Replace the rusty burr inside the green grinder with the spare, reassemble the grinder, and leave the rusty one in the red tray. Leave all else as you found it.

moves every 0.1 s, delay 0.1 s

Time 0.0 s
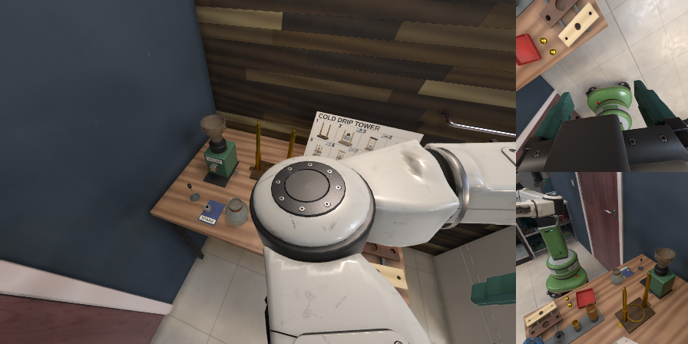C550 R588583249500600500575500434094e510542268 E541550

hold
B502501502
B506505507
B512511514
B518516521
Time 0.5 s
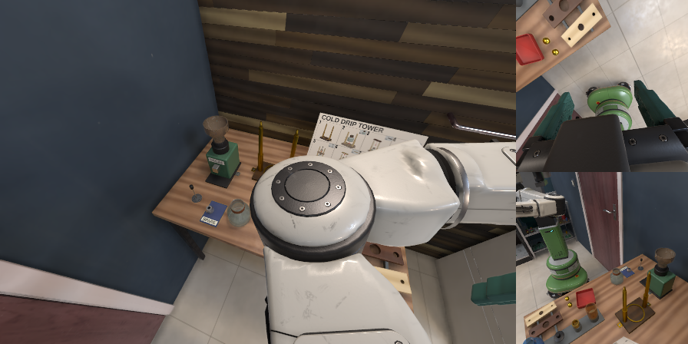C550 R588583249500600500575500434094e510542269 E541550

B523521527
R500500500 B527524532
B530527536
B532530539
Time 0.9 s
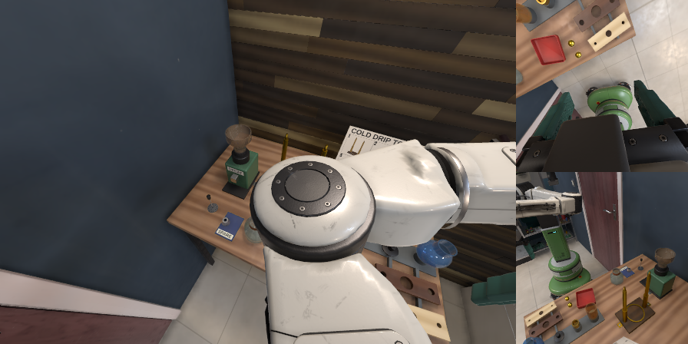C550 R588583249500600500575500434094e512542265 E541550

B534531540
B534531540
B532529539
B530527537
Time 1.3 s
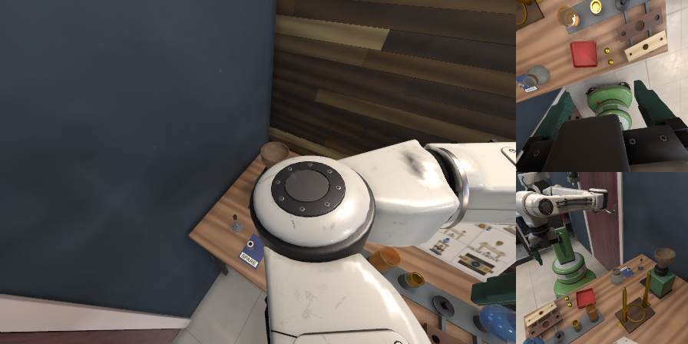C550 R588583249500600500575500434094e512542265 E541550

B527525533
B523521527
B518516521
B513511515
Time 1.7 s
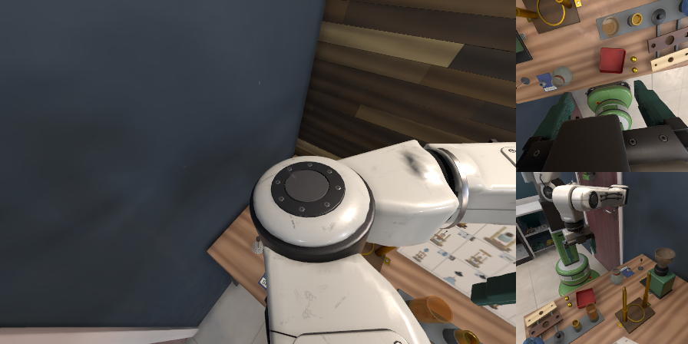C550 R588583249500600500575500434094e511542266 E541550

B507506509
hold
hold
hold
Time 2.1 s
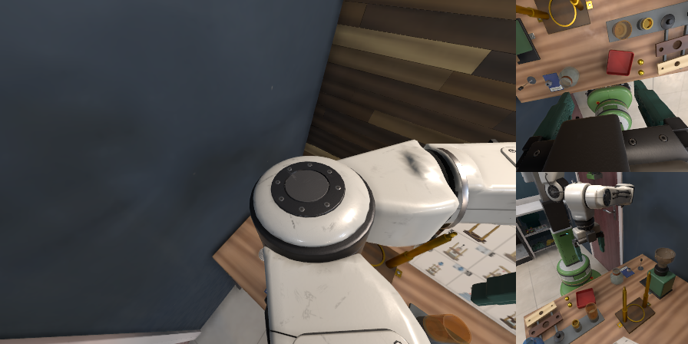C550 R588583249500600500575500434094e510542268 E541550

hold
hold
E498501
E482508
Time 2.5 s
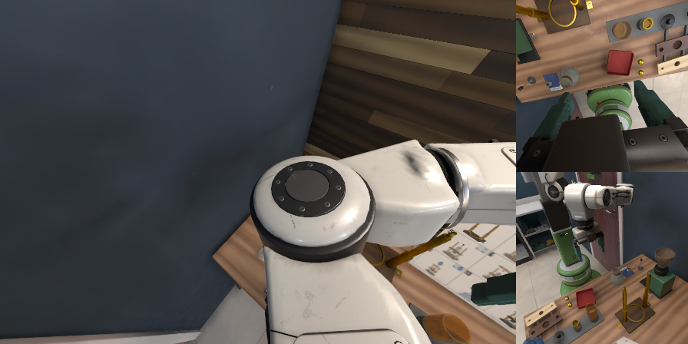C550 R588583249500600500575500434094e510542268 E541550

E453522
E419537
E393548
E383553
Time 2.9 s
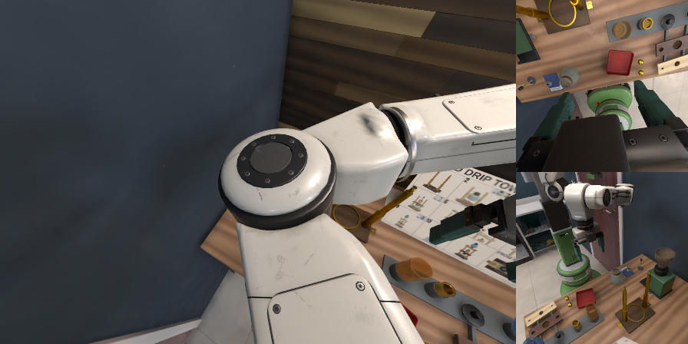C556 R581581270500600500588500453094e501540271 E528556

E392549
E417538
hold
hold
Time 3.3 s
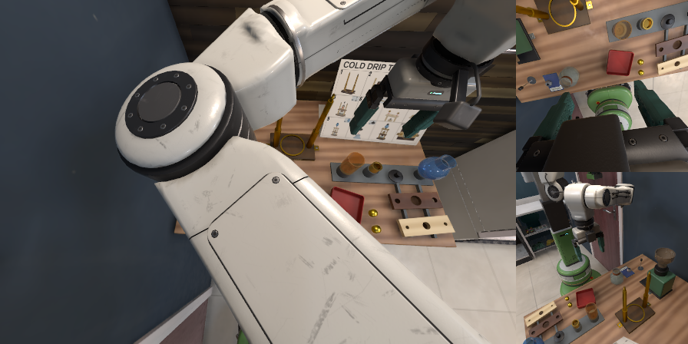C568 R555577307500600500600500498094e482536272 E501568

hold
hold
hold
hold
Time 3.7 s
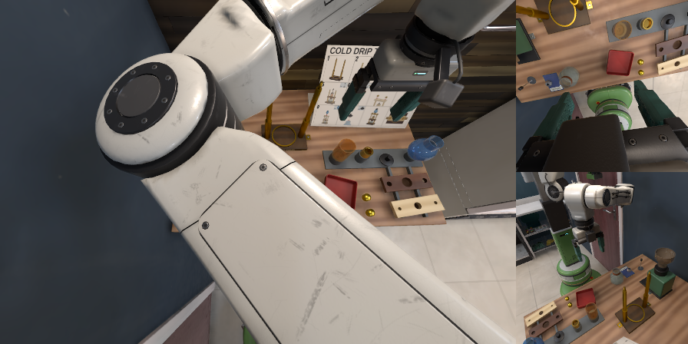C569 R553577308500600500600500500094e481536271 E500569

hold
R490501502500502500460e492494493
R479503506500505500460e485493486
R465505509500507500460e482499480
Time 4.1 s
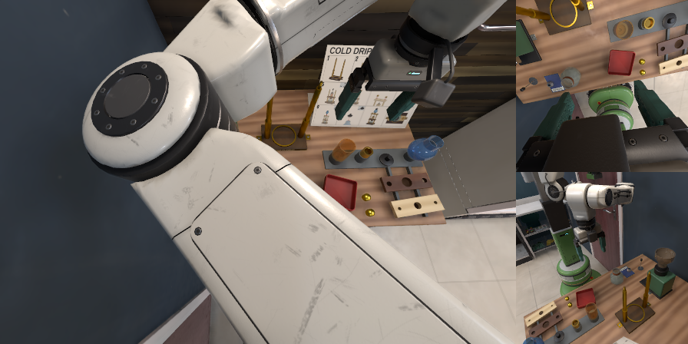C569 R550577309500600500600500498094e480535270 E500569

R456507512500510500460e479502475
R450507514500511500460e479503473
R448507514500511500460e482500475
R448508514500512500463
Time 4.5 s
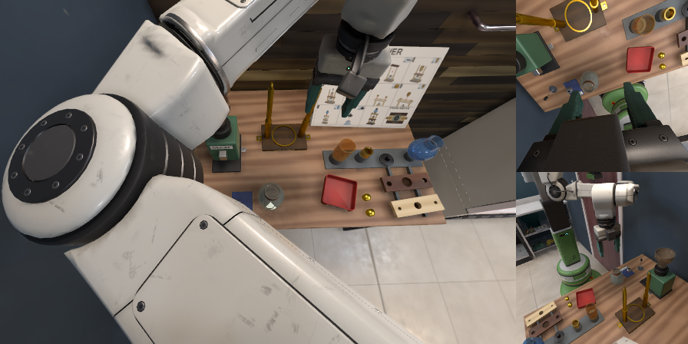C569 R531580315500600500599500484060e472535261 E500569

R447508514501512501500
R447508514501512501500e491506483
R448508514500511500500
R448508515500511500500
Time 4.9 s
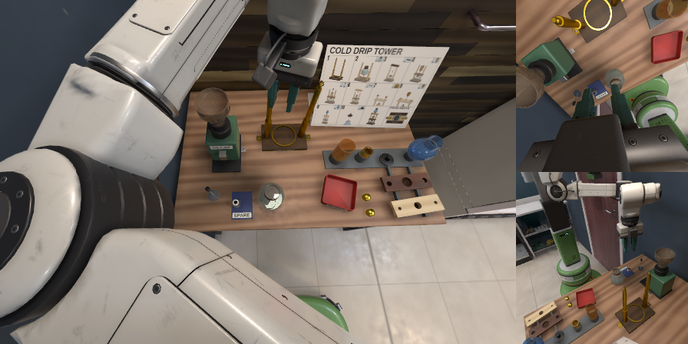C569 R508584321500600500594500466028e466536251 E500569

R448507514500512500500
R450507513500512501500e497497495
R453507513501511501500e498496497
R464505511501508501500e499495499
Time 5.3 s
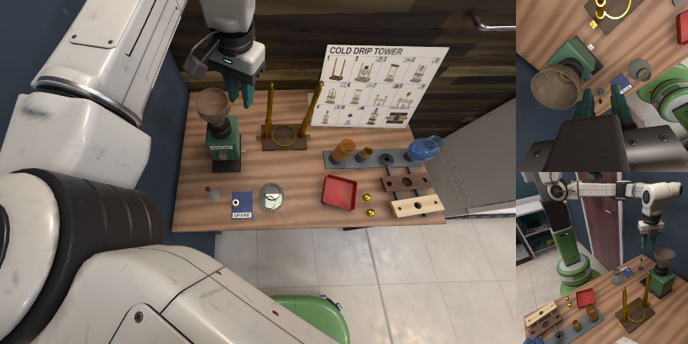C569 R483588327500600500586499449028e464536247 E500569

R475503507500505500500
R488501503500503500500
R497500501
hold
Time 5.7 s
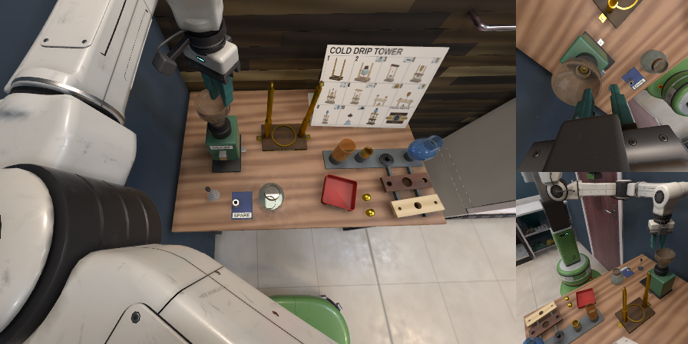C569 R476589329501600500583499445028e464536248 E500569

hold
R500510501
R500519502501500501500
R501524502
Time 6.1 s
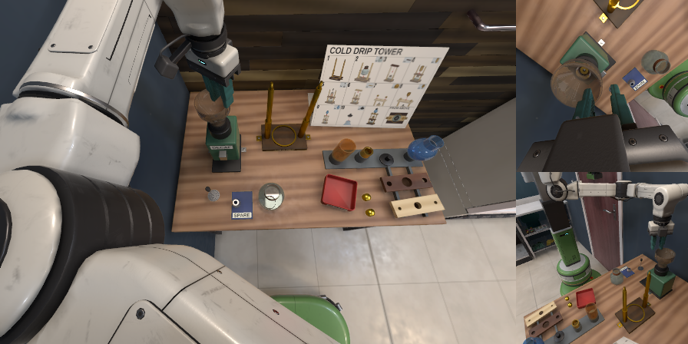C569 R476592329500600500583500445028e465537248 E500569

R500523502
R500522501
R500518500
R500510500
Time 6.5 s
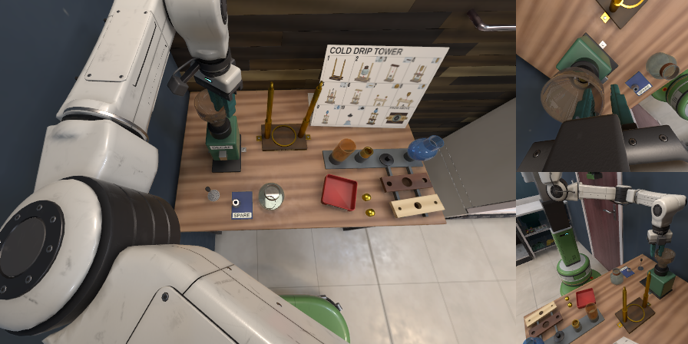C569 R477601330500600500583501445028e466542248 E500569

hold
hold
hold
hold
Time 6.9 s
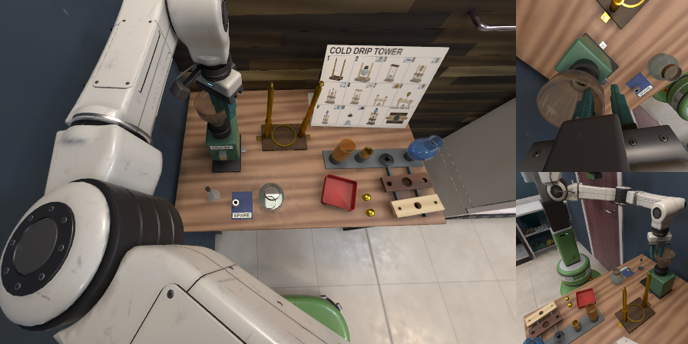C569 R476603330500600501583501445028e466544248 E500569

hold
R500499499
hold
hold
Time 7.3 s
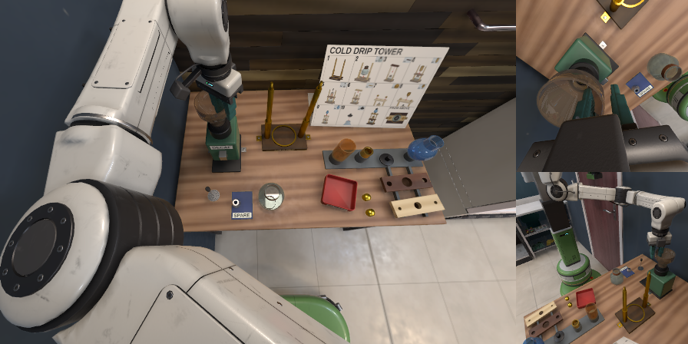C569 R476603330500600501583501445028e466544248 E500569

hold
R500497500
R499496499499500500496
R499497499
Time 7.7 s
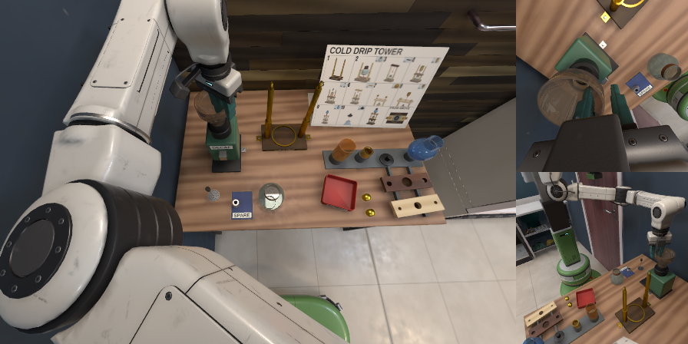C569 R476602330500600500583501445028e466544248 E500569

hold
hold
R500499500501500500496
hold
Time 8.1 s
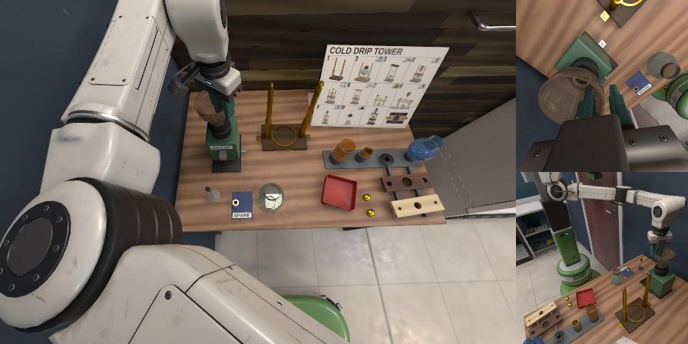C569 R476602330500600500583500445020e466543248 E500569

R500500499500500500496
hold
R501500500500500500496
hold
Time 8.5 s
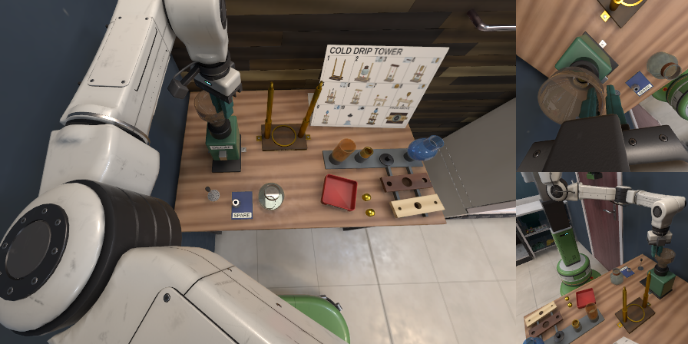C569 R476602330500600500583500445012e466543248 E500569

R500499500500500500497
hold
R500499500500500500497
hold
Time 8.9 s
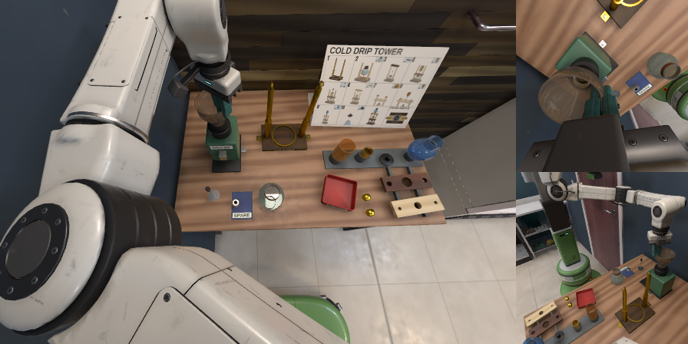C569 R476602330500600500583500445005e466543248 E500569

R500498500
R500490500e498490500
R501481498500501500500e497487500
R506478493500508500506
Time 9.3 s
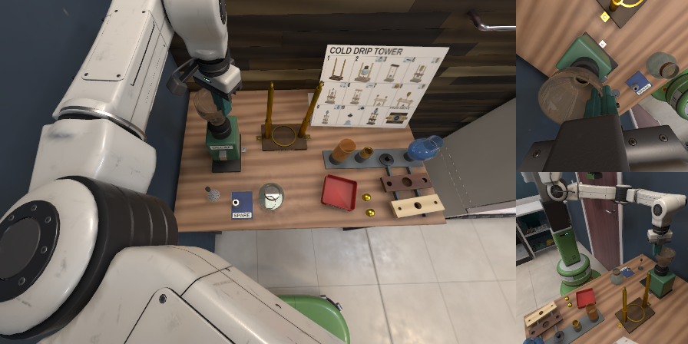C569 R476599330500600500583501445005e465542248 E500569

R513482486500515500500
R520490479500518500500
R525501474500519500500
R526512473499519500500
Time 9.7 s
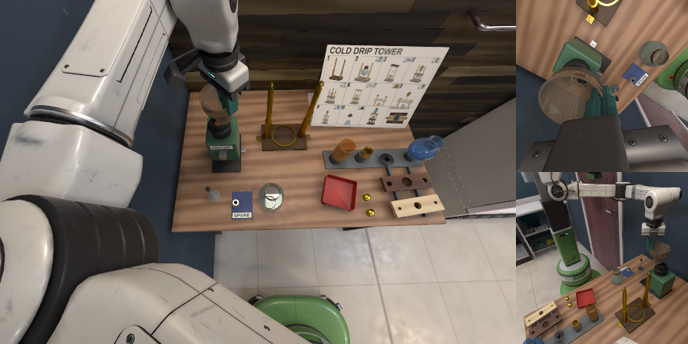C569 R483593323500600501570501428005e463539244 E500569

R523520475499519500500e496510485
R519528479499519499500
R516532484500519499500
R512535488500518500500
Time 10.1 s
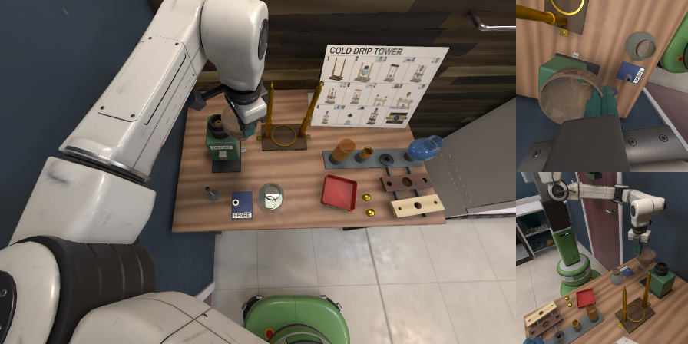C569 R492603313500600500546500411005e461544237 E500569

R510538490500518500500
R507539492500519500500e503516495
R505539494500519500500e504514497
R504539496500519500500e505515498
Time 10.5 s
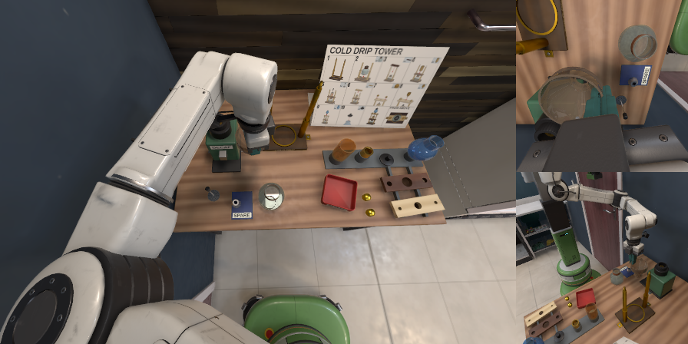C569 R496619309500600500520500402005e462552234 E500569

R502540497500519500500e506517499
R502540498500518500500e506516501
R501538499501517500500e506514502
R500530500501511500500
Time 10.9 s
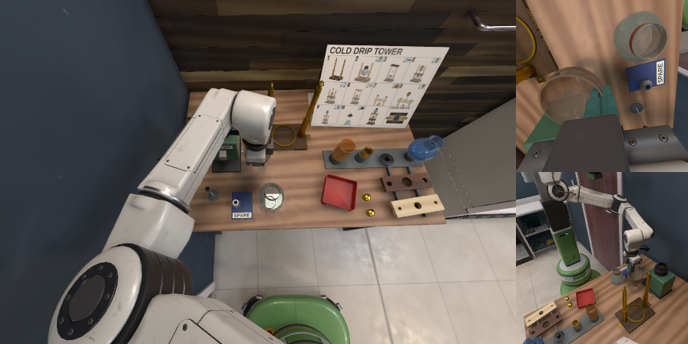C569 R497637308500600500492500400005e465559234 E500569

R500522500
R500515500
R500509500
R500504500
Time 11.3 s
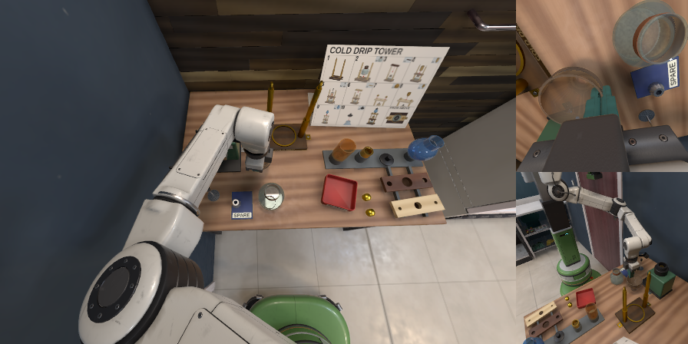C569 R497646308500600500485500401005e467563234 E500569

hold
hold
R500500500
R500501500
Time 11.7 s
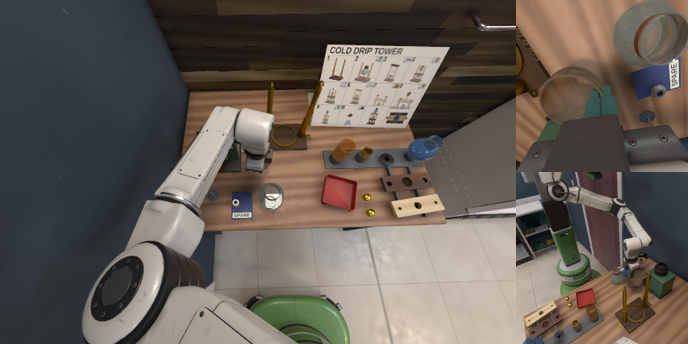C569 R497647308500600500485500401005e467564234 E500569

hold
hold
R500501500500500500514
hold
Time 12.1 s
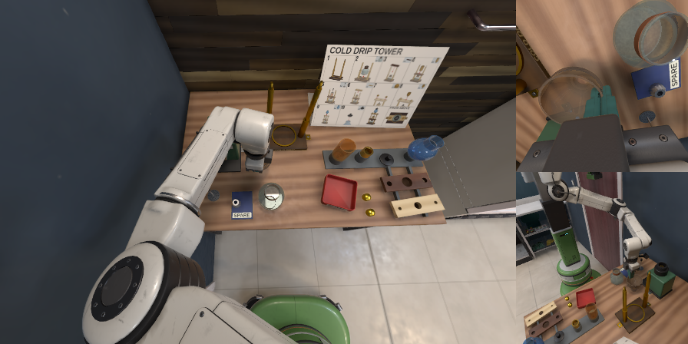C569 R497647308500600500485500401005e467564234 E500569

hold
hold
hold
hold
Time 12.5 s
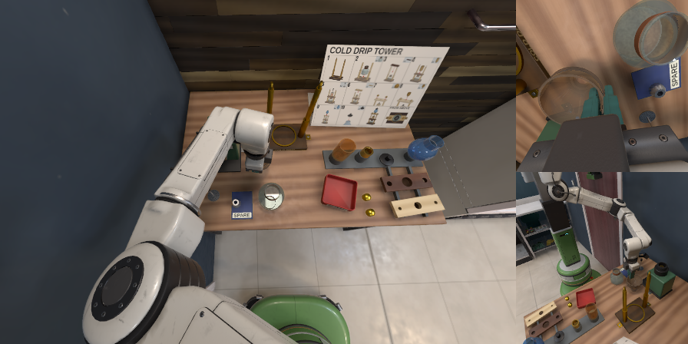C569 R497647308500600500486500401015e467564234 E500569

hold
hold
R500493499
R500482499
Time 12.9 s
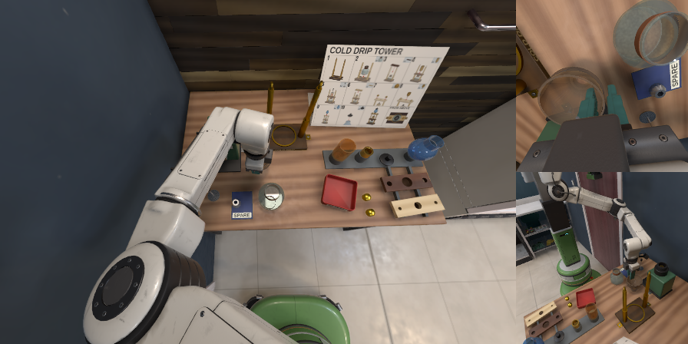C569 R497647308500600500485500401019e468564234 E500569

R500472501500504500540
R499467502500511500540
R497465503500516500540
R494465504500518500540
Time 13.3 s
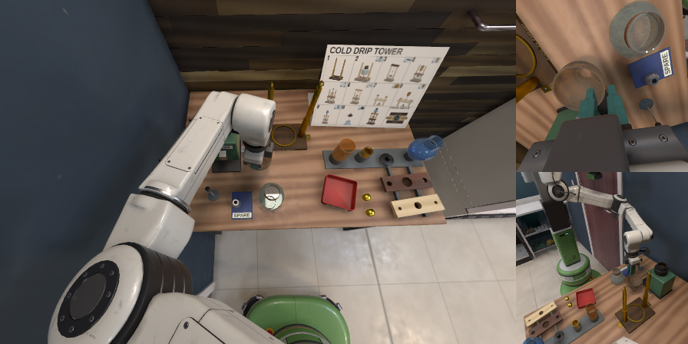C569 R497635308500600501475501403019e465559234 E500569

R491466507500518500540
R489469511499518500536e495475508
R485472515499518500500
R482476518500518500500
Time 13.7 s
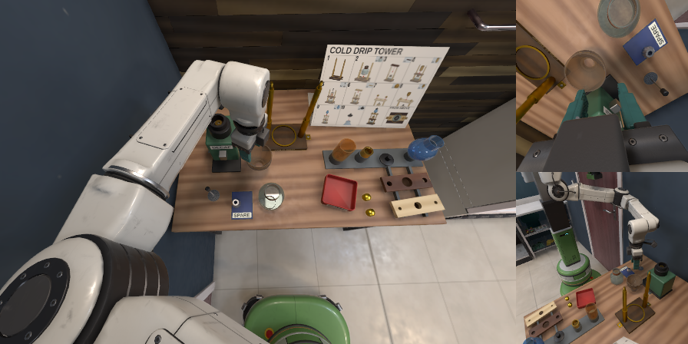C569 R491619313500600500447500415057e462546238 E500569

R479481520500518500500
R477485521500518500500
R475490523500518500500
R474494523500518500500
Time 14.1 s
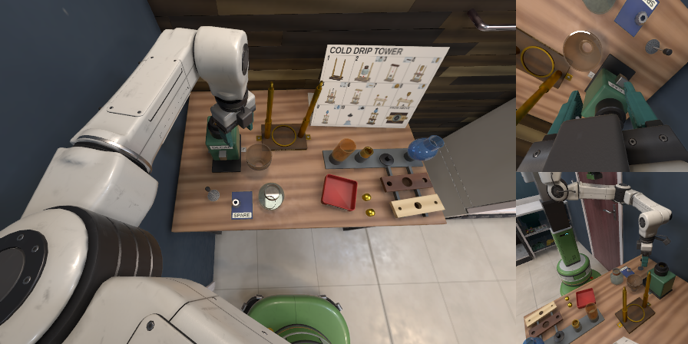C569 R483613321500600500428500430066e463542241 E500569

R474497524501518501500
R474499524501518501500
R477504522500518500500
R481511518500518500500
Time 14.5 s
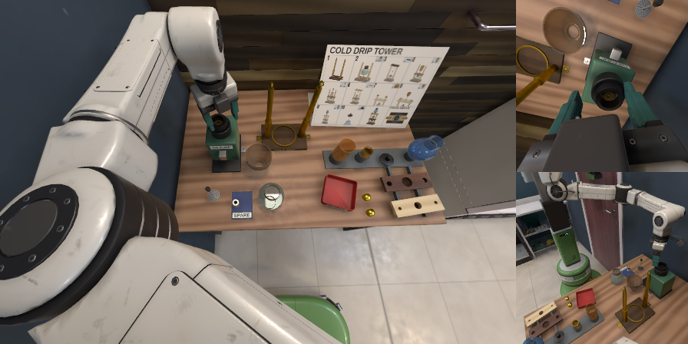C569 R472612331500600500412500452066e466541249 E500569

R487518512501514500500e509506514
R494523505501507501500
R499520501
hold
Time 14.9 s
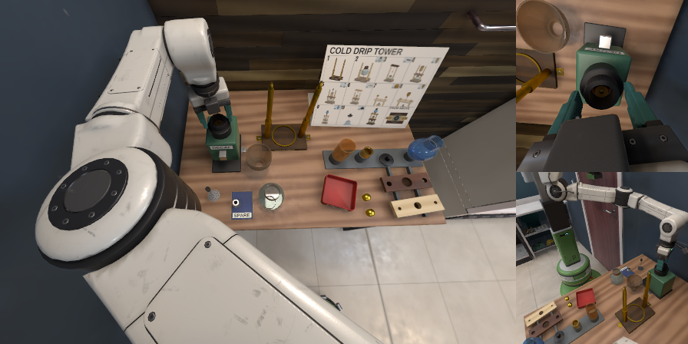C569 R467621336500600500406500467066e470544255 E500569

R500501499500500500500
hold
R500500500
hold
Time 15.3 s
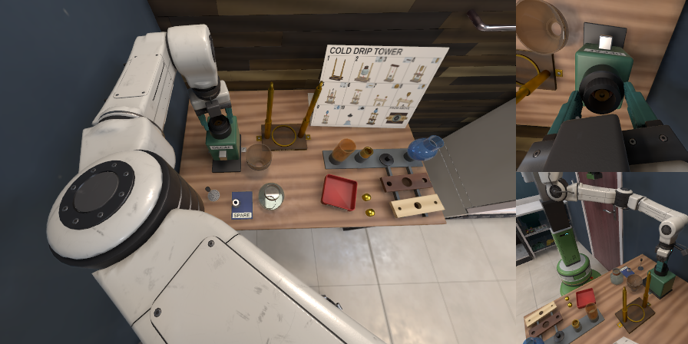C569 R467622336500600500406500467066e470545255 E500569

hold
R500500500500500500460
R500501500500500500460
R501501500500500500460
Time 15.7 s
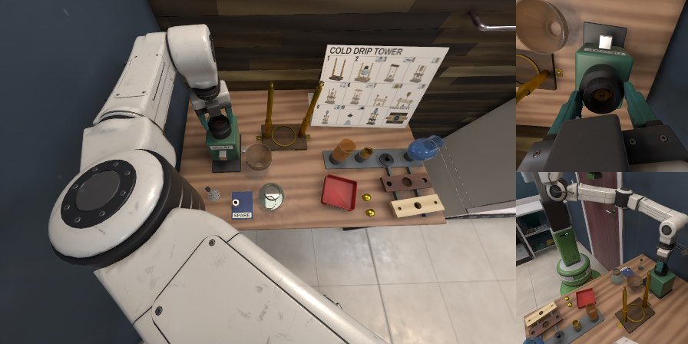C569 R467622336500600500406500467064e471545255 E500569

R501500500500500500460
R500500500500500500460
R500500500500500500490
R500500500500500500490
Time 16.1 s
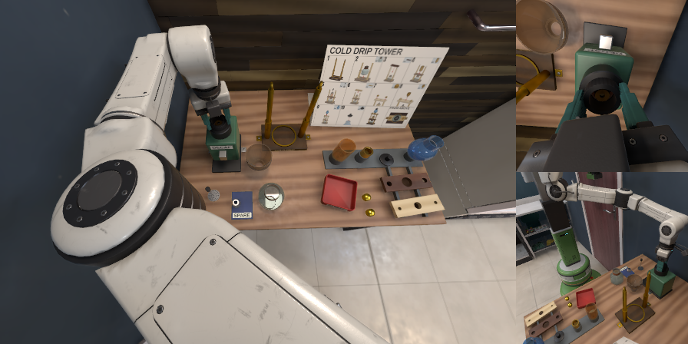C569 R467622336500600500406500467052e471546255 E500569

R500500500500500500490
hold
hold
hold
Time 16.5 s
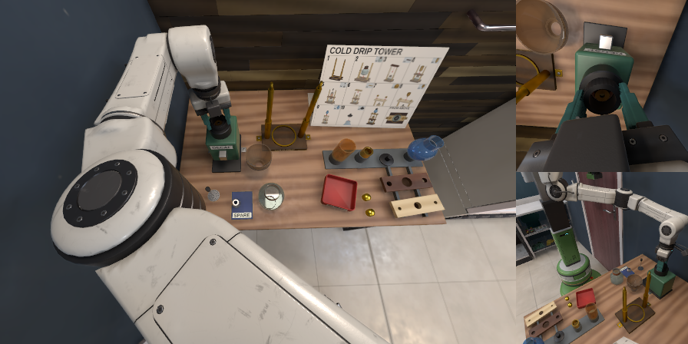C569 R467622336500600500406500467052e471546255 E500569

hold
hold
R500499500500478500500
R500499500500456500500
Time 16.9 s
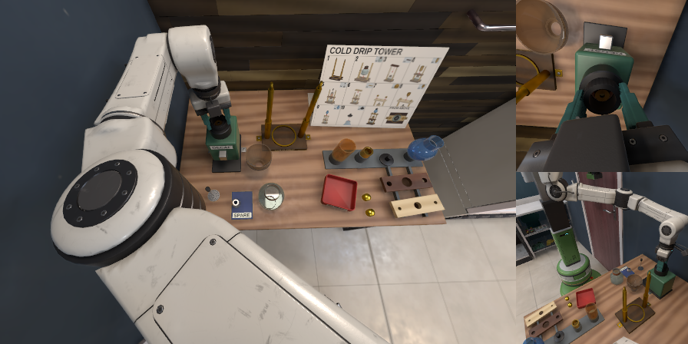C569 R467622336500600500407500463052e471546255 E500569

R500498500500447500500e500499500
R500497500500447500500
R500497500500447500500
R500497500500447500500e500501499
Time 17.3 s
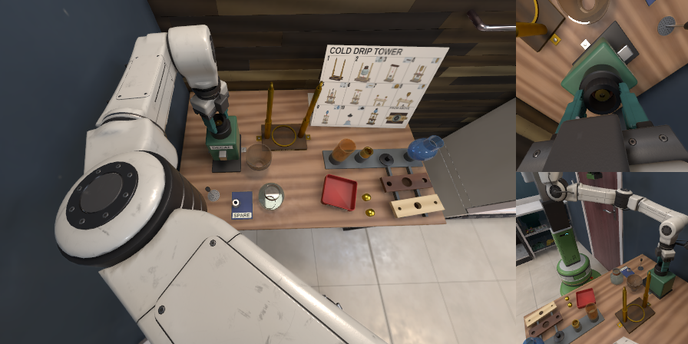C569 R467622336500600500459500409052e471546255 E500569

R500497500500447500500
R500497500500447500500e500500499
R500497500500447500500
R500497500500447500500e500500499
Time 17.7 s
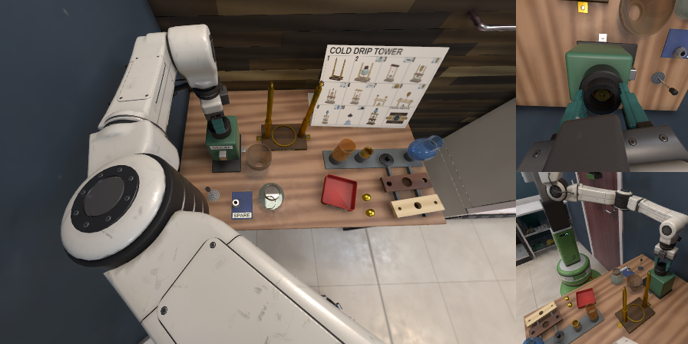C569 R467622336500600500536500407052e471547255 E500569

R500497500500447500500
R500497500500447500500e500500499
R500497500500447500500
R500497500500447500500e499498498
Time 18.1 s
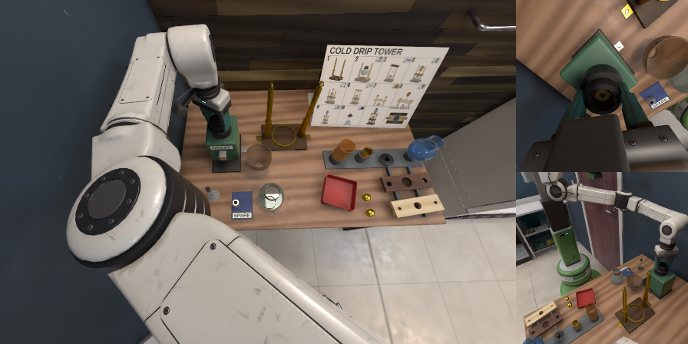C569 R467622336500600500592500460052e471548255 E500569

R500497500500447500500
R500497500500447500500
R500497500500447500500
R500497500500447500500e500500499
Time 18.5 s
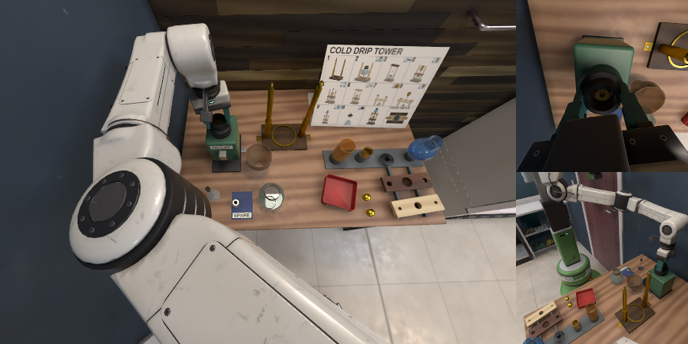C569 R467622336500600500593500537052e471549255 E500569

R500497500500447500500
R500497500500447500500
R500497500500447500500
R500497500500447500500e500500500
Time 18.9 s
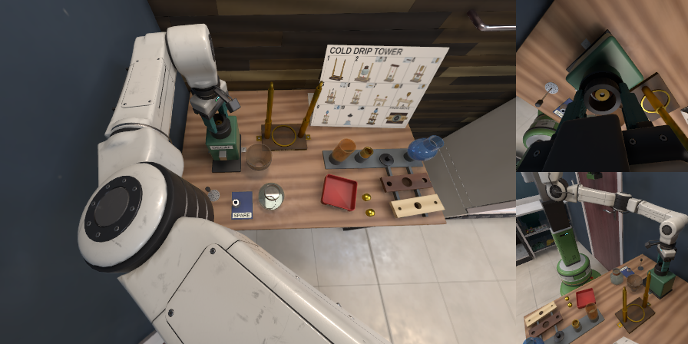C569 R467622336500600500539500592052e471550254 E500569

R500497500500447500500
R500497500500447500500
R500497500500446500500e500501500
R500497500500446500500
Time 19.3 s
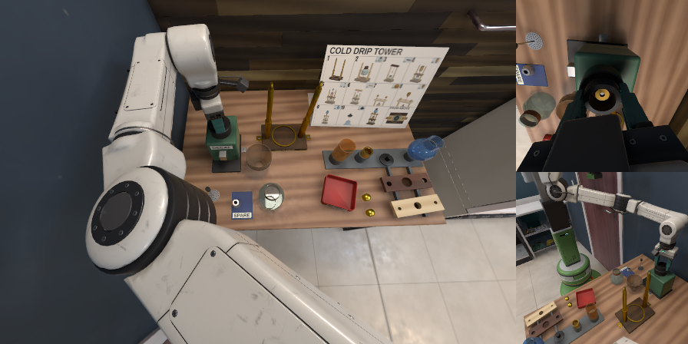C569 R467622336500600500462500592052e472552254 E500569

R500497500500447500500
R500497500500447500500e501502500
R500497500500447500500
R500497500500451500500
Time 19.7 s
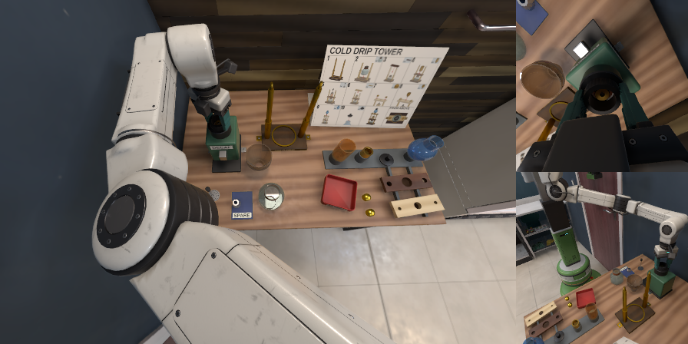C569 R467622336500600500407500538052e472553254 E500569

R500497500500469500500
hold
R500497500500498500500
hold
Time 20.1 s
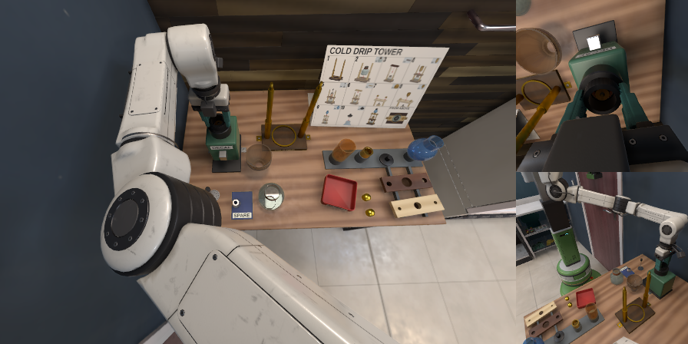C569 R467622336500600500400500501052e473554254 E500569

hold
R500498500500500500510
R500499500500500500509
hold
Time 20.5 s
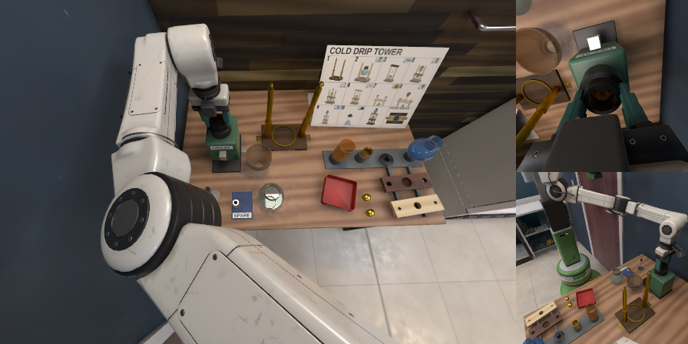C569 R467622336500600500400500501052e473555254 E500569

R500499500500504500500
R501501499500522500500e498496501
R501501499500542500500
R500500499500552500500
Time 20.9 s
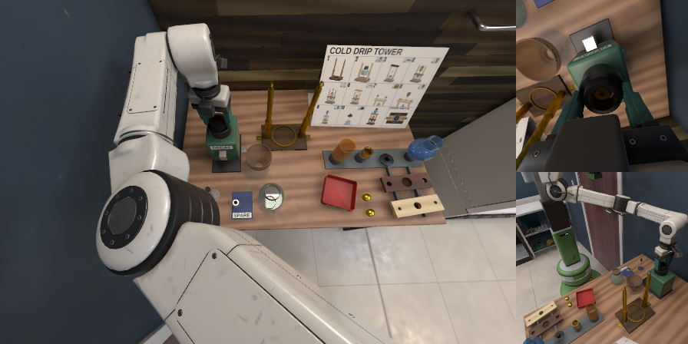C569 R467622336500600500403500523061e472554254 E500569

R500499500500553500500e499496501
R500499500500553500500
R500499500500553500500
R500500500500554500500e499495501
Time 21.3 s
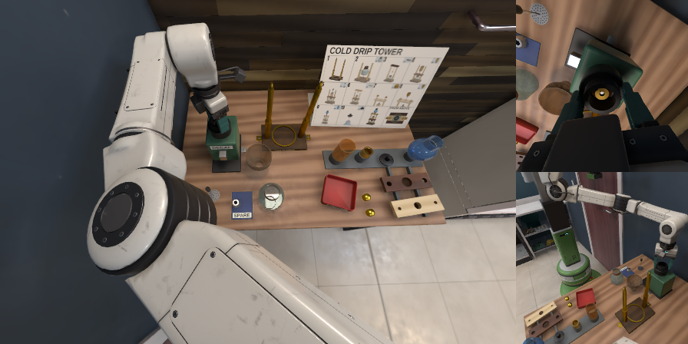C569 R467621336500600500448500585061e472552254 E500569

R500500500500554500500
R500500499500553500500
R500500500500553500500e499496501
R500499500500553501500
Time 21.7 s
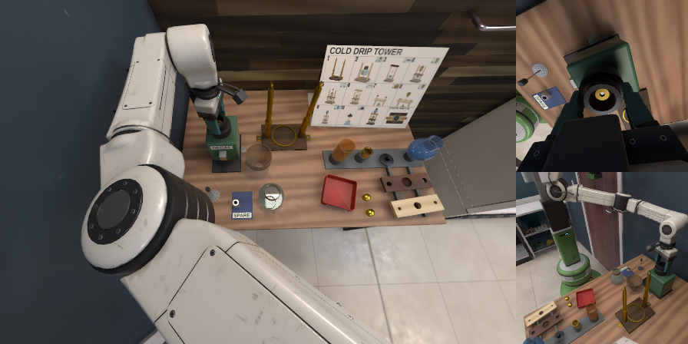C569 R467622336500600500525500597061e472551254 E500569

R500499500500553501500
R500500499500553500500
R500500500499554500500e500495502
R500499500499554500500
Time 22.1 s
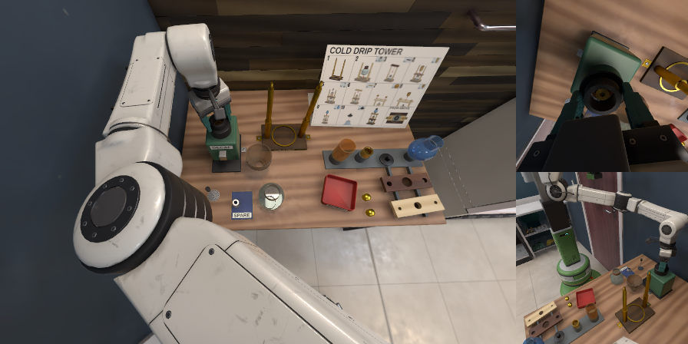C569 R467622336500600500586500550061e471550254 E500569

R501499500500553500500
R500500499500553500500e499497499
R500500500500553500500
R500499500500553500500
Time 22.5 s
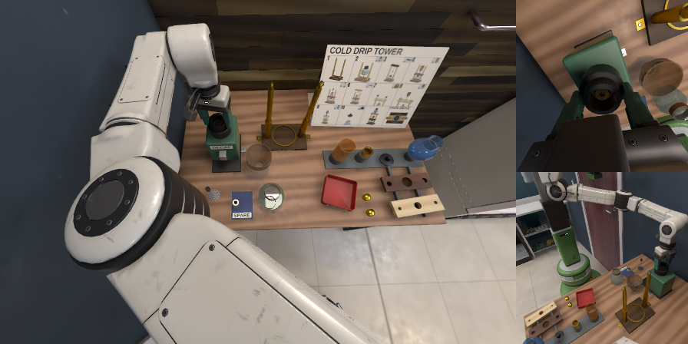C569 R467621336500600500596500473061e471548255 E500569

R501500500500554500500e499496499
R500499500500554500500
R500499500500553500500
R500499500500553500500
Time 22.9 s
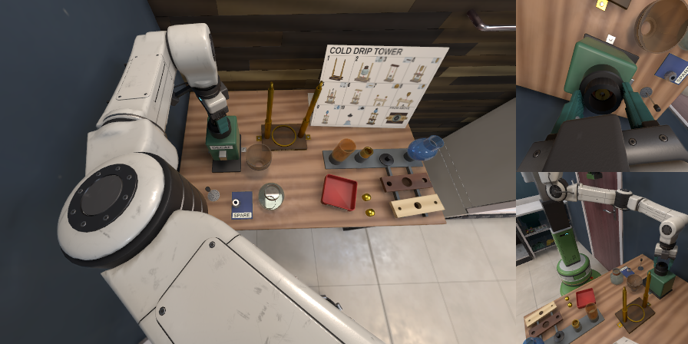C569 R467621336500600500548500412061e471547255 E500569

R500500499500553500500e499497500
R500500500500554500500
R500499500500554500500
R500499500500553500500e500499500
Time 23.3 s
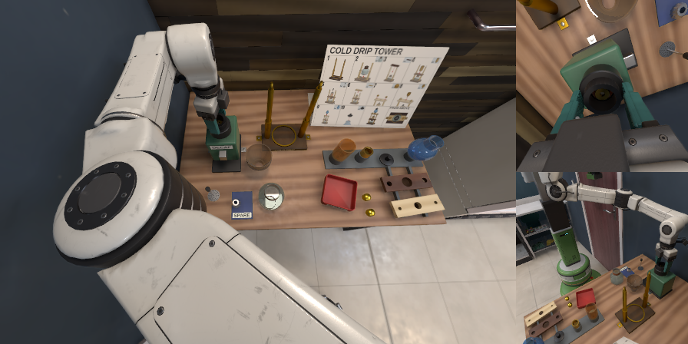C569 R467621336500600500471500404061e471546255 E500569

R500500500500553500500
R500500500500553500500e499495499
R501500500500550500500
R500499500500531500500
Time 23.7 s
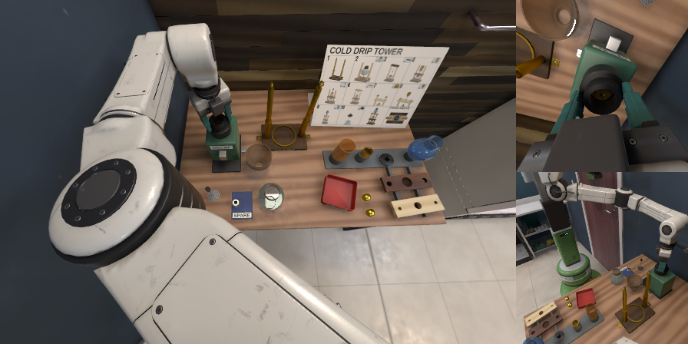C569 R467621336500600500412500453061e471545255 E500569

R500499499500511500500
R500499499500502500500
R500499500500500500460
R500500500500500500460
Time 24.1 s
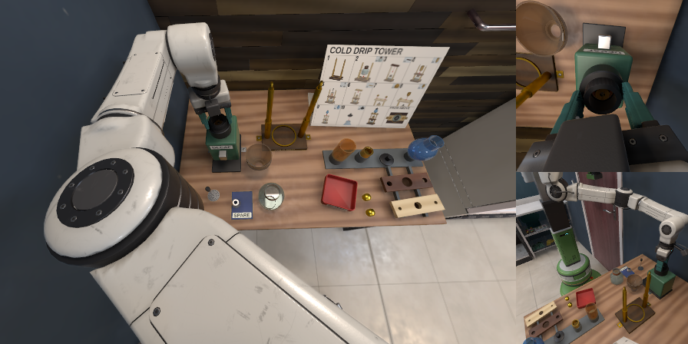C569 R467621336500600500404500471061e470545255 E500569

R500500500500500500460
hold
R500500500500500500460
R500500500500500500490
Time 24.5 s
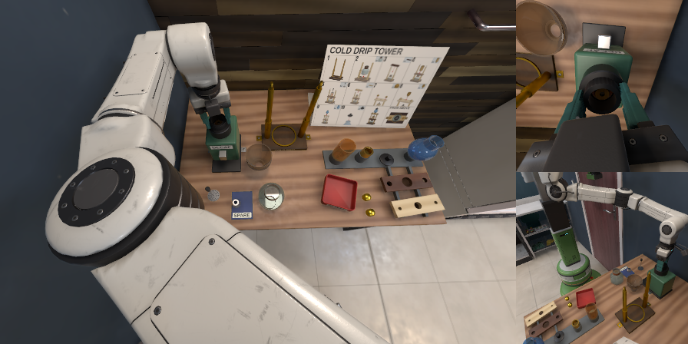C569 R467621336500600500404500471053e470545255 E500569

R500500500500500500490
R500500500500500500490
hold
hold
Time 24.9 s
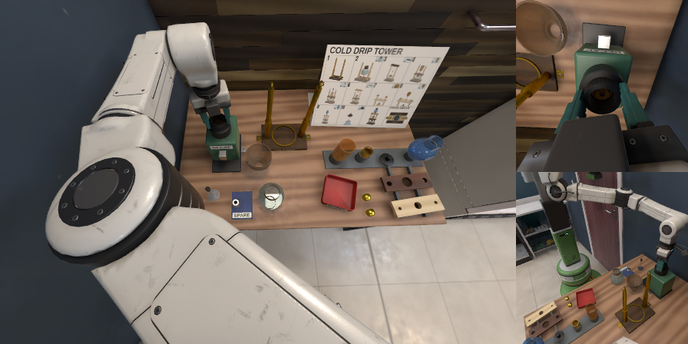C569 R467621336500600500404500471053e470545255 E500569

hold
hold
R500499500500478500500
R500499500500455500500
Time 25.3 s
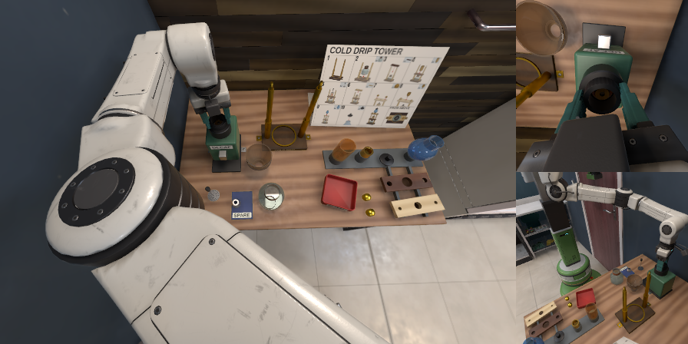C569 R467621336500600500406500467053e470545255 E500569

R500498500500447500500e500500499
R500498500500447500500
R500497500500447500500
R500497500500447500500e500499499
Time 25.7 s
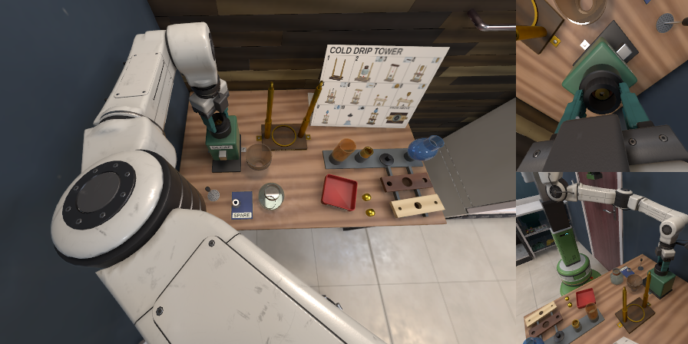C569 R467621336500600500456500410053e471546255 E500569

R500497500500447500500
R500497500500446500500
R500497500500446500500e500500499
R500497500500447500500
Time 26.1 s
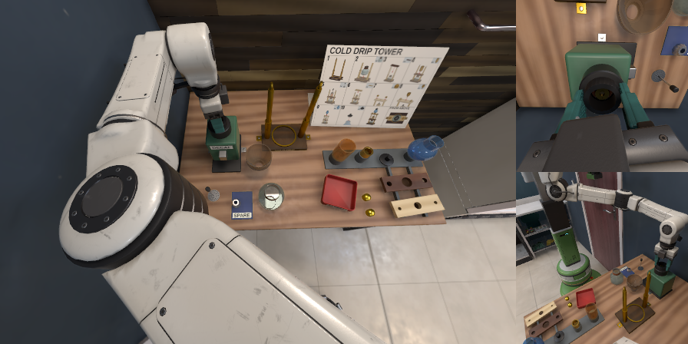C569 R467621336500600500533500406053e471547255 E500569

R500497500500447500500
R500497500500446500500e499499499
R500497500500446500500
R500497500500447500500
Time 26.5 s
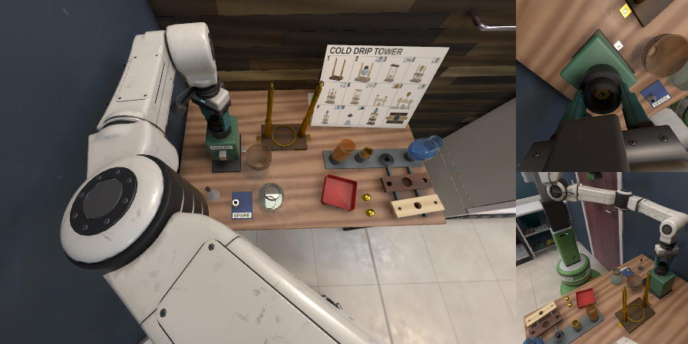C569 R467621336500600500591500458053e471547255 E500569

R500497500500447500500
R500497500500447500500e500499500
R500497500500447500500
R500497500500446500500
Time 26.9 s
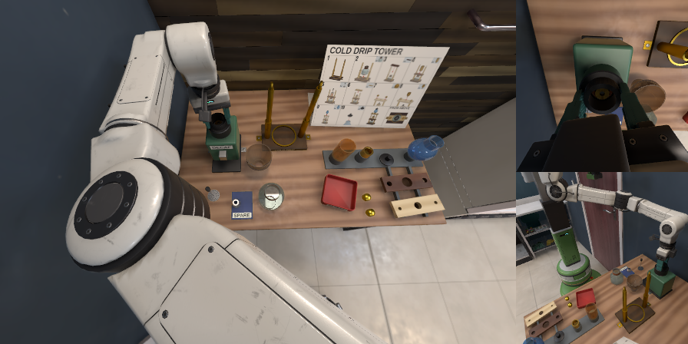C569 R467621336500600500594500535053e471548254 E500569

R500497500500446500500e500501500
R500497500500447500500
R500497500500447500500
R500497500500446500500e500501500
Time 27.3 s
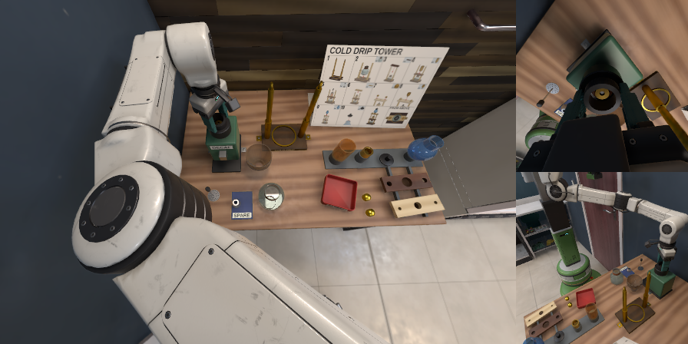C569 R467621336500600500541500591053e471549254 E500569

R500497500500446500500
R500497500500447500500
R500497500500447500500e501502501
R500497500500447500500
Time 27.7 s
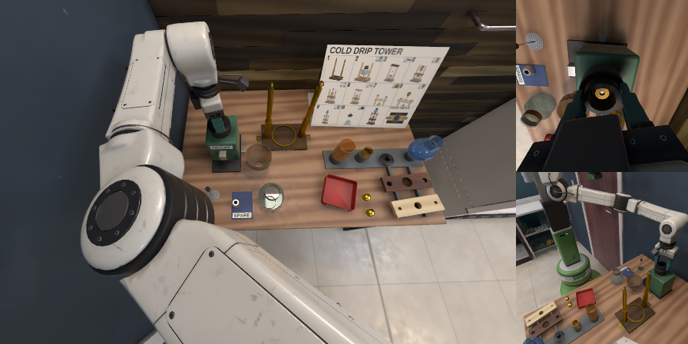C569 R467621336500600500463500593053e471551254 E500569

R500497500500447500500
R500497500500447500500e500501500
R500497500500446500500
R500497500500450500500
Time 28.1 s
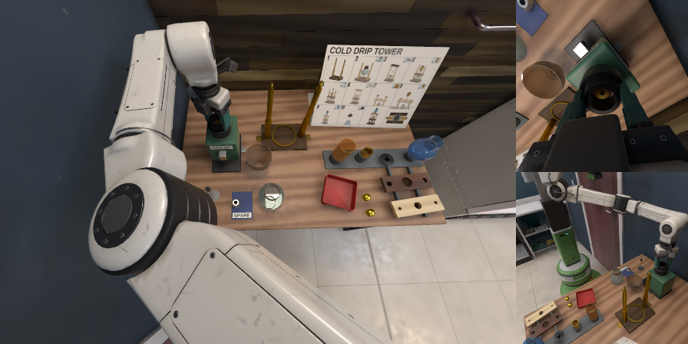C569 R467621336500600500408500539053e472552254 E500569

R500497500500469500500
R500497500500489500500
R500497500500498500500
hold
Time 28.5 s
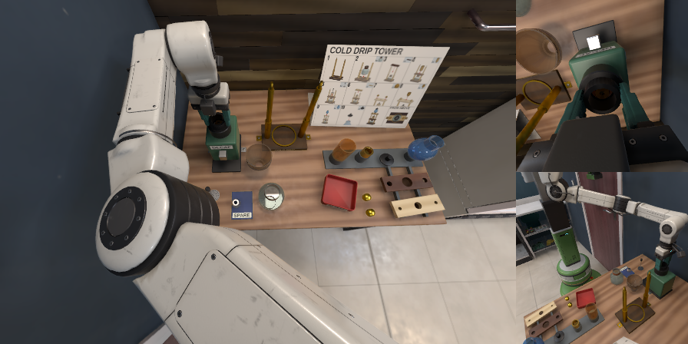C569 R467621336500600500400500502053e472554254 E500569

R500497500500500500510
R500498500500500500507
R500499500
hold
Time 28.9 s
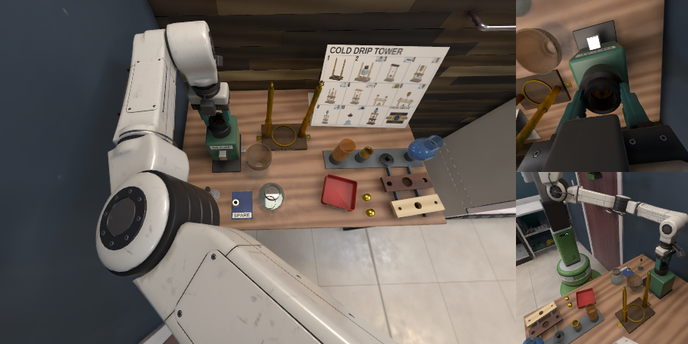C569 R467620336500600500400500502060e472553254 E500569

R500500499500504500500
R501501499500522500500e499497501
R501501499500541500500
R500500500500551500500e498493500
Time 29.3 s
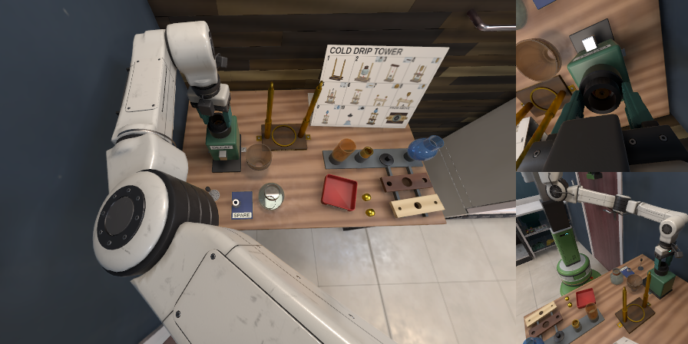C569 R467621336500600500403500524060e472553254 E500569

R500500499500553500500
R500499500500553500500
R500499500499553500500
R500499500499554500500e500495502
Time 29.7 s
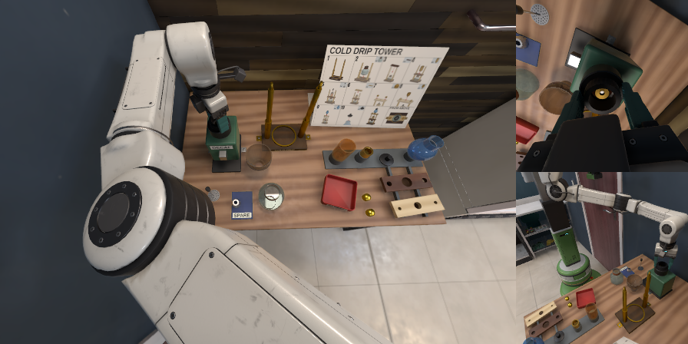C569 R467621336500600500448500585060e472551254 E500569

R500500499500554500500
R500500499500553500500
R500500500500553500500e499496501
R501499500500553500500
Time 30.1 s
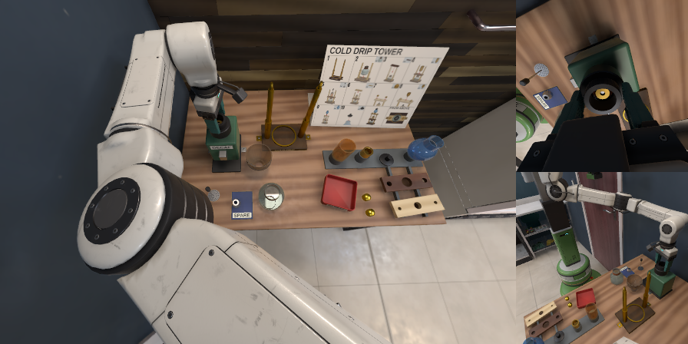C569 R467621336500600500525500597060e471550254 E500569

R500499500500553500500
R500500500500553500500e499495500
R500500500500553500500
R500499500500553500500
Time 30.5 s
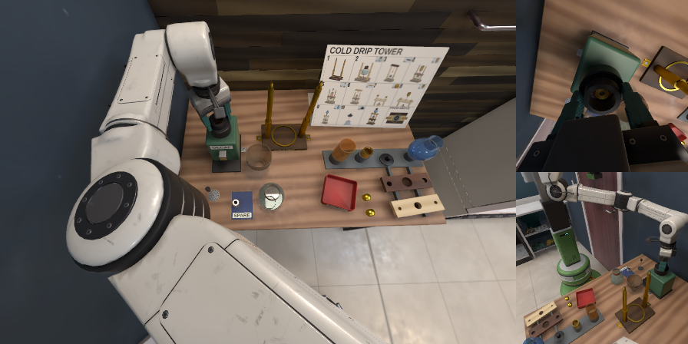C569 R467621336500600500587500550060e471548254 E500569

R500500500500553500500
R500500500500554500500e500497501
R500499499500554500500
R500499500500553500500
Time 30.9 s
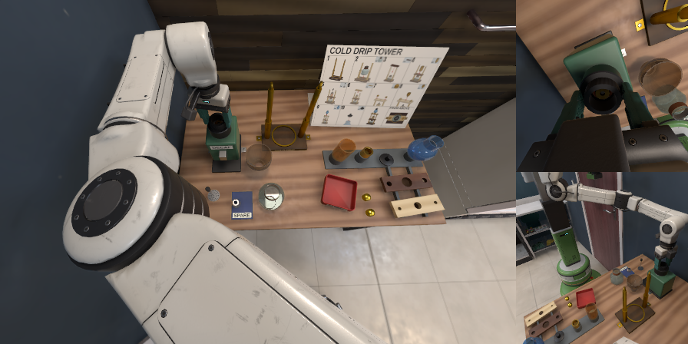C569 R467621336500600500596500473060e471548255 E500569

R500500500500553500500e500498501
R501500500500553501500
R500499499500553501500
R500499499500553500500e499497501
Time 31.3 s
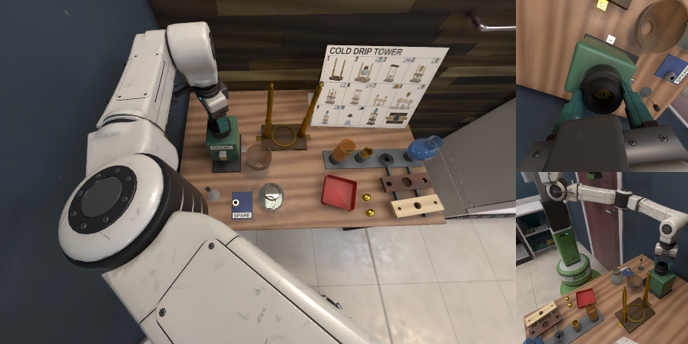C569 R467621336500600500548500413060e471547255 E500569

R500499500500553500500
R500499500500553500500
R500500500500554500500e499496500
R500500500500554500500
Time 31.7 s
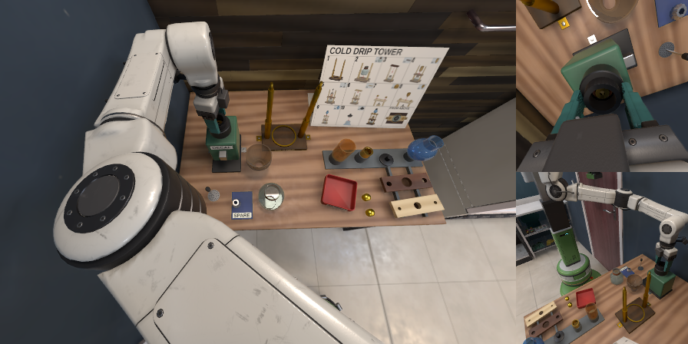C569 R467621336500600500472500404060e471546255 E500569

R500499500500549500500
R500500500500531500500
R500500500
hold
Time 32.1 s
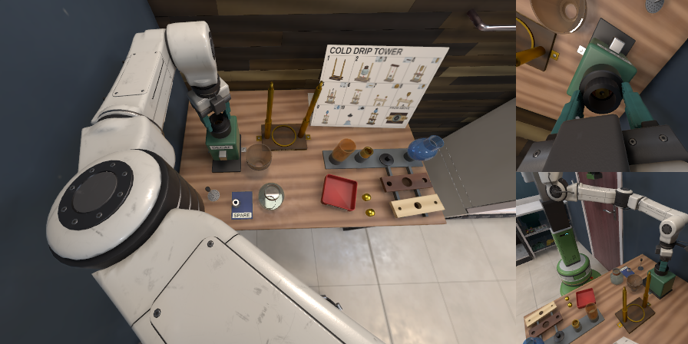C569 R467621336500600500424500435060e470545255 E500569

R501499500500500500460
R500499500500500500460
R500500500500500500460
hold
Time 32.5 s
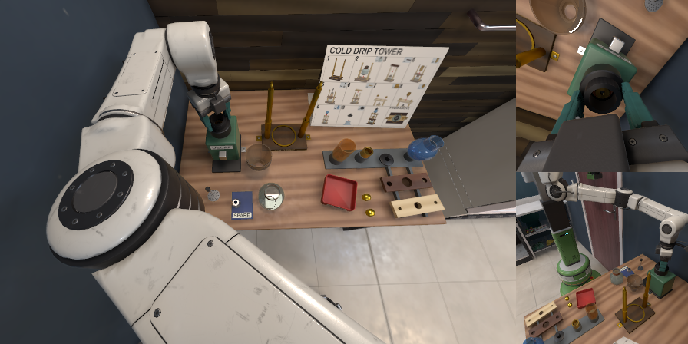C569 R467621336500600500424500435060e470545255 E500569

hold
R500499500500500500460
R500499500500500500490
R500499500500500500490
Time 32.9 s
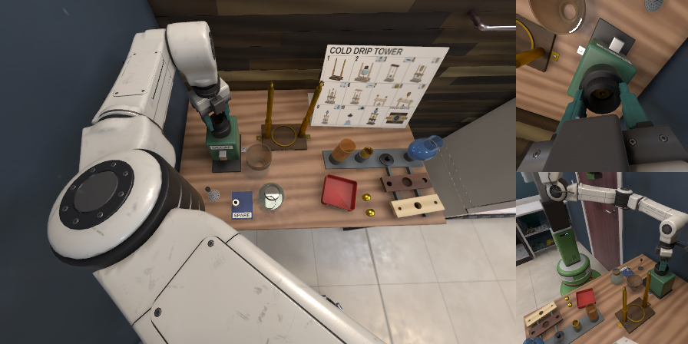C569 R467621336500600500424500435051e470545255 E500569

R500499500500500500490
hold
hold
hold
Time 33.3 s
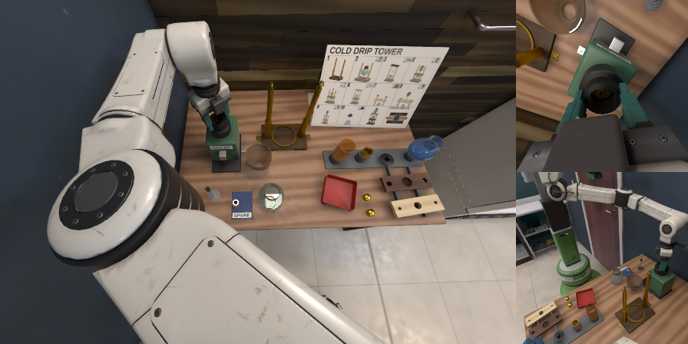C569 R467621336500600500424500435051e470545255 E500569

hold
hold
R501499500500478500500
R501498500500456500500e500499500
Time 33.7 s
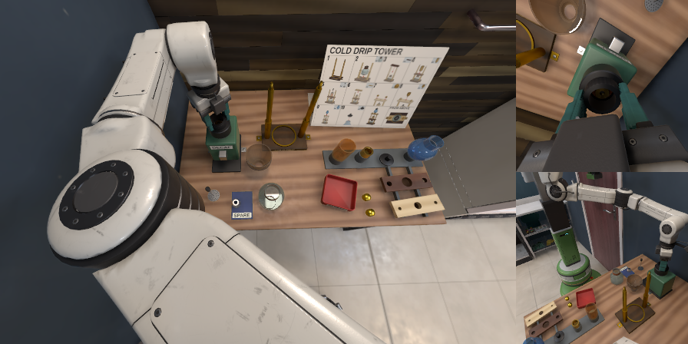C569 R467621336500600500426500432051e470545255 E500569

R500498500500448500500
R500497500500448500500
R500497500500448500500e500499500
R501497500501448500500
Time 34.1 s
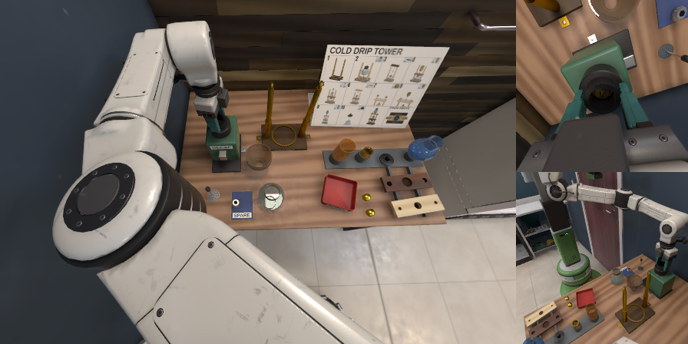C569 R467621336500600500494500400051e471546255 E500569

R501497500501448500500
R501497500501448500500e499500499
R500497500501448500500
R500497500501448500500
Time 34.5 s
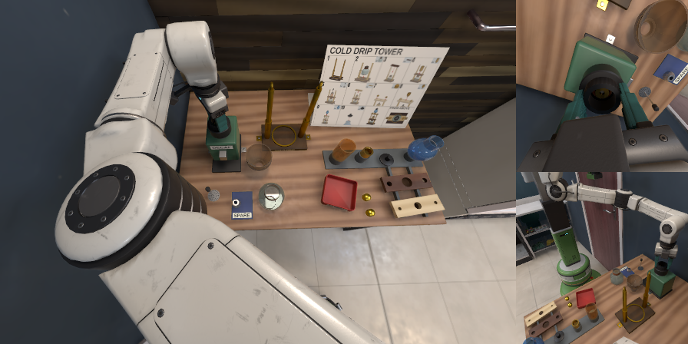C569 R467620336500600500565500424051e471546255 E500569

R500499500500447500500e500501500
R500499500500447500500
R500499500500448500500
R500499500500448500500e501501500
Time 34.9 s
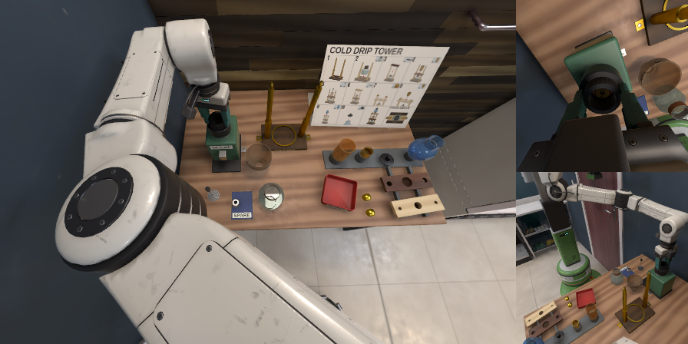C569 R467620336500600500600500493051e470547254 E500569

R501499500500448500500
R501499499500448500500
R500500499500448500500e500502499
R500499500500448500500
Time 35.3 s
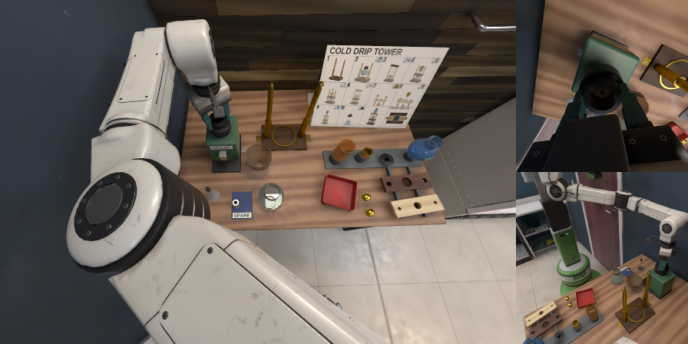C569 R467620336500600500576500565051e471548254 E500569

R500498500500447500500
R500499500500447500500e501503499
R500499500501448500500
R501499500501448500500e499500499
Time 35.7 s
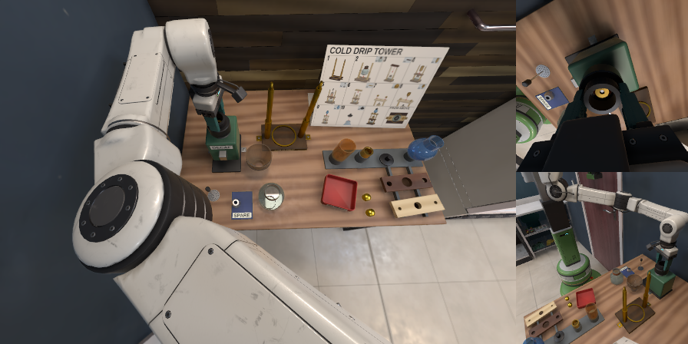C569 R467620336500600500508500600051e471549254 E500569

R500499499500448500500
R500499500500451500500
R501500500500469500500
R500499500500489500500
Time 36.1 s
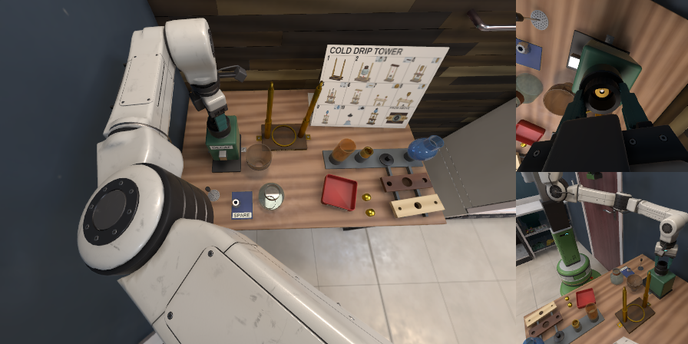C569 R467620336500600500441500580051e471550254 E500569

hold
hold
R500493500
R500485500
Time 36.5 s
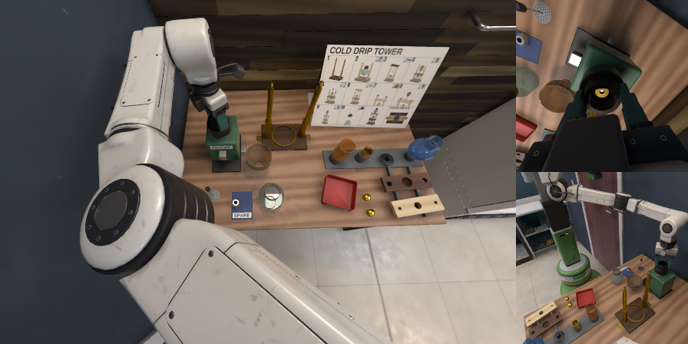C569 R467619336500600500437500578051e471551254 E500569

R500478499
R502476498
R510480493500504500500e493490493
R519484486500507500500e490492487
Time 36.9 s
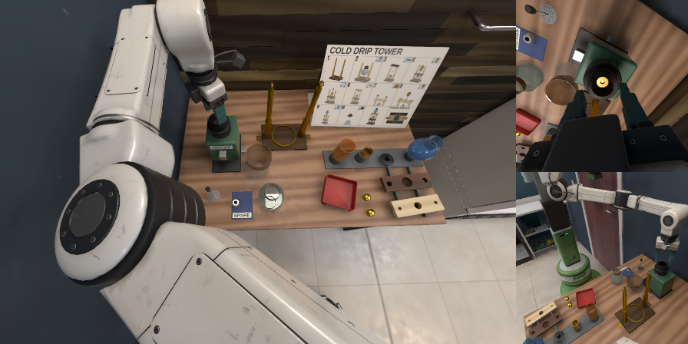C569 R468610335500600500438500579050e470547253 E500569

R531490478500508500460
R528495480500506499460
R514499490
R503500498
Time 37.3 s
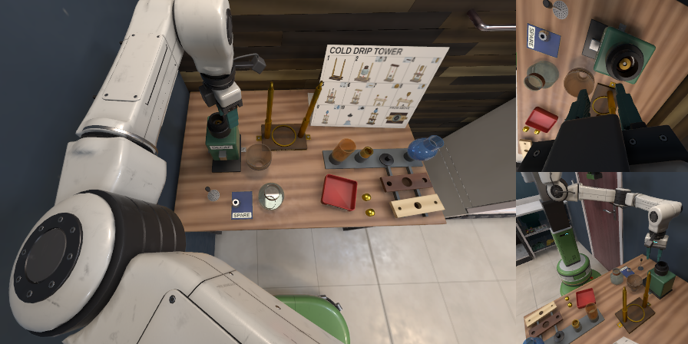C569 R478607328500600501446499584041e466546246 E500569

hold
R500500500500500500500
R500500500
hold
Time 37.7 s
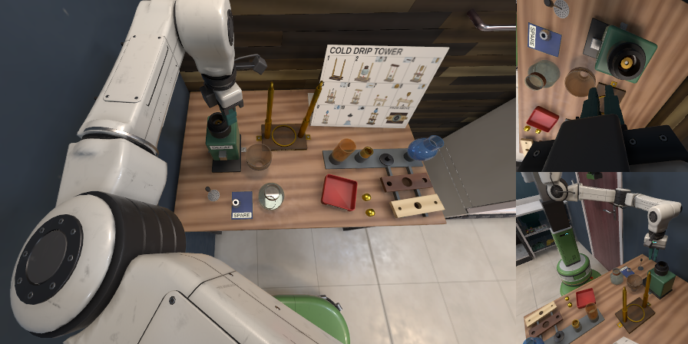C569 R479607328500600500446500584007e466547246 E500569

hold
R496501502500507500540
R493504505500513500540
R492505506499516500540
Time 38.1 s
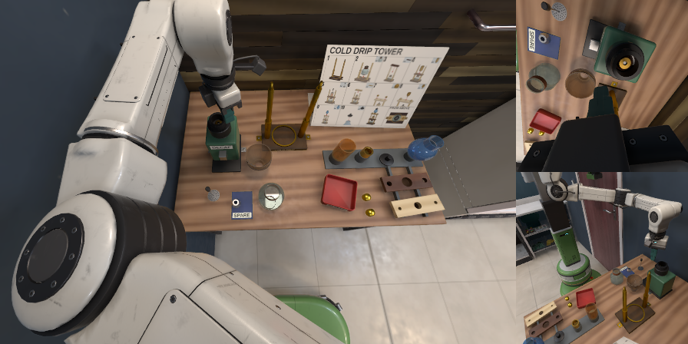C569 R477607329500600500452500588000e466547246 E500569

R492505506499517500540
R491504506500517500540
R490505506501516500540
R491505506500516500540
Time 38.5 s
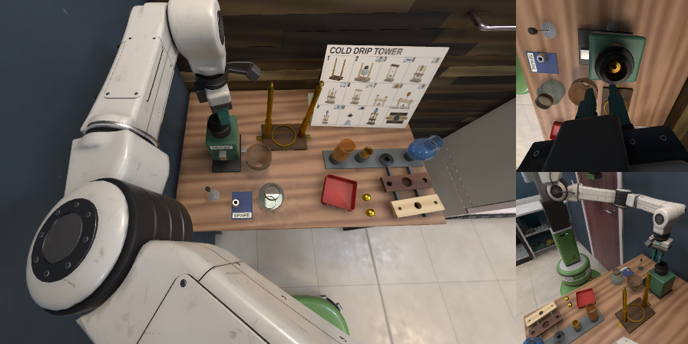C569 R474610331500600500475500597027e467547249 E500569

R492505506500517501535
R492504506500517501500e502495505
R491504506500516500500
R491504506500516500500
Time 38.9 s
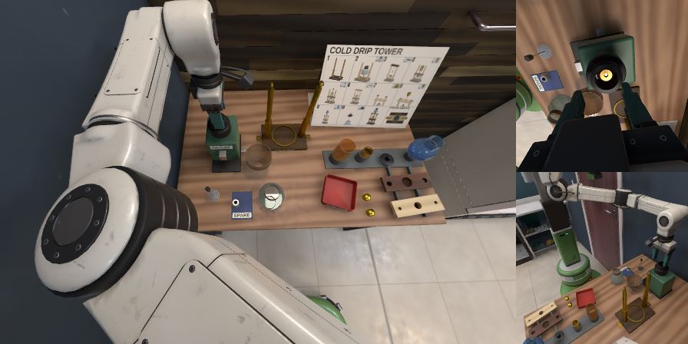C569 R470612334500600500500500600063e468546251 E500569

R492504506501514500500
R495502503501509500500
R498500501500503500500
R500500500
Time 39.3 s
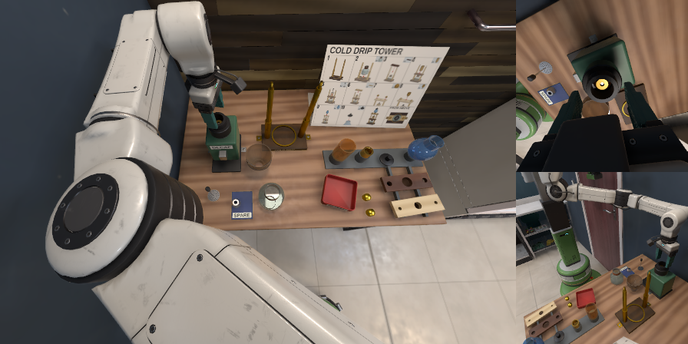C569 R467613336500600500517500599066e470546253 E500569

hold
hold
hold
R500506500
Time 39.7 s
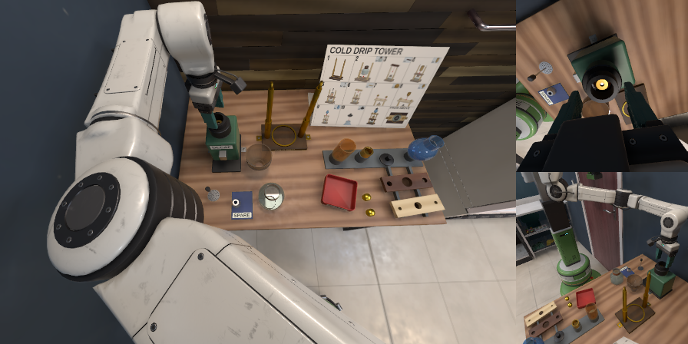C569 R467613336500600500517500599066e470546254 E500569

R501514500500500500460
R501517499500500500460
R500515499500500500460
R500509500
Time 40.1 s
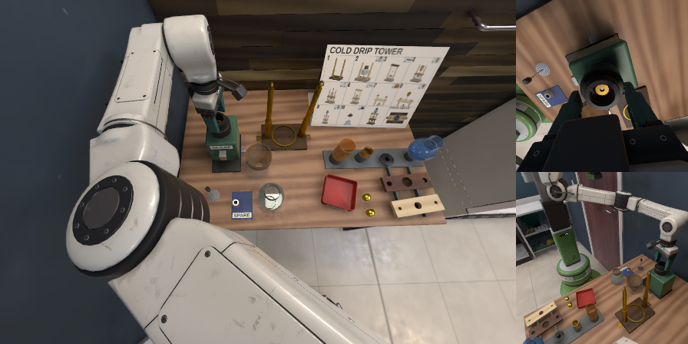C569 R467619336500600500517500599066e471549254 E500569

hold
R500500500500500500460
R500499500500500500490
R500499500500500500490
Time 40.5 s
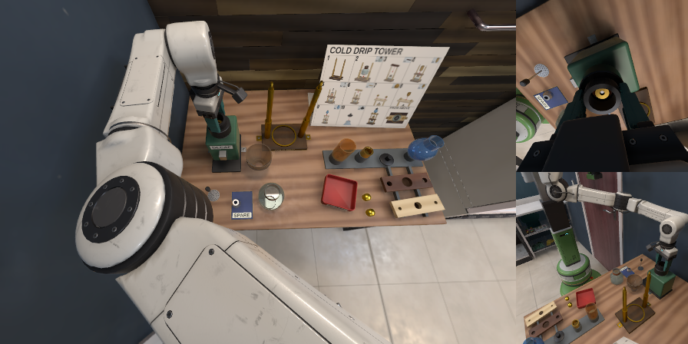C569 R467621336500600500517500599053e471550254 E500569

R500499500500500500490
hold
hold
R500499500500478500500e500498500
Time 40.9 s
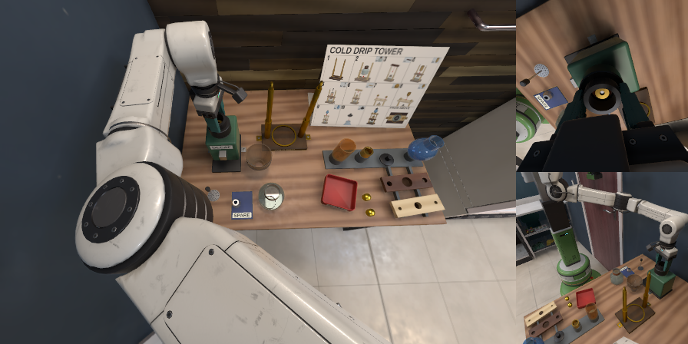C569 R467620336500600500517500599053e471550254 E500569

R500498500500455500500
R500498500500444500500
R500498500500442500490e500502499
R499498499500441500490
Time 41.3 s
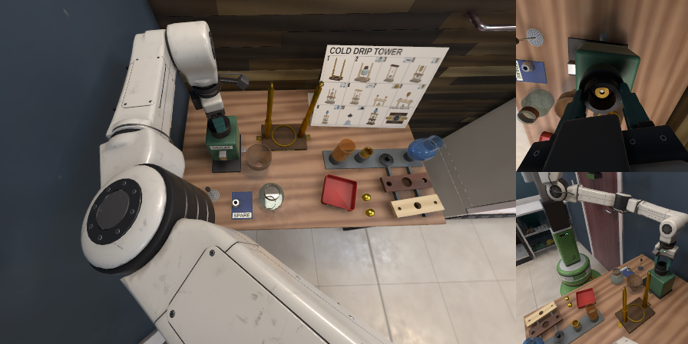C569 R467621336500600500459500591054e472551254 E500569

R499497499500445500460
R500498499500465500490
R500498499500484500490
R500498499499494500490
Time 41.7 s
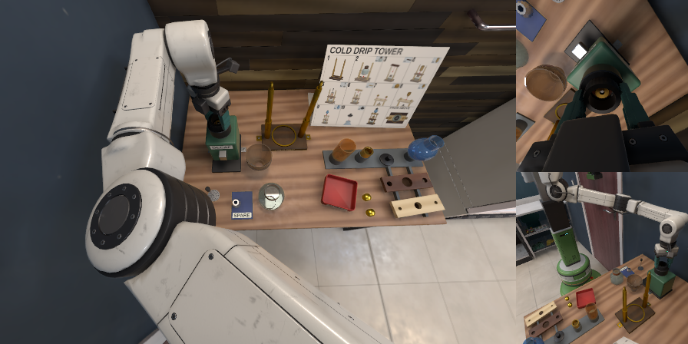C569 R467620336500600500415500553053e472552254 E500569

R501498500500496500490
R501498500500497500500
hold
hold
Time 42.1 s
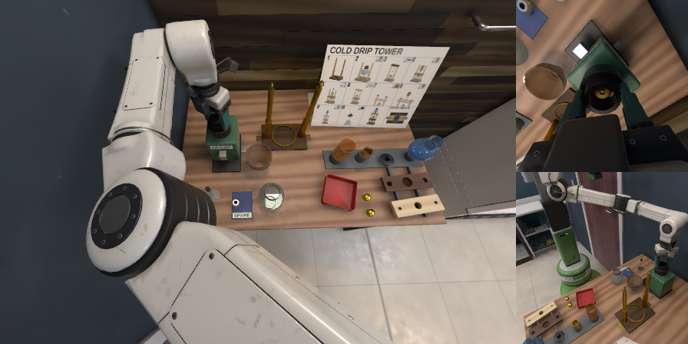C569 R467620336500600500414500550053e472552254 E500569

hold
hold
hold
hold
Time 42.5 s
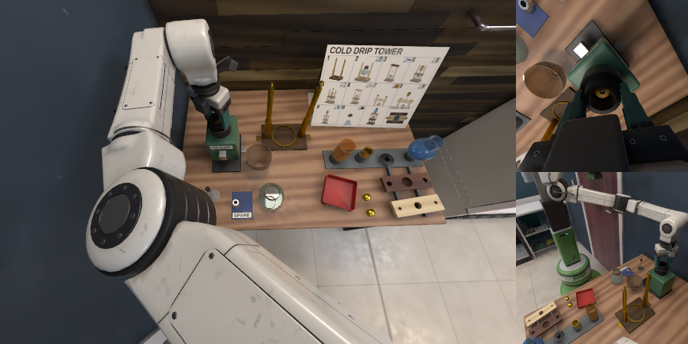C569 R467620336500600500413500549053e472552254 E500569

hold
hold
R501497500
R501495500
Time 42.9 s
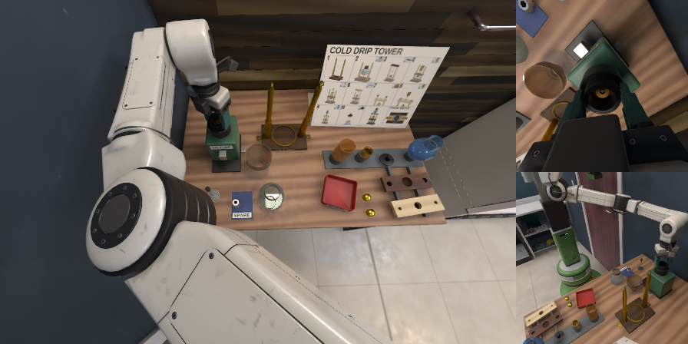C569 R467620336500600500413500549053e472552254 E500569

R501494500
R500494499
hold
R499498500
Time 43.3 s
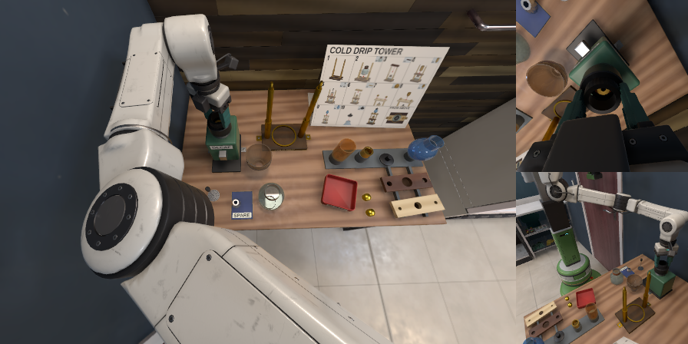C569 R468618336500600500413500550053e471551254 E500569

hold
hold
R500493500
R500488500e497491500
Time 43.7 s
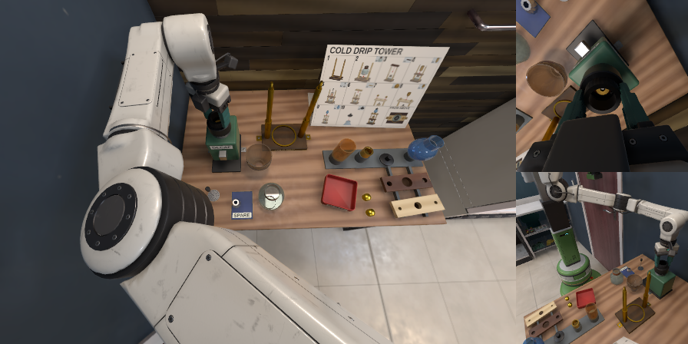C569 R467617336500600500413500550053e471551254 E500569

R500483500
R502481498500501500500
R510482493500506500500
R519484486500510500500
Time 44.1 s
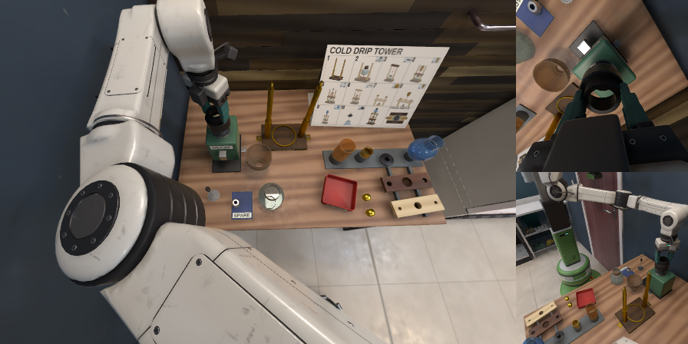C569 R468610335500600500414500551053e470547253 E500569

R531489478500513500500
R540494471499514500500e490503479
R544498468499514500500e491503479
R545499468499513499500e493505481
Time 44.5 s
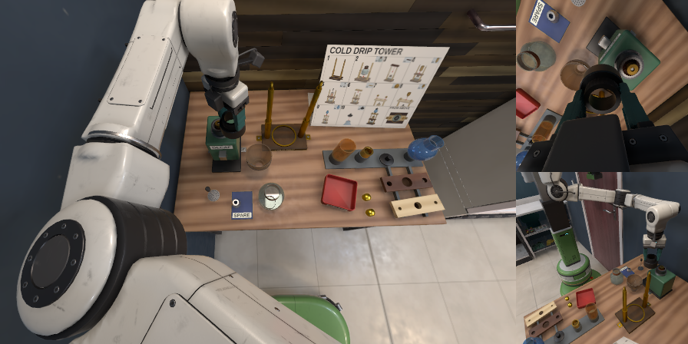C569 R482606325499600500426499567053e466548245 E500569

R546502468499513499500e496508485
R546504468499514500500e498509489
R545506467500514500500e499508491
R545509468500514499500
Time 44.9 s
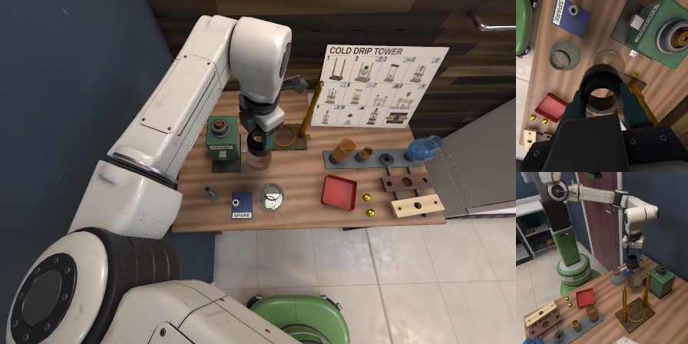C569 R502608312499600500441499580053e464550239 E500569

R545513469499514499500
R544517469499513500500
R542521471500513500500e506514502
R539526473500514499500e507515502
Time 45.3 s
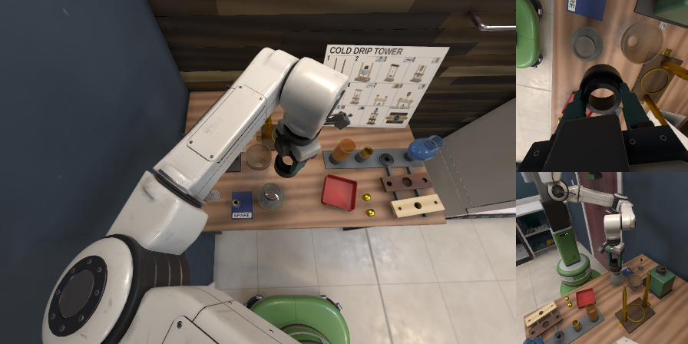C569 R521614298499600500458499591053e465556237 E500569

R534534476499514499500e509519502
R529540479499513500500e511521502
R522546484500513500500e511521501
R515550490500514500500e510520499
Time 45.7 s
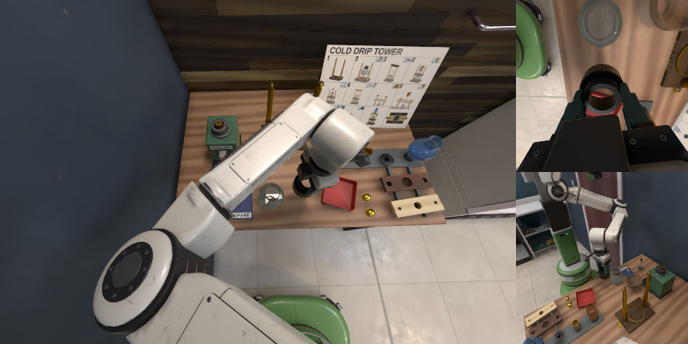C569 R535630288500600500477500597053e469564238 E500569

R507551495500514500500e509517499
R502547498500513500500e508514499
R500536499e507512498
R500524500500502500500e505509498
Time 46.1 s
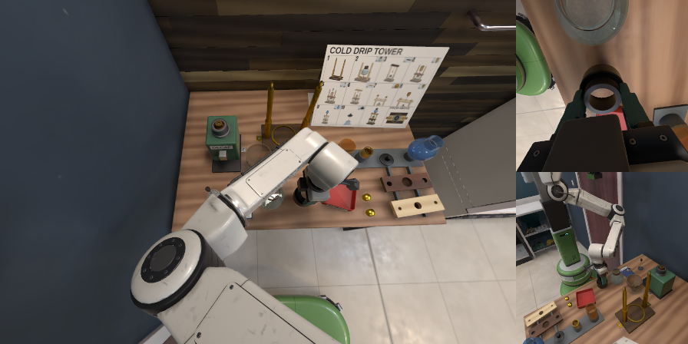C569 R537651286500600500496500600053e473572238 E500569

R500515500e503506499
R500509500e501503499
R500504500
hold
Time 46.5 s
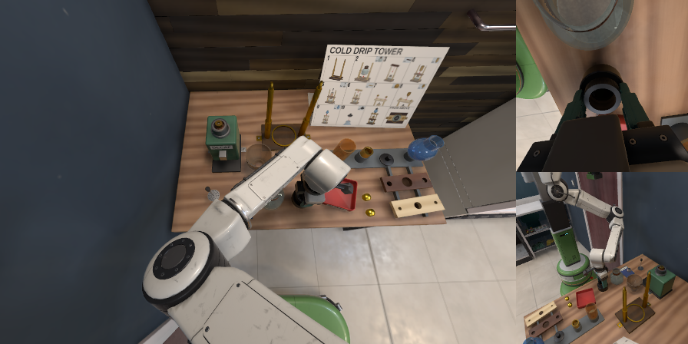C569 R537657286500600500497500600053e475575238 E500569

R500501500500500500500
hold
R500501500500500500510
hold
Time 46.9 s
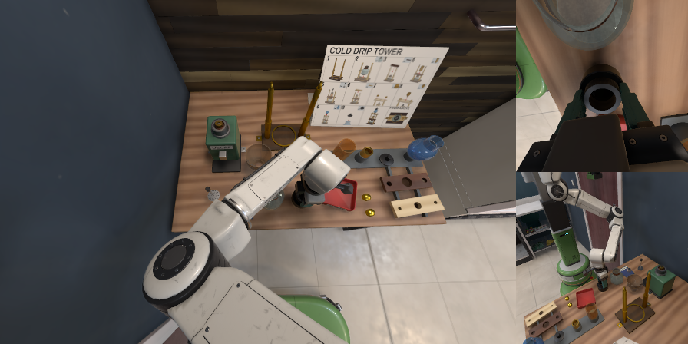C569 R537657287500600500497500600053e475575238 E500569

hold
hold
hold
hold
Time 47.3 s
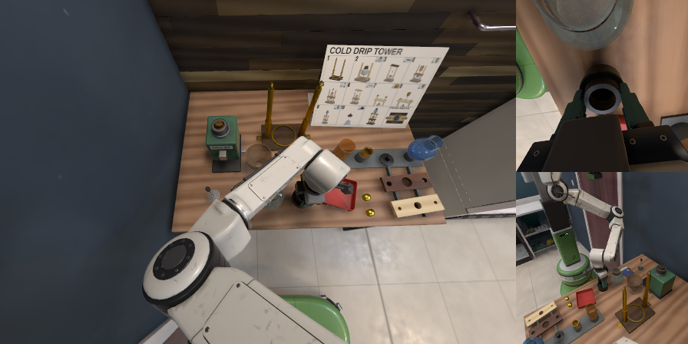C569 R537657287500600500497500600053e475575237 E500569

hold
hold
R500497500
R500487500
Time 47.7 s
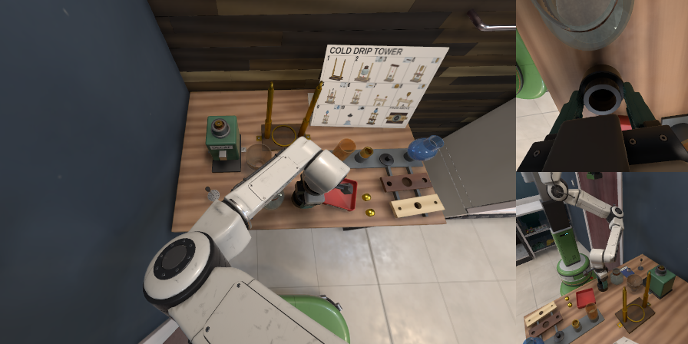C569 R537658286500600500497500600063e475575237 E500569

R500475500500501500503
R498465501500508500500
R495459503500514500500e487471510
R490458507500517500500e486466511
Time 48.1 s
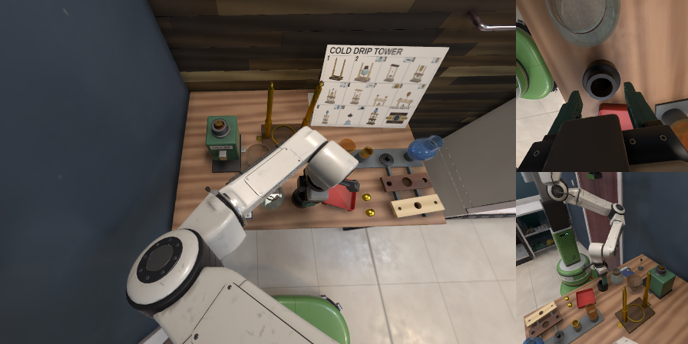C569 R537646287500600500505500600066e473571238 E500569

R485459511500518500500e487466508
R479463515499518500500e487467504
R474468518499518500500e488469501
R470474521500518500500e490473498
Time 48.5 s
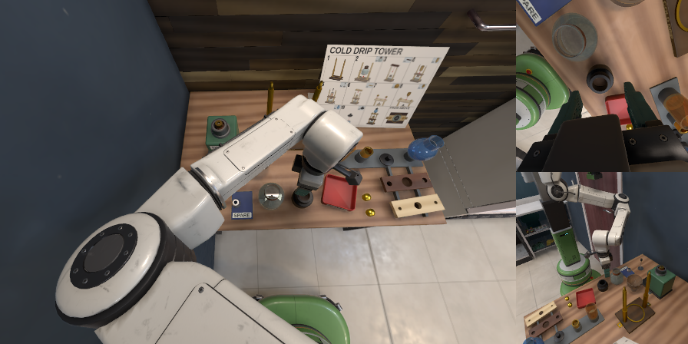C569 R529629292500600500531500595066e467556242 E500569

R468478523500518500500e491475497
R466482524500518500500e494478499
R465486525500518500500e495482499
R464489525500518500500e497486500
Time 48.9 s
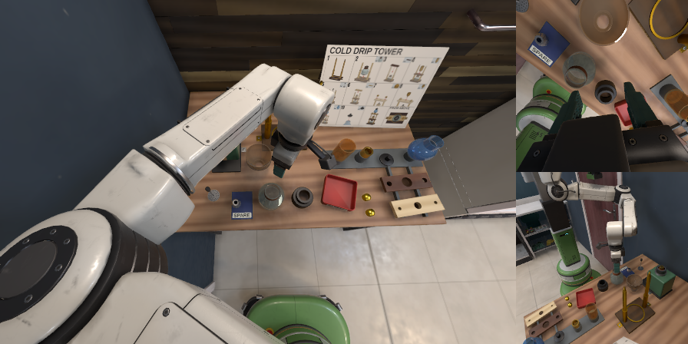C569 R515620302500600500555500583066e463545241 E500569

R464491526500518500500e498489501
R463493526500518500500e500491504
R463495526500518500500
R463496526501518500500
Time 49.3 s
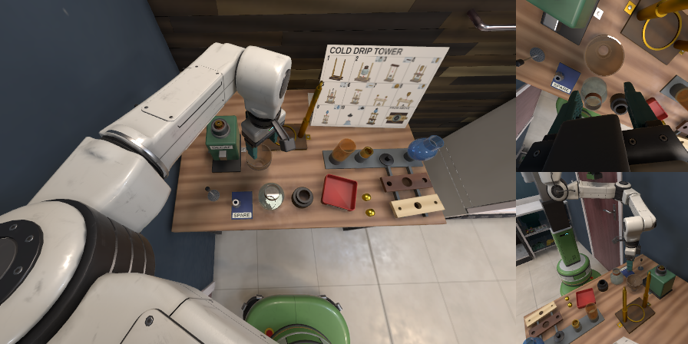C569 R499617313500600499576500566066e462540242 E500569

R464498526501518501500
R463499526500518501500
R463500526500518500500
R463502526501518500500e508500516
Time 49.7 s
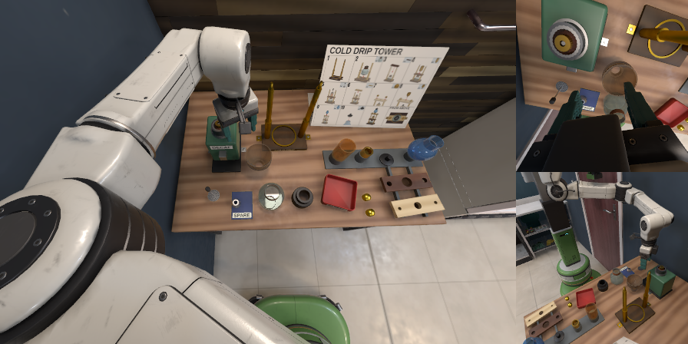C569 R483616325500600499590500543066e464539246 E500569

R465504525501518501500e510500519
R471508521500518501500
R479512515500517501500
R489518508501511500500
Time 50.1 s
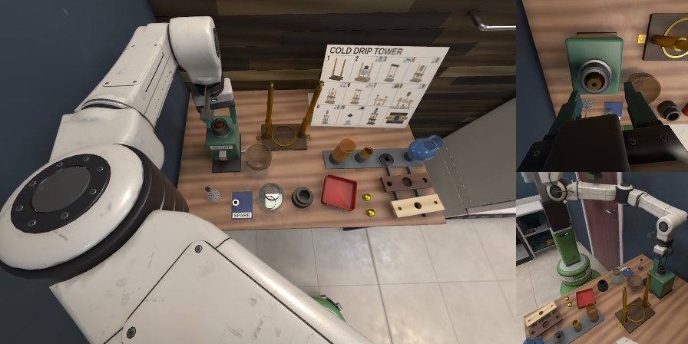C569 R469618334500600499598500518066e468540254 E500569

R497521503
R500520500
R500516500500500501500
R500509500
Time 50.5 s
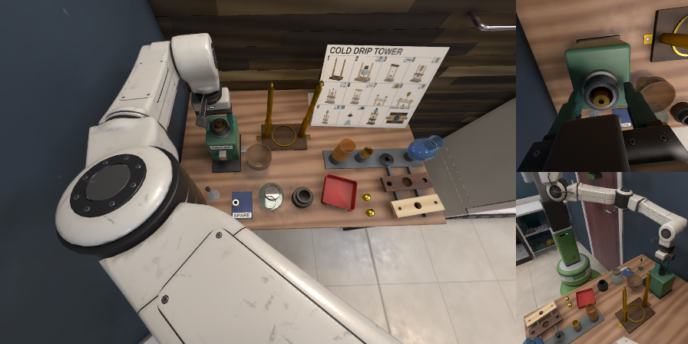C569 R467627336500600500599500512066e471546256 E500569

hold
hold
R500499499
R500499499500500500460
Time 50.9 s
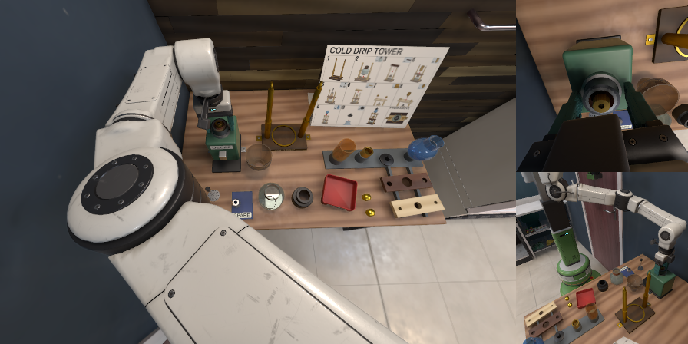C569 R467628336500600500599500512066e472547257 E500569

R499499500500500500460
R499500500500500500460
hold
R500498500
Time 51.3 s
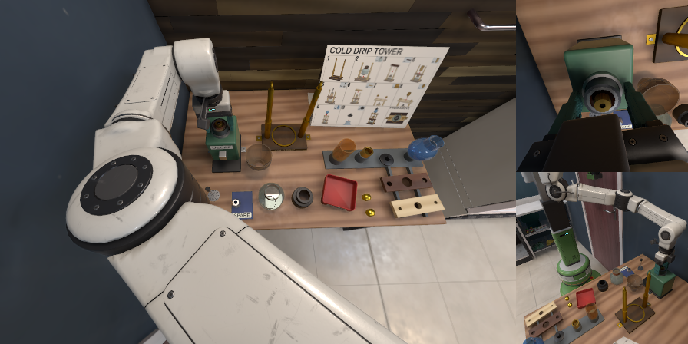C569 R467628336500600500599500512063e472547257 E500569

R500490500500500500460
R500481500500500500460
R500471500500500500490e494481498
R501465499500501500490
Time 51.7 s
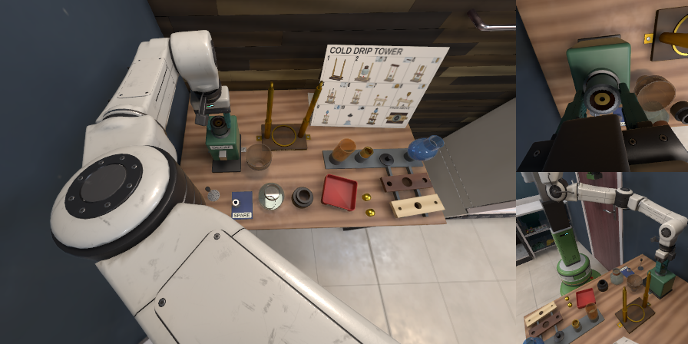C569 R467623336500600500599500511051e471545256 E500569

R509470496500507500490
R519480493500514500500
R529488490500518500500
R534493487500518500500
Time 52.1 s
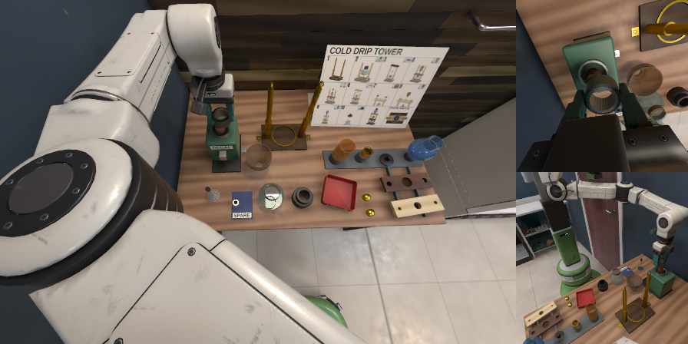C569 R473612334499600500600501497051e468538253 E500569

R537498486500518500500e496507491
R537500486500518499500e498510494
R537503486499518499500e499505496
R537504487500518500500e500502499
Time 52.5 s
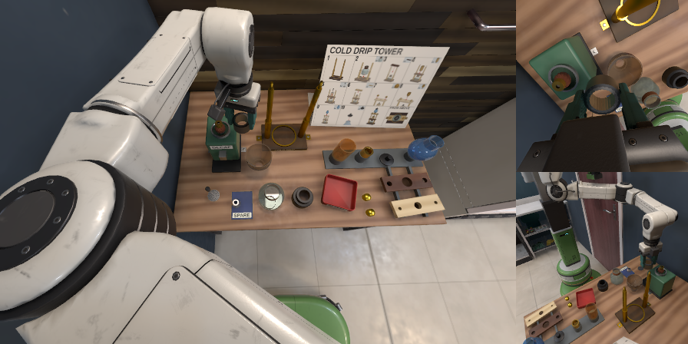C569 R488612328500600500596500471051e466539250 E500569

R537507487500518500500e502503503
R536510486500517500500e503505504
R534513487500517500500e504506505
R533516487499518500500
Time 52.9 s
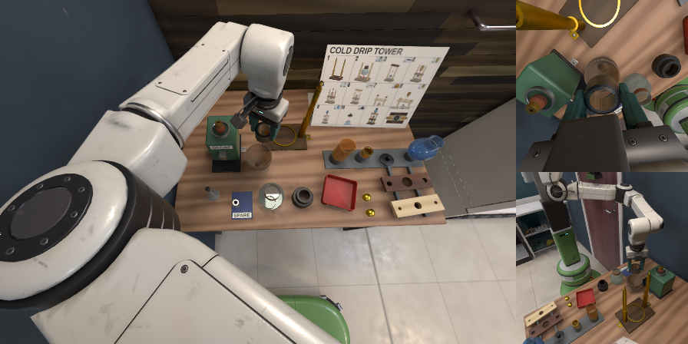C569 R504616322499600500584501447051e466541250 E500569

R531520488499518499500
R528524490500518499500
R525528491500518500500
R521530492500518500500
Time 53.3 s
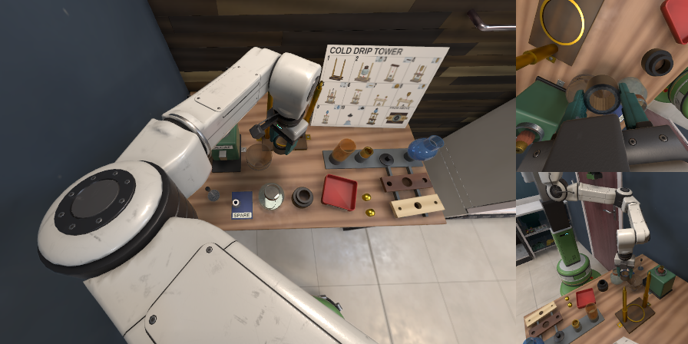C569 R518627317500600500564500423051e470548253 E500569

R517533493500517500500e509515506
R514535494500517500500e509514506
R511536496500518500500e510516506
R508537497500518500500e510518504
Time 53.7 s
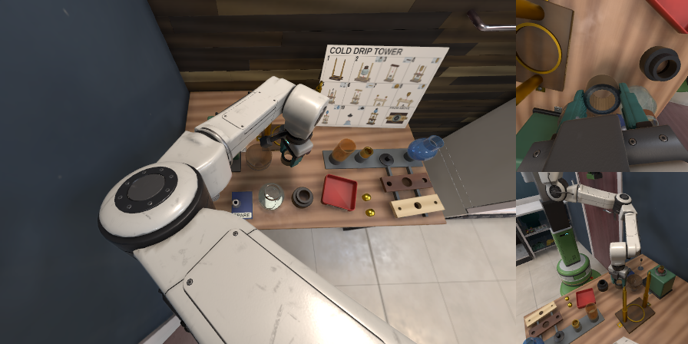C569 R524641315500600499545500411051e473553256 E500569

R505537498501518500500e510517503
R503536499501516500500e510516503
R501529500500510500500
R500521499
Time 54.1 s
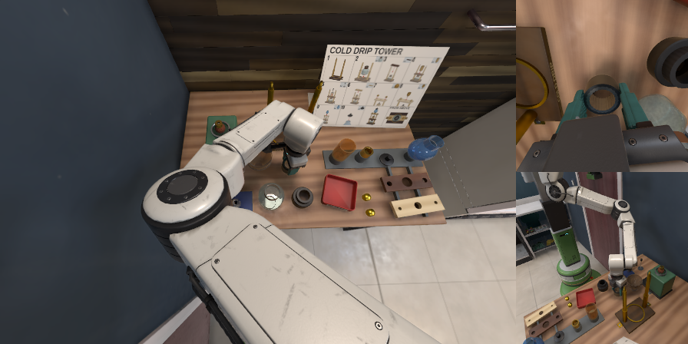C569 R526657314500600500522500402051e478560257 E500569

R499514499
R500509500
hold
R500501500
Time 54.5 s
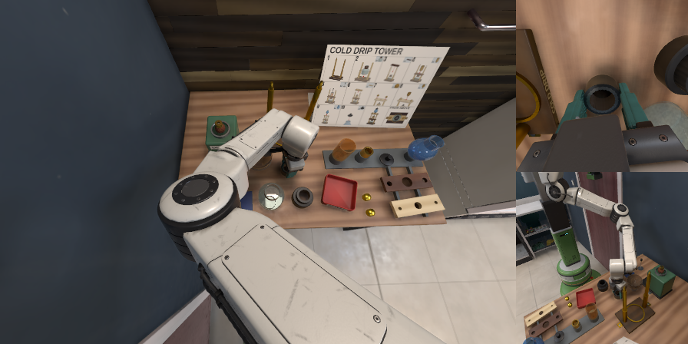C569 R526663314500600500520500402051e480565257 E500569

hold
R500501499
R500502499500500500510
hold
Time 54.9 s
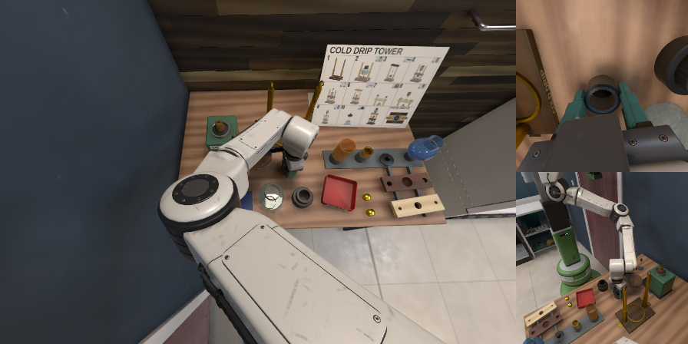C569 R526663314500600500520500402051e480565257 E500569

hold
hold
hold
hold
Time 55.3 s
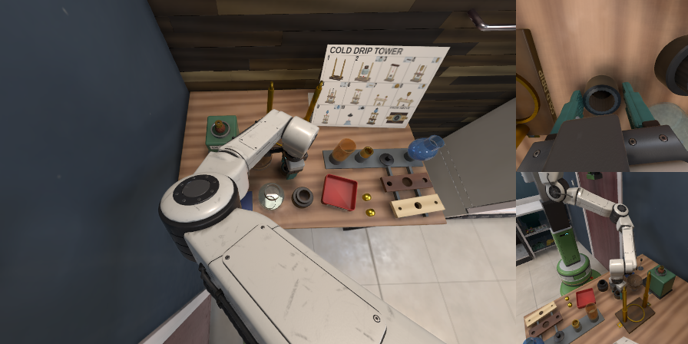C569 R526663314500600500520500402061e480565257 E500569

R500497500
R500487500
R500476500500501500475
R499467500500508500500
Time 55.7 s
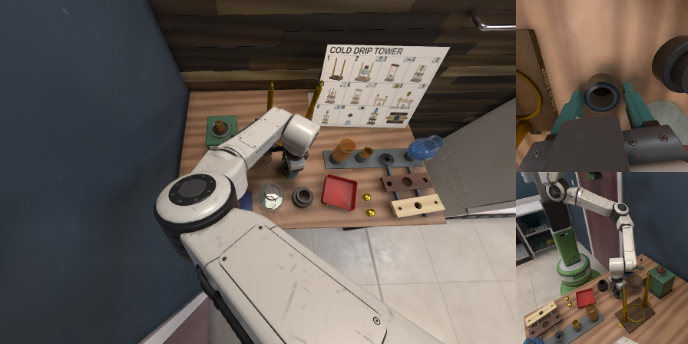C569 R526660314500600500520500402061e480564257 E500569

R498463501500514500500e489474502
R496462502500517500500e489470503
R493463503500518500500
R489464504499518500500
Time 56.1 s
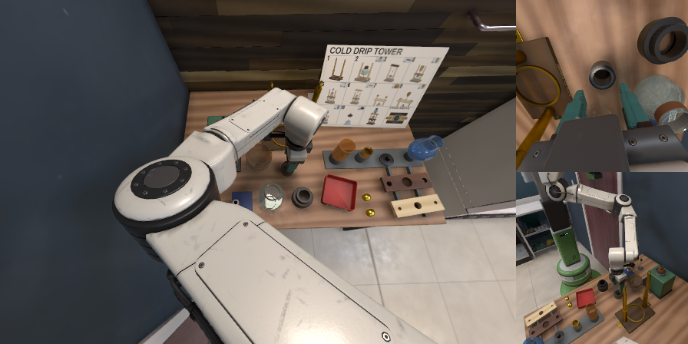C569 R525644315500600501499501400048e475554258 E500569

R486465505499517500500
R482468506500517500500
R479470508500518500500
R476473509500518500500
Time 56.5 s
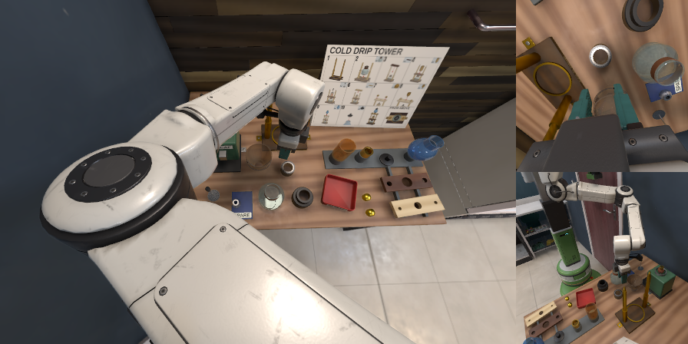C569 R518630317500600500473500404036e471543256 E500569

R473477510500517500500
R469481511500517500500e493498489
R468484512500517500500
R466488512500518500500
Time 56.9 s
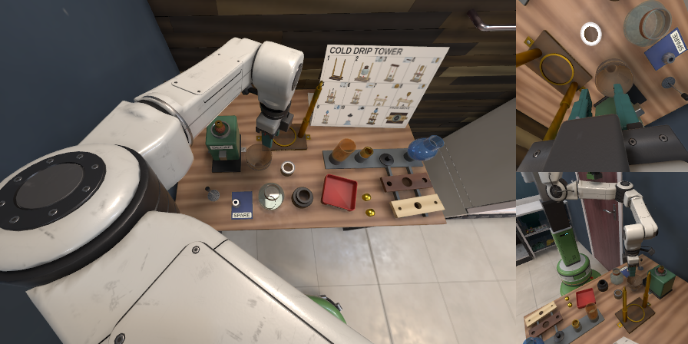C569 R505620322500600500449500414036e467538253 E500569

R466490513500518500500
R465492513500518500500
R465494513500518500500e500506498
R465497513500517500500e502509501
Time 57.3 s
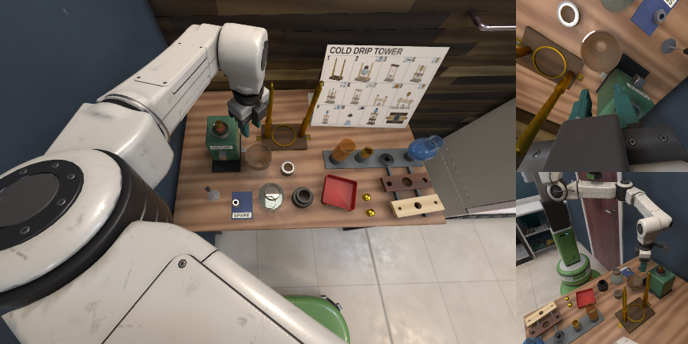C569 R491616327500600500428500430036e466537251 E500569

R465500513500517501500
R464501513500518501500
R466503512500518500500
R471507511501518500500
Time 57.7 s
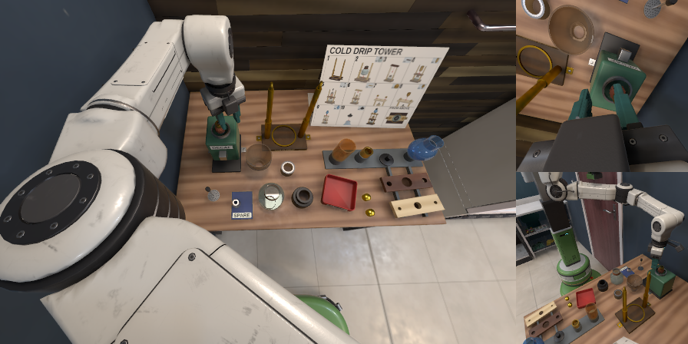C569 R475616333500600499413500451036e468540252 E500569

R478512508501517500500
R487516504500510501500
R496517502
R500511501
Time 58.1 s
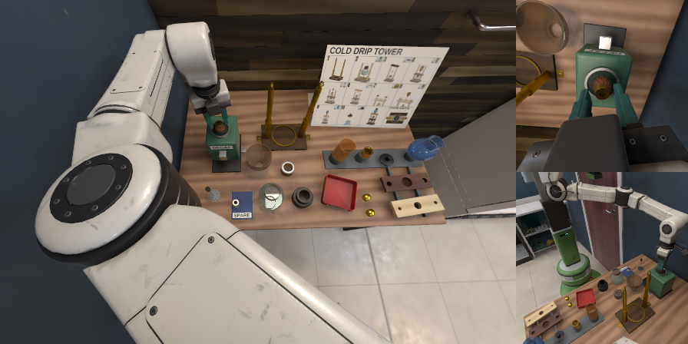C569 R467622336500600499405500469036e470543255 E500569

hold
hold
R500500499
R500500499500501500464
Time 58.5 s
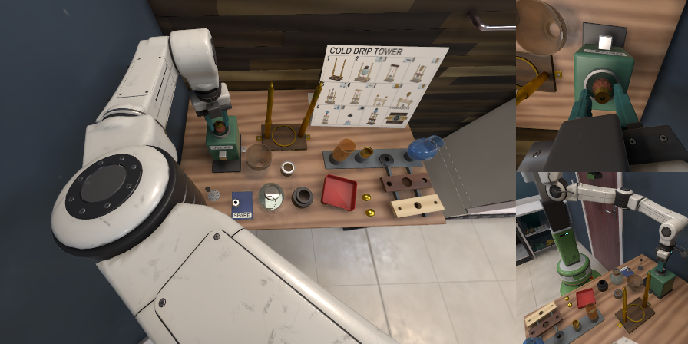C569 R467624336500600500405500468036e471545256 E500569

hold
hold
hold
hold
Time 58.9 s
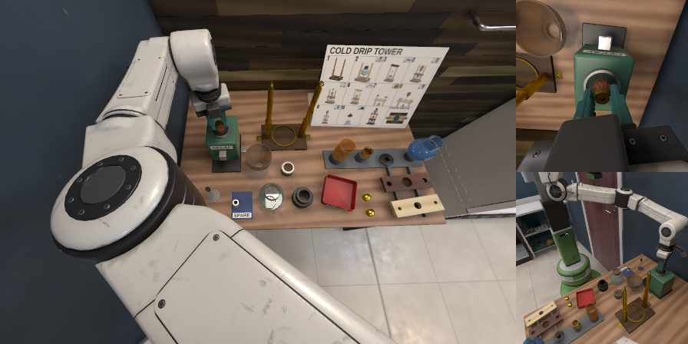C569 R467624336500600500405500469022e471545256 E500569

hold
hold
hold
R500499500500478500500e500498500
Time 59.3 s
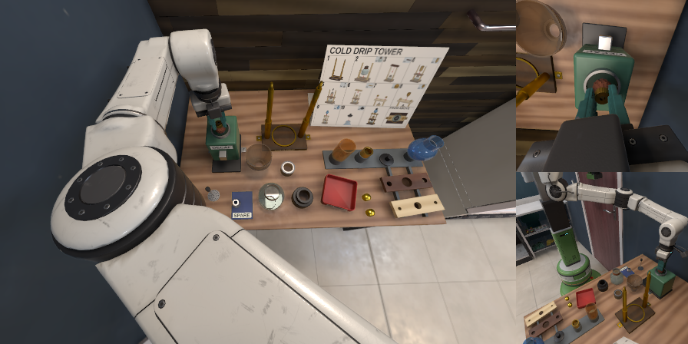C569 R467624336500600500405500469021e471545256 E500569

R500499500501456500500
R500498500501447500500e499500500
R500498500500447500500
R500498500500447500500e500499500
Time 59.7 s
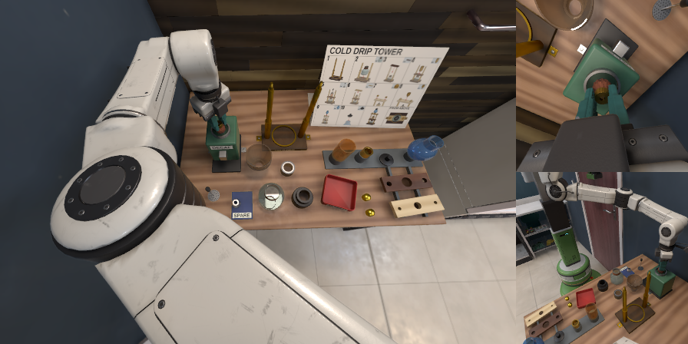C569 R467624336500600500440500420021e471545256 E500569

R500497500500447500500
R500497500500447500500e499498499
R500497500500446500500
R499497499500446500500
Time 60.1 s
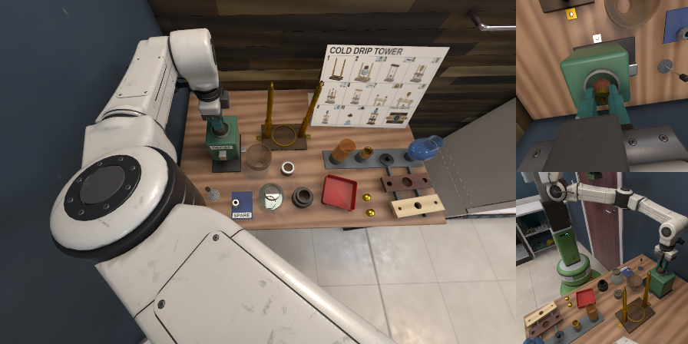C569 R467623336500600500515500401021e471545256 E500569

R499497499500447500500e499498498
R500497499500447500500
R500497499500447500500
R500497499500447500500
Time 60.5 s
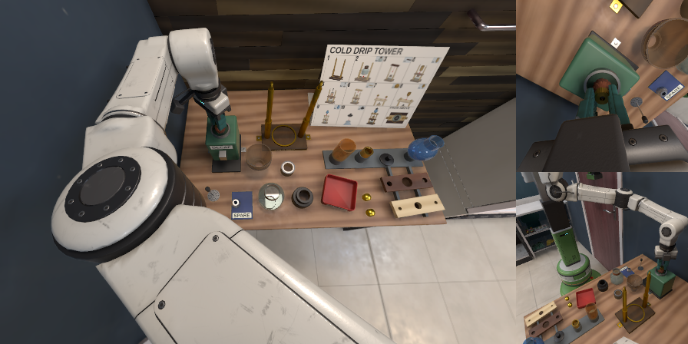C569 R467624336500600500581500441021e471545256 E500569

R500497499500447500500e499498499
R500497499500447500500
R500497499500446500500
R500497499500446500500e499499498
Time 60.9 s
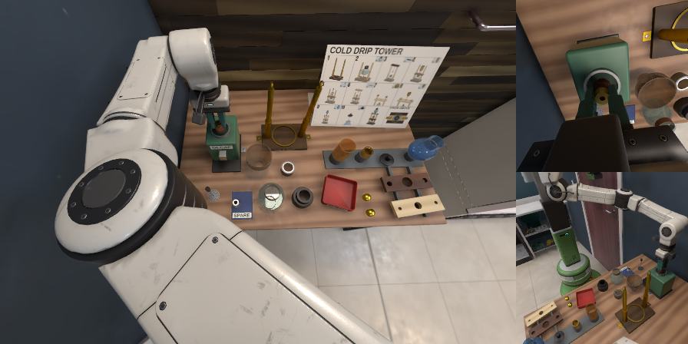C569 R467624336500600500599500516021e471546255 E500569

R500497499500447500500
R500497499500447500500
R500497499500447500500e499499498
R500497499500447500500
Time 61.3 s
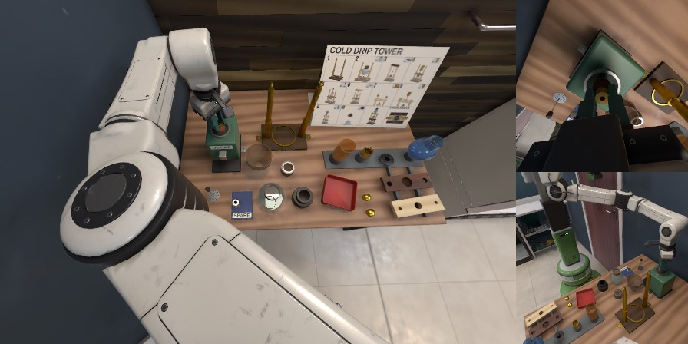C569 R467623336500600500549500587021e471547255 E500569

R501497499500447500500
R501497499500447500500
R501497499500447500500e500500501
R501497499500447500500
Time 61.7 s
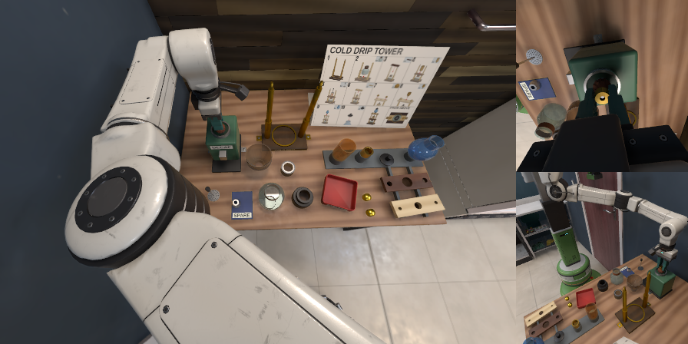C569 R467623336500600500483500598021e471548255 E500569

R501497499500447500500
R500497500500446500500e500500500
R500497500500446500500
R500497500500447500500e499498499
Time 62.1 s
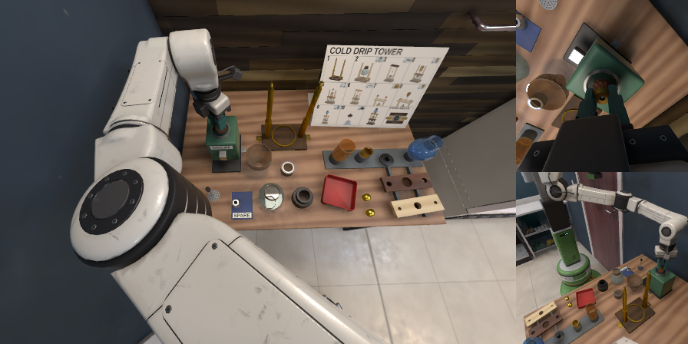C569 R467624336500600500417500556021e471549255 E500569

R500497500500451500500
R500497500500469500500
R500497500500488500500
hold
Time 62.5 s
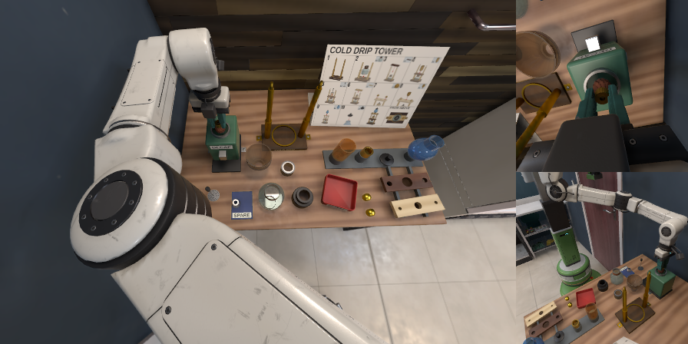C569 R467623336500600500400500503021e471549255 E500569

hold
R500499500500501500510
R500499500500501500509
R500500500500500500500
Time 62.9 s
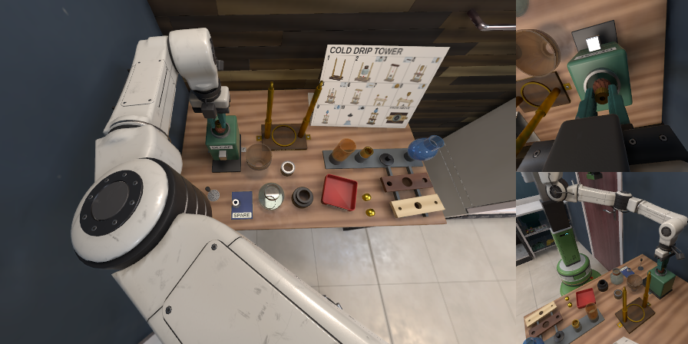C569 R467623336500600500400500503021e471549255 E500569

R500500500500503500500
R501501499500522500500
R501500499500542500500
R500500499500552500500e499496501
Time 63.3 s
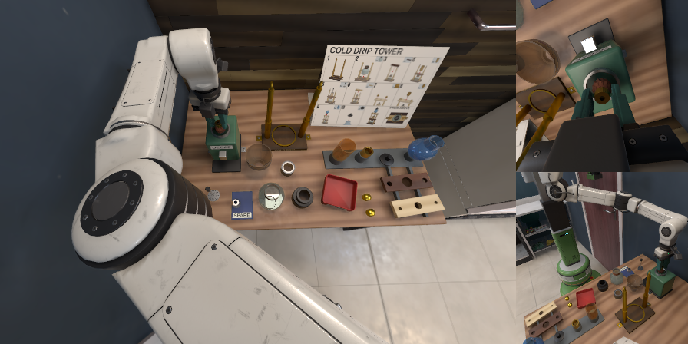C569 R467623336500600500403500524030e471549255 E500569

R500500500500553500500
R500499500500553500500
R501500500500553500500e500498501
R500500500500553500500
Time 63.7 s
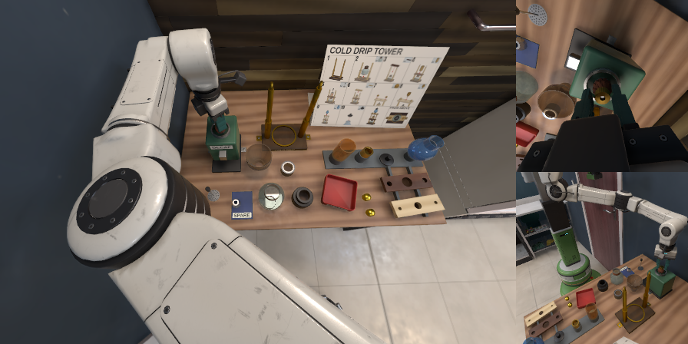C569 R467623336500600500449500586030e471548255 E500569

R500499500500554500500
R500499500500554500500e499496500
R500500500500553500500
R500500500500553500500
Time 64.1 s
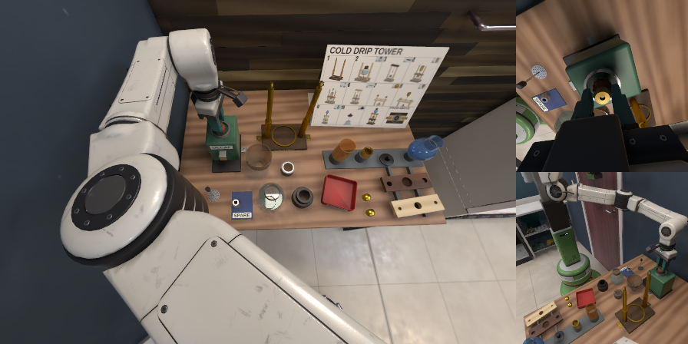C569 R467623336500600500526500597030e471547255 E500569

R501499500500553500500
R500499499500553501500e499496501
R500500499500553501500
R500499500500553500500
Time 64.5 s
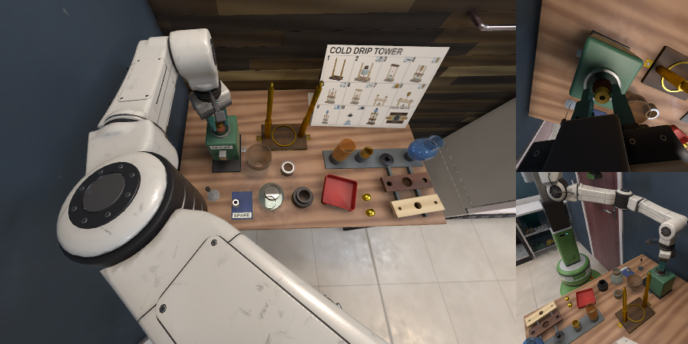C569 R467624336500600500587500550030e471547255 E500569

R500500500500553500500e500498501
R500500500500554500500
R500499500500554500500
R500500500500553500500e500498501
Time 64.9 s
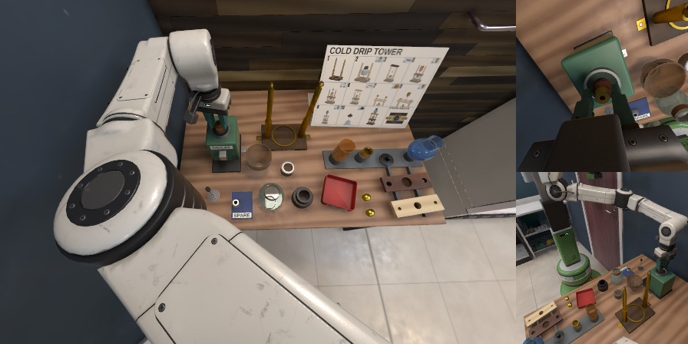C569 R467624336500600500596500472030e471546255 E500569

R500500500500553500500
R500499499500553500500
R500499499500553500500
R500499500500553501500e499496500
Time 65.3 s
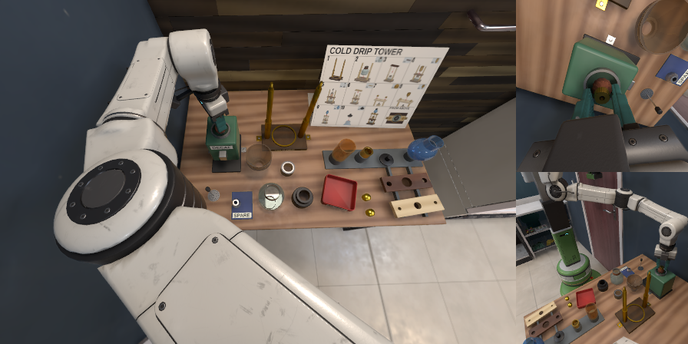C569 R467624336500600500548500412030e471546255 E500569

R500500500500553501500
R500499500500554500500
R500499500500554500500e500498500
R500500500500553500500
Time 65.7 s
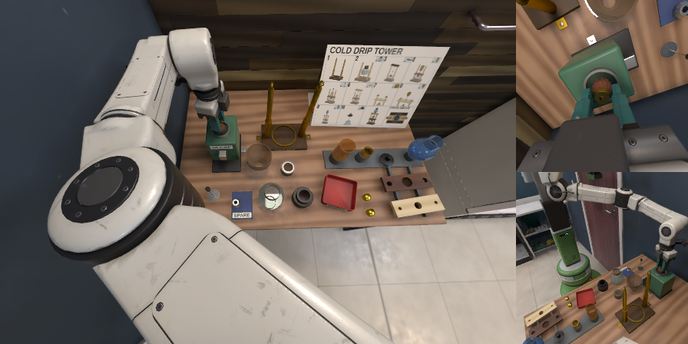C569 R467623336500600500471500404030e471545256 E500569

R500500500500553500500
R500500500500553500500e500500501
R500499499500550500500
R500499499500531500500
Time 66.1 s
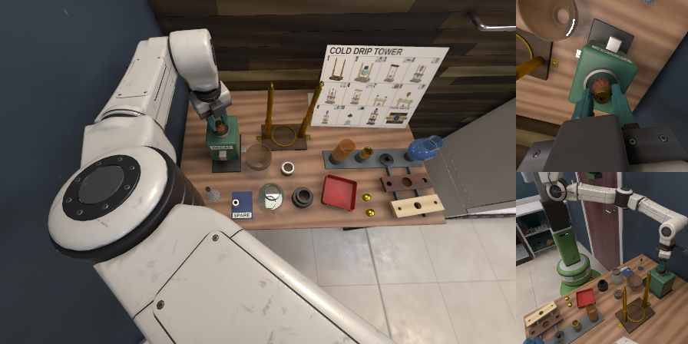C569 R467624336500600500412500453030e471545256 E500569

R500500500500511500500
hold
R501500500500500500470
hold
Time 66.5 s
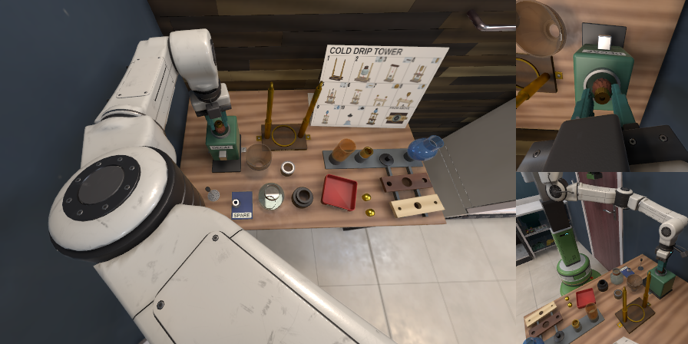C569 R467624336500600500404500470030e471545256 E500569

R500499500
hold
hold
hold
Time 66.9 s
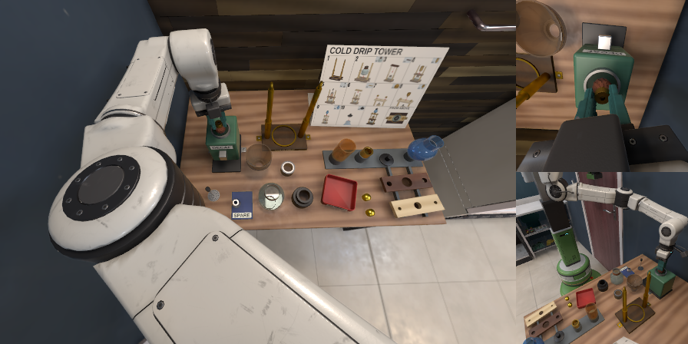C569 R467624336500600500404500470022e471545256 E500569

hold
hold
R500499500500478500500e500498500
R500499500500456500500
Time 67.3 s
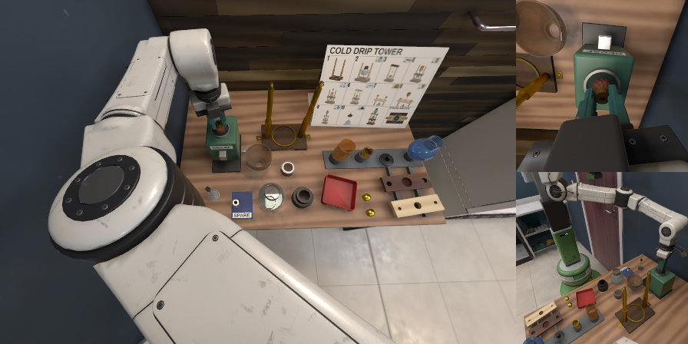C569 R467624336500600500406500467022e471545256 E500569

R500498500500448500500
R500498500500447500500e499497499
R500498499500447500500
R500497499500447500500
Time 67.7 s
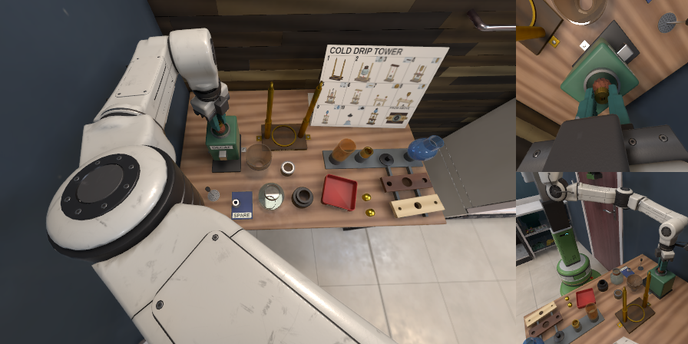C569 R467623336500600500455500410022e471544256 E500569

R500497499500446500500
R500497499500446500500e500500501
R500497499500447500500
R500497499500447500500e499498500
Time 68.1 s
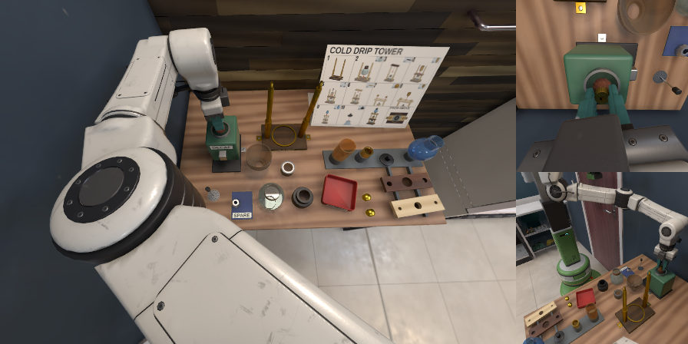C569 R467624336500600500533500406022e471545255 E500569

R500497499500447500500
R500497499500447500500
R500497499500447500500e499498498
R500497499500447500500
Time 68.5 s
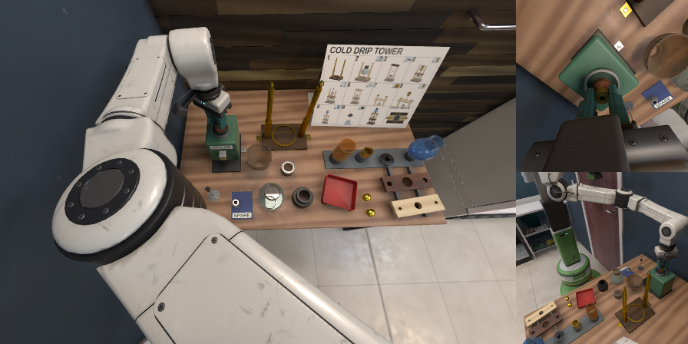C569 R467623336500600500590500457022e471546255 E500569

R500497499500447500500
R500497499500446500500
R500497499500446500500e499499499
R500497499500447500500
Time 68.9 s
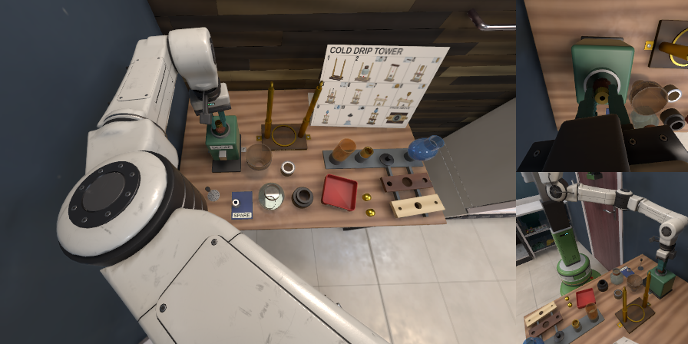C569 R467623336500600500594500534022e471546255 E500569

R500497499500447500500
R500497499500447500500e500500501
R500497499500447500500
R500497499500447500500
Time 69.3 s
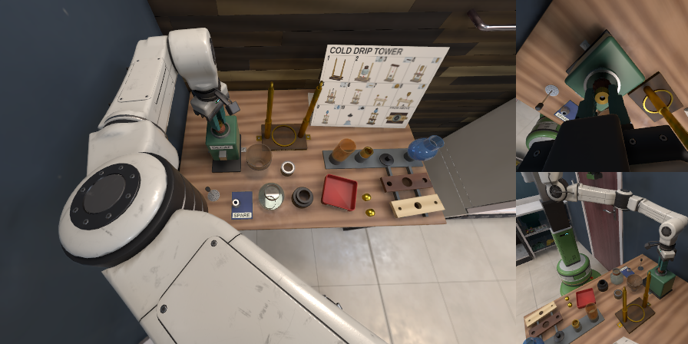C569 R467624336500600500533500594022e471547255 E500569

R500497499500447500500e499499500
R500497499500447500500
R500497499500447500500
R500497499500446500500e500501501
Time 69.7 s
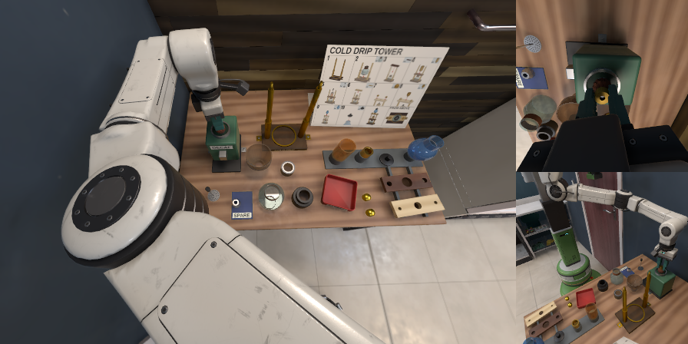C569 R467623336500600500465500594022e471547255 E500569

R500497499500446500500
R500497499500447500500
R500497499500447500500e499499500
R500497500500450500500
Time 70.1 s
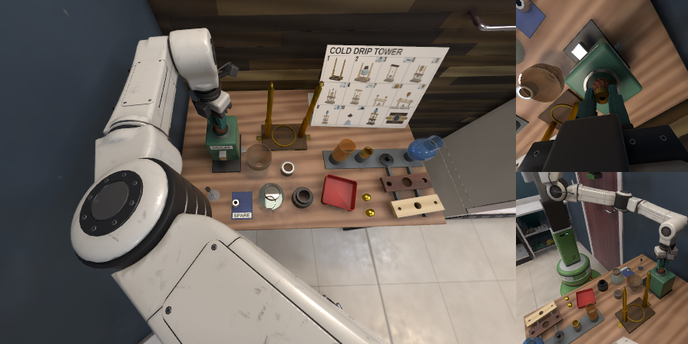C569 R467623336500600500409500541022e471549255 E500569

R500497500500469500500
R500497500500489500500
hold
hold
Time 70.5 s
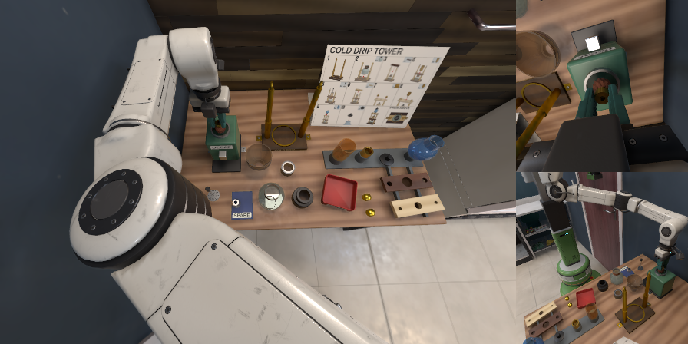C569 R467623336500600500400500504022e471549255 E500569

R500498499500500500510
R500499499500500500508
hold
R500500500500504500500
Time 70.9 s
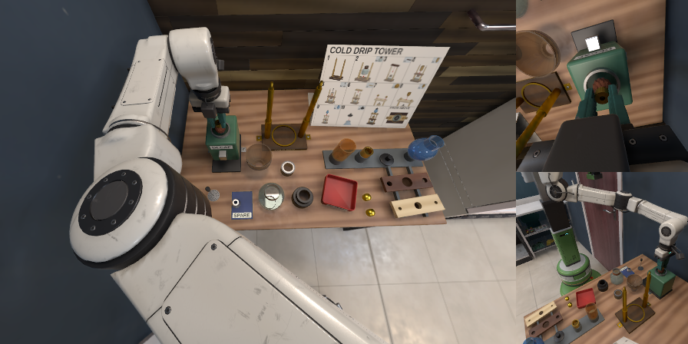C569 R467623336500600500400500504022e471549255 E500569

R500500500500522500500
R501500500500542500500e500498502
R501500499500551500500
R500500499500553500500
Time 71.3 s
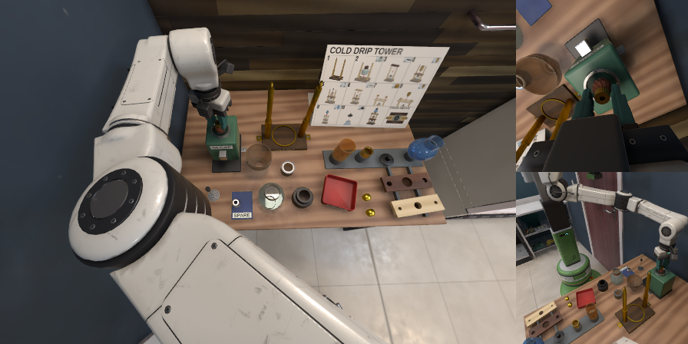C569 R467623336500600500410500544030e471549255 E500569

R500500500500553500500e499496500
R500499500500553500500
R500499500500553500500
R500500500500553500500
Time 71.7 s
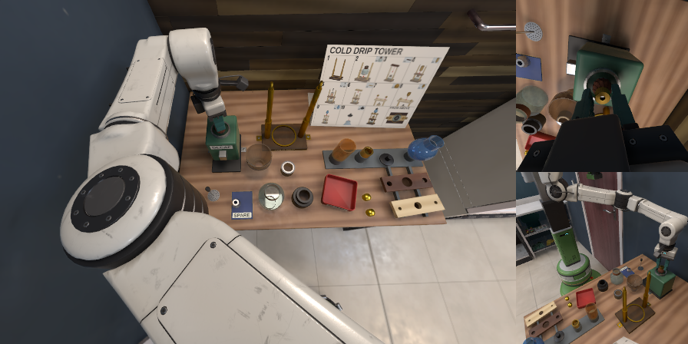C569 R467623336500600500468500595030e471547255 E500569

R500500500500553500500e500496502
R500500500499553500500
R500499500500553500500
R501499500500553500500
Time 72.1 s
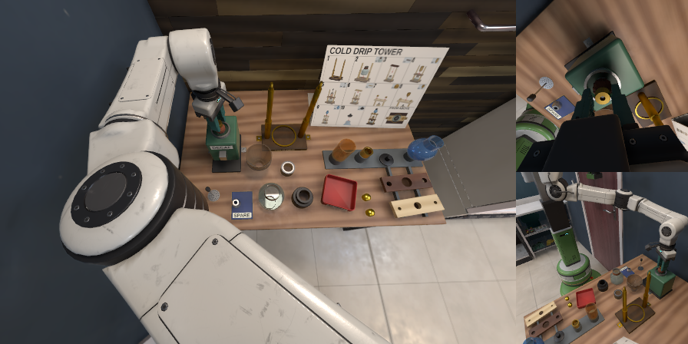C569 R467624336500600500545500589030e471547255 E500569

R500499499500553500500e499496500
R500500499500553500500
R500499500500553500500
R500500500500553500500
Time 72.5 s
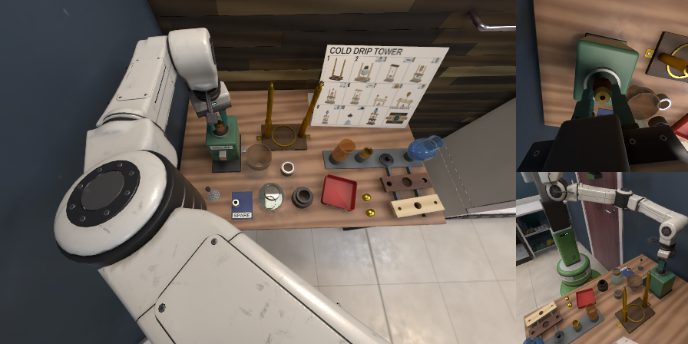C569 R467623336500600500595500531030e471546255 E500569

R500500500500553500500e500498501
R500500500500553500500
R500499500500553501500
R500500500500553500500e500498500
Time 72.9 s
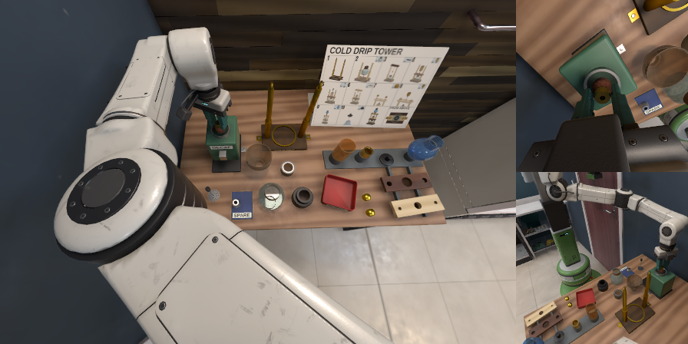C569 R467623336500600500589500454030e471546256 E500569

R500499499500554500500
R500499500500554500500e499496499
R500500500500553500500
R500500500500553500500
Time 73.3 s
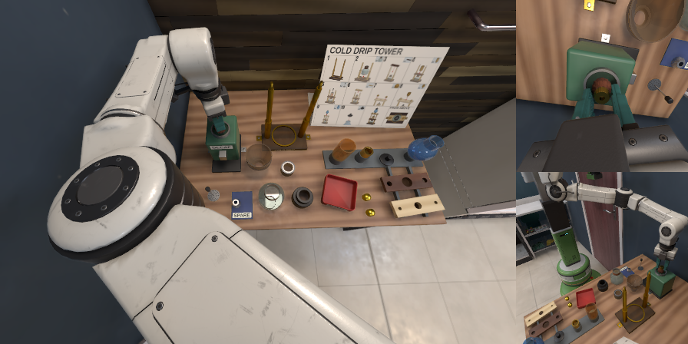C569 R467623336500600500529500404030e471545256 E500569

R500499500500553500500e500499499
R500499500500553500500
R500499500500553500500e500498500
R500500499500553500500
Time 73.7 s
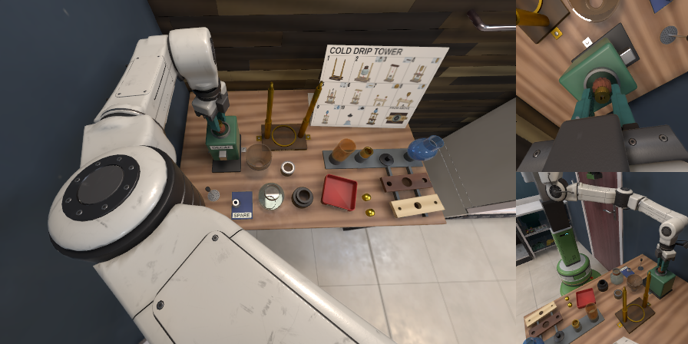C569 R467623336500600500444500417030e471545256 E500569

R500500499500553500500e499497500
R500500500500549500500
R500499501500531500500
R501499500500512500500
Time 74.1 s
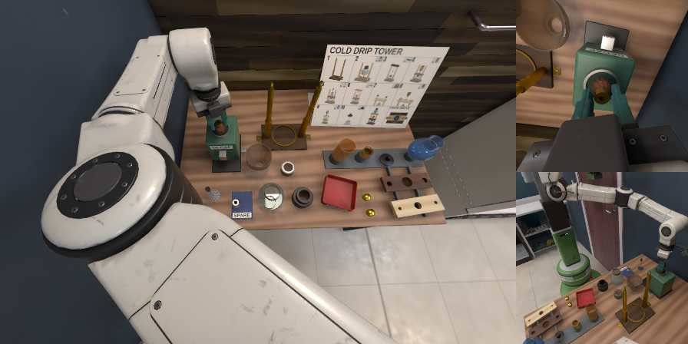C569 R467623336500600500406500466030e471544256 E500569

hold
R500500500500500500470
hold
hold
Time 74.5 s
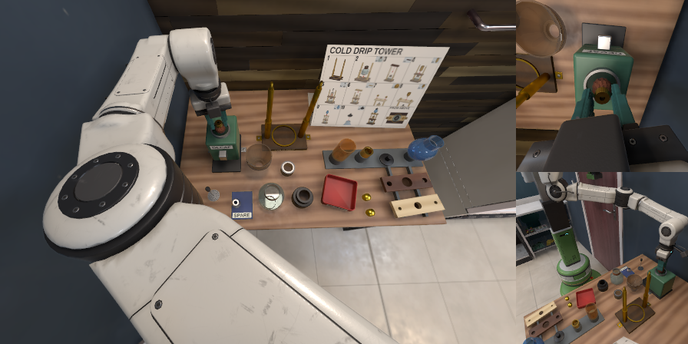C569 R467623336500600500404500471030e471544256 E500569

hold
R500499499
hold
hold
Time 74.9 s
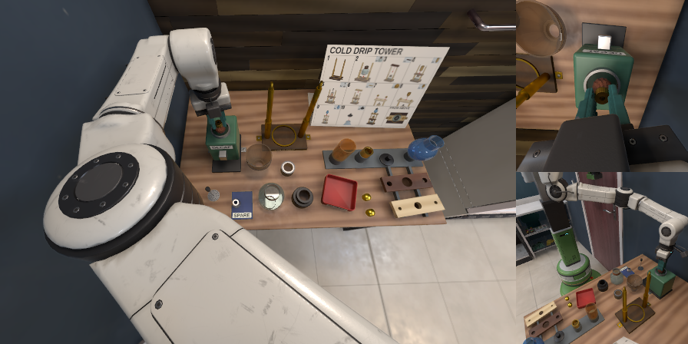C569 R467623336500600500404500471022e471544256 E500569

hold
R500499499500477500500
R500498499500455500500e499498498
R500498499500447500500
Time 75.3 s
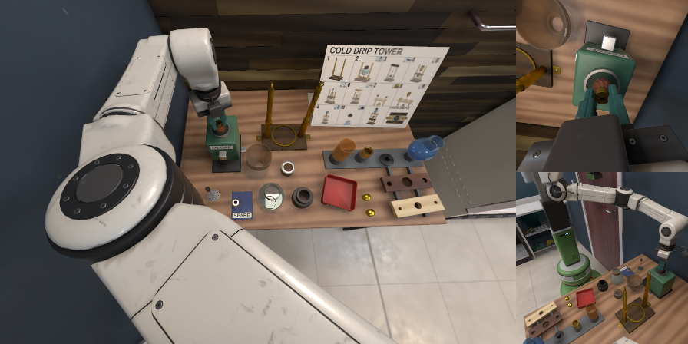C569 R467623336500600500413500450022e471544256 E500569

R500498499500447500500
R500497499501446500500e499501500
R500497499501446500500
R500497499500446500500e499497498
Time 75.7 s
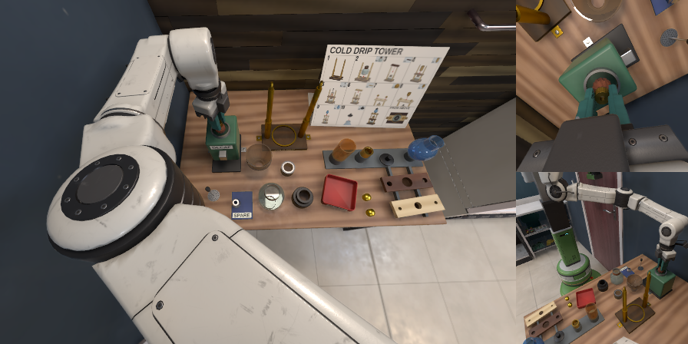C569 R467623336500600500474500403022e471545256 E500569

R500497499500446500500
R500497499500446500500
R500497499500446500500
R500497499500446500500e499498499
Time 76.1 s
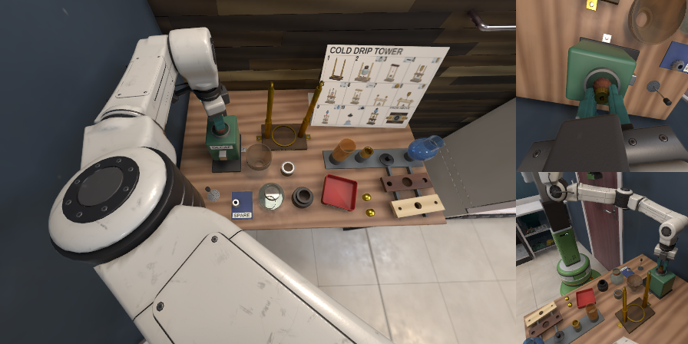C569 R467623336500600500550500414022e471545255 E500569

R500497499500446500500
R500497499500447500500
R500497499500447500500e499498498
R500497499500446500500
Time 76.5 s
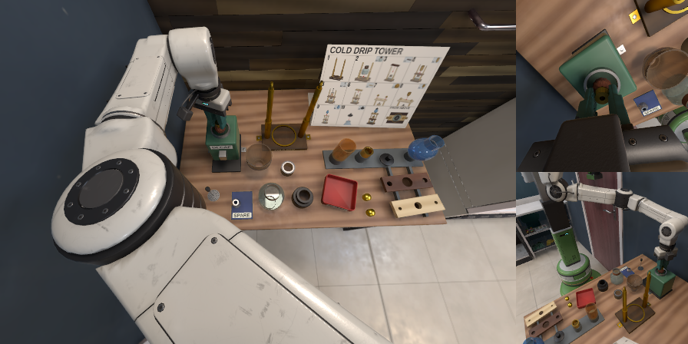C569 R467623336500600500597500475022e471545255 E500569

R500497499500446500500
R500497499500446500500
R500497499500446500500e499498500
R500497499500446500500
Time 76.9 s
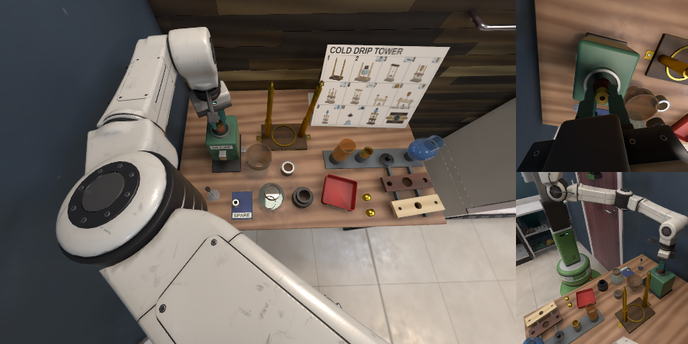C569 R467623336500600500586500551022e471546255 E500569

R500497499500446500500
R500497499500447500500
R500497499500447500500e500500501
R500497499500446500500
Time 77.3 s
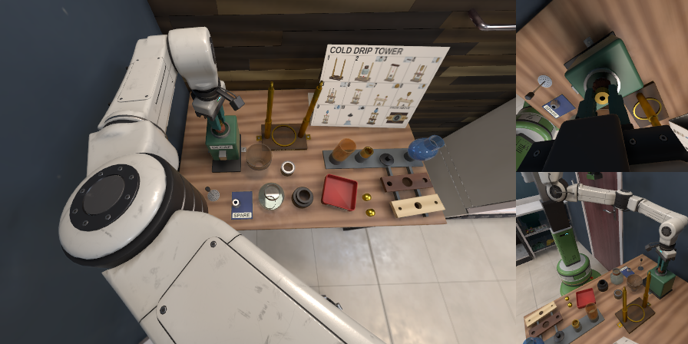C569 R467623336500600500524500597022e471547255 E500569

R500497499500446500500e499498500
R500497499500447500500
R500497499500447500500
R500497499500446500500
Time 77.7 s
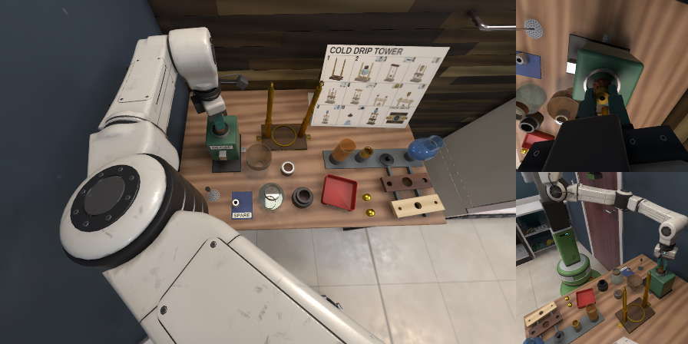C569 R467623336500600500448500585022e471547255 E500569

R500499500500446500500e500500500
R500500500500447500500
R500499500500451500500
R500500499500469500500
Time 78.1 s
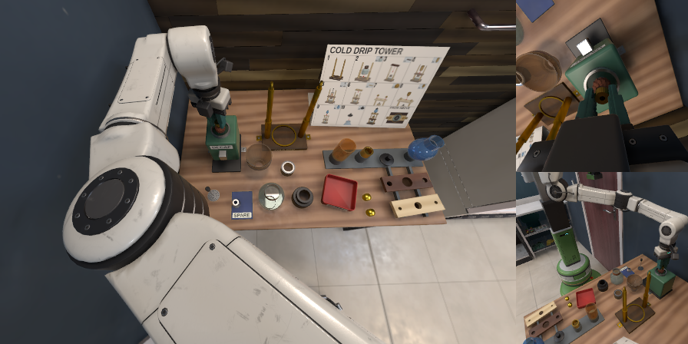C569 R467622336500600500403500523022e471548255 E500569

hold
R500499500500498500500
hold
hold
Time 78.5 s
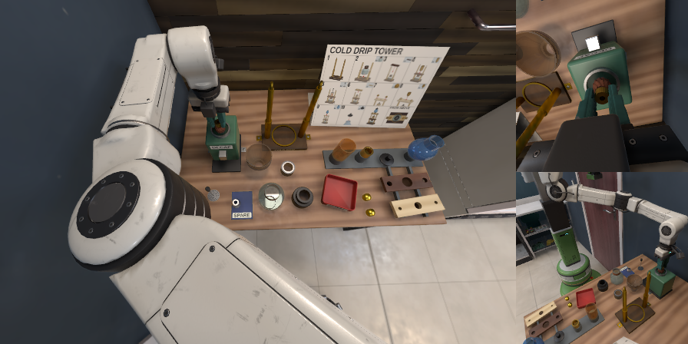C569 R467622336500600500400500504022e471549254 E500569

R500494500
R502488499500502500500
R510485496500508500500e494488496
R520486493500514500500e493490494
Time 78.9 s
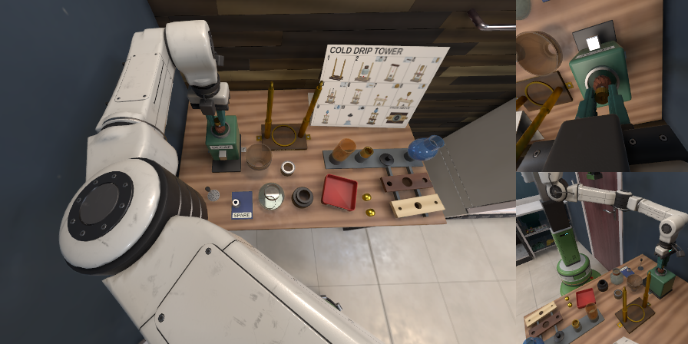C569 R468619335500600500400500506022e470548254 E500569

R530489490500517500500e494495493
R539494487500518500500e495500492
R543497485499519500500e497501494
R543500485499518499500e498502495
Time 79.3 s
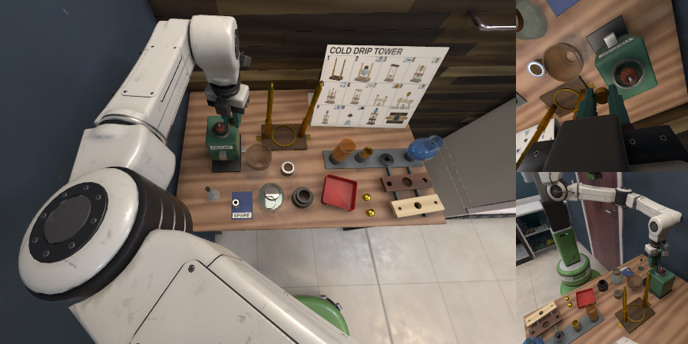C569 R482616331499600501405499532022e468545251 E500569

R543501486500518499500e500502499
R543503486500518500500e501502501
R543505486500518500500e503505503
R543508486500518499500e505506506
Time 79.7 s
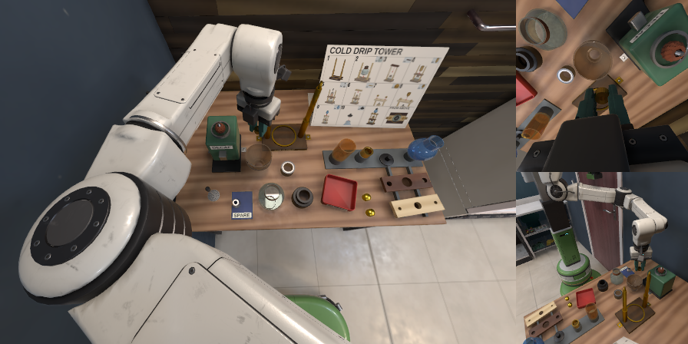C569 R503617324499600501419499559022e468546250 E500569

R542511486499518499500e506506507
R541513486499518500500e508507510
R539517486500518500500e509510510
R538520487500518500500e510512510
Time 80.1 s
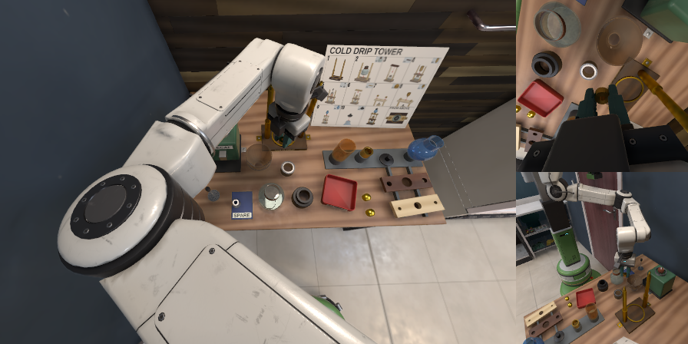C569 R518622319500600500436500577022e470548253 E500569

R535525488500518500500e512513511
R532529490500518500500
R527534491500518500500
R523537492500518500500
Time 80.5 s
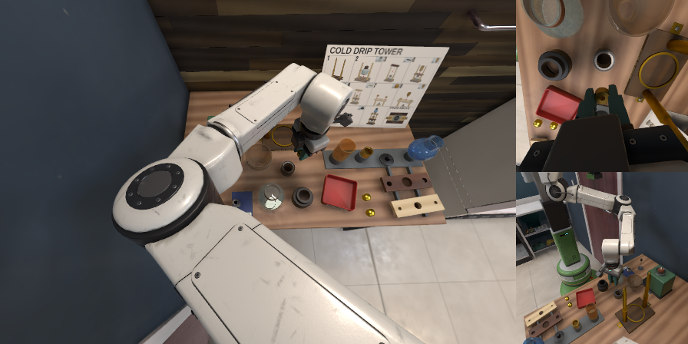C569 R533634314500600500459500591022e475554257 E500569

R518540494500518499500e514518506
R513542496500518499500e514517506
R507542497500518500500e513517504
R504541498501516500500e513517503
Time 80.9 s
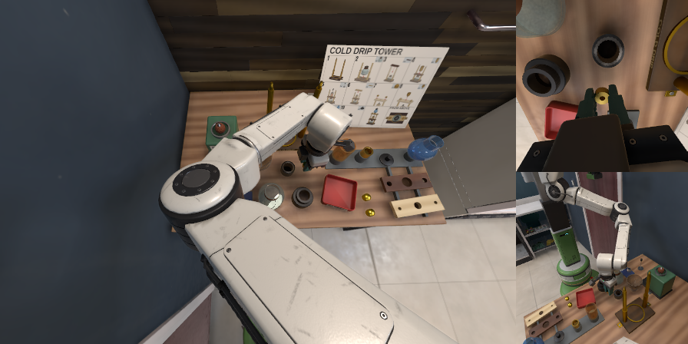C569 R540652312500600499485501599022e481562260 E500569

R502532499501510500500
R501523499
R500515500
R500509500
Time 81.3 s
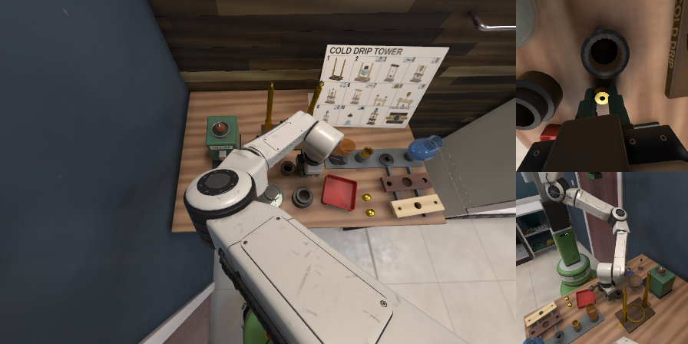C569 R541665311500600500497500600022e486569261 E500569

R500504500
hold
hold
R500501500500500500510
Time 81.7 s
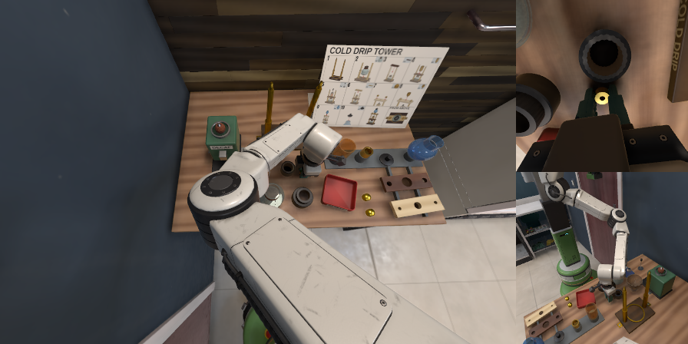C569 R541666311500600500497500600022e487570261 E500569

hold
hold
hold
R500500499
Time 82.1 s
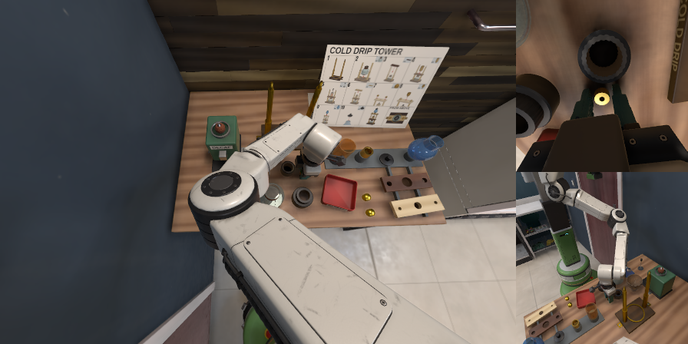C569 R541666311500600500497500600032e487570261 E500569

hold
R500493499
R500482499
R499467501500502500515e489481503
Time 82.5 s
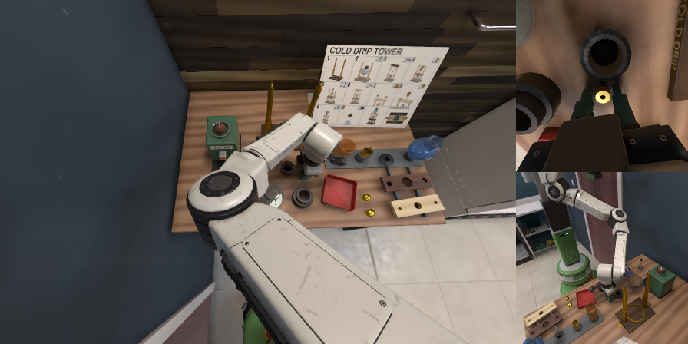C569 R541664311500600500497500600032e487570261 E500569

R497455502500507500500e486472505
R492449503500511500500e483467503
R485448504499512500500e482466499
R478450507499511500500e482467496
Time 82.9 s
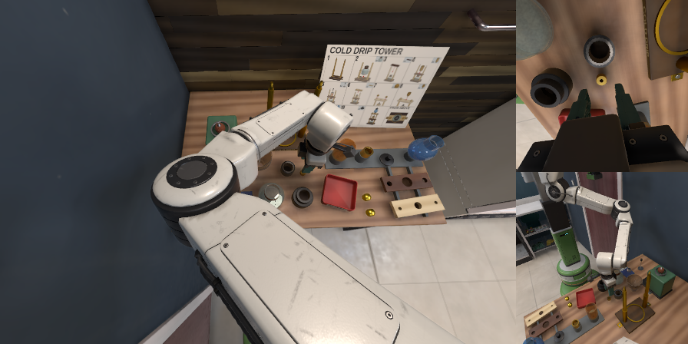C569 R538645312500600501509499600044e480559262 E500569

R471454510500511500500e482468492
R464461512500512500500e483472489
R459467514500512500500e484476487
R454474515500512500500e487480488
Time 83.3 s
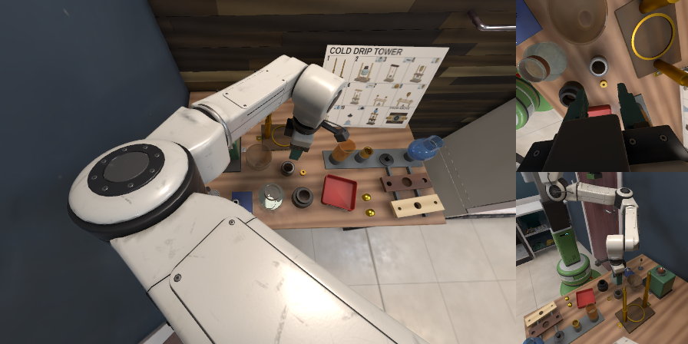C569 R525627317500600500526500597047e473546258 E500569

R451480516500511500500e489484488
R449485517500511500500
R448489517500512500500
R447493517500512500500
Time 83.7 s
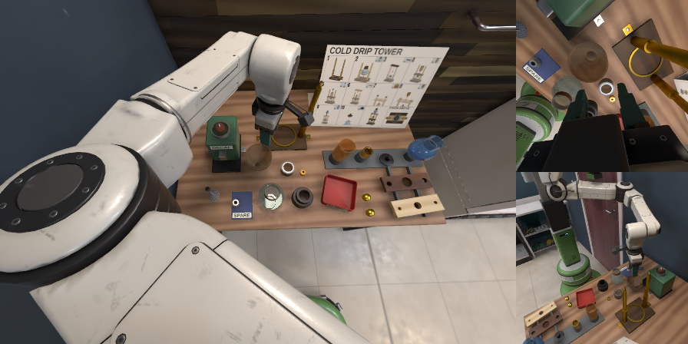C569 R503618324500600500542500591047e468539253 E500569

R448496518500512501500e499496499
R448499518500511501500e502498504
R448501518500511500500e504502505
R454506515500512500500e506506508
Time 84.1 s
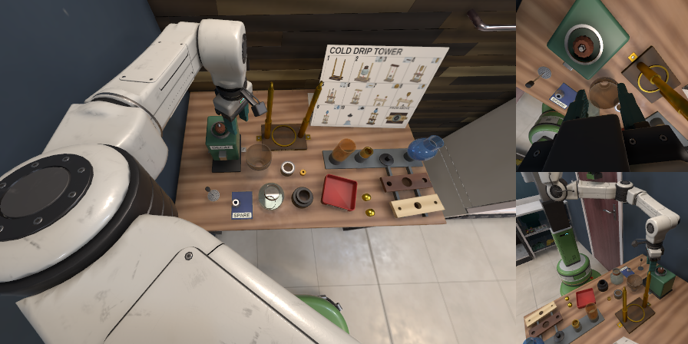C569 R480617331500600500557500582047e467538252 E500569

R465510512500512501500
R479515507501509501500
R491520503501505501500
R498521501
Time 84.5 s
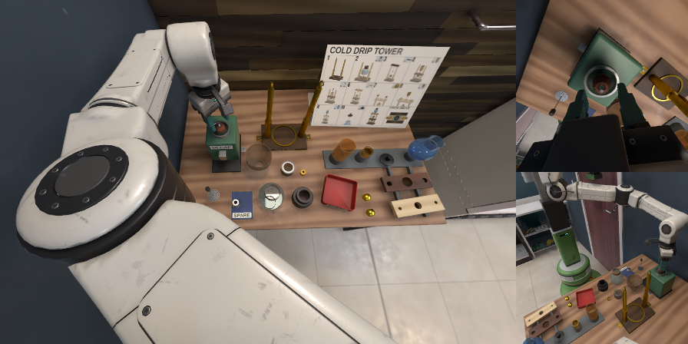C569 R467622336500600500568500573047e470541256 E500569

R500518500
R501512499
R501505500
hold
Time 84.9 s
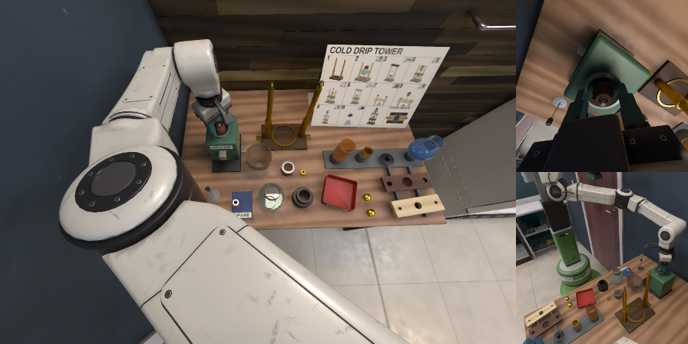C569 R467629336500600500569500573047e472546257 E500569

hold
hold
R500500500500500500460
R500500500500500500460
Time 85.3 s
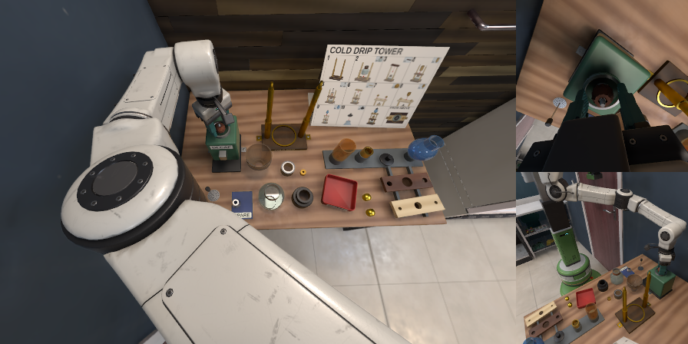C569 R467629336500600500569500573047e472546257 E500569

R501499500500500500460
hold
hold
R500500499500500500463
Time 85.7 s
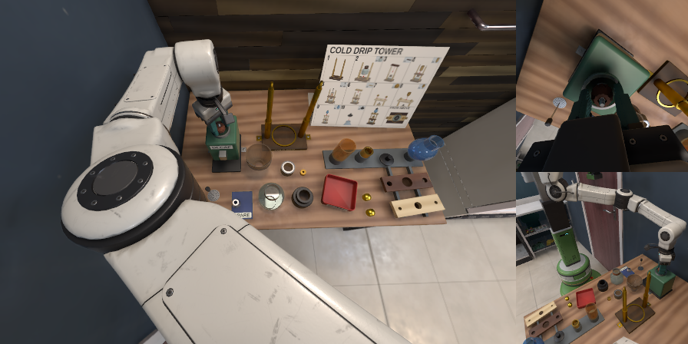C569 R467629336500600500569500573033e472546257 E500569

hold
hold
R500498500
R500493500
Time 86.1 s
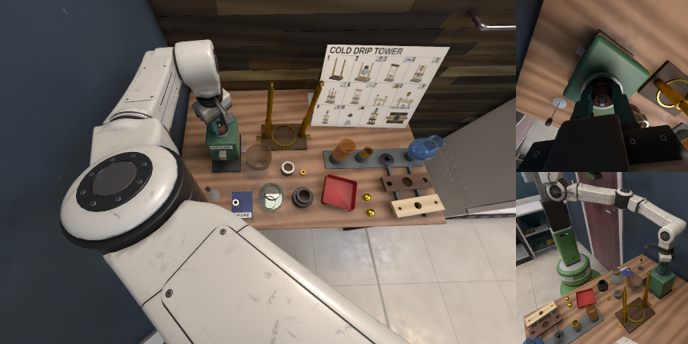C569 R467629336500600500569500573032e472546257 E500569

R500489500
R500487500
R500485500
R500479500e496486499
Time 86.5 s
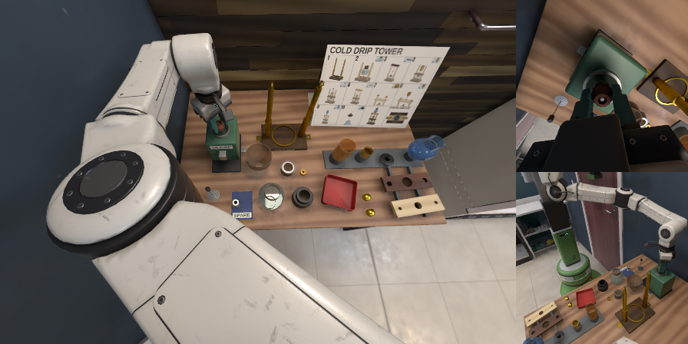C569 R467625336500600500569500572032e471544256 E500569

R505477497500501499500e494485496
R514480493500505499500e492487492
R527488488500507500500e492492491
R539493483500508500500e492493489
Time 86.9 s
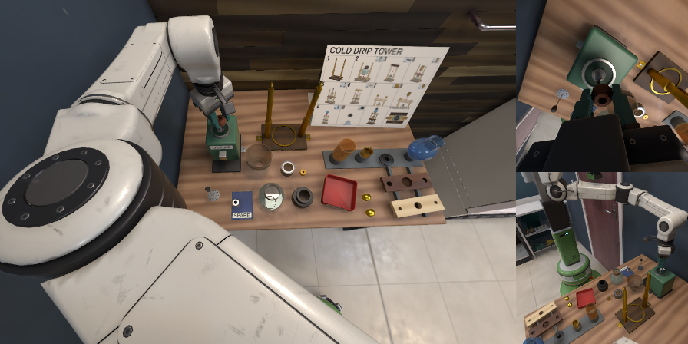C569 R471617334500600500572500569032e468539254 E500569

R546496479499508500500e494501489
R549498479499508500500e496508490
R549499479500507499500e498507494
R549500479500507499500
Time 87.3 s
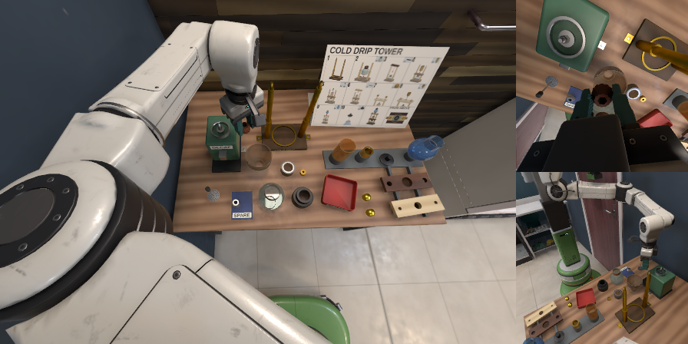C569 R491615325500600500580500560032e466539249 E500569

R548500479500508500500
R549502479499508500500
R549503479499508500500e505502509
R549505479500508499500e507502512
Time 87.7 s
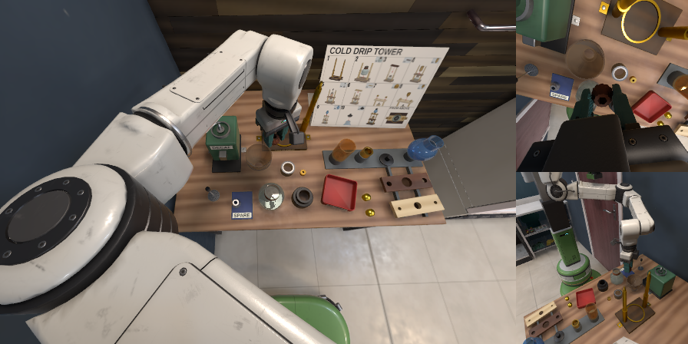C569 R512616316500600500586500551032e466541249 E500569

R549506479500508500500
R548507479500507500500
R548509479500507500500
R547512479500508499500e517510520
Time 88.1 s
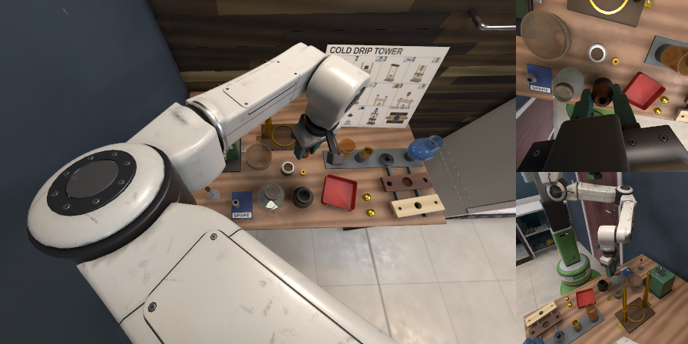C569 R533619307500600500591500541032e470543255 E500569

R547515480500508499500
R546518480500508500500
R544522481500508500500
R541527482500508500500
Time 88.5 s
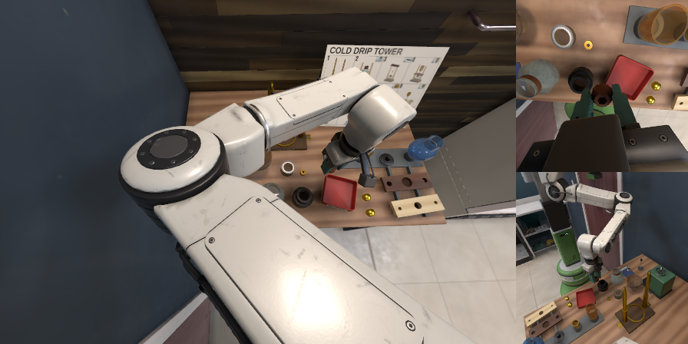C569 R553627299500600500596500529032e478549264 E500569

R536533484500507500500e527523516
R530539487500507500500e526523512
R523544490500508499500e523525506
R515548493500508499500e519526501
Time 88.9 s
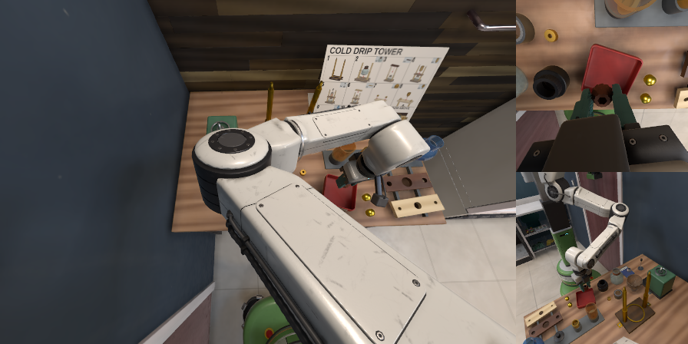C569 R568642292500600500598500519032e490559271 E500569

R508546496500506500500e515523498
R503539499e512520496
R500529500e508514496
R499519500
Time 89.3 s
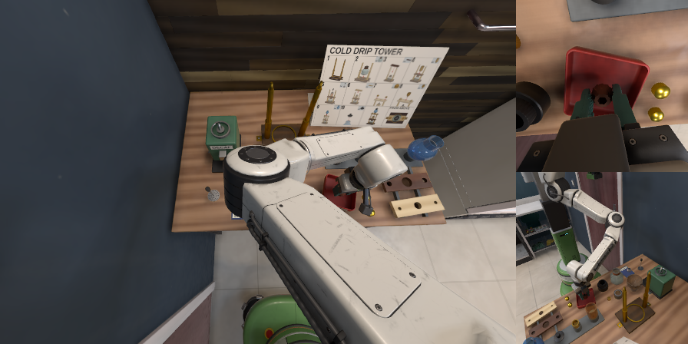C569 R571661291500600500599500512032e497569271 E500569

R500510499
hold
R500501500
hold
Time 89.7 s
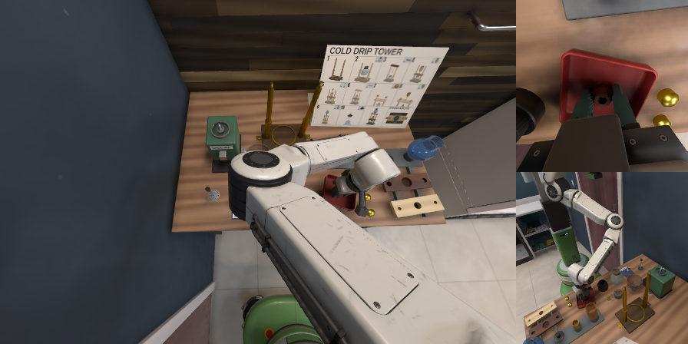C569 R571665291500600500599500512032e499572270 E500569

hold
R500501500500500500510
hold
hold
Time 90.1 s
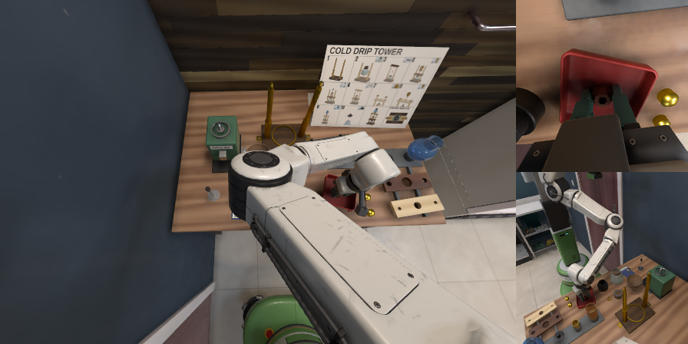C569 R571665291500600500599500512032e499572270 E500569

hold
hold
hold
R500490500
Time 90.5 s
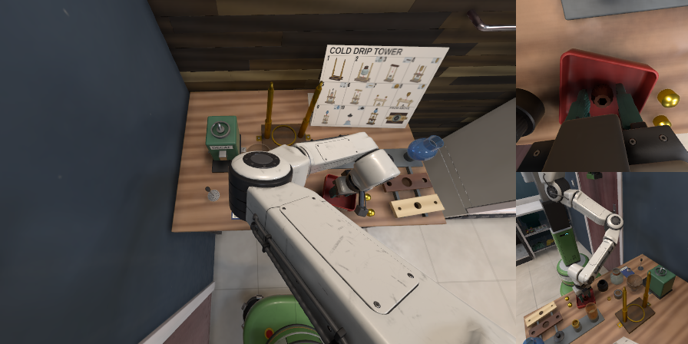C569 R571665291500600500599500512042e499572270 E500569

R500474500
R497460500500497500506
R493452499500492500500e483477502
R485450499500489500500e477474498
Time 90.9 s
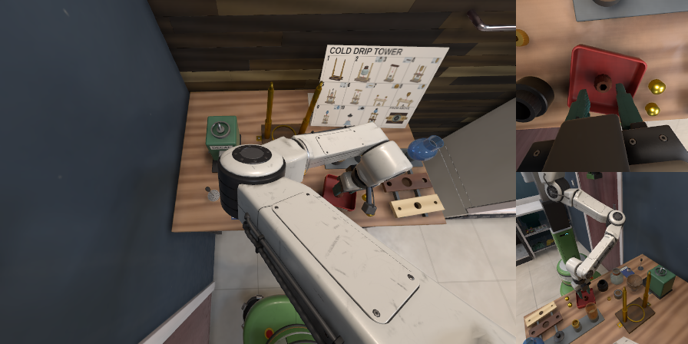C569 R570653291500600500599500515042e496568271 E500569

R474453497500488500500e471475489
R464461496499487500500e465477479
R456470495499487500500e463478471
R451478494500487500500e462479464
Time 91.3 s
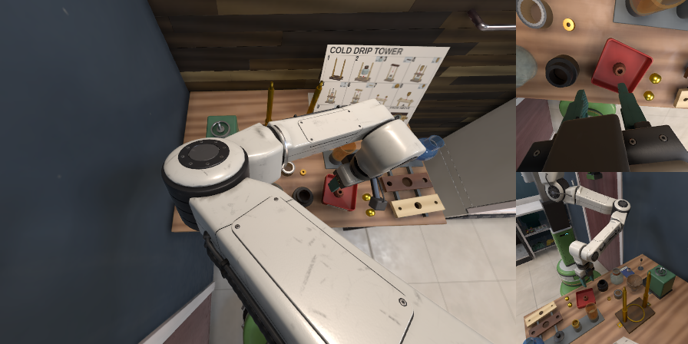C569 R558634290500600500594500533048e483557266 E500569

R448484494500487500500
R447490494499487500500
R446494494500488500500
R445497494500488501500e475485455
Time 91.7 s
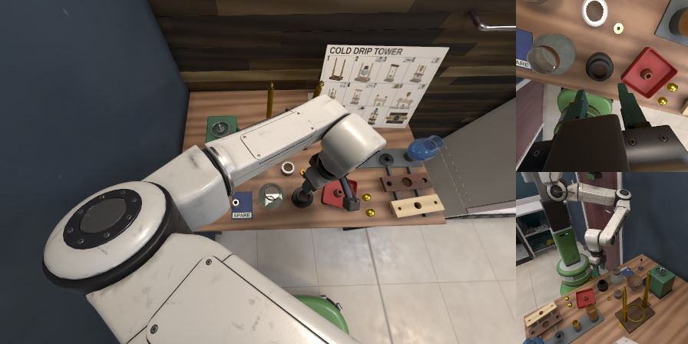C569 R535628287501600500586499550048e468549248 E500569

R445499494500487501500e480486457
R445503494500487500500e484490456
R446506493500488500500e488494458
R447510494500488500500e492497463
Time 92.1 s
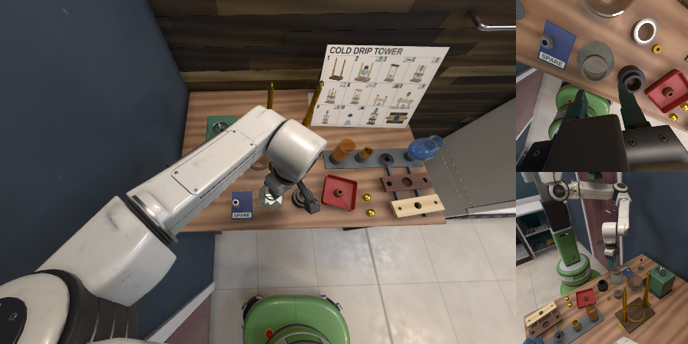C569 R509629284500600500574500567048e458544224 E500569

R448514494500487500500e496502468
R451521494500487500500e499508473
R455529495500488500500e501512480
R463537496500488501500
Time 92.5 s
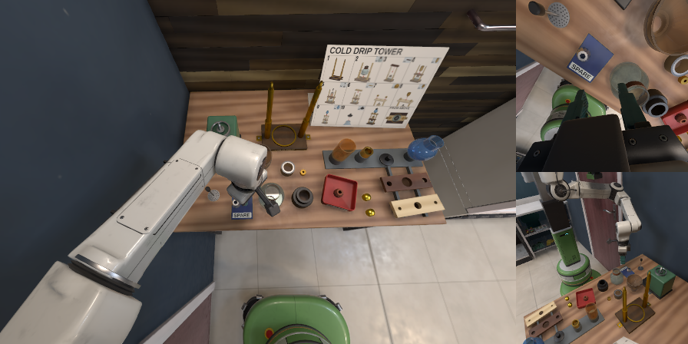C569 R490636282501600500562500579048e456545214 E500569

R474542497500487501500
R484540498500487500500
R493531499500487500500
R498519500500490501500
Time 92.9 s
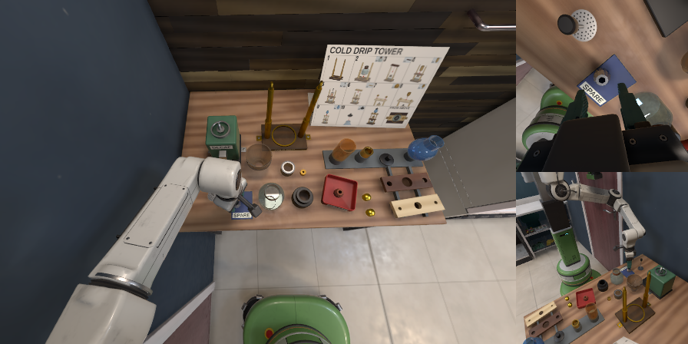C569 R479653281501600500545500589048e459555210 E500569

R500508500
hold
hold
hold
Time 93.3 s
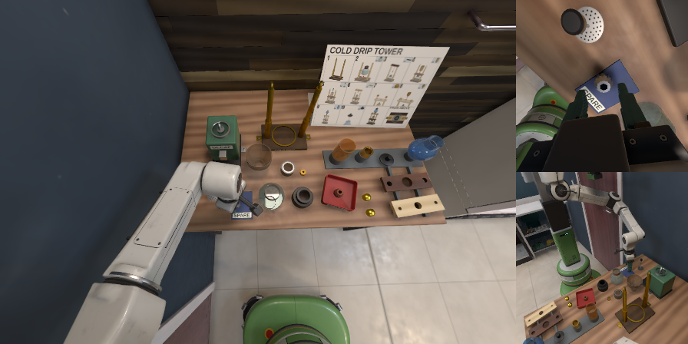C569 R479656281500600500540500592048e461559210 E500569

R499507502
R498516503500500500460
R499520503500500500460e505510506
R500517501501500500460e504508505
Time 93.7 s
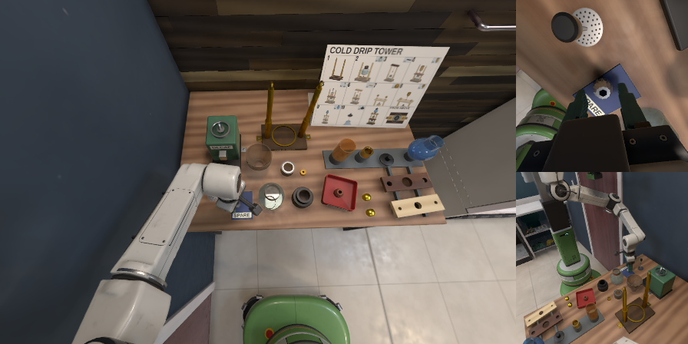C569 R479661281500600500540500592048e461561211 E500569

R500510500
R500504499500500500500
R500500500500500500460
hold
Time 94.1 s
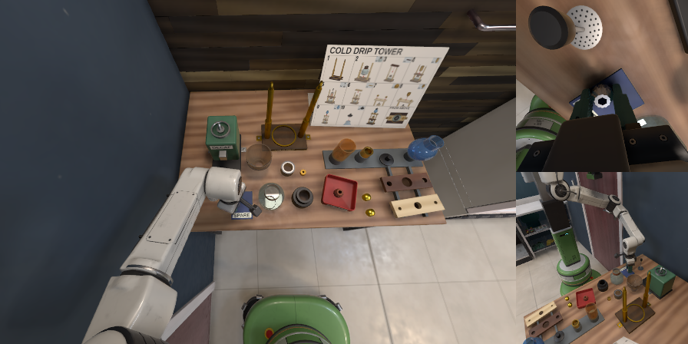C569 R479665282500600500540500592033e463563212 E500569

hold
hold
hold
hold
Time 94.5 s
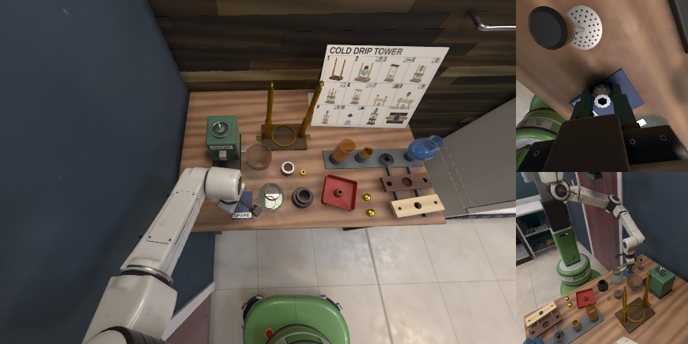C569 R479665282500600500540500592032e463563212 E500569

hold
R501490500
R500478500
R499464501
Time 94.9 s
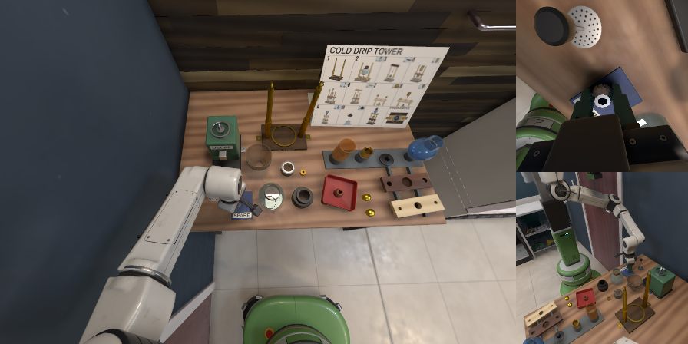C569 R479662282500600500540500592032e462563212 E500569

R499454503499499500500e489472497
R499449507e490471502
R498448513500499499500e491470504
R496450519500498499500
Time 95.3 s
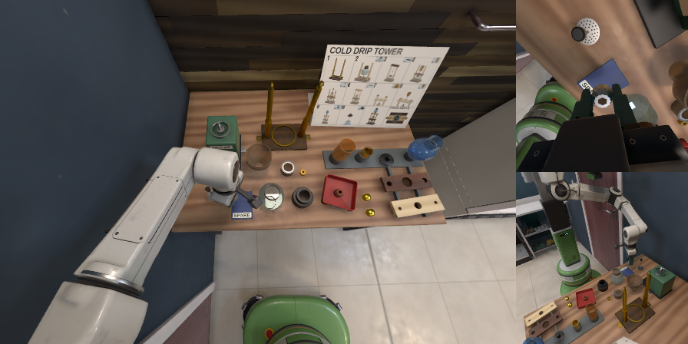C569 R478642284500600500539500592032e458552211 E500569

R495454525500498500500
R493460533
R492466540500499500500
R491473545500499500500e505488539
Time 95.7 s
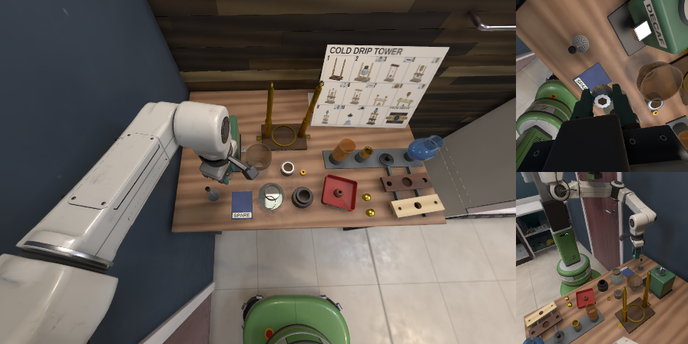C569 R475623296500600500537500593032e456542218 E500569

R490481548500498500500e508490542
R489487551e512495545
R489493551e515499544
R490499550501499501500
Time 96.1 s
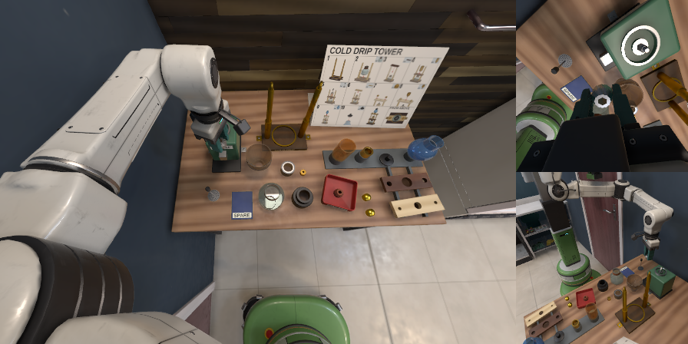C569 R471616317501600499535500594032e460538235 E500569

R490503546501498501500
R493508534
R495511520501499501500
R497509509
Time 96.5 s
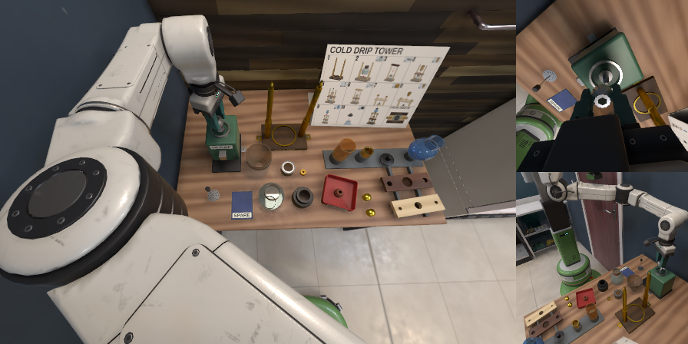C569 R468618334500600500533500594032e468540253 E500569

hold
R500500500500500500500
hold
hold
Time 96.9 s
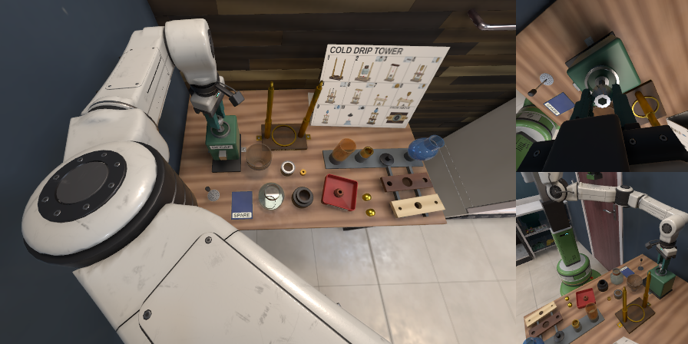C569 R467620336500600500532500595032e470542255 E500569

R500505499
R500511499
R500513500
R500511500
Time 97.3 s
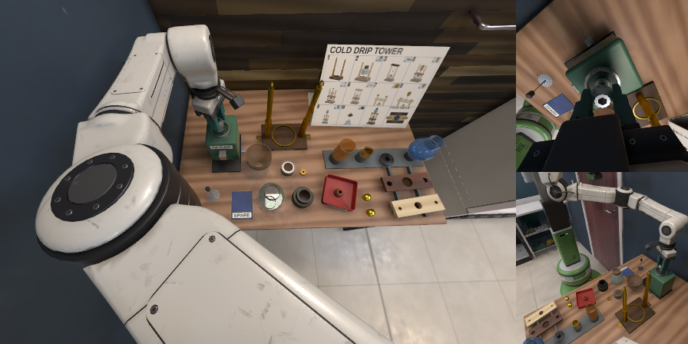C569 R467623336500600500532500595032e470543255 E500569

R500509500
R500508500
R500509500e503503503
R500508500e502501502
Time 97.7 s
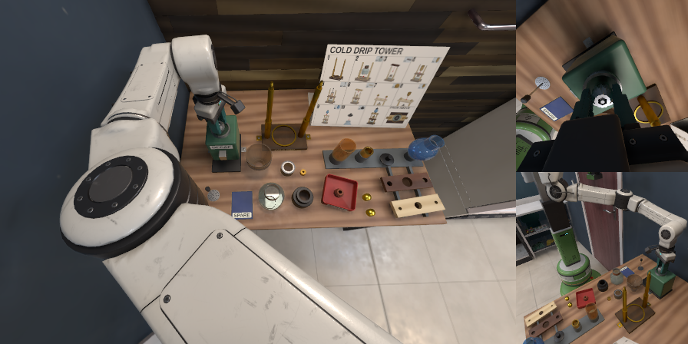C569 R467627336500600500532500595032e471546256 E500569

R501504499
hold
R500501500
hold
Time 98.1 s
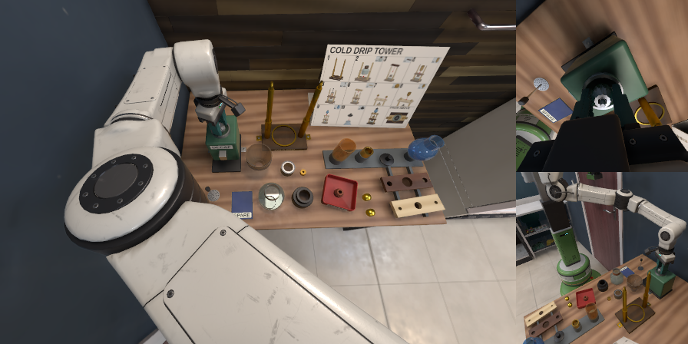C569 R467629336500600500532500595032e472547257 E500569

hold
R500501500500500500510
hold
hold
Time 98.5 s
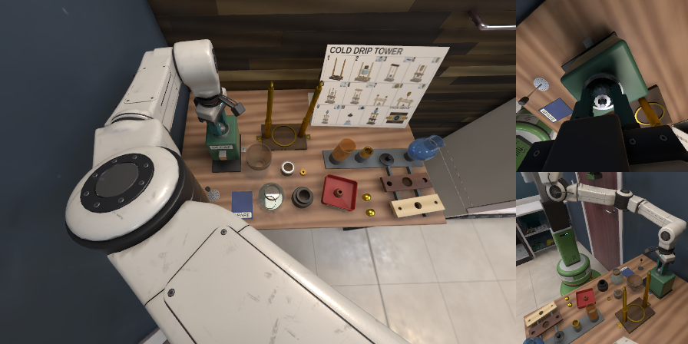C569 R467629336500600500532500595035e472547257 E500569

hold
R500500499
R500494499
R500487499
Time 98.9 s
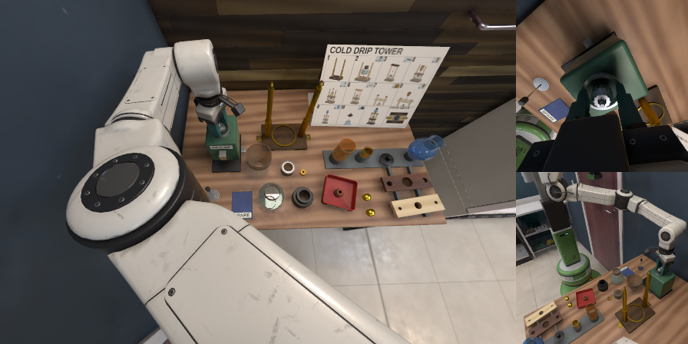C569 R467628336500600500532500595042e472546256 E500569

R500480500
R502477499500499500496
R510479497500498500500
R521484493500496500500
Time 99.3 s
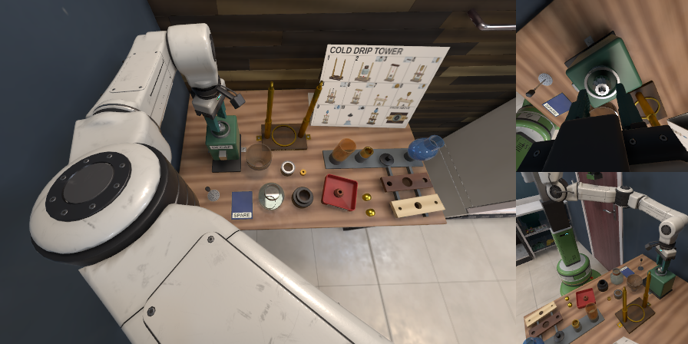C569 R469619335500600500531500595038e469542255 E500569

R534489489500495500500e493491491
R544494485500495500500e494492492
R550498483500496499500e496496495
R551501483500496499500
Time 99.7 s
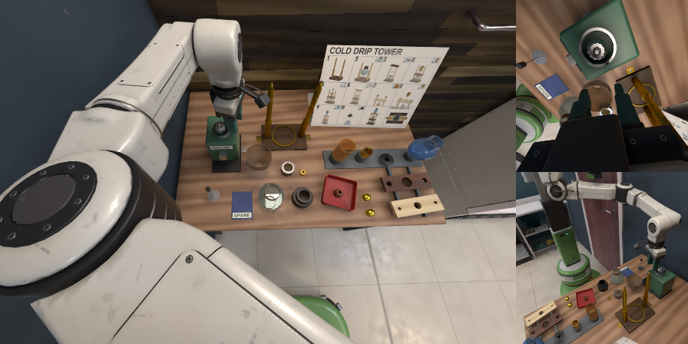C569 R487617329500600501524499597038e467539251 E500569

R550503482499495500500
R550506482499495500500
R550509483500495500500e506506508
R549512484500495499500e507507509
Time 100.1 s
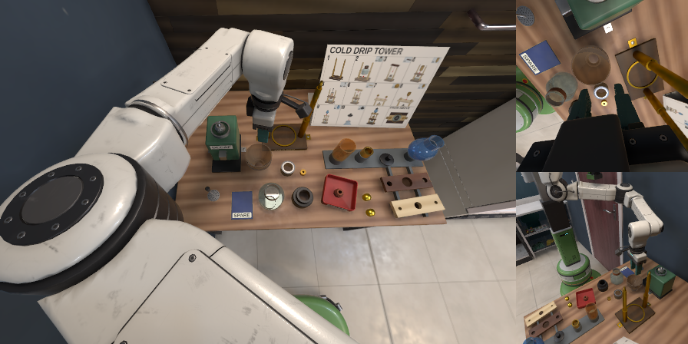C569 R505618323500600500518500598038e467540252 E500569

R548517485500495499500e510511512
R546522484500495500500e512517512
R543528486500496500500e514519513
R538534487499496500500
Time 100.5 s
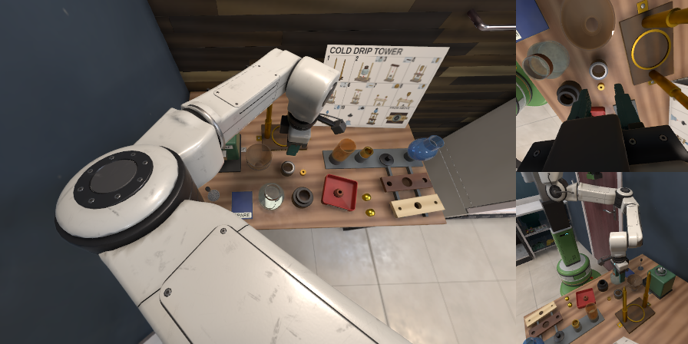C569 R526627316500600501511499599038e471545256 E500569

R532540489500495500500
R525544491500495500500
R518546494500496499500e516529503
R511545496500496499500e515526501
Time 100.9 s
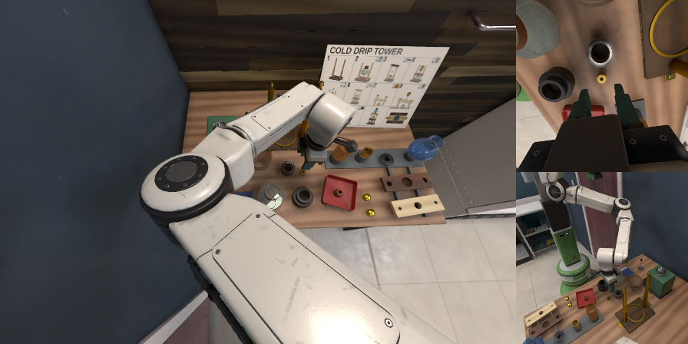C569 R539647312500600500503500600038e481560261 E500569

R506536498500495500500e512521499
R502525499500495500500e508515498
R500512500
hold
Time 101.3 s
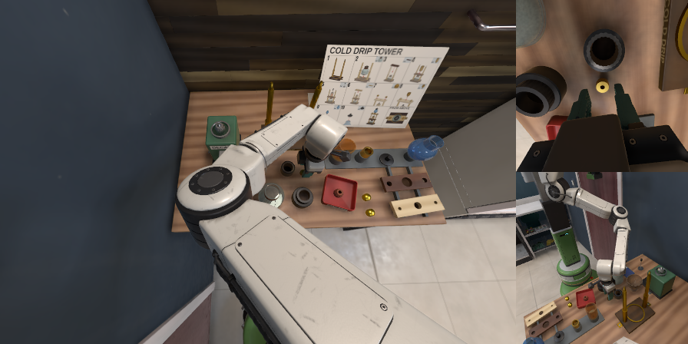C569 R541659311500600499497501600038e484566261 E500569

R500500500501500500500
hold
hold
R500506500
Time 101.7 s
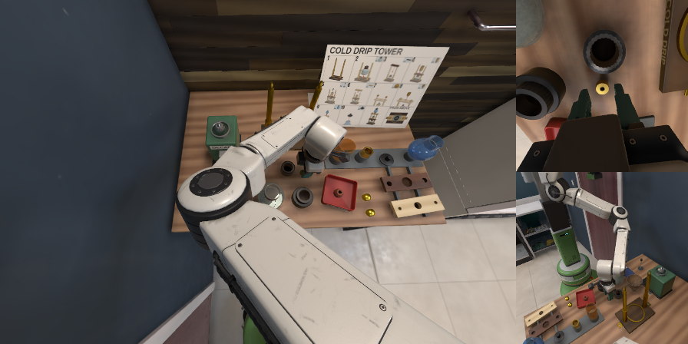C569 R541659311500600500497500600038e484567261 E500569

R500512500500500500462
R501515500
R500513500
R500508499
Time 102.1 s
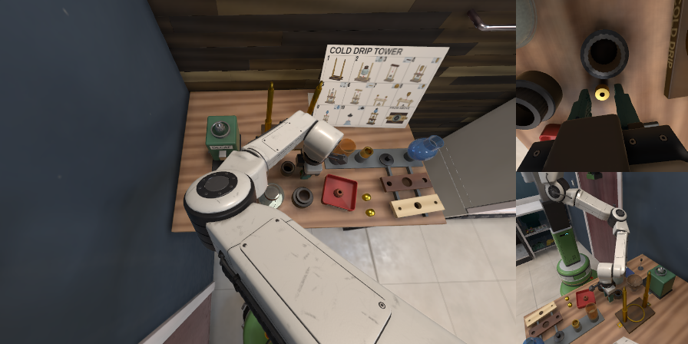C569 R541664311500600500497500600033e486569260 E500569

R500503500
hold
hold
hold
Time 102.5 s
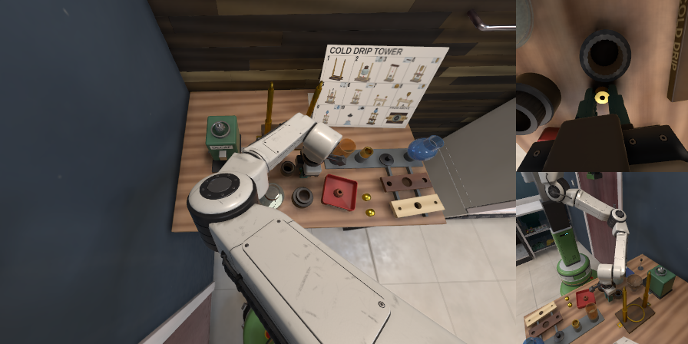C569 R541666311500600500497500600022e487571260 E500569

hold
R500491500
R500480500500499500500e493488502
R498467501500492500500e489482502
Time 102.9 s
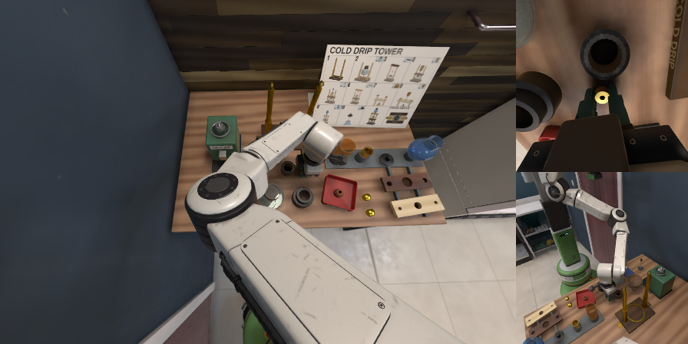C569 R541663311500600500497500600022e486570260 E500569

R496459501500486500500
R493455502499483500500
R489455503499482500500e486481496
R484457505500482500500e485479495
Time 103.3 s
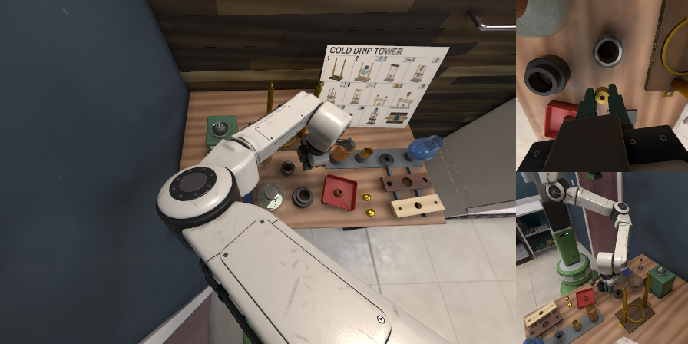C569 R539646312500600500477500597022e481563259 E500569

R478459507500482500500e485479493
R473464509500482500500
R469468511500482500500
R465473512500482500500
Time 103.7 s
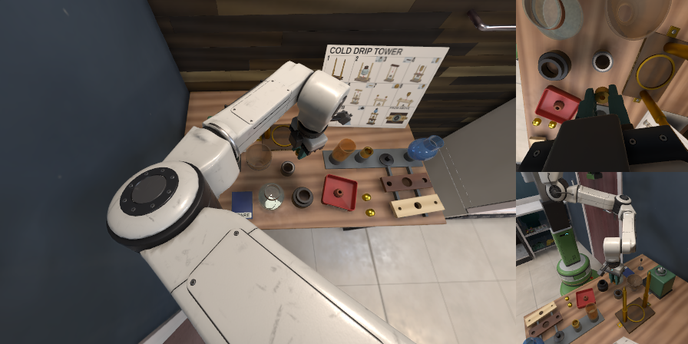C569 R528629315500600500451500587022e474554256 E500569

R462477513500482500500
R460482513500482500500e491488492
R458485514500482500500e492488493
R458488514500483500500e494492494
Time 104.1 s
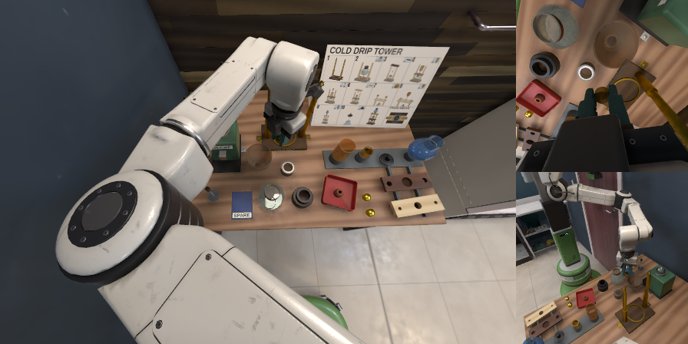C569 R512620321500600500429500571022e469549251 E500569

R457491514500483501500e496495495
R456494515500482501500e498495499
R456496515500482500500e499496500
R456498515500482500500e500497501
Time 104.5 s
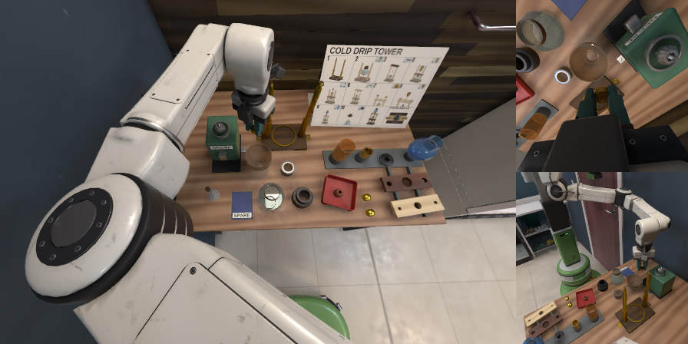C569 R493616327500600500413500550022e468546250 E500569

R457500514500482501500
R458502514501482501500
R460505513501483500500
R470508510500483500500
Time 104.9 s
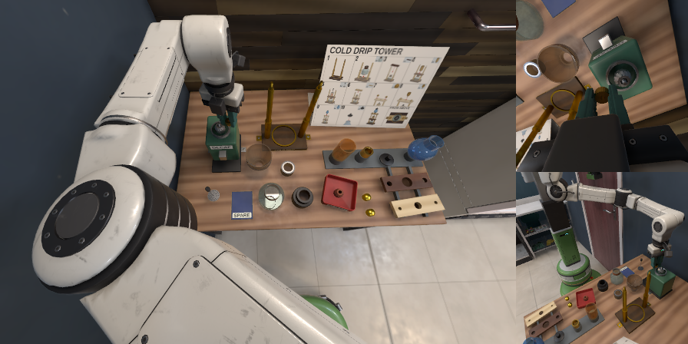C569 R472617334501600500402501521022e469546252 E500569

R482510507500483501500
R492507503500489501500
hold
hold
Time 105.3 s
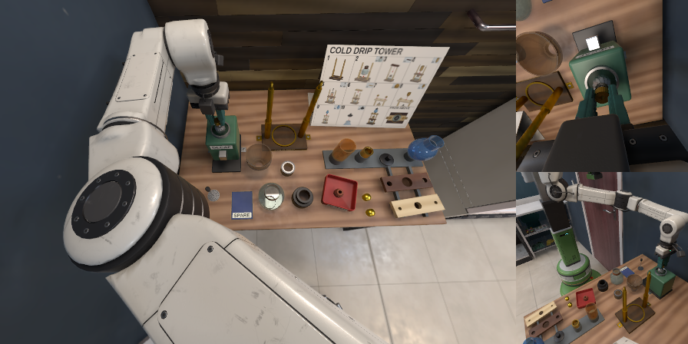C569 R467620336500600500400500505022e471548255 E500569

hold
R500502500
R500504500
R501505500
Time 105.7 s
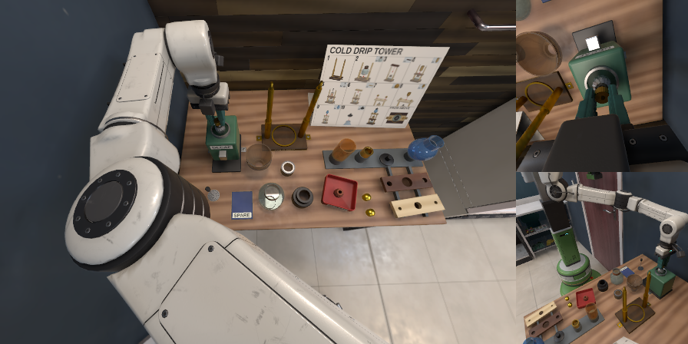C569 R467621336500600500400500505022e471548255 E500569

R500504500
R500504500e500498499
R500504500
hold
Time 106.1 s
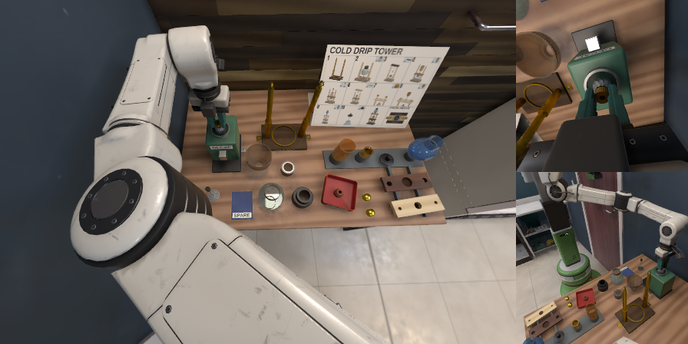C569 R467623336500600500400500505022e471549255 E500569

hold
R500501500501522500500
R500501500501544500500
R500501500500553500500e500498500
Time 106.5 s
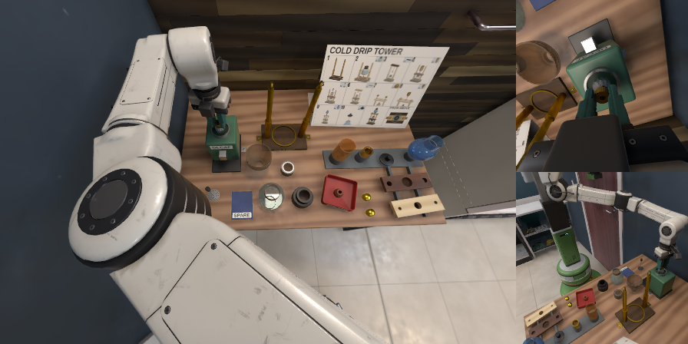C569 R467623336500600500404500527022e471548255 E500569

R500501500500553500500
R500501500500553500500
R500501500500554500500e500498501
R500501500500554500500
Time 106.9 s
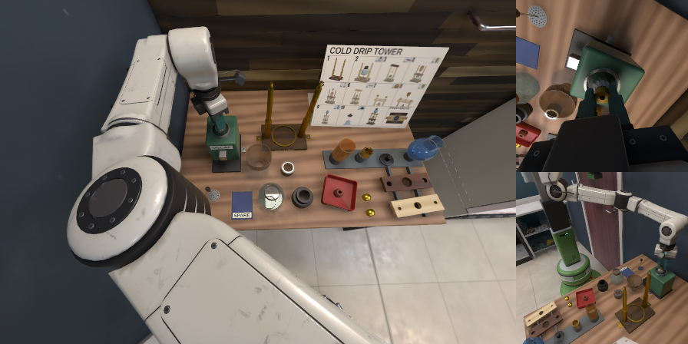C569 R467623336500600500451500587022e471548255 E500569

R500501500500553500500
R500501500500553500500e499496499
R500501500500553500500
R500501500500553500500
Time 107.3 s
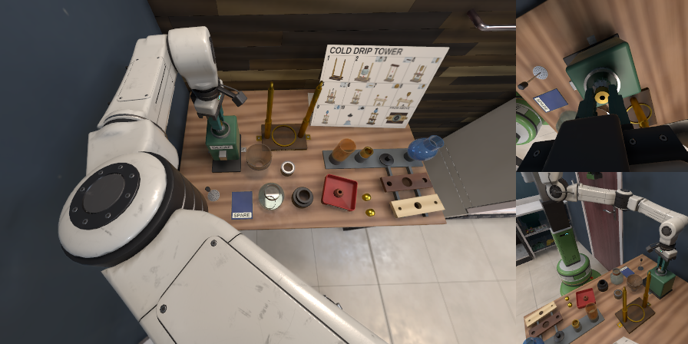C569 R467623336500600500528500596022e471547255 E500569

R500501500500553500500
R500501500500553500500e500497499
R500501500500553500500
R500501500500553500500
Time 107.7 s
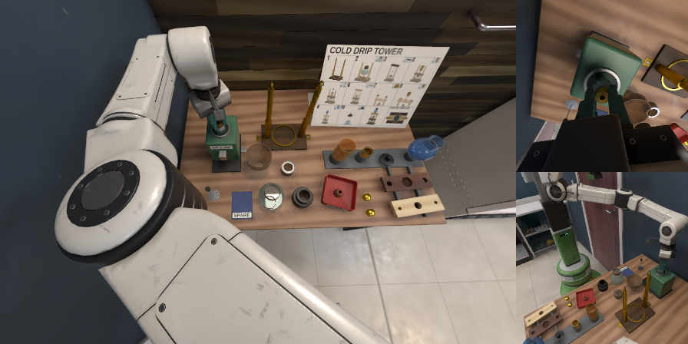C569 R467623336500600500588500548022e471546255 E500569

R500501500500553500500
R500501500500553500500e500498500
R500501500500553500500
R500501500500553500500
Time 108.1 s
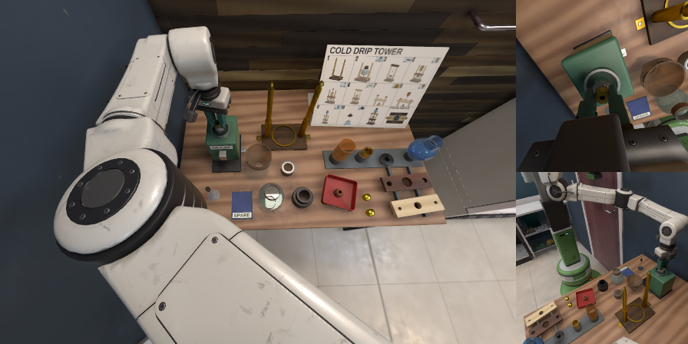C569 R467623336500600500592500462022e471546256 E500569

R500501500500553500500e500499500
R500501500500553500500
R500501500500553500500
R500501500500553500500e500499500
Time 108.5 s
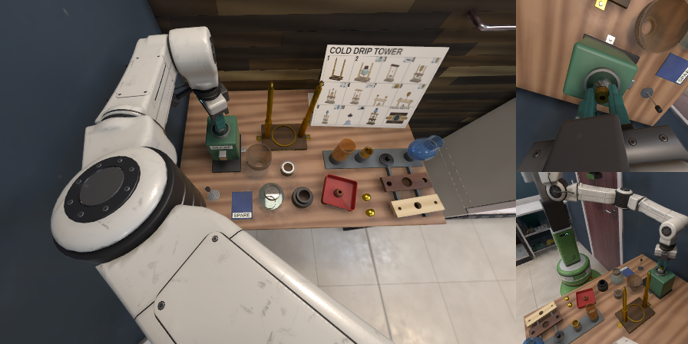C569 R467623336500600500547500412022e471545256 E500569

R500501500500553500500
R500501500500553500500e500499500
R500501500500553500500
R500501500500553500500e500498500
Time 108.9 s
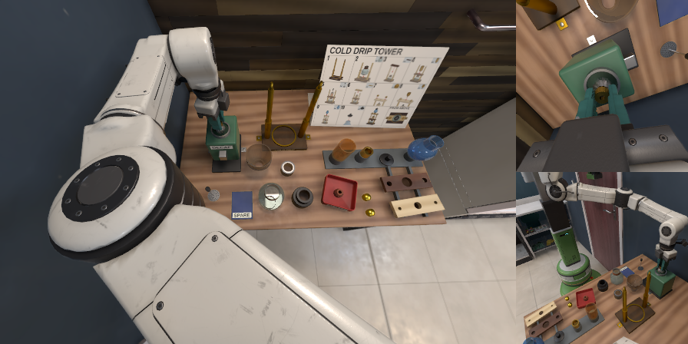C569 R467623336500600500470500404022e471545256 E500569

R500501500500553500500
R500501500500553500500
R500501500500550500500e500499500
R500501500500531500500
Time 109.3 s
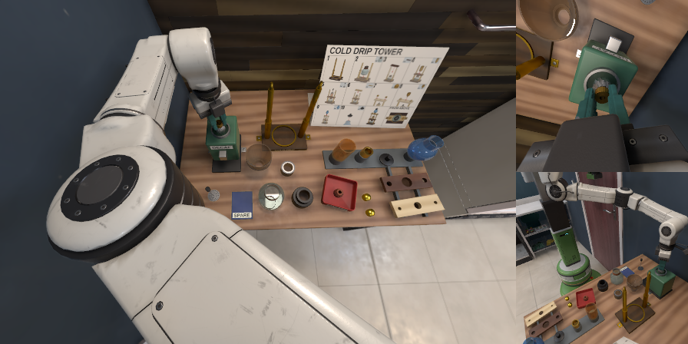C569 R467623336500600500408500461022e471544256 E500569

R500501500500511500500
hold
hold
R500500500500500500510
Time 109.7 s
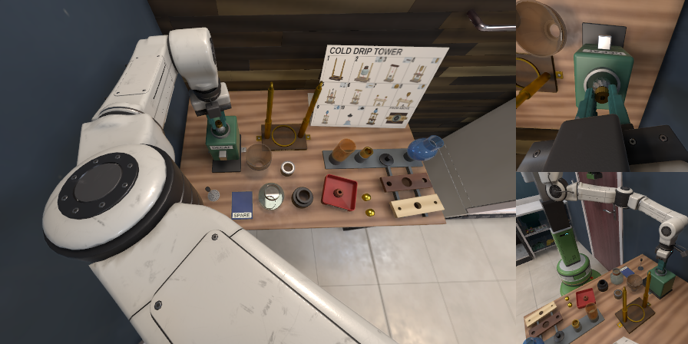C569 R467623336500600500404500471022e471544256 E500569

R500499500500500500508
hold
R500499500500496500500
R500499500500477500500
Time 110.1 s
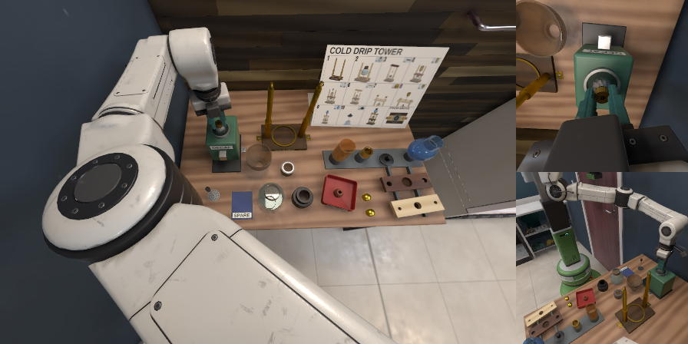C569 R467623336500600500405500470023e471544256 E500569

R500500500500458500500
R500500500500449500500e500500500
R500500499500447500500
R500499499500447500500
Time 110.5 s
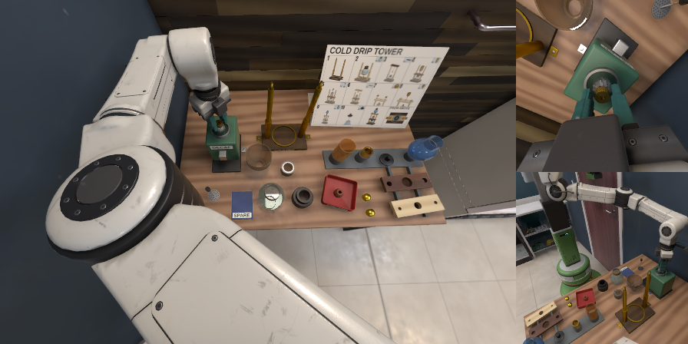C569 R467623336500600500439500421030e471544256 E500569

R500499500500447500500e500499500
R500500500500447500500
R500500500500447500500
R500500499500446500500e500500500
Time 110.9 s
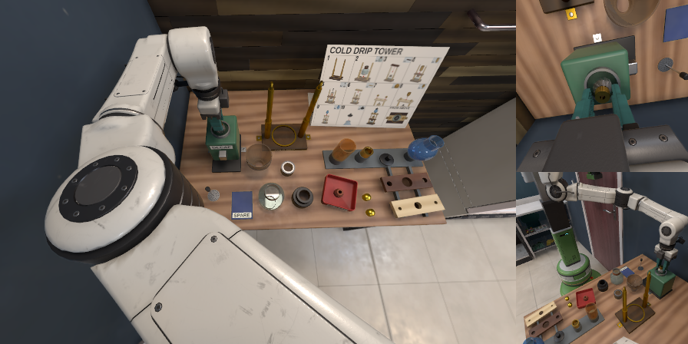C569 R467623336500600500523500403030e471545255 E500569

R501499500500446500500
R501499500500447500500
R500500500500447500500e500501500
R500500500500447500500
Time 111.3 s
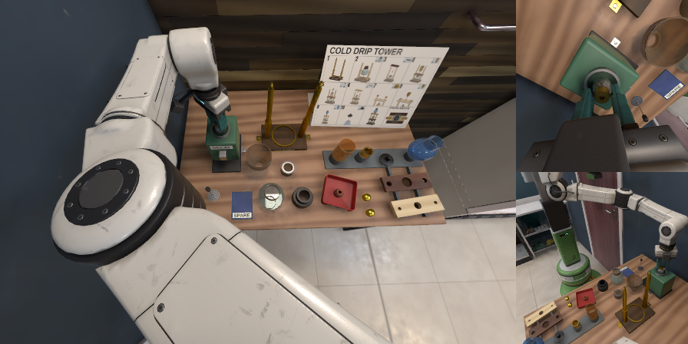C569 R467623336500600500580500440030e471545255 E500569

R500500500500447500500
R501499500500447500500e500499499
R500500499500447500500
R500499500500447500500
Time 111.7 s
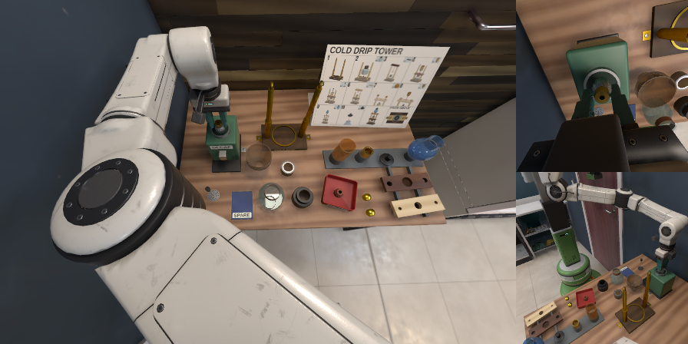C569 R467623336500600500599500515030e471545255 E500569

R500500500500447500500e501502500
R500500500500447500500
R500500500500447500500e500499498
R500500500500446500500
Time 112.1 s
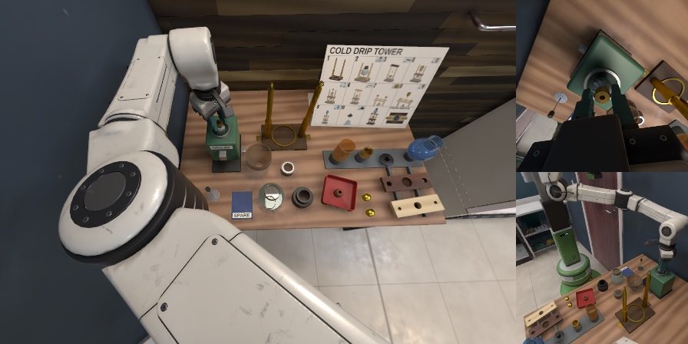C569 R467623336500600500551500586030e471546255 E500569

R500499500500446500500
R501499499500447500500
R500499499501447500500e498499498
R500499500501447500500
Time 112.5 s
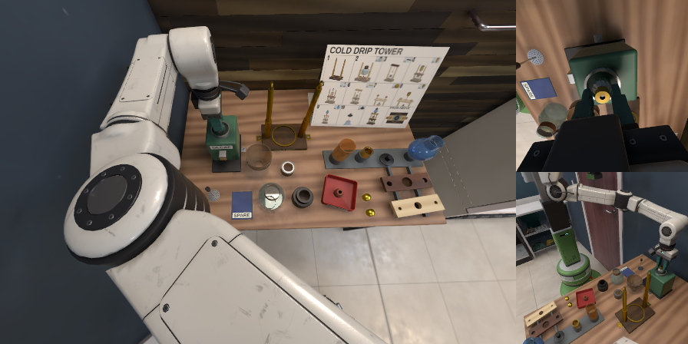C569 R467623336500600500483500599030e471547255 E500569

R500500500500447500500
R500500500500447500500
R500500500500447500500e501502500
R500500500500447500500
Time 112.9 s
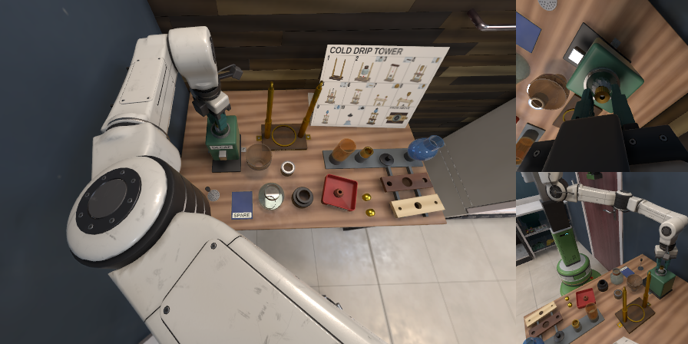C569 R467623336500600500418500557030e471548255 E500569

R501499500500450500500
R501500500500469500500e500500500
R500500500500489500500
hold
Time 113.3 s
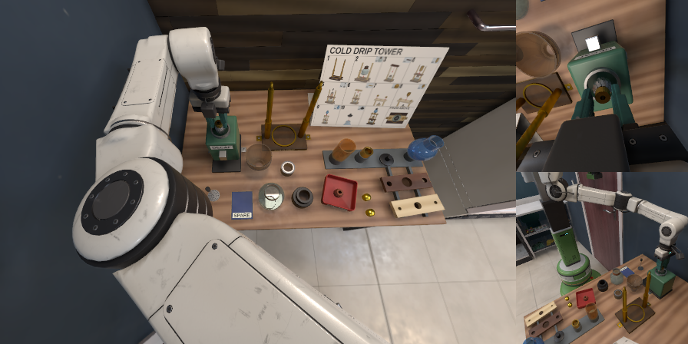C569 R467623336500600500400500504030e471549255 E500569

R500499499500500500470
hold
hold
hold
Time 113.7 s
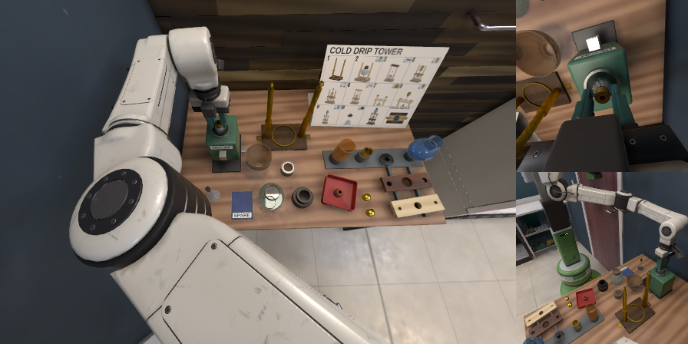C569 R467623336500600500400500503030e471549255 E500569

hold
hold
hold
hold
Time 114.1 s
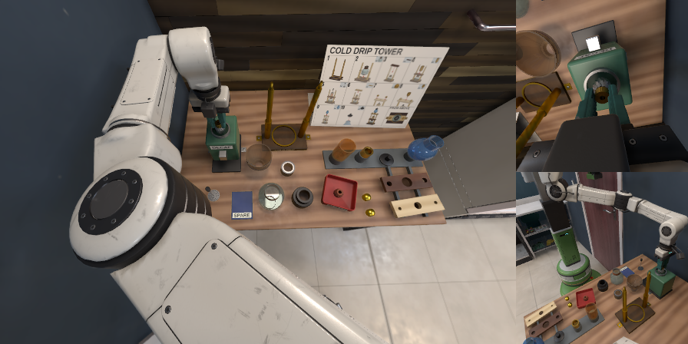C569 R467623336500600500400500503022e471549255 E500569

R500500500500522500500
R500500500500544500500
R500500500500552500500e499496499
R500500500500553500500
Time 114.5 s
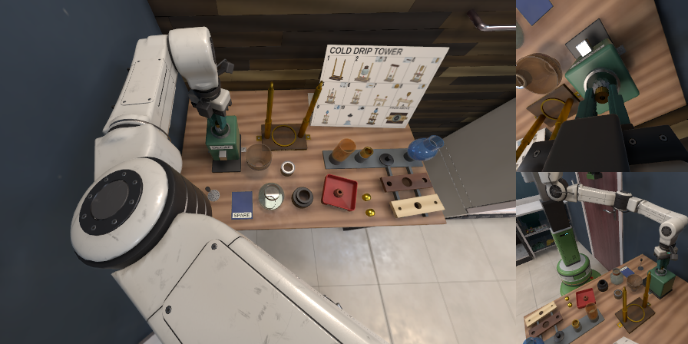C569 R467623336500600500410500543022e471549255 E500569

R500500500500553500500
R500500500500553500500e500498500
R501500500500554500500
R501500500500554500500
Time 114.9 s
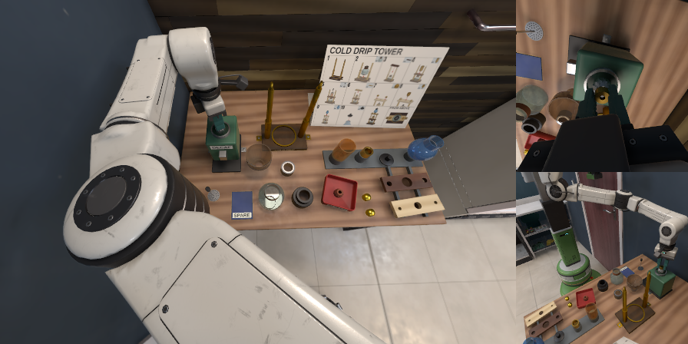C569 R467623336500600500468500595022e471548255 E500569

R501500500500553500500e499497500
R501500500500553500500
R500500499500553500500
R500500499500553500500e499497500
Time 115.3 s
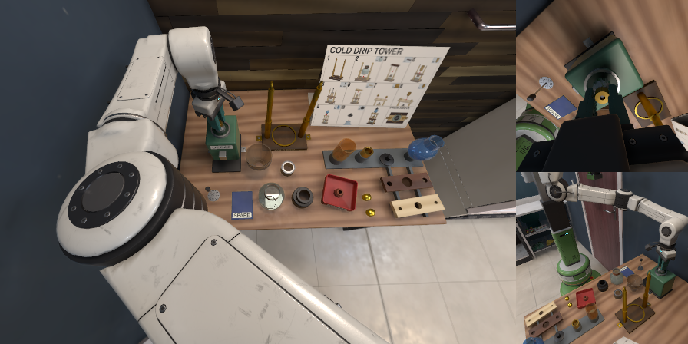C569 R467623336500600500545500589022e471546255 E500569

R500500499500553500500
R501500499500553500500
R501500499500553500500
R500500499500554500500e500498502
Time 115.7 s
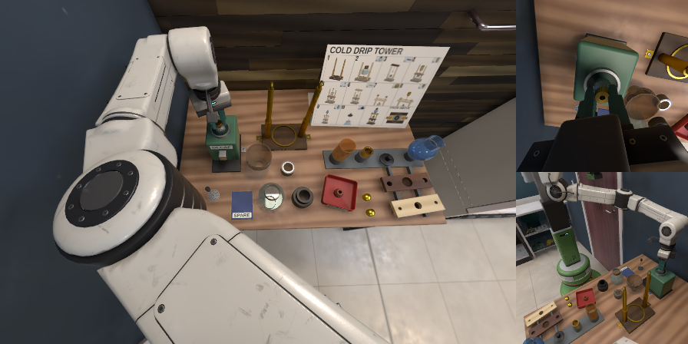C569 R467623336500600500595500531022e471546255 E500569

R500500499500554500500
R500500499500553500500
R500500499500553500500e499498500
R500500499500553500500
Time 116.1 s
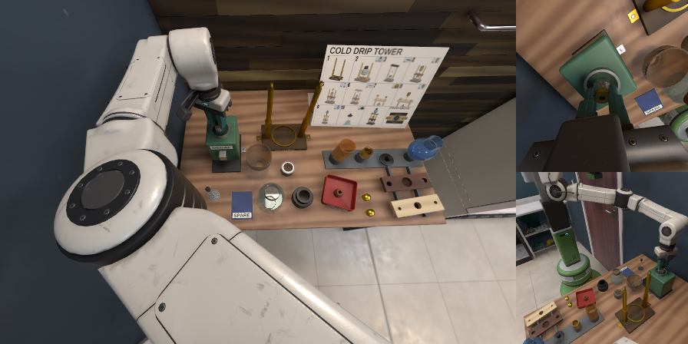C569 R467623336500600500589500454022e471546255 E500569

R500500499500553500500
R500500499500553500500e500498500
R500500499500553500500
R500500499500553500500
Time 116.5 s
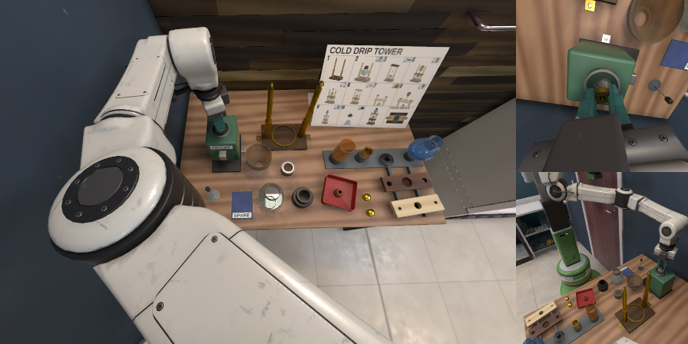C569 R467623336500600500530500404022e471545256 E500569

R500500499500553500500
R500500500500553500500e500498500
R500500500500553500500
R500500500500554500500
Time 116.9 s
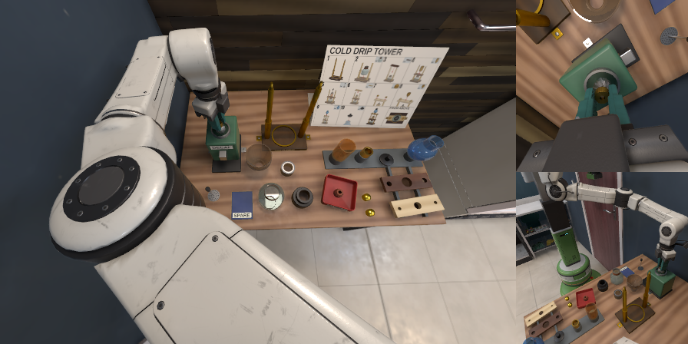C569 R467623336500600500453500412022e471545256 E500569

R500500500500554500500e500498500
R500500500500549500500
R500500500500531500500
hold
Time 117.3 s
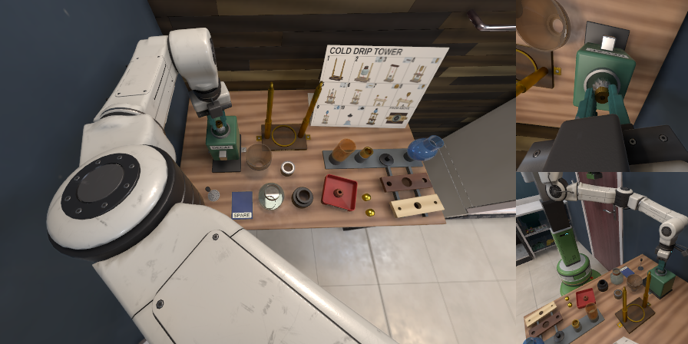C569 R467623336500600500405500469022e471545256 E500569

R500500500500502500500
hold
hold
R500500500500500500510
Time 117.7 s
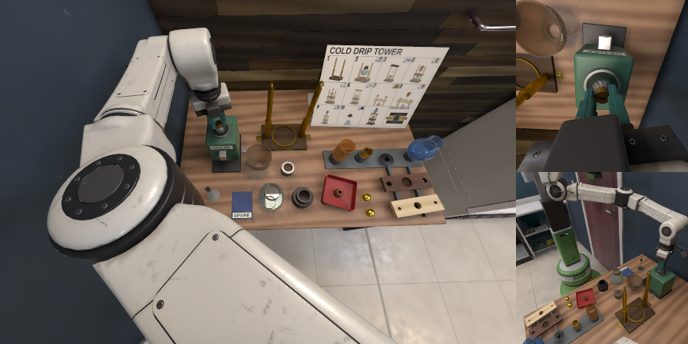C569 R467623336500600500404500470022e471545256 E500569

R500500500500500500508
R500499500
hold
hold
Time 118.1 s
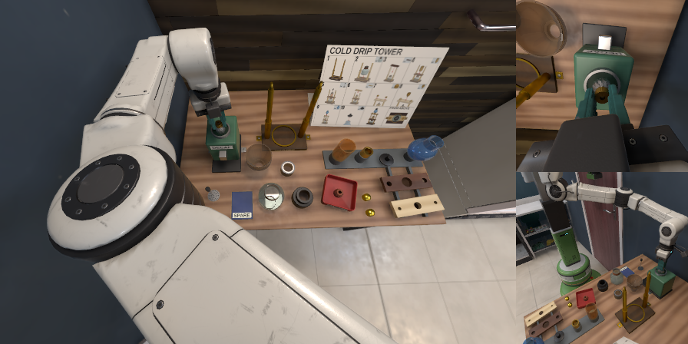C569 R467623336500600500404500470026e471545256 E500569

hold
hold
hold
R500500500500496500500
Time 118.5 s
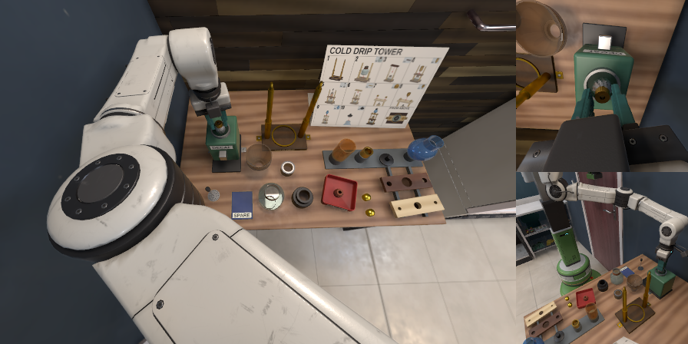C569 R467623336500600500404500470030e471545256 E500569

R500500500500478500500
R500500500500458500500e500499499
R500500499500449500500
R500499500500447500500
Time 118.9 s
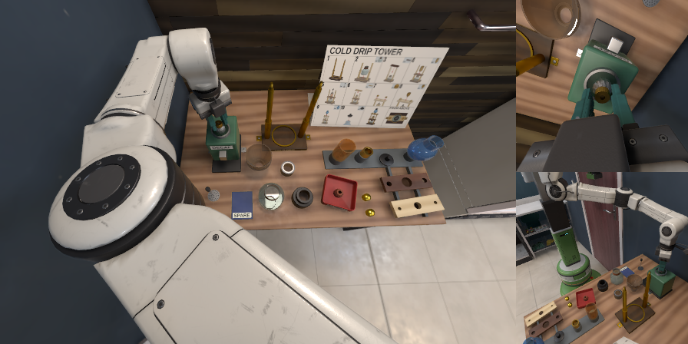C569 R467623336500600500425500434030e471545256 E500569

R500500500500447500500e499498499
R500500500500447500500
R500499500500447500500
R501499500500447500500
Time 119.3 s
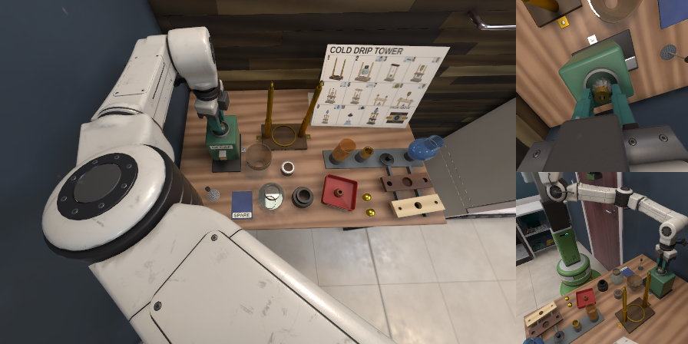C569 R467623336500600500494500400030e471544256 E500569

R500500499500447500500e500500500
R500500499500447500500
R500499500500447500500
R501500500499447500500e501501501
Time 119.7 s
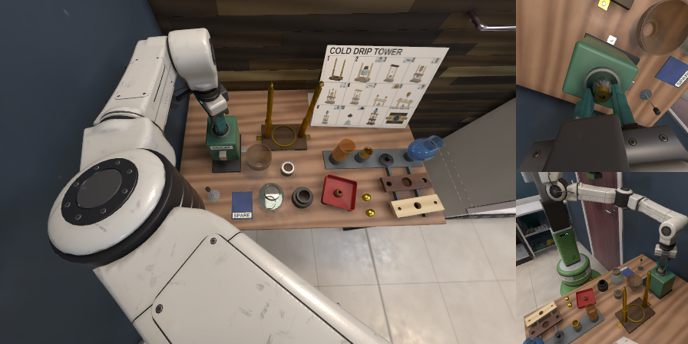C569 R467623336500600500567500425030e471545255 E500569

R501500500500447500500
R500500500500447500500
R500499500500446500500e500499499
R500500500500447500500
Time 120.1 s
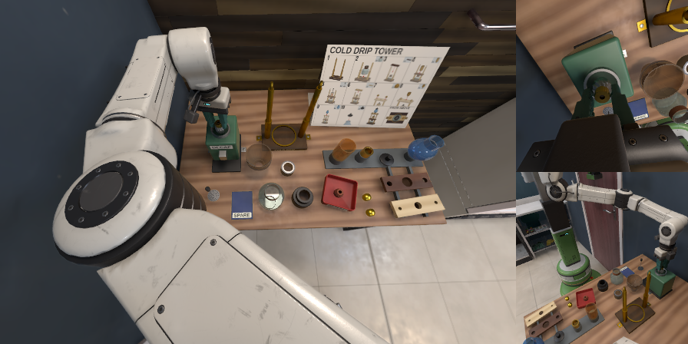C569 R467623336500600500600500495030e471546255 E500569

R500499500500447500500
R500500499500447500500e500501500
R500500500500447500500
R500499500500447500500
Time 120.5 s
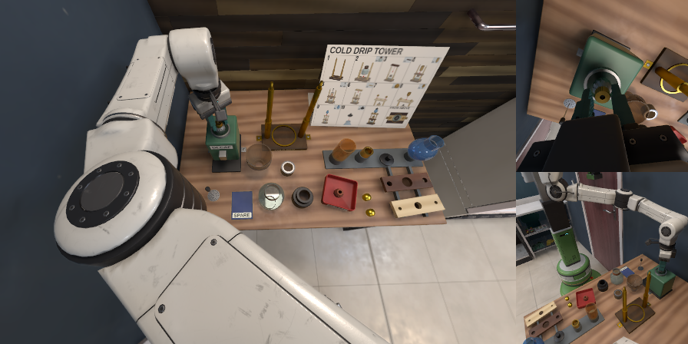C569 R467623336500600500574500568030e471546255 E500569

R501500500500447499500e500500499
R500499500500447500500
R499499500500447500500
R501500500500447500500
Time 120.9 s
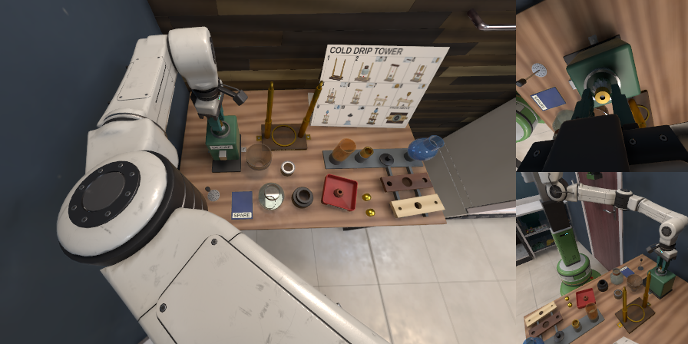C569 R467623336500600500504500600030e471546255 E500569

R500500499500446500500e500501499
R500499500500447500500
R500499500500447500500
R501500500500447500500e500502499
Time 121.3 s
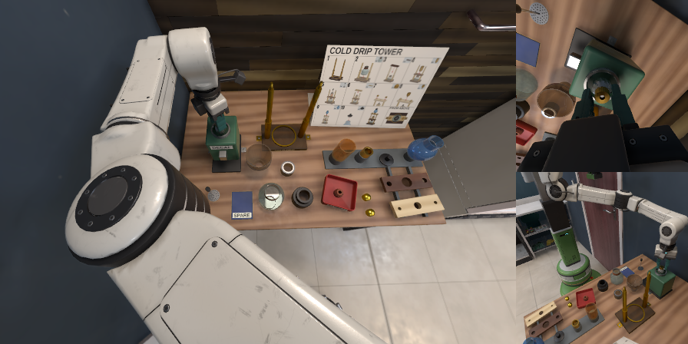C569 R467623336500600500431500573030e471548255 E500569

R500500499500447500500
R500499500500450500500
R500500500500469500500
R500500500500489500500
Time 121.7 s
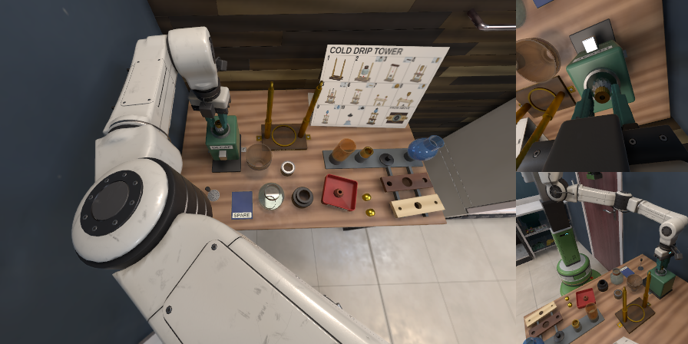C569 R467623336500600500400500508030e471549255 E500569

hold
R500499500500500500470
hold
hold
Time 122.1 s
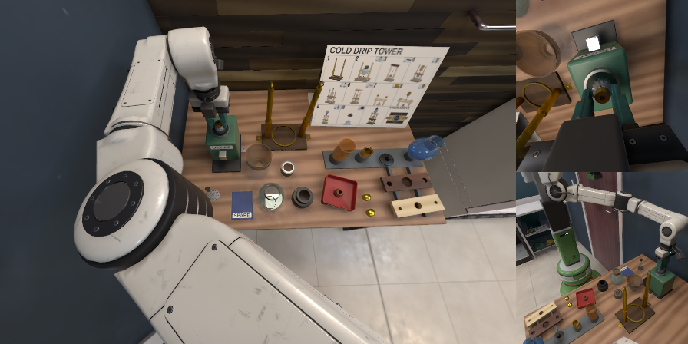C569 R467623336500600500400501504030e471549255 E500569

hold
hold
hold
hold
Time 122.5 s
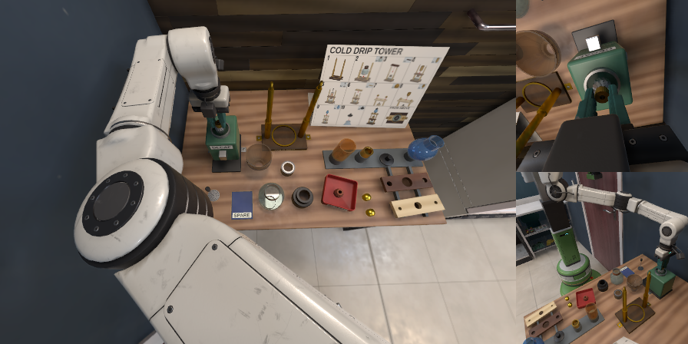C569 R467623336501600500400501504022e471549255 E500569

hold
hold
hold
R500500500500523500500e499494499
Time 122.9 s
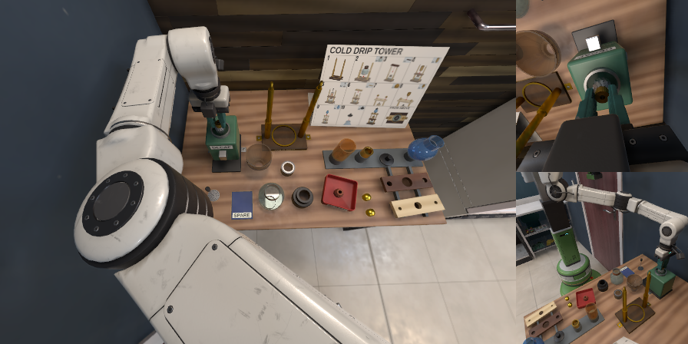C569 R467623336500600500400501504021e471549255 E500569

R500500500500545500500
R500500500500553500500
R500500500501554500500
R500500500501555500500e499498500
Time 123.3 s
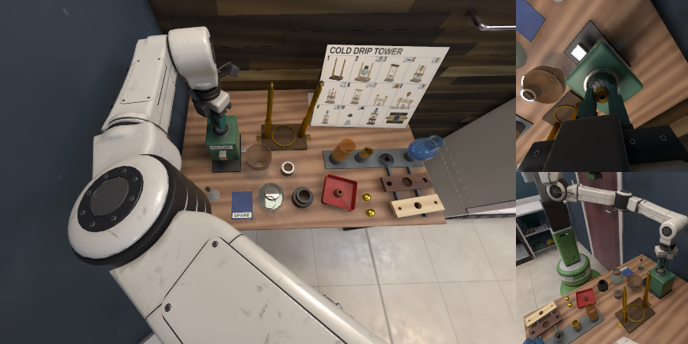C569 R467623336500600500421500562021e471548255 E500569

R500500500500555500500
R500500500500554500500
R500500500500554500500e500498500
R500500500501555500500
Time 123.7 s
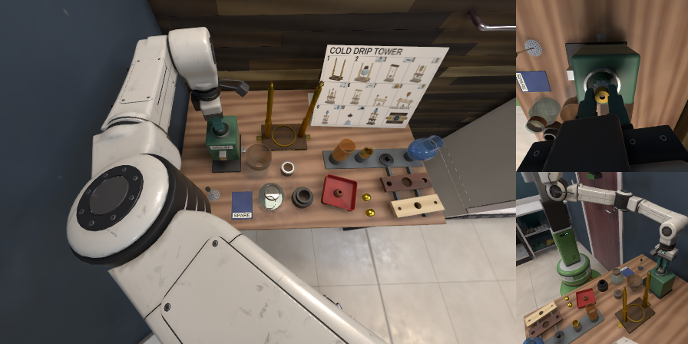C569 R467623336500600500490500600021e471548255 E500569

R500500500501555500500e498496500
R500500500500555500500
R500500500500554500500
R500500500501554500500
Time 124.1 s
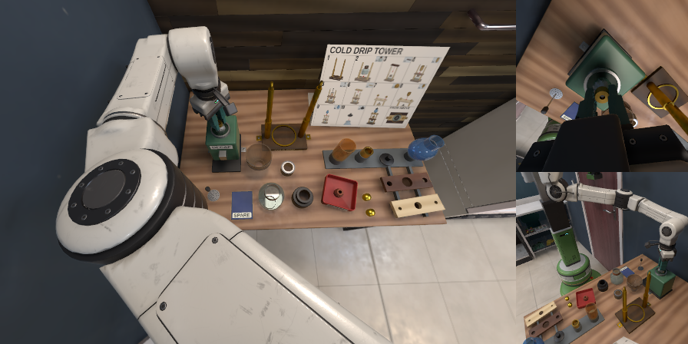C569 R467623336500600500566500575021e471546256 E500569

R500500500500555500500e500497500
R500500500500555500500
R500500500500554500500
R500500500500554500500e500499500
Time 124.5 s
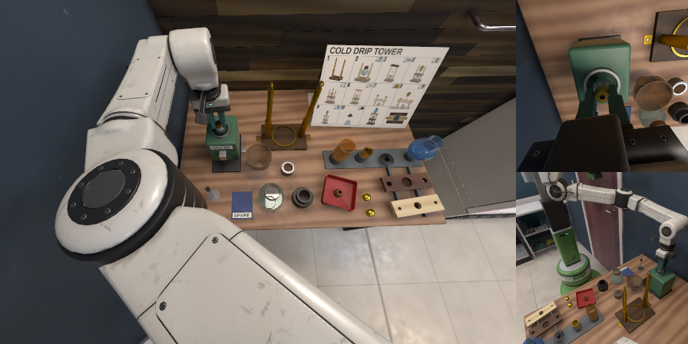C569 R467623336500600500600500504021e471546256 E500569

R500500500500555500500
R500500500500555500500e499496499
R500500500500555500500
R500500500500555500500
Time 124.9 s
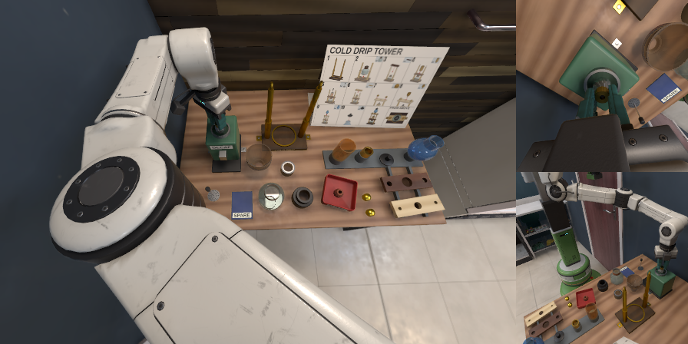C569 R467623336500600500571500430021e471545256 E500569

R500500500500554500500e500499500
R500500500500554500500
R500500500500555500500
R500500500500555500500e500498500
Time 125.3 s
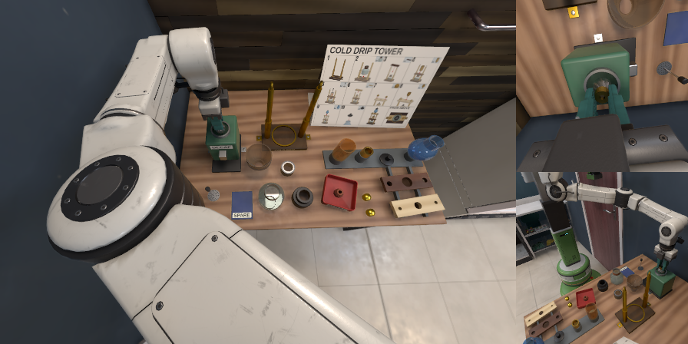C569 R467623336500600500498500400021e471545256 E500569

R500500500500553500500
R500500500500543500500
R500500500500534500500
R500500499500531500500
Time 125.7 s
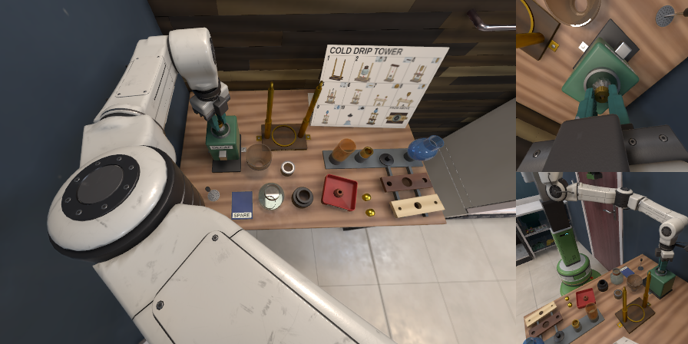C569 R467623336500600500436500423022e471545256 E500569

R500500499500529500500e499497500
R500500499500518500500
hold
hold
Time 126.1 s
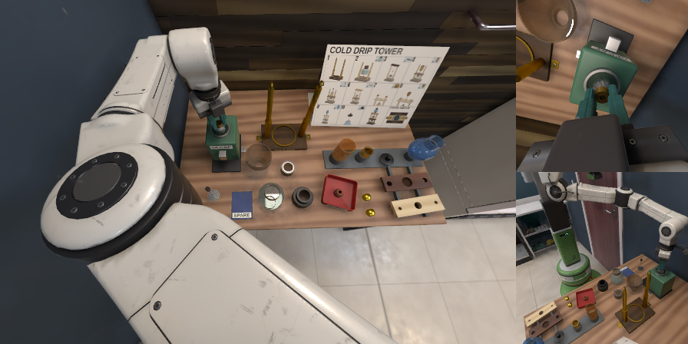C569 R467623336500600500415500448022e471544256 E500569

R500500500500511500500
R500500500500520500500
R500500500500516500500
hold
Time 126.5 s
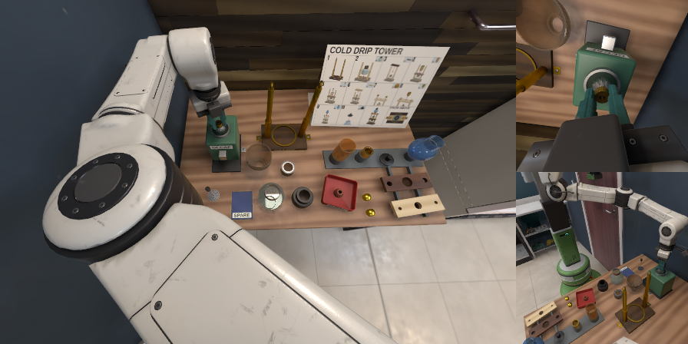C569 R467623336500600500407500462022e471544256 E500569

hold
hold
R500499500500502500510
hold
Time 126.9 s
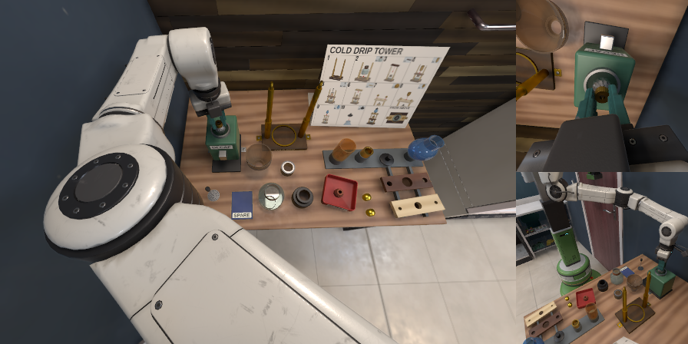C569 R467623336500600500407500464022e471544256 E500569

hold
hold
hold
hold
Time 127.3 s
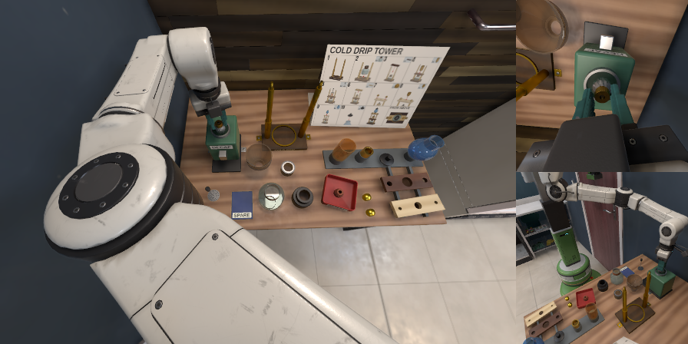C569 R467623336500600500406500465031e471544256 E500569

R500496499
R500489499
R505484498500495500536
R515484495500488500500
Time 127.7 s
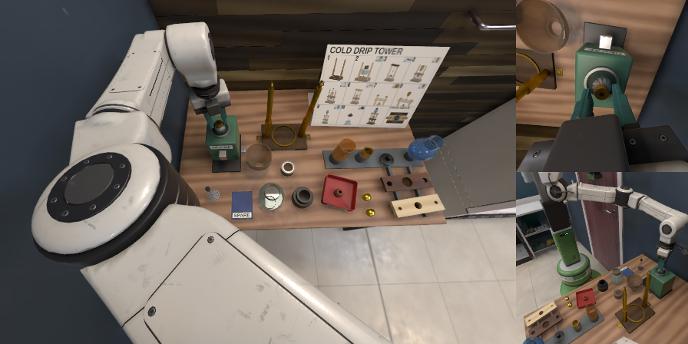C569 R467620336500600500406500465036e470543255 E500569

R525487491500483500500e493490492
R534492487500481500500e493492491
R540497485500481500500e495497493
R542500485500481500500e497500495
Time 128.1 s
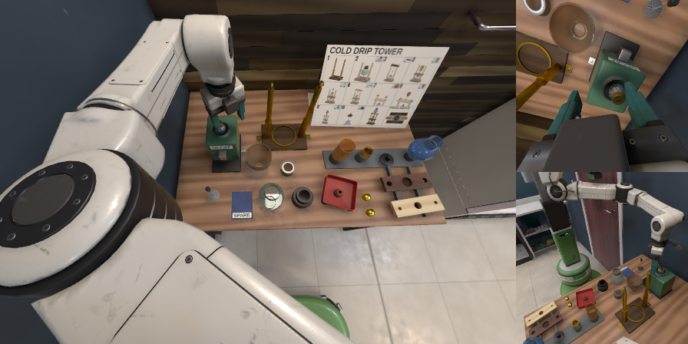C569 R479616331500600500418500443068e467539252 E500569

R541502484500481499500e498502496
R541505484500481499500e500503499
R541507485499481500500e502506501
R540510486499481500500e504510503
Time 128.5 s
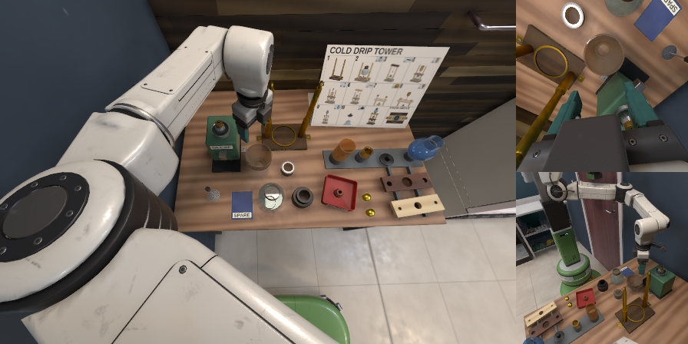C569 R497617325500600501437500422068e466540250 E500569

R539515486500481499500e505513504
R536519486500481500500
R533524487500481500500
R531529489500481499500
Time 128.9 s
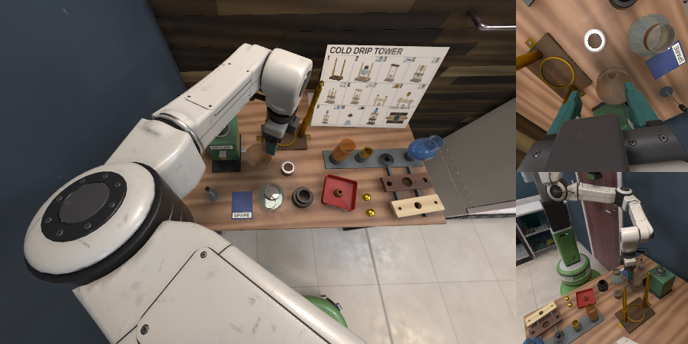C569 R513624319500600500461500408068e468545252 E500569

R526534490500481499500
R521537492500481500500
R515539494500481500500e513524504
R511540496500481500500
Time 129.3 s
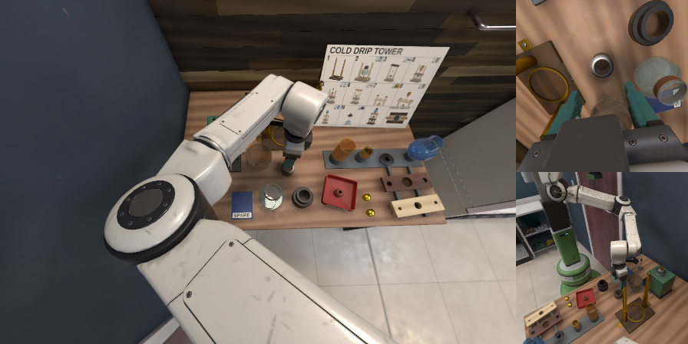C569 R524639315500600500489500401068e473556253 E500569

R506536498500481500500
R503528499500481500500
R501517500500486500500
R500507500500493500500
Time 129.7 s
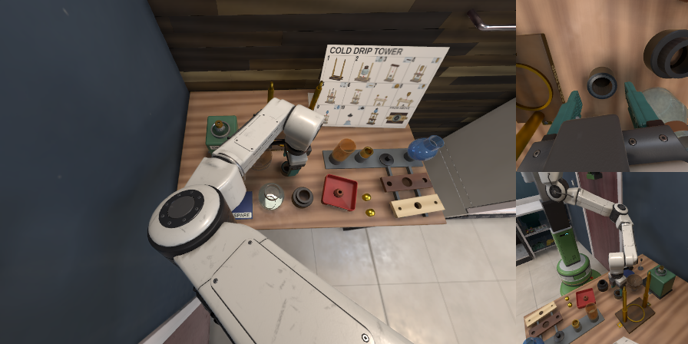C569 R526654314500600500517500401068e478566253 E500569

hold
hold
hold
R500507500
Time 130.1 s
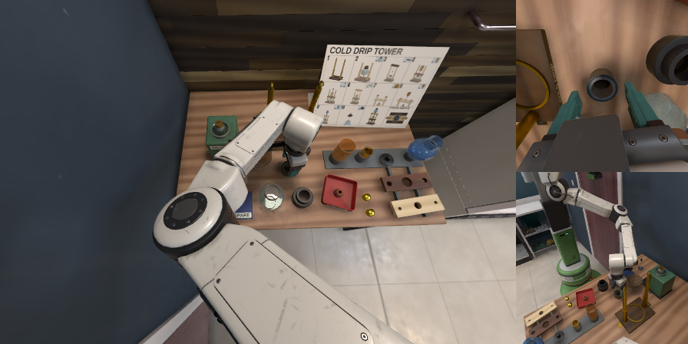C569 R526655314500600500521500402068e479568253 E500569

R500515500500501500460
R500519499500500500460
R500517499500500500460
R500510500
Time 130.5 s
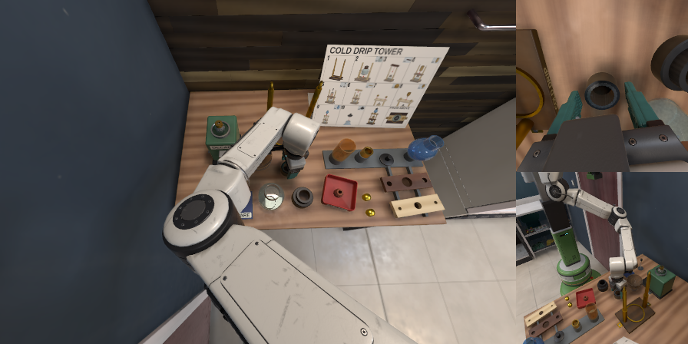C569 R526661314500600500520500402068e480570252 E500569

R500503500501500500460
R501500500501500500460
R501500500500500500490
R500500500500500500490
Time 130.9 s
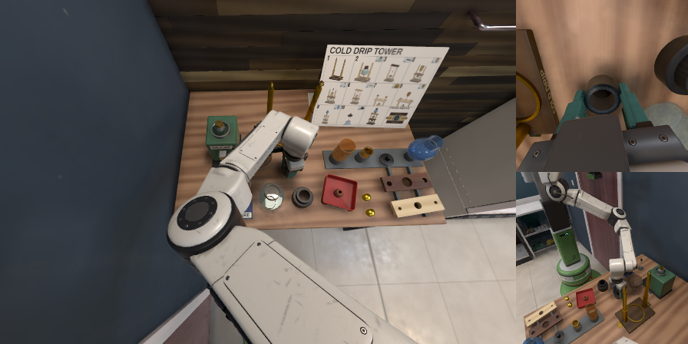C569 R526663314500600500520500402051e481572252 E500569

R500500500500500500490
hold
hold
hold
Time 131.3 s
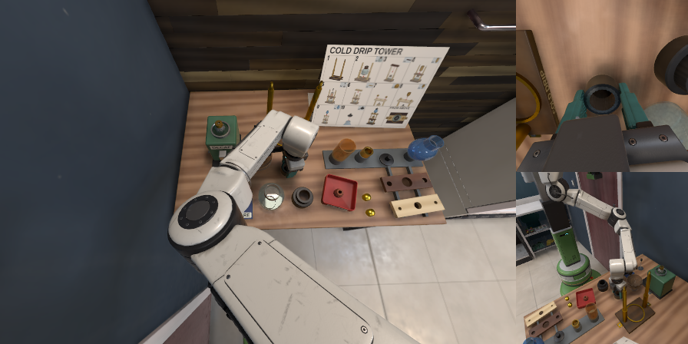C569 R526663314500600500520500402051e481572252 E500569

hold
R500490500
R500479500500499500500
R499468500500492500500e490484500
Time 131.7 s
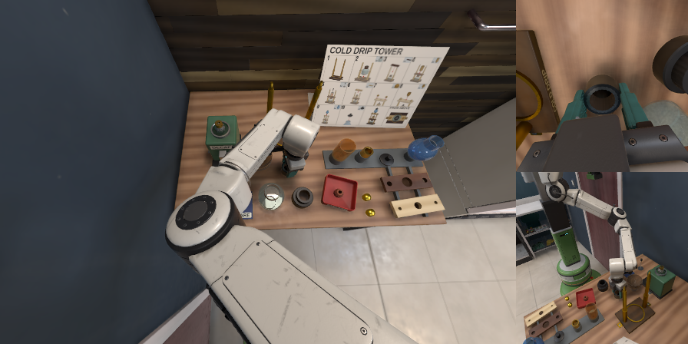C569 R526660314500600500520500402051e481571252 E500569

R498461501500486500500
R496458502500483500500
R493459502500482500500
R490461503500482500500
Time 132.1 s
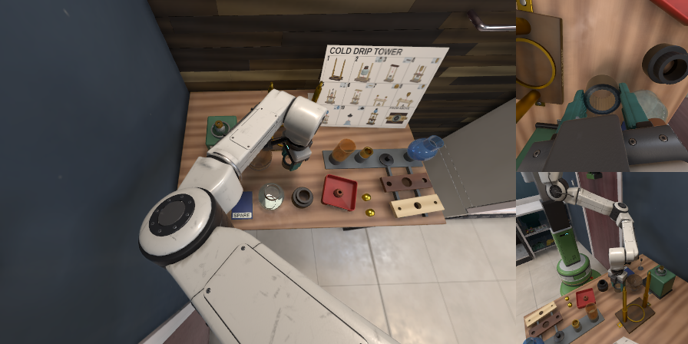C569 R525644315500600500540500408051e476565251 E500569

R487461505500482500500
R483463506500482500500e490483498
R479466508500482500500e490482498
R475469509500482500500
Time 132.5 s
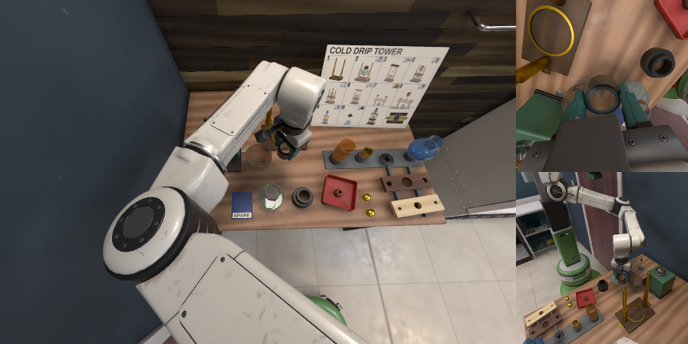C569 R518628317500600501563500423051e472558250 E500569

R472472510499482500500
R469477511500483500500
R467481512500483500500
R465484513500482500500
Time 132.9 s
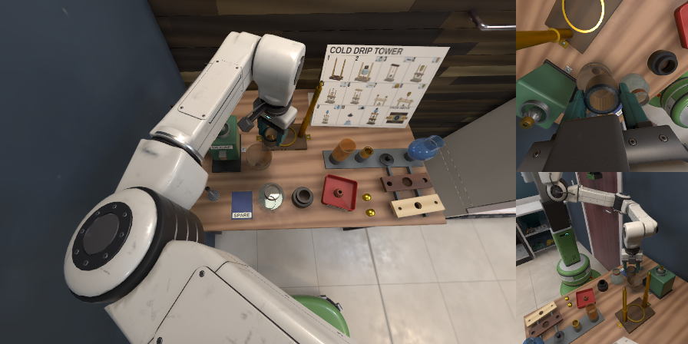C569 R506617321500600500581500442051e469553248 E500569

R464487514500482500500e497490500
R463491514500482500500e498491501
R462493514501482500500e499493502
R462496513500482501500e500494503
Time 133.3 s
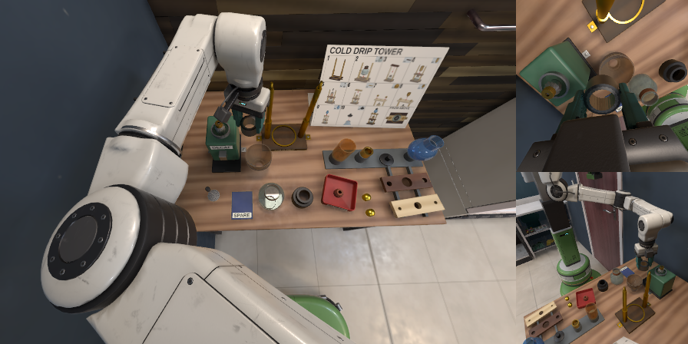C569 R490613327501600500594499466051e468549248 E500569

R462498513500482501500
R463501514500483500500
R465504513501483500500
R474507510501482501500
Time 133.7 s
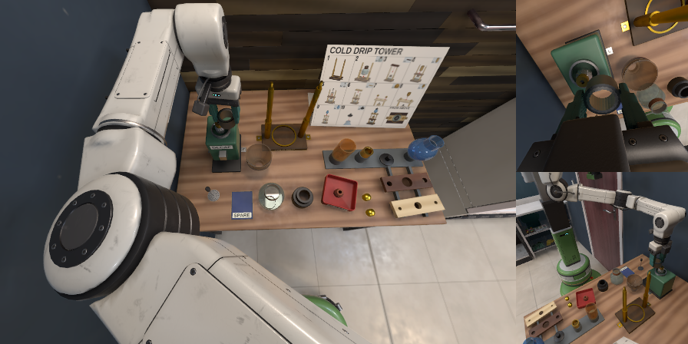C569 R472613334501600500600499495051e469548252 E500569

R483510506500483501500
R492507503500490500500
hold
hold
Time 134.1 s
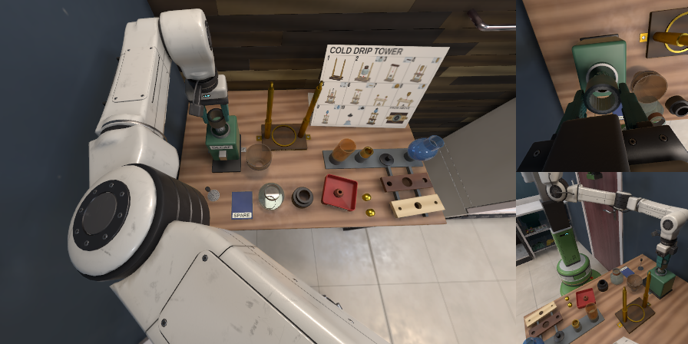C569 R467616336500600500599500512051e471549253 E500569

R501499500
R501500500
R501507500
R500515500
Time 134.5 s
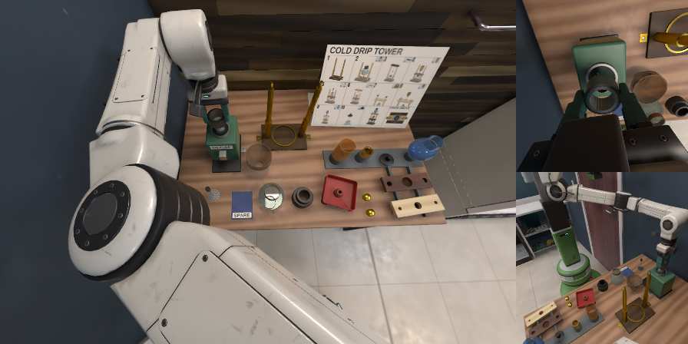C569 R467616336500600500599500511051e471549253 E500569

R500518500
R500516500e503505502
R500513499e502503502
R501510499
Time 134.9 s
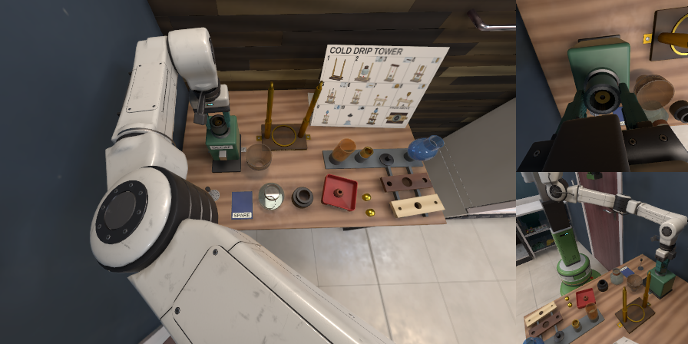C569 R467624336500600500599500511051e472552254 E500569

R501509500
R500508500
R499504500
hold
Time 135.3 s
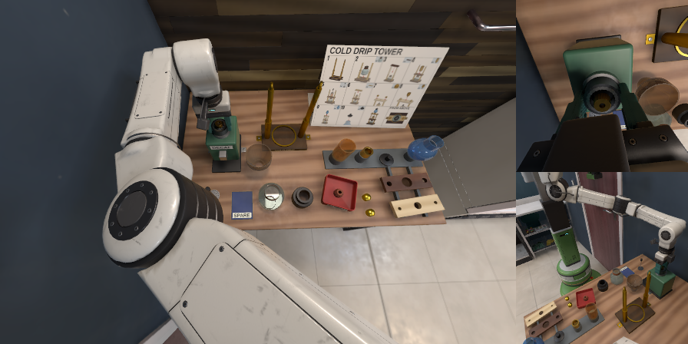C569 R467628336500600500599500511051e473554255 E500569

hold
R500501499500500500510
hold
hold
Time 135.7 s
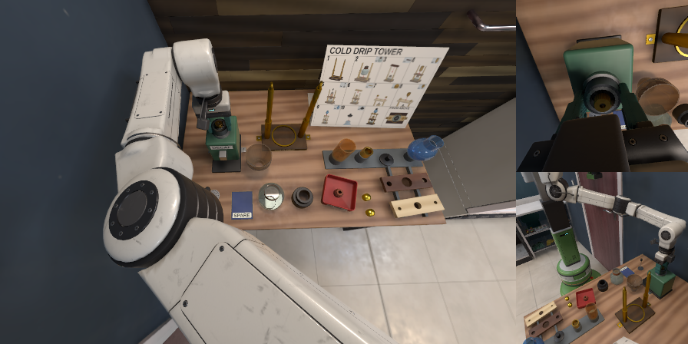C569 R467628336500600500599500511051e473555255 E500569

hold
hold
hold
hold
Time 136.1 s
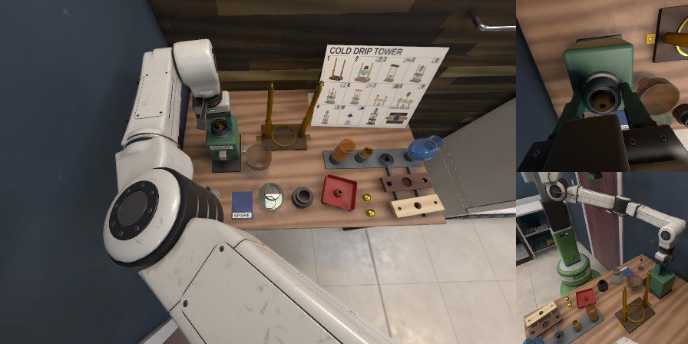C569 R467629336500600500599500511061e473555255 E500569

hold
R500496500
R500489500
R500482500
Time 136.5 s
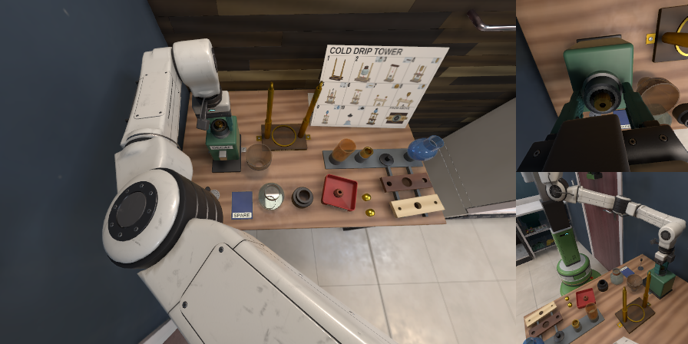C569 R467628336500600500599500511061e473554254 E500569

R500478500
R505478497500496500507
R513482491500489500500
R523487484500484500500e490499484
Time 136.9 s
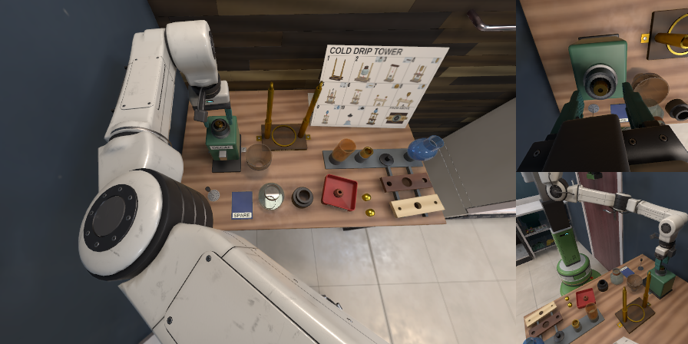C569 R469619335500600500599500516061e471551253 E500569

R532492478500482500500e490502481
R537496474500482500500e491505480
R539498472499482500500
R540500471499482499500
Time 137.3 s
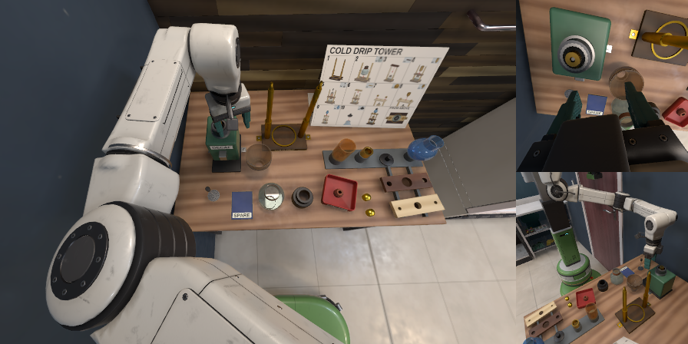C569 R482616325499600501591500541068e467552245 E500569

R540502472500482499500
R540503472500482499500
R540504472499482500500
R539506473499482500500e503514492
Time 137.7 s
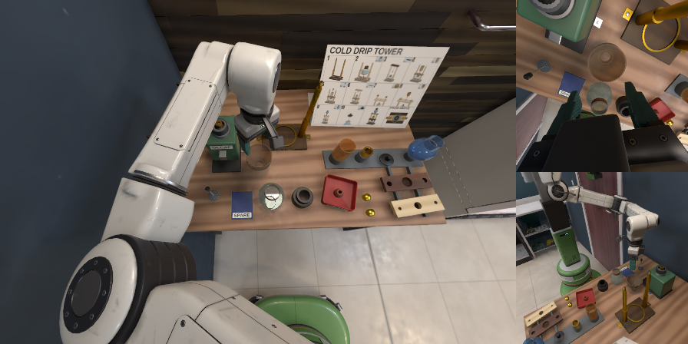C569 R500616313500600501577500564068e466558238 E500569

R539508472500482499500
R538510472500482499500
R538513473499482500500
R537517475499482500500
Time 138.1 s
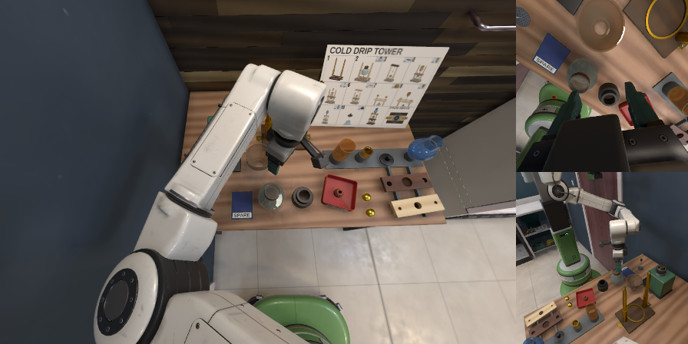C569 R516620301500600501557500582068e468566234 E500569

R535521476500482500500e513525494
R532526477500482500500e515526491
R528531480500482500500e517528489
R523536484500482499500e518528487
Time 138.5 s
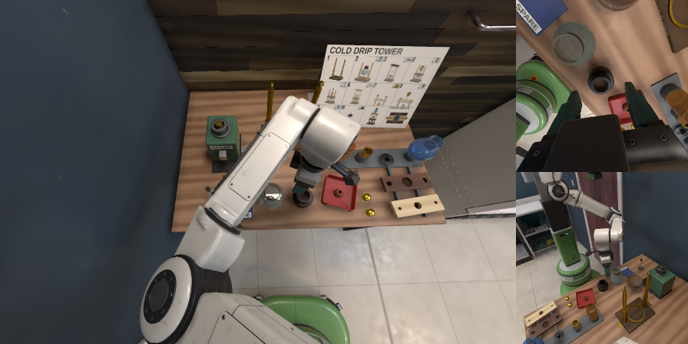C569 R531631291500600500533500594068e474577231 E500569

R517540488500482499500
R510536492500482500500
R505528496500482500500
R502517499500487500500
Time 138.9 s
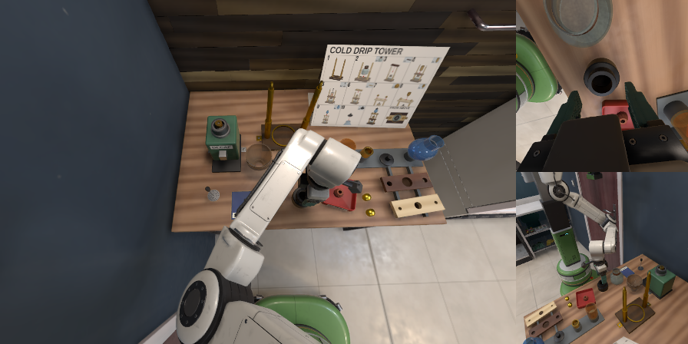C569 R537646286500600500506500600068e482589224 E500569

R501507500500494500500
hold
hold
R499508500
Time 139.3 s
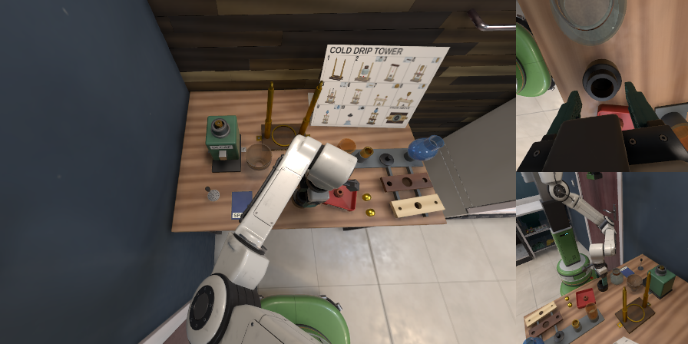C569 R537649286500600500497500600068e485592222 E500569

R499516500500500500460
R500519500500500500460
R500517500500500500460
R500510500
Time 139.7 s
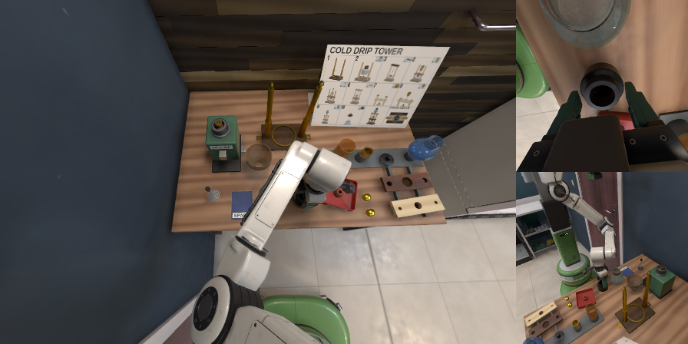C569 R537656286500600500497500600065e486593221 E500569

R500503500500500500460
R501500500500500500460
R501500500500500500490
R500500500500500500490
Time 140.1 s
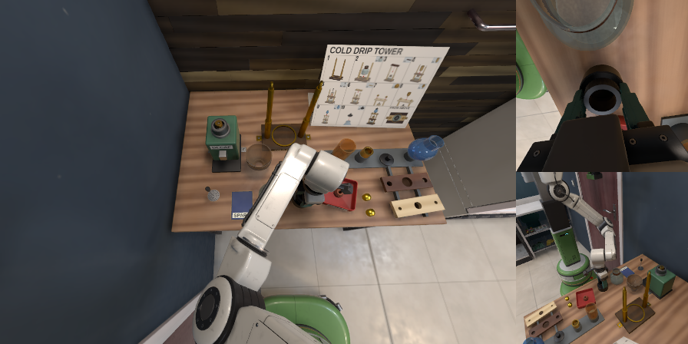C569 R537658287500600500497500600053e487594221 E500569

R500500500500500500490
hold
hold
hold
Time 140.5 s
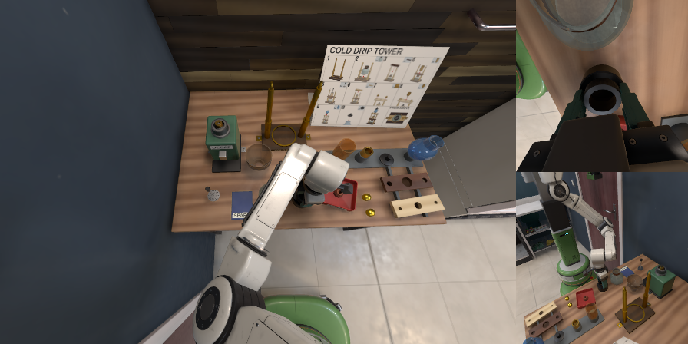C569 R537658287500600500497500600053e487594221 E500569

hold
hold
R500490499e496495502
R500479499500499500500
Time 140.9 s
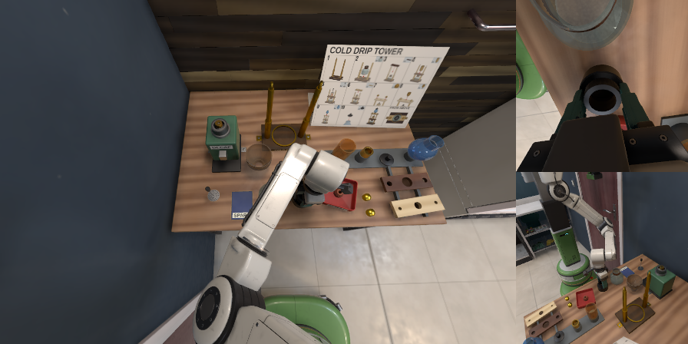C569 R537657286500600500497500600053e487594221 E500569

R500466500500493500500
R499456501500486500500
R496450503500482500500e492491511
R491450506500481500500e484480518
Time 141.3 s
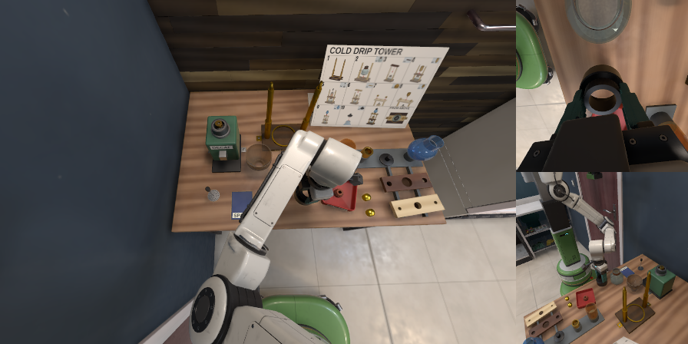C569 R537642287500600500483500599053e485593222 E500569

R485453511500482500500e479472521
R479457515500482500500e477466520
R473462519500482500500e479467516
R468468523500482500500e485475511
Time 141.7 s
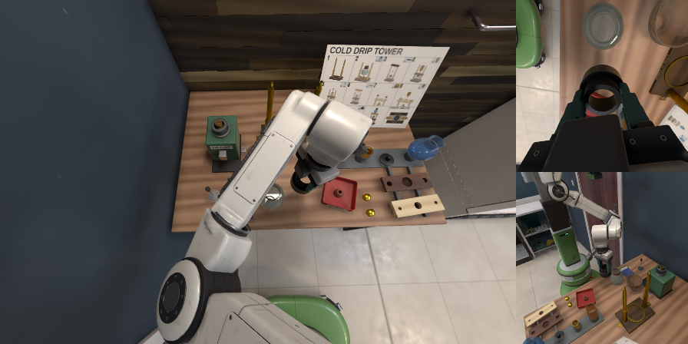C569 R530622292500600500457500590053e477581230 E500569

R464474525500483500500e491483508
R461479527500482500500e493486506
R460483528500482500500e494486507
R460487529500482500500e495486509
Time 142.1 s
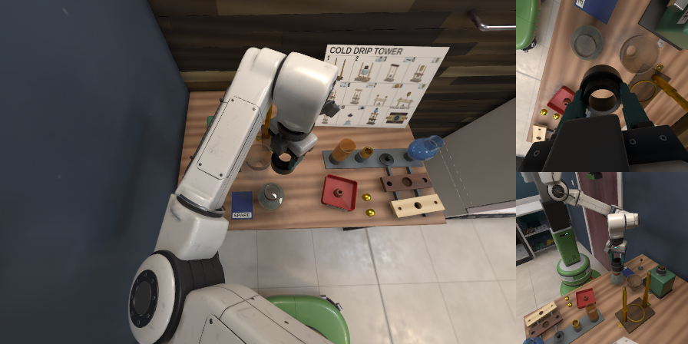C569 R514611303500600500434501575053e472572234 E500569

R459490529501482501500e496487509
R458493529501482501500e497488510
R458495530500483500500e499488513
R458497530500483500500e500487515
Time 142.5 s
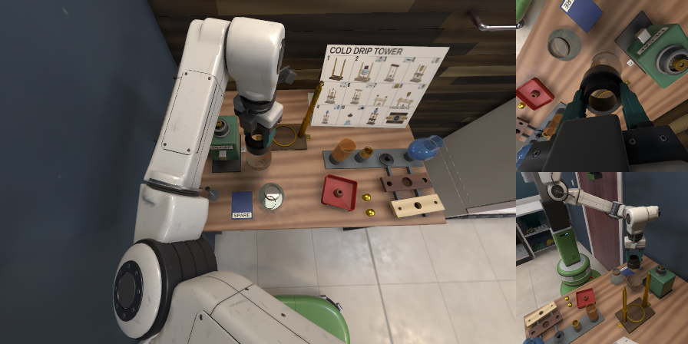C569 R496607316500600500416501555053e470567238 E500569

R458499529501482501500e501487516
R458501529501482501500e502486518
R459503529500482501500
R463504526500482501500
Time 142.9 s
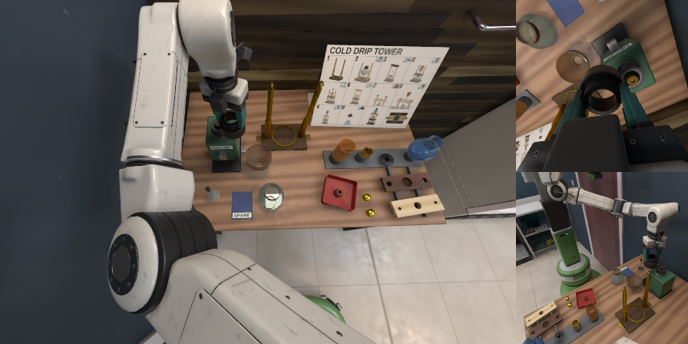C569 R478607328501600500405501531053e471561246 E500569

R473508519501482501500
R483510511501484501500
R493507505500490501500
R498503502
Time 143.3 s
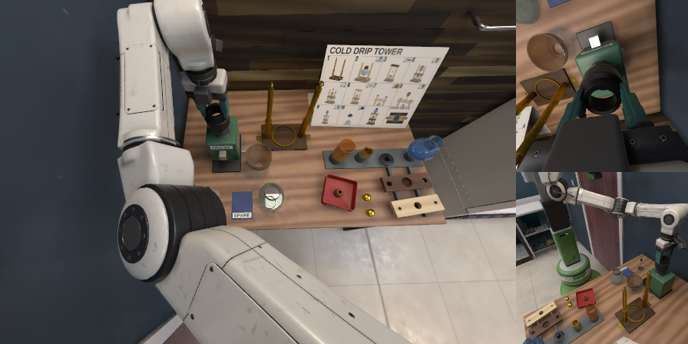C569 R467611336500600500400500506053e474558253 E500569

R500500500
hold
R500500499
R500507500
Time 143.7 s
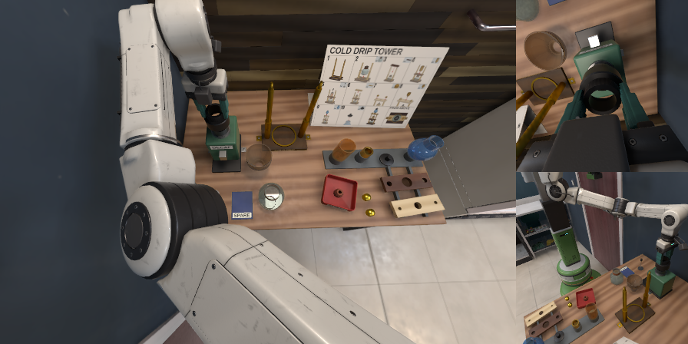C569 R467611336500600500400500505053e474558254 E500569

R500514500
R501518500
R500518499
R500515499
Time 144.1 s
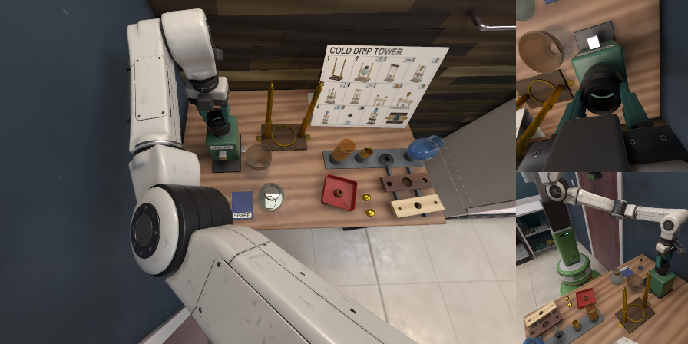C569 R467617336500600500400500505053e475560254 E500569

R500510500
R500504500
R500502500
hold
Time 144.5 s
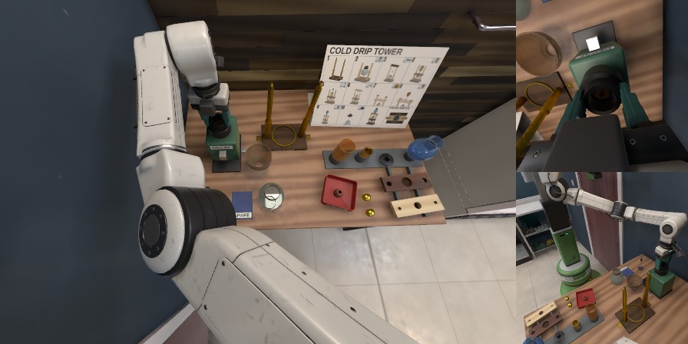C569 R467621336500600500400500505053e476562254 E500569

hold
R500502500501522500500
R500501500501544500500
R500501500500552500500
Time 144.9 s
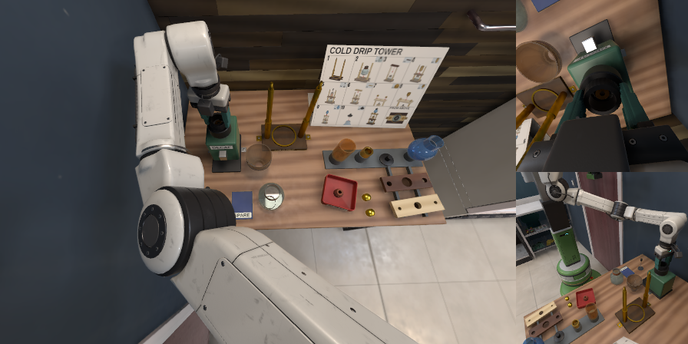C569 R467621336500600500404500527053e476562253 E500569

R500501500500553500500e496493499
R500501500500554500500
R501501500500553500500
R501500500500553500500
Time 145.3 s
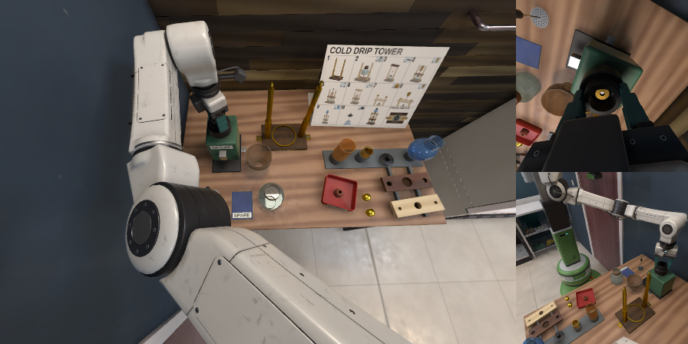C569 R467621336500600500451500587053e475560253 E500569

R501500499500553500500e496492500
R501500499500553500500
R501500499500553500500
R501500499500553500500
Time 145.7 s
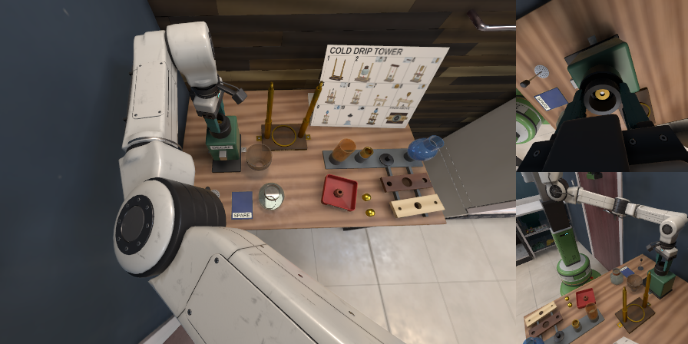C569 R467621336500600500536500593053e473557253 E500569

R501500499500553500500
R501501499500554500500e497494500
R501501499500554500500
R501500499500553500500
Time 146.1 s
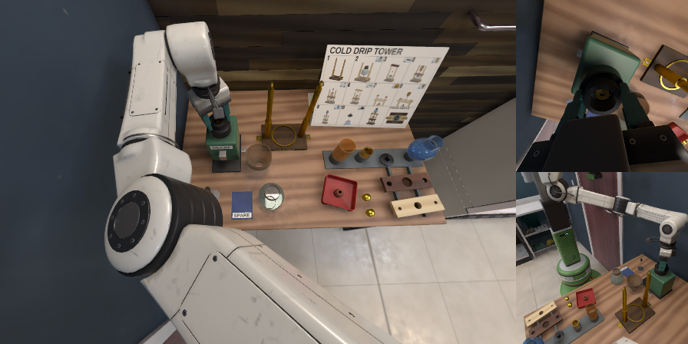C569 R467621336500600500588500548053e473555254 E500569

R501500499500553500500
R500500499500553500500e498495500
R500500499500553500500
R500500498500553500500
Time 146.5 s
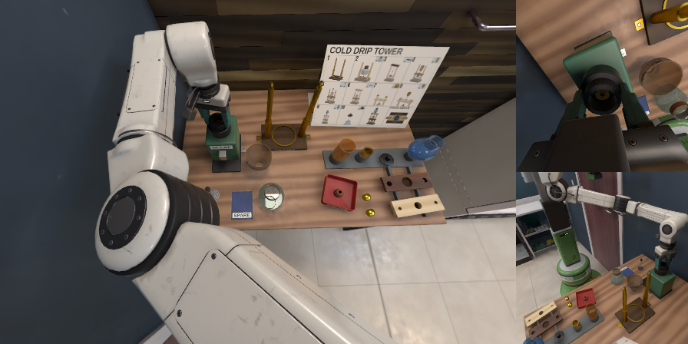C569 R467621336500600500593500462053e472553254 E500569

R500500499500553500500e498494499
R500500499500553500500
R500500499500553500500
R500500499500553501500
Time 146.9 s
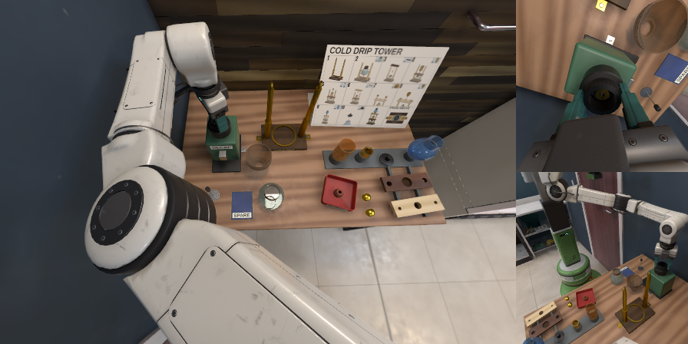C569 R467621336500600500547500412053e472551254 E500569

R500500499500553500500
R499500499500553500500e498494499
R499500499500553500500
R499500499500553500500
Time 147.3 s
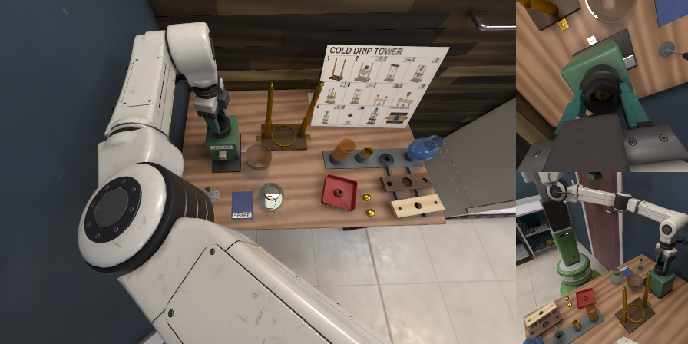C569 R467621336500600500471500404053e471550254 E500569

R500500500500553500500
R500500500500553500500e499495499
R500500500500549500500
R500500500500531500500
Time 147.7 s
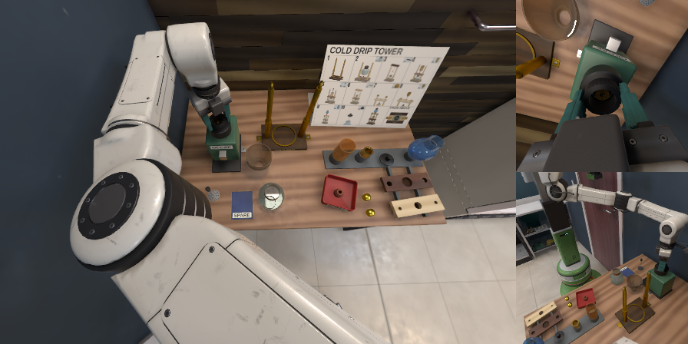C569 R467621336500600500412500453053e471549254 E500569

hold
hold
R500500500
R500500500500500500510
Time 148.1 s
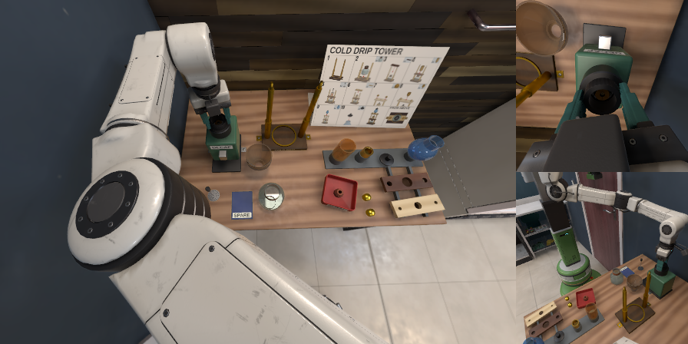C569 R467621336500600500405500470053e471548255 E500569

R500500500500500500507
R500499500
hold
R500499500500496500500
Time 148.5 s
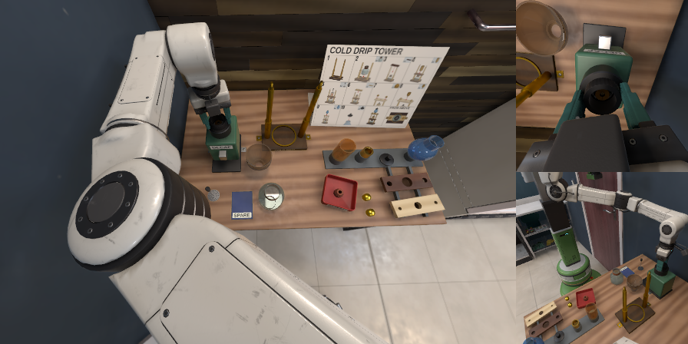C569 R467621336500600500405500470059e471548254 E500569

R500500500500478500500
R500500500500458500500
R500500500500448500500e500500498
R500499500500447500500
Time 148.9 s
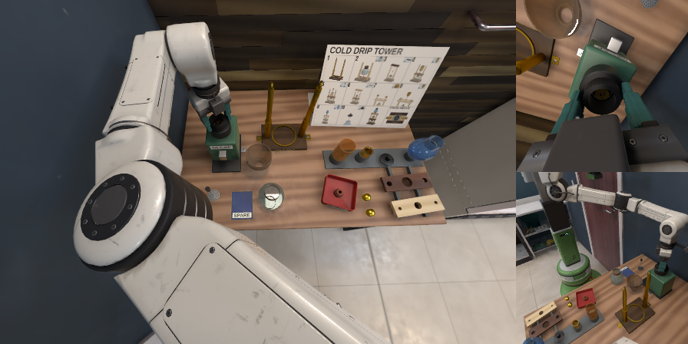C569 R467621336500600500425500434060e471549254 E500569

R500499499500447500500
R501500499500446500500
R500500500500446500500
R500500500500446500500e500500500
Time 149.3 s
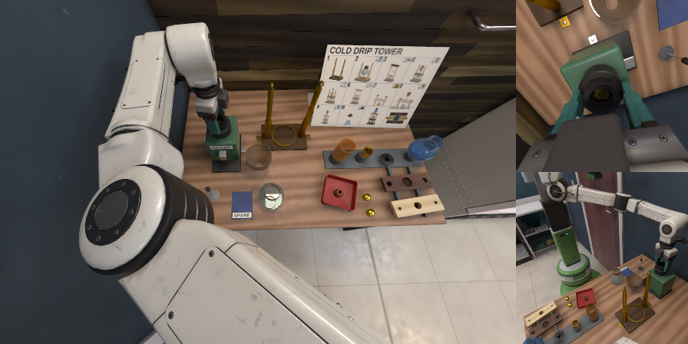C569 R467621336500600500506500400060e472551254 E500569

R500500500500446500500
R500499500500446500500
R501500500500446500500
R501500500500447500500
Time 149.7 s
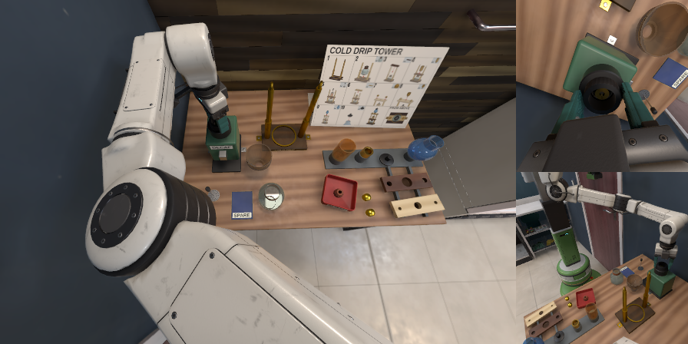C569 R467621336500600500576500435060e472553254 E500569

R500500500500447500500e501502500
R500499500499446500500
R500499499499446500500
R500500499500446500500
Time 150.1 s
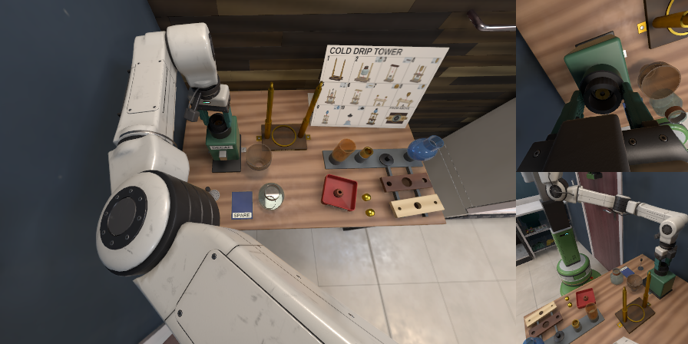C569 R467621336500600500600500499060e472554254 E500569

R500500500500446500500e501503500
R500499500500446500500
R500499500500447500500
R500500499500447500500e501505499
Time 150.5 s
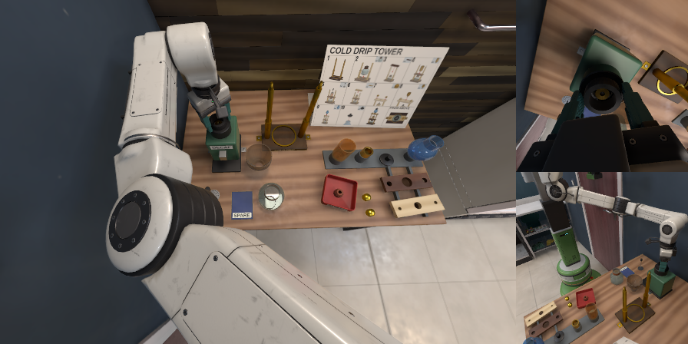C569 R467621336500600500570500571060e473555254 E500569

R501500500500446500500
R500500500500446500500
R500499500500446500500e502504500
R500499500500446500500
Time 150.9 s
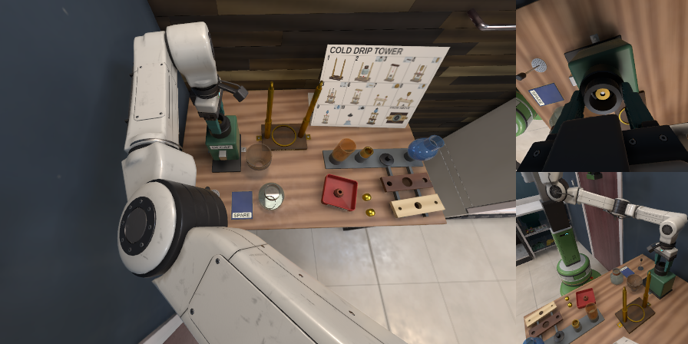C569 R467621336500600500498500600060e474558253 E500569

R500500500500447500500
R500501500500447500500e502505499
R500499500500446500500
R500499500500446500500
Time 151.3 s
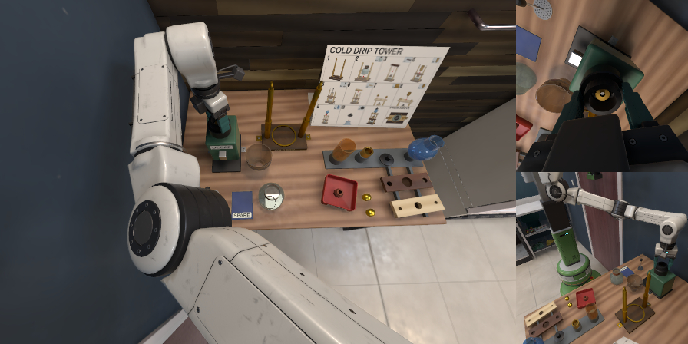C569 R467621336500600500427500568060e475560253 E500569

R501500500500446500500
R501500499500450500500e502504500
R500499500500469501500
R499500500500489501500
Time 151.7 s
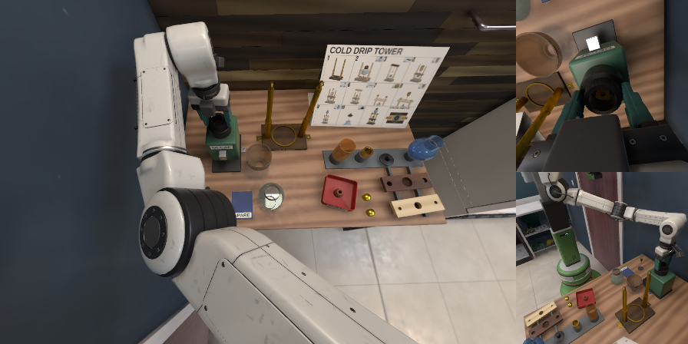C569 R467621336500600500400500501060e476563253 E500569

R500500500500498500500
R500500499500500500460
R500499500500500500460
R501500500500500500460
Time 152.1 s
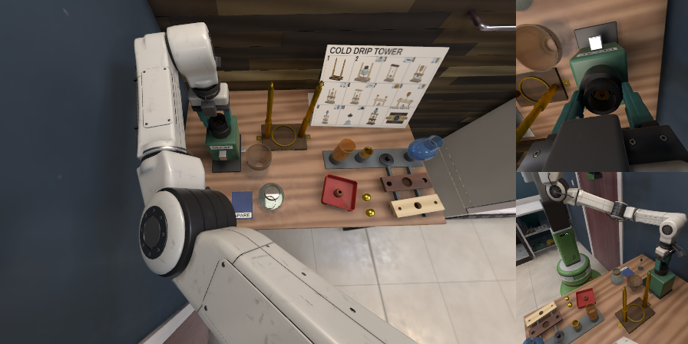C569 R467621336500600500400500496060e476563253 E500569

hold
R500500500500500500460
R500500500500500500490
R500500500500500500490
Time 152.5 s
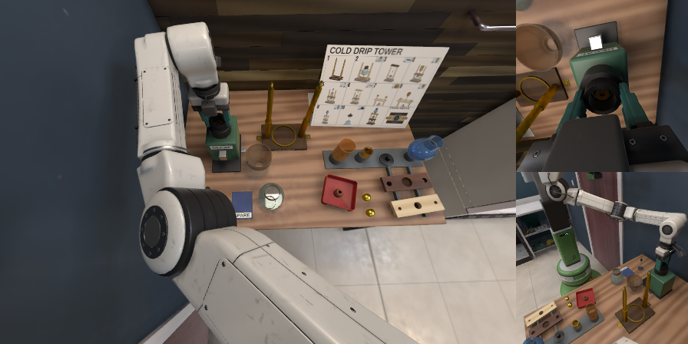C569 R467621336500600500400500496052e476563253 E500569

R500500500500500500490
hold
hold
hold
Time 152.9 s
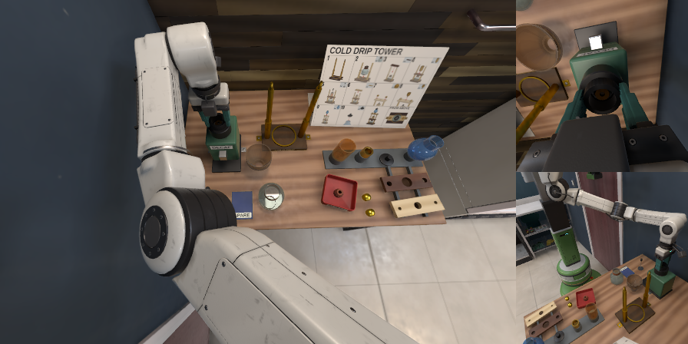C569 R467621336500600500400500496052e476563253 E500569

hold
hold
R500500500500523500500
R500500500500545500500
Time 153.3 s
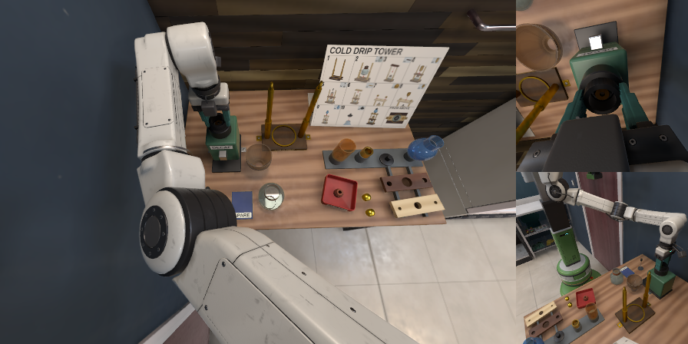C569 R467621336500600500400500500052e476563253 E500569

R500500500500553500500
R500500500500553500500e496492500
R500500500500554500500
R500500500500554500500
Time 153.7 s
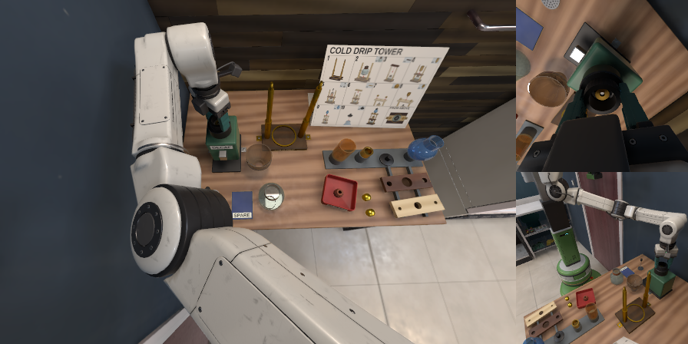C569 R467621336500600500429500570052e475561253 E500569

R500500500500554500500
R500500500500554500500e497493500
R501500499500553500500
R501500499500553500500
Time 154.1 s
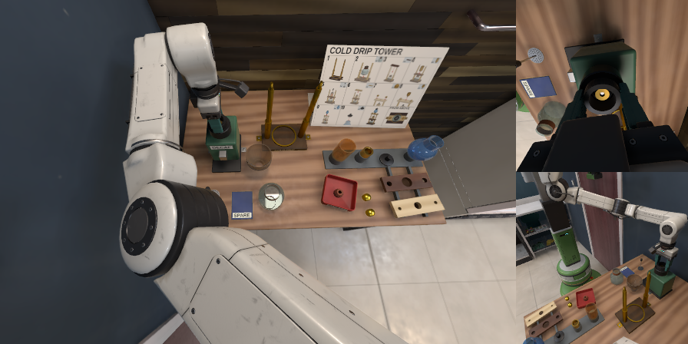C569 R467621336500600500502500600052e474558253 E500569

R501500499500554500500e497494500
R500500499500554500500
R500500499500554500500
R500500499500554500500
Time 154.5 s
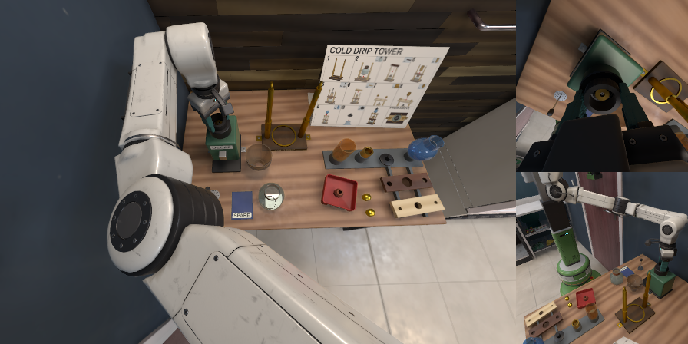C569 R467621336500600500573500569052e473556254 E500569

R501500499500554500500e498494500
R501500499500554500500
R500500499500554500500
R500500499500554500500
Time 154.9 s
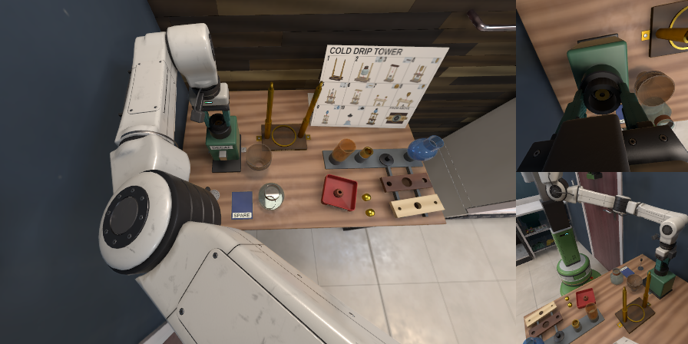C569 R467622336500600500600500495052e473554254 E500569

R500500499500554500500e498496499
R500500499500553500500
R500500499500553500500
R500500499500554500500e498495499
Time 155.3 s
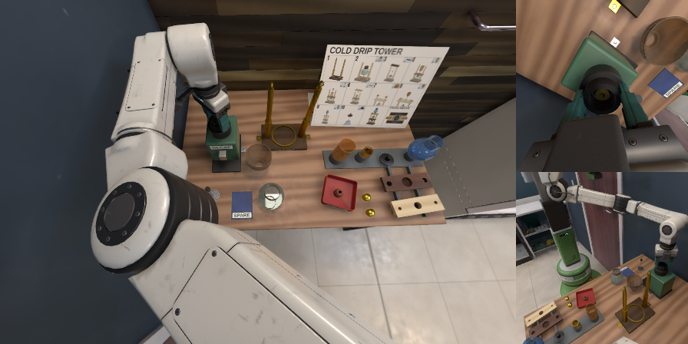C569 R467622336500600500559500419052e472552254 E500569

R500500499500554500500
R500500499500554500500
R500500499500554500500e499497501
R500500499500554500500
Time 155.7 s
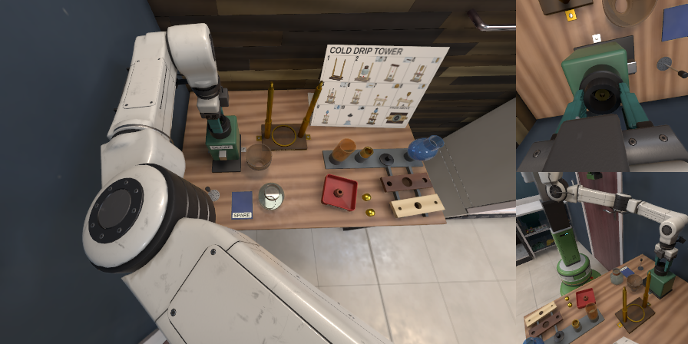C569 R467622336500600500492500400052e472551254 E500569

R500500500500554500500
R500500500500554500500e499496500
R500500500500553500500
R500500500500550500500
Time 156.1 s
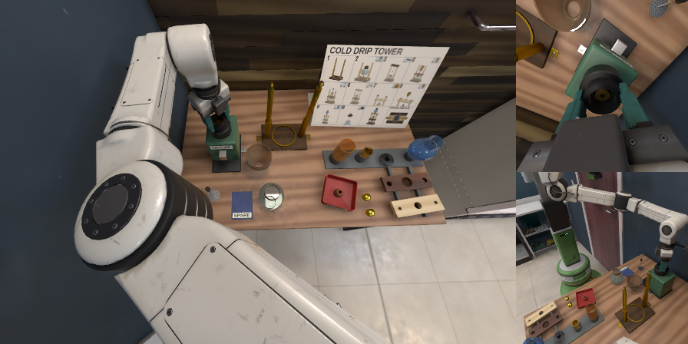C569 R467622336500600500423500437052e471549254 E500569

R500500500500532500500
hold
hold
hold
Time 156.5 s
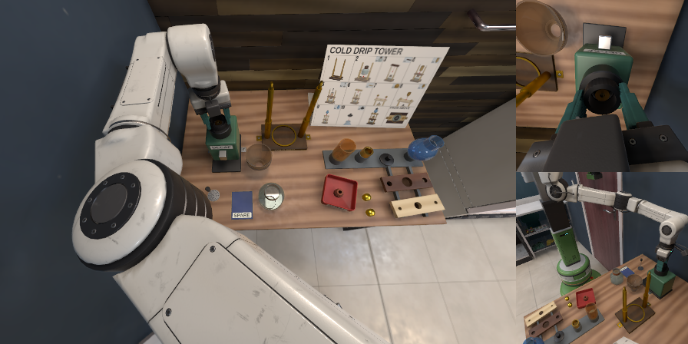C569 R467622336500600500405500470052e471549254 E500569

R500500500500500500510
R500499500500500500508
hold
hold
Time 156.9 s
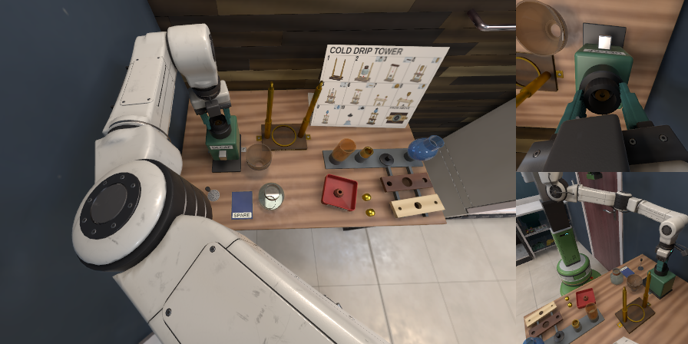C569 R467622336500600500405500470057e471549254 E500569

hold
hold
hold
hold
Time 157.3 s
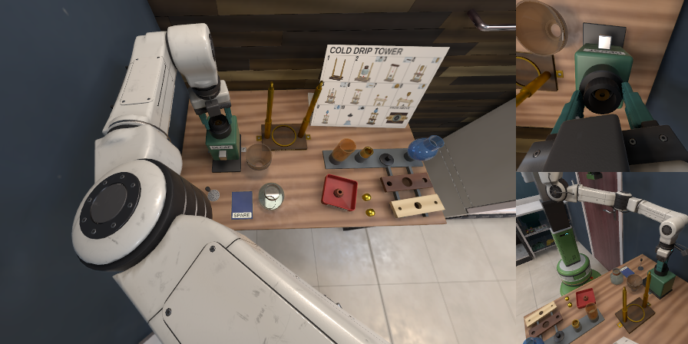C569 R467622336500600500405500470060e471549254 E500569

R500500499500489500500
R500500499500469500500e499498498
R500500500500455500500
R500499500500451500500
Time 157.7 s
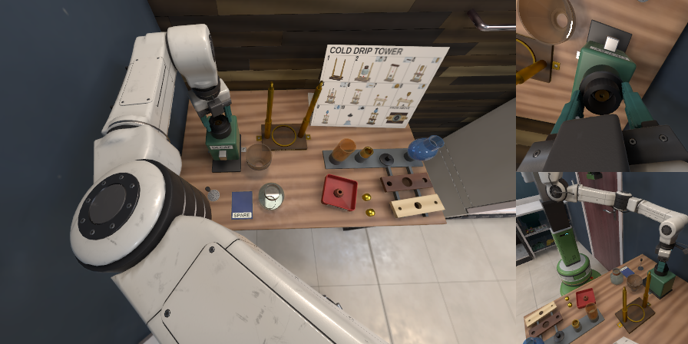C569 R467622336500600500418500443060e471549254 E500569

R501500500500450500500
R500500500500450500500e501503499
R500500500500450500500
R500499500500450500500
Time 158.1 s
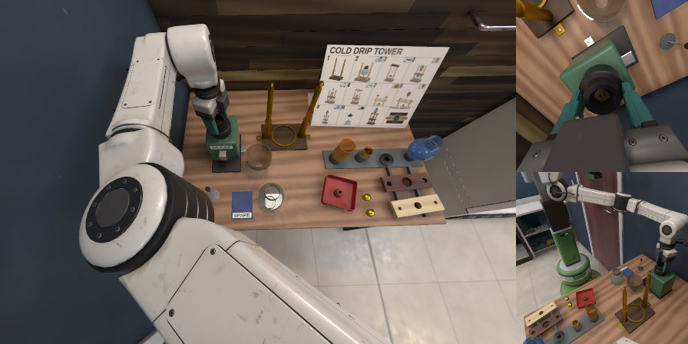C569 R467622336500600500478500402060e471551254 E500569

R501500500500450500500e500501500
R500500500500450500500
R500499500500450500500
R500499500500450500500
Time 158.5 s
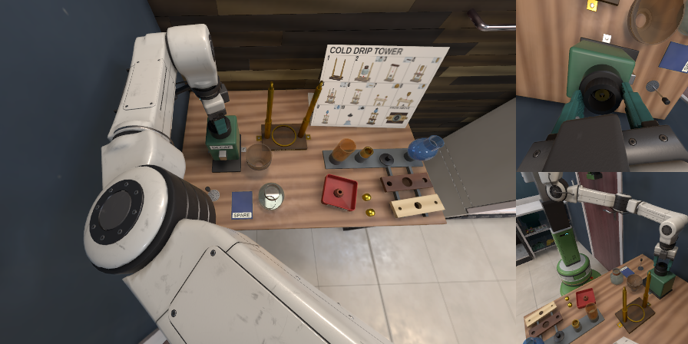C569 R467622336500600500550500414060e472551254 E500569

R500500499500451500500e500501500
R500500499500451500500
R500499500500450500500
R501500500500450500500
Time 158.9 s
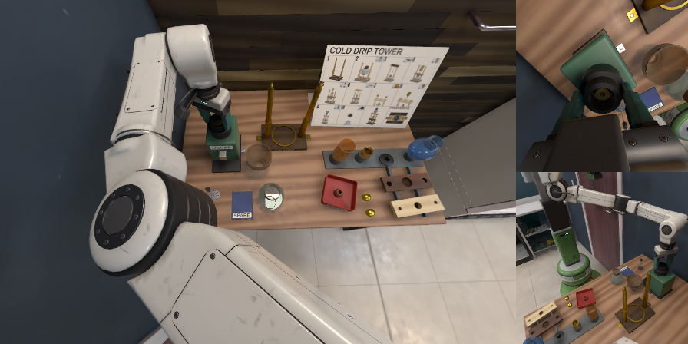C569 R467622336500600500595500470060e472553254 E500569

R500500500500461500500
R500500500500481500500
hold
R501499500
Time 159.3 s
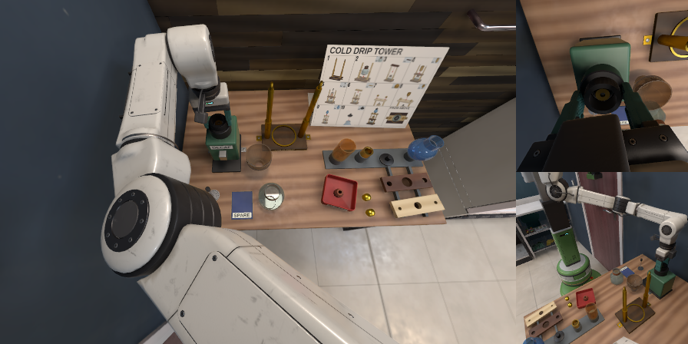C569 R467622336500600500599500515060e473555253 E500569

R500499500500500500460
R500499500500500500460
R500500500500500500460
hold
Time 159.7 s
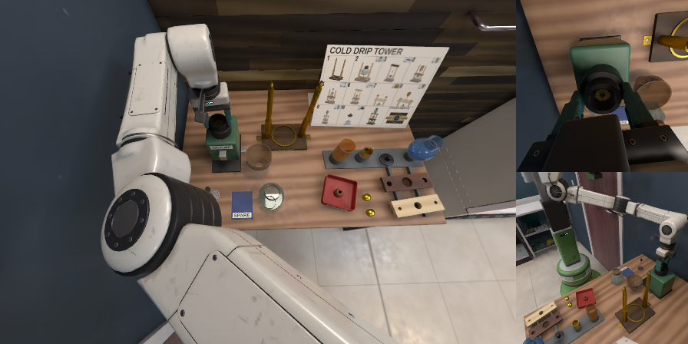C569 R467622336500600500599500515060e473555254 E500569

hold
R500499499500500500460
R500499499500500500490
R500499499500500500490
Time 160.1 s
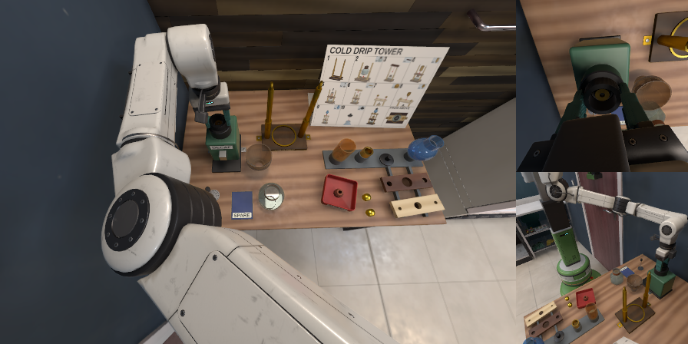C569 R467622336500600500599500515052e473555253 E500569

R500499499500500500490
hold
hold
hold
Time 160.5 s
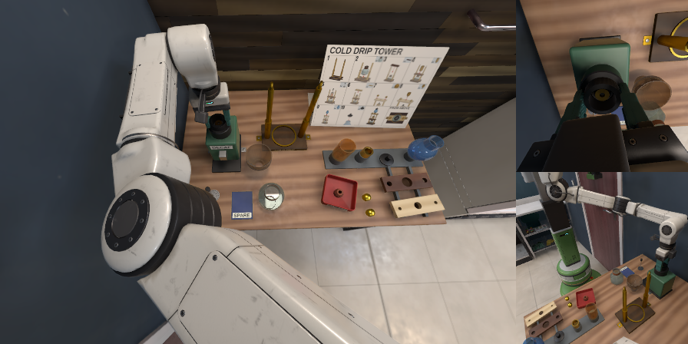C569 R467622336500600500599500515052e473555253 E500569

hold
R500500499500521500500
R500500499500542500500e498494501
R500500499500551500500
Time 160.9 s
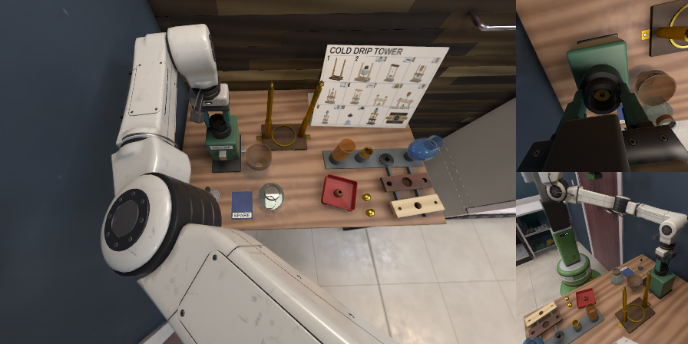C569 R467622336500600500600500494052e473555254 E500569

R500500499500551500500
R500500499500551500500
R500500500500552500500e499495501
R500500500500552500500
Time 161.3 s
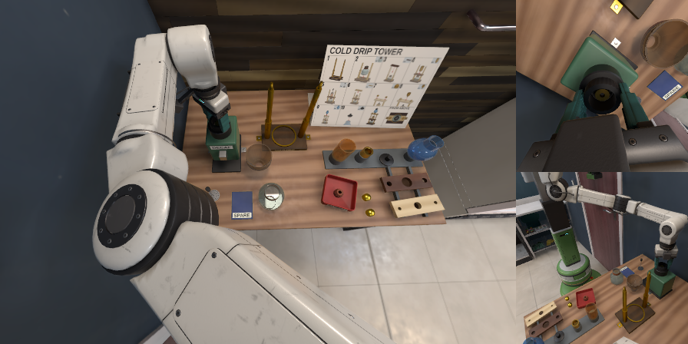C569 R467622336500600500569500427052e472553254 E500569

R500500500500551500500
R500500500500550500500
R500500500500549501500e498494500
R500500500500542501500
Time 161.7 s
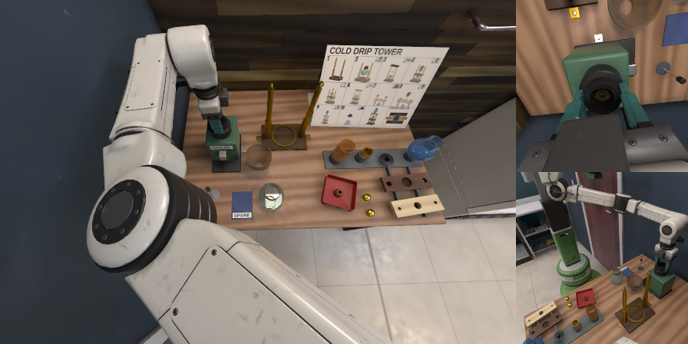C569 R467622336500600500502500400052e472552254 E500569

R501500500500538500490
R501500499500534499490
R500500499500530500490
R500500500500519500500
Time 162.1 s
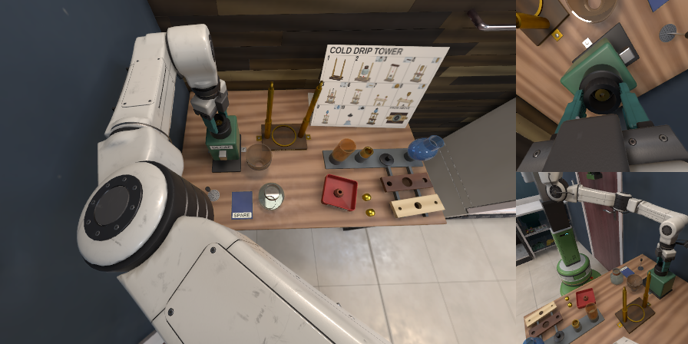C569 R467622336500600500455500411053e471550254 E500569

R501500499500511500500
hold
hold
hold
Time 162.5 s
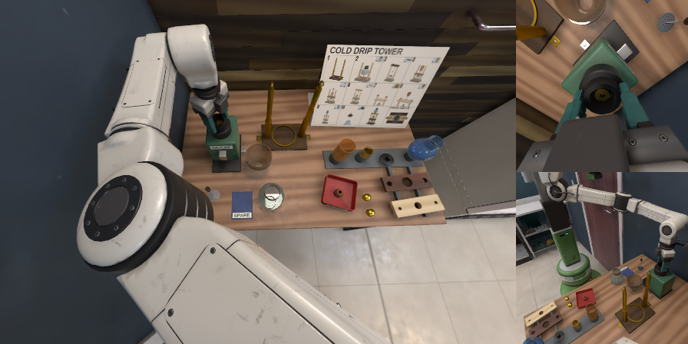C569 R467622336500600500447500415053e471550254 E500569

hold
R501500499500504500510
R501500499500504500508
hold
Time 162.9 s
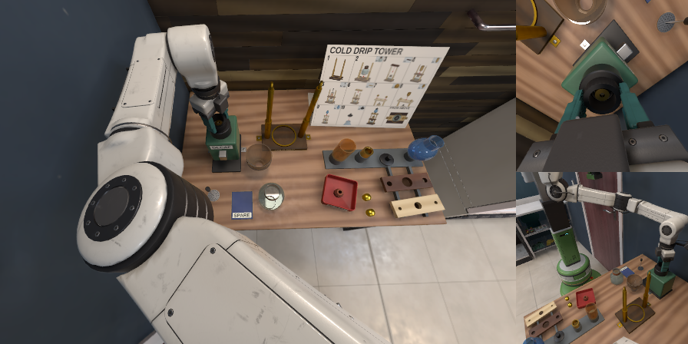C569 R467622336500600500447500415053e471550254 E500569

hold
hold
R500499500
R500493500
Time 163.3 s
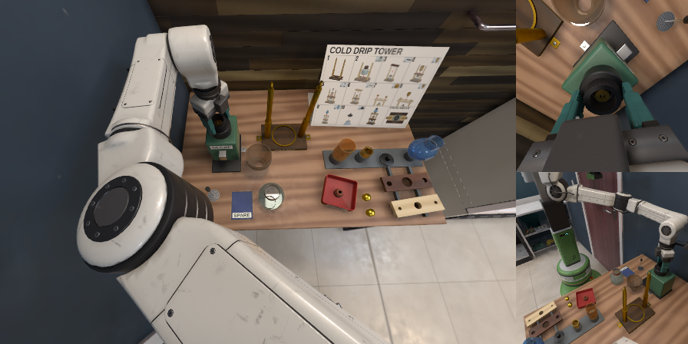C569 R467622336500600500445500417061e471550254 E500569

R500483500
R504478496500498500465
R512479489500494500500
R522485479500491500500e487495480
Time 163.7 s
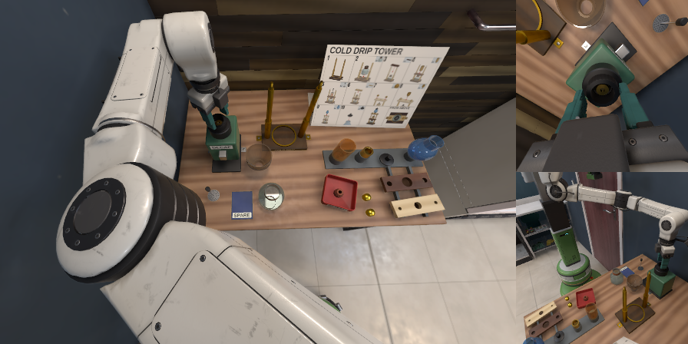C569 R470614334500600500447500415043e469547251 E500569

R531493469500490500500e486500474
R537502464499490500500e489507472
R539509463499490499500e492512473
R537518466500490499500
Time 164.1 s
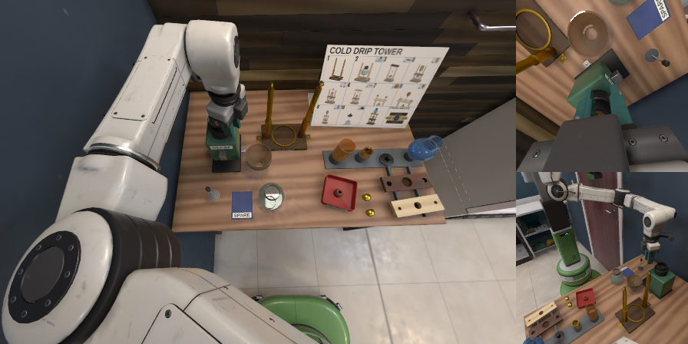C569 R484614320500600500460500408026e464549240 E500569

R533529469500490500500
R527538476499490500500
R518544483499490499500
R510541490500490499500
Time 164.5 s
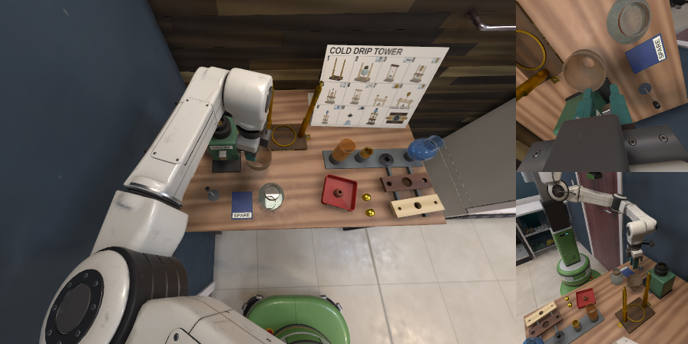C569 R495627310500600500473500404026e464557234 E500569

R505531495500490500500
R502519499500492500500
hold
R500501500
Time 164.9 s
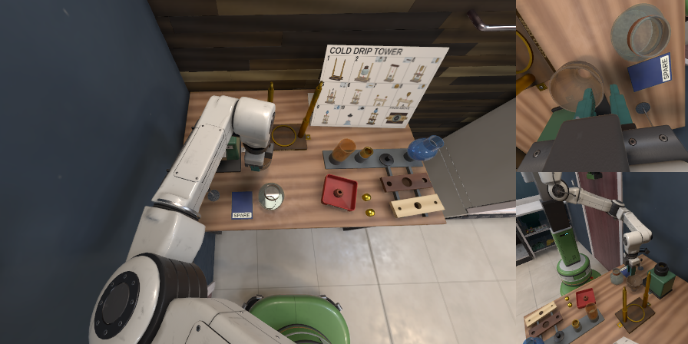C569 R497639308500600500485500401026e468566232 E500569

hold
hold
R500508500
R501517500500500500496
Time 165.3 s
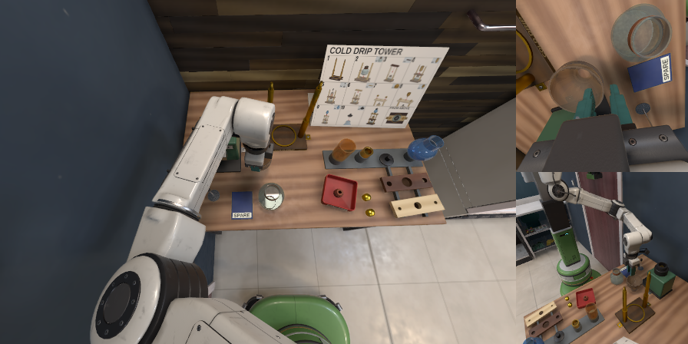C569 R497640308500600500485500401026e468567232 E500569

R501520500
R501517499e503505501
R500510500
R500503500
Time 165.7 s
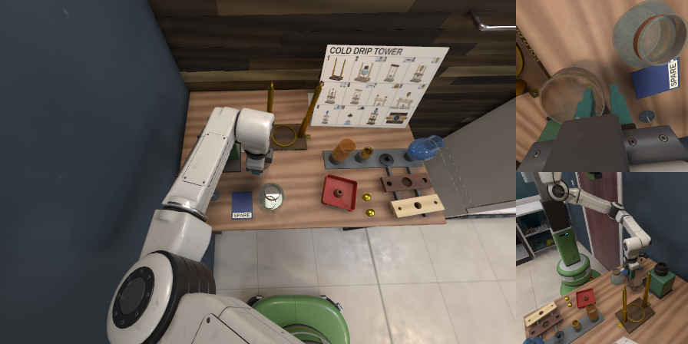C569 R497647308500600500485500401022e470569232 E500569

R500500500500500500496
hold
R500499500500500500496
hold
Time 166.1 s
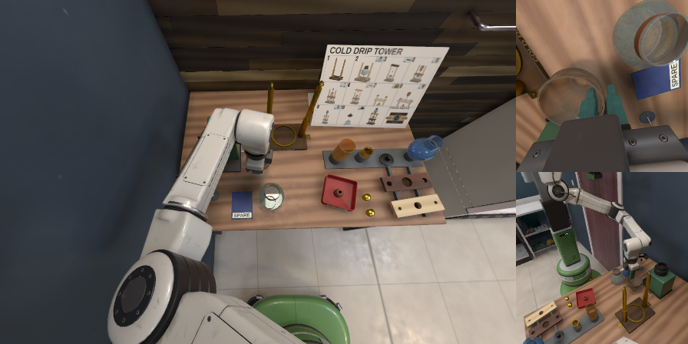C569 R497647308500600500485500401014e470569232 E500569

R500499500500500500497
hold
R500500500500500500497
hold
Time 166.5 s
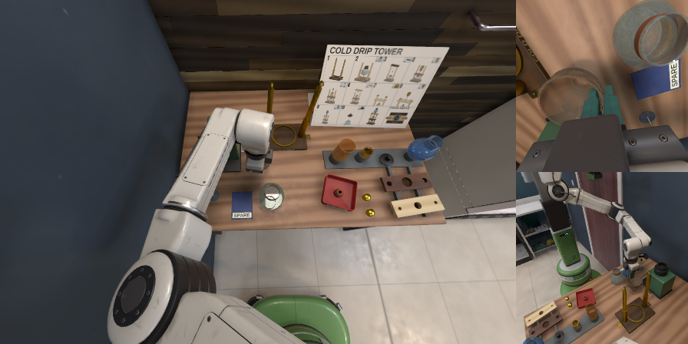C569 R497647308500600500485500401007e470569232 E500569

R500500500500500500497
hold
hold
R500501500500500500506
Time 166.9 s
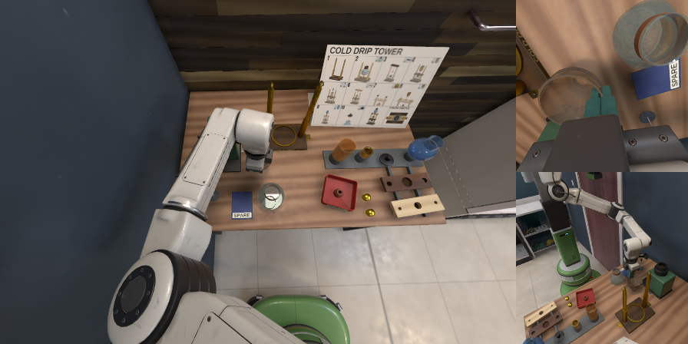C569 R497647308500600500485500401005e470569232 E500569

hold
hold
hold
hold
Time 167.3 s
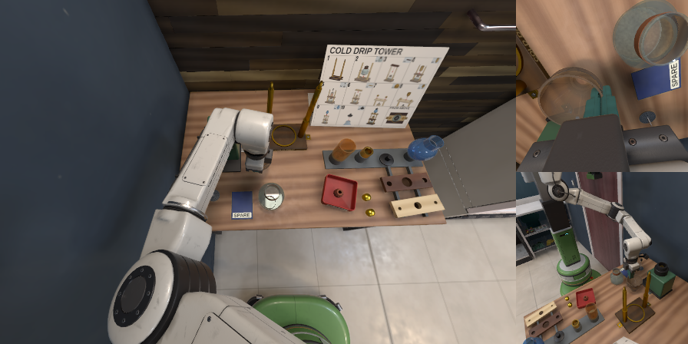C569 R497647308500600500485500401005e470570232 E500569

hold
R500491500
R500480500500499500500
R499468500500492500500
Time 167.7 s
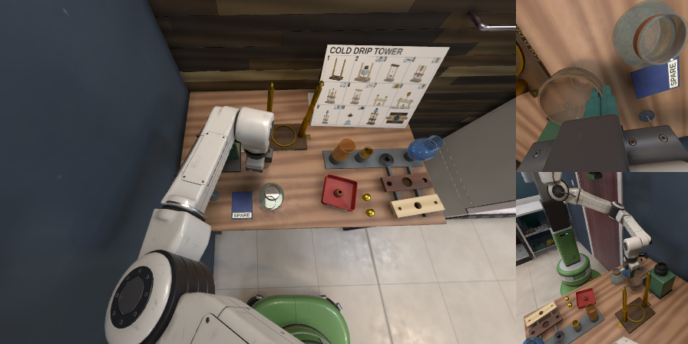C569 R497645308500600500485500401005e469569232 E500569

R499461500500485500500
R499457501500481500500
R498457502500481500500
R496457504500481500500e493482504
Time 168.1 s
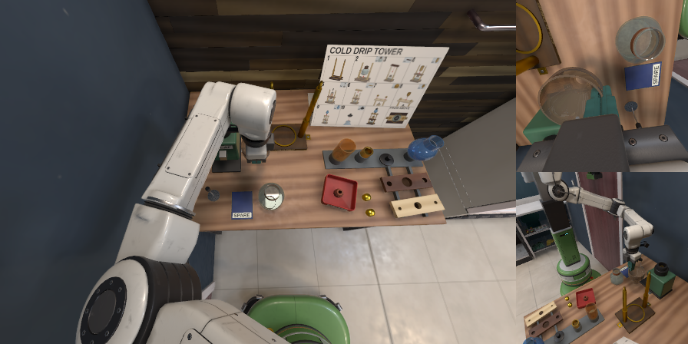C569 R497628308500600500508500400005e466564231 E500569

R495457506500481500500
R493458508500481500500
R491460510500482500500
R488461513500482500500
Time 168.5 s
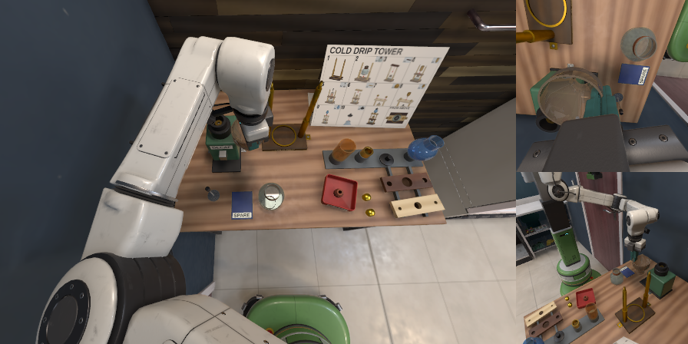C569 R494610311500600500535500407005e464556234 E500569

R485464516500481500500
R480471521500481500500
R476479525500482500500e502482518
R473488528500482500500e504485519
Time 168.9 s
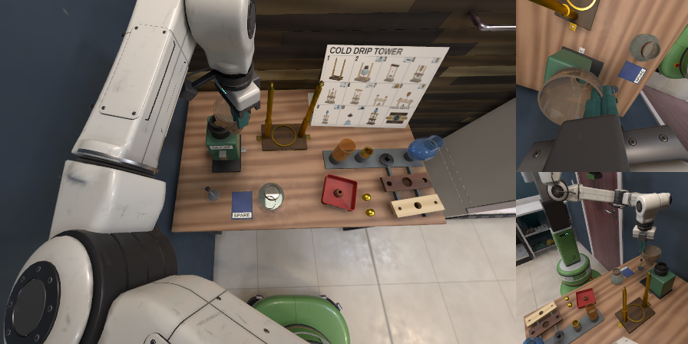C569 R486596319500600500560500420005e464549239 E500569

R473497528500481501500e507492519
R481507520500481501500e507499514
R489512512501483501500e505505507
R495509505501489500500e502505502
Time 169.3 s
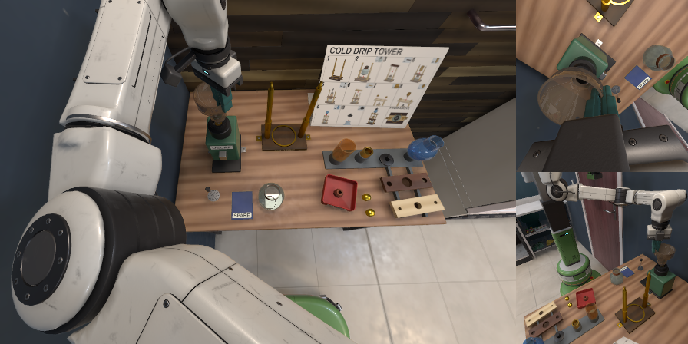C569 R477596329500600499580500440005e466545247 E500569

hold
hold
hold
R500504500
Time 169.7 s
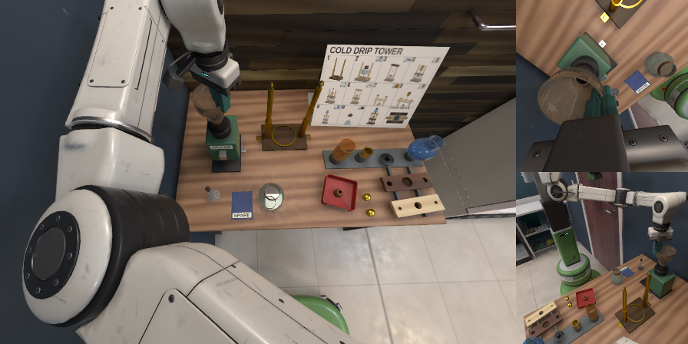C569 R476597330500600500584500445005e467546248 E500569

R500507500
R500508499
R500507499
R500507500
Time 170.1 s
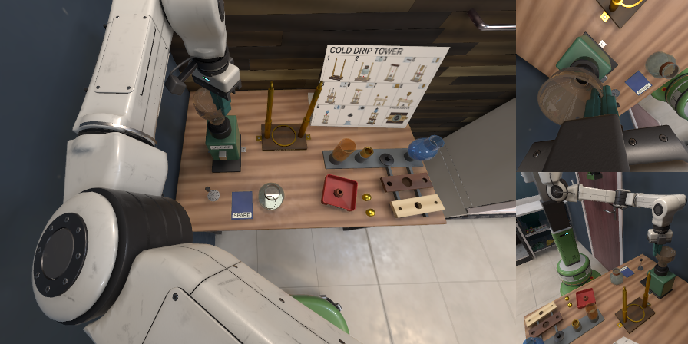C569 R476600330500600500583500445005e467547248 E500569

R500507500
hold
hold
R500502500500500500516
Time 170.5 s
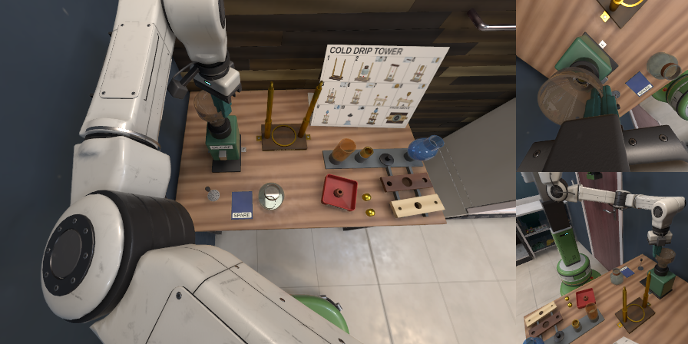C569 R476602330500600500583500445005e467549248 E500569

hold
hold
hold
hold
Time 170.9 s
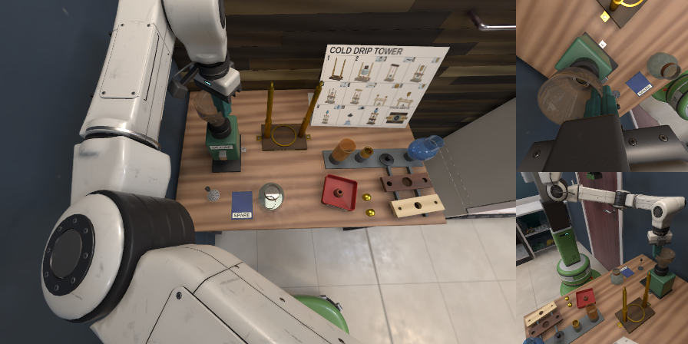C569 R476602330500600500583500445010e467549248 E500569

hold
R500498499
R500491499
R501483499500500500540
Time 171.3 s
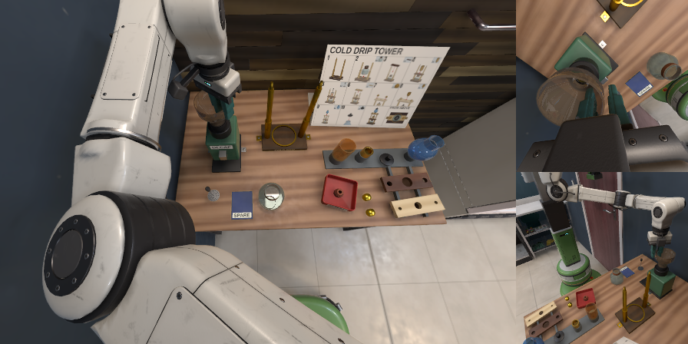C569 R476602330500600500583500445021e467549247 E500569

R502474498500500500540
R504469493500500500540
R511472481500500500540e491488487
R517479470500500500532e487487478
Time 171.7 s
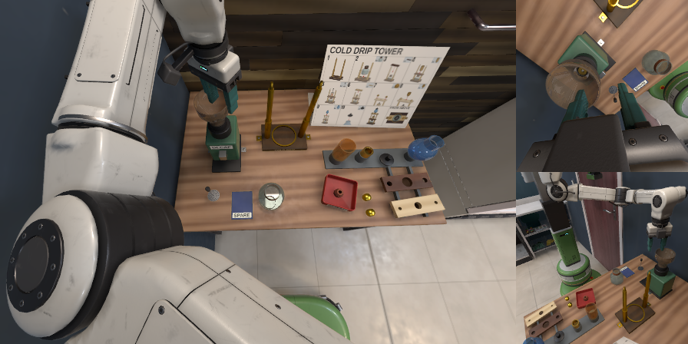C569 R477591327500600501583500445053e466545247 E500569

R519485465e486486474
R519489466e488486476
R515492474e491485482
R510494482e495489490
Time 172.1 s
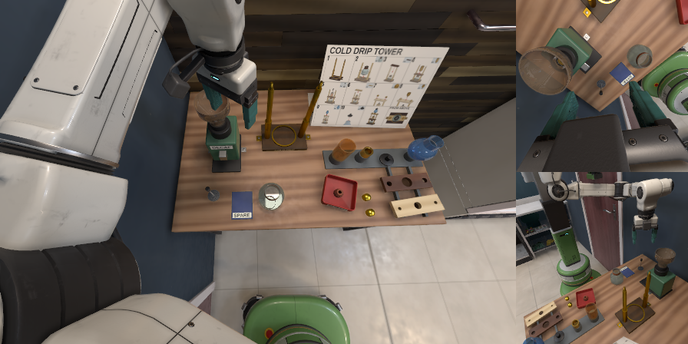C569 R485585314500600501583501445080e460539237 E500569

R505497491
hold
hold
hold
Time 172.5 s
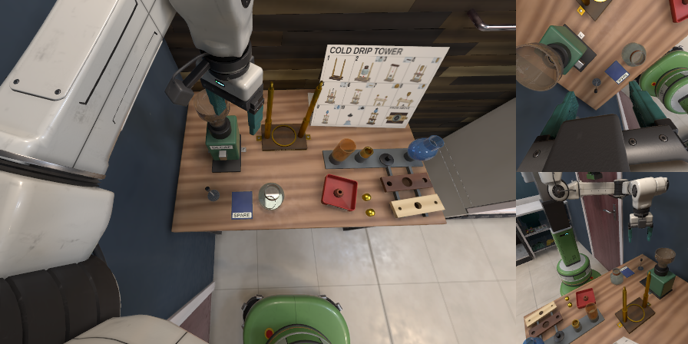C569 R487584310500600501583500445080e459537233 E500569

hold
hold
hold
hold
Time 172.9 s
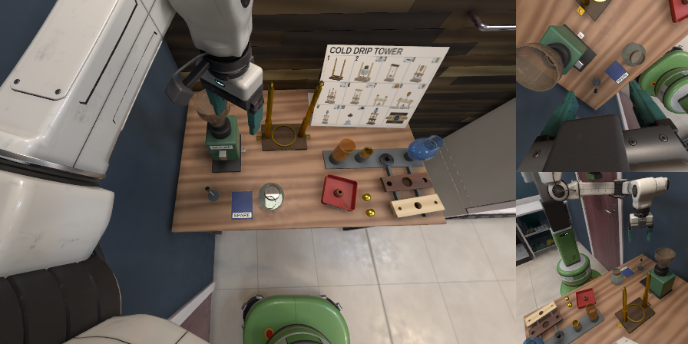C569 R487584310500600500583500445080e459537233 E500569

hold
hold
hold
hold
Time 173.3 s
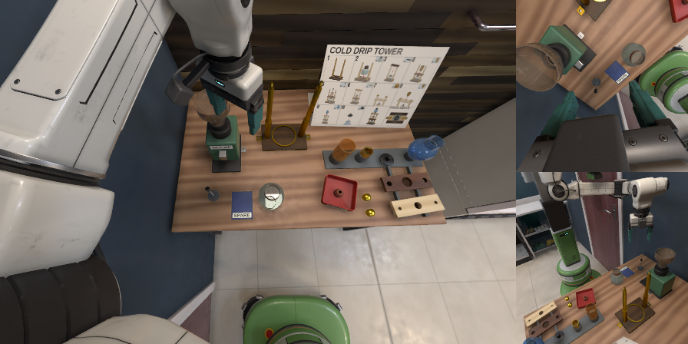C569 R487584310500600500583500445080e459537233 E500569

hold
hold
hold
hold
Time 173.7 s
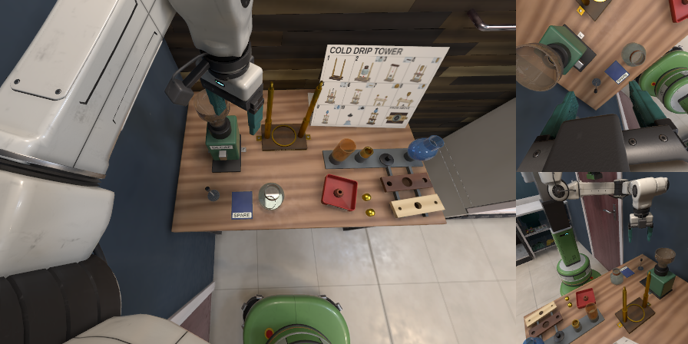C569 R487584310500600500583500445080e459537233 E500569

done
